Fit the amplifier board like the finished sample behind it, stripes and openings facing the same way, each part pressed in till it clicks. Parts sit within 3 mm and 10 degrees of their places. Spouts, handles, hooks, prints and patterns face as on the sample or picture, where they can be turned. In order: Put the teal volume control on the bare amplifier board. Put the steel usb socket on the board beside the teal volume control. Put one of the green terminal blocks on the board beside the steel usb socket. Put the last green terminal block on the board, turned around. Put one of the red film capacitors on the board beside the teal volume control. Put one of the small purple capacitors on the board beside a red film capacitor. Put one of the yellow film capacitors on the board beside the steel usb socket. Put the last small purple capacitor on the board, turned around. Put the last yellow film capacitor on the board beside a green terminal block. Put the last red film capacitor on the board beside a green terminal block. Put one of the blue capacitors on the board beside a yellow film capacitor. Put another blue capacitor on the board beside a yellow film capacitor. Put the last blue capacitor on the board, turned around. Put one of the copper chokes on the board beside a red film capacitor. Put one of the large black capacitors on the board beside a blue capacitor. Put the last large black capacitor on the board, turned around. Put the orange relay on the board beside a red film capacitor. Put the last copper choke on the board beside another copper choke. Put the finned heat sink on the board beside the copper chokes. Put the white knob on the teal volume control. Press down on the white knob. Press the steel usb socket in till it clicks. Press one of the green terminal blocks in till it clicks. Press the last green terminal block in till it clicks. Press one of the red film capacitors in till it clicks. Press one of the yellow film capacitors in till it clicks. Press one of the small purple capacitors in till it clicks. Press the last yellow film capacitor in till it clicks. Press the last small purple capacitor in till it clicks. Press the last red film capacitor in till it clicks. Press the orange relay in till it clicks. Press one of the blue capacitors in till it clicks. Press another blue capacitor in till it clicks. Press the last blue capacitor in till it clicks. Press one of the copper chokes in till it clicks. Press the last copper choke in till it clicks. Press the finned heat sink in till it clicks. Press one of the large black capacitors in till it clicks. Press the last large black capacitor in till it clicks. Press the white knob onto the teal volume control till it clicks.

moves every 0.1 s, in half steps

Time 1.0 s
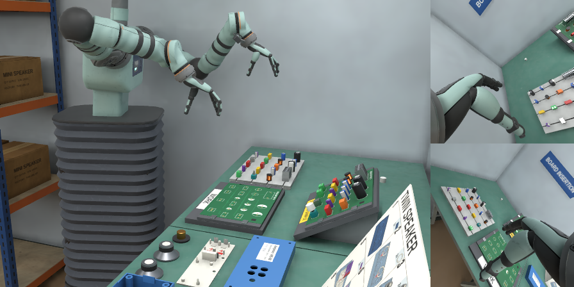C516 R491576591500600500600500495081t513490603i518589604m503590605e410511550 L544554659500600500400500504080t513510603i518411604m503410605e484555707

R498496502 L498496502
B501498498
B503491493
B506482485
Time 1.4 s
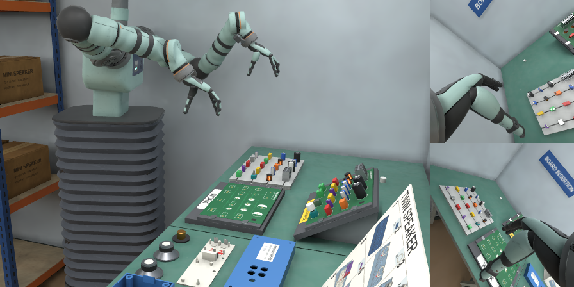C516 R490575588500600500600500494081t513490603i518589604m503590605e409511548 L544553655500600500400500506080t513510603i518411604m503410605e485554704

B508474478
L498500490 B511466472
B513458466
B515452460
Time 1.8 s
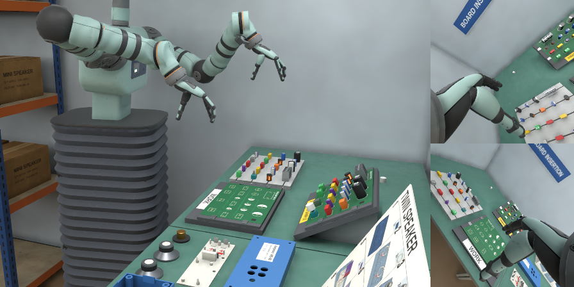C516 R485575563500600500599500485081t513490603i518589604m503590605e401511533 L545554625500600500401500515080t513510603i518411604m503410605e490554682

B516447456
B517442452
B518438449
B518436447
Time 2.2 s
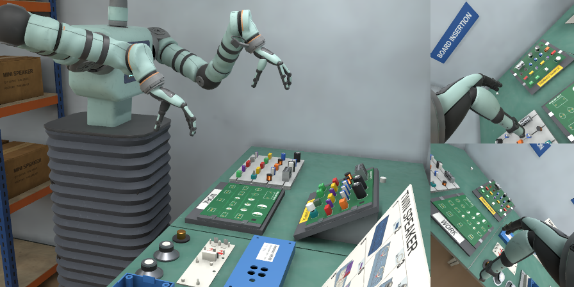C516 R474575531500600500596500472081t513490603i518589604m503590605e385511509 L542554584500600500404500528080t513510603i518411604m503410605e495555644

B519436447
B519436447
B518438448
B517440451
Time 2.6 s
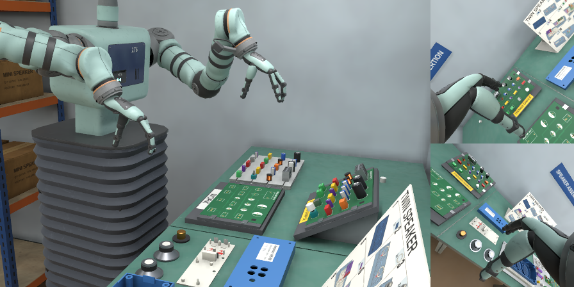C516 R451576487500600500589500454081t513490603i518589604m503590605e363511486 L528554527500600501411500545080t513510603i518411604m503410605e493555601

B516444454
B515450458
B514456463
B512463469
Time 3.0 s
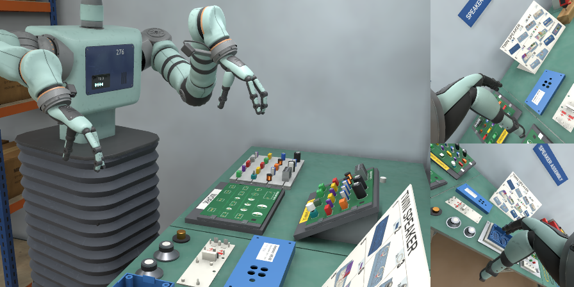C516 R431576461500600501583500444081t513490603i518589604m503590605e343511470 L512554491500600501417500556080t513510603i518411604m503410605e487555567

B509470475
B507478482
B504487490
B502495496
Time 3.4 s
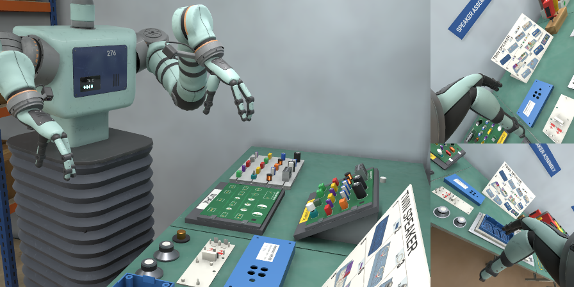C516 R423576452500600500580500440081t513490603i518589604m503590605e333511464 L505554477500600501420500560080t513510603i518411604m503410605e483555552

hold
hold
hold
hold
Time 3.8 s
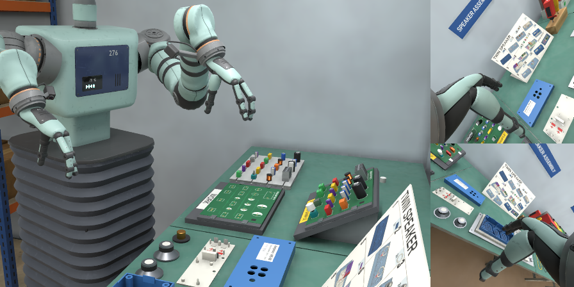C516 R424575453500600500580500440081t513490603i518589604m503590605e333511464 L506554478500600500420500560080t513510603i518411604m503410605e483555551

hold
hold
hold
hold
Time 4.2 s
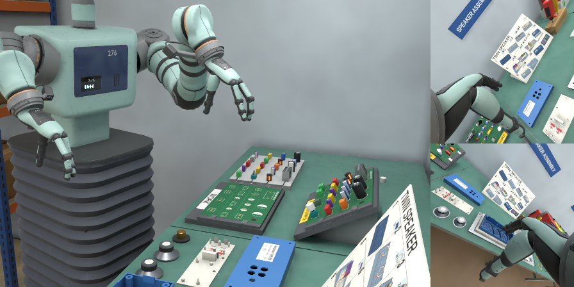C516 R423576452500600500580500440081t513490603i518589604m503590605e333511464 L505554478500600500420500560080t513510603i518411604m503410605e483555551

hold
L500498504
L510502508498498502500
L533514522496494508500
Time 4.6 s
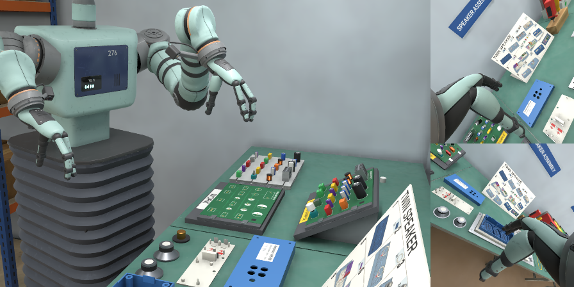C516 R423576452500600500580500440081t513490603i518589604m503590605e333511464 L507555479498600499419499559080t513510603i518411604m503410605e483555552

L564532545493490514500
L595550571489484520500e551550558
L615566600485478521500e562564583
L628578634485472521500e557578609
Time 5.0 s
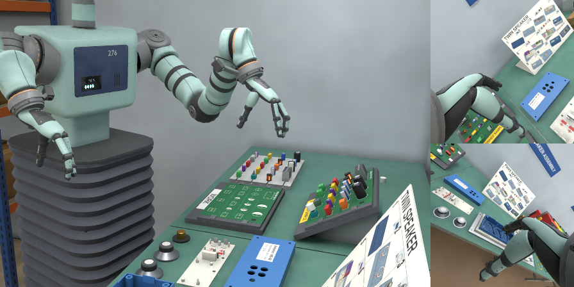C516 R423576452500600500580500440081t513490603i518589604m503590605e333511464 L529568497485598489412492547080t513510603i518411604m503410605e493567565

L628584666485470517500e550584635
L615582696486468509500e538582662
L594572721490470504500e521572685
L565556733496474496500e503552698
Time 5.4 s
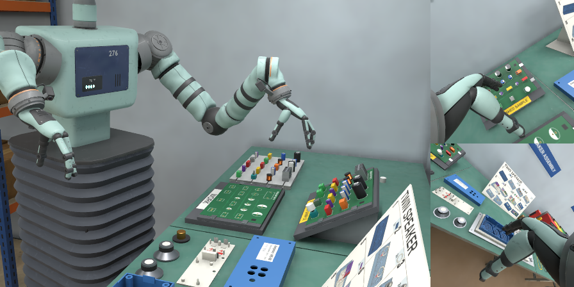C516 R423575452500600500580500440081t513490603i518589604m503590605e333511464 L552585541483595475404490527080t513510603i518411604m503411605e501585601

L533534730502478490500e484528703
L502512710509488486500e471498699
L473496679517496485500e461472684
L453486644521504487500e460452662
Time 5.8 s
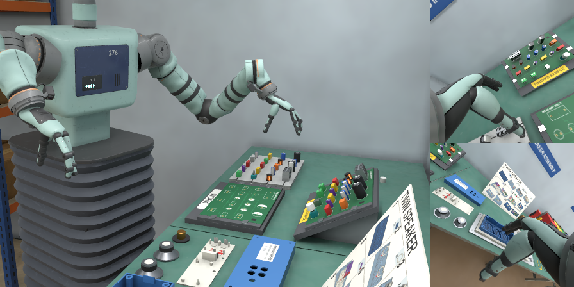C516 R423575453500600500580500440081t513490603i518589604m503590605e333511464 L550588585496598481402500519080t513510603i518411604m503411605e494586645

L443482607521512489500e462440634
L440482575520516493500e469434607
L444484551520516497500e478434581
L450488534516514499500e483444557
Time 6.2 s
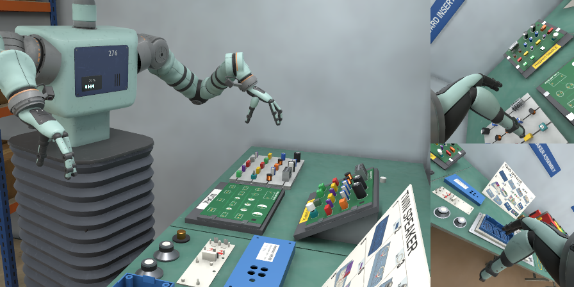C516 R423575452500600500580500440081t513490603i518589604m503590605e333511464 L538585601501600496405502530080t513510603i518411604m503411605e486573670

L465492518510510500500e490460534
L484496509506504502500
hold
L500498500500500500500
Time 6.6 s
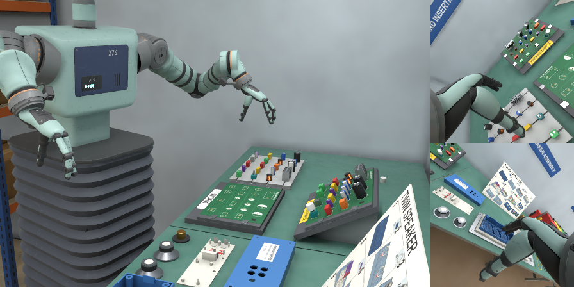C516 R423575452500600500580500440081t513490603i518589604m503590605e333511464 L534584603500600500406500534080t513510603i518411604m503410605e485567674

hold
L498496502
L498498502t500496501i500504501m500504500
L498502502t500490501i500510501m500510500
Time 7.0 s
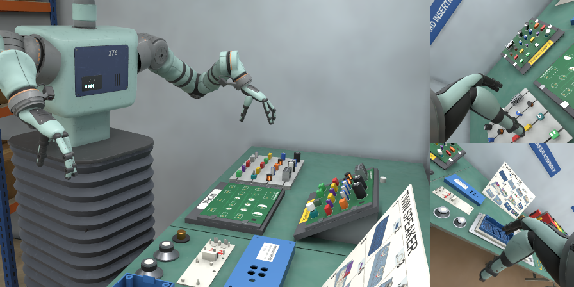C516 R423575452500600500580500440081t513490603i518589604m503590605e333511464 L534585603500600500406500534080t513508604i518414605m503413605e484567674

L498506500t500489501i500513501m500512500
L500512500t500488500i500512500m500512500
L500520502t500489500i500511500m500512500
L498528502t500489500i500511500m500512500
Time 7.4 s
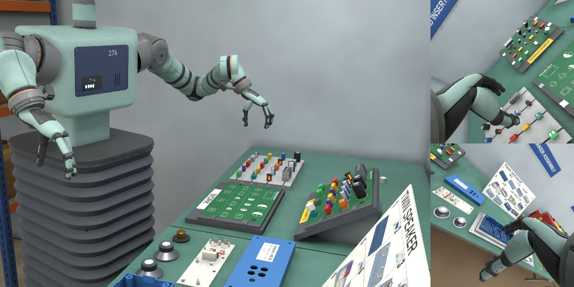C516 R423575452500600500580500440081t513490603i518589604m503590605e333511464 L534589603500600500406500533051t513493605i518430606m504429605e483570674

L498532500t500488500i500511500m500512500
L498538500t500491499i500504499m500502499
L498542502t500501500i500502500m500501500
L498546502t500499500i500502500m500504500
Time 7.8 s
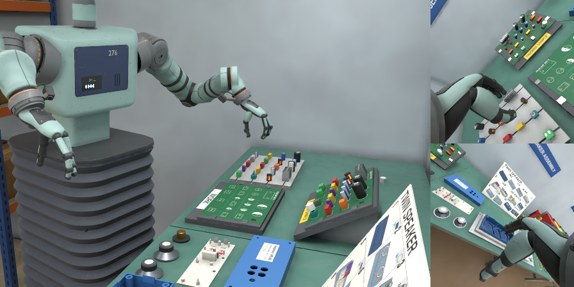C516 R423575452500600500580500440081t513490603i518589604m503590605e333511464 L534598603500600500406500533037t513486604i518437605m504435605e478575673

L498548500t500490499i500507499m500504500e471532489
L496550500t502470491i499519495m500509497
L498550502t500499500i500500501m500501500
L498550502i500494502
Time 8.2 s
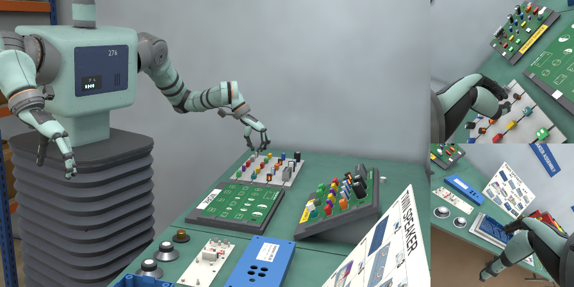C516 R423575452500600500580500440081t513490603i518589604m503590605e333511464 L534610603500600500406500534016t513472602i517445605m504441604e471581671

L498548500500502500500i501491502
L498544500
L498542500
L498538502
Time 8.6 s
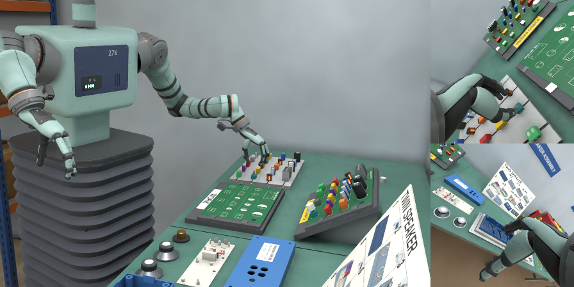C516 R423575452500600500580500440081t513490603i518589604m503590605e333511464 L534621602500600500406500534029t513482604i518440605m504439605e467585669

L500530502
L500524502
L498518500
L498512500
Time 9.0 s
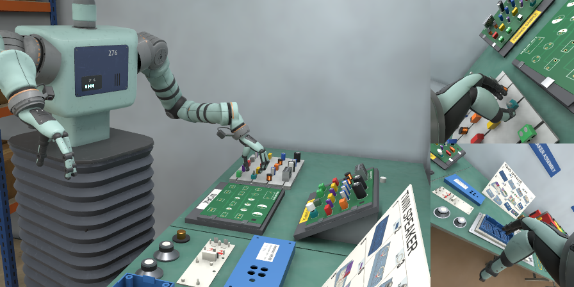C516 R423575452500600500580500440081t513490603i518589604m503590605e333511464 L534626602500600500406500534030t513482604i518440605m504439605e465587668

L500506502
L500500502
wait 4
L498494502
hold
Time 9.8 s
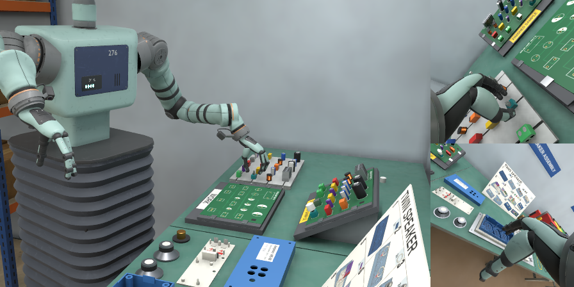C516 R423575452500600500580500440081t513490603i518589604m503590605e333511464 L534627603500600500406500534030t513482604i518440605m504439605e465587668

hold
L500506500t500498500i500502500m500501500
L502514498t500495500i500506500m500505500
L502514500
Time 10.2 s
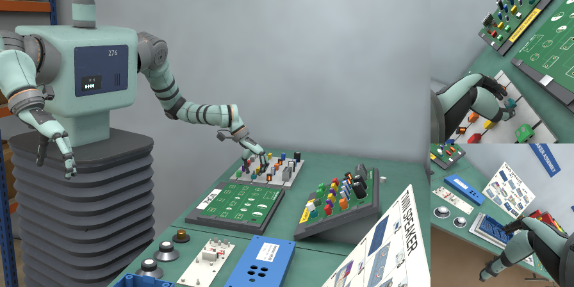C516 R423575452500600500580500440081t513490603i518589604m503590605e333511464 L534628602500600500406500534026t513480604i518442606m504441605e464587667

L500512502t500496500i500506500m500505500
L498508502t500496500i500506500m500505500
Lt500496500i500506500m500505500
Lt500496500i500505500m500505500
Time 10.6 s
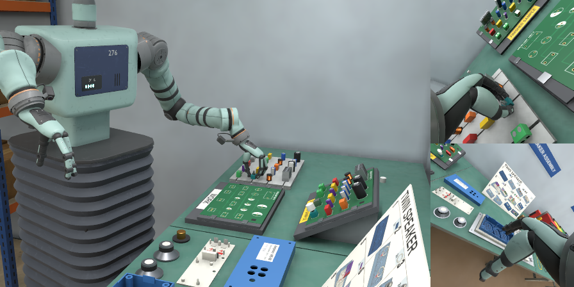C516 R423575452500600500580500440081t513490603i518589604m503590605e333511464 L534631602500600500406500534014t513475604i518449606m504447605e464588667

L500498500t500501500i500501499m500505500
Lt500497499i499504498m500500499
Lt501492498i499506498m500500499
Lt501490497m500500499
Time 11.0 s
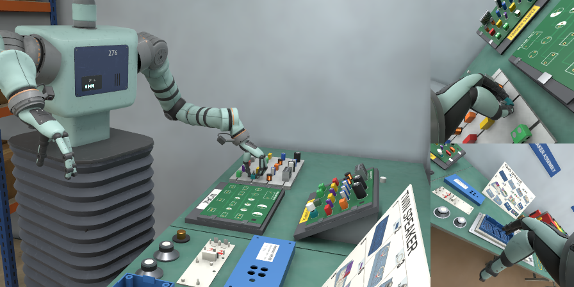C516 R423575452500600500580500440081t513490603i518589604m503590605e333511464 L534631602500600500406500534013t513475604i517450605m503449605e464588667

L498490502
L498482500i500507498m500502499
L494472490t500493498m500503499
L487466475500498500500
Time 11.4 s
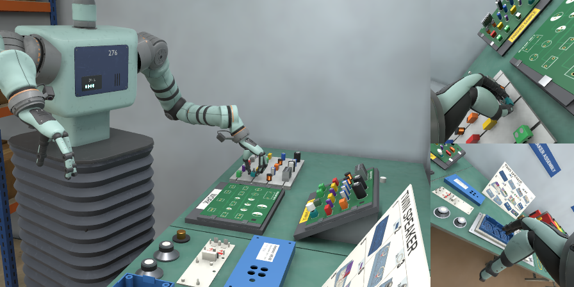C516 R423575452500600500580500440081t513490603i518589604m503590605e333511464 L533627601500600500406500534012t513474604i518450606m503448605e465588667

L472470449
L460478422
L451488404
L445494393
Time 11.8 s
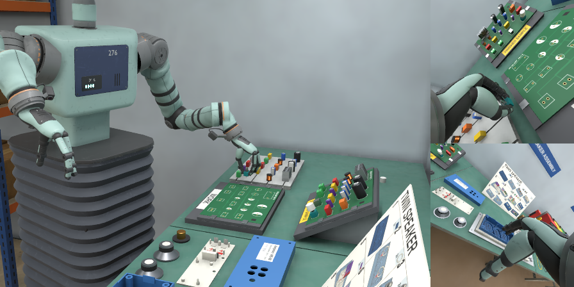C516 R423575452500600500580500440081t513490603i518589604m503590605e333511464 L525623585500600500406500533012t512474604i518450606m503449605e466596655

L443496389
L443498391500498500500
L441498391e485532393
L441496391500500502500e491520399
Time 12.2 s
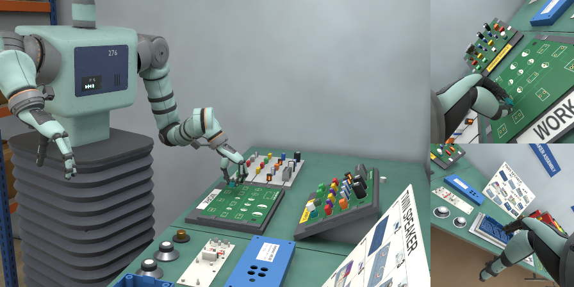C516 R423576452500600500580500440081t513490603i518589604m503590605e333511464 L513623560500600501405500532012t512474604i518450606m503449605e463605632

L443496393e514506413
L447496397e540494424
L456500416e543490438
L469504440e534488456
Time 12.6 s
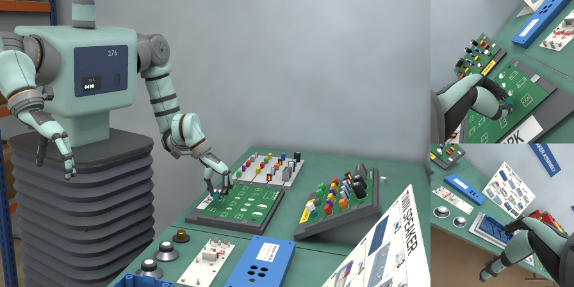C516 R423576452500600500580500440081t513490603i518589604m503590605e333511464 L502623537500600501405499532012t512474604i518450606m503449605e469605614

L482506467e521492475
L490506490e508496490
L496504500e502498498
Le502498500
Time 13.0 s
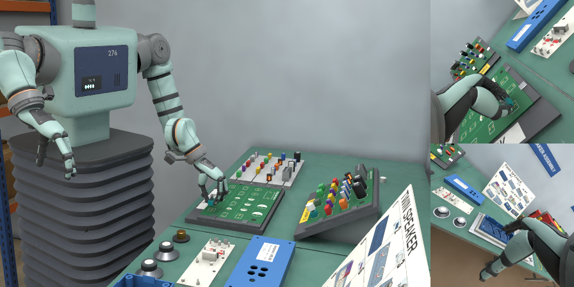C516 R423575452500600500580500440081t513490603i518589604m503590605e333511464 L499625532500600501405499532012t512474604i518450606m503449605e472604611

hold
L502498502500498500500
Lt502492498
hold
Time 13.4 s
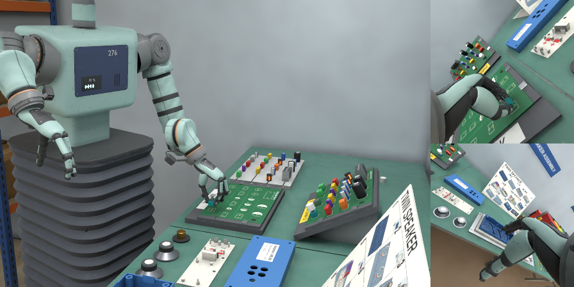C516 R423575452500600500580500440081t513490603i518589604m503590605e333511464 L499625532499600501405499532012t512474604i518450606m503449605e471604611

hold
hold
hold
L500498504
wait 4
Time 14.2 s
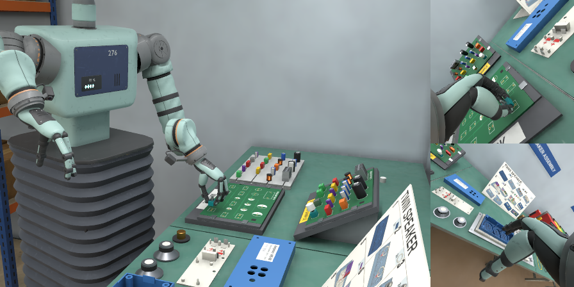C516 R423575452500600500580500440081t513490603i518589604m503590605e333511464 L499625533499600501405499532012t513474604i518450606m503449605e471604611

hold
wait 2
L498502504498498498500
L498508504496494498500
L498508502
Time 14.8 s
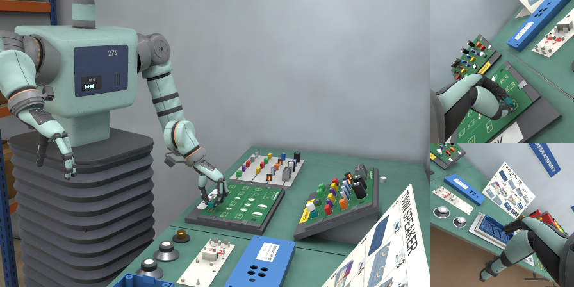C516 R423575452500600500580500440081t513490603i518589604m503590605e333511464 L499627533500600500404501529012t513474604i518450606m503449605e471604612

L498506502
L500506502
hold
L500502504
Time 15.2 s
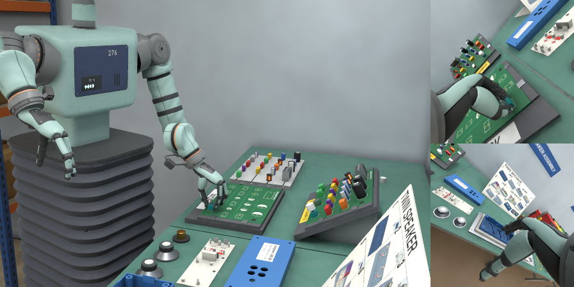C516 R423575452500600500580500440081t513490603i518589604m503590605e333511464 L499628533500600499404501529012t513474604i518450606m503449605e471604612

hold
hold
hold
L500498502t500496499i500503499m500501500
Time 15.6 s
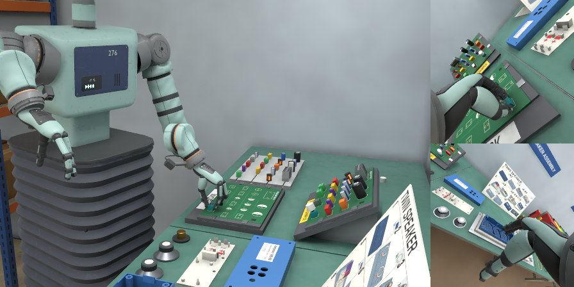C516 R423575452500600500580500440081t513490603i518589604m503590605e333511464 L499628533500600500404501529012t513474604i518450606m503449605e471604612

Lt500501500i500501500m500501500
Li500499500m500499500
Lt500501500i500498500m500498500
L500496502t500502500i500498500m500497500
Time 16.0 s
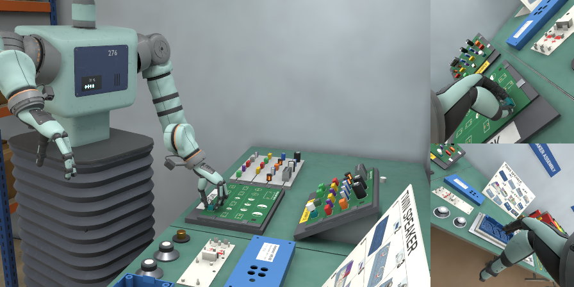C516 R423575452500600500580500440081t513490603i518589604m503590605e333511464 L499628533500600500404501529015t513476604i518448606m503447605e471604612

L500494502t500503500i500497500m500497500
L500486502t500506500i500491500m500494500
L500478506t500504500m500494500
L503468518498506500500i500495499
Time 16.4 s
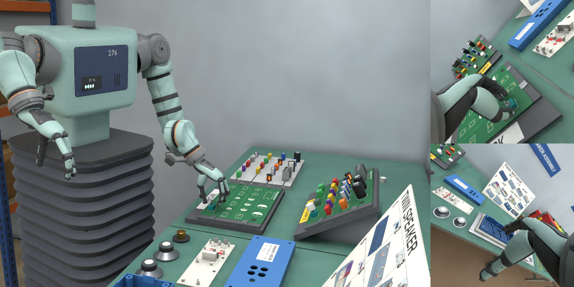C516 R423576452500600500580500440081t513490603i518589604m503590605e333511464 L499625533500600499405501530027t513481604i518440606m503441605e470604612

L510460535500514500500e517496531
L521456563500524500500e537488566
L532458592500534500500
L535470606500542500500
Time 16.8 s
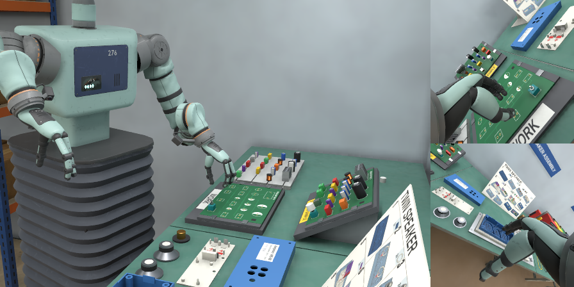C516 R423576452500600500580500440081t513490603i518589604m503590605e333511464 L503617546500600499411501546028t513481604i518440605m503440605e477601627

L535480610500544500500
L537490612502544500500
L537496610502544500500
L535498608500544502500
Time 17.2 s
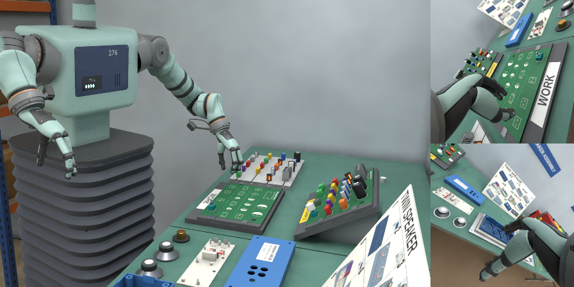C516 R423575452500600500580500440081t513490603i518589604m503590605e333511464 L512615573500600500435500576029t513481604i518440605m503440605e486582661

L533498606500542502500
L531496598500538500500
L528496587500534500500
L524496575500530500500
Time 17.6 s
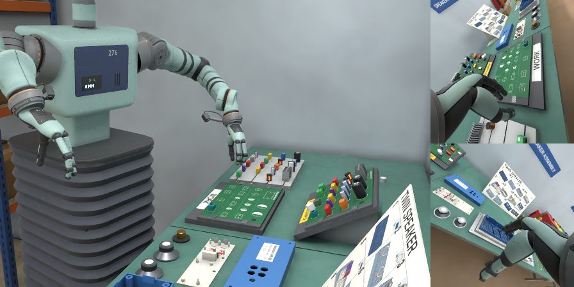C516 R423575452500600500580500440081t513490603i518589604m503590605e333511464 L518615594499600500459500591029t513481604i518440605m503440605e486552681

L523498565500528500500
L521498559500526500500e514410505
L519498557500524498500e504438502
Re500500500 L519498559500522498500e488476509
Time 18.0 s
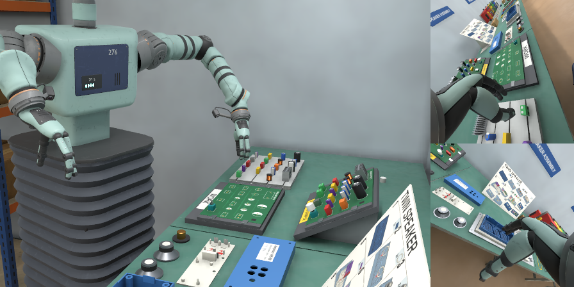C516 R424575452500600500580500440081t513490603i518589604m503590605e333510464 L523615608500600500477500597029t513481604i518440605m503440605e488532683

L519496561500524500500
L519498565500528500500
L523498573502530500500
L528506585502534500500
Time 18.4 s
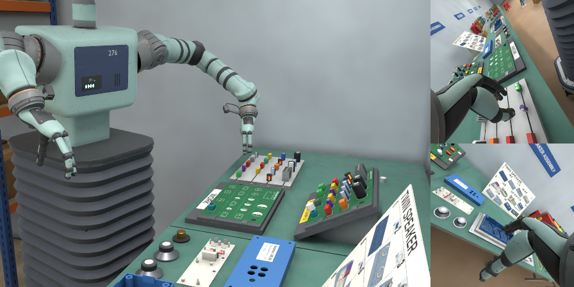C516 R423575452500600500580500440081t513490603i518589604m503590605e333511464 L528615624500600500499500600029t513481604i518440605m503440605e481538686

L531516598500540500500
L533526604500544500500
L531532602502542500500
L524534575502532500500
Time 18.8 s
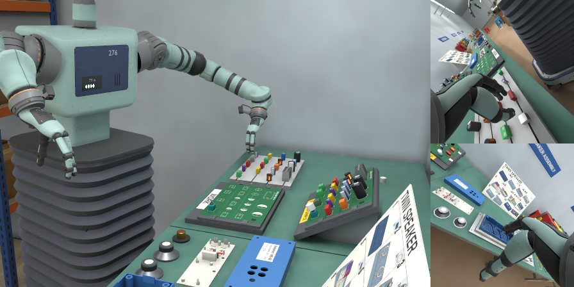C516 R423575453500600500580500440081t513490603i518589604m503590605e333511464 L536621646500600499529501596029t513481604i518440605m503440605e481547685

L516532547502520500500
L505524522504510500500
L500514506
hold
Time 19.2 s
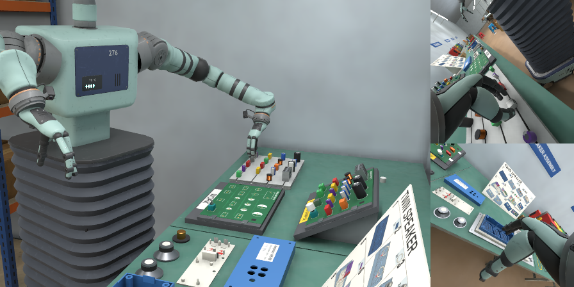C516 R423575452500600500580500440081t513490603i518589604m503590605e333511464 L537626650499600500535500594029t513481604i518440605m503440605e484552682

L498500498
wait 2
L498496500
hold
L498500500500500498500t500495500i500504500m500505500
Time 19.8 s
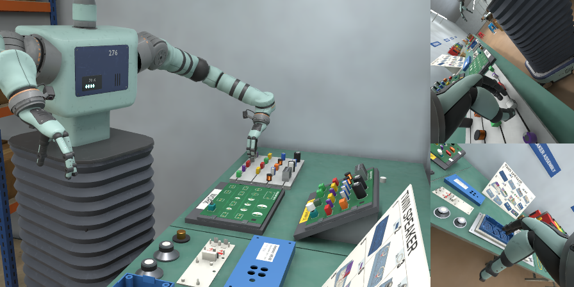C516 R423575452500600500580500440081t513490603i518589604m503590605e333511464 L537627650499600500535500594029t513481604i518440605m503440605e484552682

L498508500
L498514500i500504500m500505500
L498514500t500496500i500504500m500505500
L498510498i500504500m500505500
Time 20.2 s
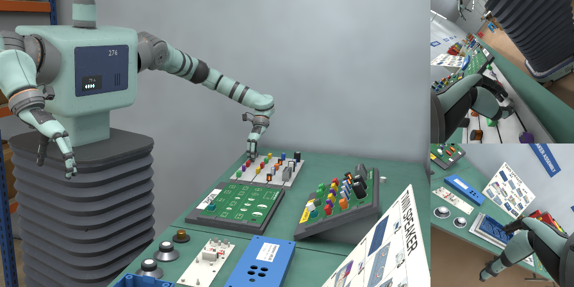C516 R423575452500600500580500440081t513490603i518589604m503590605e333511464 L537630650500600500535500594018t513476604i518445605m503446605e484555681

L498504500t500497500i500504500m500505500
L500500502t500497500i500504500m500505500
Lt500501500i500504500
L498498500t500499500i499500500m500501500
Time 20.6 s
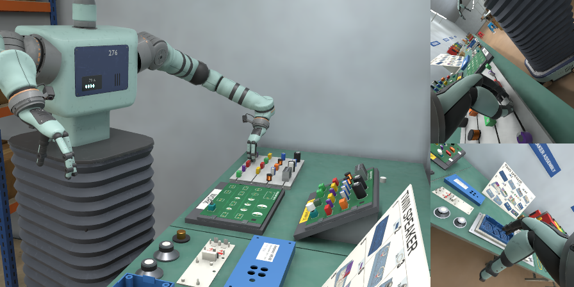C516 R423575452500600500580500440081t513490603i518589604m503590605e333511464 L537631650500600500535500594012t513475605i518449605m503451606e484556681

Lt500494498i499501499m500501499
Lm500500499
Lt500493498i500503499m500502499
Lt500495499
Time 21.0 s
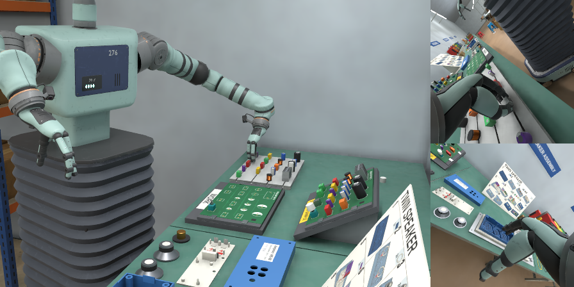C516 R423575452500600500580500440081t513490603i518589604m503590605e333511464 L537631650500600500535500594011t513473604i517448605m503450605e484556681

L498496498
hold
hold
hold
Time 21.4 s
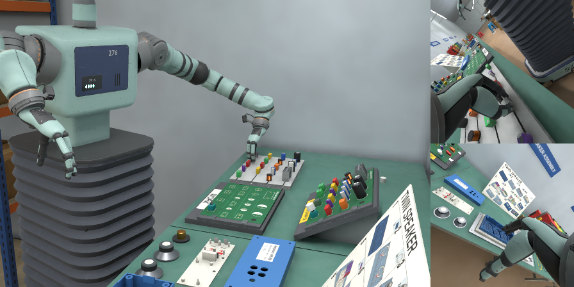C516 R423575452500600500580500440081t513490603i518589604m503590605e333511464 L537631650500600500535500594011t513474604i518449605m503450605e484556681

L498490500
L498480498
L495468488
L489458473e499464512
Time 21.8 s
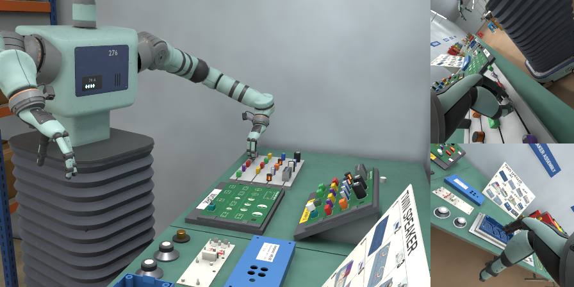C516 R423575453500600500580500440081t513490603i518589604m503590605e333511464 L536627648500600500535500594011t513474604i518449605m503450605e483553682

L480456447498502500500e497464512
L472462421e504470506
L465474400500502500500e506484500
L461484388500504500500e514502491
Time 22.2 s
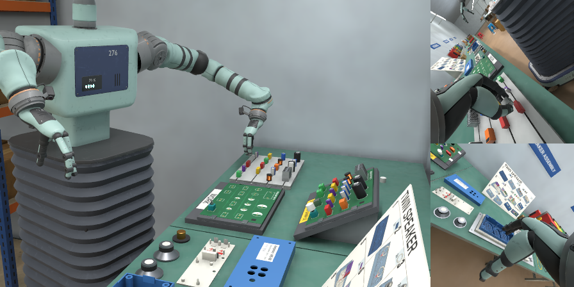C516 R423575452500600500580500440081t513490603i518589604m503590605e333511464 L531620632501600501537499593011t513474604i518449605m503450605e484546683

L460492382498504500500e523512483
L460496382
L460496382498502500500
L460496382498504500500
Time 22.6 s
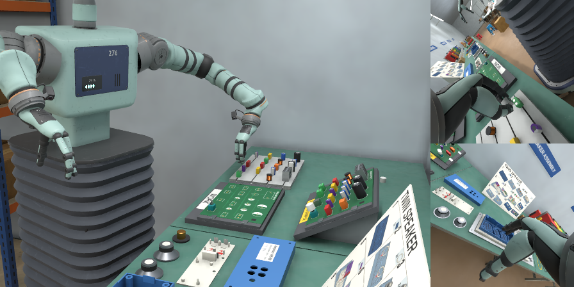C516 R423575452500600500580500440081t513490603i518589604m503590605e333511464 L523619606501600501539499592011t513474604i518449605m503450605e491550678

L458496382498504498500
L458496380498504498500
L460496380
L460498382498502500500
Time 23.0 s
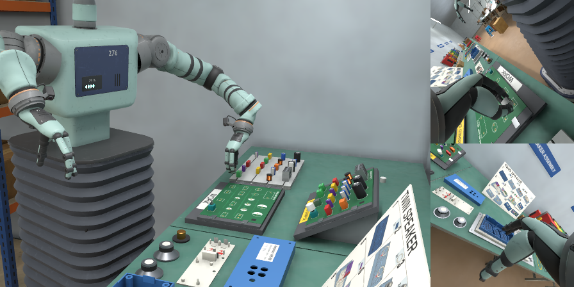C516 R423575452500600500580500440081t513490603i518589604m503590605e333511464 L514619580502600501541499591011t513474604i518449605m503450605e500560666

L459502384496504500500e528564415
L463508390e520564411
L468514410498502498500e512552420
L475518435
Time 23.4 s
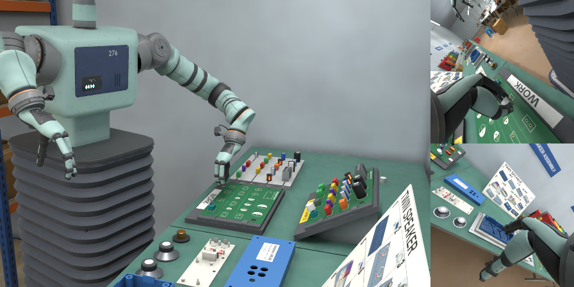C516 R423575452500600500580500440081t513490603i518589604m503590605e333511464 L506622556502600500543499590011t513474604i518449605m503450605e505573647

L486516461
L493512486
L496506498
L500502502
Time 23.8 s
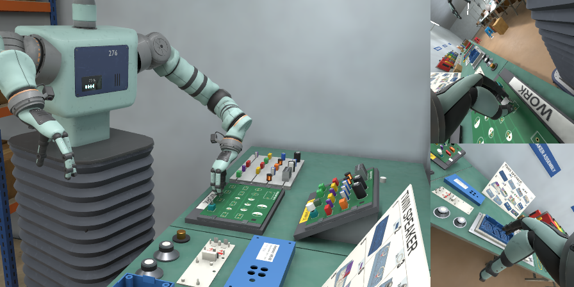C516 R423575452500600500580500440081t513490603i518589604m503590605e333511464 L504625551502600499543499590011t513474604i518449605m503450605e505577642

hold
hold
hold
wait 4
L500504502502504502500
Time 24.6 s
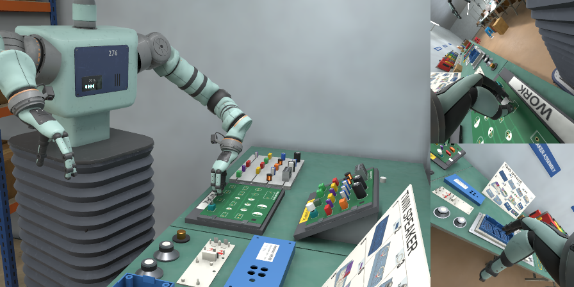C516 R423575452500600500580500440081t513490603i518589604m503590605e333511464 L505625551502600499543500590011t513474604i518449605m503450605e505577642

L500508500504506504500
L500508500
L500506502t499495499m500503499
L500504502500500500500
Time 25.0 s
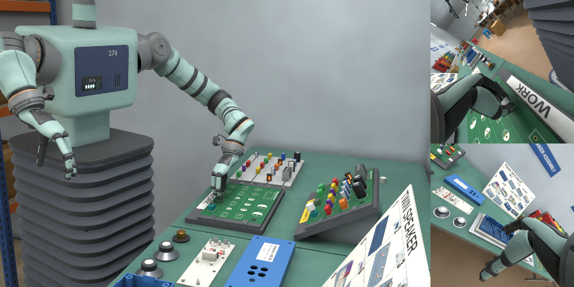C516 R423575452500600500580500440081t513490603i518589604m503590605e333511464 L505627551500600501546499589011t513474604i518449605m503451605e505577641

L500504502
hold
hold
hold
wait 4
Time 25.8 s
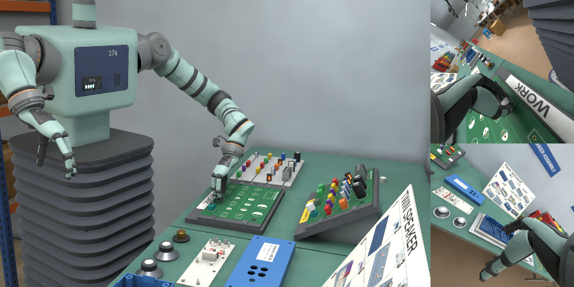C516 R423575452500600500580500440081t513490603i518589604m503590605e333511464 L505628551500600501546499589011t512474604i518449605m503451605e505577641

Lt500497499i500501500m500501499
L500500502t500501500i500501500m500501500
L500498502i500499500m500499500
Lt500502500i500498500m500498500
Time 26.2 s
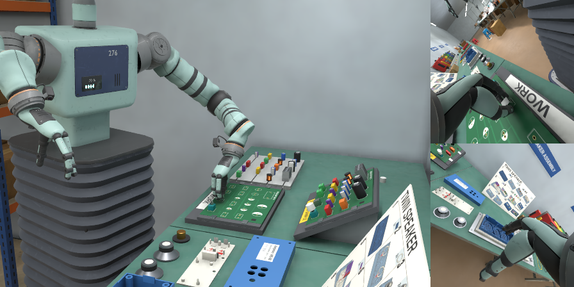C516 R423575452500600500580500440081t513490603i518589604m503590605e333511464 L505628551500600501546499589014t512475604i518448605m503450606e505578641

L498496502t500502500i500497500m500497500
L498492502t500503500i500497500m500497500
L500484502t500505500i500494500m500492500
L500476504
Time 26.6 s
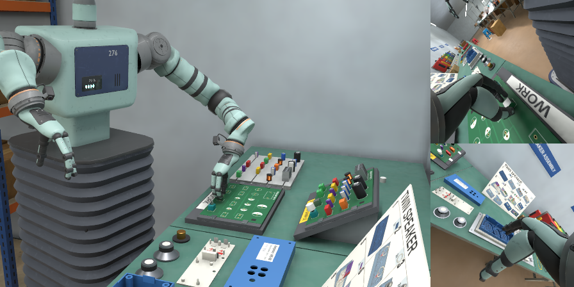C516 R423575452500600500580500440081t513490603i518589604m503590605e333511464 L505626551501600501546499589023t512479604i518443605m503444606e505577641

L501472512500492500500
L505472524500480500500t501501500
L512482545500462500500
L521492567500444500500
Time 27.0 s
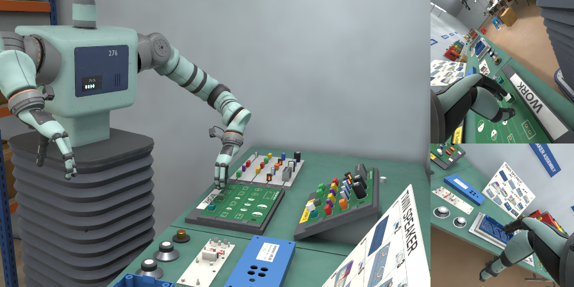C516 R423576452500600500580500440081t513490603i518589604m503590605e333511464 L507622558500600502525498597027t513481604i518441605m503440606e504573649

L526498587498428500500e443486595
L527498599498416500500e423490598
L529498603500412500500e416492588
L531500602500412500500e408500572
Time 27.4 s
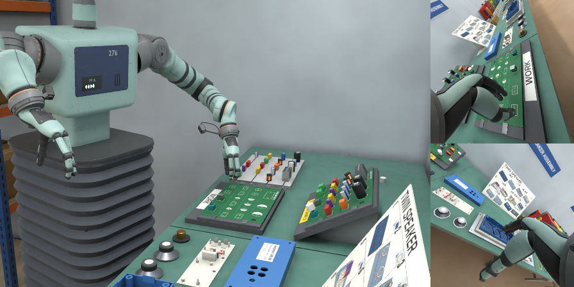C516 R423575453500600500580500440081t513490603i518589604m503590605e333511464 L513622580499600500462499593027t513481604i518441605m503440606e489570670

L531500602500412498500e401512555
L531500602500412498500e398522539
L528500593502420498500
L522500579502432498500
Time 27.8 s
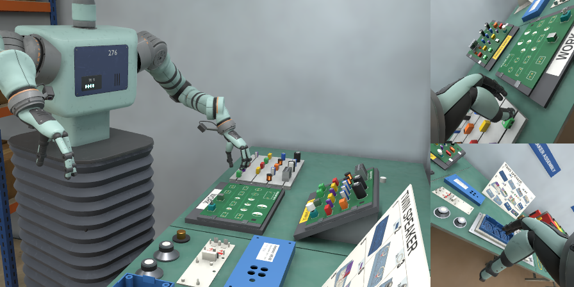C516 R423575452500600500580500440081t513490603i518589604m503590605e333511464 L520622601499600499415500553027t513481604i518441605m503440606e468573679

L515506555502452498500
L510514535502470500500
L505516516502486500500
L500516504
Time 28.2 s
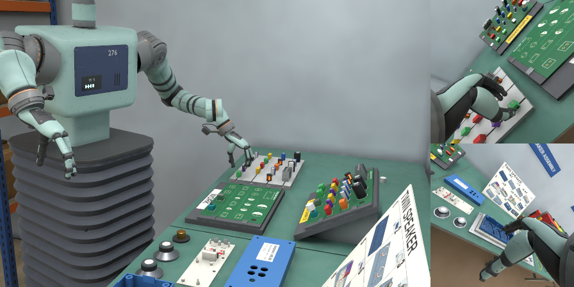C516 R423575452500600500580500440081t513490603i518589604m503590605e333511464 L522625607500600500406500535027t513481604i518441605m503440606e460577678

L498510500
hold
hold
L500506500500498500500t500497500i500502500m501504500
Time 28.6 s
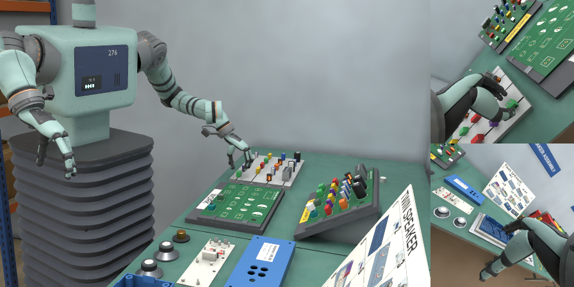C516 R423575452500600500580500440081t513490603i518589604m503590605e333511464 L521626607500600500406500535027t513481604i518441605m503441606e460578678

L498514500t500495500i500504500m501506500
L498514500t500495500i500504500m500506500
L498512500t500495500i500504500m500506500
L500508500t500496500i500504500m500506500
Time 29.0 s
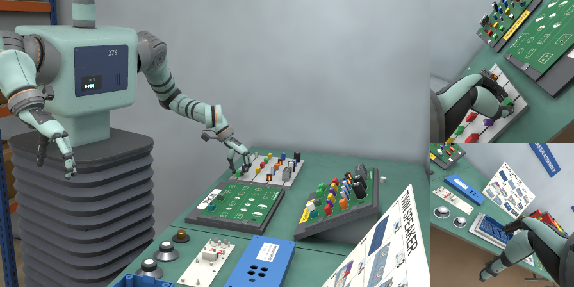C516 R423575452500600500580500440081t513490603i518589604m503590605e333511464 L521630607500600500406500535015t513475604i518446605m503448606e458579677

L500504502t500496500i500504500m500506499
Lt500496500i500505500m500501499
Lt500501500i500505500
Lt500499500i500501500m500502500
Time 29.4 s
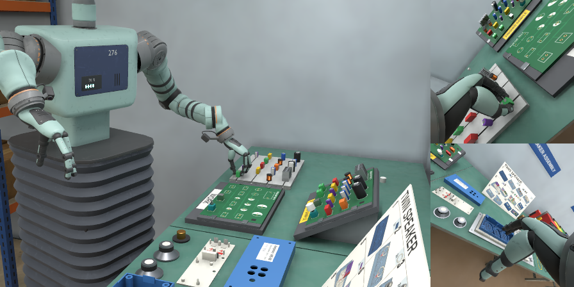C516 R423575452500600500580500440081t513490603i518589604m503590605e333511464 L521630607500600500406500535012t513474605i518449606m503449605e458579677

Lt500494498i500502499m500504499
L500496500t500490497i500504498m500505499
L498486500
L496476496i500505498m500505498
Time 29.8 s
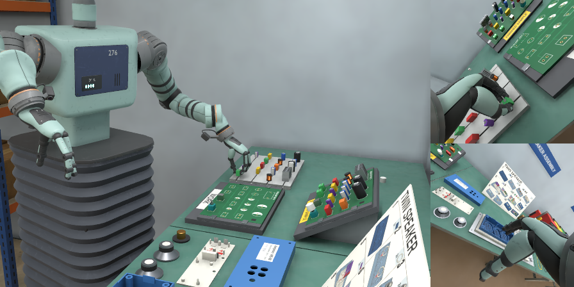C516 R423575452500600500580500440081t513490603i518589604m503590605e333511464 L521628607500600500406500535010t513472604i518449605m503450606e459579677

L493468476
L488466451
L480478423500502502500
L473490397
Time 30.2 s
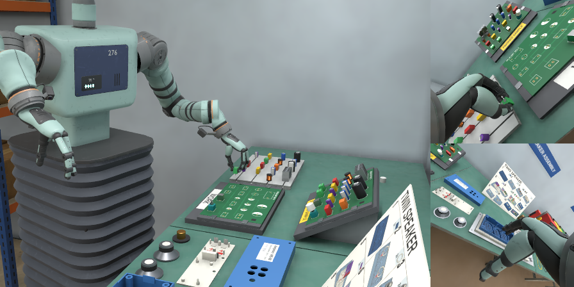C516 R423575452500600500580500440081t513490603i518589604m503590605e333511464 L518623593499600500406499535009t513472604i518450605m503450606e462585670

L469496384500502502500
L469496386500502502500
L472496405500502502500e514546407
L479498429500502502500e511528430
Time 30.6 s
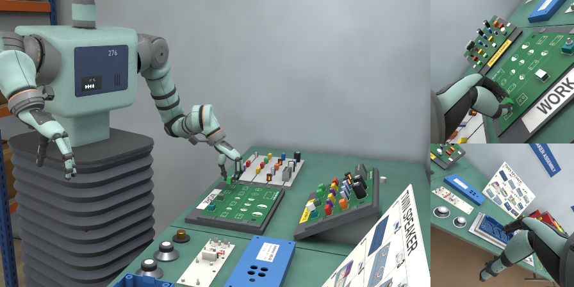C516 R423576452500600500580500440081t513490603i518589604m503590605e333511464 L512623570498600501407498536009t513472604i518450605m503450606e467599647

L488502461
L495504486
L498504498
hold
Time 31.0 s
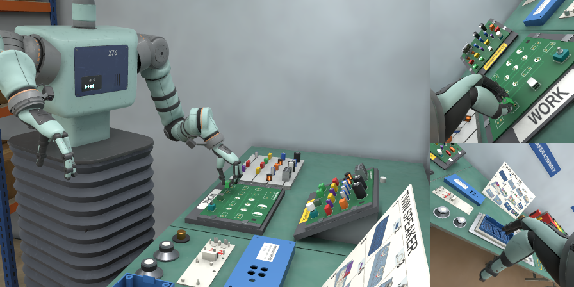C516 R423575452500600500580500440081t513490603i518589604m503590605e333511464 L511624566498600501407497537009t513472604i518450605m503450606e467601642

hold
hold
L498504502504502498500
L498510502508504496500
L500508502
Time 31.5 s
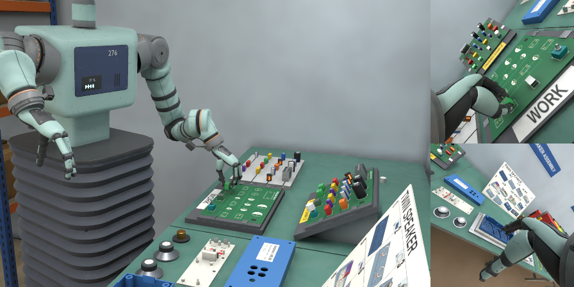C516 R423575452500600500580500440081t513490603i518589604m503590605e333511464 L511626566499600504408497538009t513472604i518450605m503450606e467601642

L500506502
L500506502
hold
L498500502
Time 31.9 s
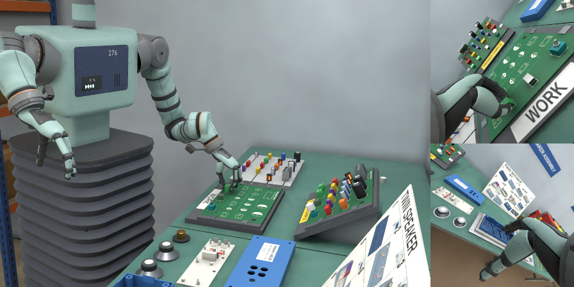C516 R423575452500600500580500440081t513490603i518589604m503590605e333511464 L511627566499600505408497538009t513472604i518450605m503450606e468601642

hold
hold
hold
L500498502t501496499i500502499m500502499
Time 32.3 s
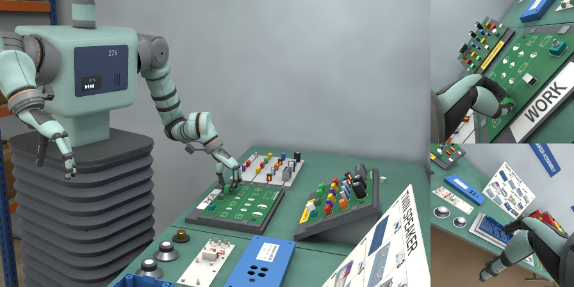C516 R423575452500600500580500440081t513490603i518589604m503590605e333511464 L511628566499600505408497538010t513473604i518450605m503450606e467601642

Lt499500500i500501500m500501500
Lt500501500i500499500m500499500
Lt500501500i500498500m500498500
L500496502t500502500i500497500m500497500
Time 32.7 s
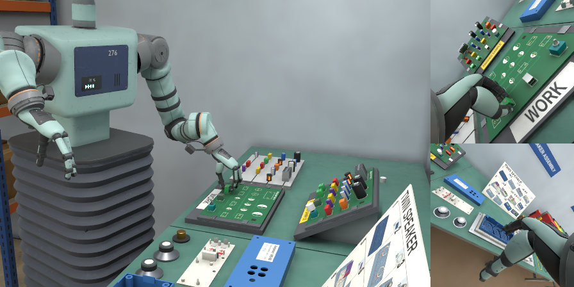C516 R423575452500600500580500440081t513490603i518589604m503590605e333511464 L511628566499600505408497538013t513474605i518448605m503449606e467601642

L500494504t500503500i500497500m500497500
L500488504t500506500i500493500m500492500
L502480508
L509472522
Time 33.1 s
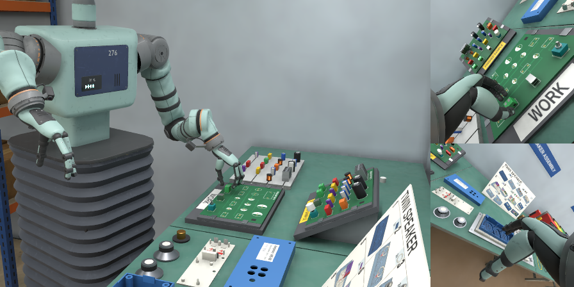C516 R423576452500600500580500440081t513490603i518589604m503590605e333511464 L511625567499600504408497538026t513480605i518441605m503441606e467601642

L520468543
L533474570498498500500e511472561
L544484592e512454587
L551490607
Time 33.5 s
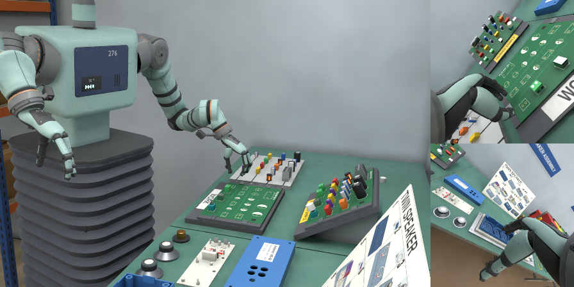C516 R423576452500600500580500440081t513490603i518589604m503590605e333511464 L519620584499600503407498538027t513480605i518440605m503440606e469595655

L555494611498498500500
L555498611
L553498611498498498500
L553498613
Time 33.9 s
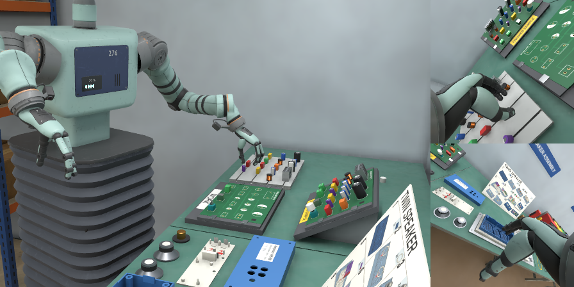C516 R423575452500600500580500440081t513490603i518589604m503590605e333511464 L531620609499600502407499537027t513480605i518440605m503440606e466580674

L555498613500498498500
L555498611
L553498609498498500500
L547502598
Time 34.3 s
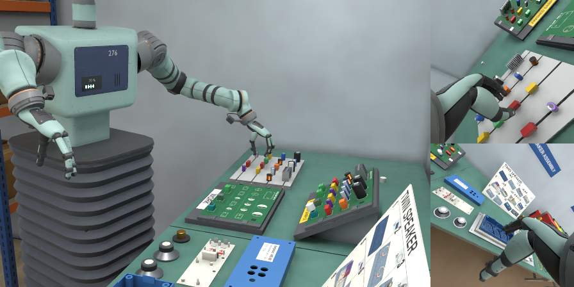C516 R423575452500600500580500440081t513490603i518589604m503590605e333511464 L543620633499600500407499536027t513480605i518440605m503440606e464566685

L542508586500498498500
L529516561500498498500
L516520535
L507518516
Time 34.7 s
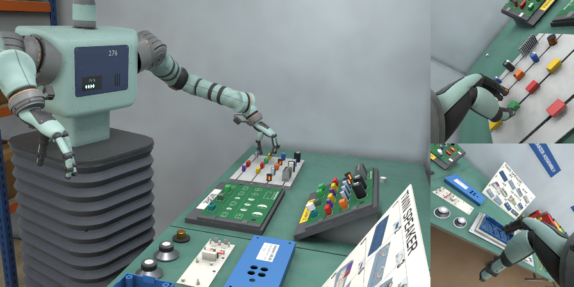C516 R423575453500600500580500440081t513490603i518589604m503590605e333511464 L549624645500600500406500535027t513480605i518440605m503440606e465562686

L500512504
L498504498
hold
hold
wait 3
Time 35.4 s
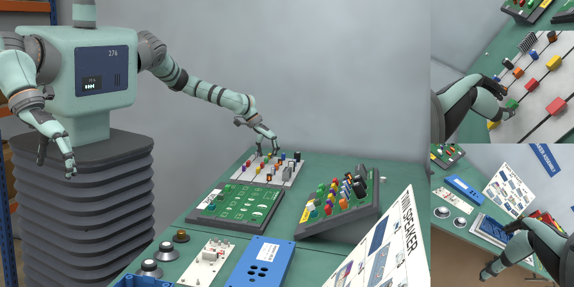C516 R423575452500600500580500440081t513490603i518589604m503590605e333511464 L549626645500600500406500535027t513480605i518440605m503440606e465563686

hold
hold
L498506498t500494500i500504500m501506499
L498514498
L500514500m500506500
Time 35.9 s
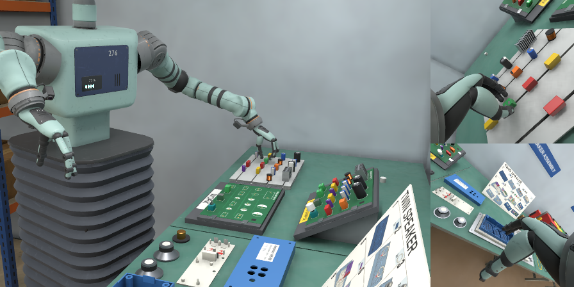C516 R423575452500600500580500440081t513490603i518589604m503590605e333511464 L549628645500600500406500535018t513476605i518444605m504445605e465564685

L500512500t500496500i500504500m500505500
L498508500t500496500m500505500
L498504500t500496500i500504500m500505500
Li500504500m500501500
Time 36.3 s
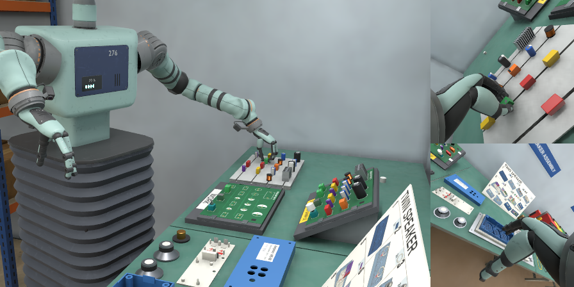C516 R423575452500600500580500440081t513490603i518589604m503590605e333511464 L549630645500600500406500535011t513473605i518448605m503450606e465566685

Lt500501500i500504501
Lt500496499i500501500m500502499
Lt500492497i499503498m500504498
Lt501490497i499503498
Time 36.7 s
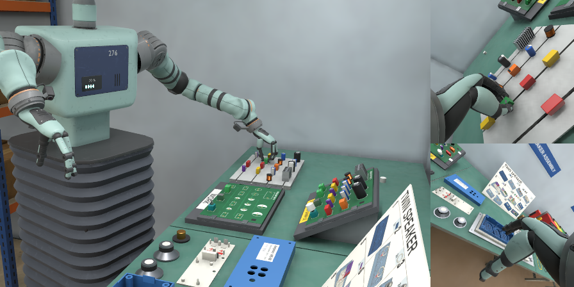C516 R423575452500600500580500440081t513490603i518589604m503590605e333511464 L549630645500600500406500535010t513472604i518448605m503450605e465566685

L500490502i500504498
L498480500m500504499
L496470494500508500500t500492498
L493462486500518500500
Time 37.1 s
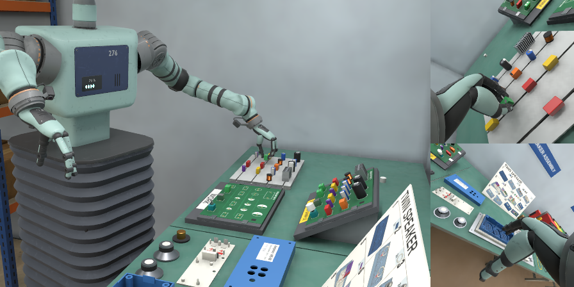C516 R423575452500600500580500440081t513490603i518589604m503590605e333511464 L548626644500600500408500539010t513472604i518448605m503450606e465563686

L485462475500536500500e513460513
L480468463498552500500e516460511
L476480455498564500500e524470503
L472492447500574500500e530490493
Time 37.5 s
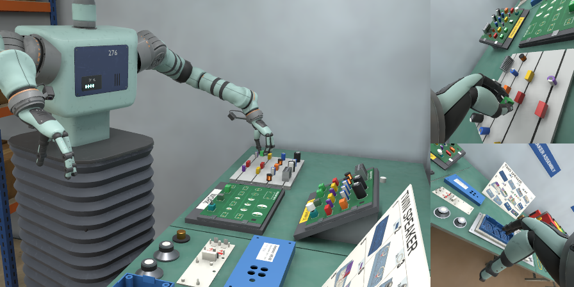C516 R423575453500600500580500440081t513490603i518589604m503590605e333511464 L544621635500600500432500573010t513472605i518448605m503450606e469555688

L471496443500580500500e533506486
L469496440500584502500e539516478
L467496436498588502500
L467498436498590502500
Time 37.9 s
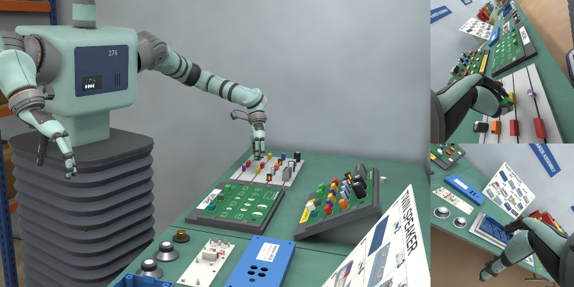C516 R423575452500600500580500440081t513490603i518589604m503590605e333511464 L537621621500600500491500600010t513472605i518448605m503450606e477558683

L465496434500592500500
L465496434500592500500
L465496434500592502500
L465496434500592502500
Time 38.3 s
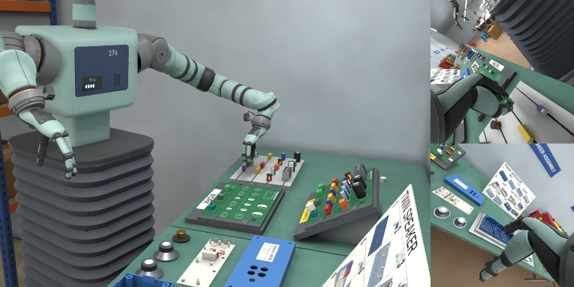C516 R423575452500600500580500440081t513490603i518589604m503590605e333511464 L530621607500600501557500582010t513472605i518448605m503450606e491561673

L465496436500592500500
L465496436500592500500
L465496436500590500500
L465496436500588500500
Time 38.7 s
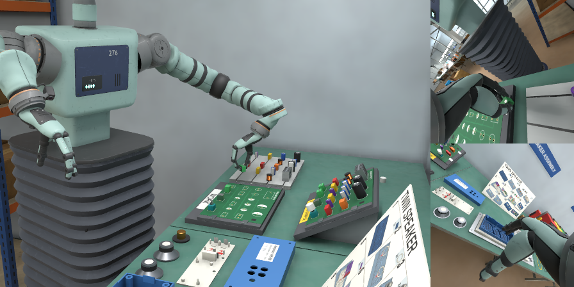C516 R423575452500600500580500440081t513490603i518589604m503590605e333511464 L522621593500600500597499525010t513472605i518448605m503450606e505565657

L465498436500588500500
L467500440500586500500e534516408
L472506451500572500500
L480512463500552500500
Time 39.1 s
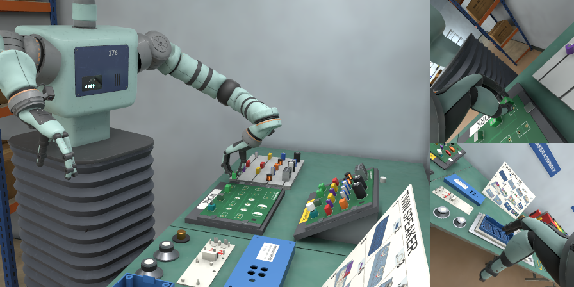C516 R423575452500600500580500440081t513490603i518589604m503590605e333511464 L516622580500600500594500466010t513472605i518448605m503450606e513568638

L487512479500530500500
L494510494500512500500
L498506500500504500500
L498502502
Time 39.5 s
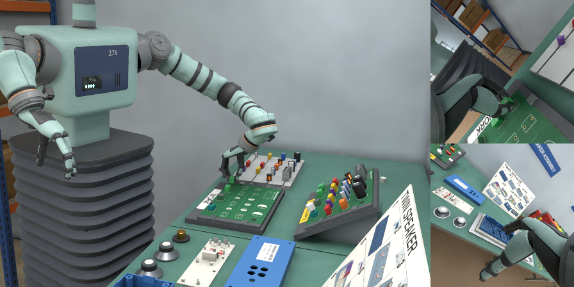C516 R423575452500600500580500440081t513490603i518589604m503590605e333511464 L515624578500600500590500456010t513472605i518448605m503450606e513569632

hold
hold
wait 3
L500498504
hold
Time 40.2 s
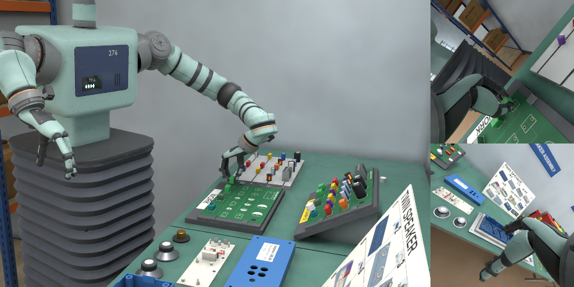C516 R423575452500600500580500440081t513490603i518589604m503590605e333511464 L515625578500600500590500457010t513472605i518448605m503450606e513569632

hold
hold
L500502504494504502500
L502508506490508504500
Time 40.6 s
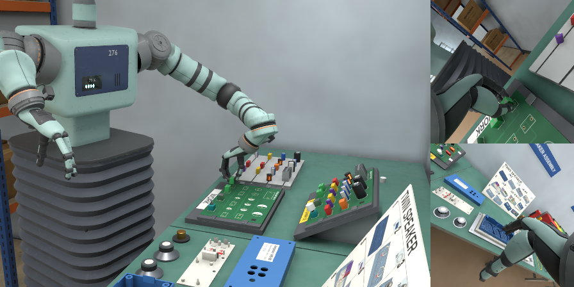C516 R423575452500600500580500440081t513490603i518589604m503590605e333511464 L515625578499600498589500455010t513472605i518448605m503450606e513570633

L500510504
L498508502
L498504502
L500502502
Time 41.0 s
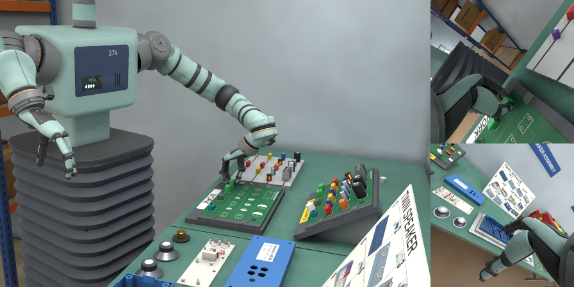C516 R423575452500600500580500440081t513490603i518589604m503590605e333511464 L515627579499600496589499454010t513472605i518448605m503450606e511572633

hold
hold
hold
L498500502t499496499i500502500m500502499
Lt500499500i500500501m500501500
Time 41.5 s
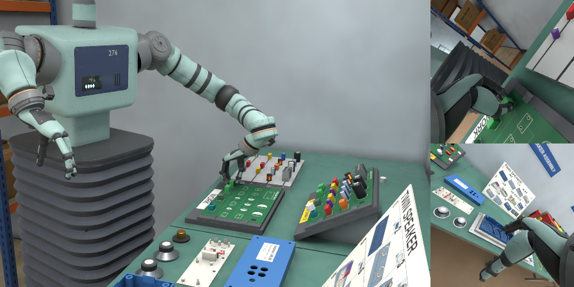C516 R423575452500600500580500440081t513490603i518589604m503590605e333511464 L515628579499600496589499454010t513472605i518448605m503450606e511572633

Lt500501500i500499500m500499500
L500496500t500502500i500498500m500498500
Lt500502500m500497500
L500494502t500503500i500497500m500497500
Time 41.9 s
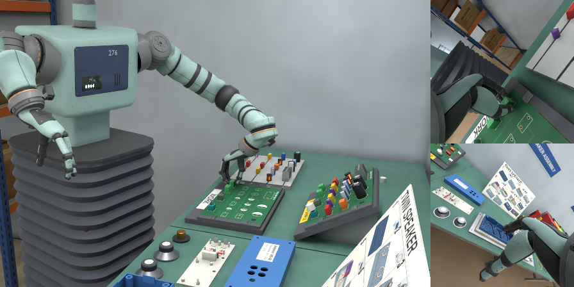C516 R423575452500600500580500440081t513490603i518589604m503590605e333511464 L515628578499600496589499454014t513474605i518446605m503448606e511572633

L500484508t500505500i500495500m500493500
L503476514i500496500
L508472534500498500500i500498500m500496500
L515474557500496500500
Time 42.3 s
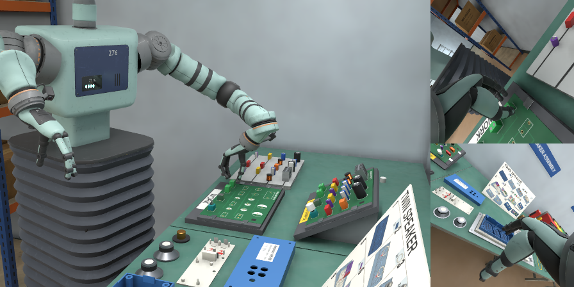C516 R423575452500600500580500440081t513490603i518589604m503590605e333511464 L516623582499600496589499454024t513479605i518442605m503442606e512568637

L524484581502494500500e489478564
L529494601502494500500
L531498610502494500500
L533498612504492498500
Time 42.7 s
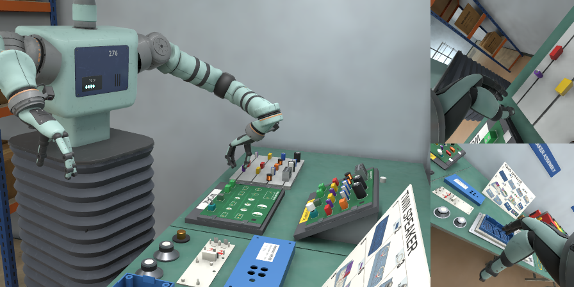C516 R423575452500600500580500440081t513490603i518589604m503590605e333511464 L522622603499600497591499458024t513479605i518442605m503441606e508562653

L533498612504492498500
L533498610504492500500e472478551
L529498600504494500500e474484541
L522500583502496498500
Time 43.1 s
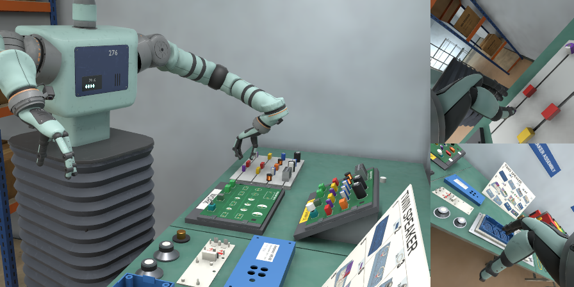C516 R423575452500600500580500440081t513490603i518589604m503590605e333511464 L529622627499600499593500464024t513479605i518442605m503441606e502557665

L515506557502496498500
L508512532
L503516514
L500514504
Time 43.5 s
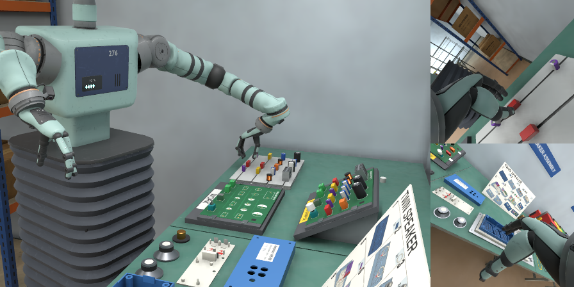C516 R423575452500600500580500440081t513490603i518589604m503590605e333511464 L532625636500600499594500466024t513479605i518442605m503441606e500558667

L498506500
L498500500
hold
hold
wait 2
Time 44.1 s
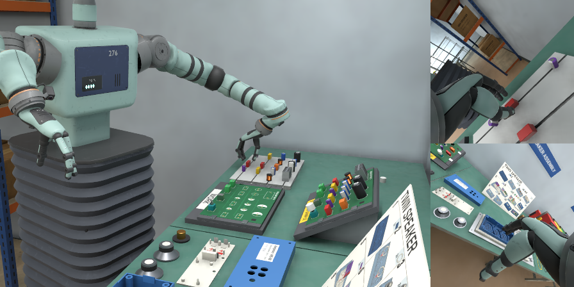C516 R423575452500600500580500440081t513490603i518589604m503590605e333511464 L532626636500600500594500466024t513479605i518442605m503441606e500559667

hold
L498496498
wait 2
L498498502
Lt500496500i499503500m501504500
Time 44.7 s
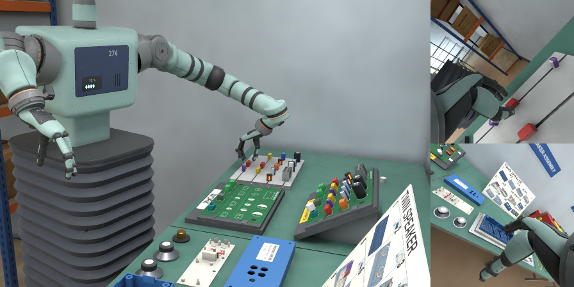C516 R423575452500600500580500440081t513490603i518589604m503590605e333511464 L532626636500600500594500466024t513479605i518442605m503441606e500559667

L498506502t500493500i499505500m501506500
L498514502i500505500m500506500
L498514500t500494500i500505500m500506500
L498510500t500495500i500505500m500506500
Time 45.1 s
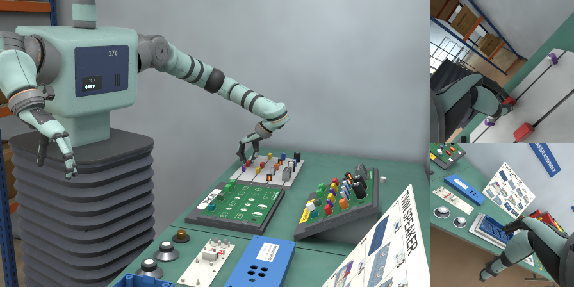C516 R423575452500600500580500440081t513490603i518589604m503590605e333511464 L532629636500600500594500466010t513471605i518448605m504449606e499561666

L498506502t500495500i500505500m500506499
L498504502t500499500i500504500m500502499
Lt500495498i500502499m500502499
Lt501490497i500504498m500503499
Lt501489496
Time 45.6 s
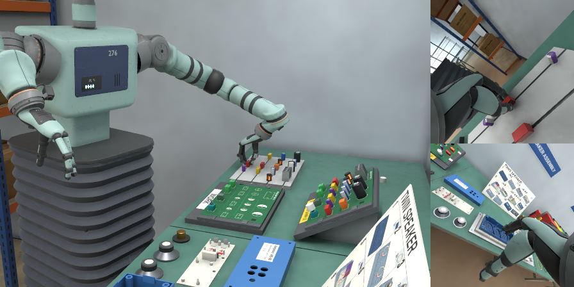C516 R423575452500600500580500440081t513490603i518589604m503590605e333511464 L532630636500600500594500466007t513471605i518451605m503451606e499562665

Lm500503499
L498496502t500491497i499505498
L498486500
L498472494
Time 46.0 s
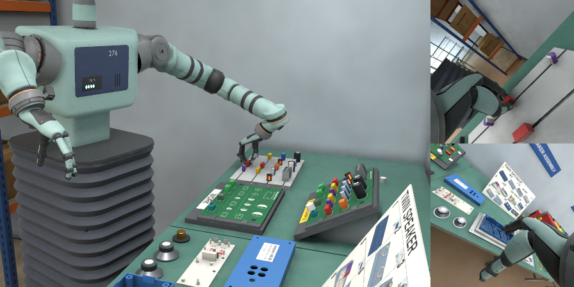C516 R423575452500600500580500440081t513490603i518589604m503590605e333511464 L532629636500600500594500466006t513470605i517450605m503451606e499561666

L493454476
L486444451
L480452421
L473466397e534502458
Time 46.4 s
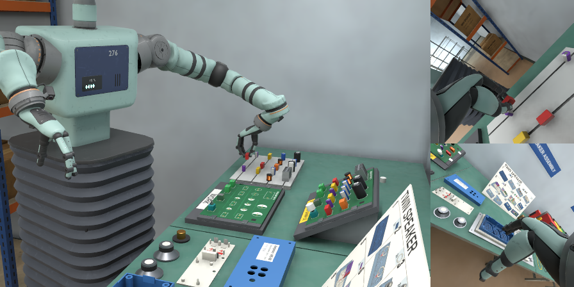C516 R423575452500600500580500440081t513490603i518589604m503590605e333511464 L529619625501600500594499465006t513470605i517450605m503451606e504555664

L472480383500500502500e535520442
L470492378e535528428
L470496378498502500500e532530421
L468496376498502500500e530530413
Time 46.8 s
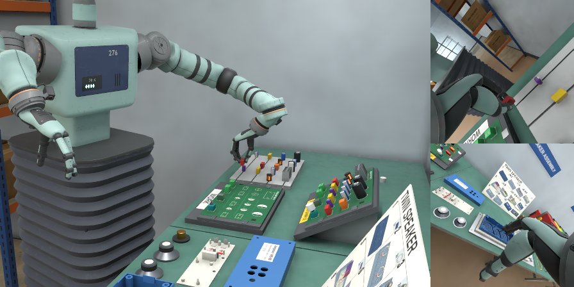C516 R424575452500600500580500440081t513490603i518589604m503590605e333511464 L523617598500600501593500464006t513470605i517450605m503451606e512560649

L468498376e525530405
L470496378e519526399
L470496378e513522394
L470498378498502500500e505518390
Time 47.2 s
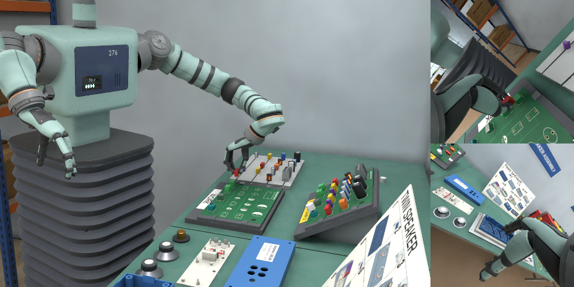C516 R423575452500600500580500440081t513490603i518589604m503590605e333511464 L517617570500600501593500464006t513470605i517450605m503451606e517565627

L470498378e497514386
L470496378e490510383
L470500380
L471504387
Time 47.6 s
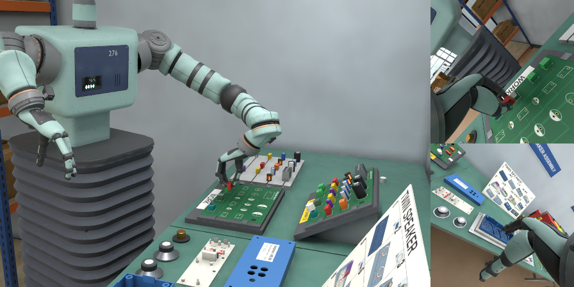C516 R423576452500600500580500440081t513490603i518589604m503590605e333511464 L511617543499600501593501463006t513470605i517450605m503451606e515567600

L478516405
L483526429498502500500
L488526459
L495522486
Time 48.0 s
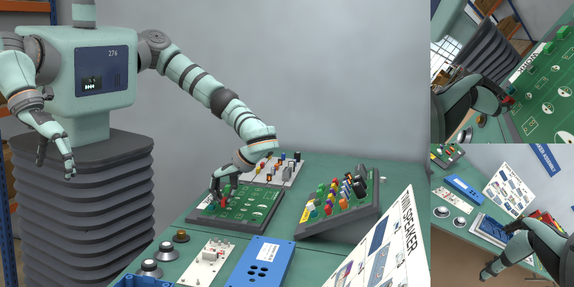C516 R423576452500600500580500440081t513490603i518589604m503590605e333511464 L507622526499600501593501462006t513470604i517450605m503451606e507568582

hold
L500502504
hold
hold
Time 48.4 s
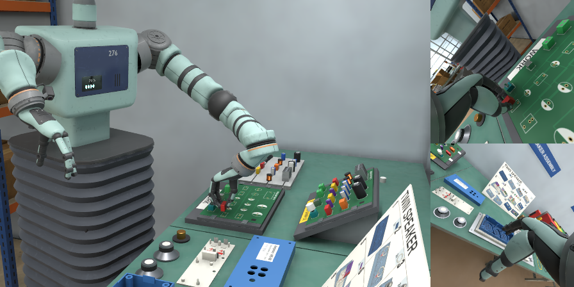C516 R423575452500600500580500440081t513490603i518589604m503590605e333511464 L507624525499600500593501462006t513470604i517450605m503451606e506569581

hold
hold
hold
L500498506
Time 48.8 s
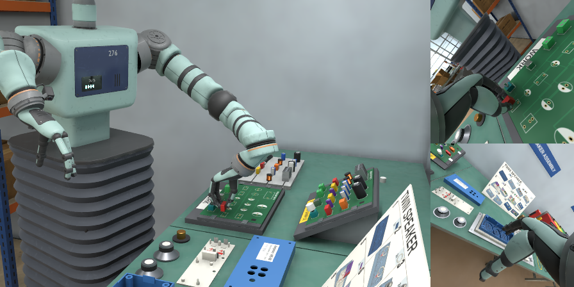C516 R423575452500600500580500440081t513490603i518589604m503590605e333511464 L507624525500600500593501462006t513470604i517450605m503451606e506569581

hold
hold
hold
L502502502496504502500
L504508504494510506500
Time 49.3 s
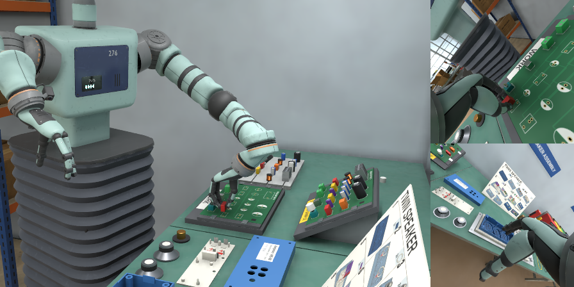C516 R423575452500600500580500440081t513490603i518589604m503590605e333511464 L507625526499600499592501461006t513470604i517450605m503451606e506569582

L502508504
L500506502
L500504502
L500504502
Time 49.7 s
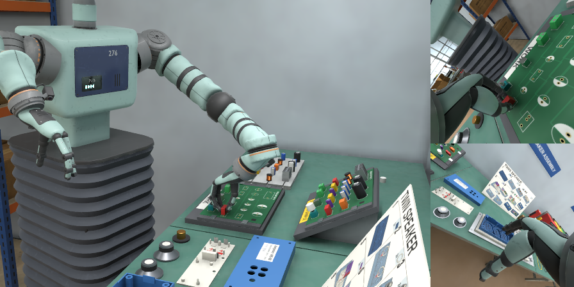C516 R423575452500600500580500440081t513490603i518589604m503590605e333511464 L507627526497600498591502458006t513470604i517450605m503451606e505570580

hold
hold
hold
Lt500496499i500502499m500502499
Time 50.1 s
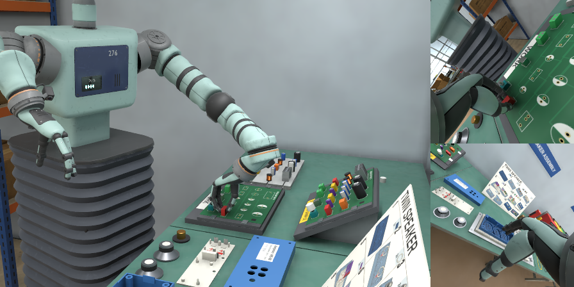C516 R423575452500600500580500440081t513490603i518589604m503590605e333511464 L507628526497600498591502458006t513470604i517450605m503451606e505570580

L500498504t500501500i500501500m500501500
Li500499500m500499500
Lt500501500i500498500m500498500
L500496502t500502500i500497500m500497500
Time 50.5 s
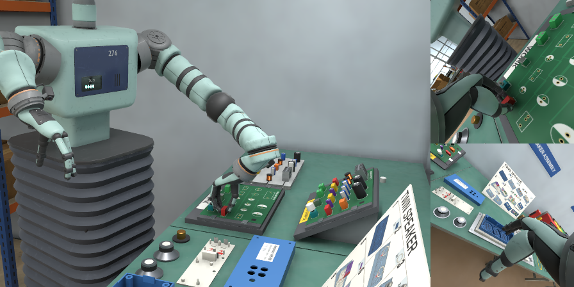C516 R423575452500600500580500440081t513490603i518589604m503590605e333511464 L507628526497600498591502458010t513472605i517449605m503450606e505570580

L500494502t500503500i500497500m500497500
L498488504t500508500i500492500m500491500
L500480508500496500500i500494500
L505472522500482500500m500495499
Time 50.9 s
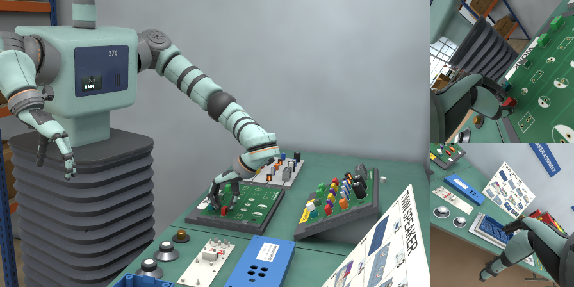C516 R423576452500600500580500440081t513490603i518589604m503590605e333511464 L507625526497600498591502459023t513478605i517442605m503442606e506569582

L508466538500468500500
L511470563500448500500
L516480585500428500500t500501500e520530637
L519490597500416502500
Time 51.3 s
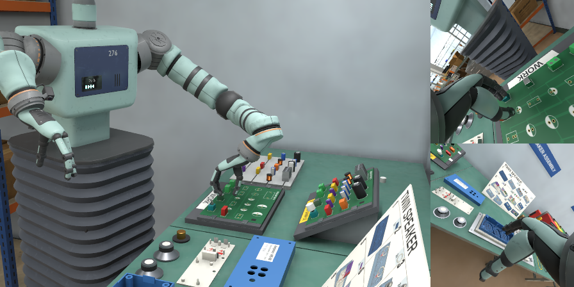C516 R423576452500600500580500440081t513490603i518589604m503590605e333511464 L510620539499600497600500497026t513480605i517441605m503441605e512573605

L521496601500412502500
L521498603502408502500
L519498603502408502500
L521500603502408502500e437502645
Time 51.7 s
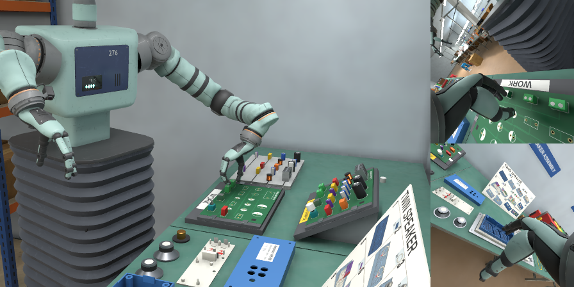C516 R423575452500600500580500440081t513490603i518589604m503590605e333511464 L514619561501600498578501562027t513480605i517441605m503441605e506576641

L521500603502410502500e424496633
L521500603500410500500e416486622
L521500603500408500500e409480610
L521500603502408502500e405480594
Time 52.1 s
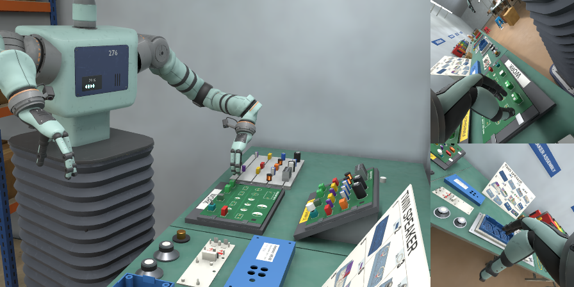C516 R423575452500600500580500440081t513490603i518589604m503590605e333511464 L519619584501600499519501598027t513480605i517441605m503441605e487573668

L521498603502410502500e402482573
L521498601502410500500e397492557
L521500601502410500500e398502539
L519506597500414500500e403514521
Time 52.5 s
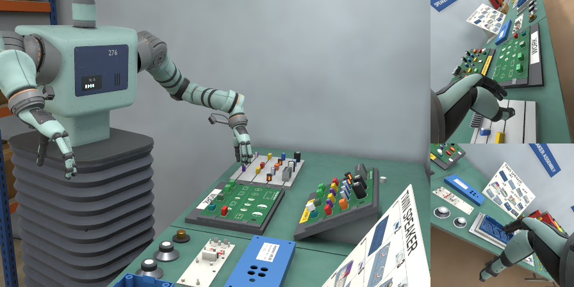C516 R423575452500600500580500440081t513490603i518589604m503590605e333511464 L524619606500600500452500588027t513480605i517441605m503441605e465571681

L518512587500424500500e416526502
L513520563502444500500
L508524538502464500500
L503522518502482500500
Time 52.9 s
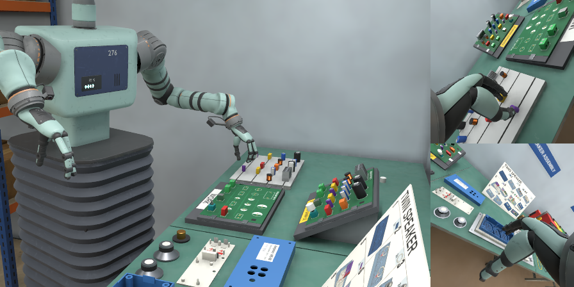C516 R423575452500600500580500440081t513490603i518589604m503590605e333511464 L526623621500600499419500559027t513480605i517441605m503441605e451576680

L500516504
L500508500
hold
hold
hold
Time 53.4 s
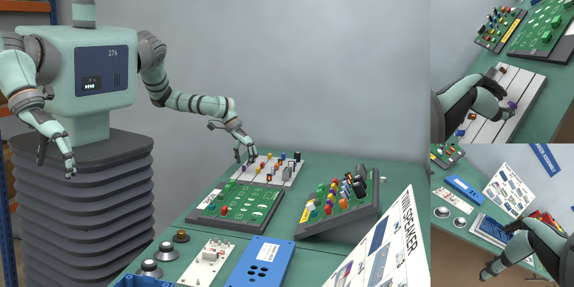C516 R423575452500600500580500440081t513490603i518589604m503590605e333511464 L526625621500600500418500557027t513480605i517441605m503441605e450578679

hold
hold
L500498498
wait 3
L498506502t500494500i500505500m500505500
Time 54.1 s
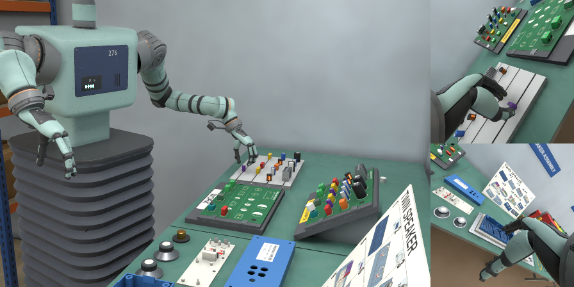C516 R423575452500600500580500440081t513490603i518589604m503590605e333511464 L527625621500600500418500557027t513480605i517441605m503441605e450578679

L498516502i500511500m500511500
L498516500t500494500i501508500
L500512500t500495500i500506500m500505500
L500508502i500501500m501500500
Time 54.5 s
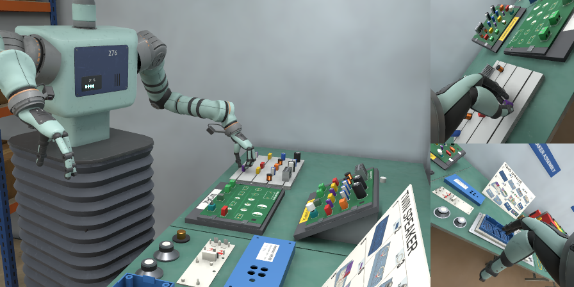C516 R423575452500600500580500440081t513490603i518589604m503590605e333511464 L526629621500600500418500557010t513474605i518450605m503451605e449579678

L500504500t500496499i500503499m500501500
Li500503499m500502500
Lt500497499
hold
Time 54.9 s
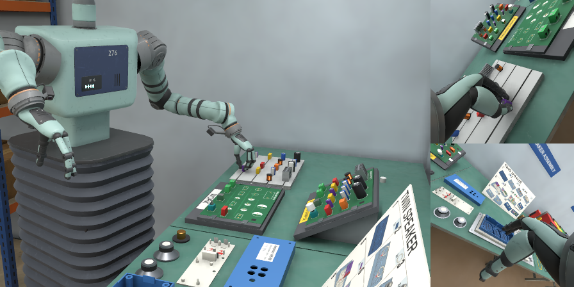C516 R423575452500600500580500440081t513490603i518589604m503590605e333511464 L526630621500600500418500557007t513472604i518452605m503451605e449580678

hold
L500490500
L500480500
L496470490
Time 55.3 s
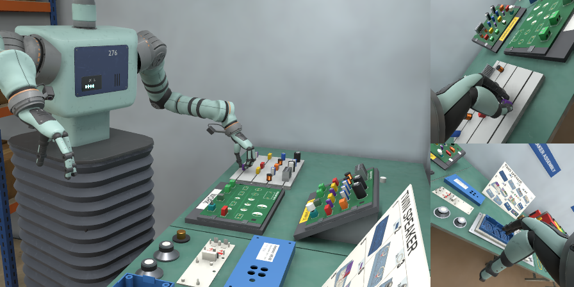C516 R423575452500600500580500440081t513490603i518589604m503590605e333511464 L526628621500600500418500557007t513472604i518452605m503451605e450579678

L493460476
L490458449
L486464421
L481476399e540546450
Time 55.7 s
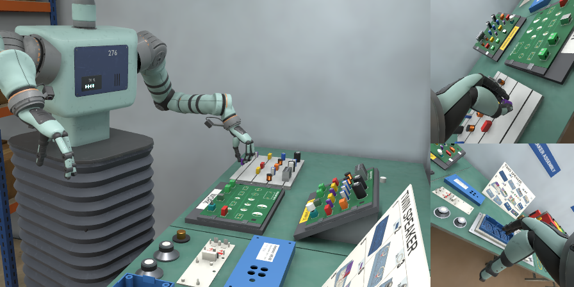C516 R423575453500600500580500440081t513490603i518589604m503590605e333511464 L524620610500600500418500557007t513472604i518452605m503451605e455581676

L477486387e543558430
L476492381500502502500e544560416
L476496381e541558404
L476496381
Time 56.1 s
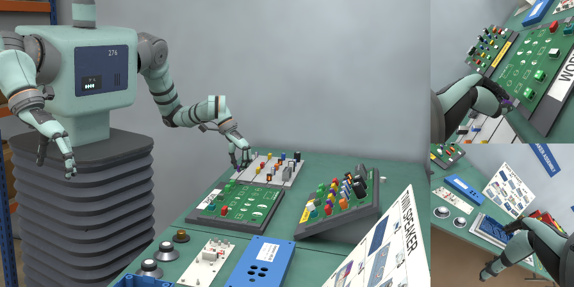C516 R423575452500600500580500440081t513490603i518589604m503590605e333511464 L519619583500600501418499557007t513472604i518452605m503451605e464595657

L476496383
L476496383
L476498383
L475502387
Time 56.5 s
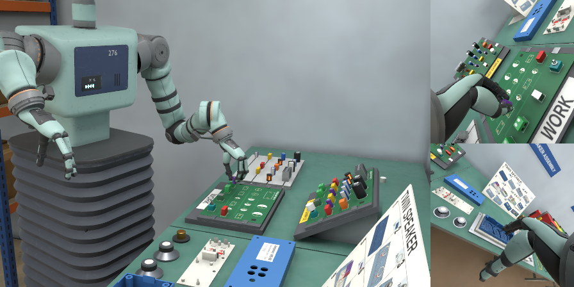C516 R423575452500600500580500440081t513490603i518589604m503590605e333511464 L514619556499600501418499557007t513472604i518452605m503451605e469603632

L477508393
L482514413
L485518439e508498454
L492518468e507498478
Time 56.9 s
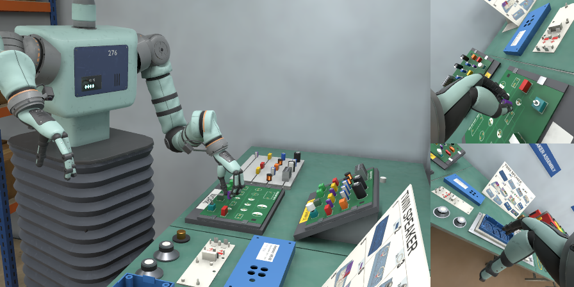C516 R423576452500600500580500440081t513490603i518589604m503590605e333511464 L510622536499600501418499557007t513472604i518452605m503451605e471604616

L498512490e504498494
L500506500e502498500
L500502502500500502500e502498500
hold
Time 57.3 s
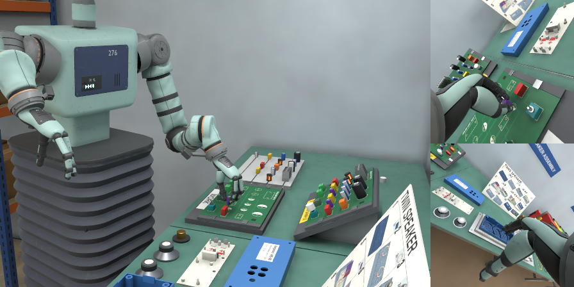C516 R423575452500600500580500440081t513490603i518589604m503590605e333511464 L510624534499600501418498557007t513472604i518452605m503451605e471604615

hold
hold
hold
L500498506
L500496506
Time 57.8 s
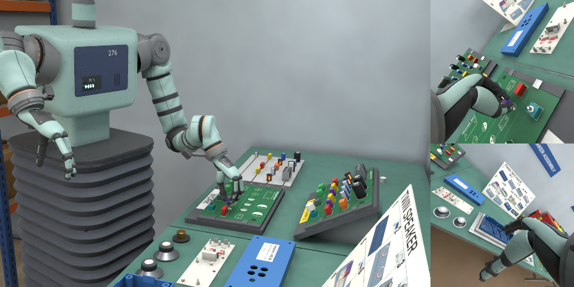C516 R423575452500600500580500440081t513490603i518589604m503590605e333511464 L510624534499600501418498557007t513472604i518452605m503451605e471604615

hold
hold
hold
L500504502500500496500
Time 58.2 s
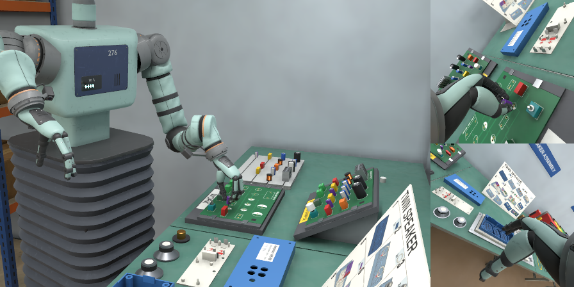C516 R423575452500600500580500440081t513490603i518589604m503590605e333511464 L510624534499600501418499557007t513472604i518452605m503451605e471604615

L500510502500502494500
L500510502500502496500
L500506502
L498504502
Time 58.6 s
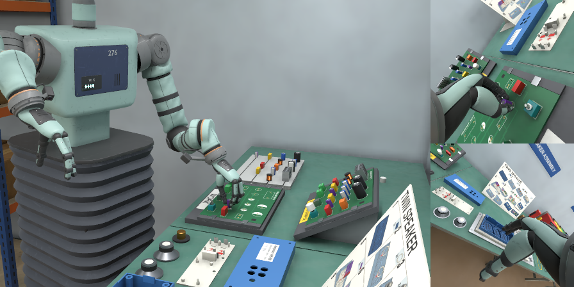C516 R423575452500600500580500440081t513490603i518589604m503590605e333511464 L510627534502600502419500558007t513472604i518452605m503451605e472604616

L498504502
hold
hold
hold
Lt500499500i500501500
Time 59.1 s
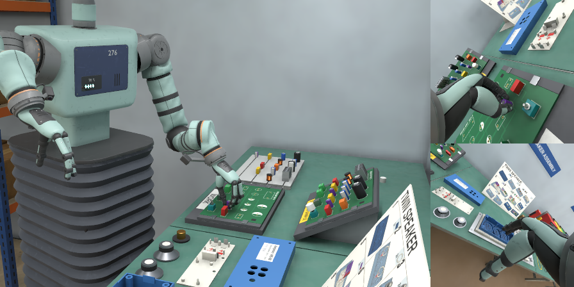C516 R423575452500600500580500440081t513490603i518589604m503590605e333511464 L510628534502600502418500558007t513472604i518452605m503451605e471604617

L500500502t500499500i500501500m500501500
L500498502t500501500i500499500m500499500
Lt500502500i500498500m500498500
L500496502t500503500i500497500m500497500
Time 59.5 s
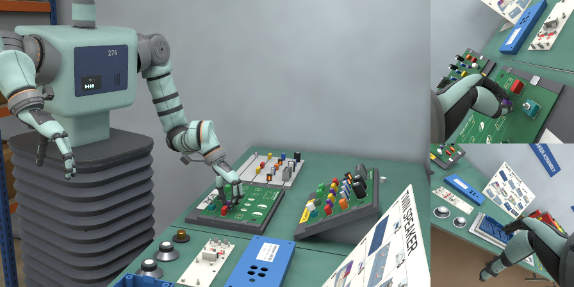C516 R423575452500600500580500440081t513490603i518589604m503590605e333511464 L510628534502600502419500558010t513473605i518450605m503450606e471604617

Lt500503500i500496500m500496500
L500494504t500506500i500493500m500492500
L500492504i500494500
L500484504t500503500
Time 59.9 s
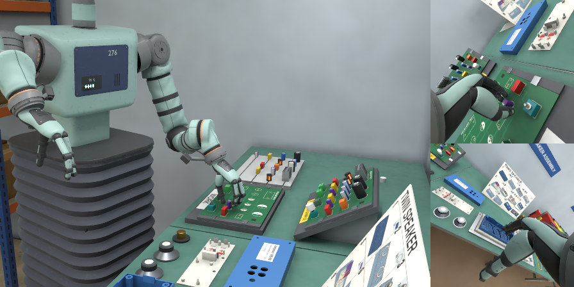C516 R423575452500600500580500440081t513490603i518589604m503590605e333511464 L510627535502600502418500558023t512479605i518444605m503443605e471604617

L502476506i500498500
L507474522500498500500
L516476545500496500500
L527484573500492500500e502500552
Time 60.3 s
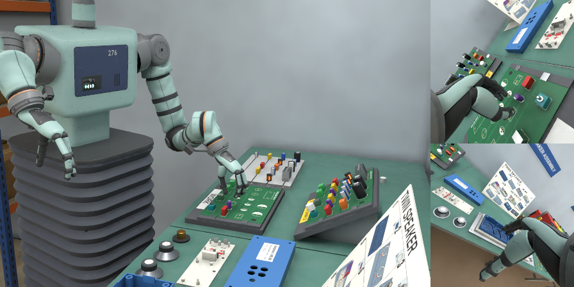C516 R423576452500600500580500440081t513490603i518589604m503590605e333511464 L513622541501600501417500556025t512479605i518442605m503442606e471604619

L533494598500490500500e500496576
L539498610500490500500e496490588
L541498616500490500500e494482592
L541498616500488502500e492476594
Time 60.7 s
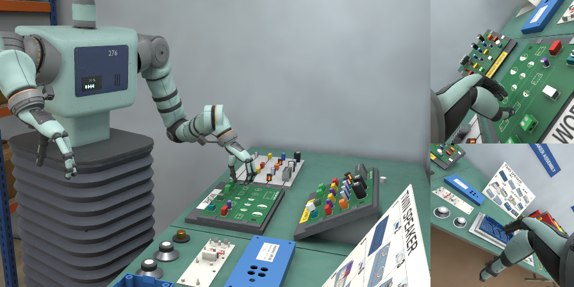C516 R423575452500600500580500440081t513490603i518589604m503590605e333511464 L521621566501600501413500549025t512479605i518442605m503442606e470602638

L541498616500488502500
L541498616500488500500
L541498616500488500500
L541498616500490500500
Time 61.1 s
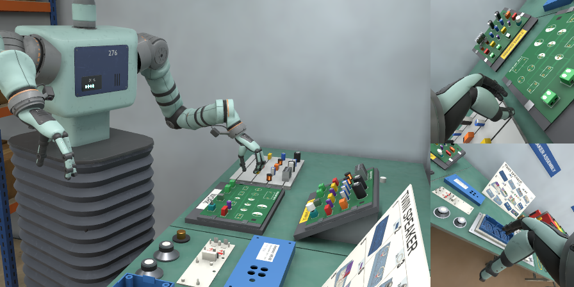C516 R423575452500600500580500440081t513490603i518589604m503590605e333511464 L530621592500600500409500541025t512479605i518442605m503442606e466594658

L541498616500490500500
L537498604500490500500
L532500588500490498500
L521506563
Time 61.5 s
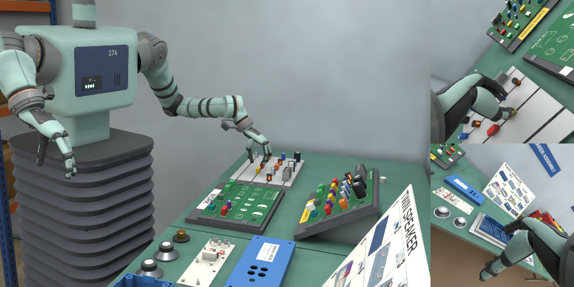C516 R423575452500600500580500440081t513490603i518589604m503590605e333511464 L538622613500600500406500535025t512479605i518442605m503442606e462585671

L510514539502496500500
L505518518
L502516504
L498508498
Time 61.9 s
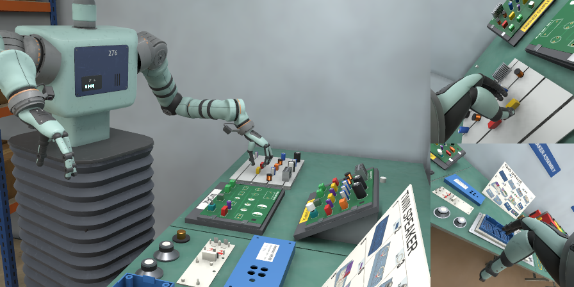C516 R423575452500600500580500440081t513490603i518589604m503590605e333511464 L539626617500600500406500534025t512479605i518442605m503442606e461584672

L498502500
hold
hold
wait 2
L500496498
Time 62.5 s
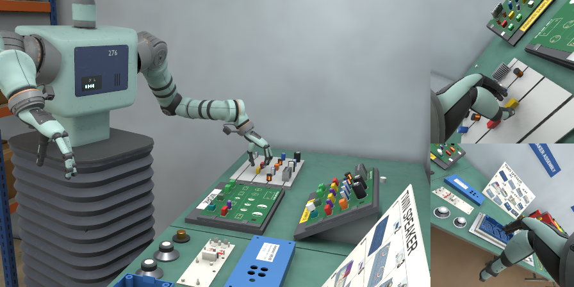C516 R423575452500600500580500440081t513490603i518589604m503590605e333511464 L539626617500600500406500534025t512479605i518442605m503442606e460584672

hold
hold
L498498500
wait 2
L500504502498500500500t500494500i500505500m500506500
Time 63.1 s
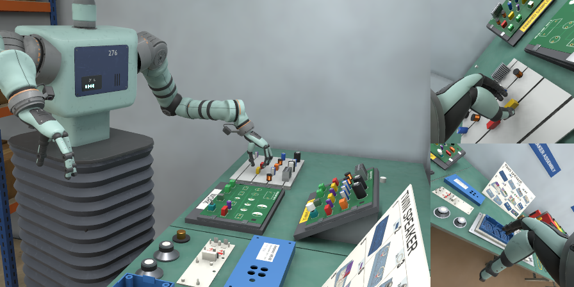C516 R423575452500600500580500440081t513490603i518589604m503590605e333511464 L539626616500600500406500534024t512479605i518442605m503442606e460584672

L500512502
L498514502t500494500i500505500m500506500
L498512500t500495500i500505500m500506500
L500508500t500495500i500505500m500506500
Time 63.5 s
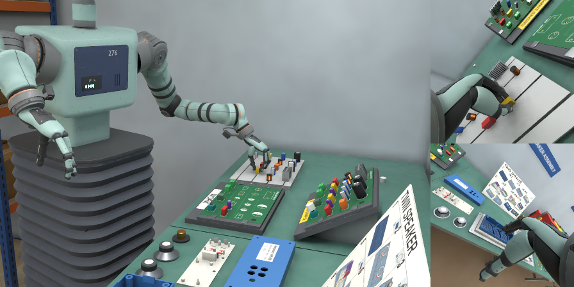C516 R423575452500600500580500440081t513490603i518589604m503590605e333511464 L539630616500600500406500534010t513472605i518449605m503450606e459585671

Lt500495500i500505500m500506500
Lt500500499i500505500m500501500
Lt500495498i500502499m500502498
Lt501490497i499504498m500503498
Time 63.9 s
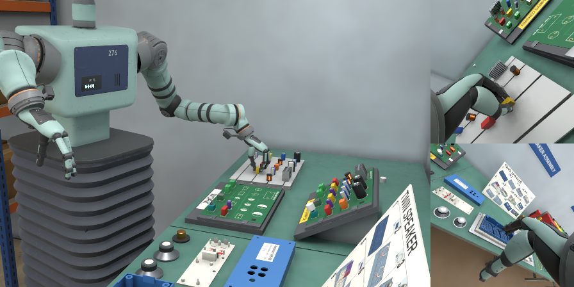C516 R423575452500600500580500440081t513490603i518589604m503590605e333511464 L539630616500600500406500534007t512472605i518452606m503452606e459585671

Lt501489497
hold
L498488500t501491497i500505498m501504498
L498476496
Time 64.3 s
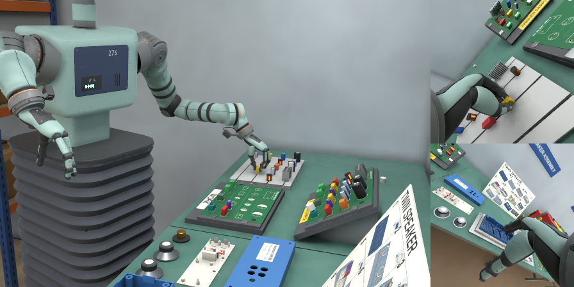C516 R423575452500600500580500440081t513490603i518589604m503590605e333511464 L539628616500600500406500534006t513470604i517451605m503451606e460585671

L493466482
L486464461500502500500
L475476433
L468490410
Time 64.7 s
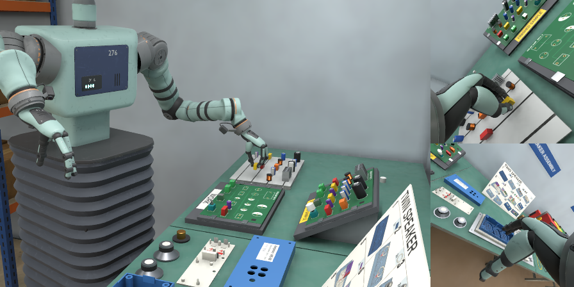C516 R423575452500600500580500440081t513490603i518589604m503590605e333511464 L535623605500600500406500535006t513471604i518451605m504452605e462587668

L465496398
L461498390500502500500
L459496388
L457496388498502500500
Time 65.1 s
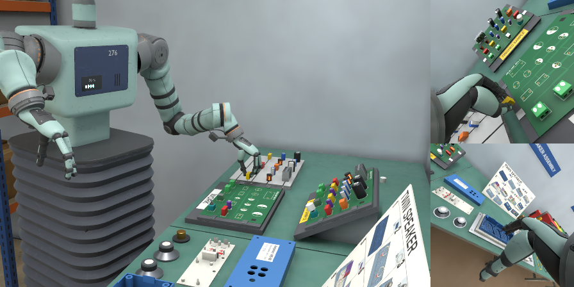C516 R423575452500600500580500440081t513490603i518589604m503590605e333511464 L526623580500600500406500535006t513471604i518451605m504452605e465598651

L457496388
L459498390498502500500
L461498392
L463496400500502500500
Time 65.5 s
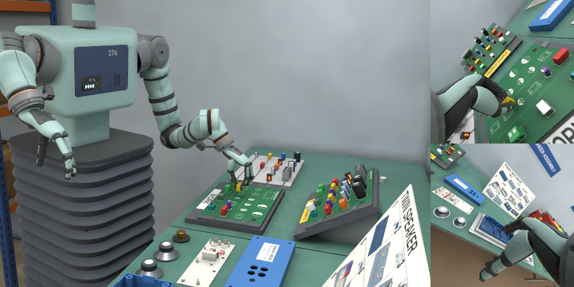C516 R423576452500600500580500440081t513490603i518589604m503590605e333511464 L518623555501600500407501536006t513471604i518451605m504452605e465605629

L470496420e509504436
L479498443498502500500e526496467
L487502469e521496487
L496504492
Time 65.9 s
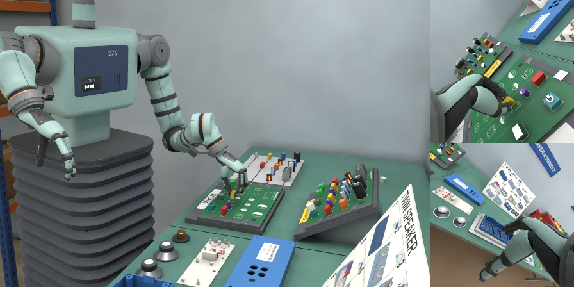C516 R423576452500600500580500440081t513490603i518589604m503590605e333511464 L514624544501600500407501537006t513471604i518451605m504452605e468605619

L498504500
hold
hold
hold
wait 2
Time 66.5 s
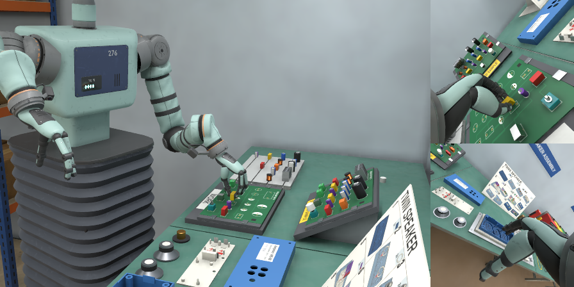C516 R423576452500600500580500440081t513490603i518589604m503590605e333511464 L514624543501600499407501537006t513471604i518451605m504452605e468605619

L502498504
hold
L500498504
hold
hold
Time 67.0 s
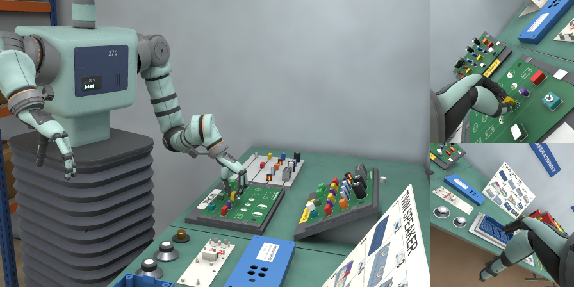C516 R423575452500600500580500440081t513490603i518589604m503590605e333511464 L514624544501600499407501537006t513471604i518451605m504452605e468605620

L498502502500502498500t500492498m500503499
L498508502500504498500
L500510504500504498500
L500508504500502500500
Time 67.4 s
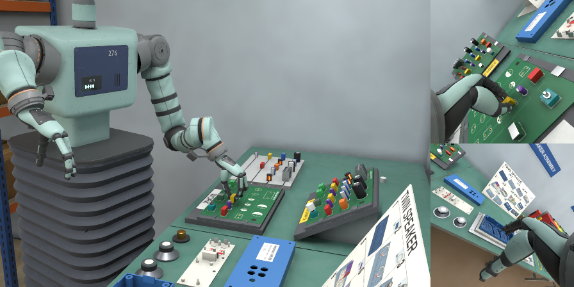C516 R423575452500600500580500440081t513490603i518589604m503590605e333511464 L514626544502600500408502539007t513471605i518451605m504451606e469605621

L500504502
L500502502
hold
hold
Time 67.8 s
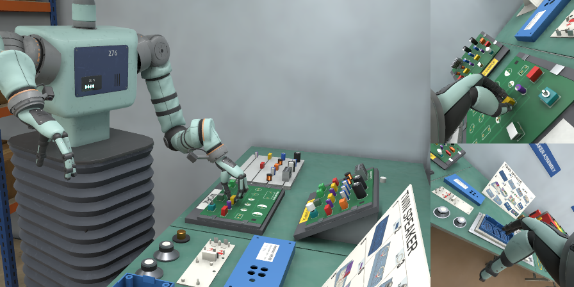C516 R423575452500600500580500440081t513490603i518589604m503590605e333511464 L514627544501600500408501539007t513471605i518451605m504451606e469605622

L500498502
hold
Lt500494498i500504499m500503499
L500498502t500498500i500501500m500501500
Lt500501500i500499500m500499500
Lt500501500i500499500m500499500
Lt500502500i500498500m500498500
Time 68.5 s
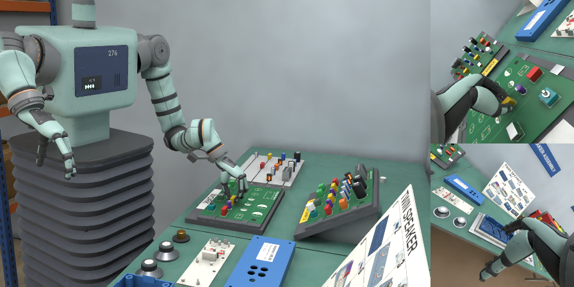C516 R423575452500600500580500440081t513490603i518589604m503590605e333511464 L514627544501600500408501539010t513472605i518450605m503450606e469605621

L500496502t500502500i500497500m500497500
L500494504t500505500i500494500m500493500
L500482508t500507500i500493500m500492500
L503470518500498500500
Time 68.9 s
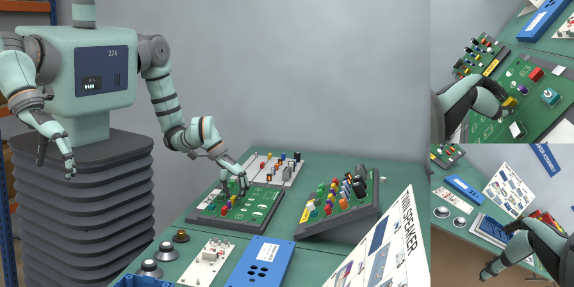C516 R423575452500600500580500440081t513490603i518589604m503590605e333511464 L514625545501600499408501539022t512478605i518443605m503443606e469605621

L510456543500494500500i500497500
L517448569500490500500m500499499e489500525
L522458595500486500500e488498547
L527472615502484500500e483494565
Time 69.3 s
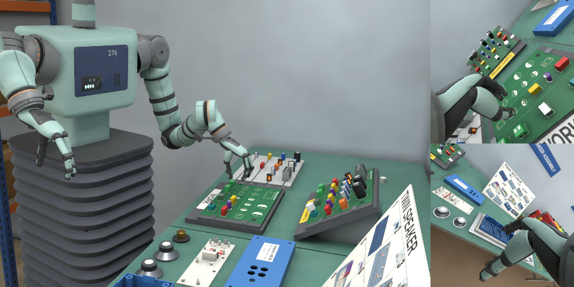C516 R423576452500600500580500440081t513490603i518589604m503590605e333511464 L518616562501600499405501531026t512480605i518441605m503441605e466605628

L530484624502484500500e480490577
L530494624500482500500e478482585
L530498624502482500500
L530498624502482500500
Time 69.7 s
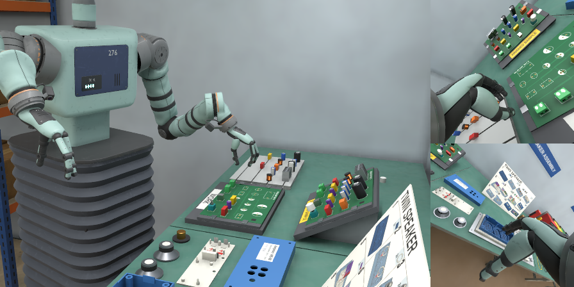C516 R423575452500600500580500440081t513490603i518589604m503590605e333511464 L524615589501600500402501519026t512480605i518441605m503441605e461601646

L530498624500482500500
L530498624502482500500
L530498624502482500500e473458573
L528498621500484500500e473456567
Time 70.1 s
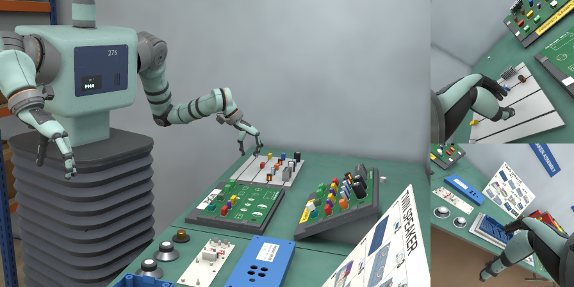C516 R423575452500600500580500440081t513490603i518589604m503590605e333511464 L530615613500600500400500507026t512480605i518441605m503441605e454593663

L528498621500484500500
L530498622502482498500
L530498622502482498500
L528500619502482500500
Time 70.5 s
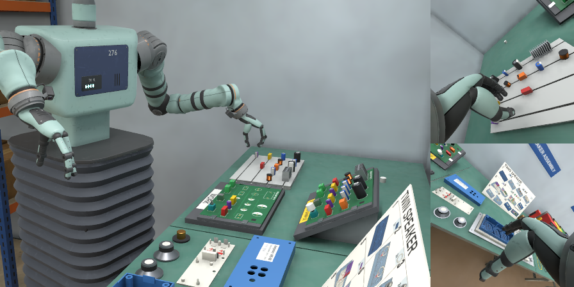C516 R423575452500600500580500440081t513490603i518589604m503590605e333511464 L537615644500600500400500492026t512480605i518441605m503441605e449584674

L527510609502484500500
L524522595500486500500
L517532569500490500500
L510538541502494500500
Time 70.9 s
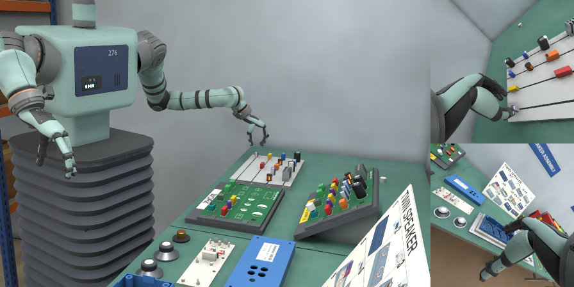C516 R423575453500600500580500440081t513490603i518589604m503590605e333511464 L542621662500600499401500483026t512480605i518441605m503441605e447581677

L503534518
L500524504
L498512498
hold
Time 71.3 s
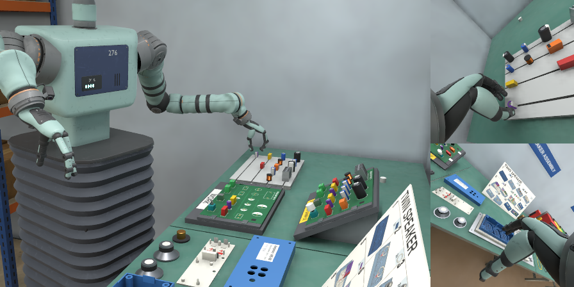C516 R423575452500600500580500440081t513490603i518589604m503590605e333511464 L542625664500600500402500483026t512480605i518441605m503441605e447582675

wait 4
L500498498
hold
hold
hold
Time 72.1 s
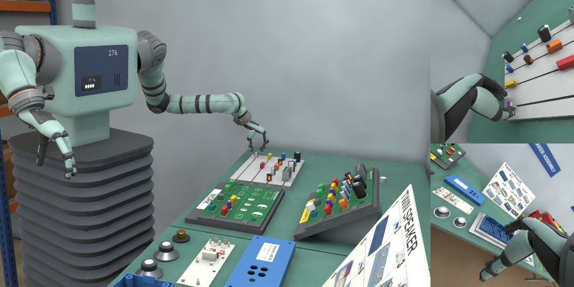C516 R423575452500600500580500440081t513490603i518589604m503590605e333511464 L542625663500600500402500483026t512480605i518441605m503441605e447583675

L500506500t500493500i500505500m500505500
L500514500m500510500
L498516500t500493499i500506500m500505500
L498514500t500494500i500506500m500505500
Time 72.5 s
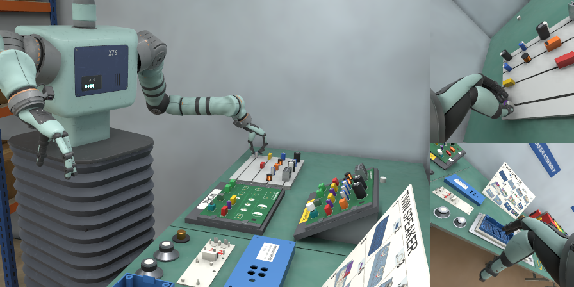C516 R423575452500600500580500440081t513490603i518589604m503590605e333511464 L542628663500600500402500483014t513474605i518446606m503448605e447584674

L500508500t500499500i500502500m500501500
L500502500t500497499i500502499m500502500
L500500500t500496499i500502499m500502500
hold
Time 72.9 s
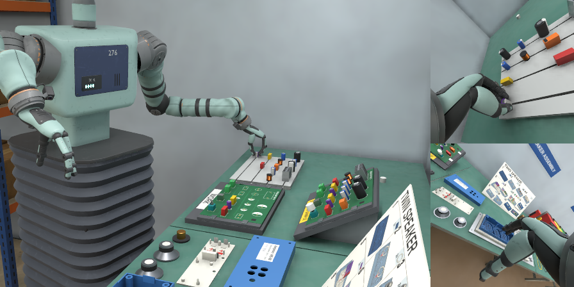C516 R423575452500600500580500440081t513490603i518589604m503590605e333511464 L542630663500600500402500483008t513471604i518450605m503450605e447584674

hold
Lm500502499
L500496500
L500486500
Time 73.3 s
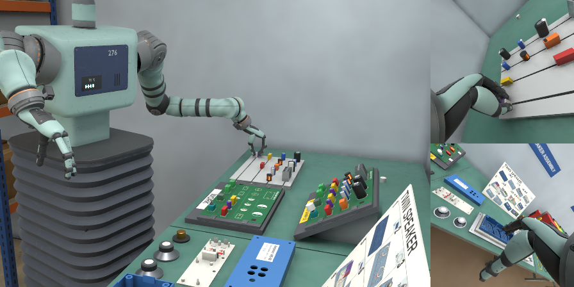C516 R423575452500600500580500440081t513490603i518589604m503590605e333511464 L542630663500600500402500483007t513470605i518450605m503450605e447584674

L498474496500504498500
L495466478500518498500
L490464457500534500500
L483474431500558500500
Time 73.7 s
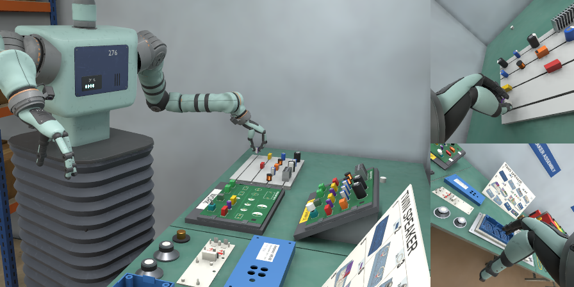C516 R423575452500600500580500440081t513490603i518589604m503590605e333511464 L541623658501600500400501496007t513470605i518450605m503450605e447580677

L478488409500576500500e513466527
L475496399500586502500e529468523
L473498393498590502500e545466520
L475498391498592500500e560472511
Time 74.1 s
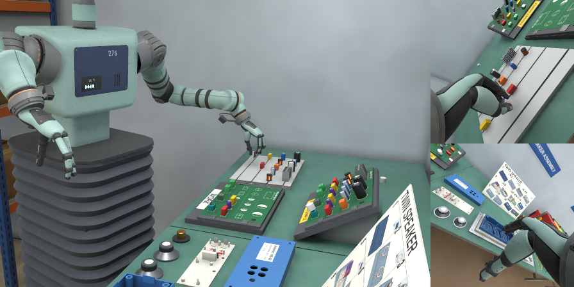C516 R423575452500600500580500440081t513490603i518589604m503590605e333511464 L536622636500600501417500556007t513470605i518450605m503450605e453573683

L475498391498592500500e572482497
L473498391498592502500e581492484
L473496391498592502500e590500470
L475496391498592502500e596506457
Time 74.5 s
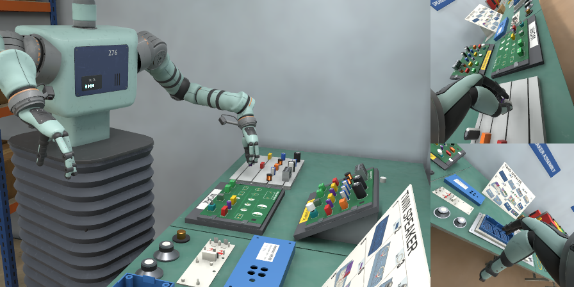C516 R423575452500600500580500440081t513490603i518589604m503590605e333511464 L530622612501600500473500596007t513470605i518450605m503450605e470571680

L475496391498592502500e599512441
L473496391498592500500e598516423
L473496391498594500500e597518406
L473496391498592502500e593516390
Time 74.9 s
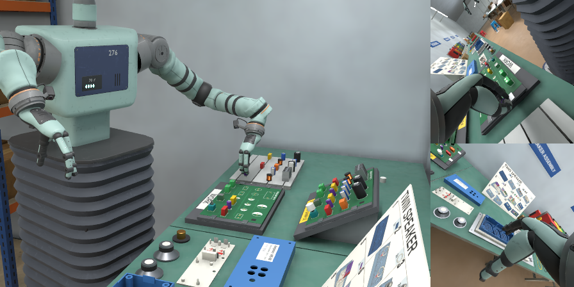C516 R423575452500600500580500440081t513490603i518589604m503590605e333511464 L525623588500600500542500591007t513470605i518450605m503450605e492574663

L473496391498590502500e584514376
L475494393498590500500e572508365
L475494399500586500500e559500361
L478496417500570500500
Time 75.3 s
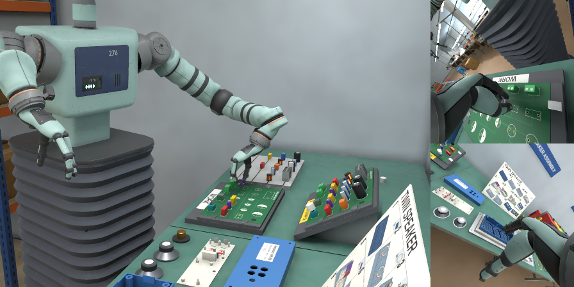C516 R424575452500600500580500440081t513490603i518589604m503590605e333511464 L520623564499600500590501543007t513470605i518450605m503450605e508576634

L483498437498552498500
L490502465498530498500
L497506488500512500500
L498506498500504500500
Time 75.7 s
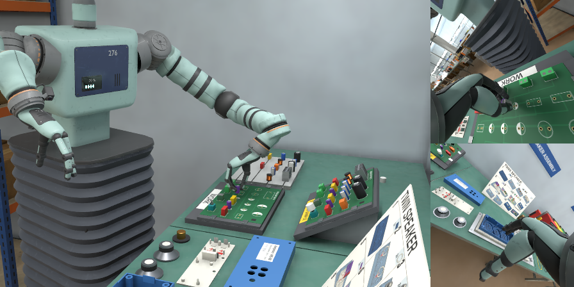C516 R423576452500600500580500440081t513490603i518589604m503590605e333511464 L518624554499600500599501517007t513470605i518450605m503450605e511575620

hold
hold
L500498502
hold
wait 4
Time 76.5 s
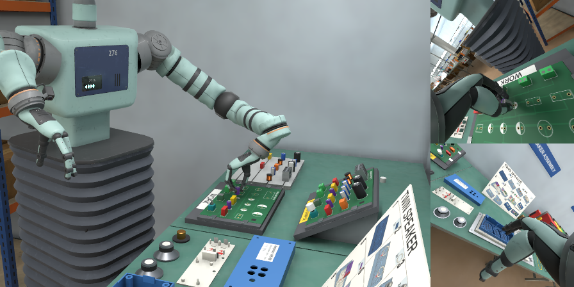C516 R423575452500600500580500440081t513490603i518589604m503590605e333511464 L518624554499600500599501517007t513470605i518450605m503450605e511576620

L498498504
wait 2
L500496502
hold
L500500504500502500500
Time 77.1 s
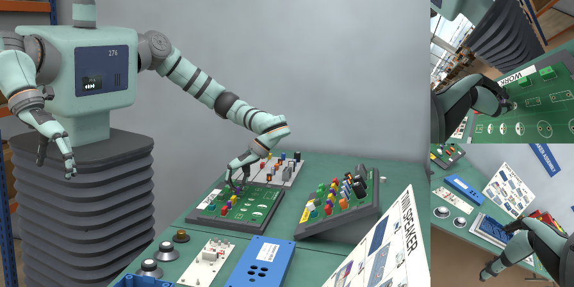C516 R423575452500600500580500440081t513490603i518589604m503590605e333511464 L518624554499600500599501517007t513470605i518450605m503450605e511576620

L500506504498506502500
L500510504498506502500
L500508504
L500506502
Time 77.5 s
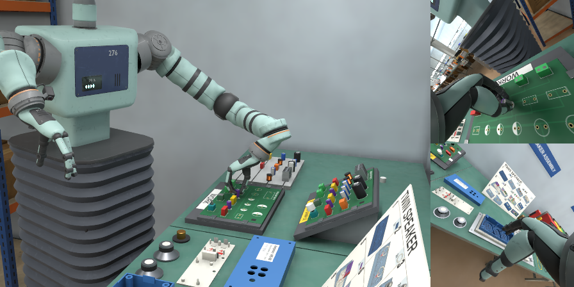C516 R423575452500600500580500440081t513490603i518589604m503590605e333511464 L518627555498600499599502513007t513470605i518450605m503450605e510576620

L498504502
L498502502
hold
hold
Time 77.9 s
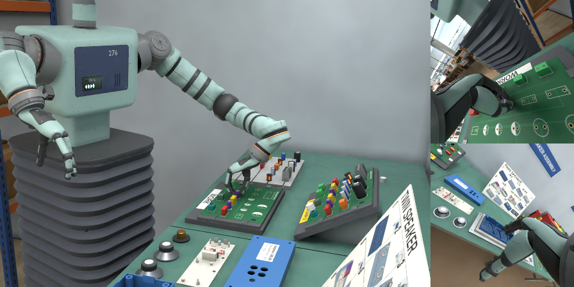C516 R423575452500600500580500440081t513490603i518589604m503590605e333511464 L518628555498600499599502514007t513470605i518450605m503450605e510577619

L500498502t500498499m500501500
Lt500499500
Lt500501500i500499500m500499500
Lt500502500i500498500m500499500
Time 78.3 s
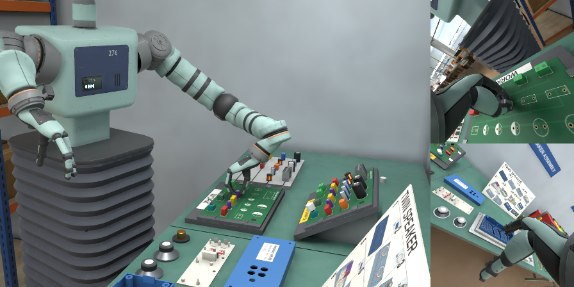C516 R423575452500600500580500440081t513490603i518589604m503590605e333511464 L518628555498600499599502514009t513471605i518450605m503450605e510577619

L500496502t500502500i500497500m500498500
Lt500503500i500497500m500497500
L498494502t500506500i500494500m500494500
L498492502t500507500m500494500
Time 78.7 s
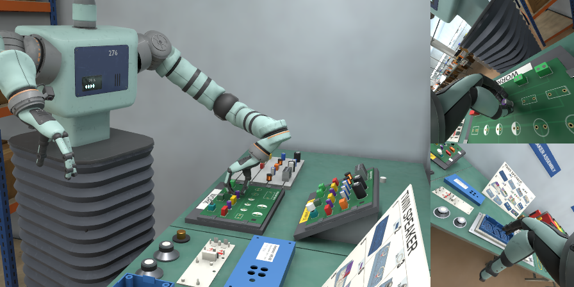C516 R423575452500600500580500440081t513490603i518589604m503590605e333511464 L518627555498600499599502514018t512476605i518445605m503445605e510577620

L500484502
L500476504
L503476512500492500500
L509478528500480500500
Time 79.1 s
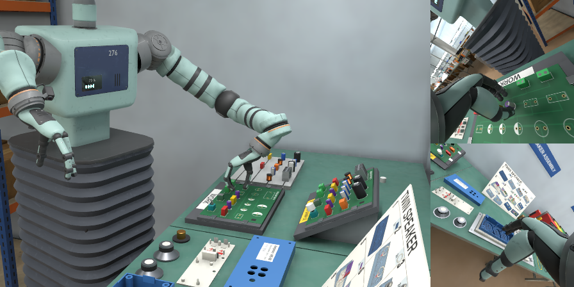C516 R423576452500600500580500440081t513490603i518589604m503590605e333511464 L518623557498600499598502518024t512480605i518442605m503442605e511575622

L517486555500462500500
L526494579500444500500
L533498600500428500500e458502618
L539500614500420500500
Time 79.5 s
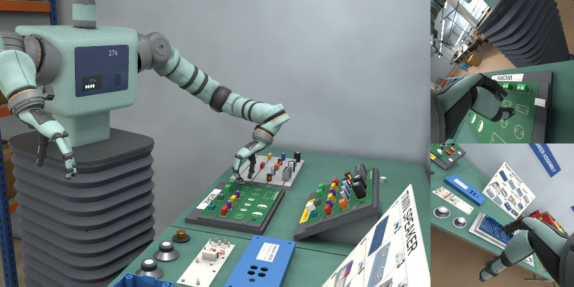C516 R423575452500600500580500440081t513490603i518589604m503590605e333511464 L525622575499600498579502561024t512480605i518442605m503442605e506574643

L540500618500416500500
L540498618500414500500
L541498616502414500500e425480595
L541498616502416500500
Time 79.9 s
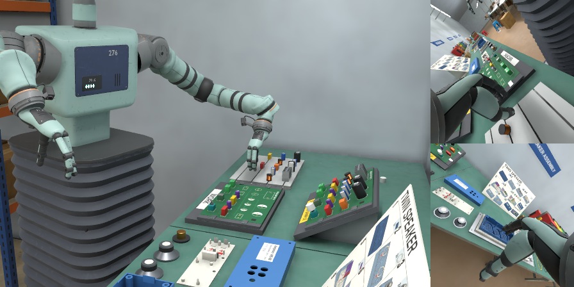C516 R423575452500600500580500440081t513490603i518589604m503590605e333511464 L534622601500600499524501597024t512480605i518442605m503442605e490570668

L541498616500416500500
L541500616502414500500
L541500616502414500500
L539500616502414500500e438490533
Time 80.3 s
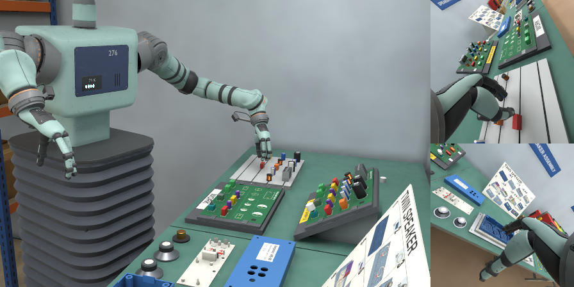C516 R423575452500600500580500440081t513490603i518589604m503590605e333511464 L543622628500600499460501591024t512480605i518442605m503442605e474565681

L539500616502414500500
L539500614502416500500
L537500604500422500500
L532502590500434500500
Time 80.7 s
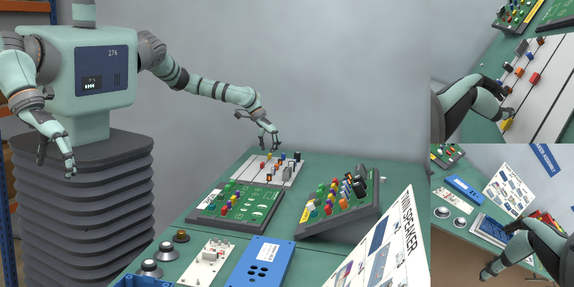C516 R423575453500600500580500440081t513490603i518589604m503590605e333511464 L552621652500600499414501552024t512480605i518442605m503442605e465562686

L521508563502452500500
L510516537502470500500
L505518516502486500500
L500516504
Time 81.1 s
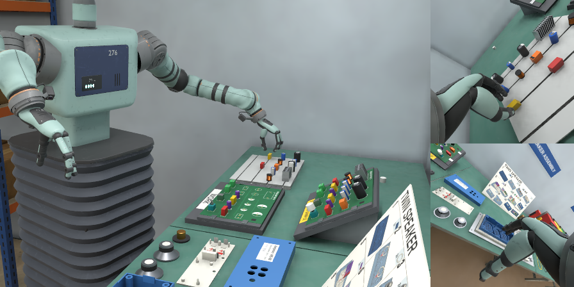C516 R423575453500600500580500440081t513490603i518589604m503590605e333511464 L554625659500600500406500534024t512480605i518442605m503442605e464563686

L498510498
hold
hold
hold
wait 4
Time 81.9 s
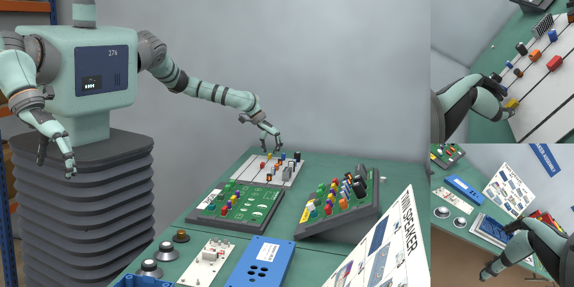C516 R423575452500600500580500440081t513490603i518589604m503590605e333511464 L554626659500600500406500534024t512480605i518442605m503442605e464564685

L498504498t500494500i500503501m500506500
L498512498
L500514500t500494500i500504500m500506500
L498514500t500495500i500507500m500506500
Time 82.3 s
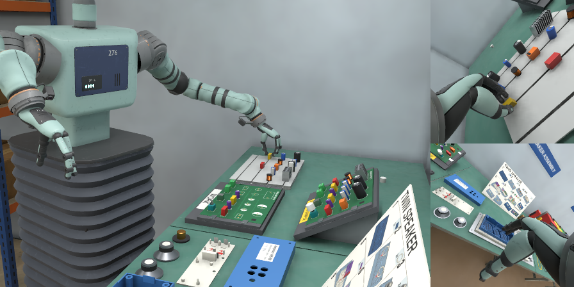C516 R423575452500600500580500440081t513490603i518589604m503590605e333511464 L554629659500600500406500534014t512474605i518446606m503448606e464566684

L498508500t500495500m500506500
L500502500t500495500i500506500m500506500
Lt500500499i500507500m500501500
Lt500496499i500503499m500502499
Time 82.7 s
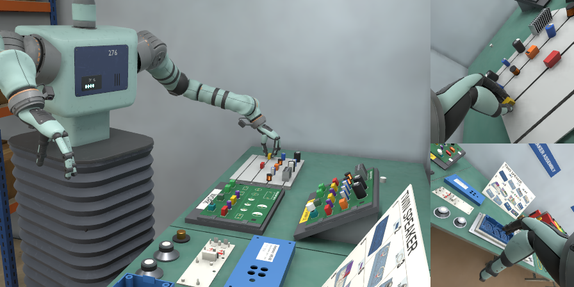C516 R423575452500600500580500440081t513490603i518589604m503590605e333511464 L554630659500600500406500534008t512473605i518452607m503452606e464567684

Lt501492498i499505498m501503498
Lt501489497i499504497m501504498
hold
L498490500i500505498
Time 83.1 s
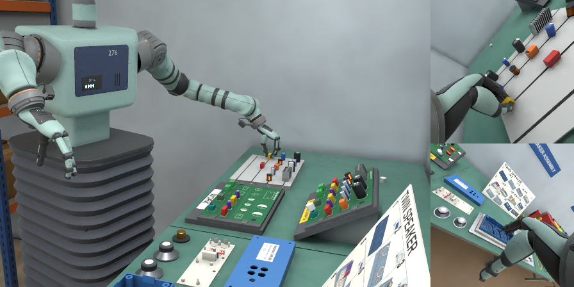C516 R423575452500600500580500440081t513490603i518589604m503590605e333511464 L554630659500600500406500534006t513471605i518451605m504452606e464567684

L498480498t501491497
L494470490e494492506
L489464475
L482462451
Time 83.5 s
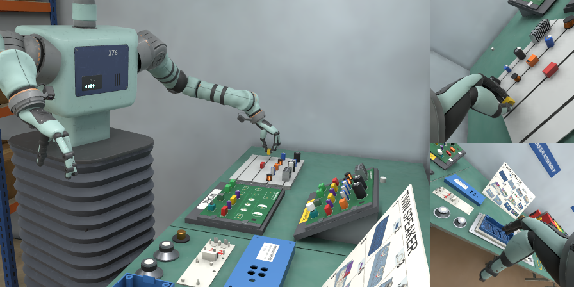C516 R423575453500600500580500440081t513490603i518589604m503590605e333511464 L553623655500600500406500534006t513471604i518452605m504452606e463565685

L473468427
L464480404500502500500
L459492390e501536480
L459496386498502500500e505546472
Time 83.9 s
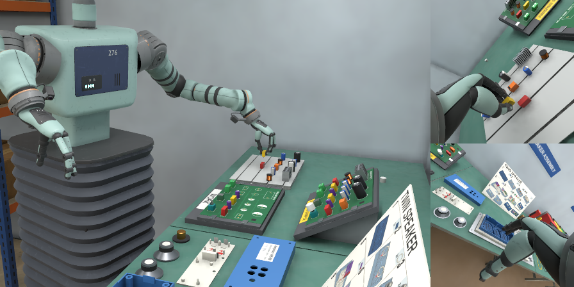C516 R423575452500600500580500440081t513490603i518589604m503590605e333511464 L546620636500600501406500535006t513471604i518452605m504452606e463568683

L459496386e514546467
L457498386498502502500e520550459
L459498386e522554449
L459498386e525556439
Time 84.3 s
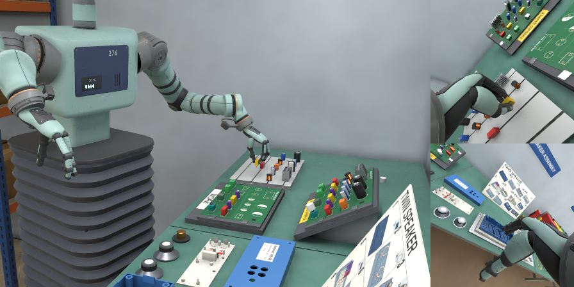C516 R423575452500600500580500440081t513490603i518589604m503590605e333511464 L536620607500600500407500536006t513471604i518452605m504452606e467580674

L459496386500504500500e525556431
L457496386
L457496386
L461498390
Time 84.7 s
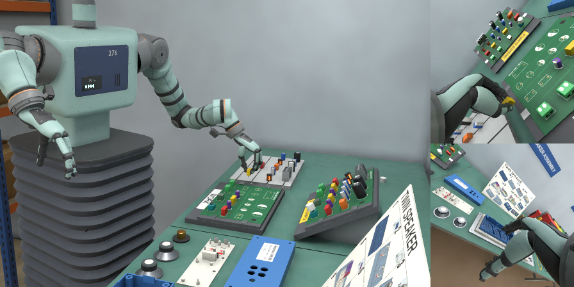C516 R423575452500600500580500440081t513490603i518589604m503590605e333511464 L527620581500600501407500537006t513471604i518452605m504452606e472593656

L463500398498502502500
L468508418
L477514441498502500500
L486512467
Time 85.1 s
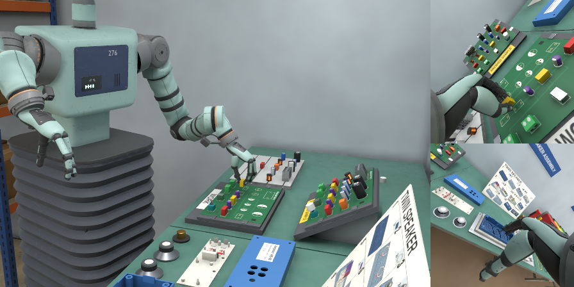C516 R423576452500600500580500440081t513490603i518589604m503590605e333511464 L521623564500600500407500538006t513471604i518452605m504452606e473600640

L493510488
hold
L500502502
hold
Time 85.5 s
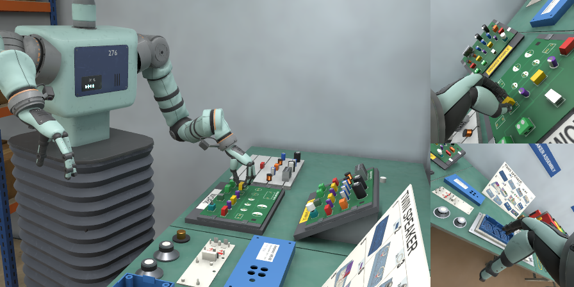C516 R423575452500600500580500440081t513490603i518589604m503590605e333511464 L521624563500600500408500538006t513471604i518452605m504452606e472601638

hold
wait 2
L500496504
L500496506
hold
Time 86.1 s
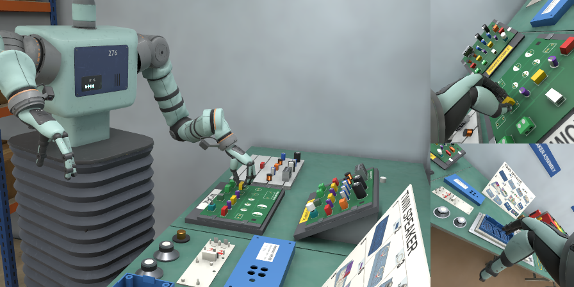C516 R423575452500600500580500440081t513490603i518589604m503590605e333511464 L521624563500600500408500538006t513471604i518452605m504452606e472601639

hold
hold
L498504502504500498500
L498510502506502496500
L500508502
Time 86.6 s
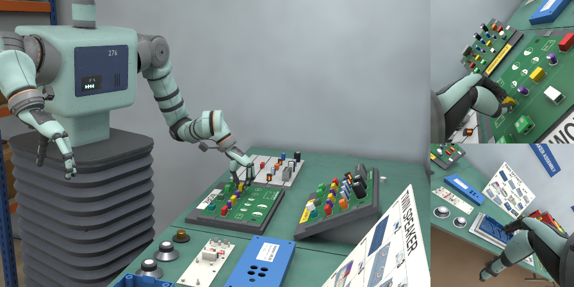C516 R423576452500600500580500440081t513490603i518589604m503590605e333511464 L521626563501600502408500539006t513471604i518452605m504452606e472601639

L500506504
L500506504
L500504502
hold
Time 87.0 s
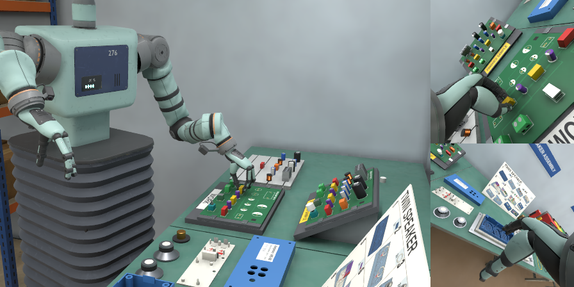C516 R423575452500600500580500440081t513490603i518589604m503590605e333511464 L521627563502600502408501539006t513471604i518452605m504452606e472600639

L498498502
hold
hold
Lt501493498i500504499
L500498502t500498500i500501500m500501500
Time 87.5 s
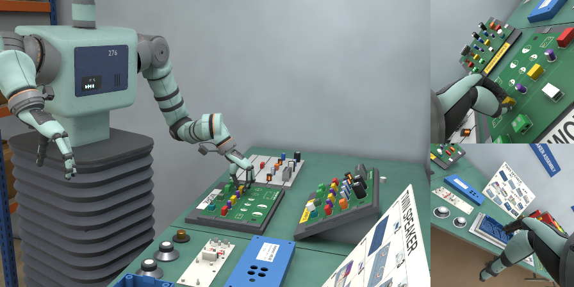C516 R423576452500600500580500440081t513490603i518589604m503590605e333511464 L521628563502600502408501539006t513471604i518451605m504452606e472601639

Lt500501500i500499500m500499500
L500496502t500501500i500499500m500498500
Lt500502500i500498500m500498500
L500494502t500502500i500497500m500497500
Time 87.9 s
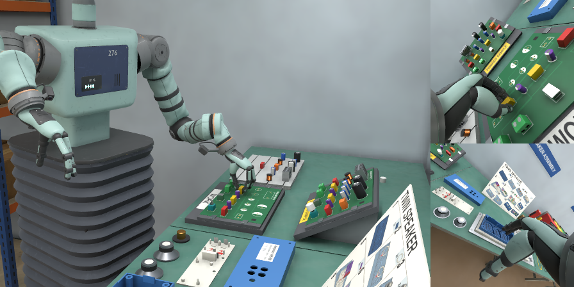C516 R423576452500600500580500440081t513490603i518589604m503590605e333511464 L521627563502600502408501539010t513473605i518450606m504450606e472601639

L500486504t500505500i500494500m500493500e506498500
L500478508t500506500i500493500m500492500e506496502
L505478522e503494514
L514484543e502488534
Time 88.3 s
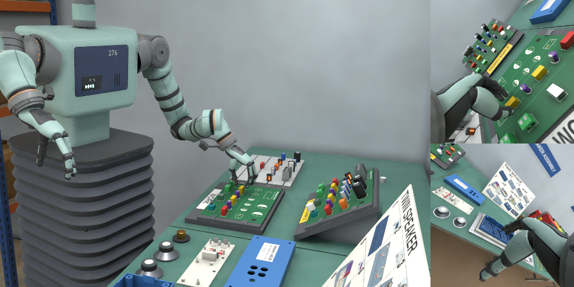C516 R423576452500600500580500440081t513490603i518589604m503590605e333511464 L522624566502600502408501539023t513479605i518443606m504442606e473600641

L525492569498498502500m500499499e499476560
L532494592e496464580
L535498608500498500500e492452592
L539498614500496500500e488444594
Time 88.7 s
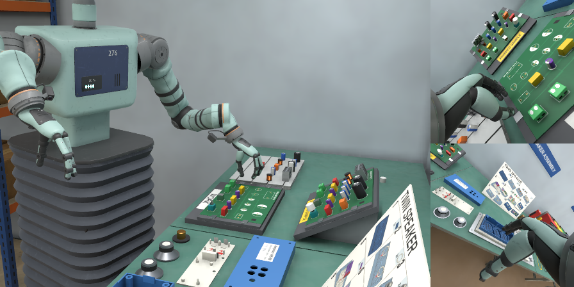C516 R423575452500600500580500440081t513490603i518589604m503590605e333511464 L528623584501600501407500538025t513480605i518442606m504441605e472592658

L541498614
L539498616500498500500
L539498616500498500500
L539498612498496500500
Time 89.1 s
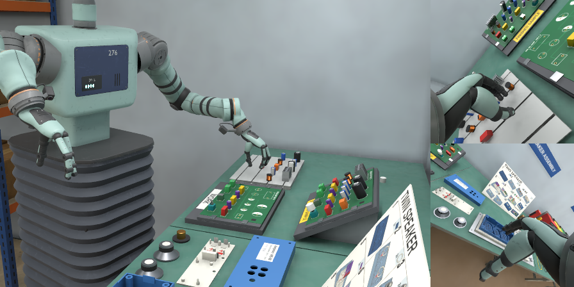C516 R423575452500600500580500440081t513490603i518589604m503590605e333511464 L537623610500600501407500536025t513480605i518442606m504441605e468578676

L535498602
L528498585
L519500559
L512504535
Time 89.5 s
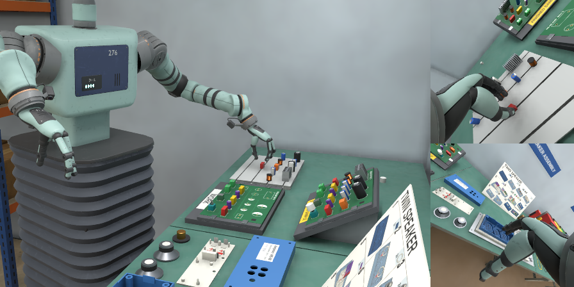C516 R423575453500600500580500440081t513490603i518589604m503590605e333511464 L543623629500600500406500535025t513480605i518442606m504441605e465568683

L505510516
L500512504500498500500
L498506500
hold
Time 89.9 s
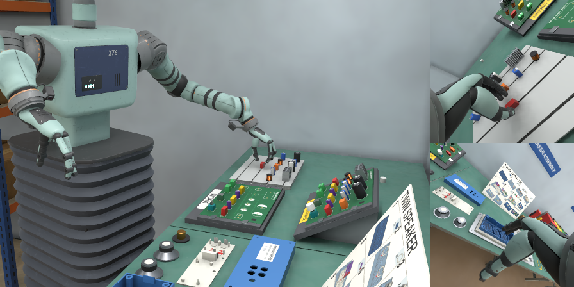C516 R423575452500600500580500440081t513490603i518589604m503590605e333511464 L544626631500600500406500534025t513480605i518442606m504441605e464568683

hold
hold
hold
L500498498
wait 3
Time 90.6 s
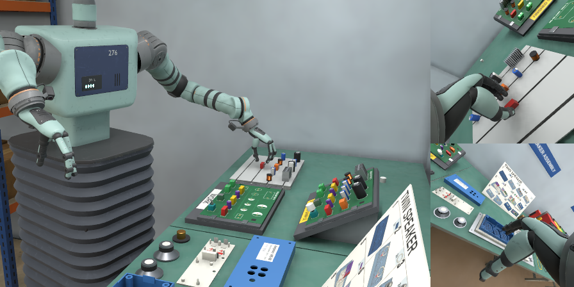C516 R423575452500600500580500440081t513490603i518589604m503590605e333511464 L544626631500600500406500534025t513480605i518442606m504441605e465568683

L498504500t500494499i499507499m500505500
L498512500
L500514500t500494500i500506500m500505500
L500512502i500505500m500505500
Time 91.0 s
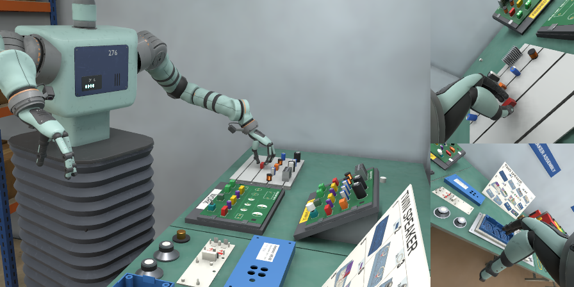C516 R423575452500600500580500440081t513490603i518589604m503590605e333511464 L544629631500600500406500534014t513474604i518448605m504446605e464570682

L498506500t500497500i500505500m500505500
L498502500t500496500i500506500m500505500
Lt500495500i500501500m500505500
Lt500499500i500502499m499500500
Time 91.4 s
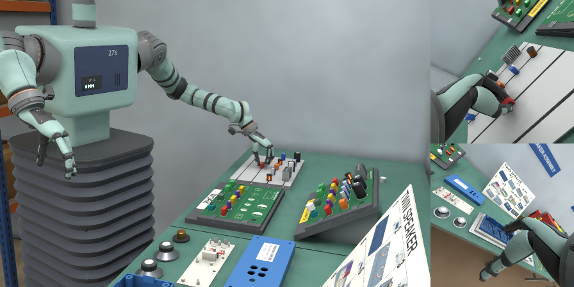C516 R423575452500600500580500440081t513490603i518589604m503590605e333511464 L544630631500600500406500534008t513472605i518451606m504451606e464570682

Lt500495498i500505498m500501499
Lt501492497i499508497m500502498
L500498500i499507498
L500486500
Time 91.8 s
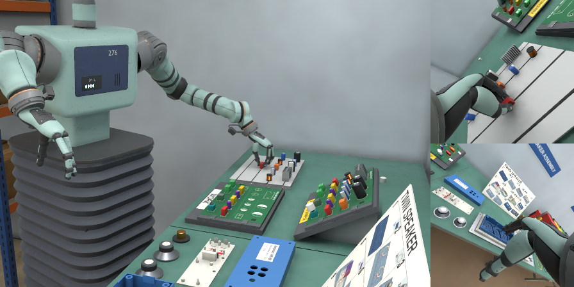C516 R423575452500600500580500440081t513490603i518589604m503590605e333511464 L544630631500600500406500534007t513471604i517452605m504451605e464570682

L496474496
L491468482
L488466465
L479476441
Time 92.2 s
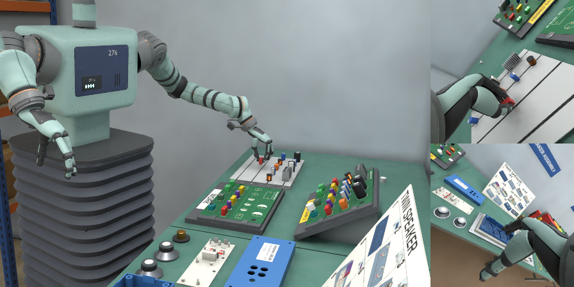C516 R423575452500600500580500440081t513490603i518589604m503590605e333511464 L542624626500600500406500534007t513472604i517452606m504451605e465569682

L472490419500498500500
L467496402
L463496394
L461496392
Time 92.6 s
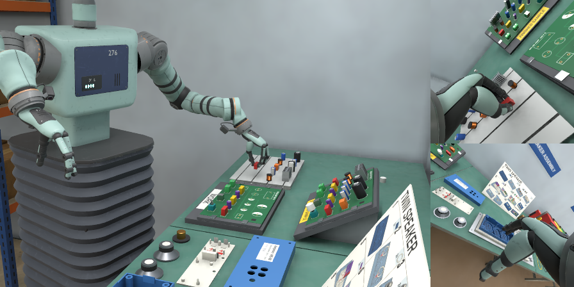C516 R423575452500600500580500440081t513490603i518589604m503590605e333511464 L535623605500600500406500533007t513472604i517452606m504451605e469580673

L461498392500498502500
L463498396
L464496404
L472496425
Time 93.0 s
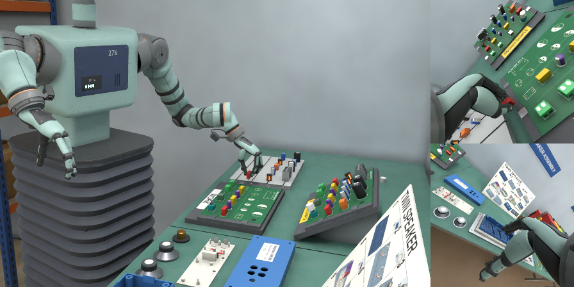C516 R423575452500600500580500440081t513490603i518589604m503590605e333511464 L527623582500600501405500532007t513472604i517452606m504451605e473593655

L480498447
L489502471
L494504490
L498504500
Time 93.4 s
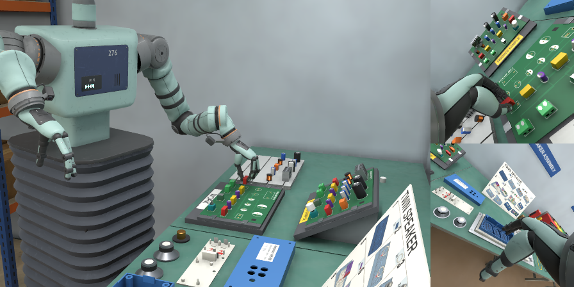C516 R423576452500600500580500440081t513490603i518589604m503590605e333511464 L525624574500600501405499532007t513472604i517452606m504451605e473597648

hold
hold
L498498502500498500500
hold
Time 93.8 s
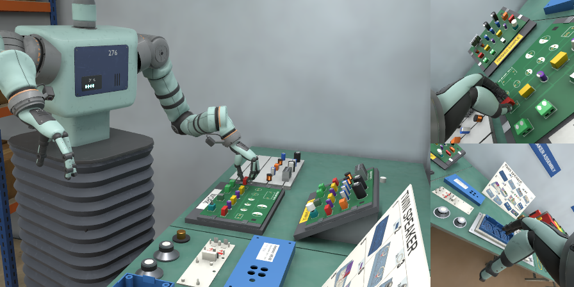C516 R423575452500600500580500440081t513490603i518589604m503590605e333511464 L525624574500600500405499532007t513472604i517452606m504451605e473597648

hold
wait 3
L500498504
hold
hold
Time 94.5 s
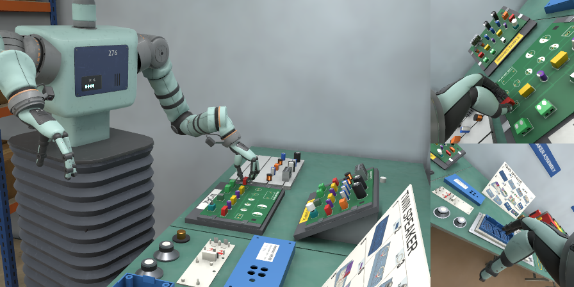C516 R423575452500600500580500440081t513490603i518589604m503590605e333511464 L525624574499600500405499532007t513472604i517452606m504451605e473597648

L500496502
hold
L500500502496500500500
L500506502492500500500
L498508502492500500500
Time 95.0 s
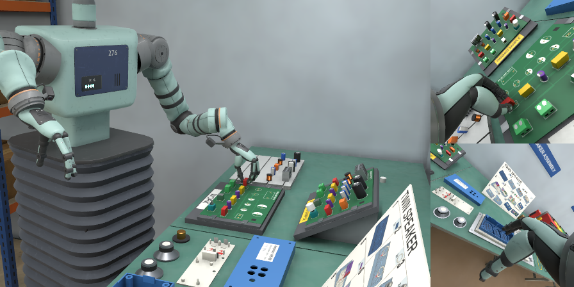C516 R423575452500600500580500440081t513490603i518589604m503590605e333511464 L525625574500600497405501531007t513472604i517452606m504451605e472597649

L498506502
L500506502
L500506502
hold
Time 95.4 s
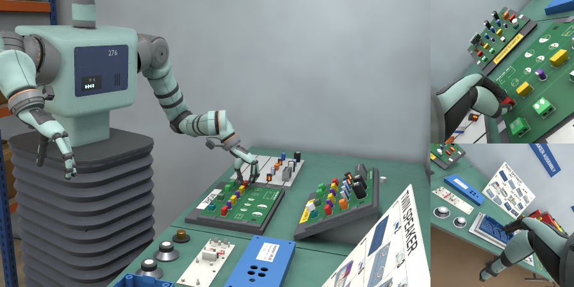C516 R423575452500600500580500440081t513490603i518589604m503590605e333511464 L525627574500600496405501532007t513472604i517452606m504451605e471596650

hold
hold
L498498502t500496499i500503499m500501500
L498500502t501500500i500501500m500501500
L500498502t500501500i500499500m500499500
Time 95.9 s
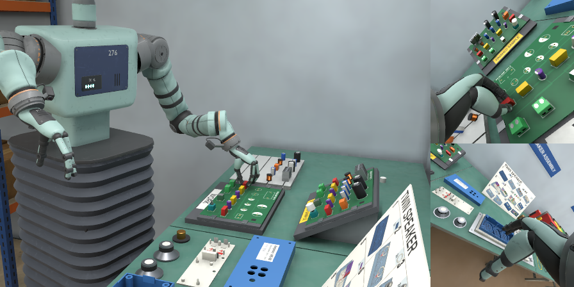C516 R423575452500600500580500440081t513490603i518589604m503590605e333511464 L525628574500600496405501531008t513472605i517452606m504451605e471596650

L500496502t500502500i500498500m500498500
Lt500502500i500498500m500497500
L500492502t500503500i500497500m500497500
L500484502t500508500i500490500m500492500
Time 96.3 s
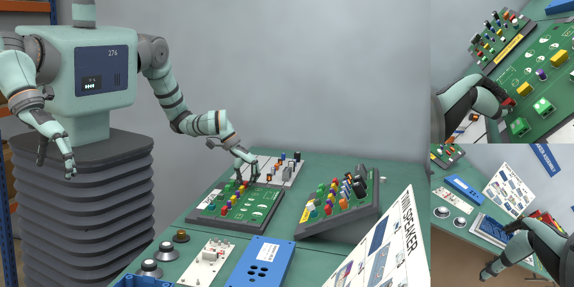C516 R423575452500600500580500440081t513490603i518589604m503590605e333511464 L525626574500600496405501531015t512475605i517449606m504447605e471596650

L504476508500506500500i500490499m500492500
L519472529500522500500
L534474552502540500500m500497500
L543484568502554500500
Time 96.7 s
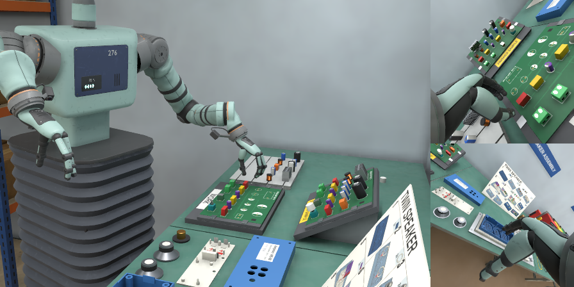C516 R423576452500600500580500440081t513490603i518589604m503590605e333511464 L529622580499600497412500547028t512481605i517440605m503440605e477589659

L550492576502560500500
L549496572500556498500
L545496564500552498500
L539496558502548498500e529428527
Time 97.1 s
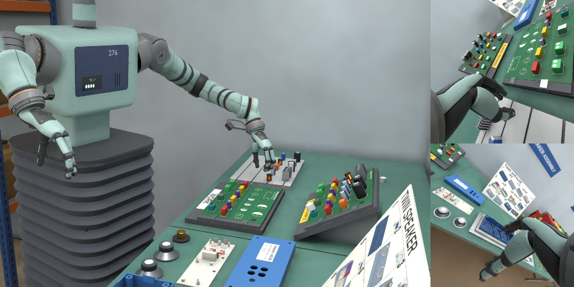C516 R423575452500600500580500440081t513490603i518589604m503590605e333511464 L540621598499600499444500583029t512482605i517439605m503440605e485567674

L537496556502544498500e521452513
L537496556500544498500e516472503
L537496554500544498500e514492493
L530500543500536498500e513504489
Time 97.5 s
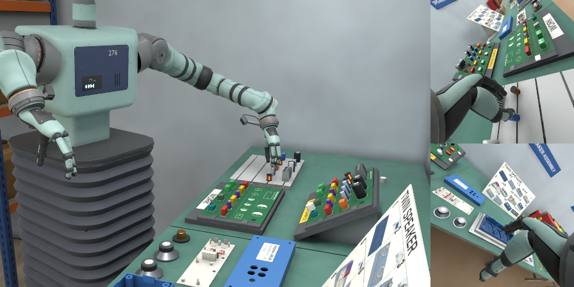C516 R423575452500600500580500440081t513490603i518589604m503590605e333511464 L549621609500600500473500596029t512482605i517439605m503440605e489560676

L519506531500528500500
L507510516500516500500
L500512504
hold
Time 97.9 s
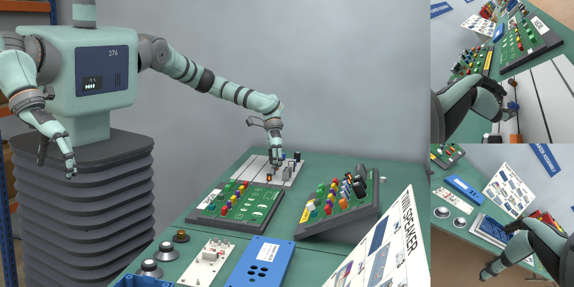C516 R424575452500600500580500440081t513490603i518589604m503590605e333511464 L551624612500600499483501598029t512482605i517439605m503440605e490562673

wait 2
L498498502
Lt500496500i500502500m500503500
L498506500t500494500i500504500m500505500
L498514500502500500500
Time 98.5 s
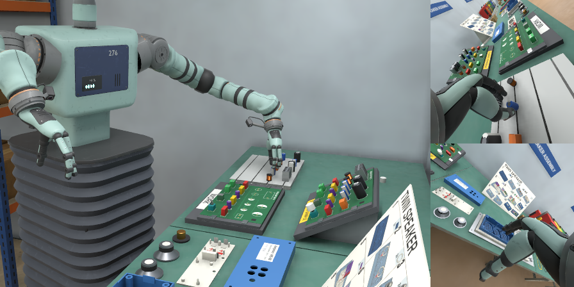C516 R423575452500600500580500440081t513490603i518589604m503590605e333511464 L551625613500600499482500598024t512479605i517441605m503442605e490563673

L498516500t500495500i500504500m500505500
L498514502t500496500i500504500m500505500
L498508502t500496500i500504500m500505500
L498504500t500495500i500504500m500505500
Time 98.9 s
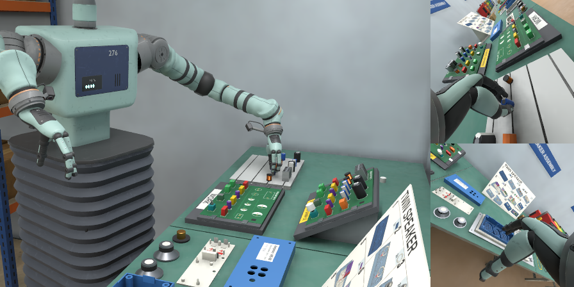C516 R423575452500600500580500440081t513490603i518589604m503590605e333511464 L551629613500600500482500598013t513473605i517446605m504448605e490565672

L498500500i500504500m500504500
Lt500501500i500504500m500499500
Lt500496499i500501500m500501499
Lt501493498i500501499m500502499
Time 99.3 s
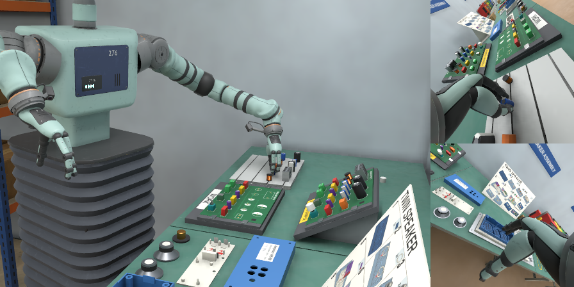C516 R423575452500600500580500440081t513490603i518589604m503590605e333511464 L551629613500600500482500598011t512473605i518449605m503449605e490565672

Lt501494498i500500499
Li500502499m500503499
Lt500496499
hold
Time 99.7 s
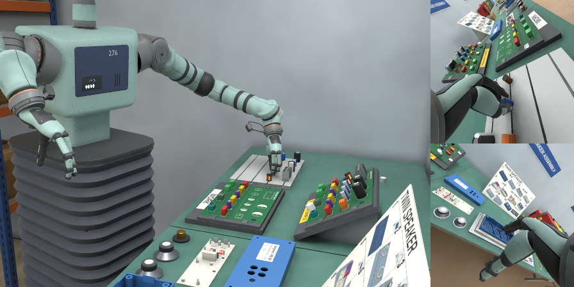C516 R423575452500600500580500440081t513490603i518589604m503590605e333511464 L551629613500600500482500598010t513471604i518448605m503450605e490565672

L498496500
hold
hold
L498484498
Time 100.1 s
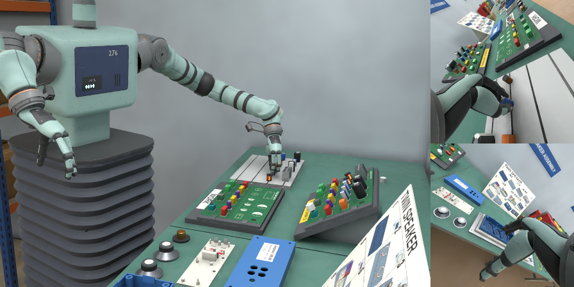C516 R423575452500600500580500440081t513490603i518589604m503590605e333511464 L551629612500600500482500598010t513472605i518448605m503450605e490565672

L496470494
L489458477
L480450455
L467458426500502500500
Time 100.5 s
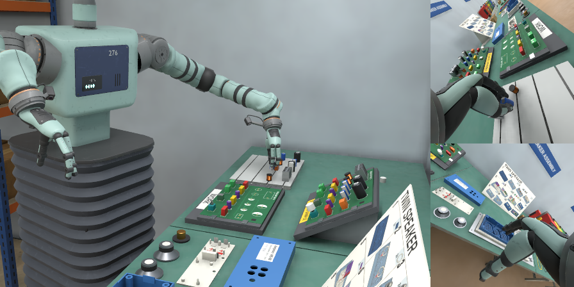C516 R423575452500600500580500440081t513490603i518589604m503590605e333511464 L549621607500600501482499598010t513472605i518448605m503450605e492560673

L459472402
L455484390500504500500t499495499
L453494386e528534451
L451496384498502500500e527544441
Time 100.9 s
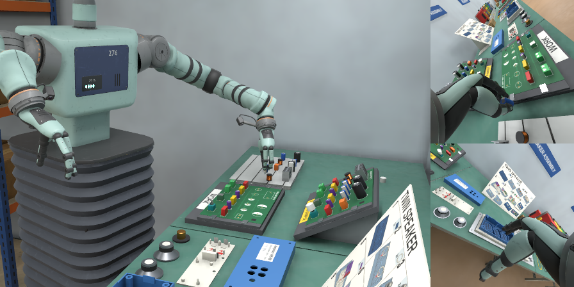C516 R423575452500600500580500440081t513490603i518589604m503590605e333511464 L539618583500600501485499599010t513472605i518448605m503450605e498563666

L451496384498502500500e527546431
L451496386498504500500e526546423
L451496386e524544415
L453496386500502500500e518542407
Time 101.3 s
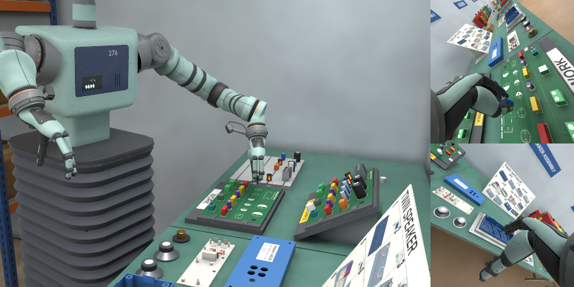C516 R423575452500600500580500440081t513490603i518589604m503590605e333511464 L529618557500600501487499599010t512472605i518448605m503450605e504573648

L455500392500502500500
L462510410
L471522435498502498500
L482522463
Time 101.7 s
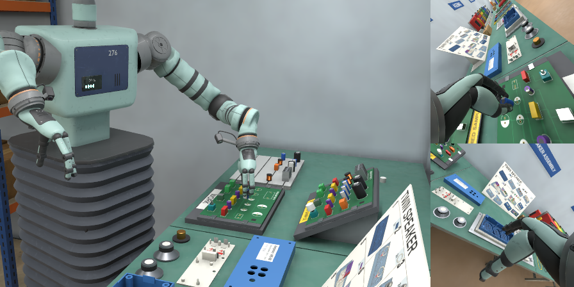C516 R423576452500600500580500440081t513490603i518589604m503590605e333511464 L521621536500600501488499599010t512472605i518448605m503450605e506580630

L491518488
L498510500
hold
hold
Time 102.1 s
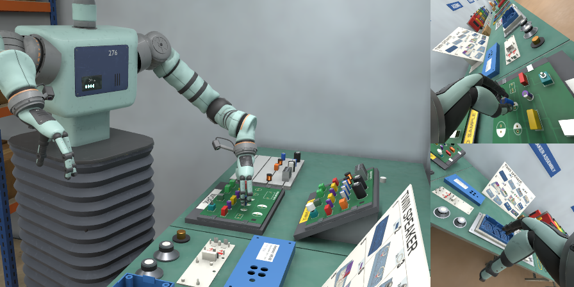C516 R423575452500600500580500440081t513490603i518589604m503590605e333511464 L520623534501600501488499599010t512472605i518448605m503450605e505582628

L500498502
hold
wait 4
L500496504
Lt501494498
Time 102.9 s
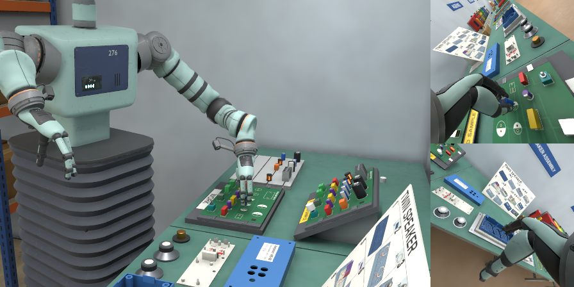C516 R423575452500600500580500440081t513490603i518589604m503590605e333511464 L520623534501600501488499599010t512472605i518448605m503450605e505582629

hold
L500498502
hold
L500500502
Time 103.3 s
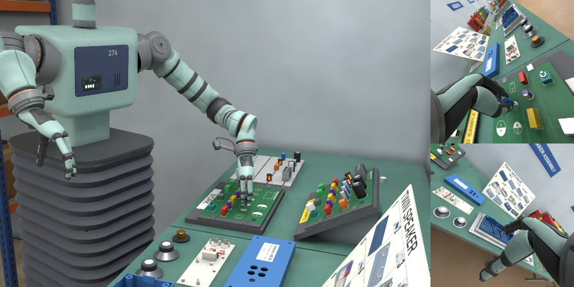C516 R423575452500600500580500440081t513490603i518589604m503590605e333511464 L520624534501600501488499599009t513471604i518448605m503450605e505582629

L500506502502500502500t500496499
L498508502
L498508500
L500506502
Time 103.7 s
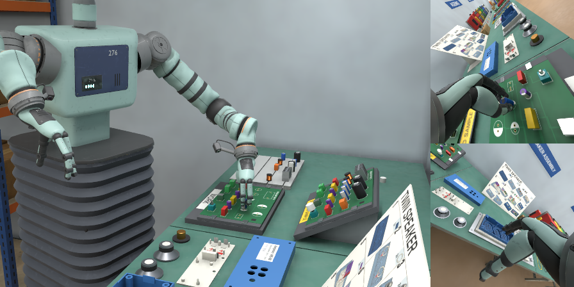C516 R423575452500600500580500440081t513490603i518589604m503590605e333511464 L520626534500600502488498599010t513472605i518448605m503450605e504582628

L500504502
L500502502
hold
hold
Lt499497499m500502499
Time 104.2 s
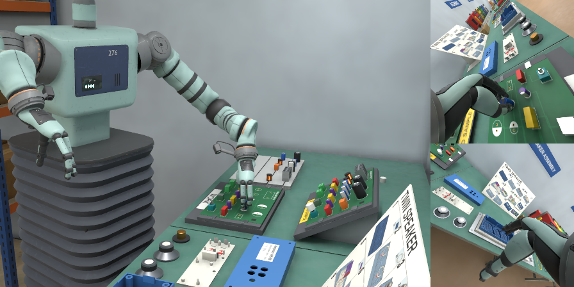C516 R423575452500600500580500440081t513490603i518589604m503590605e333511464 L520627534500600502488498599010t513472605i518448605m503450605e504583628

L498498502t500499500i500501500m500501500
Lt500501500i500499500m500499500
Lt500501500i500498500m500498500
L500496502t500502500i500497500m500498500
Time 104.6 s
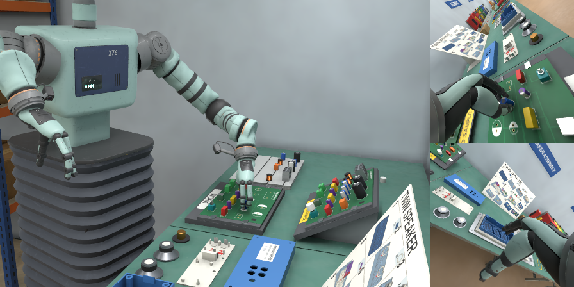C516 R423575452500600500580500440081t513490603i518589604m503590605e333511464 L520627534500600502488498599012t513473605i518447605m503449605e504583628

L500494502t500502500i500497500m500497500
Lt500506500i500494500m500494500
L500494502t500508500i500493500m500492500
L500484502i500496500
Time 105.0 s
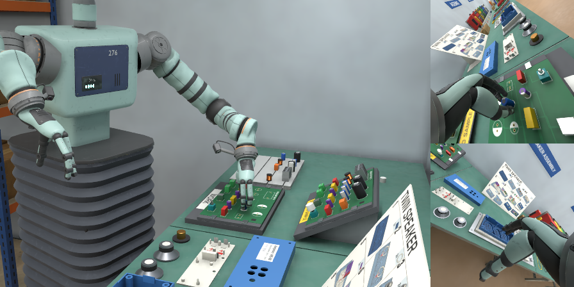C516 R423575452500600500580500440081t513490603i518589604m503590605e333511464 L520626534500600502488498599024t513478605i518441605m503443605e504583628

L500472504
L505464514500498500500
L515462529500494500500
L527474555500490500500
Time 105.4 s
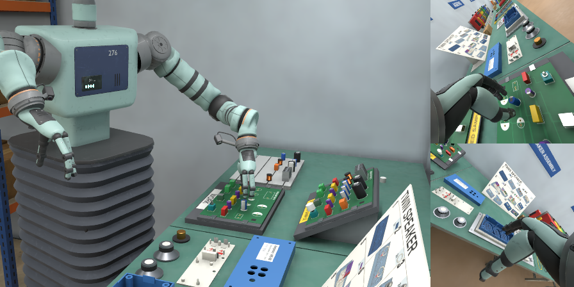C516 R423575452500600500580500440081t513490603i518589604m503590605e333511464 L522619537500600502486498599029t513482605i518439605m503440605e506579631

L540488582498488500500
L551494601498486500500e486478583
L557498611500482500500e480474583
L559498613500482500500
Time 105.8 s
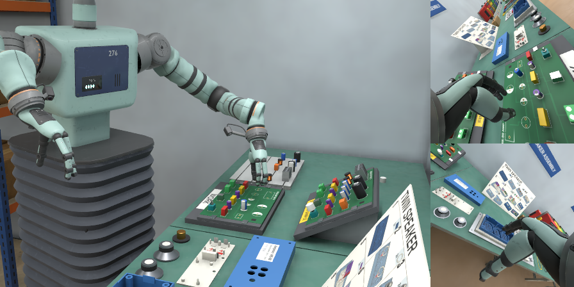C516 R423575452500600500580500440081t513490603i518589604m503590605e333511464 L533618558500600501475499597030t513482605i518439605m503439605e503574649

L557498611500482500500
L557500611500480500500
L559498611500482500500
L559498611500482500500e476466549
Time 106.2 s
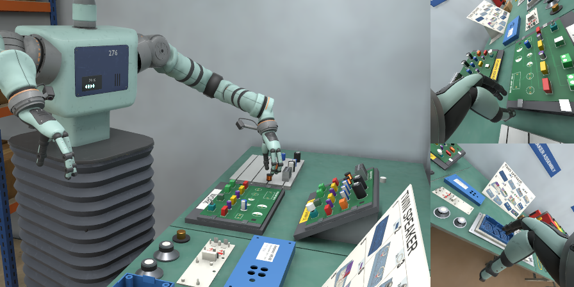C516 R423575452500600500580500440081t513490603i518589604m503590605e333511464 L546618583499600500461500592030t513482605i518439605m503439605e498564665

L557498613502482500500e474472543
L557498613502482500500
L557498611500482498500
L557498611500482498500
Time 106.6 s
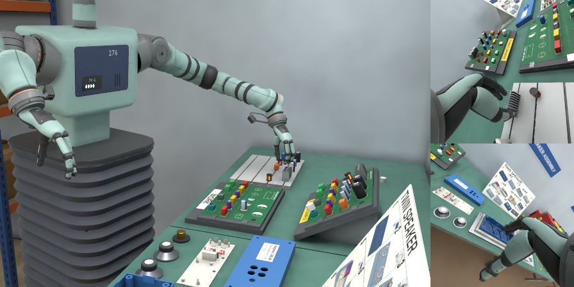C516 R423575452500600500580500440081t513490603i518589604m503590605e333511464 L559618608500600500449500586030t513482605i518439605m503439605e493558673

L557498609502480500500
L553498603502482500500
L546502590500486498500
L531514566500490498500
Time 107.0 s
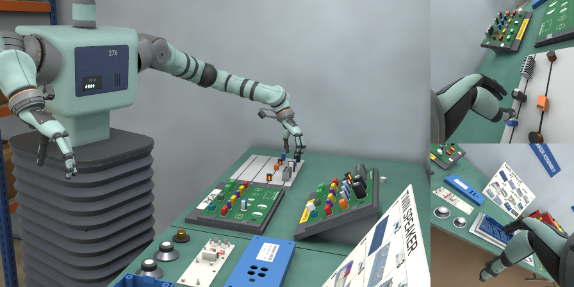C516 R423575452500600500580500440081t513490603i518589604m503590605e333511464 L571618631500600499438500579030t513482605i518439605m503439605e492558674

L518524539502492500500
L509524516
L502518502
hold
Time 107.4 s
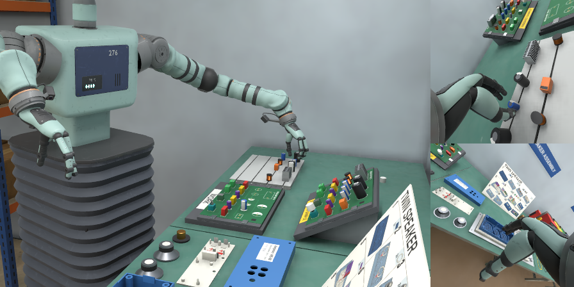C516 R424575452500600500580500440081t513490603i518589604m503590605e333511464 L574624636499600500435500576030t513482605i518439605m503439605e492561672

L496500500
hold
hold
hold
hold
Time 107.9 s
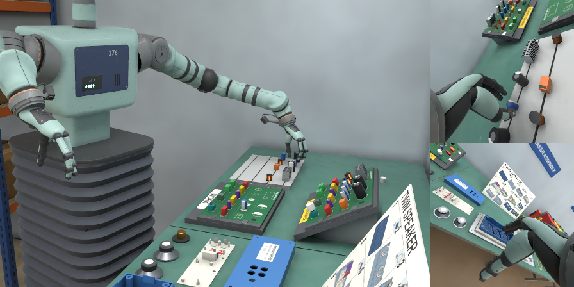C516 R423575452500600500580500440081t513490603i518589604m503590605e333511464 L573624636500600500435500576030t513482605i518439605m503439605e492562672

L498496498
hold
hold
hold
L498504500t500493500i500504500m500505500
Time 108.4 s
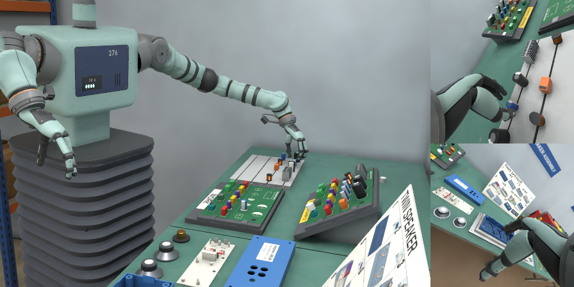C516 R423575452500600500580500440081t513490603i518589604m503590605e333511464 L573624636500600500436500576030t513482605i518439605m503439605e492561672

L498512500
L498516500t500494500i500504500m500505500
L498514500t500495500i500504500m500505500
L498506500t500495500i500504500m500505500
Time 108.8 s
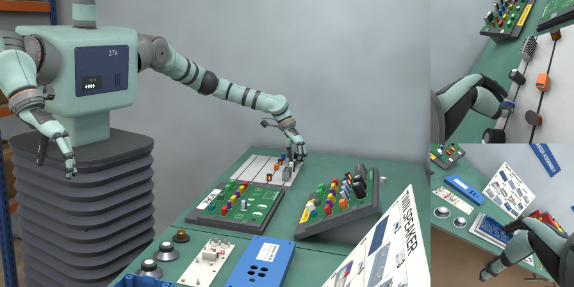C516 R424575452500600500580500440081t513490603i518589604m503590605e333511464 L573628636499600500436500576017t513475605i518444605m503446605e492564671

L498502502t500495500i500504500m500506500
Lt500496500i500504500m500505500
Lt500500499i500504500m500500499
Lt500500499i500504500
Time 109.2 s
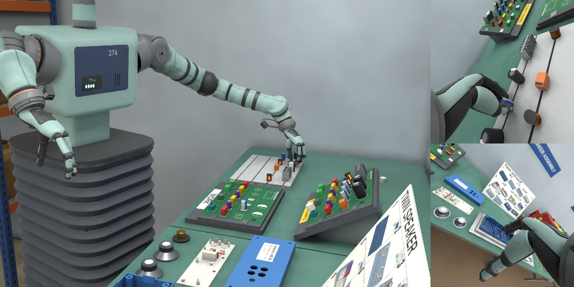C516 R423575452500600500580500440081t513490603i518589604m503590605e333511464 L573629636500600500436500576011t513473605i518449605m503449606e492564670

Lt500493498i500501499m501503499
L498494500t500492498
L498484500
L498468498t500494499m500504499
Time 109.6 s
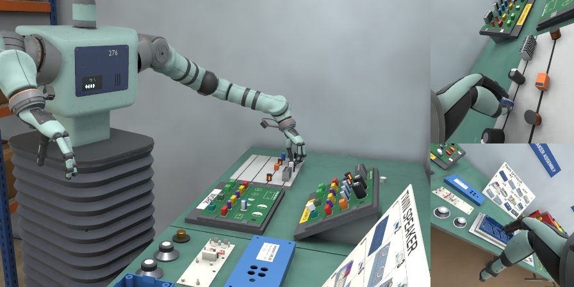C516 R424575452500600500580500440081t513490603i518589604m503590605e333511464 L573628636500600500435500576010t513471604i518448605m504449606e492564671

L492450490t500495499i500502500
L483440475
L468444450
L457456426
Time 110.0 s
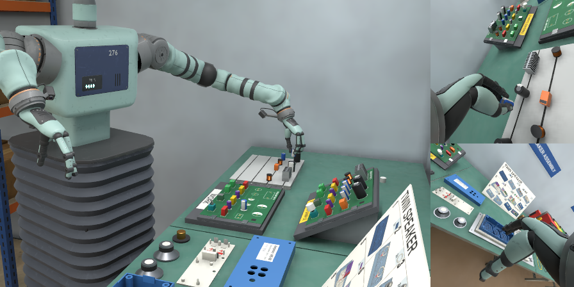C516 R423575453500600500580500440081t513490603i518589604m503590605e333511464 L570617630500600500435500576009t513471605i518449605m503449606e491555676

L446474405m500505498
L441488393t500494499
L439494391e511514486
L439496391
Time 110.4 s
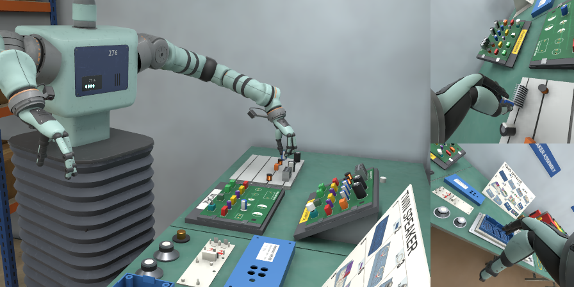C516 R423575452500600500580500440081t513490603i518589604m503590605e333511464 L558614607500600501435499576009t513471605i518449605m503449606e493553675

L439496391498502498500
L439496391
L437496391
L437496391e517566437
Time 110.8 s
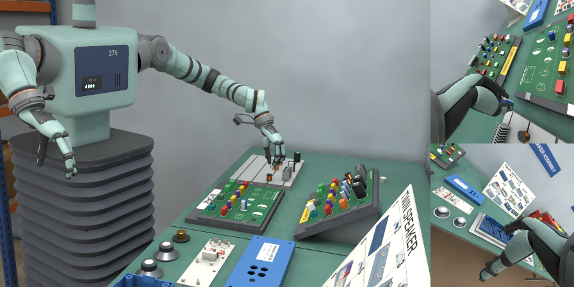C516 R423575452500600500580500440081t513490603i518589604m503590605e333511464 L544614582501600501436500577009t513471605i518449605m503449606e498563666

L439496393
L439498393
L441504395
L443514399
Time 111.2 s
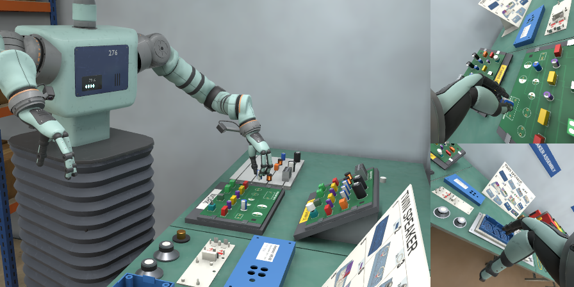C516 R423575452500600500580500440081t513490603i518589604m503590605e333511464 L531614558501600501436500577009t513471605i518449605m503449606e501577648

L452526418
L463534438
L480530467
L490522490
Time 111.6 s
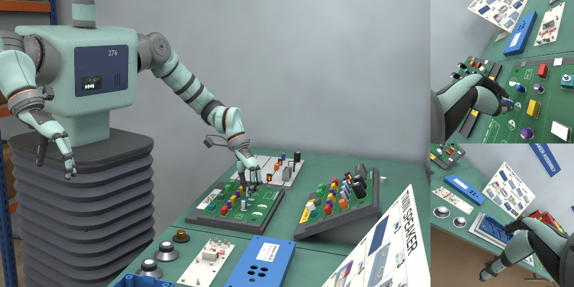C516 R423576452500600500580500440081t513490603i518589604m503590605e333511464 L524621543501600501436500577009t513471605i518449605m503449606e499585635

L496512500
L500502502
hold
hold
hold
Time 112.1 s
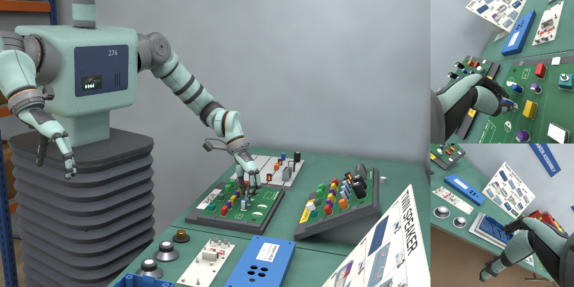C516 R423575452500600500580500440081t513490603i518589604m503590605e333511464 L523623543501600500436500577009t513471605i518449605m503449606e499586634

hold
hold
L500498504
hold
L500498504
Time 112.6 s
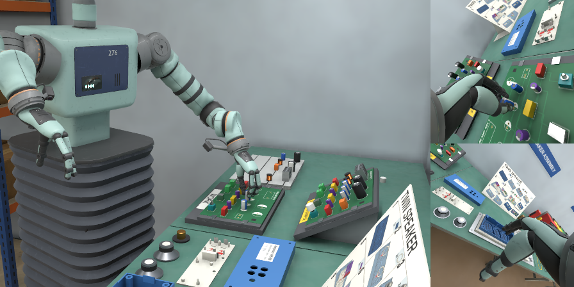C516 R423575452500600500580500440081t513490603i518589604m503590605e333511464 L523623543501600500436500577009t513471605i518449605m503449606e499586634

hold
hold
L500502502500500498500
L500508502502500496500
L500510502
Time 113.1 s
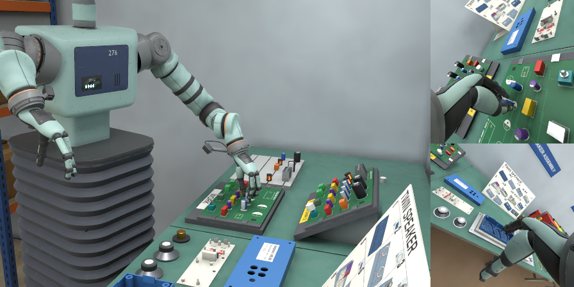C516 R423575452500600500580500440081t513490603i518589604m503590605e333511464 L524625543502600501436501577009t513471605i518449605m503449606e498587634

L500508500
L498504500
L498502502
hold
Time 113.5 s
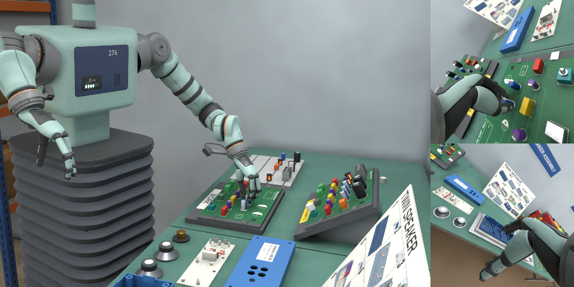C516 R423575452500600500580500440081t513490603i518589604m503590605e333511464 L523626543502600501436501577009t513471605i518449605m503449606e498587634

hold
hold
L500500502t500497499i500501500m500502499
Lt501500500i500501500m500501500
Lt500501500i500499500m500499500
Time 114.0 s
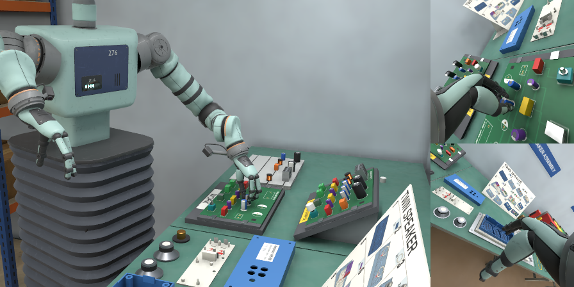C516 R423575452500600500580500440081t513490603i518589604m503590605e333511464 L524627543502600501436501577010t514472605i518449605m503449606e498587634

L500496502t500502500i500498500m500498500
Lt499502500i500497500m500497500
L498496502t500503500i500497500m500497500
L498494502t500508500i500492500m500493500
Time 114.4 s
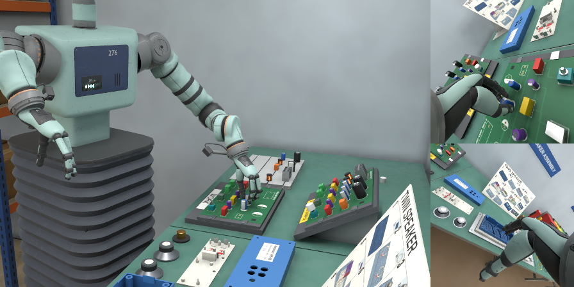C516 R423575452500600500580500440081t513490603i518589604m503590605e333511464 L523626543502600501436501577015t513474605i518446605m503446606e498587634

L500492502t500509499i500492500m501492499
L500484502t499506499i500495500m501494499
L500476504
L503476512500496500500
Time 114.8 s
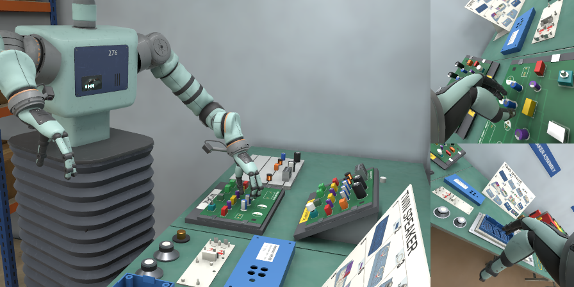C516 R423575452500600500580500440081t513490603i518589604m503590605e333511464 L524623543502600501436501577030t513482605i518439605m504439605e498586634

L509478524498492500500
L518486547500484500500m500501500
L527494571500476500500
L536498594500470500500
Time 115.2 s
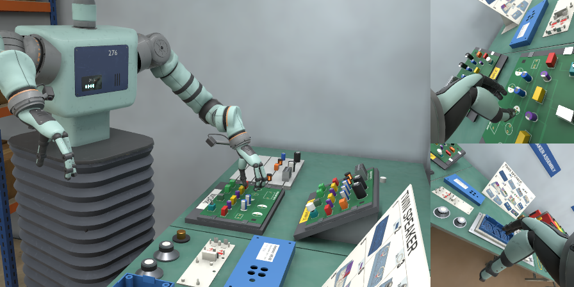C516 R423576452500600500580500440081t513490603i518589604m503590605e333511464 L527621553502600501427501569030t513482604i518439605m504439605e497585642

L541498608500464500500
L545498612500462500500
L545498614500462500500
L545500614500462500500
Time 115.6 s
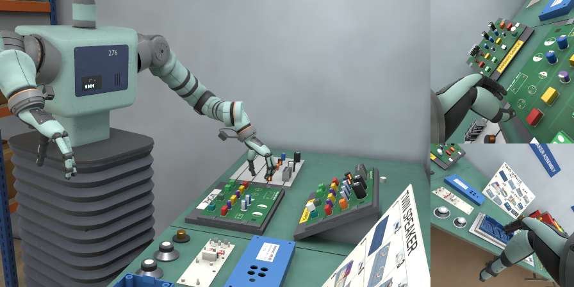C516 R423575452500600500580500440081t513490603i518589604m503590605e333511464 L537621578501600501411501546030t513482604i518439605m504440605e491579659

L545500612500460500500
L545498614500460500500
L543498614502462500500
L543498614502462500500
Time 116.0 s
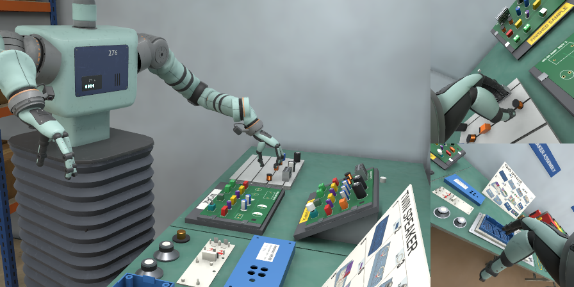C516 R423575452500600500580500440081t513490603i518589604m503590605e333511464 L547621603500600501402500518030t513482604i518439605m504440605e484573671

L545498614500460500500
L545498614500460500500e483474529
L545498614500460500500e487476523
L545498614500460498500e489482518
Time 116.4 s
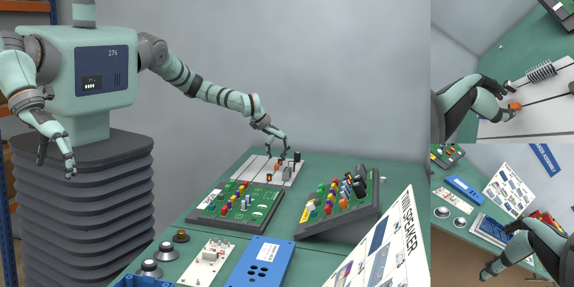C516 R423575452500600500580500440081t513490603i518589604m503590605e333511464 L555621625500600500400500491030t513482604i518439605m504440605e480567677

L543500610502462500500
L537500600502466500500
L532498584500472498500
L521502557500480498500
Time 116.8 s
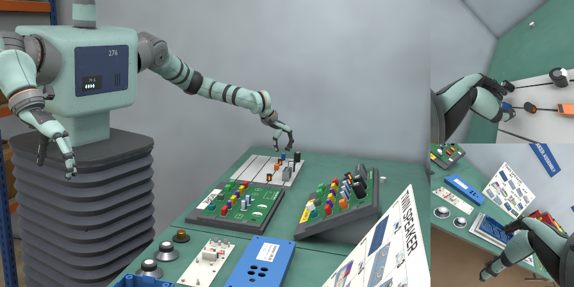C516 R423575452500600500580500440081t513490603i518589604m503590605e333511464 L565621650500600500407500463030t513482604i518439605m504440605e479565679

L512508535502488500500
L505512516502494500500
L500512504
L498506500
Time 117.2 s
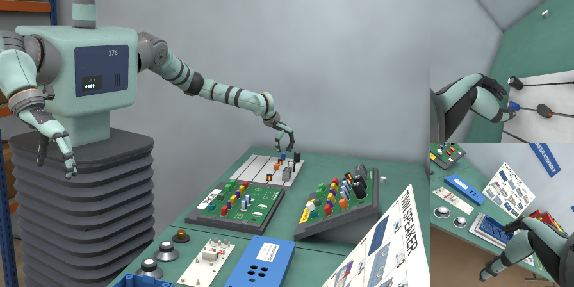C516 R423575452500600500580500440081t513490603i518589604m503590605e333511464 L567624655500600500409500458030t513482604i518439605m504440605e480566678

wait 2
L498498500
hold
L498498500
L498498498
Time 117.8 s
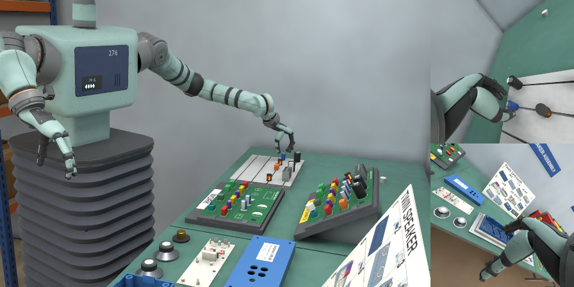C516 R423575452500600500580500440081t513490603i518589604m503590605e333511464 L567624655500600500409500458030t513482604i518439605m504440605e480566678

hold
hold
hold
L498506502t500495500i499505500m500505500
L498514502498500500500
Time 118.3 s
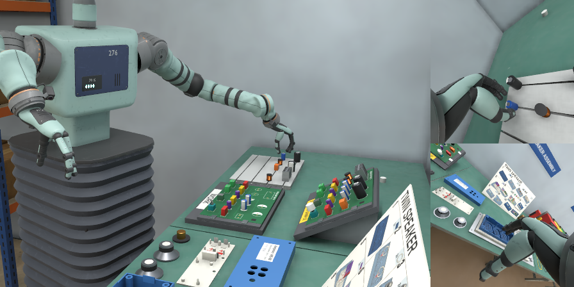C516 R423575452500600500580500440081t513490603i518589604m503590605e333511464 L567625655500600501409500458028t513481604i518440605m504441605e480567678

L498516500t500495500i500506500m500505500
L498512500t500496500i500506500m500505500
L500506500t500496500i500506500m500505500
L500502500t500496500i500506500m500505500
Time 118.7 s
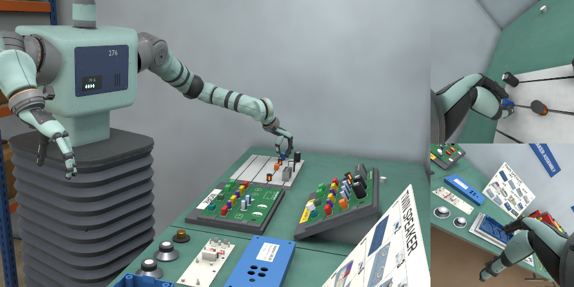C516 R423575452500600500580500440081t513490603i518589604m503590605e333511464 L567629655500600500409500458015t513475604i518448606m504448605e479569677

L498500500t500496500i500505500m500505500
Lt500496500
Lt500497499i500503499m500500499
Lt500495498i500503498m500500499
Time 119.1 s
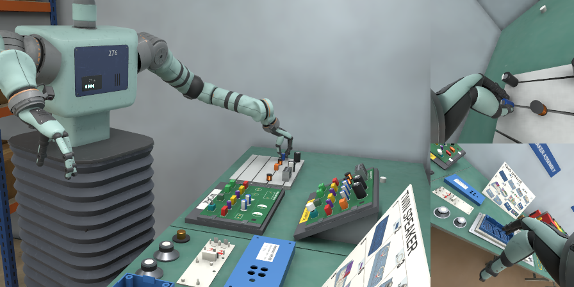C516 R423575452500600500580500440081t513490603i518589604m503590605e333511464 L566629654500600500409500458010t513474605i518451606m504450606e479569677

hold
L498490502t500494499i500505499m500503500
L498478500t500495499i500504499
L494466490500508500500m500503499
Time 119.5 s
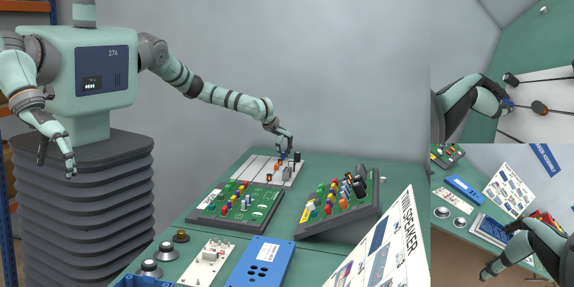C516 R423575452500600500580500440081t513490603i518589604m503590605e333511464 L566627654500600499409500458009t512473604i518451606m503450606e479568677

L489458479500520500500t501495499
L482458459500538500500
L475462437500558500500
L466474418500574500500
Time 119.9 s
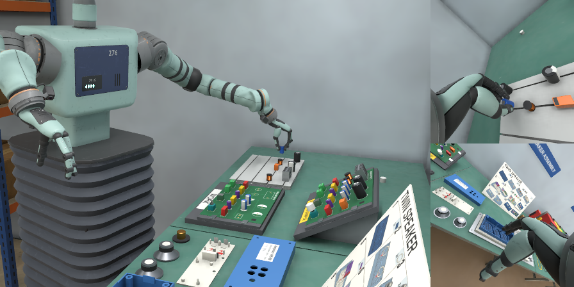C516 R423575452500600500580500440081t513490603i518589604m503590605e333511464 L563619645500600500401500485009t513474605i518452605m503451605e478561682

L460484406500584500500
L461492404498588502500t501494498
L461496404498588502500
L462496406498584500500
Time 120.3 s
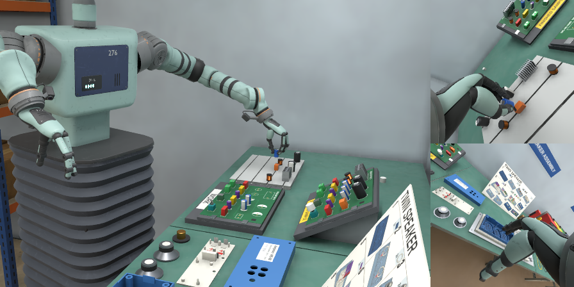C516 R423575452500600500580500440081t513490603i518589604m503590605e333511464 L554617624500600501413499549009t513473604i518452605m503451605e482552683

L464496410498582500500
L464496410500582502500e545498470
L464496408500584502500e540528462
L462496406498586502500e540544452
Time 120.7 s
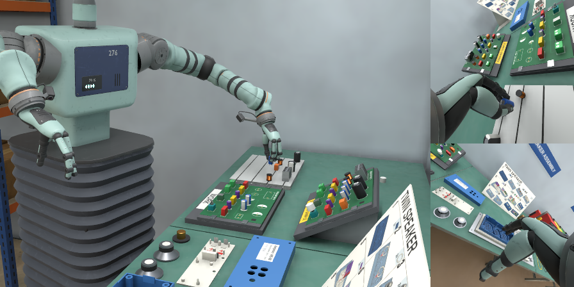C516 R423575452500600500580500440081t513490603i518589604m503590605e333511464 L547617604500600502458498591009t513473604i518452605m503451605e492551676

L461496404498588502500
L461496402498588502500
L461496400498590500500
L459496400500590500500
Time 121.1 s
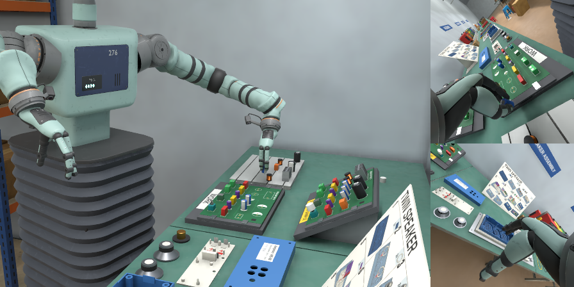C516 R423575452500600500580500440081t513490603i518589604m503590605e333511464 L539617582500600501525499597009t513473604i518452605m503451605e503562660

L459496402500588500500
L461500404500586500500
L462508410500582500500
L467514428500566500500
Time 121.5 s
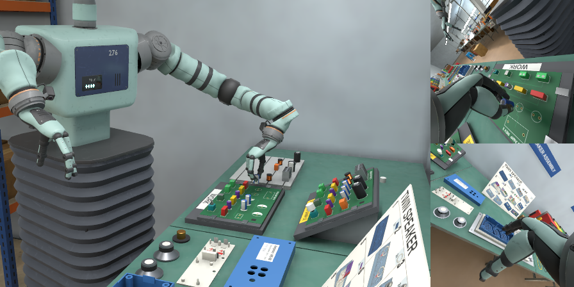C516 R423575452500600500580500440081t513490603i518589604m503590605e333511464 L530619560500600501580499560009t513473604i518452605m503451605e514567634

L476518449500548500500
L485516471500528500500
L494512490500510498500
L498506500500502498500
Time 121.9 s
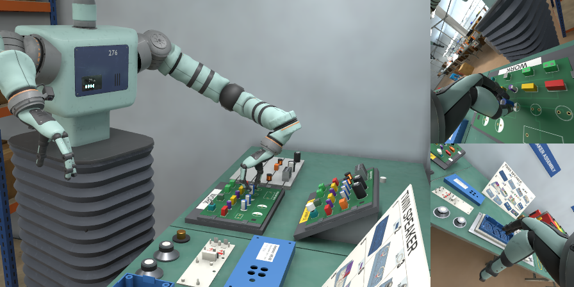C516 R423576452500600500580500440081t513490603i518589604m503590605e333511464 L527623552501600501592499539009t513473604i518452605m503451605e515569621

hold
hold
L500498502
hold
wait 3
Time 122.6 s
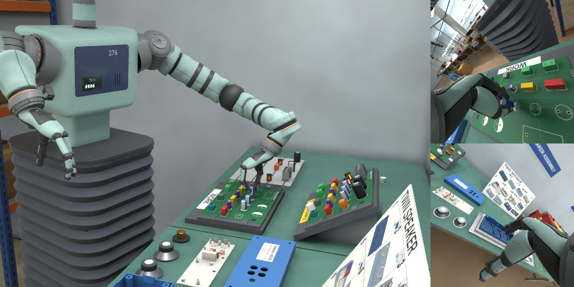C516 R423575452500600500580500440081t513490603i518589604m503590605e333511464 L527623553501600501592499539009t513473604i518452605m503451605e515569621

L500498504
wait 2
L498496502
Lt499494499i499504499
hold
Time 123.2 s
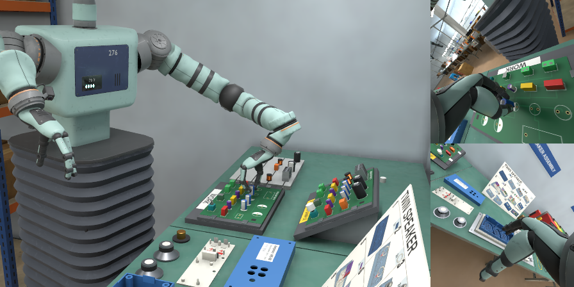C516 R423575452500600500580500440081t513490603i518589604m503590605e333511464 L527623553501600501592499539009t513473604i518451605m503451605e515569621

L500502504498502500500
L500508506496502500500
L500510504496502500500
L498508502
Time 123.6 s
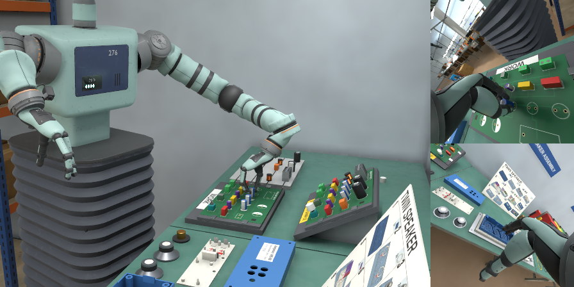C516 R423575452500600500580500440081t513490603i518589604m503590605e333511464 L527625553501600499593499538009t512473605i518452605m503451605e514571622

L498504502
L500504502
hold
hold
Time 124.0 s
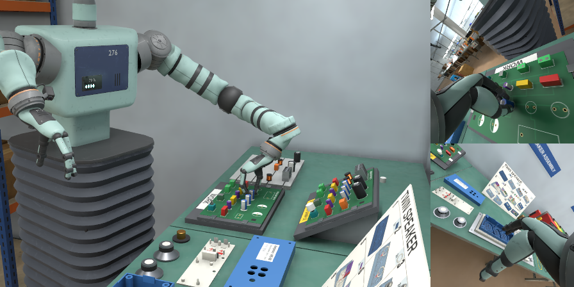C516 R423575452500600500580500440081t513490603i518589604m503590605e333511464 L527626553501600499593500538009t512473605i518452605m503451605e514571622

hold
L500498502t501497499i500502499m500501499
Lt500501500i500501500m500501500
Li500499500m500499500
Lt500501500i500498500m500498500
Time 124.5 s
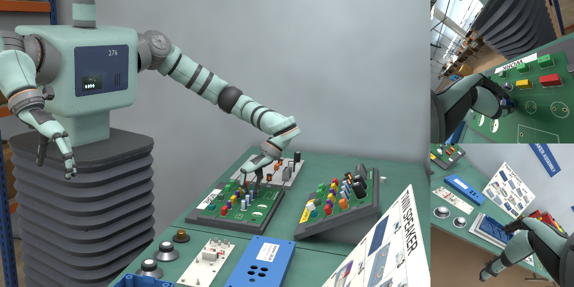C516 R423575452500600500580500440081t513490603i518589604m503590605e333511464 L527627553501600499593500538011t512475605i518451606m503450605e514571621

L498496502t500502500i500497500m500497500
Lt500503500i500497500m500497500
L500494502t500508500i500490500m500492500
L500492502i500490500m500491500
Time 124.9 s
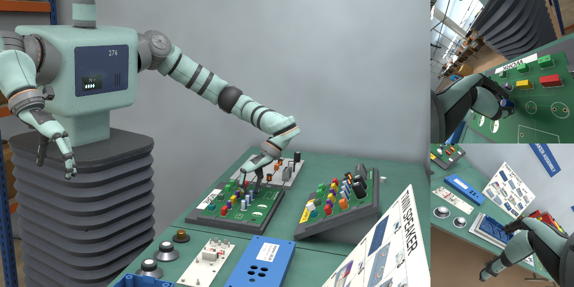C516 R423575452500600500580500440081t513490603i518589604m503590605e333511464 L527626553501600499593499538017t512477605i518448606m503447605e514571622

L498488502
L500482504t501502500
L503470512498496500500
L509464524498490500500
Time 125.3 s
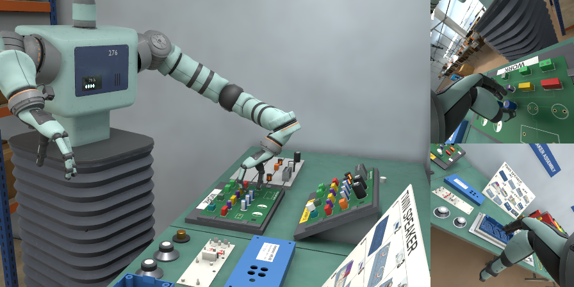C516 R423575452500600500580500440081t513490603i518589604m503590605e333511464 L527622554501600498592500539032t513483605i518439606m503439605e515569624

L518466551500482500500
L526474575500474500500
L538484596500468502500
L543494608500462502500
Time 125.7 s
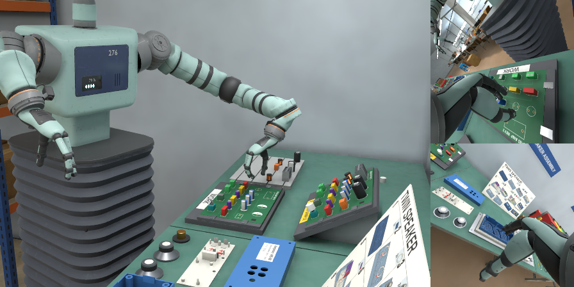C516 R423575452500600500580500440081t513490603i518589604m503590605e333511464 L533617570502600498583500556032t513483605i518439606m503439605e513565640

L543498612502460502500
L543498614502460500500
L545498614500458500500
L545498614500458502500
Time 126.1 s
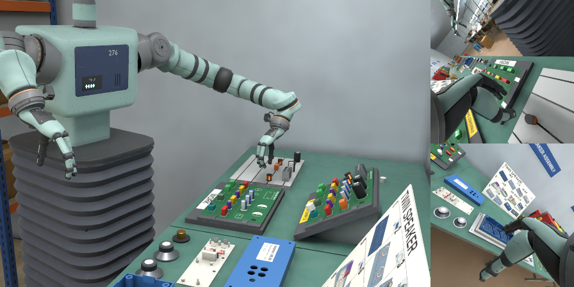C516 R423575452500600500580500440081t513490603i518589604m503590605e333511464 L543617595501600499561500579032t513483605i518439606m503439605e506558659

L543498612502460502500
L543498612502460500500
L543500612502460500500
L543502610502462500500
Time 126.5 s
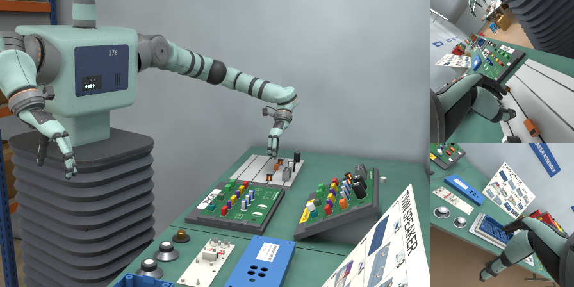C516 R423575452500600500580500440081t513490603i518589604m503590605e333511464 L553617621500600500533500594032t513483605i518439606m503439605e500553669

L537512598500464500500
L532520584500470500500
L521526559502478500500
L510528533502488498500
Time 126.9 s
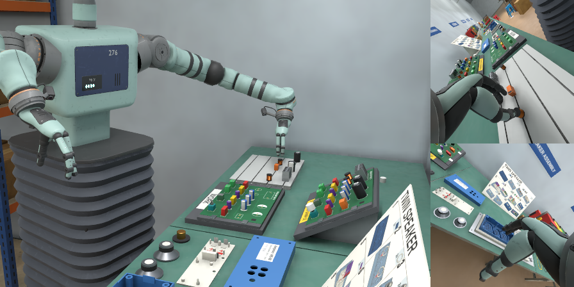C516 R423575453500600500580500440081t513490603i518589604m503590605e333511464 L560622639499600499511501599032t513483605i518439606m503439605e498555670

L503520514502494498500
L500512502
hold
L498500500
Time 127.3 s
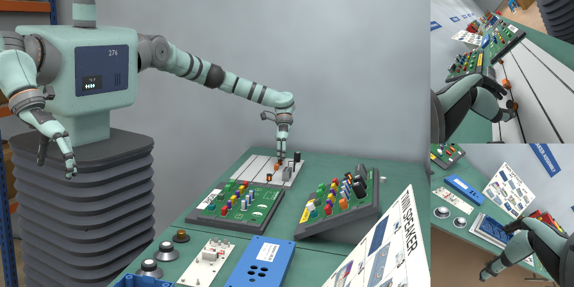C516 R424575452500600500580500440081t513490603i518589604m503590605e333511464 L561625641500600500508500600032t513483605i518439606m503439605e498557669

hold
L498496500
hold
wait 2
L498494498
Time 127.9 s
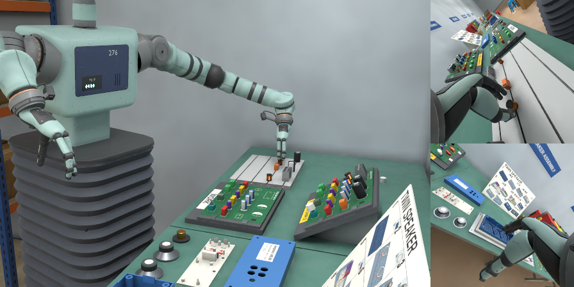C516 R424575452500600500580500440081t513490603i518589604m503590605e333511464 L561625641500600500508500600032t513483605i518439606m503439605e498557669

hold
hold
hold
L496506502t500493500i500507500m500506500
L496514502t500487500i500512500m500511500
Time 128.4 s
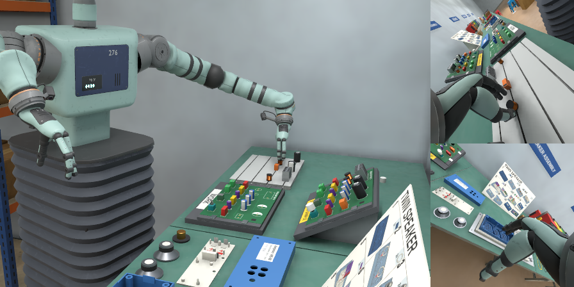C516 R423575452500600500580500440081t513490603i518589604m503590605e333511464 L561626641500600500508500600029t513482605i518440606m503440605e498558669

L498516500t500492500i500508500m500507500
L498514498t500493498i500504498m500502499
L498508500t500493498i500504498m500502499
Lt500495499
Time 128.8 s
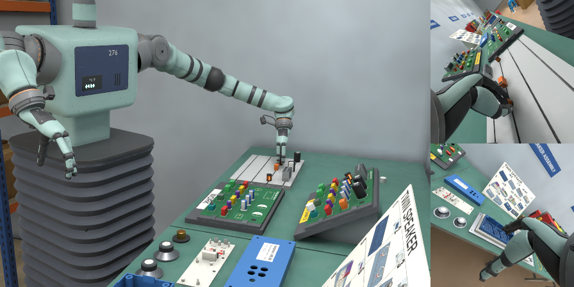C516 R424575452500600500580500440081t513490603i518589604m503590605e333511464 L561630641500600500508500600012t513473604i518448605m503447605e498560667

Li500503500
Lt500497499m500501500
hold
Lt500496499
Lt500495499
L500492500
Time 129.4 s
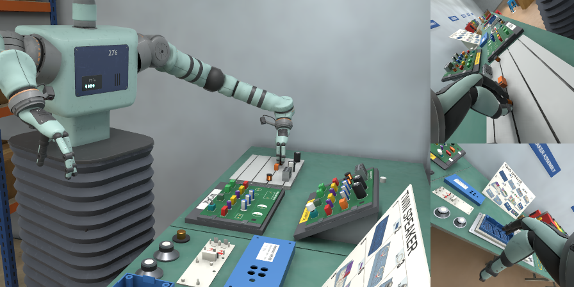C516 R423575452500600500580500440081t513490603i518589604m503590605e333511464 L561629641500600500508500600011t513472604i518449605m503447605e498560667

L498482498m500502499
L494466490i499503499
L489454477
L478452453t500497499
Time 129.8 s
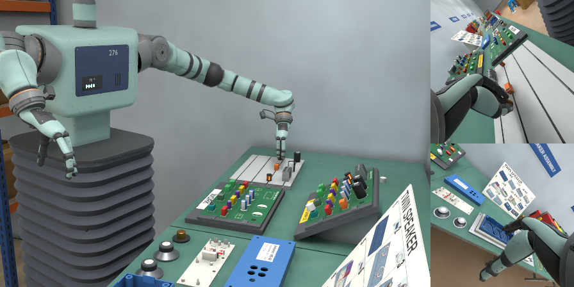C516 R424575452500600500580500440081t513490603i518589604m503590605e333511464 L559622637500600501508499600011t513472604i518449605m503448605e497556671

L467454428i500502499
L458466408t500496499
L455478394
L453488388t500495499i500503500
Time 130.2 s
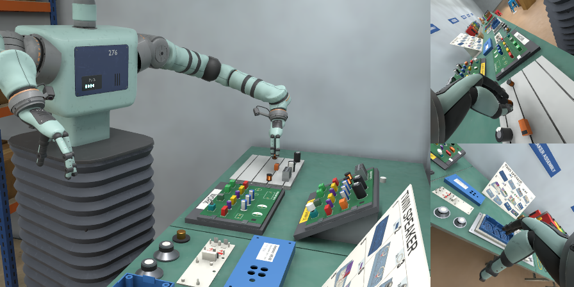C516 R423575452500600500580500440081t513490603i518589604m503590605e333511464 L551616615500600501508499600011t513472604i518449605m503448605e496551674

L453494386
L453496386i500503499
L453498388
L453506390500500502500
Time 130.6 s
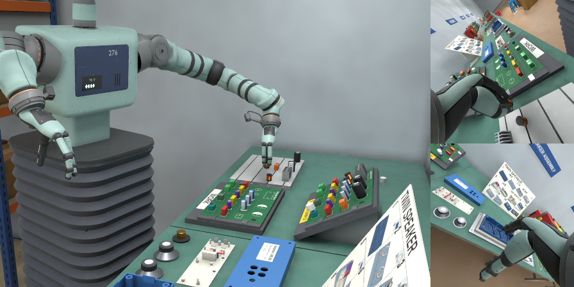C516 R424575452500600500580500440081t513490603i518589604m503590605e333511464 L542617593500600501508499600011t513472604i518449605m503448605e500554668

L455516396
L464522416
L475522441
L484518467
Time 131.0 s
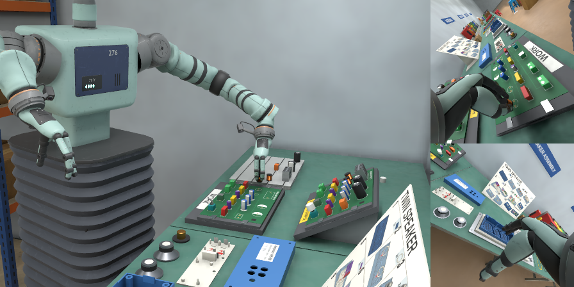C516 R423575452500600500580500440081t513490603i518589604m503590605e333511464 L534622573499600501508499600011t513472604i518449605m503448605e505562659

L493512488t501496499i499502500
L498506498t501497499
hold
L498498500t500497499
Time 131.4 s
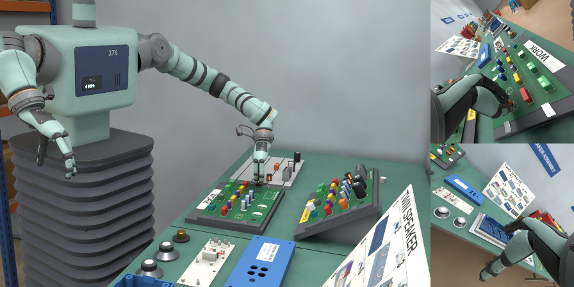C516 R423575452500600500580500440081t513490603i518589604m503590605e333511464 L534624572499600501508499600011t513473604i517449605m503448605e505564657

Li500502499
hold
hold
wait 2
L500498502
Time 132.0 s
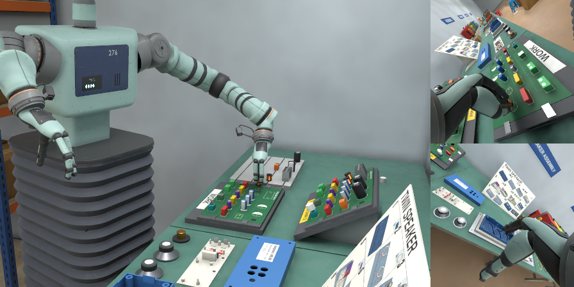C516 R423575452500600500580500440081t513490603i518589604m503590605e333511464 L534624572499600501508499600012t513473604i517449605m503448605e504564657

hold
hold
L498502502500500502500
L500508502502500504500
L500508500
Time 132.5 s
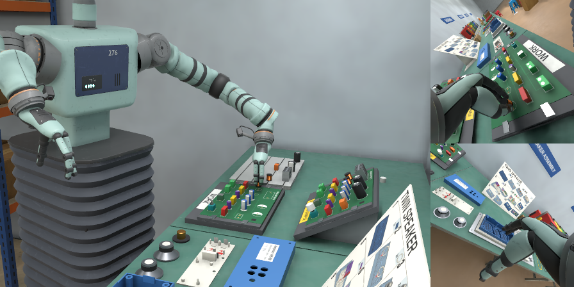C516 R423575452500600500580500440081t513490603i518589604m503590605e333511464 L534625573498600502508499600012t513473604i517449605m503448605e505565656

L500506500
L498506502
L498504502
hold
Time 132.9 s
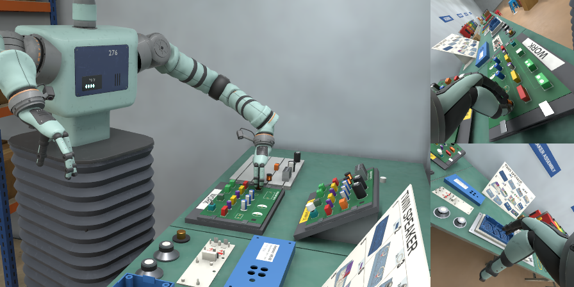C516 R423575452500600500580500440081t513490603i518589604m503590605e333511464 L534627572497600502508498600011t513473604i517449605m503448605e504566656

hold
Lt499497500i500501500m500501500
L498500502t500499500
Lt500501500i500499500m500499500
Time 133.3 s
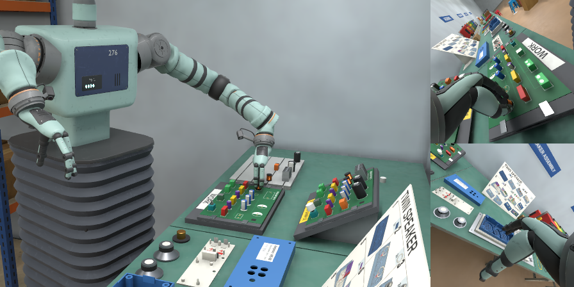C516 R423575452500600500580500440081t513490603i518589604m503590605e333511464 L534627572498600502508498600012t513473605i518449605m503448605e504566656

L500496502
Lt500502500i500498500m500498500
L500496500t500503500i500497500m500497500
L498494500t500506500i500494500m500494500
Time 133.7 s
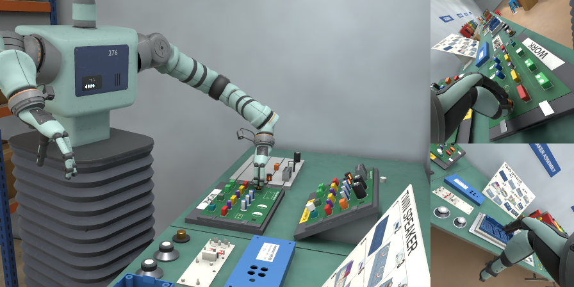C516 R423575452500600500580500440081t513490603i518589604m503590605e333511464 L534627572497600502508498600016t513475605i518447605m503445605e504566656

L498492502t500511500i500489500m500489500
L498484502i500490500m500491500
L502474506500496500500
L513466523500482500500
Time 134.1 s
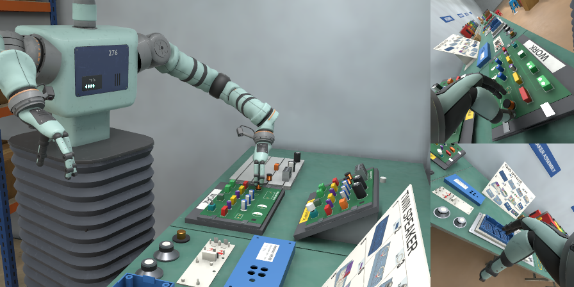C516 R423575452500600500580500440081t513490603i518589604m503590605e333511464 L534624573498600502507498600037t512485605i518436605m503435605e505564657

L524466543498468500500
L537478570498448500500
L550492592500430500500
L557498603500422498500
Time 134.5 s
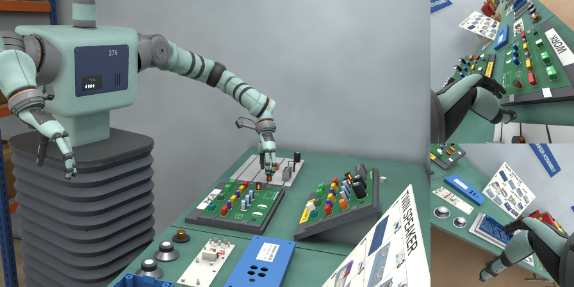C516 R423575452500600500580500440081t513490603i518589604m503590605e333511464 L542620588497600500468499595038t512486605i518435605m503435605e500554668

L561498607500418498500
L563498609500416498500
L563498607502416498500
L563498609502416498500e467520520
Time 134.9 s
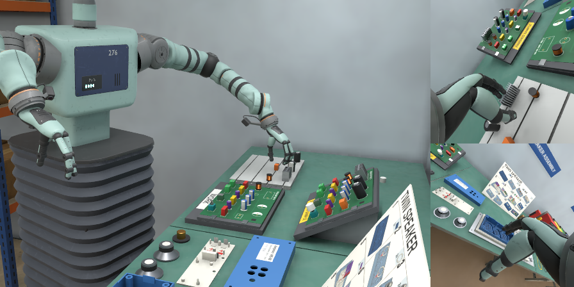C516 R423575452500600500580500440081t513490603i518589604m503590605e333511464 L556620611498600499418499558038t512486605i518435605m503435605e493548677

L563498609502414496500e471532513
L563498611504414498500
L563498609504416498500
L557498599504422498500
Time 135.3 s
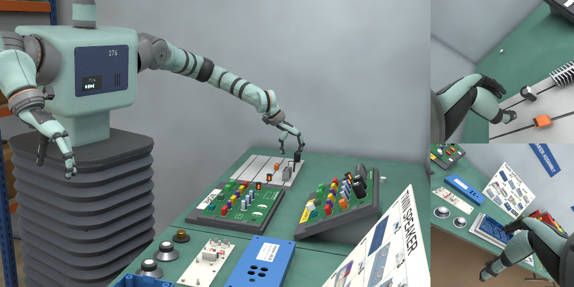C516 R423575452500600500580500440081t513490603i518589604m503590605e333511464 L570619635499600499400499497038t512486605i518435605m503435605e490553677

L550500586504432498500
L535500564502450498500
L518502537502470500500
L507508516502486500500
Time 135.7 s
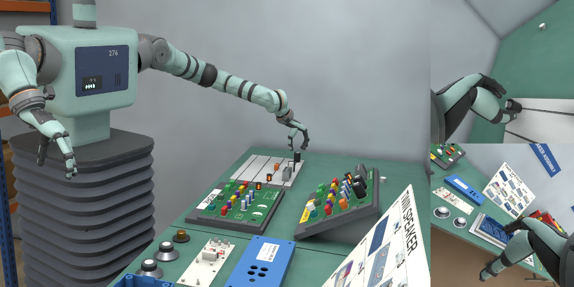C516 R424575452500600500580500440081t513490603i518589604m503590605e333511464 L578620650500600499409499459038t512486605i518435605m503435605e493557674

L502510506
L498506500
hold
hold
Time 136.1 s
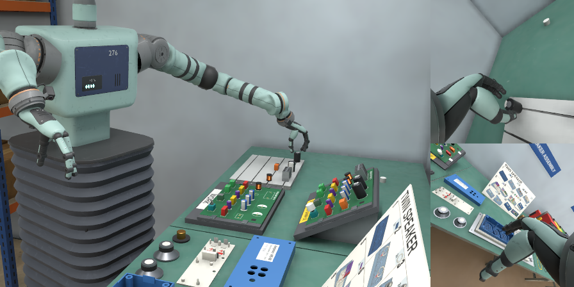C516 R423575452500600500580500440081t513490603i518589604m503590605e333511464 L579622650500600500409500458038t512486605i518435605m503435605e493559673

hold
L498506502t500493500i500505500m501505500
L498514502t500488500i500511500m501511500
L498516500t500489500i500512500m500512500
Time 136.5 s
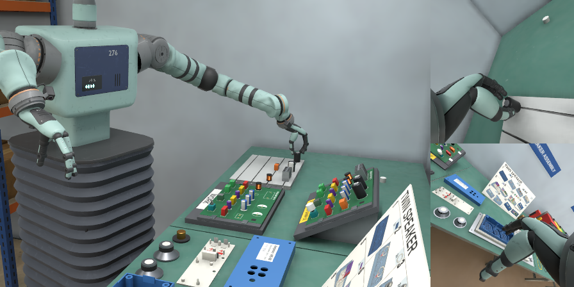C516 R423575452500600500580500440081t513490603i518589604m503590605e333511464 L579625650500600500409500458023t512478605i518442605m504442605e493560672

L498512500t500495500i500505500m500505500
L498508500t500500499m499500500
L498506500t501496499i500503499m500500499
Lt501491497i500506498m500502499
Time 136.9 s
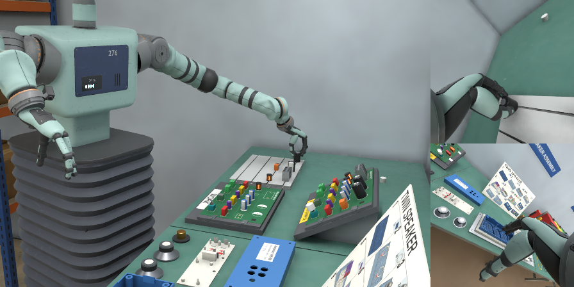C516 R423575452500600500580500440081t513490603i518589604m503590605e333511464 L579627650500600500409500458019t513476604i518445605m503444605e493562671

Lt501493499i500504499
Lt500494499
Lt500495499
L498496502t500494498
L498490502t501495499
L498480498
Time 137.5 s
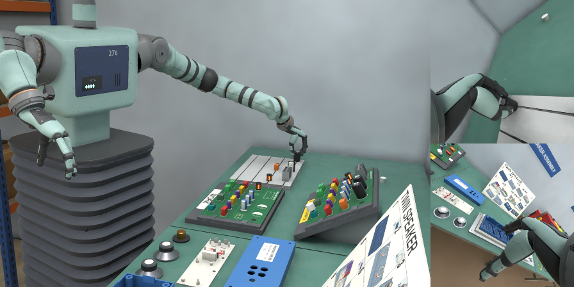C516 R424575452500600500580500440081t513490603i518589604m503590605e333511464 L579626650500600500409500458019t513476604i518445605m503444605e493561672

L495466488
L487454473t500495499
L474450447
L466450420500498500500
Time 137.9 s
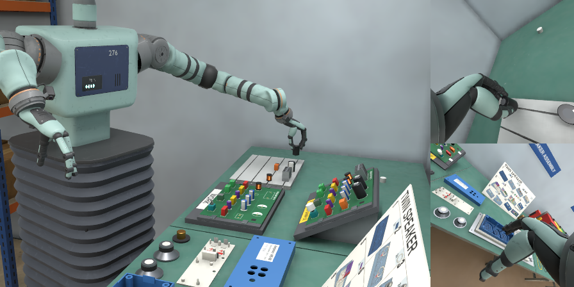C516 R423575452500600500580500440081t513490603i518589604m503590605e333511464 L575616641500600500410500457019t513477604i518445605m503444605e493558673

L459460400t500494499i499504499
L453472390t500493499i499505499
L451484386t501492498
L451494384
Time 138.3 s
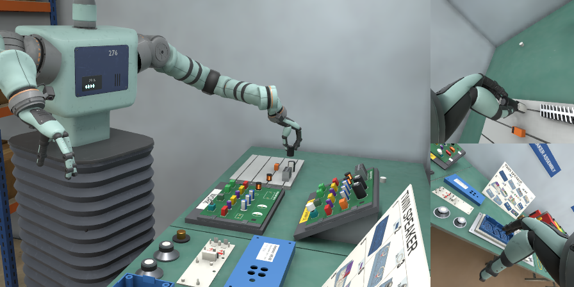C516 R423575452500600500580500440081t513490603i518589604m503590605e333511464 L565612617500600501410501457019t512476605i517445605m503444605e497563667

L451496384498498500500t501493498e527544435
L451496384
L451496386
L449498385500500502500
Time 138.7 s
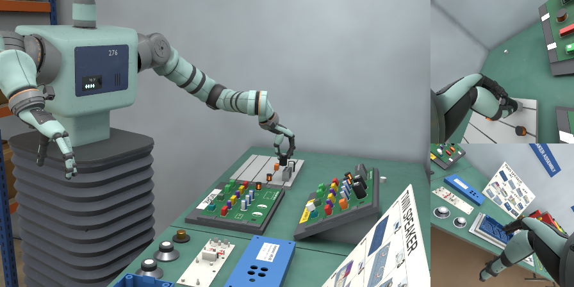C516 R423575452500600500580500440081t513490603i518589604m503590605e333511464 L555612590501600500410500456019t512476604i517445605m503444605e502574651

L451498386
L451498386
L451498388e495538390
L453496388498498500500
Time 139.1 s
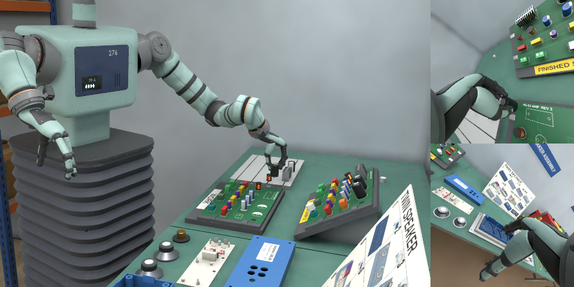C516 R423575452500600500580500440081t513490603i518589604m503590605e333511464 L545612564500600500411500455019t512476604i517445605m503444605e503584627

L453498388e458542374
L451504388e438542371
L451516392e440522381
L453524396e461498402
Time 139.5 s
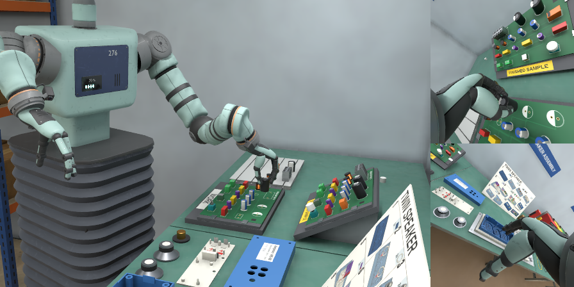C516 R423575452500600500580500440081t513490603i518589604m503590605e333511464 L534614538499600500411499455019t512476604i517445605m503444605e492592599

L462528414e487484431
L473530439e500482454
L488522467498498500500e503486474
L496514490e504492490
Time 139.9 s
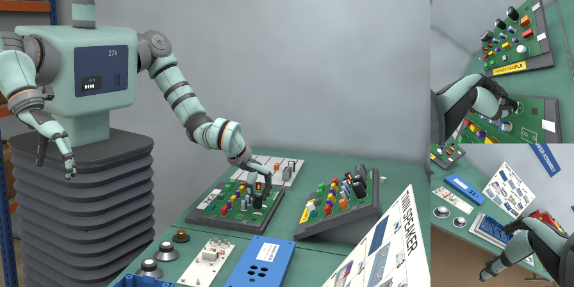C516 R423575452500600500580500440081t513490603i518589604m503590605e333511464 L529620526500600500411500454019t512476604i517445605m503444605e490588587

L498508500t500495499e504496500
Lt499496499i500504499m501502500
hold
hold
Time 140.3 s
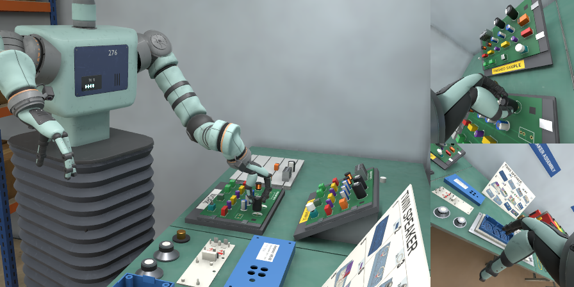C516 R423575452500600500580500440081t513490603i518589604m503590605e333511464 L529621526500600499411500454019t511477604i518445605m504444605e490588587

Lt501495499
hold
L502498504
hold
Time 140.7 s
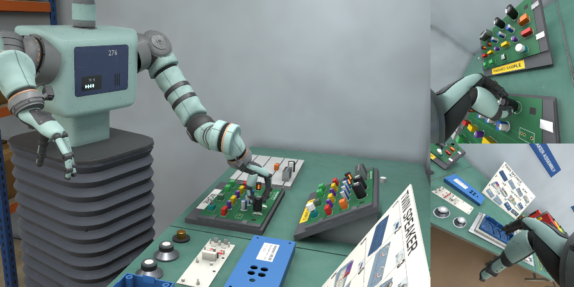C516 R423575452500600500580500440081t513490603i518589604m503590605e333511464 L529621526500600500411500454019t512477604i518445605m504444605e490588587

L500496504
hold
hold
L500502502502498500500
L500508502504494500500
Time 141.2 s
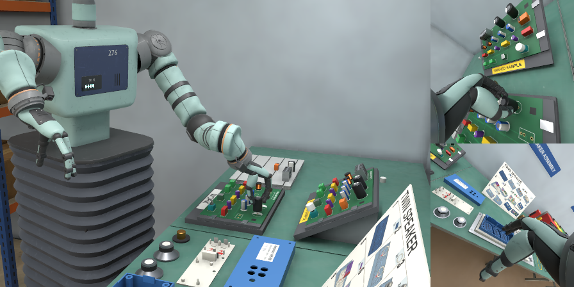C516 R423575452500600500580500440081t513490603i518589604m503590605e333511464 L529622526500600500412500453019t512477604i518445605m504444605e490588587

L500508502504494500500
L500506502
L498504502
L498502502
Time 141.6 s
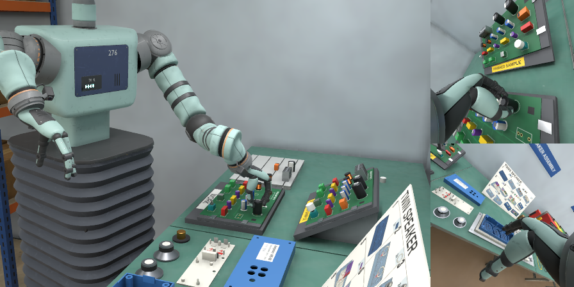C516 R423576452500600500580500440081t513490603i518589604m503590605e333511464 L529624526500600502413501451019t512477604i518445605m504444605e490588586

L500500502
hold
hold
L500500502t501496499i500502499
Lt500499500i500501500m500501500
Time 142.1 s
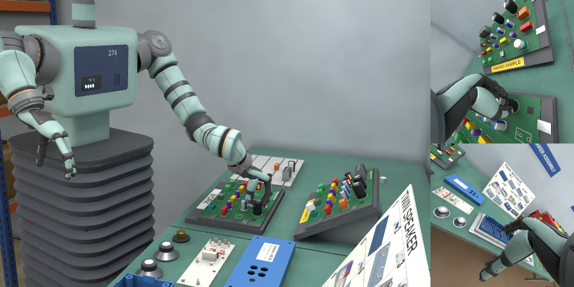C516 R423575452500600500580500440081t513490603i518589604m503590605e333511464 L529624526500600502413501451019t512477604i518445605m504444605e490587586

Lt500501500i500499500m500499500
Lt500501500i500499500m500498500
L500496502t500502500i500498500m500498500
Lt500503500i500497500m500497500
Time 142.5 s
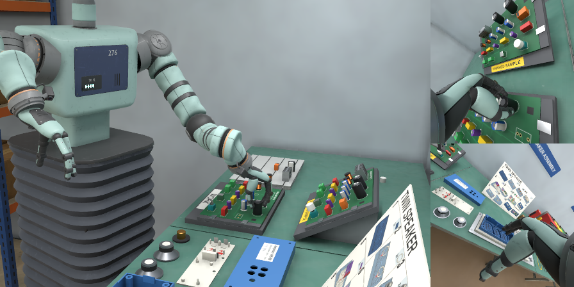C516 R423576452500600500580500440081t513490603i518589604m503590605e333511464 L530624526500600502413501451023t512479605i518443605m504442605e490587586

L498494504t500505500i500494500m500494500
L498492504t501507500i500492500m500493500
L500482504i500494500
L502470508
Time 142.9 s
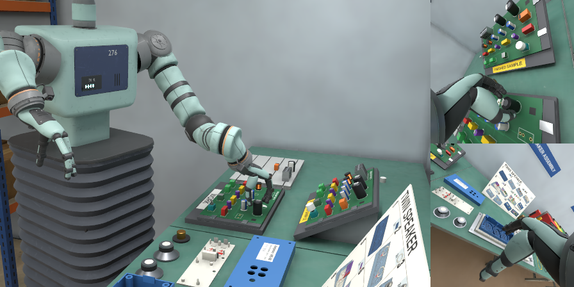C516 R423575452500600500580500440081t513490603i518589604m503590605e333511464 L529622526500600502413501451036t512485605i518436605m504436606e489588585

L509458524
L518452547500502500500
L530460576
L541476600500502500500
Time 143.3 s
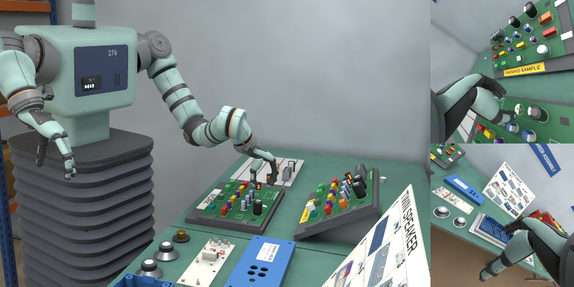C516 R423576452500600500580500440081t513490603i518589604m503590605e333511464 L535613538499600501412500452038t513486605i518435605m504435606e488591591

L547488612e506524580
L549496616500502498500e500522582
L547498616e508512590
L547498616500502500500
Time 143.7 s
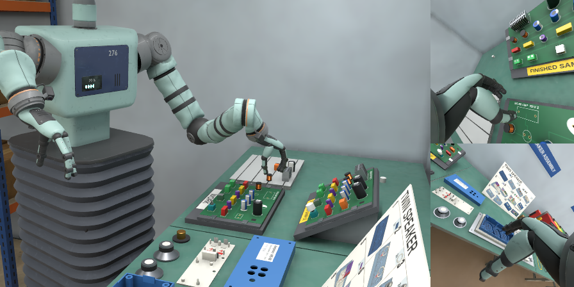C516 R423575452500600500580500440081t513490603i518589604m503590605e333511464 L545612564500600501411500454039t513486605i518435605m504435606e489596611

L548498618500502500500
L548498618500502500500e521474611
L549498616500502500500e519464611
L547498616500502500500e513458607
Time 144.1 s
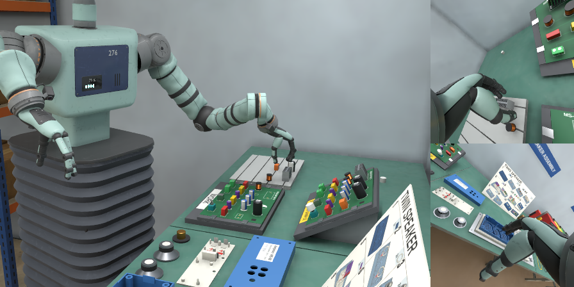C516 R423575452500600500580500440081t513490603i518589604m503590605e333511464 L556613590500600500410500455039t513486605i518435605m504435606e493591636

L547498616500502500500e503454600
L547498614e498454590
L543504606500502498500
L536514592
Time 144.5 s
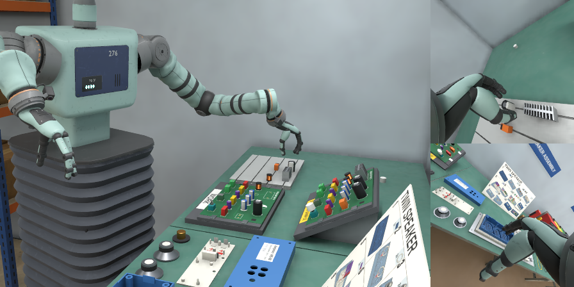C516 R423575452500600500580500440081t513490603i518589604m503590605e333511464 L566614615500600500410500457039t513486605i518435605m504435606e492581656

L525526565500502500500
L516534539
L505532518
L500522506
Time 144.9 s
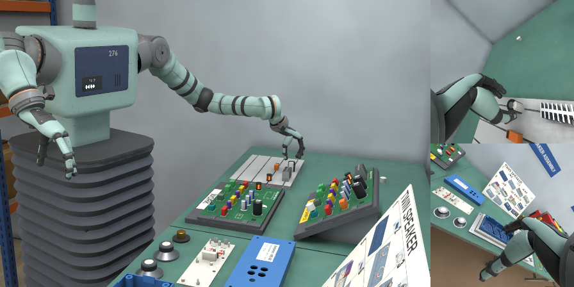C516 R423575452500600500580500440081t513490603i518589604m503590605e333511464 L569621622500600500409500458039t513486605i518435605m504435606e490578661

L498510500
hold
hold
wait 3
L498496498
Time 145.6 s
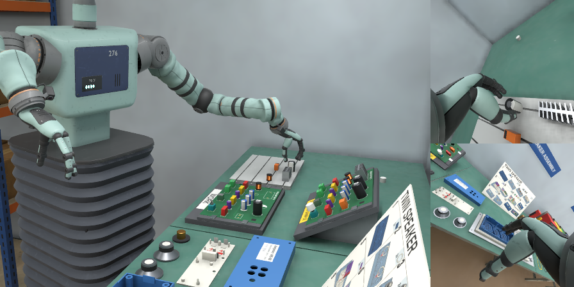C516 R423575452500600500580500440081t513490603i518589604m503590605e333511464 L569622622500600500409500458039t513486605i518435605m504435606e490579660

hold
hold
hold
L498506500t500493500i500506500m500506500
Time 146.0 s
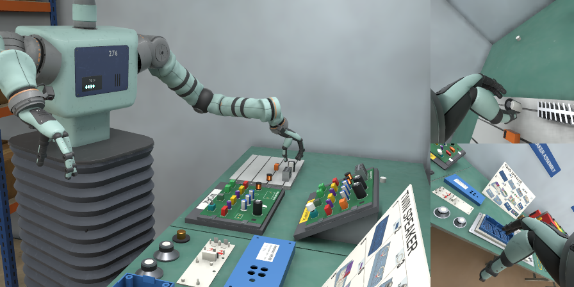C516 R423575452500600500580500440081t513490603i518589604m503590605e333511464 L569622622500600500409500458038t513486605i518435605m504435606e490579660

L496516500t500488500i500511500m500512500
L498516500t500489500i500512500m500512500
L498514500t500496499i500503499m500502499
L498510500t501492498i500504499m500501499
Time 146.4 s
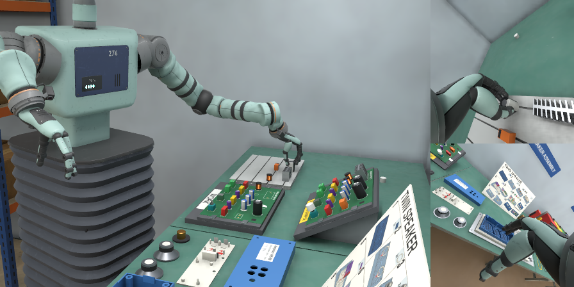C516 R423575452500600500580500440081t513490603i518589604m503590605e333511464 L568626621500600500409500458020t513477604i518444605m504443605e489580660

hold
Lm500503499
L498500502m500504499
Li499504499
L500500502t500493498
L500498502
L498488500
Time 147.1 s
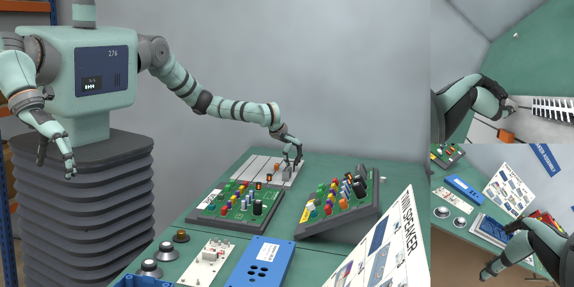C516 R423575452500600500580500440081t513490603i518589604m503590605e333511464 L568626621500600500409500458018t513476604i518445605m504444605e489580659

L496472498500504500500
L491452486498518500500t500495499i500502499m500503499
L483440469500536500500e507466528
L474442449500560500500
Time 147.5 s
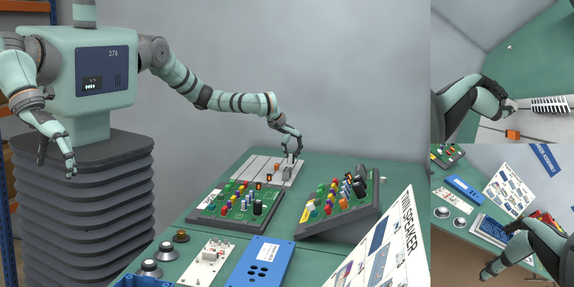C516 R423575452500600500580500440081t513490603i518589604m503590605e333511464 L566616616500600500403500477019t513476604i518445605m503444605e490576663

L469454432500578500500t500494499i500503499
L466474424500588500500t500493498i500504499
L464490420498590500500
L464496418498592502500
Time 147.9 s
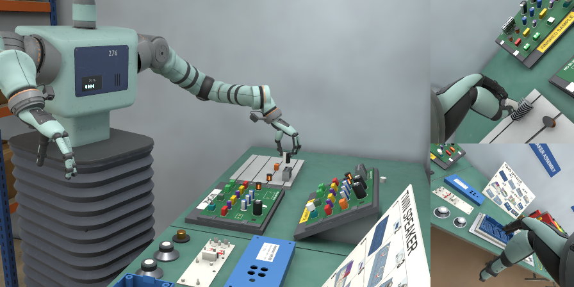C516 R423575452500600500580500440081t513490603i518589604m503590605e333511464 L559612599500600501409500542018t513476604i518445605m503444605e492569668

L464496420498592502500m500504499
L464496420498592500500e531488477
L464496420498592500500e534500462
L464496420498592502500e539508448
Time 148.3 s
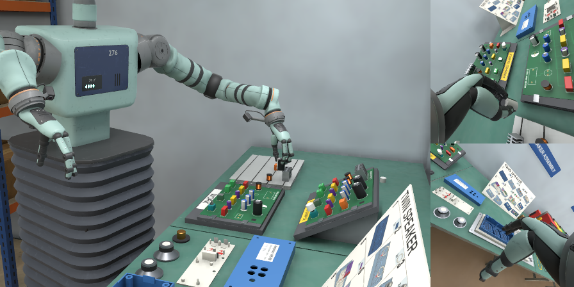C516 R423575452500600500580500440081t513490603i518589604m503590605e333511464 L551612581500600501458499591018t513476604i518445605m503444605e499566663

L464496418498594502500e543512434
L464496418498594500500e544516420
L464496418498592500500
L462496418498592502500
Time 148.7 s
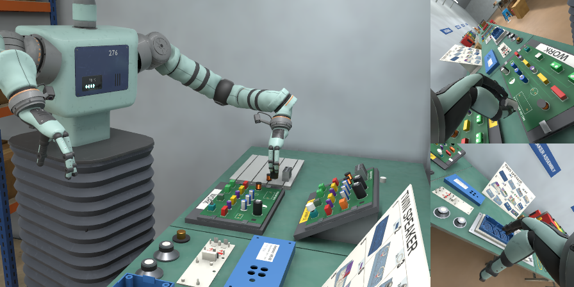C516 R423575452500600500580500440081t513490603i518589604m503590605e333511464 L543612562500600500528500596018t513476604i518445605m503444605e509569646

L462496420500590500500
L464502420500590500500
L466512424500586500500
L469524436500572500500
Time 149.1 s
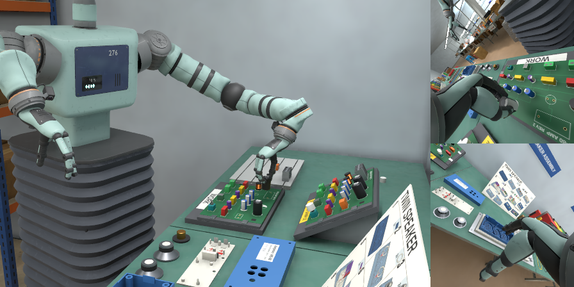C516 R423575452500600500580500440081t513490603i518589604m503590605e333511464 L536614545499600500582501557018t513476604i518445605m503444605e516568619

L476532453500554500500
L487528475498532498500
L494520492500514498500
L498510500t499494499i500502500
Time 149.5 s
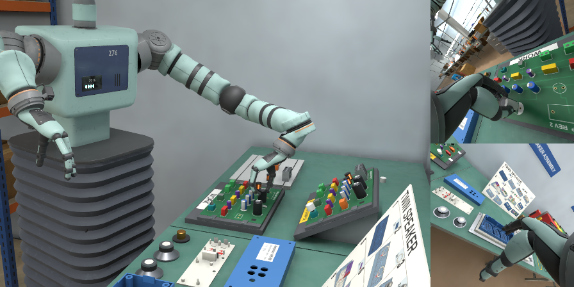C516 R423575452500600500580500440081t513490603i518589604m503590605e333511464 L533620539499600500592501538018t513476604i518445605m503444605e515568604

Lt499495499m501503499
hold
hold
Lm500503499
hold
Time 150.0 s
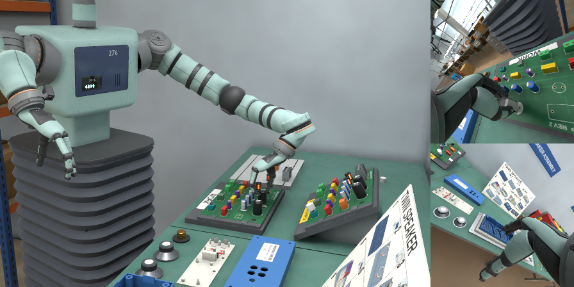C516 R423575452500600500580500440081t513490603i518589604m503590605e333511464 L534621539499600500592500538019t512476604i518445605m504444605e515568604

L498498504
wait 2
L500496502
hold
L500498502498500500500
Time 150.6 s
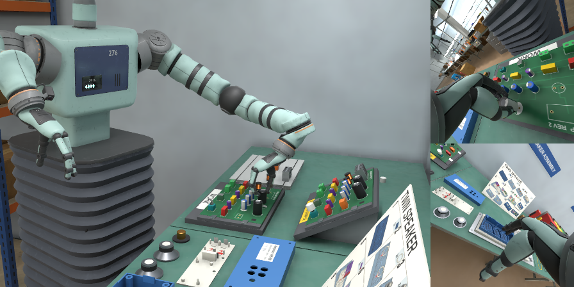C516 R423575452500600500580500440081t513490603i518589604m503590605e333511464 L533621540499600500592500538019t512476604i518445605m504444605e515568604

L500502504498498500500
L500506506498496498500
L500508504
L500508504498500500500
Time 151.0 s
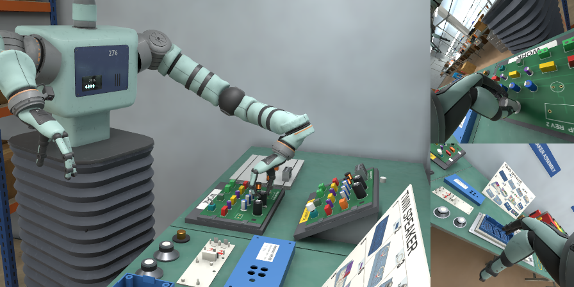C516 R423575452500600500580500440081t513490603i518589604m503590605e333511464 L534622540500600499592500540019t512476604i518445605m504444605e514570605

L498506502
L498502502
hold
hold
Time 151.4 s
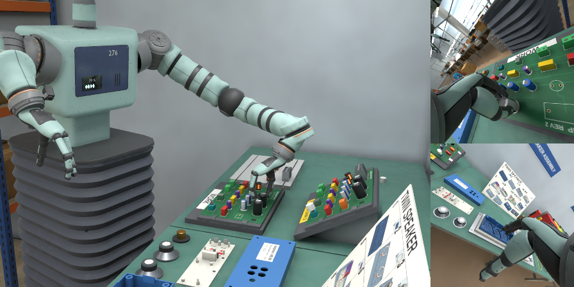C516 R423575452500600500580500440081t513490603i518589604m503590605e333511464 L534624540500600498592501540019t512476604i518445605m504444605e514570605

L500498502t501496499i500501499m500502499
L500500502t500499500i500501500m500501500
L498498502t500501500i500499500m500499500
Lt500501500i500499500
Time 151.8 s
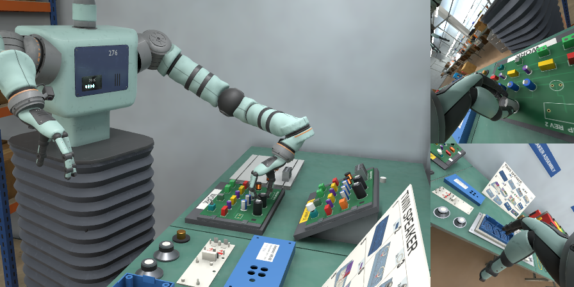C516 R423575452500600500580500440081t513490603i518589604m503590605e333511464 L534624540500600498592501540020t512477604i518445605m504443606e514570605

L500496502t500502500i500498500m500498500
Lt500502500i500497500m500497500
L500494502t500505500i500495500m500495500
L498492502
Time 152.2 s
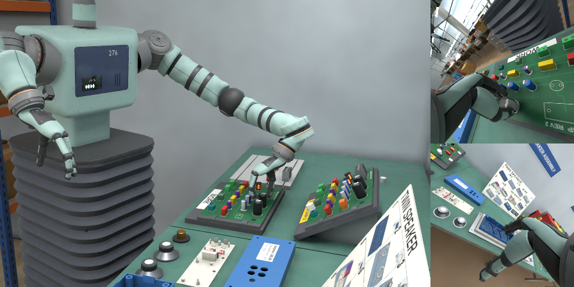C516 R423575452500600500580500440081t513490603i518589604m503590605e333511464 L534624540500600498592501540026t512480604i518441605m504440605e514570605

L498488502i500497500m500498500
L500482504500498500500
L501472514500490500500
L505468526500480500500
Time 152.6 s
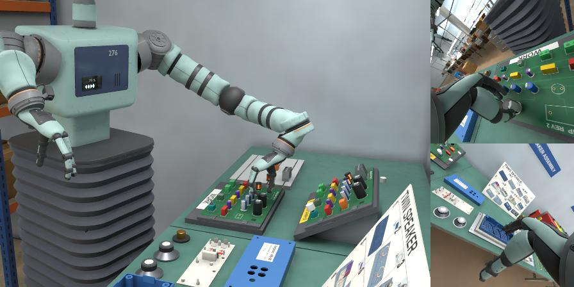C516 R423576452500600500580500440081t513490603i518589604m503590605e333511464 L534620541500600499590500543032t512483604i518438605m504438606e515569608

L512474551500462500500
L518482575500444500500
L526488595500428502500
L529496607500418502500e461508638
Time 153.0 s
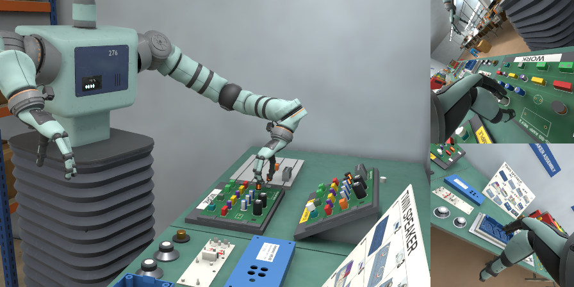C516 R423575452500600500580500440081t513490603i518589604m503590605e333511464 L538616556501600499565500576032t512483604i518438605m504438606e513570631

L529498613500414500500
L529498613500412500500
L529498611500412502500
L529500609500412502500e437474599
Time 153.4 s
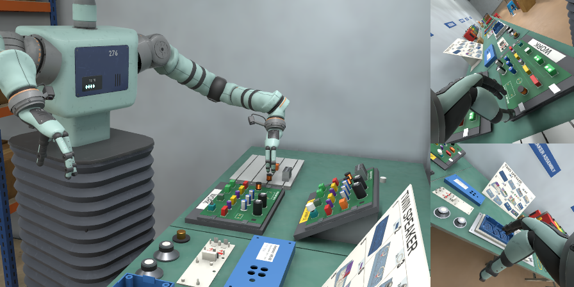C516 R423575452500600500580500440081t513490603i518589604m503590605e333511464 L544616581501600500503500600032t512483604i518438605m504438606e501567660

L529498611500412500500e436472585
L529498611500412500500e438470573
L529504611500412500500e441478557
L529510609500414500500e444496541
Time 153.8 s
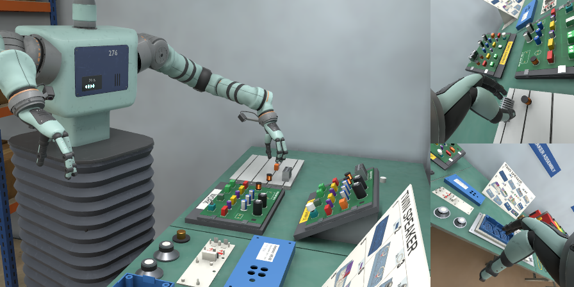C516 R423575452500600500580500440081t513490603i518589604m503590605e333511464 L551616606500600500439500579032t512483604i518438605m504438606e487561676

L527516599502422500500e449514526
L522526583502432500500
L515532561502452500500
L508534536502470500500
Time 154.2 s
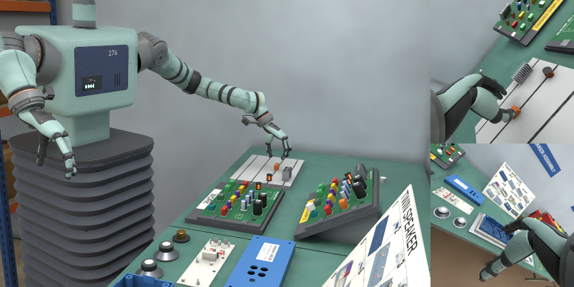C516 R423575452500600500580500440081t513490603i518589604m503590605e333511464 L556621624500600500409500540032t512483604i518438605m504438606e478565680

L503526516
L500516504
L498506500
hold
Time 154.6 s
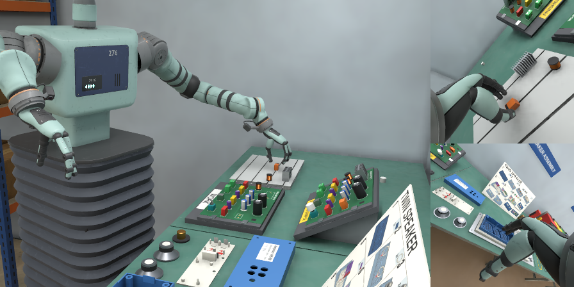C516 R423575452500600500580500440081t513490603i518589604m503590605e333511464 L556626626500600500406500535032t512483604i518438605m504438606e476568678

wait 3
L498498500
hold
hold
L498504500500498500500t501497500i500502500m500503500
L498512500t501495500i500504500m500506500
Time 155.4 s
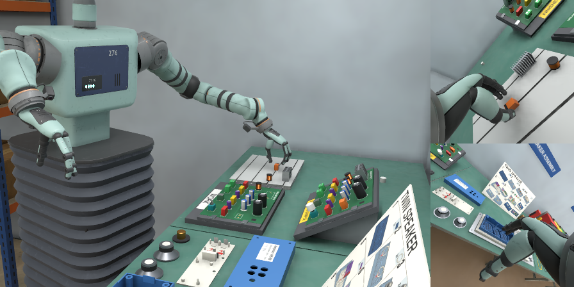C516 R423575452500600500580500440081t513490603i518589604m503590605e333511464 L556626626500600500406500534031t512482604i518439605m504438606e476569678

L500512500
L500510500t500496500i500504500m500506499
L498508500t500496500i500504500m500506499
Li500504500m500505500
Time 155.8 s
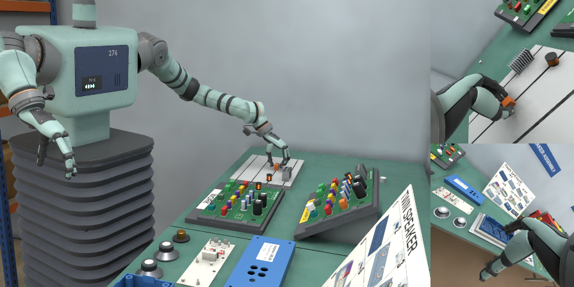C516 R423575452500600500580500440081t513490603i518589604m503590605e333511464 L556629626500600500406500534019t513477604i518444605m504446605e476571677

Lt500497500i500504500m500504500
Lt500497500i500504500m500504500
Lt500496500i500504500m500505500
Lt500496500i500504500m500499500
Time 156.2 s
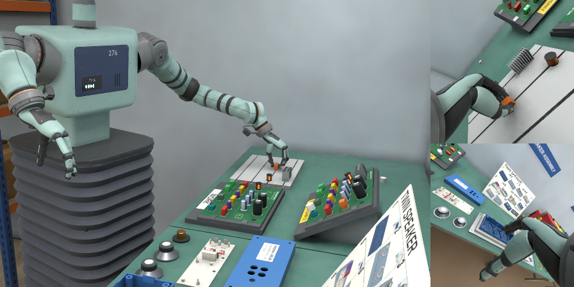C516 R423575452500600500580500440081t513490603i518589604m503590605e333511464 L556630626500600500406500534012t513474605i518449605m503450606e476571677

Lt500501500i500505500m500499500
Lt500497499i499501499m500503499
Lt500492497i499503498
L498490500t501490497i499503498m500504498
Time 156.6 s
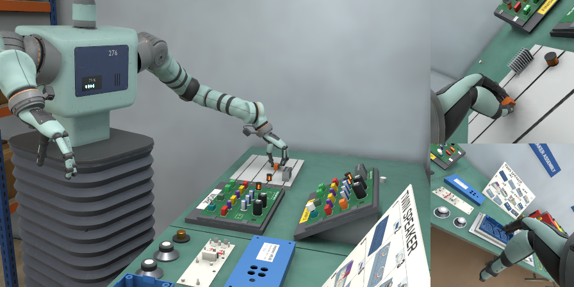C516 R423575452500600500580500440081t513490603i518589604m503590605e333511464 L556630626500600500406500534010t513473604i518450605m503450606e476571677

L496480496i500504499m500504499
L491464482t501493498
L486452463
L477444439t500493498
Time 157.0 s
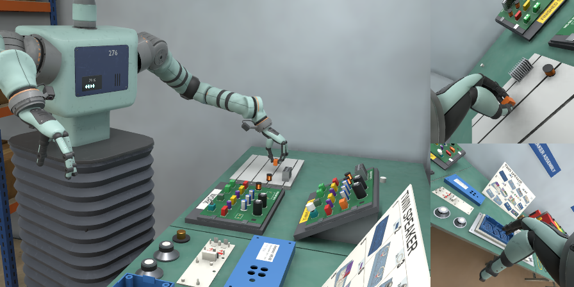C516 R423575452500600500580500440081t513490603i518589604m503590605e333511464 L554623622500600500406500534010t513473604i518449605m503450606e477569678

L466442416
L459448402
L457456392500502502500
L457470388
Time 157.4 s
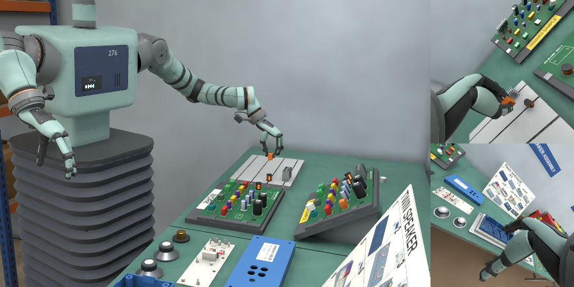C516 R423575452500600500580500440081t513490603i518589604m503590605e333511464 L546612600500600501406500534010t513473604i518450605m503451606e485572671

L455484390
L455492390
L455494390
L455496390
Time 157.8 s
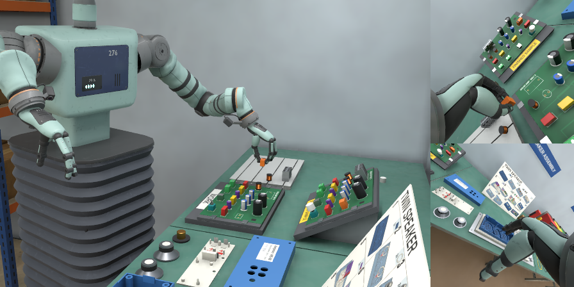C516 R423575452500600500580500440081t513490603i518589604m503590605e333511464 L537610575500600501406499535010t513473604i518450605m503451606e493582652

L455498390500502502500
L455498392
L455500390
L455510390
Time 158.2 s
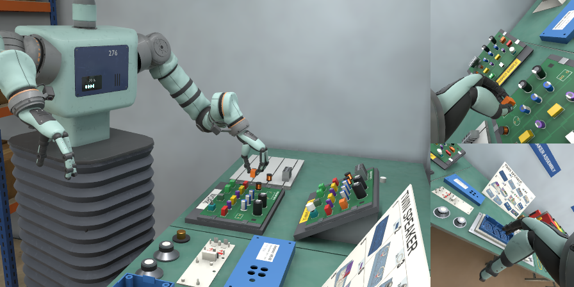C516 R423575452500600500580500440081t513490603i518589604m503590605e333511464 L527611550499600501406498535010t513473604i518450605m503451606e495591627

L455522394
L461530404
L466536418498502502500
L477536443t499493498m500504497e496496456
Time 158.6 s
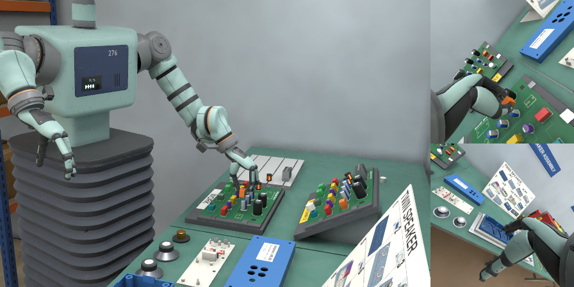C516 R423576452500600500580500440081t513490603i518589604m503590605e333511464 L518617527498600502407498536010t513473604i518450605m503451606e492593607

L486534465e501494476
L493526486
L500514498
L500506504
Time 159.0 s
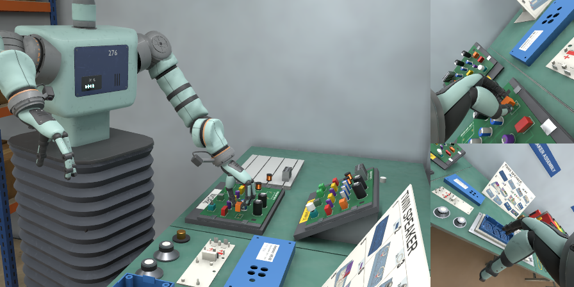C516 R423575452500600500580500440081t513490603i518589604m503590605e333511464 L517623522498600501407498536010t513473604i518450605m503451605e492593604

L500502504
hold
hold
hold
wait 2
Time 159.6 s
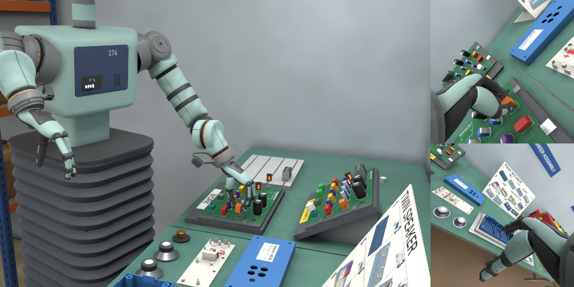C516 R423575452500600500580500440081t513490603i518589604m503590605e333511464 L517624522498600501407498536010t513473604i518450605m503451605e492593604

L502496506
hold
hold
hold
L498504502498504498500
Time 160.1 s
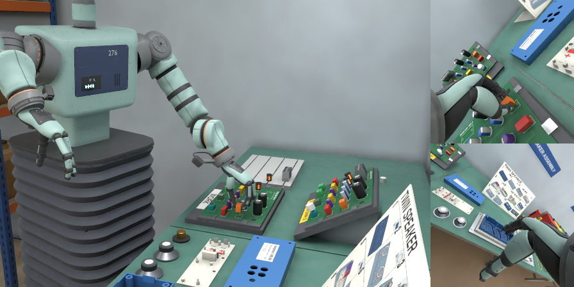C516 R423575452500600500580500440081t513490603i518589604m503590605e333511464 L517624522498600501407498536010t513473604i518450605m503451605e492593604

L498510502496506496500
L498508502
L498506502
L500506502
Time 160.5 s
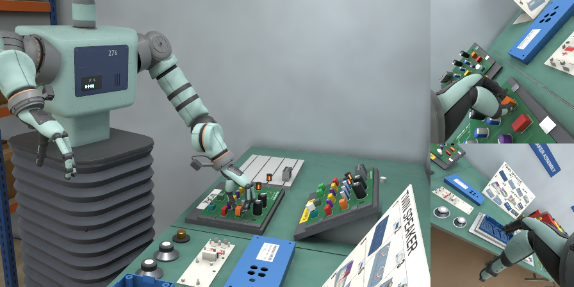C516 R423575452500600500580500440081t513490603i518589604m503590605e333511464 L517626522500600499408500539010t513473604i518450605m503451605e492593606

L500504502
hold
hold
hold
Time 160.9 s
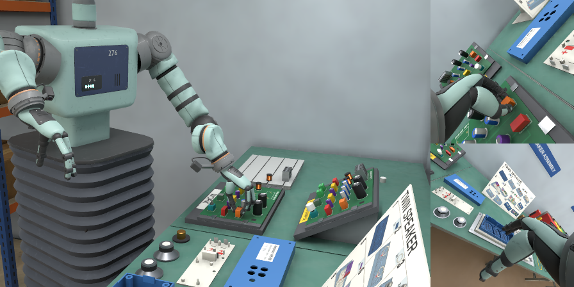C516 R423575452500600500580500440081t513490603i518589604m503590605e333511464 L517627522500600499408500539010t513473604i518450605m503450605e492593606

L500498504t499497499i500503499m500502499
Lt499500500i500501500m500501500
L498498502t500501500i500499500m500499500
Lt500501500i500498500m500498500
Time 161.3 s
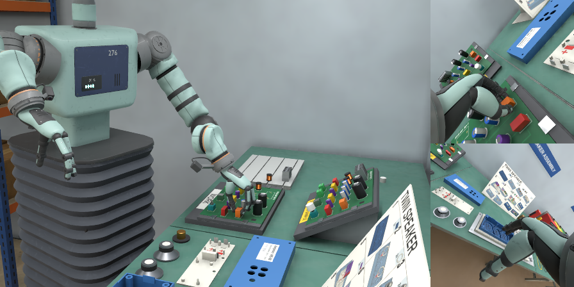C516 R423575452500600500580500440081t513490603i518589604m503590605e333511464 L517627522500600499408500539012t512474604i518449605m503450605e492593606

L500496502t500502500i500497500m500498500
L500492502t500503500i500497500m500497500
L500486502t500508500i500491500m500491500
L500480504m500491500
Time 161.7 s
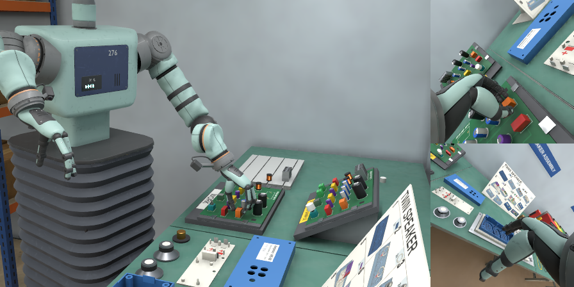C516 R423575452500600500580500440081t513490603i518589604m503590605e333511464 L517626522500600499408500538020t512478604i518444605m503445605e492593606

L503466516500504500500
L511454531500510500500m501497500e519492527
L523448559500516500500e531484558
L534446586500522500500e536474588
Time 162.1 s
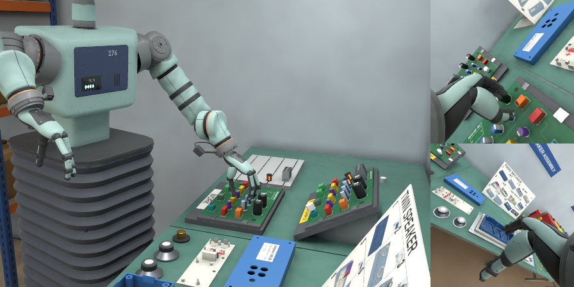C516 R423576452500600500580500440081t513490603i518589604m503590605e333511464 L519617529500600499411500545031t512482604i518439605m503438605e496591613

L541452604500528500500e537462614
L545462614500532500500e532448632
L544478618500532500500
L544490618502532500500
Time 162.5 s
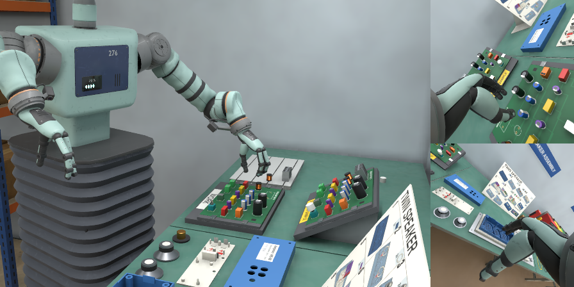C516 R423575452500600500580500440081t513490603i518589604m503590605e333511464 L528610553500600499423501564031t512482604i518439605m504438605e502581642

L544500618502532500500
L547508616500532500500
L545520614500532500500e470432591
L541530608500530500500
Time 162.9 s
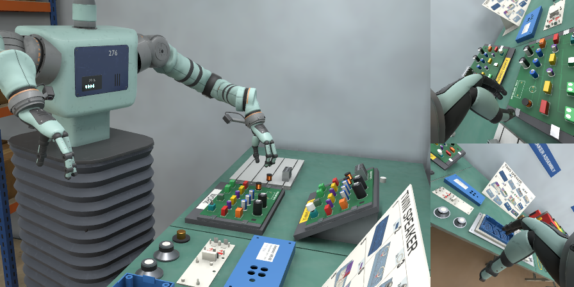C516 R423575452500600500580500440081t513490603i518589604m503590605e333511464 L538612579500600500442500581031t512482604i518439605m504438605e497564666

L538538596500526498500
L530540578502520498500
L520538553502514498500
L511534531500510498500
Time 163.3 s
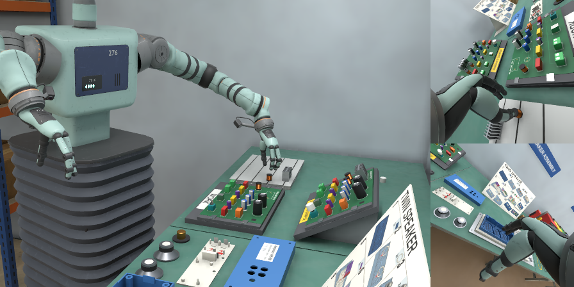C516 R423575452500600500580500440081t513490603i518589604m503590605e333511464 L545621597500600500455500589031t512482604i518439605m504438605e493558673

L503524514
L500514504
L498506500
hold
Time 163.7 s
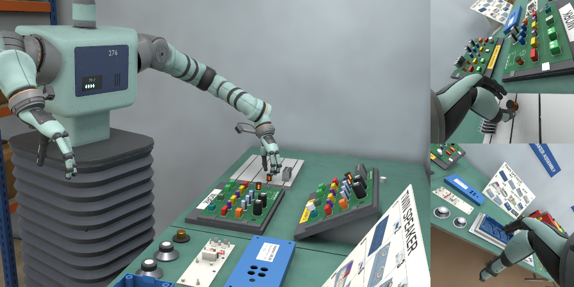C516 R423575452500600500580500440081t513490603i518589604m503590605e333511464 L546626598501600500457501590031t512482604i518439605m504438605e492560673

hold
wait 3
L498496500
L496496498
hold
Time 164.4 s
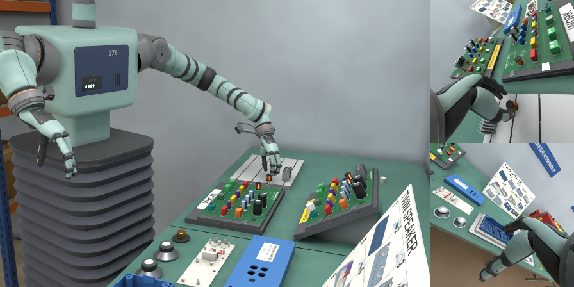C516 R423575452500600500580500440081t513490603i518589604m503590605e333511464 L546625598501600500457501590031t512482604i518439605m504438605e492560673

hold
hold
L500506502t501494500i500505500m500506500
L500514502500500502500t501489500i500511500m500511500
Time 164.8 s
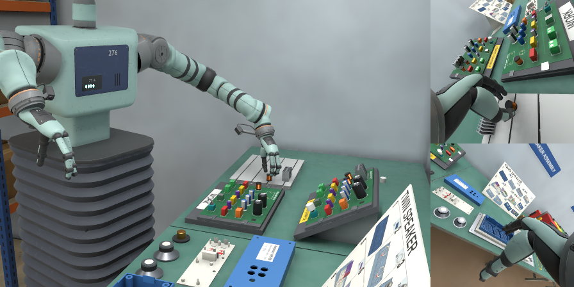C516 R423575452500600500580500440081t513490603i518589604m503590605e333511464 L546627598500600500457500590025t513480604i518441605m504441605e492561673

L498514502t500489500i500512500m500512500
L498512502t500496499i500502499m500501499
L500508502t500495499i500502499m500500499
L500504500t500494499i499503499m500502499
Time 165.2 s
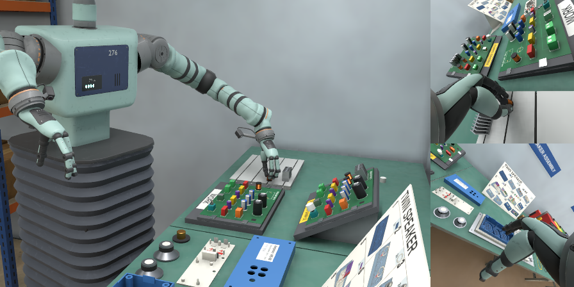C516 R423575452500600500580500440081t513490603i518589604m503590605e333511464 L546630598500600500457500590012t513473604i518448605m504447605e492563672

Lt500496499i499503500
Li500502500m500501500
Lt500496499
Lt500495499m500501500
L498496502i500502499
L498484500
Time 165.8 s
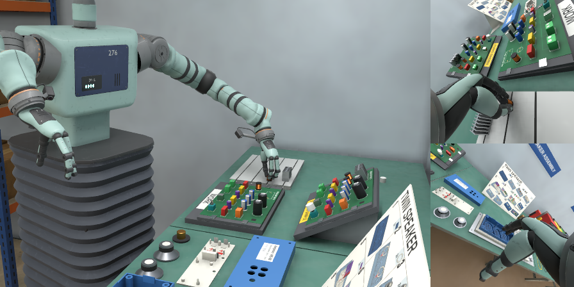C516 R423575452500600500580500440081t513490603i518589604m503590605e333511464 L546630598500600500457500590011t513472604i518449605m504448605e492563672

L498470496t500496499
L489452479t500497499
L480440459e514484497
L469442432e521500483
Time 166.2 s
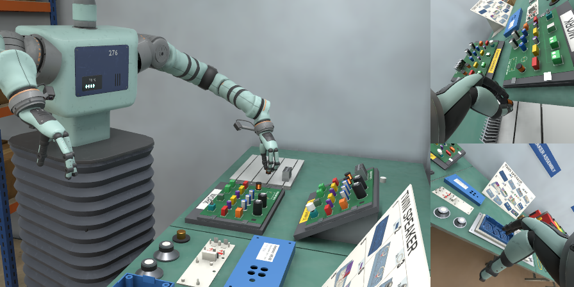C516 R423575452500600500580500440081t513490603i518589604m503590605e333511464 L544622595500600500457500590012t513472604i518449605m503448605e494559672

L458454410e528518465
L455480400t500496499m500502499e527542447
L455506400t500495499e521560435
L462524416e509562436
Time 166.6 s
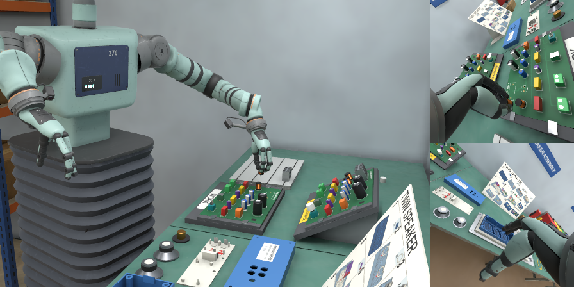C516 R423575452500600500580500440081t513490603i518589604m503590605e333511464 L535616572500600500457500590011t513472604i518449605m503448605e499567661

L471534439
L482530465
L489522487
L496512498500500502500t500497499
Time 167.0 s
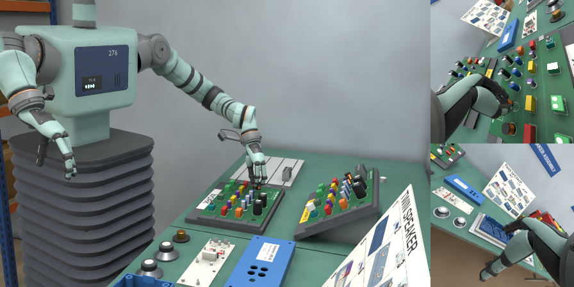C516 R423575452500600500580500440081t513490603i518589604m503590605e333511464 L530623562500600500457500590011t513472604i518449605m503448605e499576654

hold
hold
Li500502500
hold
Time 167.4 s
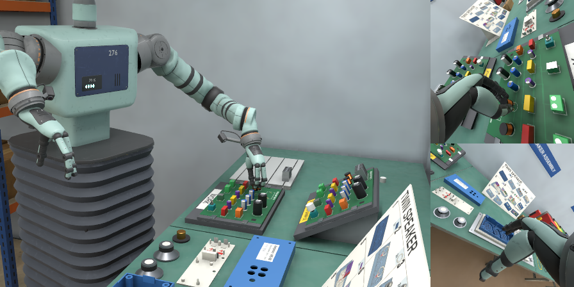C516 R423575452500600500580500440081t513490603i518589604m503590605e333511464 L530624562499600500457499590011t513473604i518449605m503448605e499576653

hold
L498504502500500498500
L498510502502500496500
L498508502
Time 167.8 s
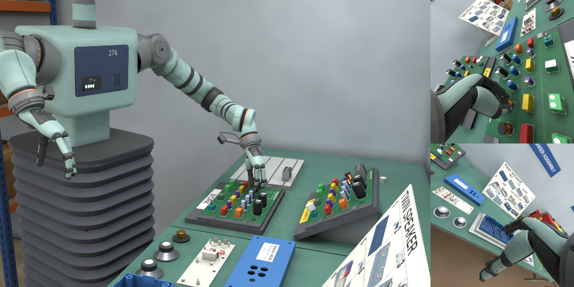C516 R423575452500600500580500440081t513490603i518589604m503590605e333511464 L530625562500600501457499590011t513473604i518449605m503448605e498577653

L498506502
L500506502
L500504502
hold
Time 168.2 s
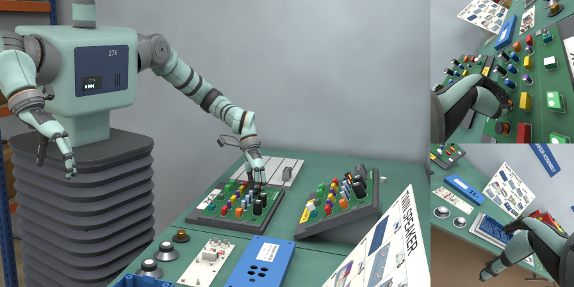C516 R423575452500600500580500440081t513490603i518589604m503590605e333511464 L530627562500600501457499590011t513473604i518449605m503448605e498578653

hold
Lt501498500m500501500
L498500502t500499500i500501500
Lt500501500i500499500m500499500
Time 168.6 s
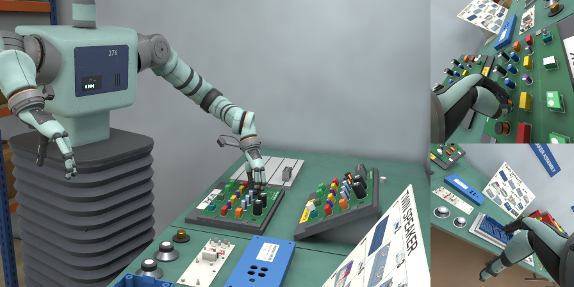C516 R423575452500600500580500440081t513490603i518589604m503590605e333511464 L530627562500600501457499590012t513473604i518449605m503448605e498578653

L500496502t500501500i500498500m500498500
Lt500502500i500497500m500498500
Lt500503500i500497500m500497500
L498494500t500506500i500494500m500494500
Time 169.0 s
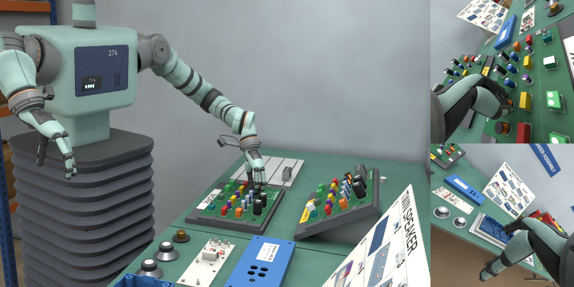C516 R423575452500600500580500440081t513490603i518589604m503590605e333511464 L530627563500600501457499590017t513475604i518446605m503445605e498577653

L498492502t500509500i500490500m500491500
L500484504t500508500
L504474506500498500500
L515468521500488500500
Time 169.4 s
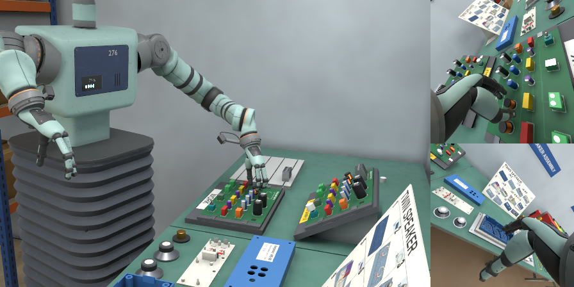C516 R423575452500600500580500440081t513490603i518589604m503590605e333511464 L531624563501600501456499590034t512484604i518437605m503437605e499576654

L530468541500476500500
L551480566498464500500
L566490585498452500500
L574496596500444500500
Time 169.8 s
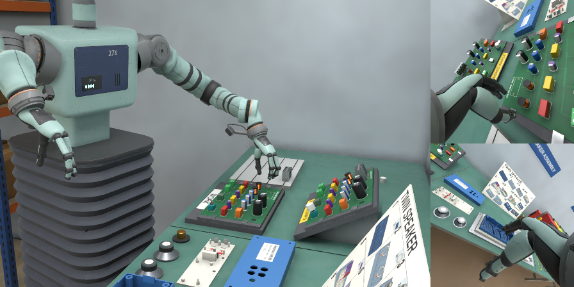C516 R423575452500600500580500440081t513490603i518589604m503590605e333511464 L541620577500600500434500575035t512485604i518436605m503436605e496571662

L577498600500444500500e477494529
L574498594500446498500
L564500583500452498500
L545500560500466498500
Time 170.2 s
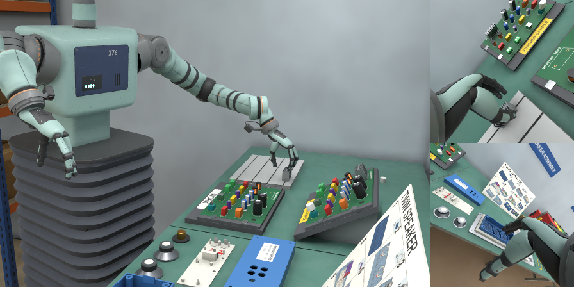C516 R423575452500600500580500440081t513490603i518589604m503590605e333511464 L557620597500600500410500543035t512485604i518436605m503436605e492569667

L526502537502478498500
L511508519
L502510506
L500504502500500500500
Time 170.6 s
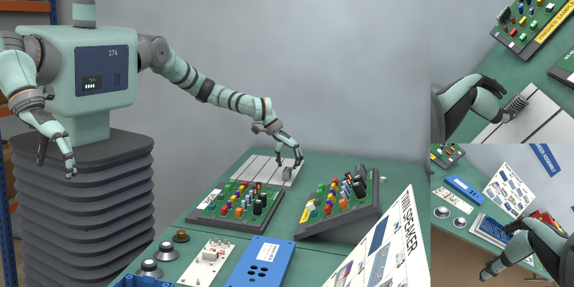C516 R423575452500600500580500440081t513490603i518589604m503590605e333511464 L561622602500600500406500534035t512485604i518436605m503436605e492570667

L498498500
hold
hold
L498506500t500497500i499503500m500503500
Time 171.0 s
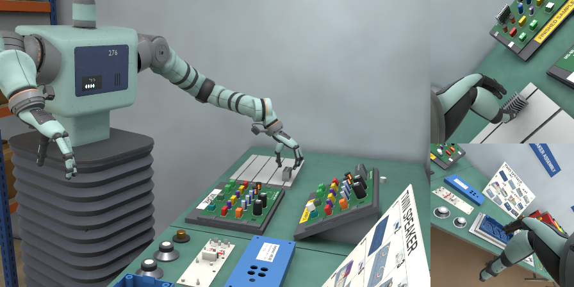C516 R423575452500600500580500440081t513490603i518589604m503590605e333511464 L561622602500600500406500534035t512484604i518436605m503436605e492570667

L500514500t500491500i499509500m500508500
L500516500t500488500i500512500m500512500
L498514502t500497500i500502500m500501500
L498506502t501493498i500504498m500502499
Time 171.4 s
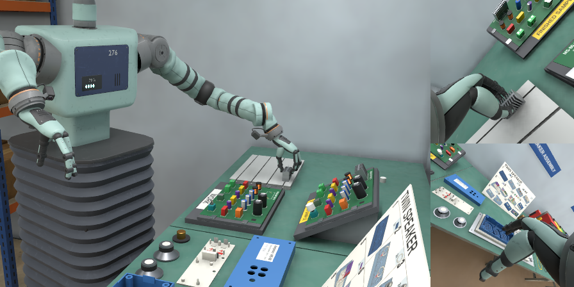C516 R423575452500600500580500440081t513490603i518589604m503590605e333511464 L561626602500600500406500534021t512477605i518444606m503443605e491572665

L498502502t501489497i500506498m500503499
L498500500t501490497m500504499
Li500507499
hold
Li499507498
L498496502
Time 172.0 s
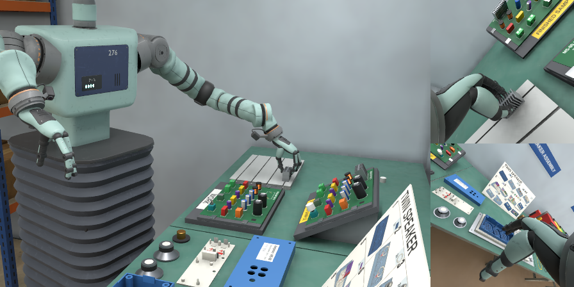C516 R423575452500600500580500440081t513490603i518589604m503590605e333511464 L561626602500600500406500534017t513475604i518445605m503444605e491573665

L498486500
L496474496
L491466484
L482464467
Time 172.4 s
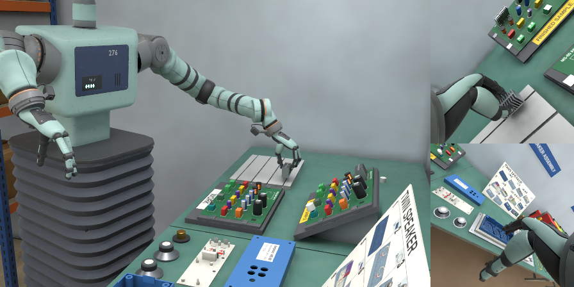C516 R423575452500600500580500440081t513490603i518589604m503590605e333511464 L560621599500600500406500534018t513475604i517445605m503445605e492571666

L471474443
L460490422
L454494410
L451496402
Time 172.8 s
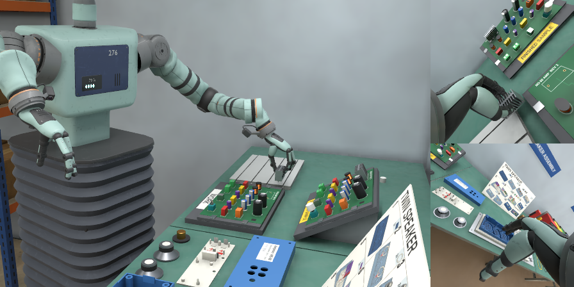C516 R423575452500600500580500440081t513490603i518589604m503590605e333511464 L551619581500600501406500534018t513475604i517445605m503445605e494577657

L451496404
L454496412
L463496428
L472498449
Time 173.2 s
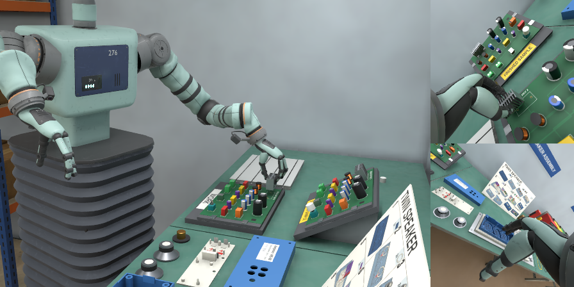C516 R423575452500600500580500440081t513490603i518589604m503590605e333511464 L542619563500600501406500534018t513475604i517445605m503445605e496586642

L483504471
L492506490
L498504500
hold
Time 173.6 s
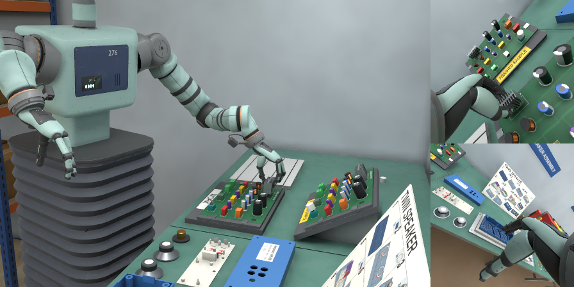C516 R423575452500600500580500440081t513490603i518589604m503590605e333511464 L541621560500600500406500534018t513475604i517445605m503445605e495588638

hold
hold
hold
L500504502498500498500
L500510502
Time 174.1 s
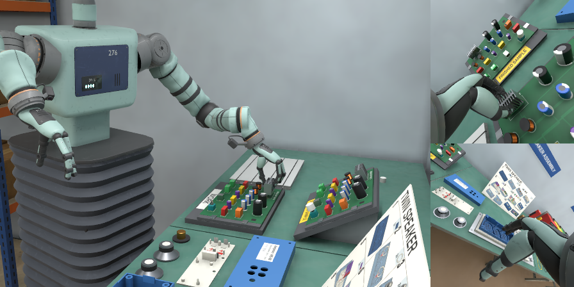C516 R423575452500600500580500440081t513490603i518589604m503590605e333511464 L541622560501600500406501534018t513475604i517445605m503445605e495588638

L498508502
L498506502
L500506502
L500504502
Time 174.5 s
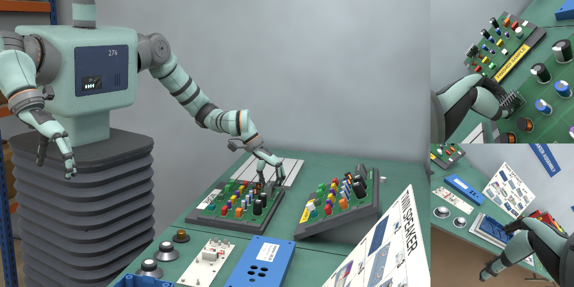C516 R423575452500600500580500440081t513490603i518589604m503590605e333511464 L541624560501600500406501534018t513475604i517445605m503445605e494588638

hold
hold
Lt500491498i500506498m501504498
hold
Lt500493499i500504499m500503499
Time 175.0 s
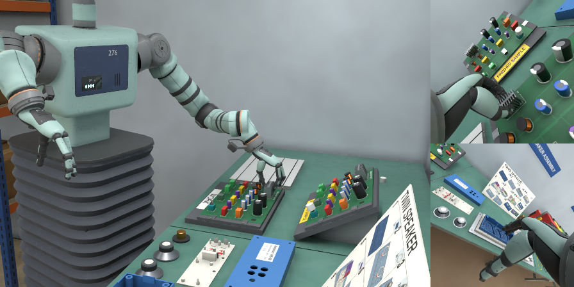C516 R423575452500600500580500440081t513490603i518589604m503590605e333511464 L541624560501600500406501534017t512476604i518446605m504445605e494588639

L500498502t500497499i500501500m499501500
L500500502t500500499i500499500m499499500
Lt500501500i500499500m500498500
L498498502t500502500i500498500m500497500
L498496502t500502500i500497500m500497500
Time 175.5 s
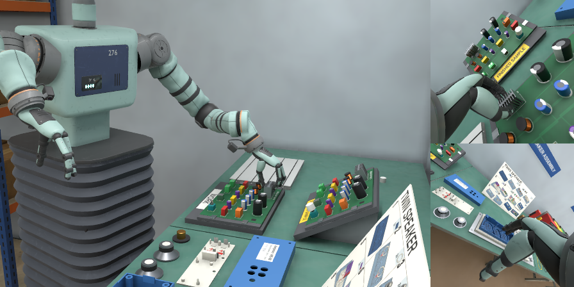C516 R423575452500600500580500440081t513490603i518589604m503590605e333511464 L541624560501600500406501534021t512478604i518444605m503443605e494588639

L500492502t500505500i500494500m500495500
L502482502t501505500
L504468504
L514446509t500503500
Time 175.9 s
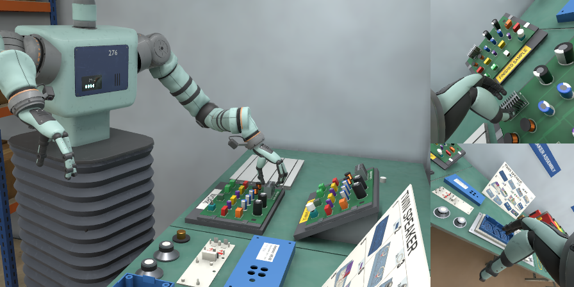C516 R423575452500600500580500440081t513490603i518589604m503590605e333511464 L542621560501600500406501534031t513482604i518438605m503438605e495588639

L523428511e530474503
L533416516
L541414520
L541422520
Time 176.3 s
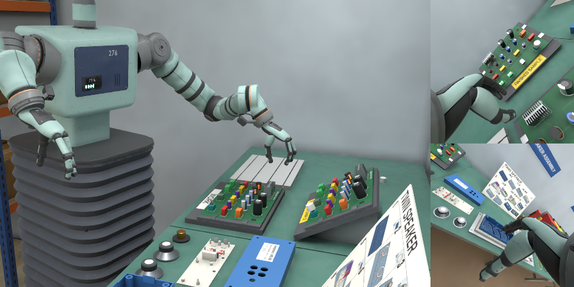C516 R423575452500600500580500440081t513490603i518589604m503590605e333511464 L549604563501600500406501534033t512484604i518438605m503438605e502581639

L535436518500500502500
L523458513
L512480509
L506492504
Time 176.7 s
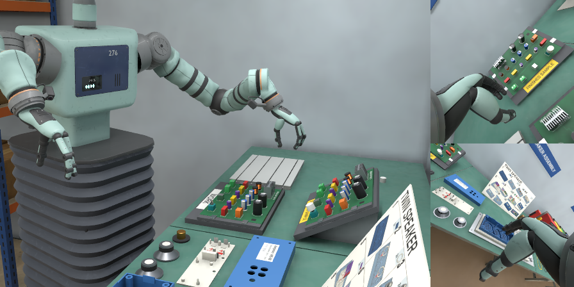C516 R423575452500600500580500440081t513490603i518589604m503590605e333511464 L554594566500600500406500534033t512484604i518438605m503438605e506576639

L502496502
hold
hold
B500503498
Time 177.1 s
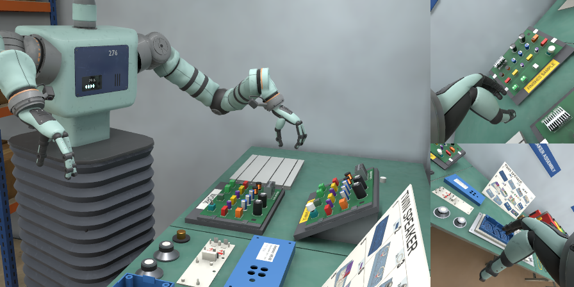C516 R423575452500600500580500440081t513490603i518589604m503590605e333511464 L555594566500600500406500534033t512484604i518438605m503438605e506576639

B499511494
L500498504 B498522488
L504500510500500500500 B497533482
L505500512 B497543476
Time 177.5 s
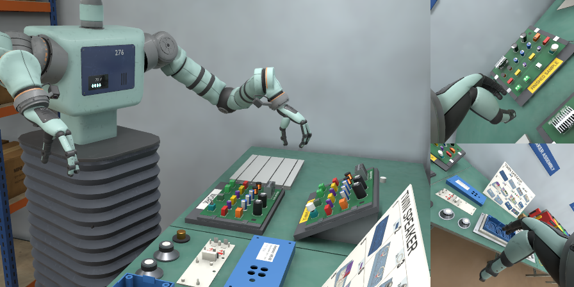C516 R423576461500600501577500436081t513490603i518589604m503590605e334511474 L560594568500600500408500538033t512484604i518438605m503438605e513576644

B496551471
B496557468
B496561466
B496563465
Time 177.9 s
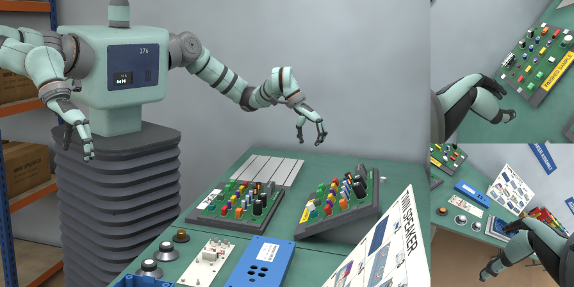C516 R427575482500600500570500429081t513490603i518589604m503590605e338511502 L573594575500600500412500548033t512484604i518438605m503438605e534576653

B496563465
B496560467
B496555469
B497548473
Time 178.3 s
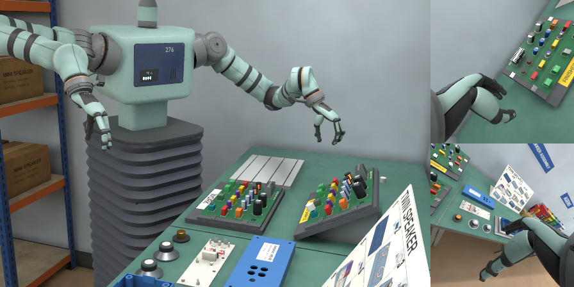C516 R432575502500600500563500422081t513490603i518589604m503590605e346511532 L588594580500600500417500556033t512484604i518438605m503438605e556576661

B497540478
B498530484
B499518490
B499507495
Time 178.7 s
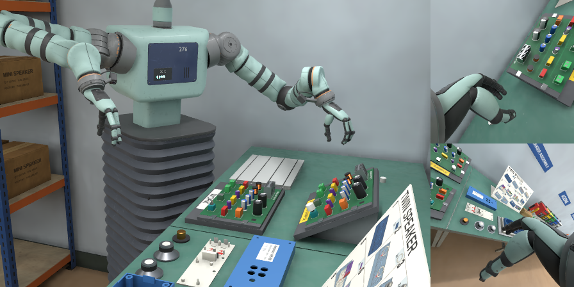C516 R436575510500600500559500419081t513490603i518589604m503590605e351511546 L594595581500600500420500560033t512484604i518438605m503438605e568576664

hold
hold
hold
hold
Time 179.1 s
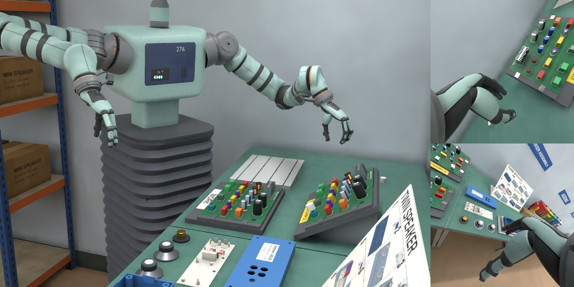C516 R434576509500600500559500419081t513490603i518589604m503590605e351511547 L593594580500600500420500560033t512484604i518438605m503438605e568576665

hold
L516506511500502500500
L529512517500506500500
L555524529500512500500
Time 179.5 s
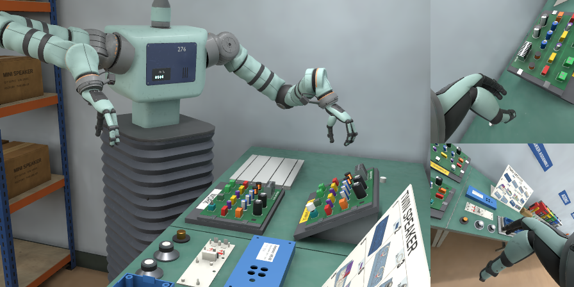C516 R435575510500600500559500419081t513490603i518589604m503590605e351511547 L597596583500600500421500562033t512484604i518438605m503438605e568575667

L580538542500518500500
L600550551498520500500
L609560557498522500500
L613566559500522500500
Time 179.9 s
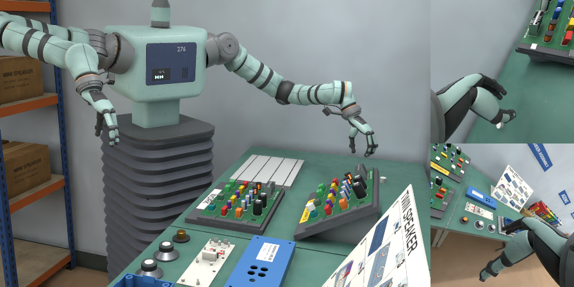C516 R435575510500600500559500419081t513490603i518589604m503590605e351511547 L621609595499600500433499574033t512484604i518438605m503438605e569573675

L611566557500520498500
L600566551498520498500
L584562544498518498500
L557554531500510498500
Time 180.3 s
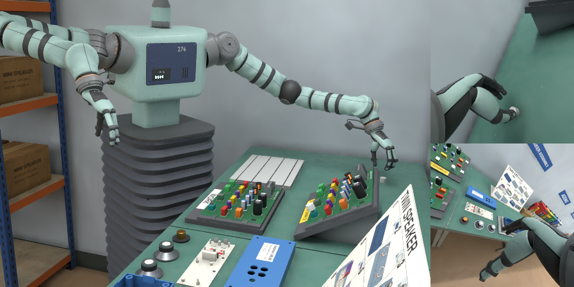C516 R435575510500600500559500419081t513490603i518589604m503590605e351511547 L642624606499600499444500583033t512484604i518438605m503438605e571571669

L531544515500506498500
L514528507
L500516502
L498506502
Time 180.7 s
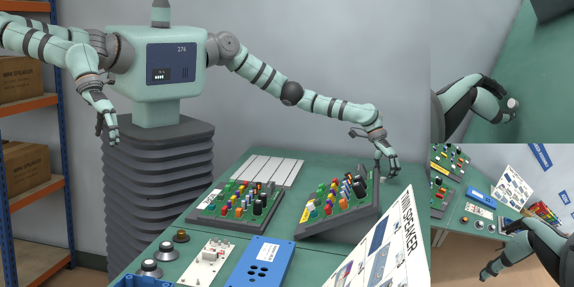C516 R435575510500600500559500419081t513490603i518589604m503590605e351511547 L644630607500600499446500584033t512484604i518438605m503438605e571572662

L498500500
hold
hold
L496504500t500498500i500502500m500502500
L494512498502500500500t500492500i500508500m500508500
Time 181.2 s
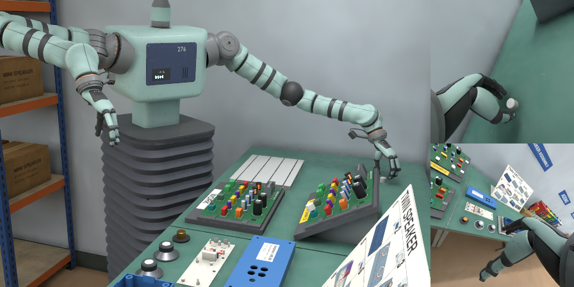C516 R435575510500600500559500419081t513490603i518589604m503590605e351511547 L644631607500600500446500584033t512484604i518438605m503438605e571572661

L496512500t500489500i500511500m500512500
L498510500m500508500
L498506500t501497499i500502499m501501499
L498502502t501496499i500502499m501499499
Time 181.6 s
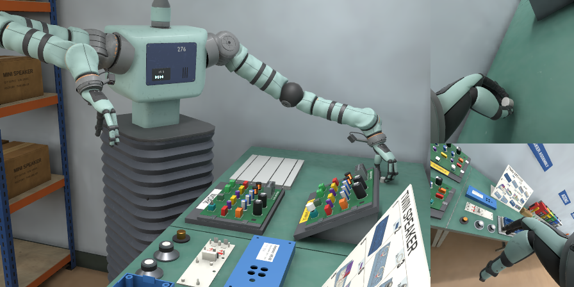C516 R435575510500600500559500419081t513490603i518589604m503590605e351511547 L644634606500600500446500584015t512476604i518447605m503448605e571572660

Lt501495499i500503499m500501500
hold
Lt500497499m500501500
Lt500496499
hold
L494490498
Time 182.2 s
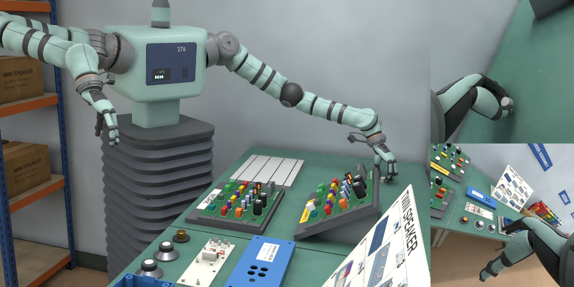C516 R435575510500600500559500419081t513490603i518589604m503590605e351511547 L644634606500600501446499584015t512475604i518447605m504447605e571572660

L482478493
L459462482
L431450469
L404438455e484514551
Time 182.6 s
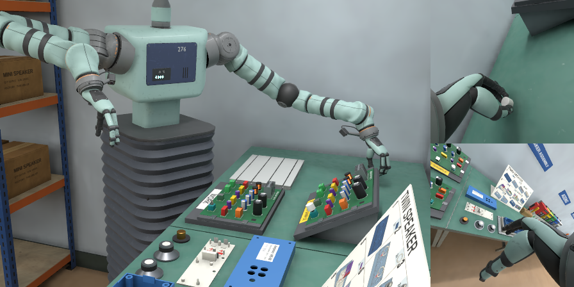C516 R435575510500600500559500419081t513490603i518589604m503590605e351511547 L632626601500600501446499584015t512475604i518447605m504447605e569574669

L388430449
L385430444
L385434444
L385444444
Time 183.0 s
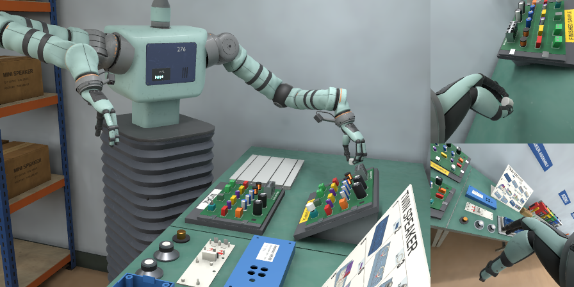C516 R435575510500600500559500419081t513490603i518589604m503590605e351511547 L607611588501600501446500584015t512475604i518447605m504447605e567576675

L385454444
L385470444e490522461
L385484444e482532451
L385490444
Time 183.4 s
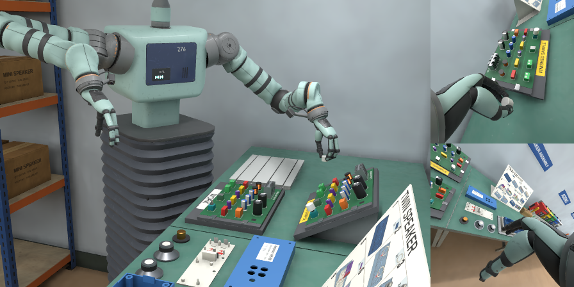C516 R435575510500600500559500419081t513490603i518589604m503590605e351511547 L582606575500600501446500584015t512475604i518447605m504447605e564580668

L385496444
L385498444
L385496444
L386496447
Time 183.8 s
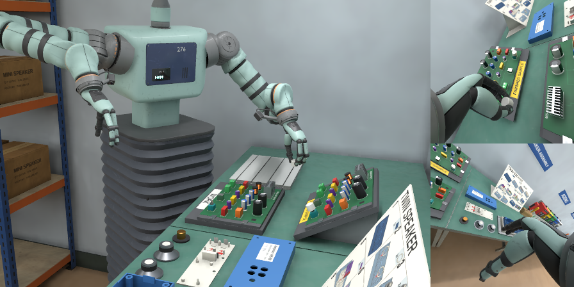C516 R435575510500600500559500419081t513490603i518589604m503590605e351511547 L556606562500600501446500584015t512475604i518447605m504447605e558587652

L386498447t501496499m500502499
L386498447
L386500447
L386510449
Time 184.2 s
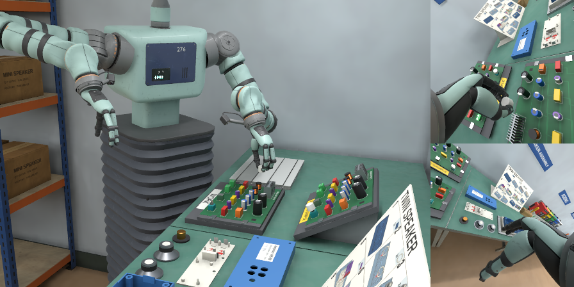C516 R434575510500600500559500419081t513490603i518589604m503590605e351511547 L531607549500600501446499584014t513475604i518447605m504448604e544592635

L386518449e449494432
L388526449500500502500e477470427
L394534449e473470431
L412536458e459482446
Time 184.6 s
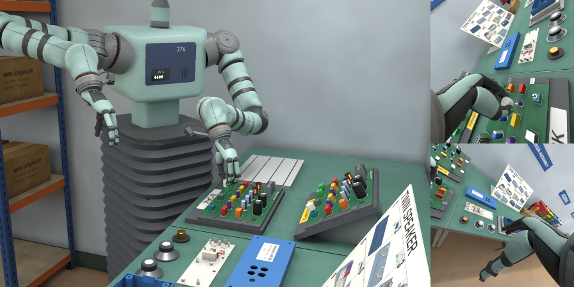C516 R434576510500600500559500419081t513490603i518589604m503590605e351511547 L506614537500600501446499584014t513475604i518447605m504448604e535589619

L431532469e458490464
L459522484e475494481
L484514495
L498508500
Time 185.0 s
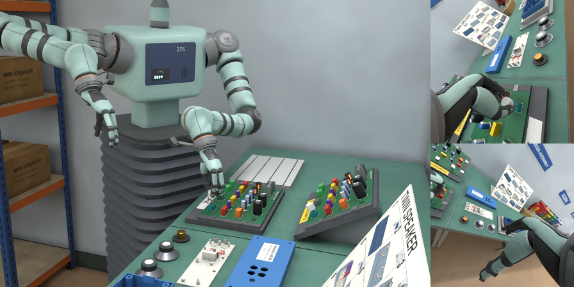C516 R434575510500600500559500419081t513490603i518589604m503590605e351511547 L498619533500600501446499584014t513475604i518447605m504448604e528587613

hold
hold
hold
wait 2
L502498504
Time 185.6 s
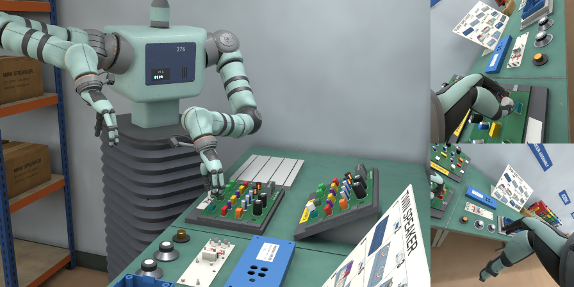C516 R434575510500600500559500419081t513490603i518589604m503590605e351511547 L498619533500600501446499584014t513475604i518447605m504448604e529587613

hold
L502498504
hold
hold
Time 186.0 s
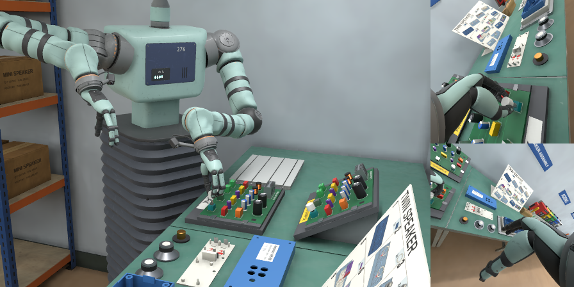C516 R434575510500600500559500419081t513490603i518589604m503590605e351511547 L499620533499600501446499584014t513475604i518447605m504448604e529588614

L502502504496500506500
L502506504492500510500
L502508504
L502508502498500502500
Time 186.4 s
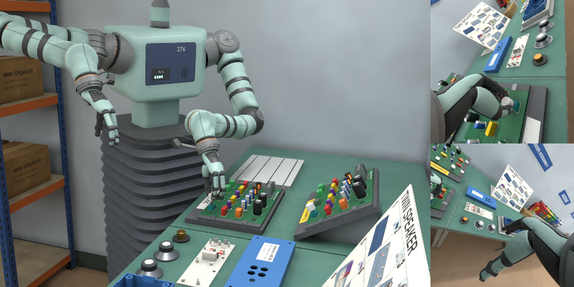C516 R435575510500600500559500419081t513490603i518589604m503590605e351511547 L499622534495600497446500584014t513475604i518447605m504448604e531588616

L500508502500500502500
L500506502
L500502502
hold
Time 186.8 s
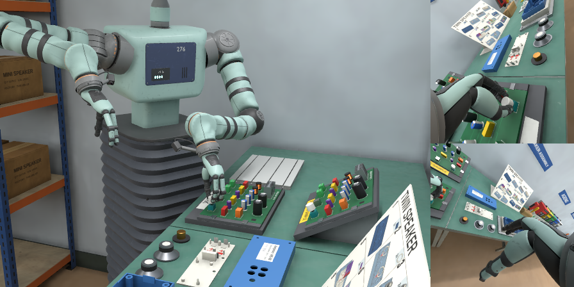C516 R434575510500600500559500419081t513490603i518589604m503590605e351511547 L499623533494600497446499584014t513475604i518447605m504448604e531589616

hold
L502498504t500497500i500502500
Lt500499500i500501500m500501500
L500498502t500501500i500499500m500499500
Lt500501500m500498500
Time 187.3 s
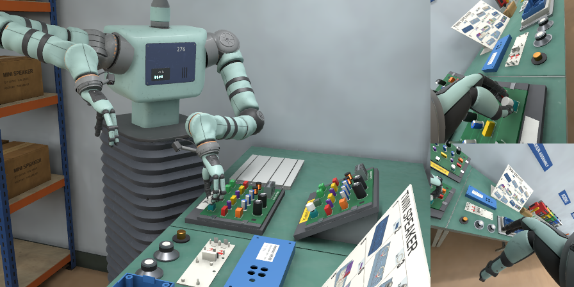C516 R434575510500600500559500419081t513490603i518589604m503590605e351511547 L499623533494600497446499584016t513475604i518446605m504448605e531589616

L500496502t500502500i500498500m500497500
L500494502t500503500i500497500m500497500
Lt500504500i500495500m500495500
L502492502500502500500t500504500m500495500
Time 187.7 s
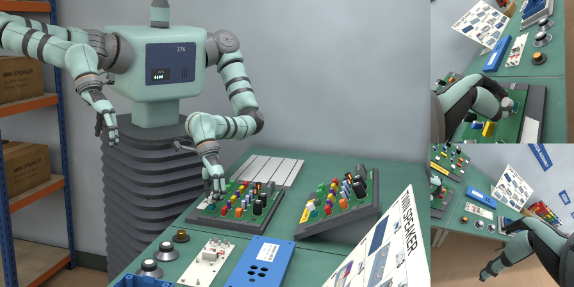C516 R434575510500600500559500419081t513490603i518589604m503590605e351511547 L499623533494600497446499584022t512478604i518443605m503444604e531589616

L502484502500508496500i500497500
L502476502502514494500t500502500m500498501
L502474502502516494500
L502476502502516492500
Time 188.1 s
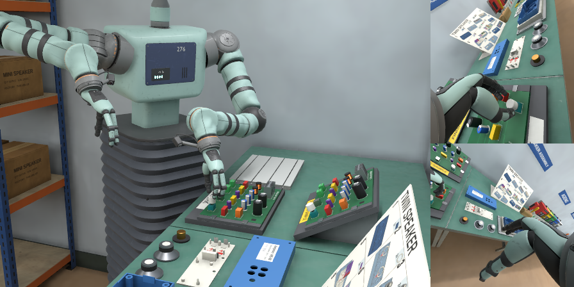C516 R434575510500600500559500419081t513490603i518589604m503590605e351511547 L499619533498600499454500589028t512481604i518440605m503440605e533587615

L502484502i500499500
hold
L500496502500502500500
hold
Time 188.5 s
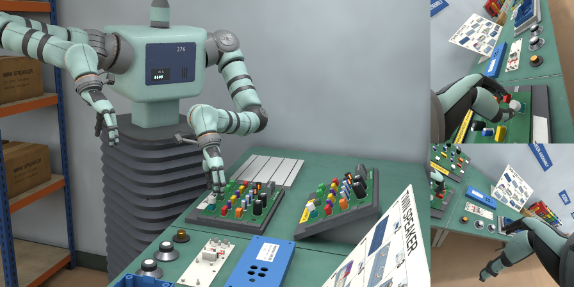C516 R434575510500600500559500419081t513490603i518589604m503590605e351511547 L499617533500600500458500591029t512481604i518439605m503440605e533586614

hold
hold
Lt513496501i500491501m500496501
Lt534479494i501472498m500478503
Lt543461481i503453486m500460499
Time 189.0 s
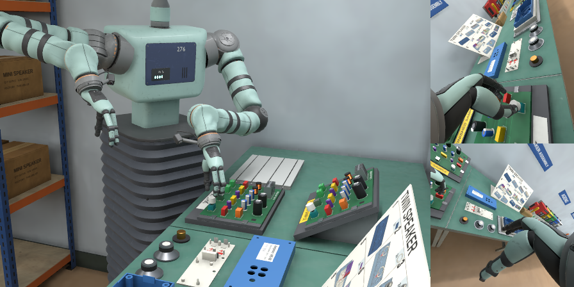C516 R434575510500600500559500419081t513490603i518589604m503590605e351511547 L499617533500600500458500591033t527476605i518428606m503432607e534586614

Lt530449467i504455479m500448487
Lt501448462i503471481m500459482
Lt489465473
Lt490485489i500495495m500491493
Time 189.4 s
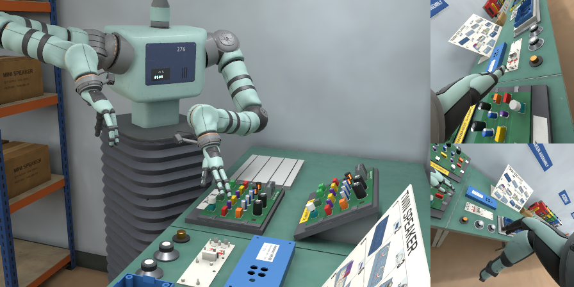C516 R434575510500600500559500419081t513490603i518589604m503590605e351511547 L499617533500600500458500591023t554417564i522383585m503379593e534586614

Lt496499501i497506506m501500500
Lt497512509i492531520m500531514
Lt491524512i493558523m500572503
Lt481534507i495562513m501577473
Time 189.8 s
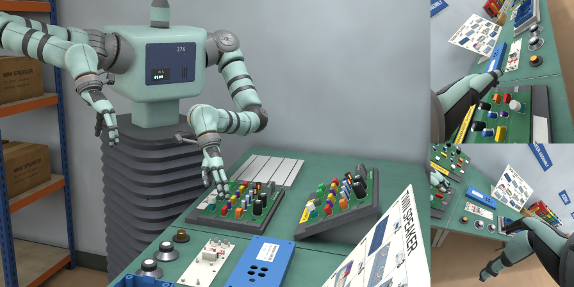C516 R434575510500600500559500419081t513490603i518589604m503590605e351511547 L499617533500600500458500591000t546425572i515411604m503413605e534586614

Lt473536497i499548501m502550458
Lt480525493i501524497
Li501509498
Lt494507499m500501496
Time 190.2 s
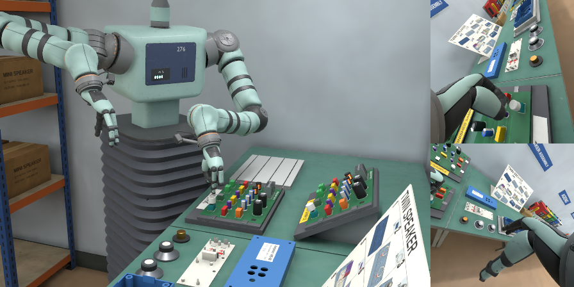C516 R434575510500600500559500419081t513490603i518589604m503590605e351511547 L499617533500600500458500591000t521459569i514455606m505463564e534586614

Lt497503499i500503499
Li500503499
L500498502t499501499
L500502502500498502500
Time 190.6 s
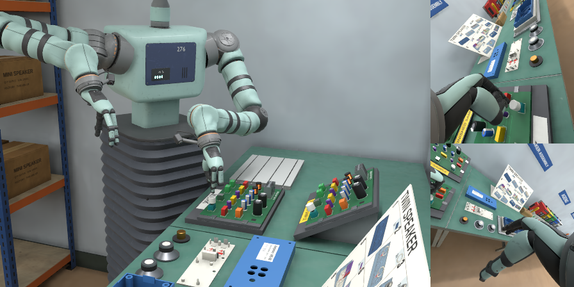C516 R434575510500600500559500419081t513490603i518589604m503590605e351511547 L499617533500600500458500591000t518462568i514459605m505463562e534586614

L500506502
L500506502500500500500
L500506502
L500510502
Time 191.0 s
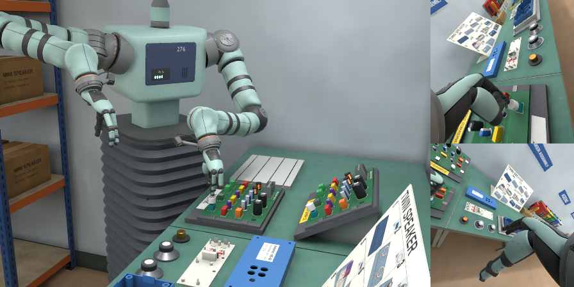C516 R434575510500600500559500419081t513490603i518589604m503590605e351511547 L499620533500600500457500590000t518463568i514459605m505463562e533586614

L502516504
L502516504i500501500e506498500
L502520504i500499500
L502520502
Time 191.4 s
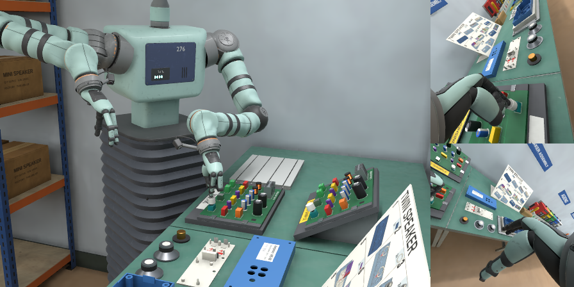C516 R434575510500600500559500419081t513490603i518589604m503590605e351511547 L499621533500600499457500590000t518463567i515465603m505463562e534586614

L504520504i499494502
L504520504i499493503
Li498492503
hold
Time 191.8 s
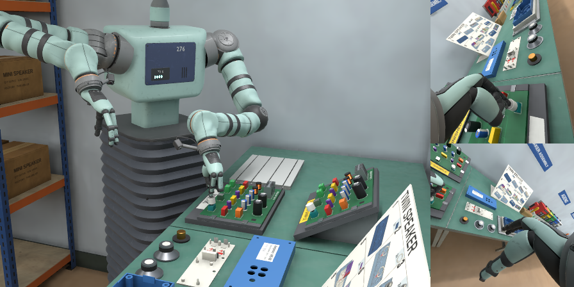C516 R434575510500600500559500419081t513490603i518589604m503590605e352511547 L499621533499600499457501590000t518463568i516466602m505463562e534586614

L502520506i499493503
Li499492503
L502510506i498491503
L502502506
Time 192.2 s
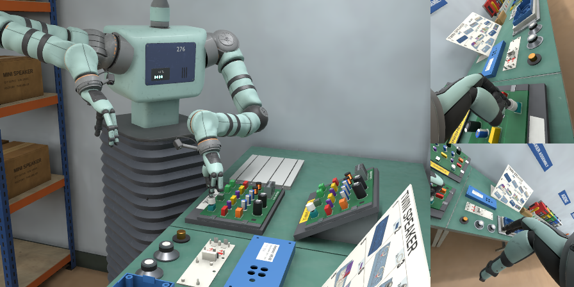C516 R434575510500600500559500419081t513490603i518589604m503590605e351511547 L499621533499600500457500590000t518463567i515464603m505463562e534586614

L502494504i498490503
L504488504i498489503
hold
L504496504i500499500
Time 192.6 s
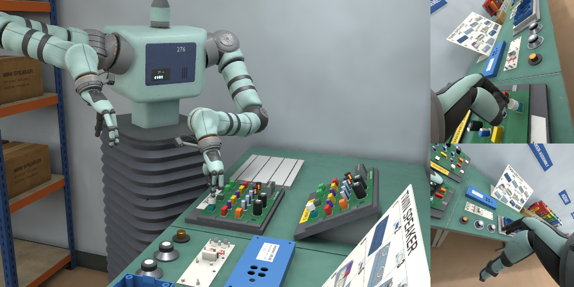C516 R435576509500600500559500419081t513490603i518589604m503590605e351511547 L500620533500600500457500590000t518463567i514456606m505463562e534586614

L502504504i500503499
L500512502
L500514502i500499500
L500518504
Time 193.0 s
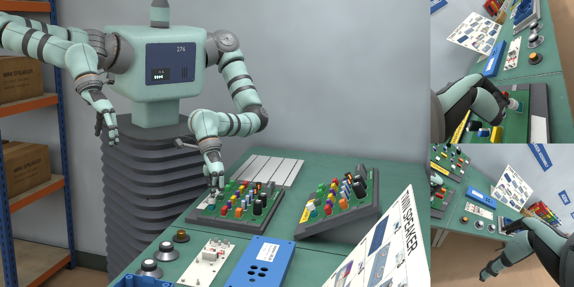C516 R434575510500600500559500419081t513490603i518589604m503590605e351511547 L500621533500600499457500590000t518463567i515461604m505463562e534586615

L500522504
L500522504
L500522506
Li500498501
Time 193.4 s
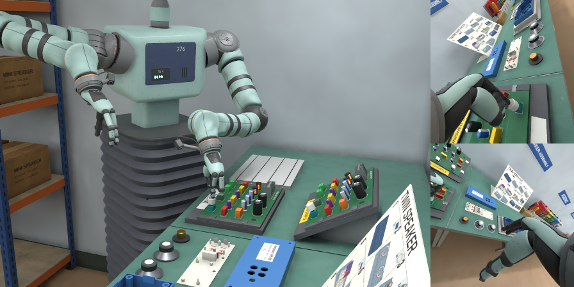C516 R434575510500600500559500419081t513490603i518589604m503590605e352511547 L500621533500600499457501590000t518463567i515462604m505463562e534586615

hold
Li499497501
L500520508
L500512508
L502504506i499497501
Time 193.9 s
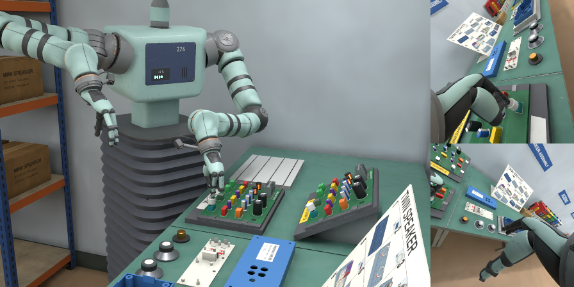C516 R434575510500600500559500419081t513490603i518589604m503590605e351511547 L500621533500600499457501590000t518463567i514460604m505463562e534586615

L502494504i499497501
L500488504
L500490504e504494496
L502496504i500501500
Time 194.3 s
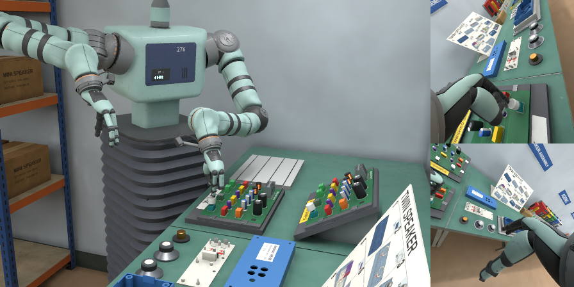C516 R435575510500600500559500419081t513490603i518589604m503590605e351511547 L500620533500600500457500590000t518463567i514457605m505463562e534586615

L502506504i500502499
L502514504
L500516504i500501500
L500520504i500498501
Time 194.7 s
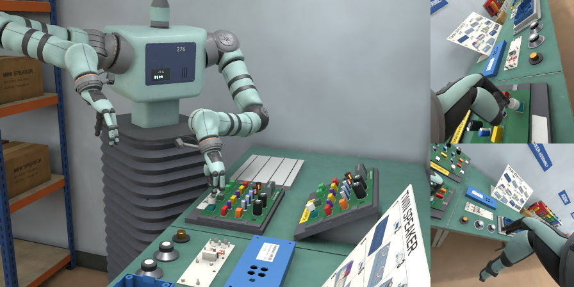C516 R434575510500600500559500419081t513490603i518589604m503590605e351511547 L500621533500600499457501590000t518463567i514460604m505463562e535586615

L500522504i500498501
L500524506i500501500
hold
hold
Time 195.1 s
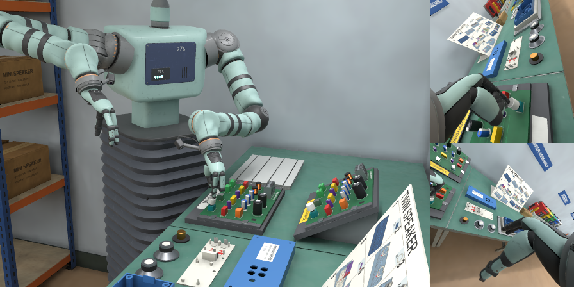C516 R434575510500600500559500419081t513490603i518589604m503590605e351511547 L500621533500600499457501590000t518463567i514460605m505463562e535586615

hold
L498506506
L500490508
L503486516
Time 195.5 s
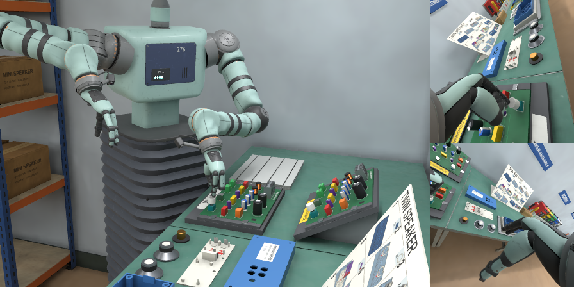C516 R434576509500600500559500419081t513490603i518589604m503590605e351511547 L500620534500600500457500590000t518463567i514460605m505463562e534586615

L507490526
L514498549
L521504567e530518551
L521512565e530516551
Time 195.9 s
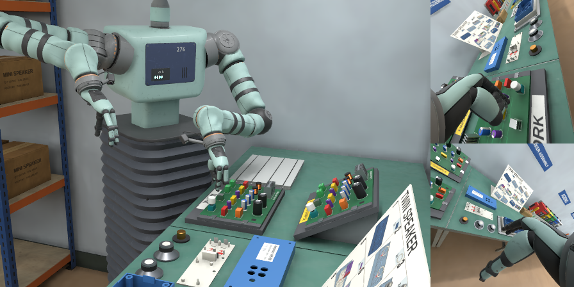C516 R434575510500600500559500419081t513490603i518589604m503590605e351511547 L504620545500600500457500590000t518463567i514460605m505463562e539590623

L519520555e522514545
L510520535e513508529
L503514514
L502518506
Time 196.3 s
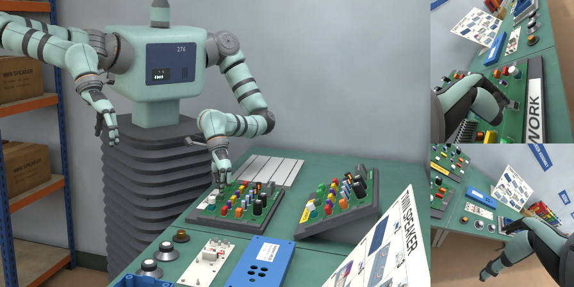C516 R434575510500600500559500419081t513490603i518589604m503590605e351511547 L506625551500600500457500590000t518463567i514460605m505463562e542592630

L502524504
L502522504
L502524506i500498501
L500524506
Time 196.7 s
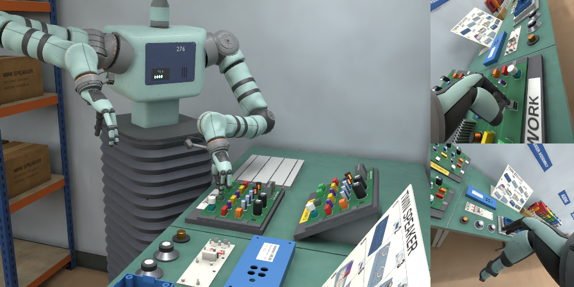C516 R434575510500600500559500419081t513490603i518589604m503590605e351511547 L506626550500600499457501590000t518463567i515463604m505463562e542592631

L500522506i499496501
L500506506
L500488506i499497501
L503484512i499496501
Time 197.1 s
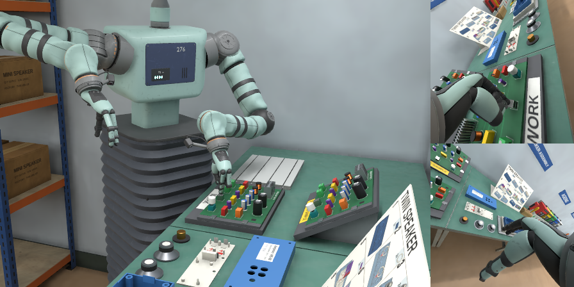C516 R434576509500600500559500419081t513490603i518589604m503590605e351511547 L506625551500600500457500590000t518463567i515461604m505463562e542592631

L509484524i500497501
L516488547i500498501e520502533
L521494561e528502547
L521496557i500499500e524502549
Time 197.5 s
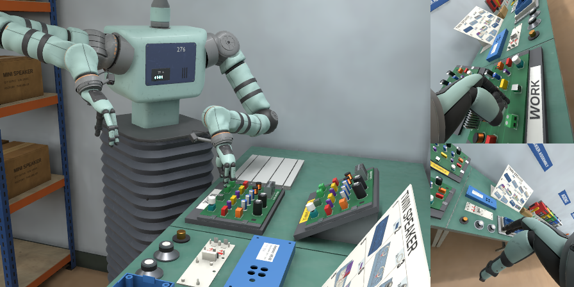C516 R434575510500600500559500419081t513490603i518589604m503590605e351511547 L509623561500600500457500590000t518463567i515459605m505463562e546593638

L518498547
L511500531
L505504514
L502514506
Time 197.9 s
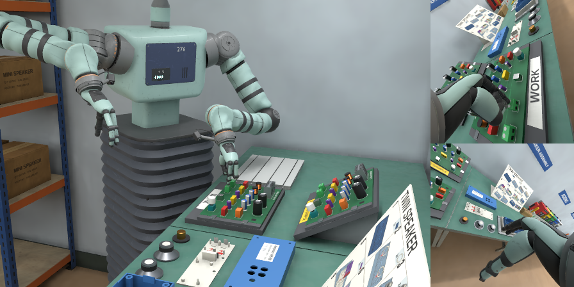C516 R434575510500600500559500419081t513490603i518589604m503590605e351511547 L511624567500600500457500590000t518463567i515459605m505463562e548593645

L500522502i500501500
L500522502i499497501
L500524506i499498501
L498524506
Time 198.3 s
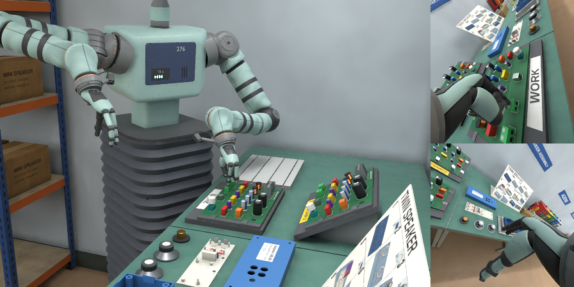C516 R434575510500600500559500419081t513490603i518589604m503590605e351511547 L512625566500600499457501590000t518463567i515463604m505463562e548593645

L498522506
L500506506i499496501
L500490508
L505486518i499497501e508496508
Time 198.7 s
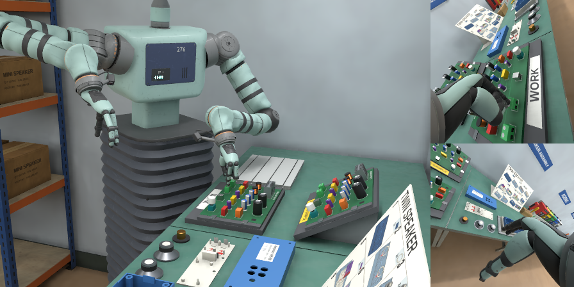C516 R434576509500600500559500419081t513490603i518589604m503590605e351511547 L512624567499600500457500590000t518463567i515461604m505463562e548594646

L511488531
L516492547i500498501
L519496555i501500500
L514500539i500501500
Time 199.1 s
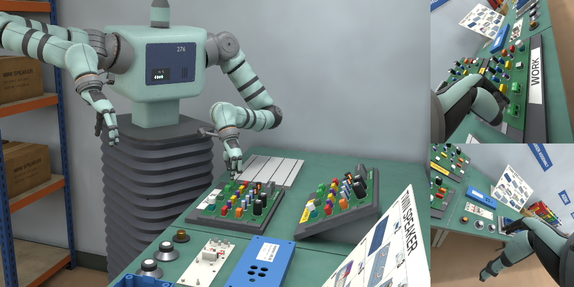C516 R434575510500600500559500419081t513490603i518589604m503590605e351511547 L515623577500600500457500590000t518463567i515460605m505463562e552592654

L507504518
L502514506
L500522502
L500520502
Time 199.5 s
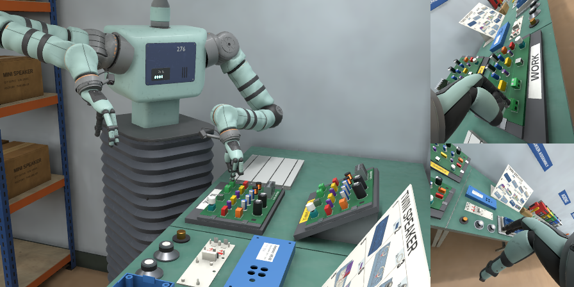C516 R434575510500600500559500419081t513490603i518589604m503590605e351511547 L516625577500600499457501590000t518463567i515463604m505463562e553592657

L498524506i500498501
L498524506i499496501
L498520506
L498506506i499495502e502500498
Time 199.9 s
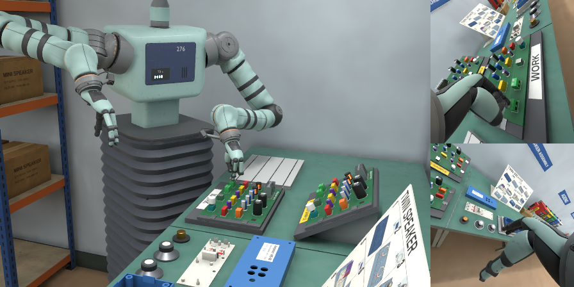C516 R434576510500600500559500419081t513490603i518589604m503590605e351511547 L516625577500600499457501590000t518463567i515462604m505463562e553592657

L500490506e502498494
L512486501i499496502
L524490493i500499500
L539496490i500502499
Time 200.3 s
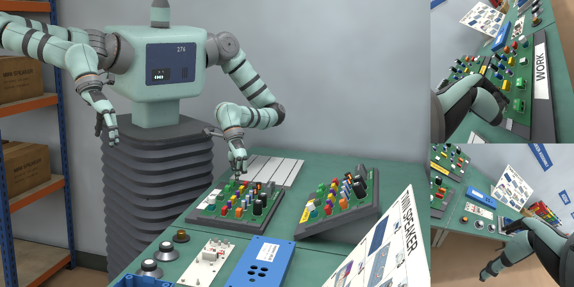C516 R434575510500600500559500419081t513490603i518589604m503590605e351511547 L519624577500600500457500590000t518463567i514460605m505463562e555590656

L547496488
L532498492
L516500497i500499500
hold
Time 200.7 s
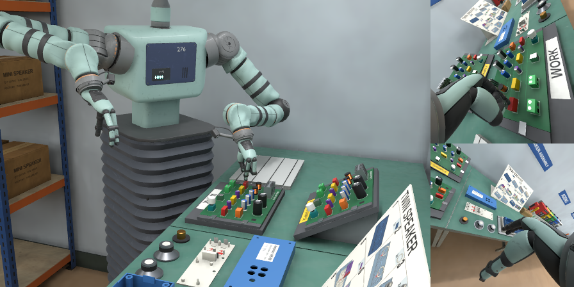C516 R435575510500600500559500419081t513490603i518589604m503590605e351511547 L526624575500600500457499590000t518463567i515462604m505463562e559587657

Li500499500
Li500499500
hold
Li500499500
hold
Li500499500
hold
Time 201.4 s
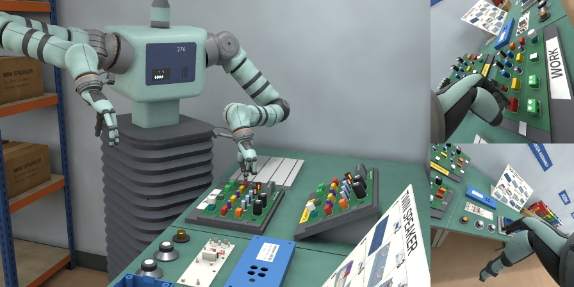C516 R435575510500600500559500419081t513490603i518589604m503590605e351511547 L526624575500600500457500590000t518463567i515463604m505463562e559587657

L500500502
L500510502i500499500
L500520502
L500520504
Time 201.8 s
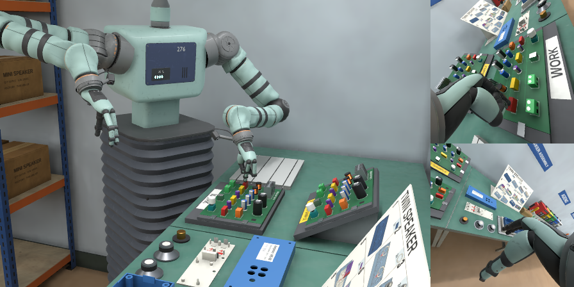C516 R434575510500600500559500419081t513490603i518589604m503590605e351511547 L526625574500600500457500590000t518464568i515464603m505463562e559587657

L500522506
L498522506i499497501
L498520506i499496502
L498504506i499495502e502498498
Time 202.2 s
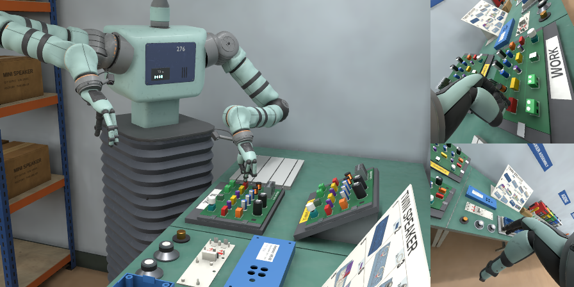C516 R434575510500600500559500419081t513490603i518589604m503590605e351511547 L525625574500600499457501590000t518464568i515463603m505463562e558587657

L498488504e504496492
L496484490i499494502
L489486475i499497501
L484494461i500501500
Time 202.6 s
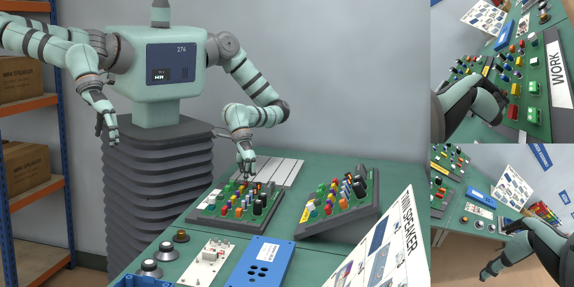C516 R435575510500600500559500419081t513490603i518589604m503590605e351511547 L524623570500600500457500590000t518463567i514458605m505463562e558587653

L480496453
L486500467
L495502486
L500512498
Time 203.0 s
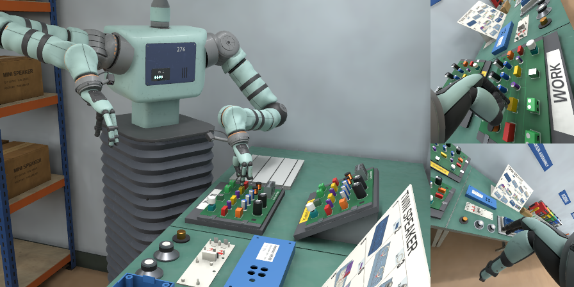C516 R434576510500600500559500419081t513490603i518589604m503590605e351511547 L521624564500600500457500590000t518463567i514460605m505463562e555589646

L500522502
L500522504
L500524506
Li500497501
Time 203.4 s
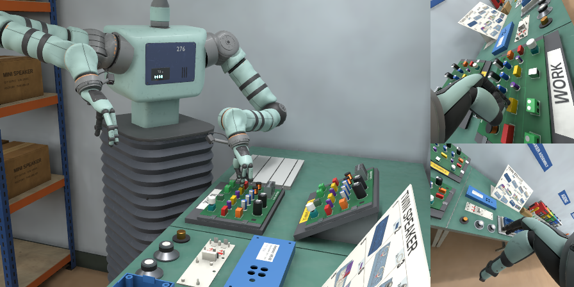C516 R434575510500600500559500419081t513490603i518589604m503590605e351511547 L522625563500600499457501590000t518463567i515463604m505463562e555589646

L500522508i499496501
L498506508
L498490506i499497501e502498496
L494486494i500497501e501496484
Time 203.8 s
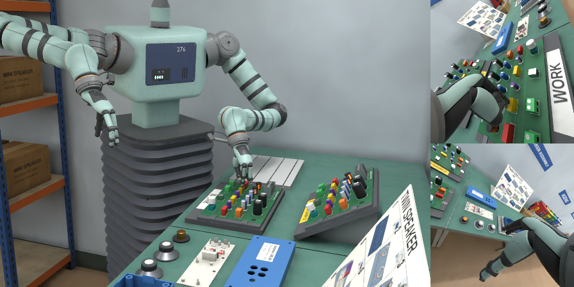C516 R435576510500600500559500419081t513490603i518589604m503590605e351511547 L521624563500600500457500590000t518463567i514459605m505463562e555589646

L491486480i500501500
L486492465
L482496457i500501500
L487496469
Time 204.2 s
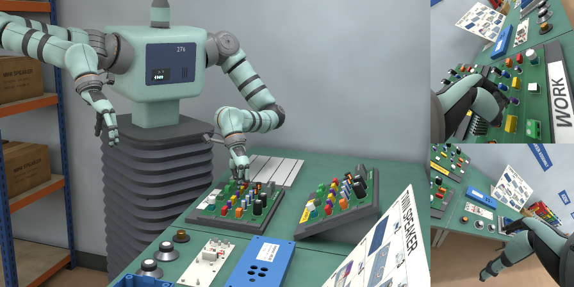C516 R434575510500600500559500419081t513490603i518589604m503590605e351511547 L518623555500600501457499590000t518463567i514460605m505463562e552589638

L495500488
L500510498
L502520502
L500522504
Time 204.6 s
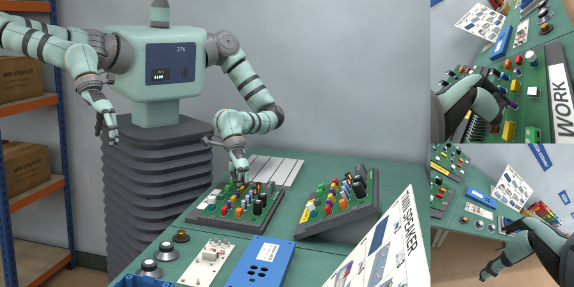C516 R434575510500600500559500419081t513490603i518589604m503590605e351511547 L518625554500600499457501590000t518463567i515461604m505463562e551589636

L500524506
hold
L500522506
L500506506i500497501
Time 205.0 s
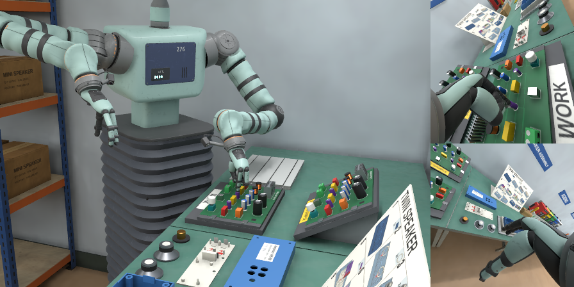C516 R434576510500600500559500419081t513490603i518589604m503590605e351511547 L518625554500600499457501590000t518463567i515461604m505463562e551589636

L498490506
L496488494e499494486
L491490480
L486494465i499500500
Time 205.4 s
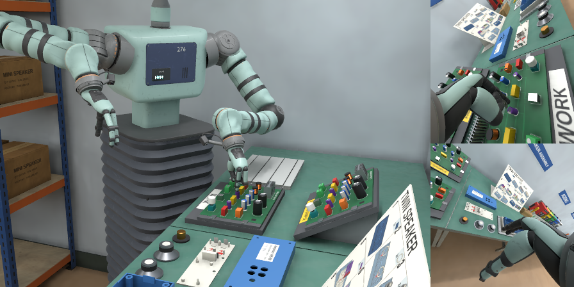C516 R435575510500600500559500419081t513490603i518589604m503590605e351511547 L517623550500600500457499590000t518463567i515460605m505463562e550588634

L482496457
L487498469
L497502488
L500514500
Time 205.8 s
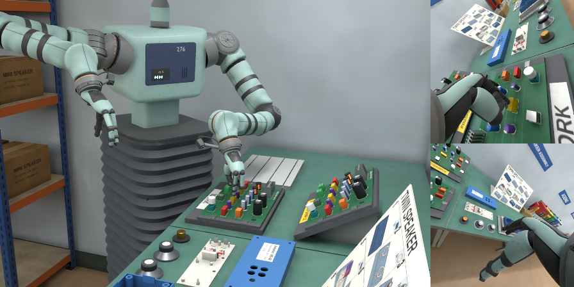C516 R434576510500600500559500419081t513490603i518589604m503590605e351511547 L514624544500600500457500590000t518463567i514460605m505463562e547587627

L500522504
L500522504i500499500
L500524506
L500524506
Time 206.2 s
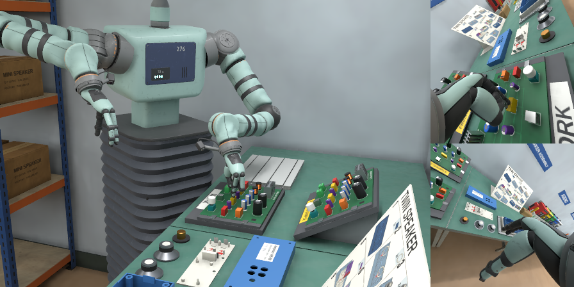C516 R434575510500600500559500419081t513490603i518589604m503590605e351511547 L515625544500600499457501590000t518463567i515462604m505463562e546588627

L500522506
L500506506i499496501
L498488506e502496496
L494484494i499496501
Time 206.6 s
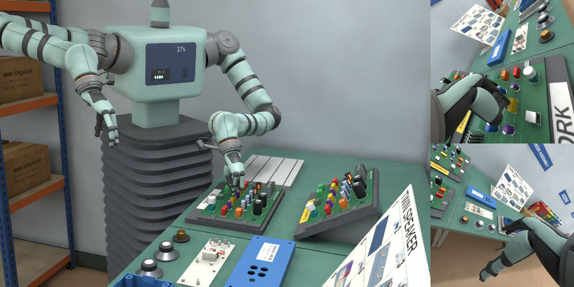C516 R435576509500600500559500419081t513490603i518589604m503590605e351511547 L514624543500600500457500590000t518463567i515461604m505463562e546587627

L491486480i500499500
L486492467
L484496461
L489496471i500499500
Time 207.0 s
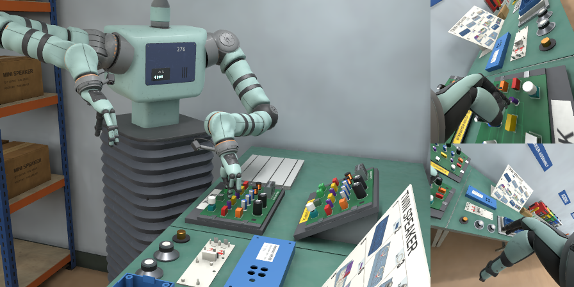C516 R434575510500600500559500419081t513490603i518589604m503590605e351511547 L511623536500600501457499590000t518463567i515462604m505463562e543585620

L497498488i500499500
L500498498i500499500
Li499500500
Li499500500
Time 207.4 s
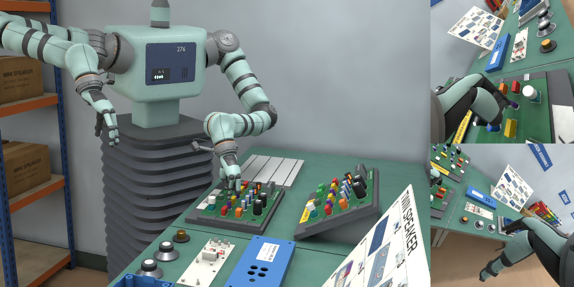C516 R435575510500600500559500419081t513490603i518589604m503590605e351511547 L511623535500600500457500590000t518463567i515462604m505463562e542585619

Li500499501
Li500498501
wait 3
L500498502
L500510502
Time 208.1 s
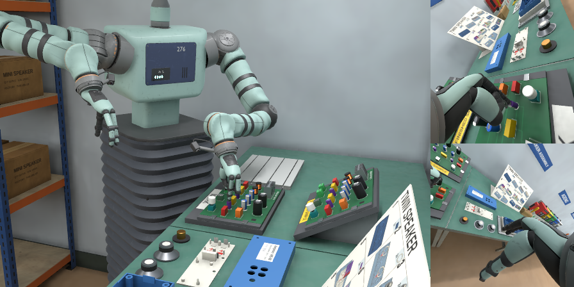C516 R434575510500600500559500419081t513490603i518589604m503590605e351511547 L511624535500600500457500590000t518463567i515460605m505463562e542585619

L500520502
L500520504
L500524506i499498501
hold
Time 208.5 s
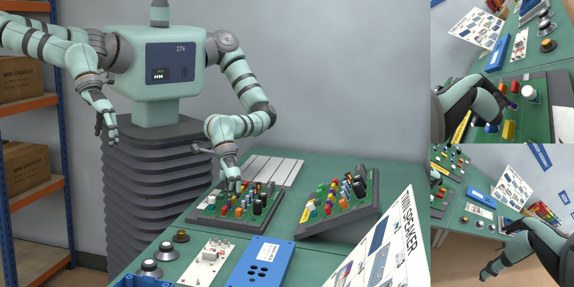C516 R434575510500600500559500419081t513490603i518589604m503590605e351511547 L511625534500600499457501590000t518463567i515462604m505463562e542585619

L500522506
L500506506
L500490504e502496496
L496486492i499497501e499492486
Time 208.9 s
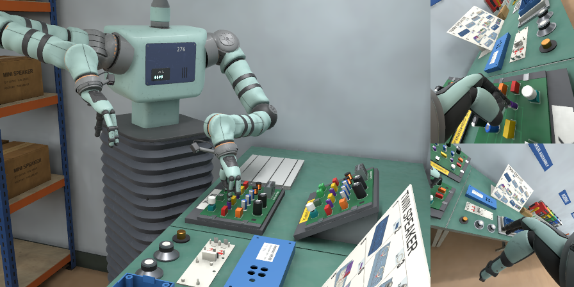C516 R435576509500600500559500419081t513490603i518589604m503590605e351511547 L511624534500600500457500590000t518463567i515461604m505463562e542585619

L491488480i500498501e489490477
L485494469i500499500e479486469
L484496461i500501500e476482463
L487500471e481486473
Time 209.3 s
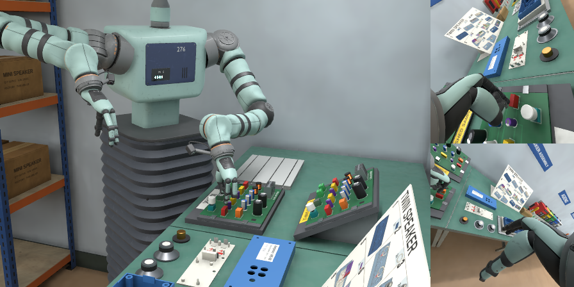C516 R434575510500600500559500419081t513490603i518589604m503590605e351511547 L508623526500600501457499590000t518463567i514459605m505463562e538582612

L495504488
L500512498
L500520502
L500522506
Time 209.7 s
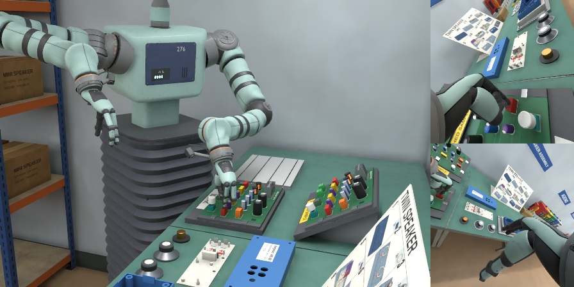C516 R434575510500600500559500419081t513490603i518589604m503590605e351511547 L508625525500600499457501590000t518463567i515462604m505463562e537581611

L500526506
Li500498501
L500522506
L500506506i499496501
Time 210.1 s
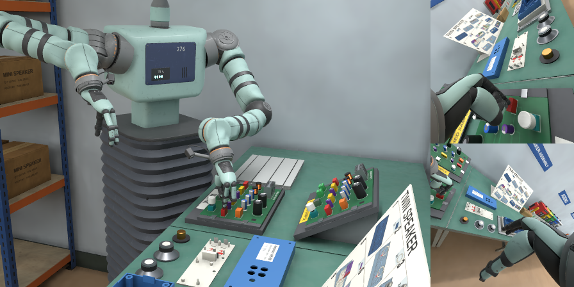C516 R434575510500600500559500419081t513490603i518589604m503590605e352511547 L508625525500600499457501590000t518463567i515462604m505463562e537581611

L502490506
L512486503
L524486497
L538490494i500499500
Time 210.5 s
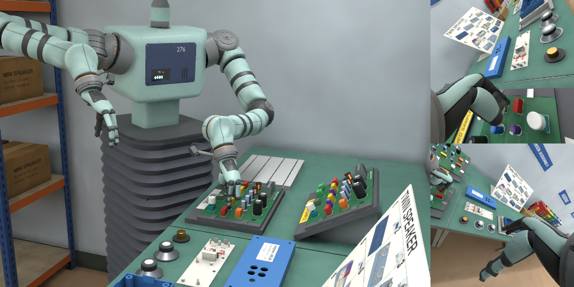C516 R434576510500600500559500419081t513490603i518589604m503590605e351511547 L511623524500600500457500590000t518463567i515461604m505463562e538581611

L546494492
L532498496i500499500
L516502499i500499500
L504512500i500499500
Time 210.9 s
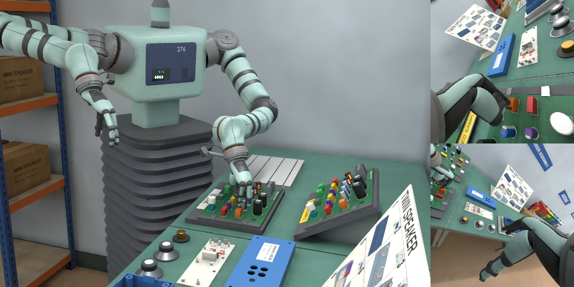C516 R435575510500600500559500419081t513490603i518589604m503590605e351511547 L518624523500600500457500590000t518463567i515462604m505463562e541579611

L500520502i500499500
L500520504i500499500e498500500
L500524506e498500500
L500524506e496504502
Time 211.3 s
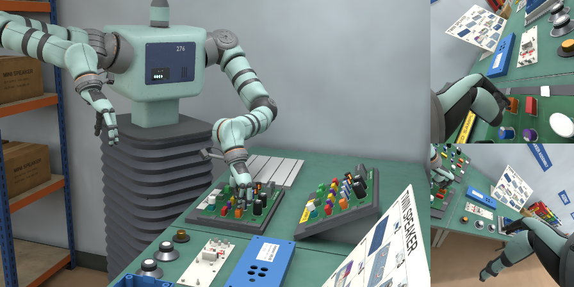C516 R434575510500600500559500419081t513490603i518589604m503590605e351511547 L518625522500600499457501590000t518464568i515463603m505463562e541579611

L500520506i499497501e498506502
L498504506
L500488508i499496501
L505482518
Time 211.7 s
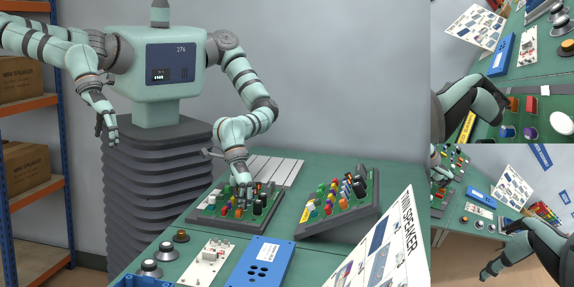C516 R435576509500600500559500419081t513490603i518589604m503590605e351511547 L518624523500600500457500590000t518463568i515462604m505463562e542579611

L511482531i500498501
L516486547i500499500
L518490553i500499501
L512496539i500498501
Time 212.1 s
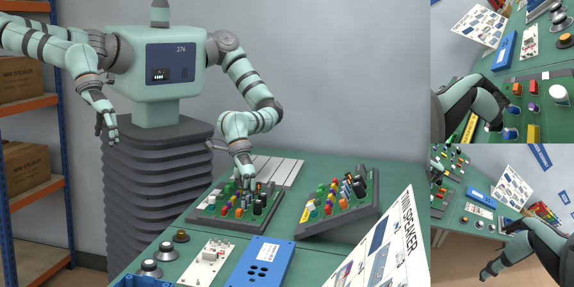C516 R434575510500600500559500419081t513490603i518589604m503590605e351511547 L521622533500600500457500590000t518463567i515460604m505463562e547582619

L505502518
L502512506
L500520502
L500522504
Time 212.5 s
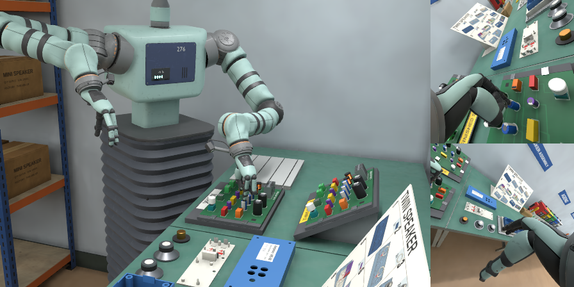C516 R434575510500600500559500419081t513490603i518589604m503590605e351511547 L521623533500600499457501590000t518463567i515461604m505463562e547583621

L500524504
L500526504502500500500i499498501
L498522506
L498506506
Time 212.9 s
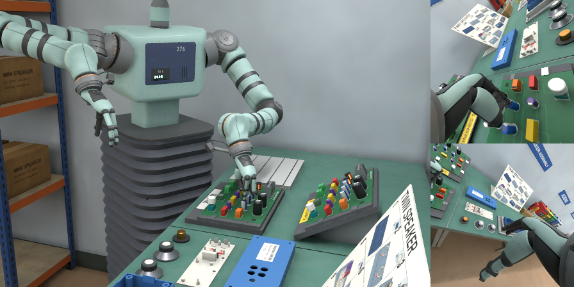C516 R434575510500600500559500419081t513490603i518589604m503590605e351511547 L521623534500600499457501590000t518463567i515461604m505463562e547583621

L500490506e506494498
L505486514i499497501
L509488526i499498501
L514494543i500499500
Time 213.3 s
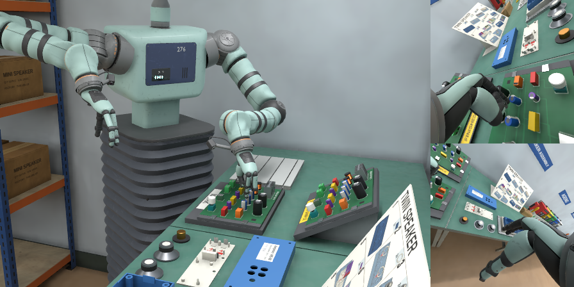C516 R435576509500600500559500419081t513490603i518589604m503590605e351511547 L523622537500600500457500590000t518463567i514459605m505463562e549583623

L516496549i500501500
L512498533
L505500514
hold
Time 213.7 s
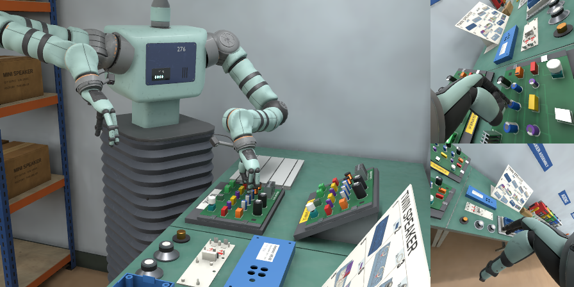C516 R435575510500600500559500419081t513490603i518589604m503590605e351511547 L525622543500600500457500590000t518463567i514460605m505463562e552584629

hold
hold
hold
L502498504
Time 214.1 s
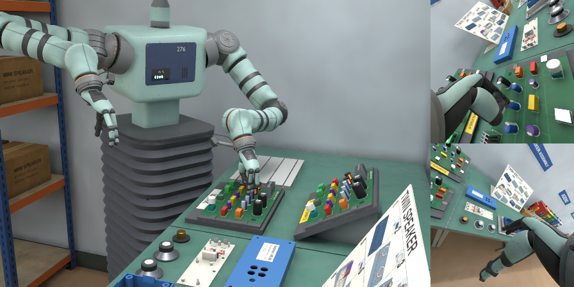C516 R434575510500600500559500419081t513490603i518589604m503590605e351511547 L525622543500600500457500590000t518463567i514460605m505463562e552584629

hold
hold
L500500502
L500510502
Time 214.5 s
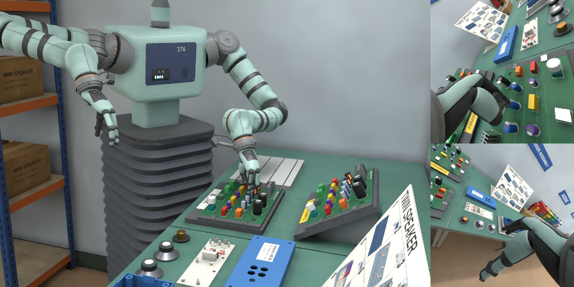C516 R434575510500600500559500419081t513490603i518589604m503590605e351511547 L525623543500600500457500590000t518463567i514460605m505463562e552584629

L500520504
L502522504
L502524506
L500526506
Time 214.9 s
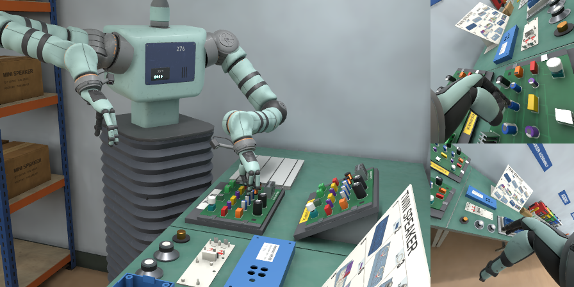C516 R434575510500600500559500419081t513490603i518589604m503590605e351511547 L525623543500600499457501590000t518463567i515462604m505463562e552584629

L500522506i500497501
L500506506
L500490508i499496501
L503488516i499498501
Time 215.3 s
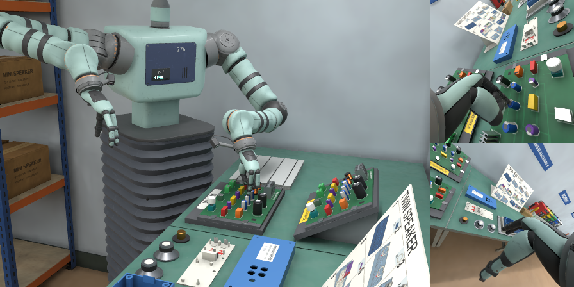C516 R435576509500600500559500419081t513490603i518589604m503590605e351511547 L525622543500600500457500590000t518463567i514459605m505463562e552585630

L509490528e517496519
L514492541i500501500
L516496547
L512498535
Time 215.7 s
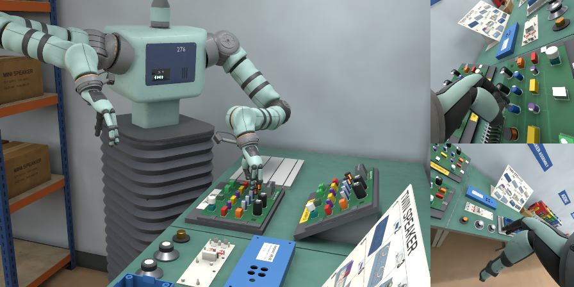C516 R434575510500600500559500419081t513490603i518589604m503590605e351511547 L528622552500600500457500590000t518463567i514459605m505463562e556585636

L505502516
L502512504
L500522500
L500522502
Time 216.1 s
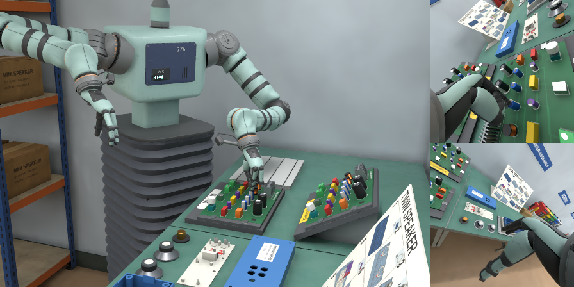C516 R434575510500600500559500419081t513490603i518589604m503590605e351511547 L528623552500600499457501590000t518463567i515462604m505463562e556585638

L498524506
L498524506
L498522506i499497501
L498506506i499496501
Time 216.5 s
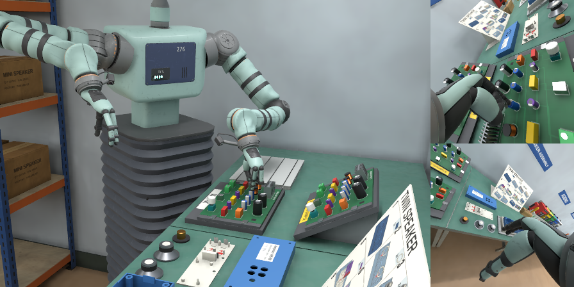C516 R434575510500600500559500419081t513490603i518589604m503590605e351511547 L528623552500600499457501590000t518463567i515461604m505463562e556585638

L500490508
L505486514i499496501
L509490526i500498501
L512496543i500499500
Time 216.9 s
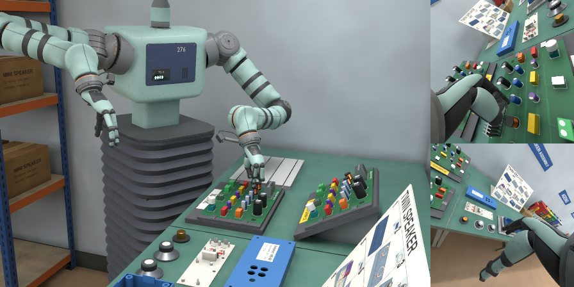C516 R435576509500600500559500419081t513490603i518589604m503590605e351511547 L529622556500600500457500590000t518463567i515460605m505463562e557585641

L516502549e520492543
L512504535
L507506516i500501500
L502516506i500502500
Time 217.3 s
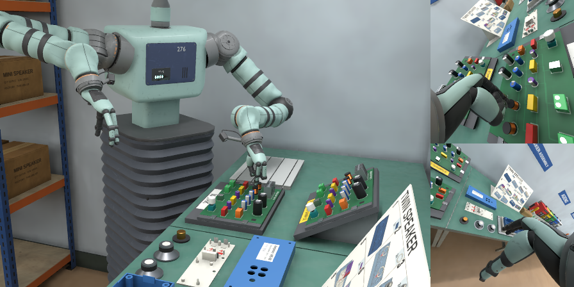C516 R435575510500600500559500419081t513490603i518589604m503590605e351511547 L532624563500600500457500590000t518463567i515460605m505463562e560584648

L500522502i500501500
L500522502i500499500
L498524506
L498524506i500498501
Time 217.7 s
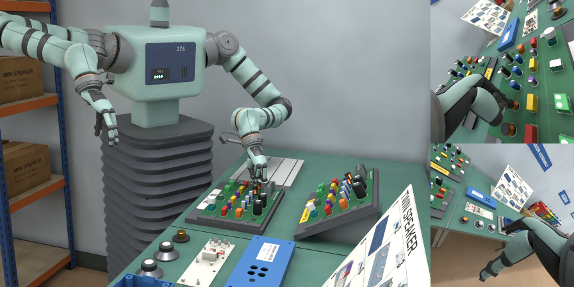C516 R434575510500600500559500419081t513490603i518589604m503590605e351511547 L532625562500600499457501590000t518463568i515463603m505463562e560584648

L498520506
L498506506
L498490508i499496501
L503486514i499496501
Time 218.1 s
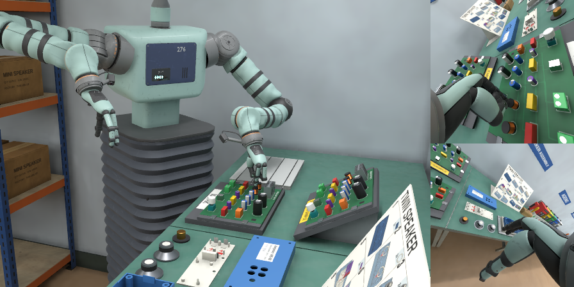C516 R435576509500600500559500419081t513490603i518589604m503590605e351511547 L532624563500600500457500590000t518463567i515461604m505463562e560585649

L509488526i499497501
L512492543i500498501
L516496547
L512500533i500501500
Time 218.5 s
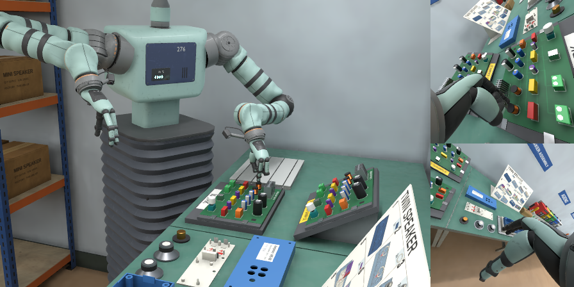C516 R434575510500600500559500419081t513490603i518589604m503590605e351511547 L535623571500600500457500590000t518463567i515459605m505463562e562583656

L505504516i500501500
L502512506e504496504
L500522502
L500520502
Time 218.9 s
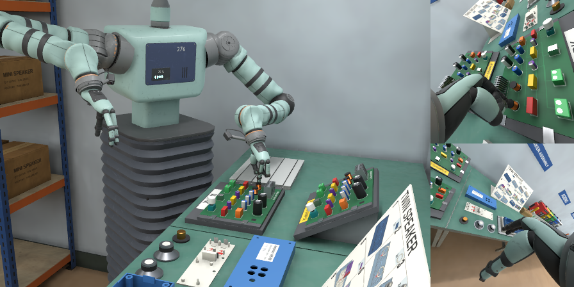C516 R434575510500600500559500419081t513490603i518589604m503590605e351511547 L535625572500600499457501590000t518463567i515463604m505463562e563582658

L498524506i500498501
hold
L498522506
L498506504
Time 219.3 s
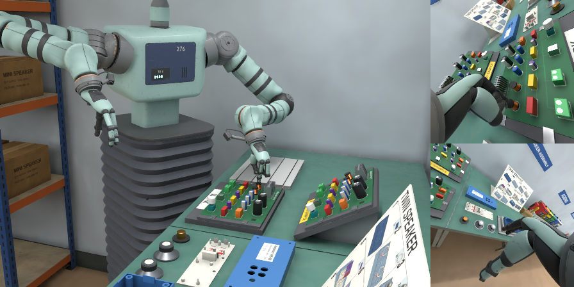C516 R434575510500600500559500419081t513490603i518589604m503590605e351511547 L535625572500600499457501590000t518463567i515462604m505463562e563582658

L498490504i499497501
L500488504i499497501
L500490502
Li500499500
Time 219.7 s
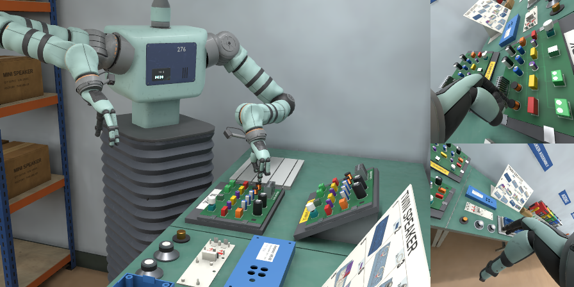C516 R435575510500600500559500419081t513490603i518589604m503590605e351511547 L535623572500600500457500590000t518463567i514459605m505463562e563582658

Li500501500
hold
L500498502
hold
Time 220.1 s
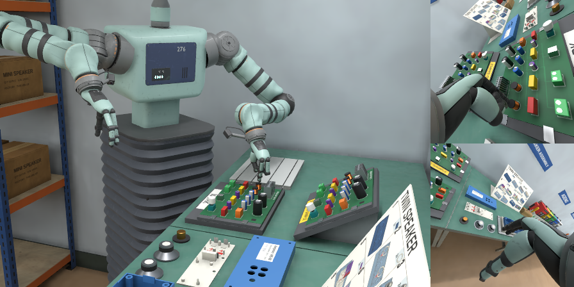C516 R435575510500600500559500419081t513490603i518589604m503590605e351511547 L535623572500600500457500590000t518463567i514459605m505463562e563582658

L500498500
hold
hold
hold
L504492496
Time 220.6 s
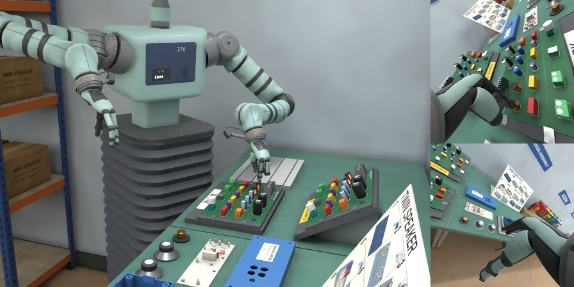C516 R434575510500600500559500419081t513490603i518589604m503590605e351511547 L535623572500600500457500590000t518463567i514460605m505463562e563582658

L509484486
L517480471
L524482459
L524488459
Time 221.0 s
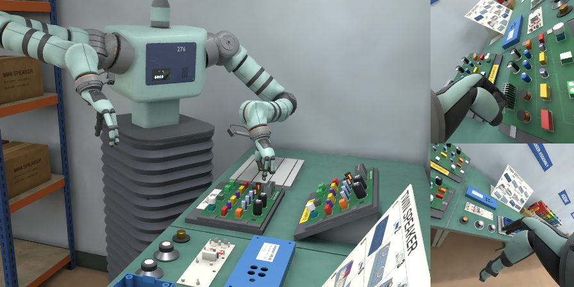C516 R435575510500600500559500419081t513490603i518589604m503590605e351511547 L539620566500600500457500590000t518463567i514460605m505463562e564580653

L520494467
L513498481
L506504494
L502514500
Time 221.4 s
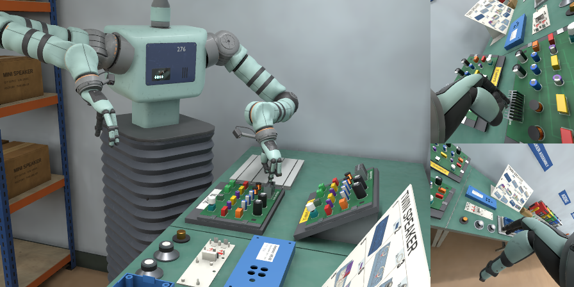C516 R435575510500600500559500419081t513490603i518589604m503590605e351511547 L542620560500600500457500590000t518463567i514460605m505463562e565579649

L500522502
L498524504
L498528506
hold
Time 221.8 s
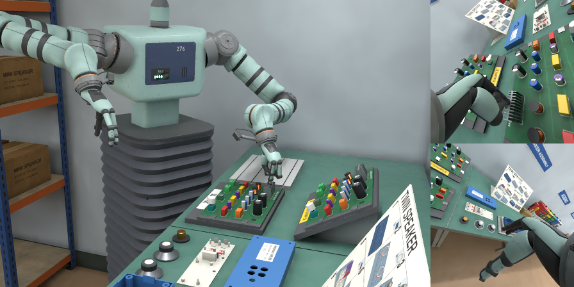C516 R434575510500600500559500419081t513490603i518589604m503590605e351511547 L542621560500600499457501590000t518463567i515462604m505463562e564580649

L498524508i499496501e500502502
L496508508
L496492506i499495502
L494486492i499496502
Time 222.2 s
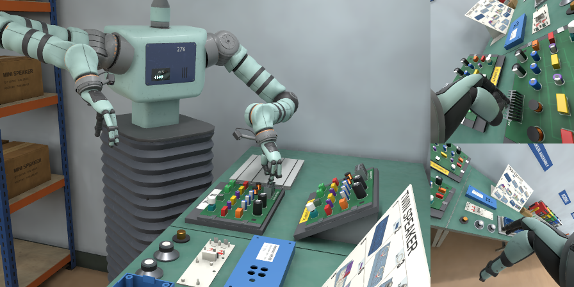C516 R435576510500600500559500419081t513490603i518589604m503590605e351511547 L542621560500600500457500590000t518463567i514459605m505463562e565579649

L487486473i500499500
L478490447i500502499
L469494426i500502500
L471496427
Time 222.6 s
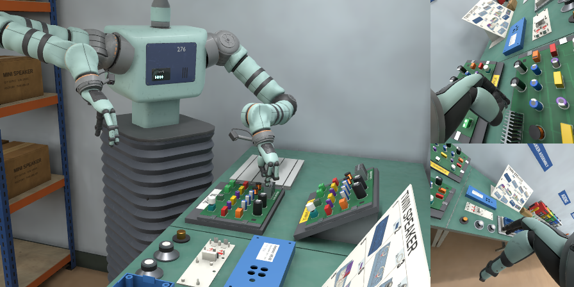C516 R434575510500600500559500419081t513490603i518589604m503590605e351511547 L538619549500600500457500590000t518463567i515461604m505463562e561580637

L477498439
L486500465
L495502488
L498512498
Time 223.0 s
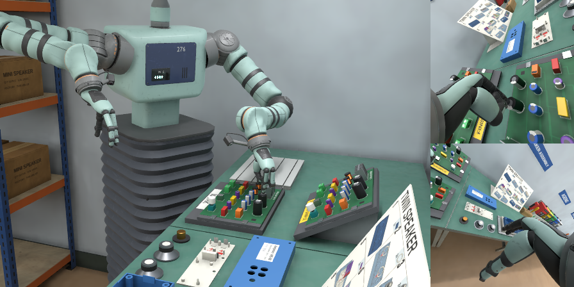C516 R434576510500600500559500419081t513490603i518589604m503590605e351511547 L534620539500600501457499590000t518463567i514460604m505463562e556580628

L500520502
L500522504i500501500
L498526504i500501500
L498526506i500499500
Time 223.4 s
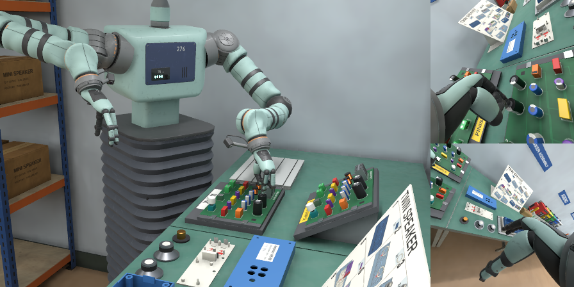C516 R434575510500600500559500419081t513490603i518589604m503590605e351511547 L535621539500600499457501590000t518463567i515463603m505463562e556580628

L498522506i499496501
L498506506i500498501e504498500
L498490504
L496486496i500498501
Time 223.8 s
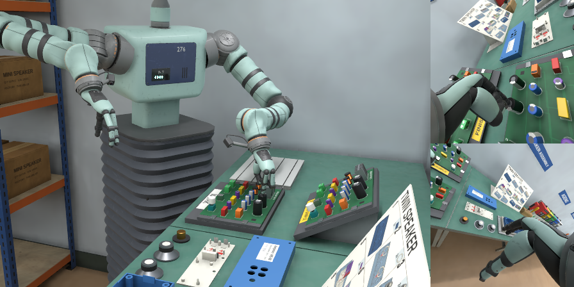C516 R435576510500600500559500419081t513490603i518589604m503590605e351511547 L534621539500600500457500590000t518463567i515462604m505463562e557580628

L493486486i499497501
L487490471i499498500
L482494457
L482498457i500501500
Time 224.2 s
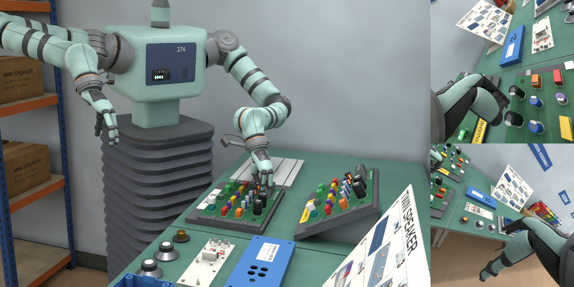C516 R434575510500600500559500419081t513490603i518589604m503590605e351511547 L532619533500600500457500590000t518463567i514460604m505463562e553578621

L486498463i500502500
L493500480
L498502494i500500501
L500512502
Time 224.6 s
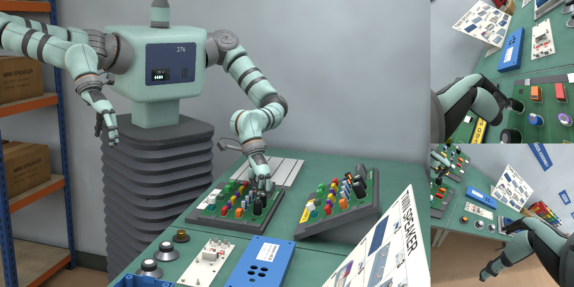C516 R434576510500600500559500419081t513490603i518589604m503590605e351511547 L530620526500600500457500590000t518463567i515461604m505463562e550577616

L500520502
L500522504i500500501
L500524506
L500526506
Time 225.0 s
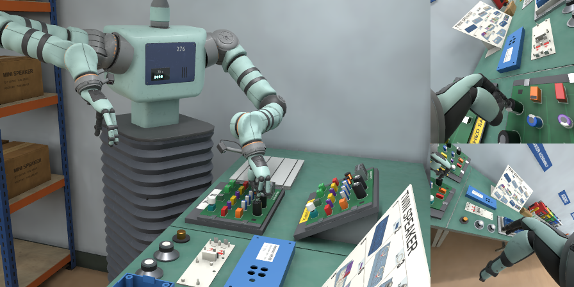C516 R434575510500600500559500419081t513490603i518589604m503590605e351511547 L530621526500600499457501590000t518463567i515464603m505463562e549577616

L500522506
L500506506i499496501
L500490506
L500488504i499496501
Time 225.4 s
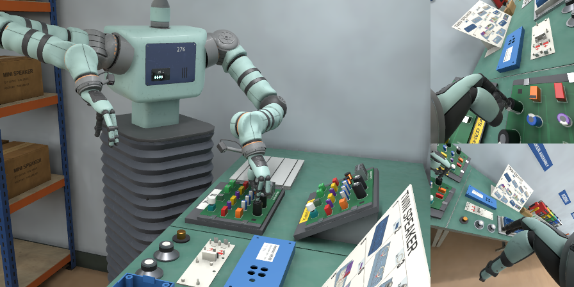C516 R434576509500600500559500419081t513490603i518589604m503590605e351511547 L530621526500600500457500590000t518463568i515463604m505463562e549578616

hold
L500492506i500498501
hold
hold
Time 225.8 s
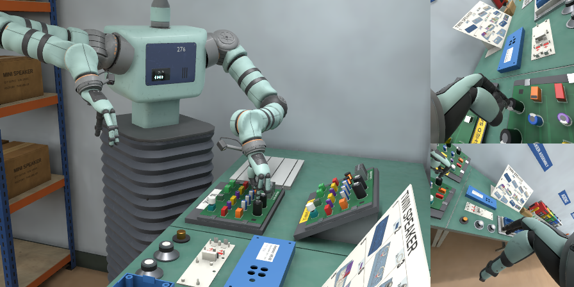C516 R434575510500600500559500419081t513490603i518589604m503590605e351511547 L530620526500600500457500590000t518463567i515461604m505463562e550577616

L504494510500502500500
L509486524500506500500e523494519
L518476547500510500500e540494538
L525468567500514500500e549494556
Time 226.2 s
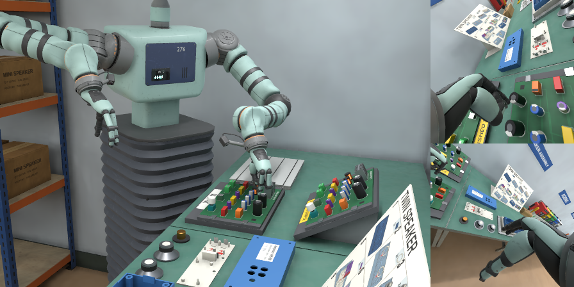C516 R434576509500600500559500419081t513490603i518589604m503590605e351511547 L531618530500600500460500592000t518463567i515460604m505463562e554577621

L532462588500518500500e560488577
L537456602500522500500
L541454608502524500500
L541454608502524500500
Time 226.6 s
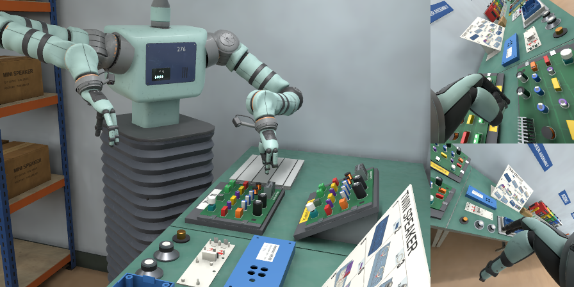C516 R435575510500600500559500419081t513490603i518589604m503590605e351511547 L539608552501600499476501597000t518463567i515460604m505463562e568572641

L539458608502524502500
L539462606502524502500
L534470594502520500500
L526478575502516500500
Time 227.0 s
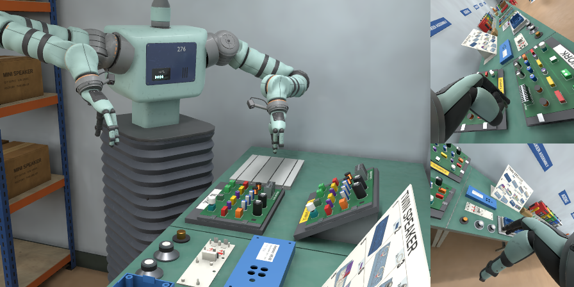C516 R435575510500600500559500419081t513490603i518589604m503590605e351511547 L547600575500600499493501600000t518463567i515460604m505463562e577560666

L520488553500512500500
L513494531500508500500
L505498514
hold
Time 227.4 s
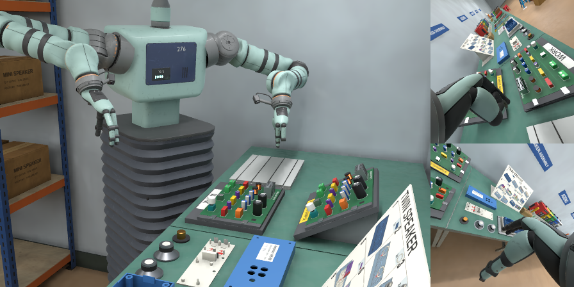C516 R435575510500600500559500419081t513490603i518589604m503590605e351511547 L550599583500600499500501600000t518463567i515460604m505463562e578554675

hold
hold
L490498494500498500500
L477498481500494500500
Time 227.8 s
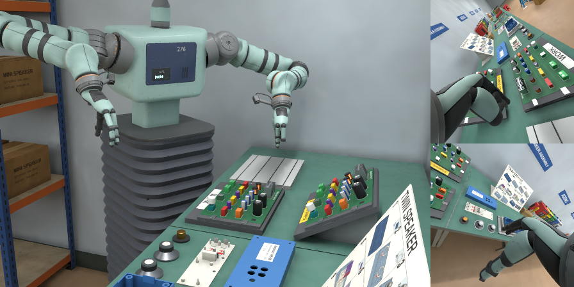C516 R435575510500600500559500419081t513490603i518589604m503590605e351511547 L549599582500600500499500600000t518463567i515460604m505463562e578555674

L456502460500490500500
L435508441500484500500
L421516426500480500500
L414522418500480500500
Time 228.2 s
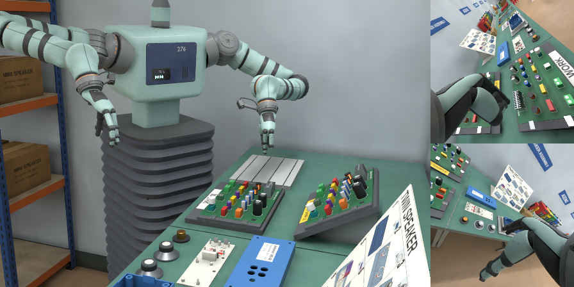C516 R435575510500600500559500419081t513490603i518589604m503590605e351511547 L536602569500600500487500599000t518463567i515460604m505463562e574567654

L410526416500478500500
L408530416498478500500
L408534418498478500500
L412536420498478500500
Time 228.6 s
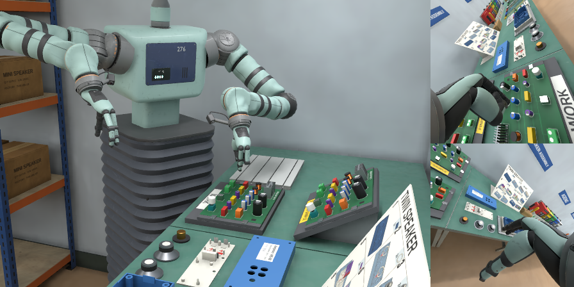C516 R434575510500600500559500419081t513490603i518589604m503590605e351511547 L516609549500600501471499596000t518463567i515460605m505463562e557579628

L419536426498480500500
L431534437498482500500
L450530456498488500500
L471522475498494500500
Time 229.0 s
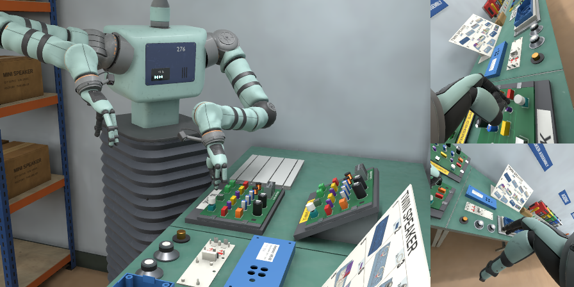C516 R434576510500600500559500419081t513490603i518589604m503590605e351511547 L501617535500600501459500591000t518463567i515460605m505463562e539582613

L488516491
L498510500
L502512502e504498498
L502516504e504498500
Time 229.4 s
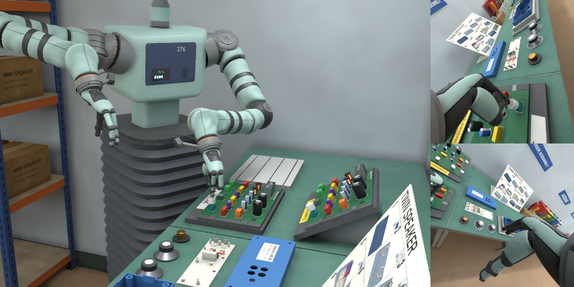C516 R435575510500600500559500419081t513490603i518589604m503590605e351511547 L499621533500600500458500591000t518463567i515460604m505463562e538582612

L502514504
L502520506i499498500
L502522506
L502522506i499498501
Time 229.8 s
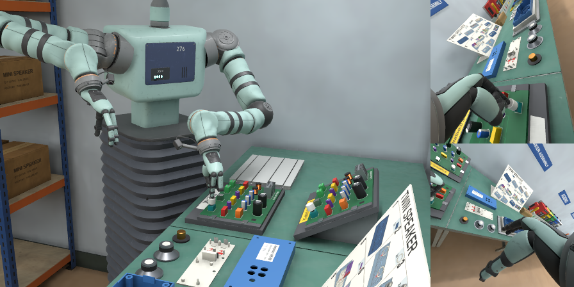C516 R434575510500600500559500419081t513490603i518589604m503590605e351511547 L499621533500600499458501591000t518463567i515461604m505463562e538582612

L504522508i500499500
hold
L502524508i499498501
Li499496502
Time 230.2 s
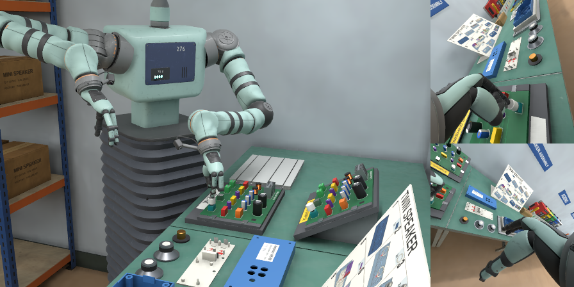C516 R434575510500600500559500419081t513490603i518589604m503590605e352511547 L500621533500600498458502591000t518463567i515462604m505463562e538582612

hold
Li499496501
L502522508
L502506506i499498501
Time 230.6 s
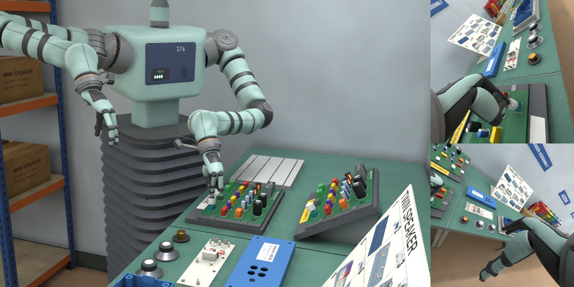C516 R434575510500600500559500419081t513490603i518589604m503590605e352511547 L499621533500600498458502591000t518463567i515461604m505463562e538582612

L502488506
L498474510i499496501
L493462520i500499500
L484446537e498506506
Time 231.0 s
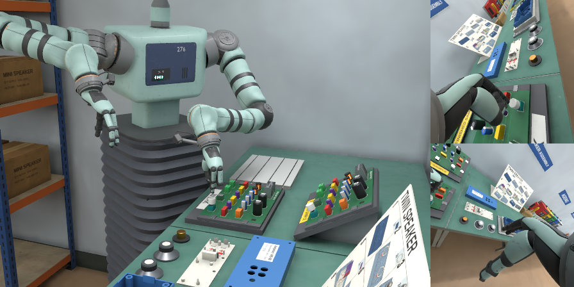C516 R435576509500600500559500419081t513490603i518589604m503590605e351511547 L499617535500600500458500591000t518463567i514458605m505463562e538583613

L478428551i500502500e492510508
L475416557i500501500e482514505
L475412557502498500500e484500491
L480420547e495484480
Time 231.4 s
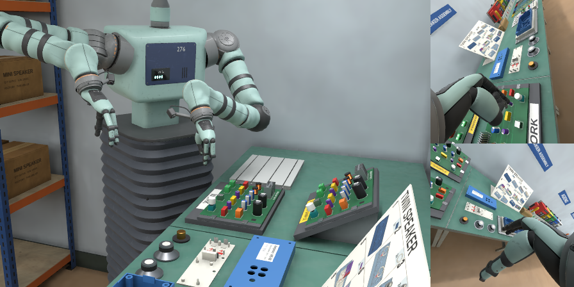C516 R434575510500600500559500419081t513490603i518589604m503590605e351511547 L493599547500600500457500590000t518463567i514459605m505463562e535585614

L484434537e499478474
L489456527e503482480
L493474516500500500500e503488486
L498488508e502492494
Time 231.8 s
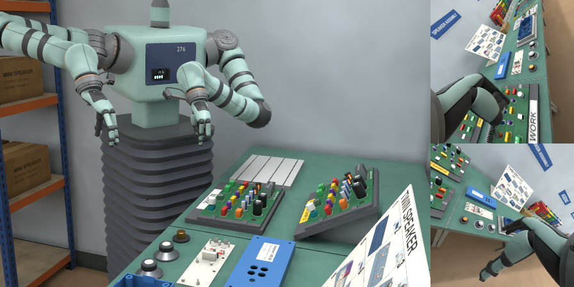C516 R434575510500600500559500419081t513490603i518589604m503590605e351511547 L490589552500600500457500590000t518463567i514460605m505463562e536581610

hold
hold
hold
hold
L500496504
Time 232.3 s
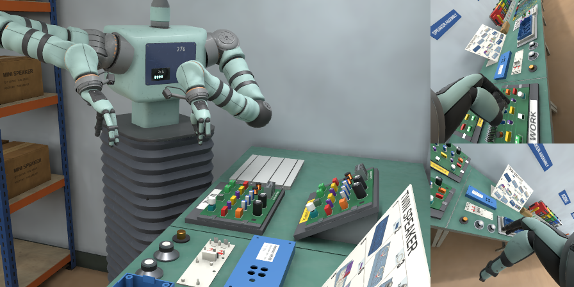C516 R434575510500600500559500419081t513490603i518589604m503590605e351511547 L490589552500600500457500590000t518463567i514460605m505463562e536580609

L500496506
hold
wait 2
Lt500500502i500498501m500500501
Lt499502514i499486503m500499509
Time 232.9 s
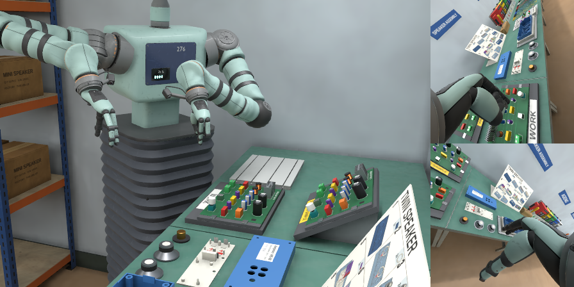C516 R434575510500600500559500419081t513490603i518589604m503590605e351511547 L490589552500600500457500590000t518463569i514459605m505463563e536581610

Lt497516532i500468503m499492527
Lt496536534i501459500m498469539
Lt496544521i504465497m499450531
Lt498531506i504478496m500462515
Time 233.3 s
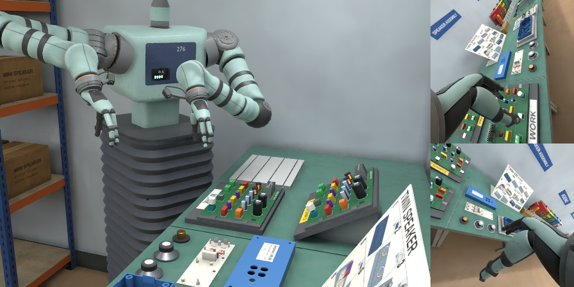C516 R434575510500600500559500419081t513490603i518589604m503590605e351511547 L490589552500600500457500590065t513500606i516417606m503426606e536581610

Lt499517498m500476502
Lm500490499
Lm500494499
hold
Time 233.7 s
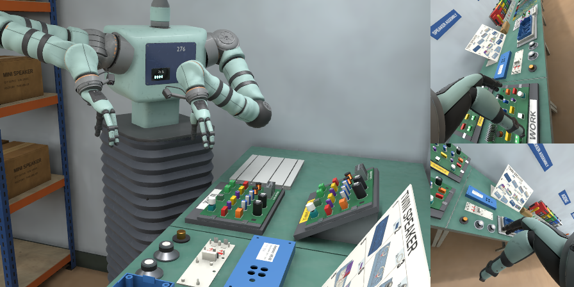C516 R434575510500600500559500419081t513490603i518589604m503590605e351511547 L490589552500600500457500590080t513510603i518411604m503411605e536581610

hold
hold
hold
hold
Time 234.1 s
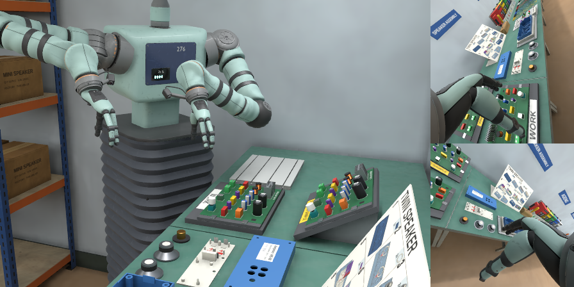C516 R434575510500600500559500419081t513490603i518589604m503590605e351511547 L490589552500600500457500590080t513510603i518411604m503411605e536581610

hold
hold
hold
hold
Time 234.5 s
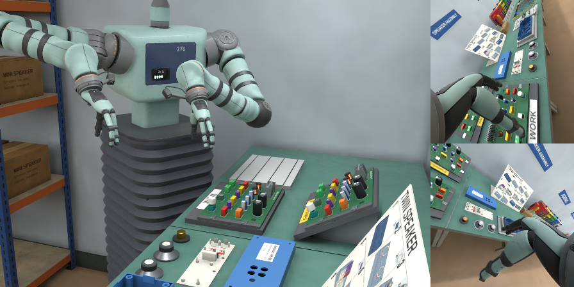C516 R434575510500600500559500419081t513490603i518589604m503590605e351511547 L490589552500600500457500590080t513510603i518411604m503411605e536581610

done
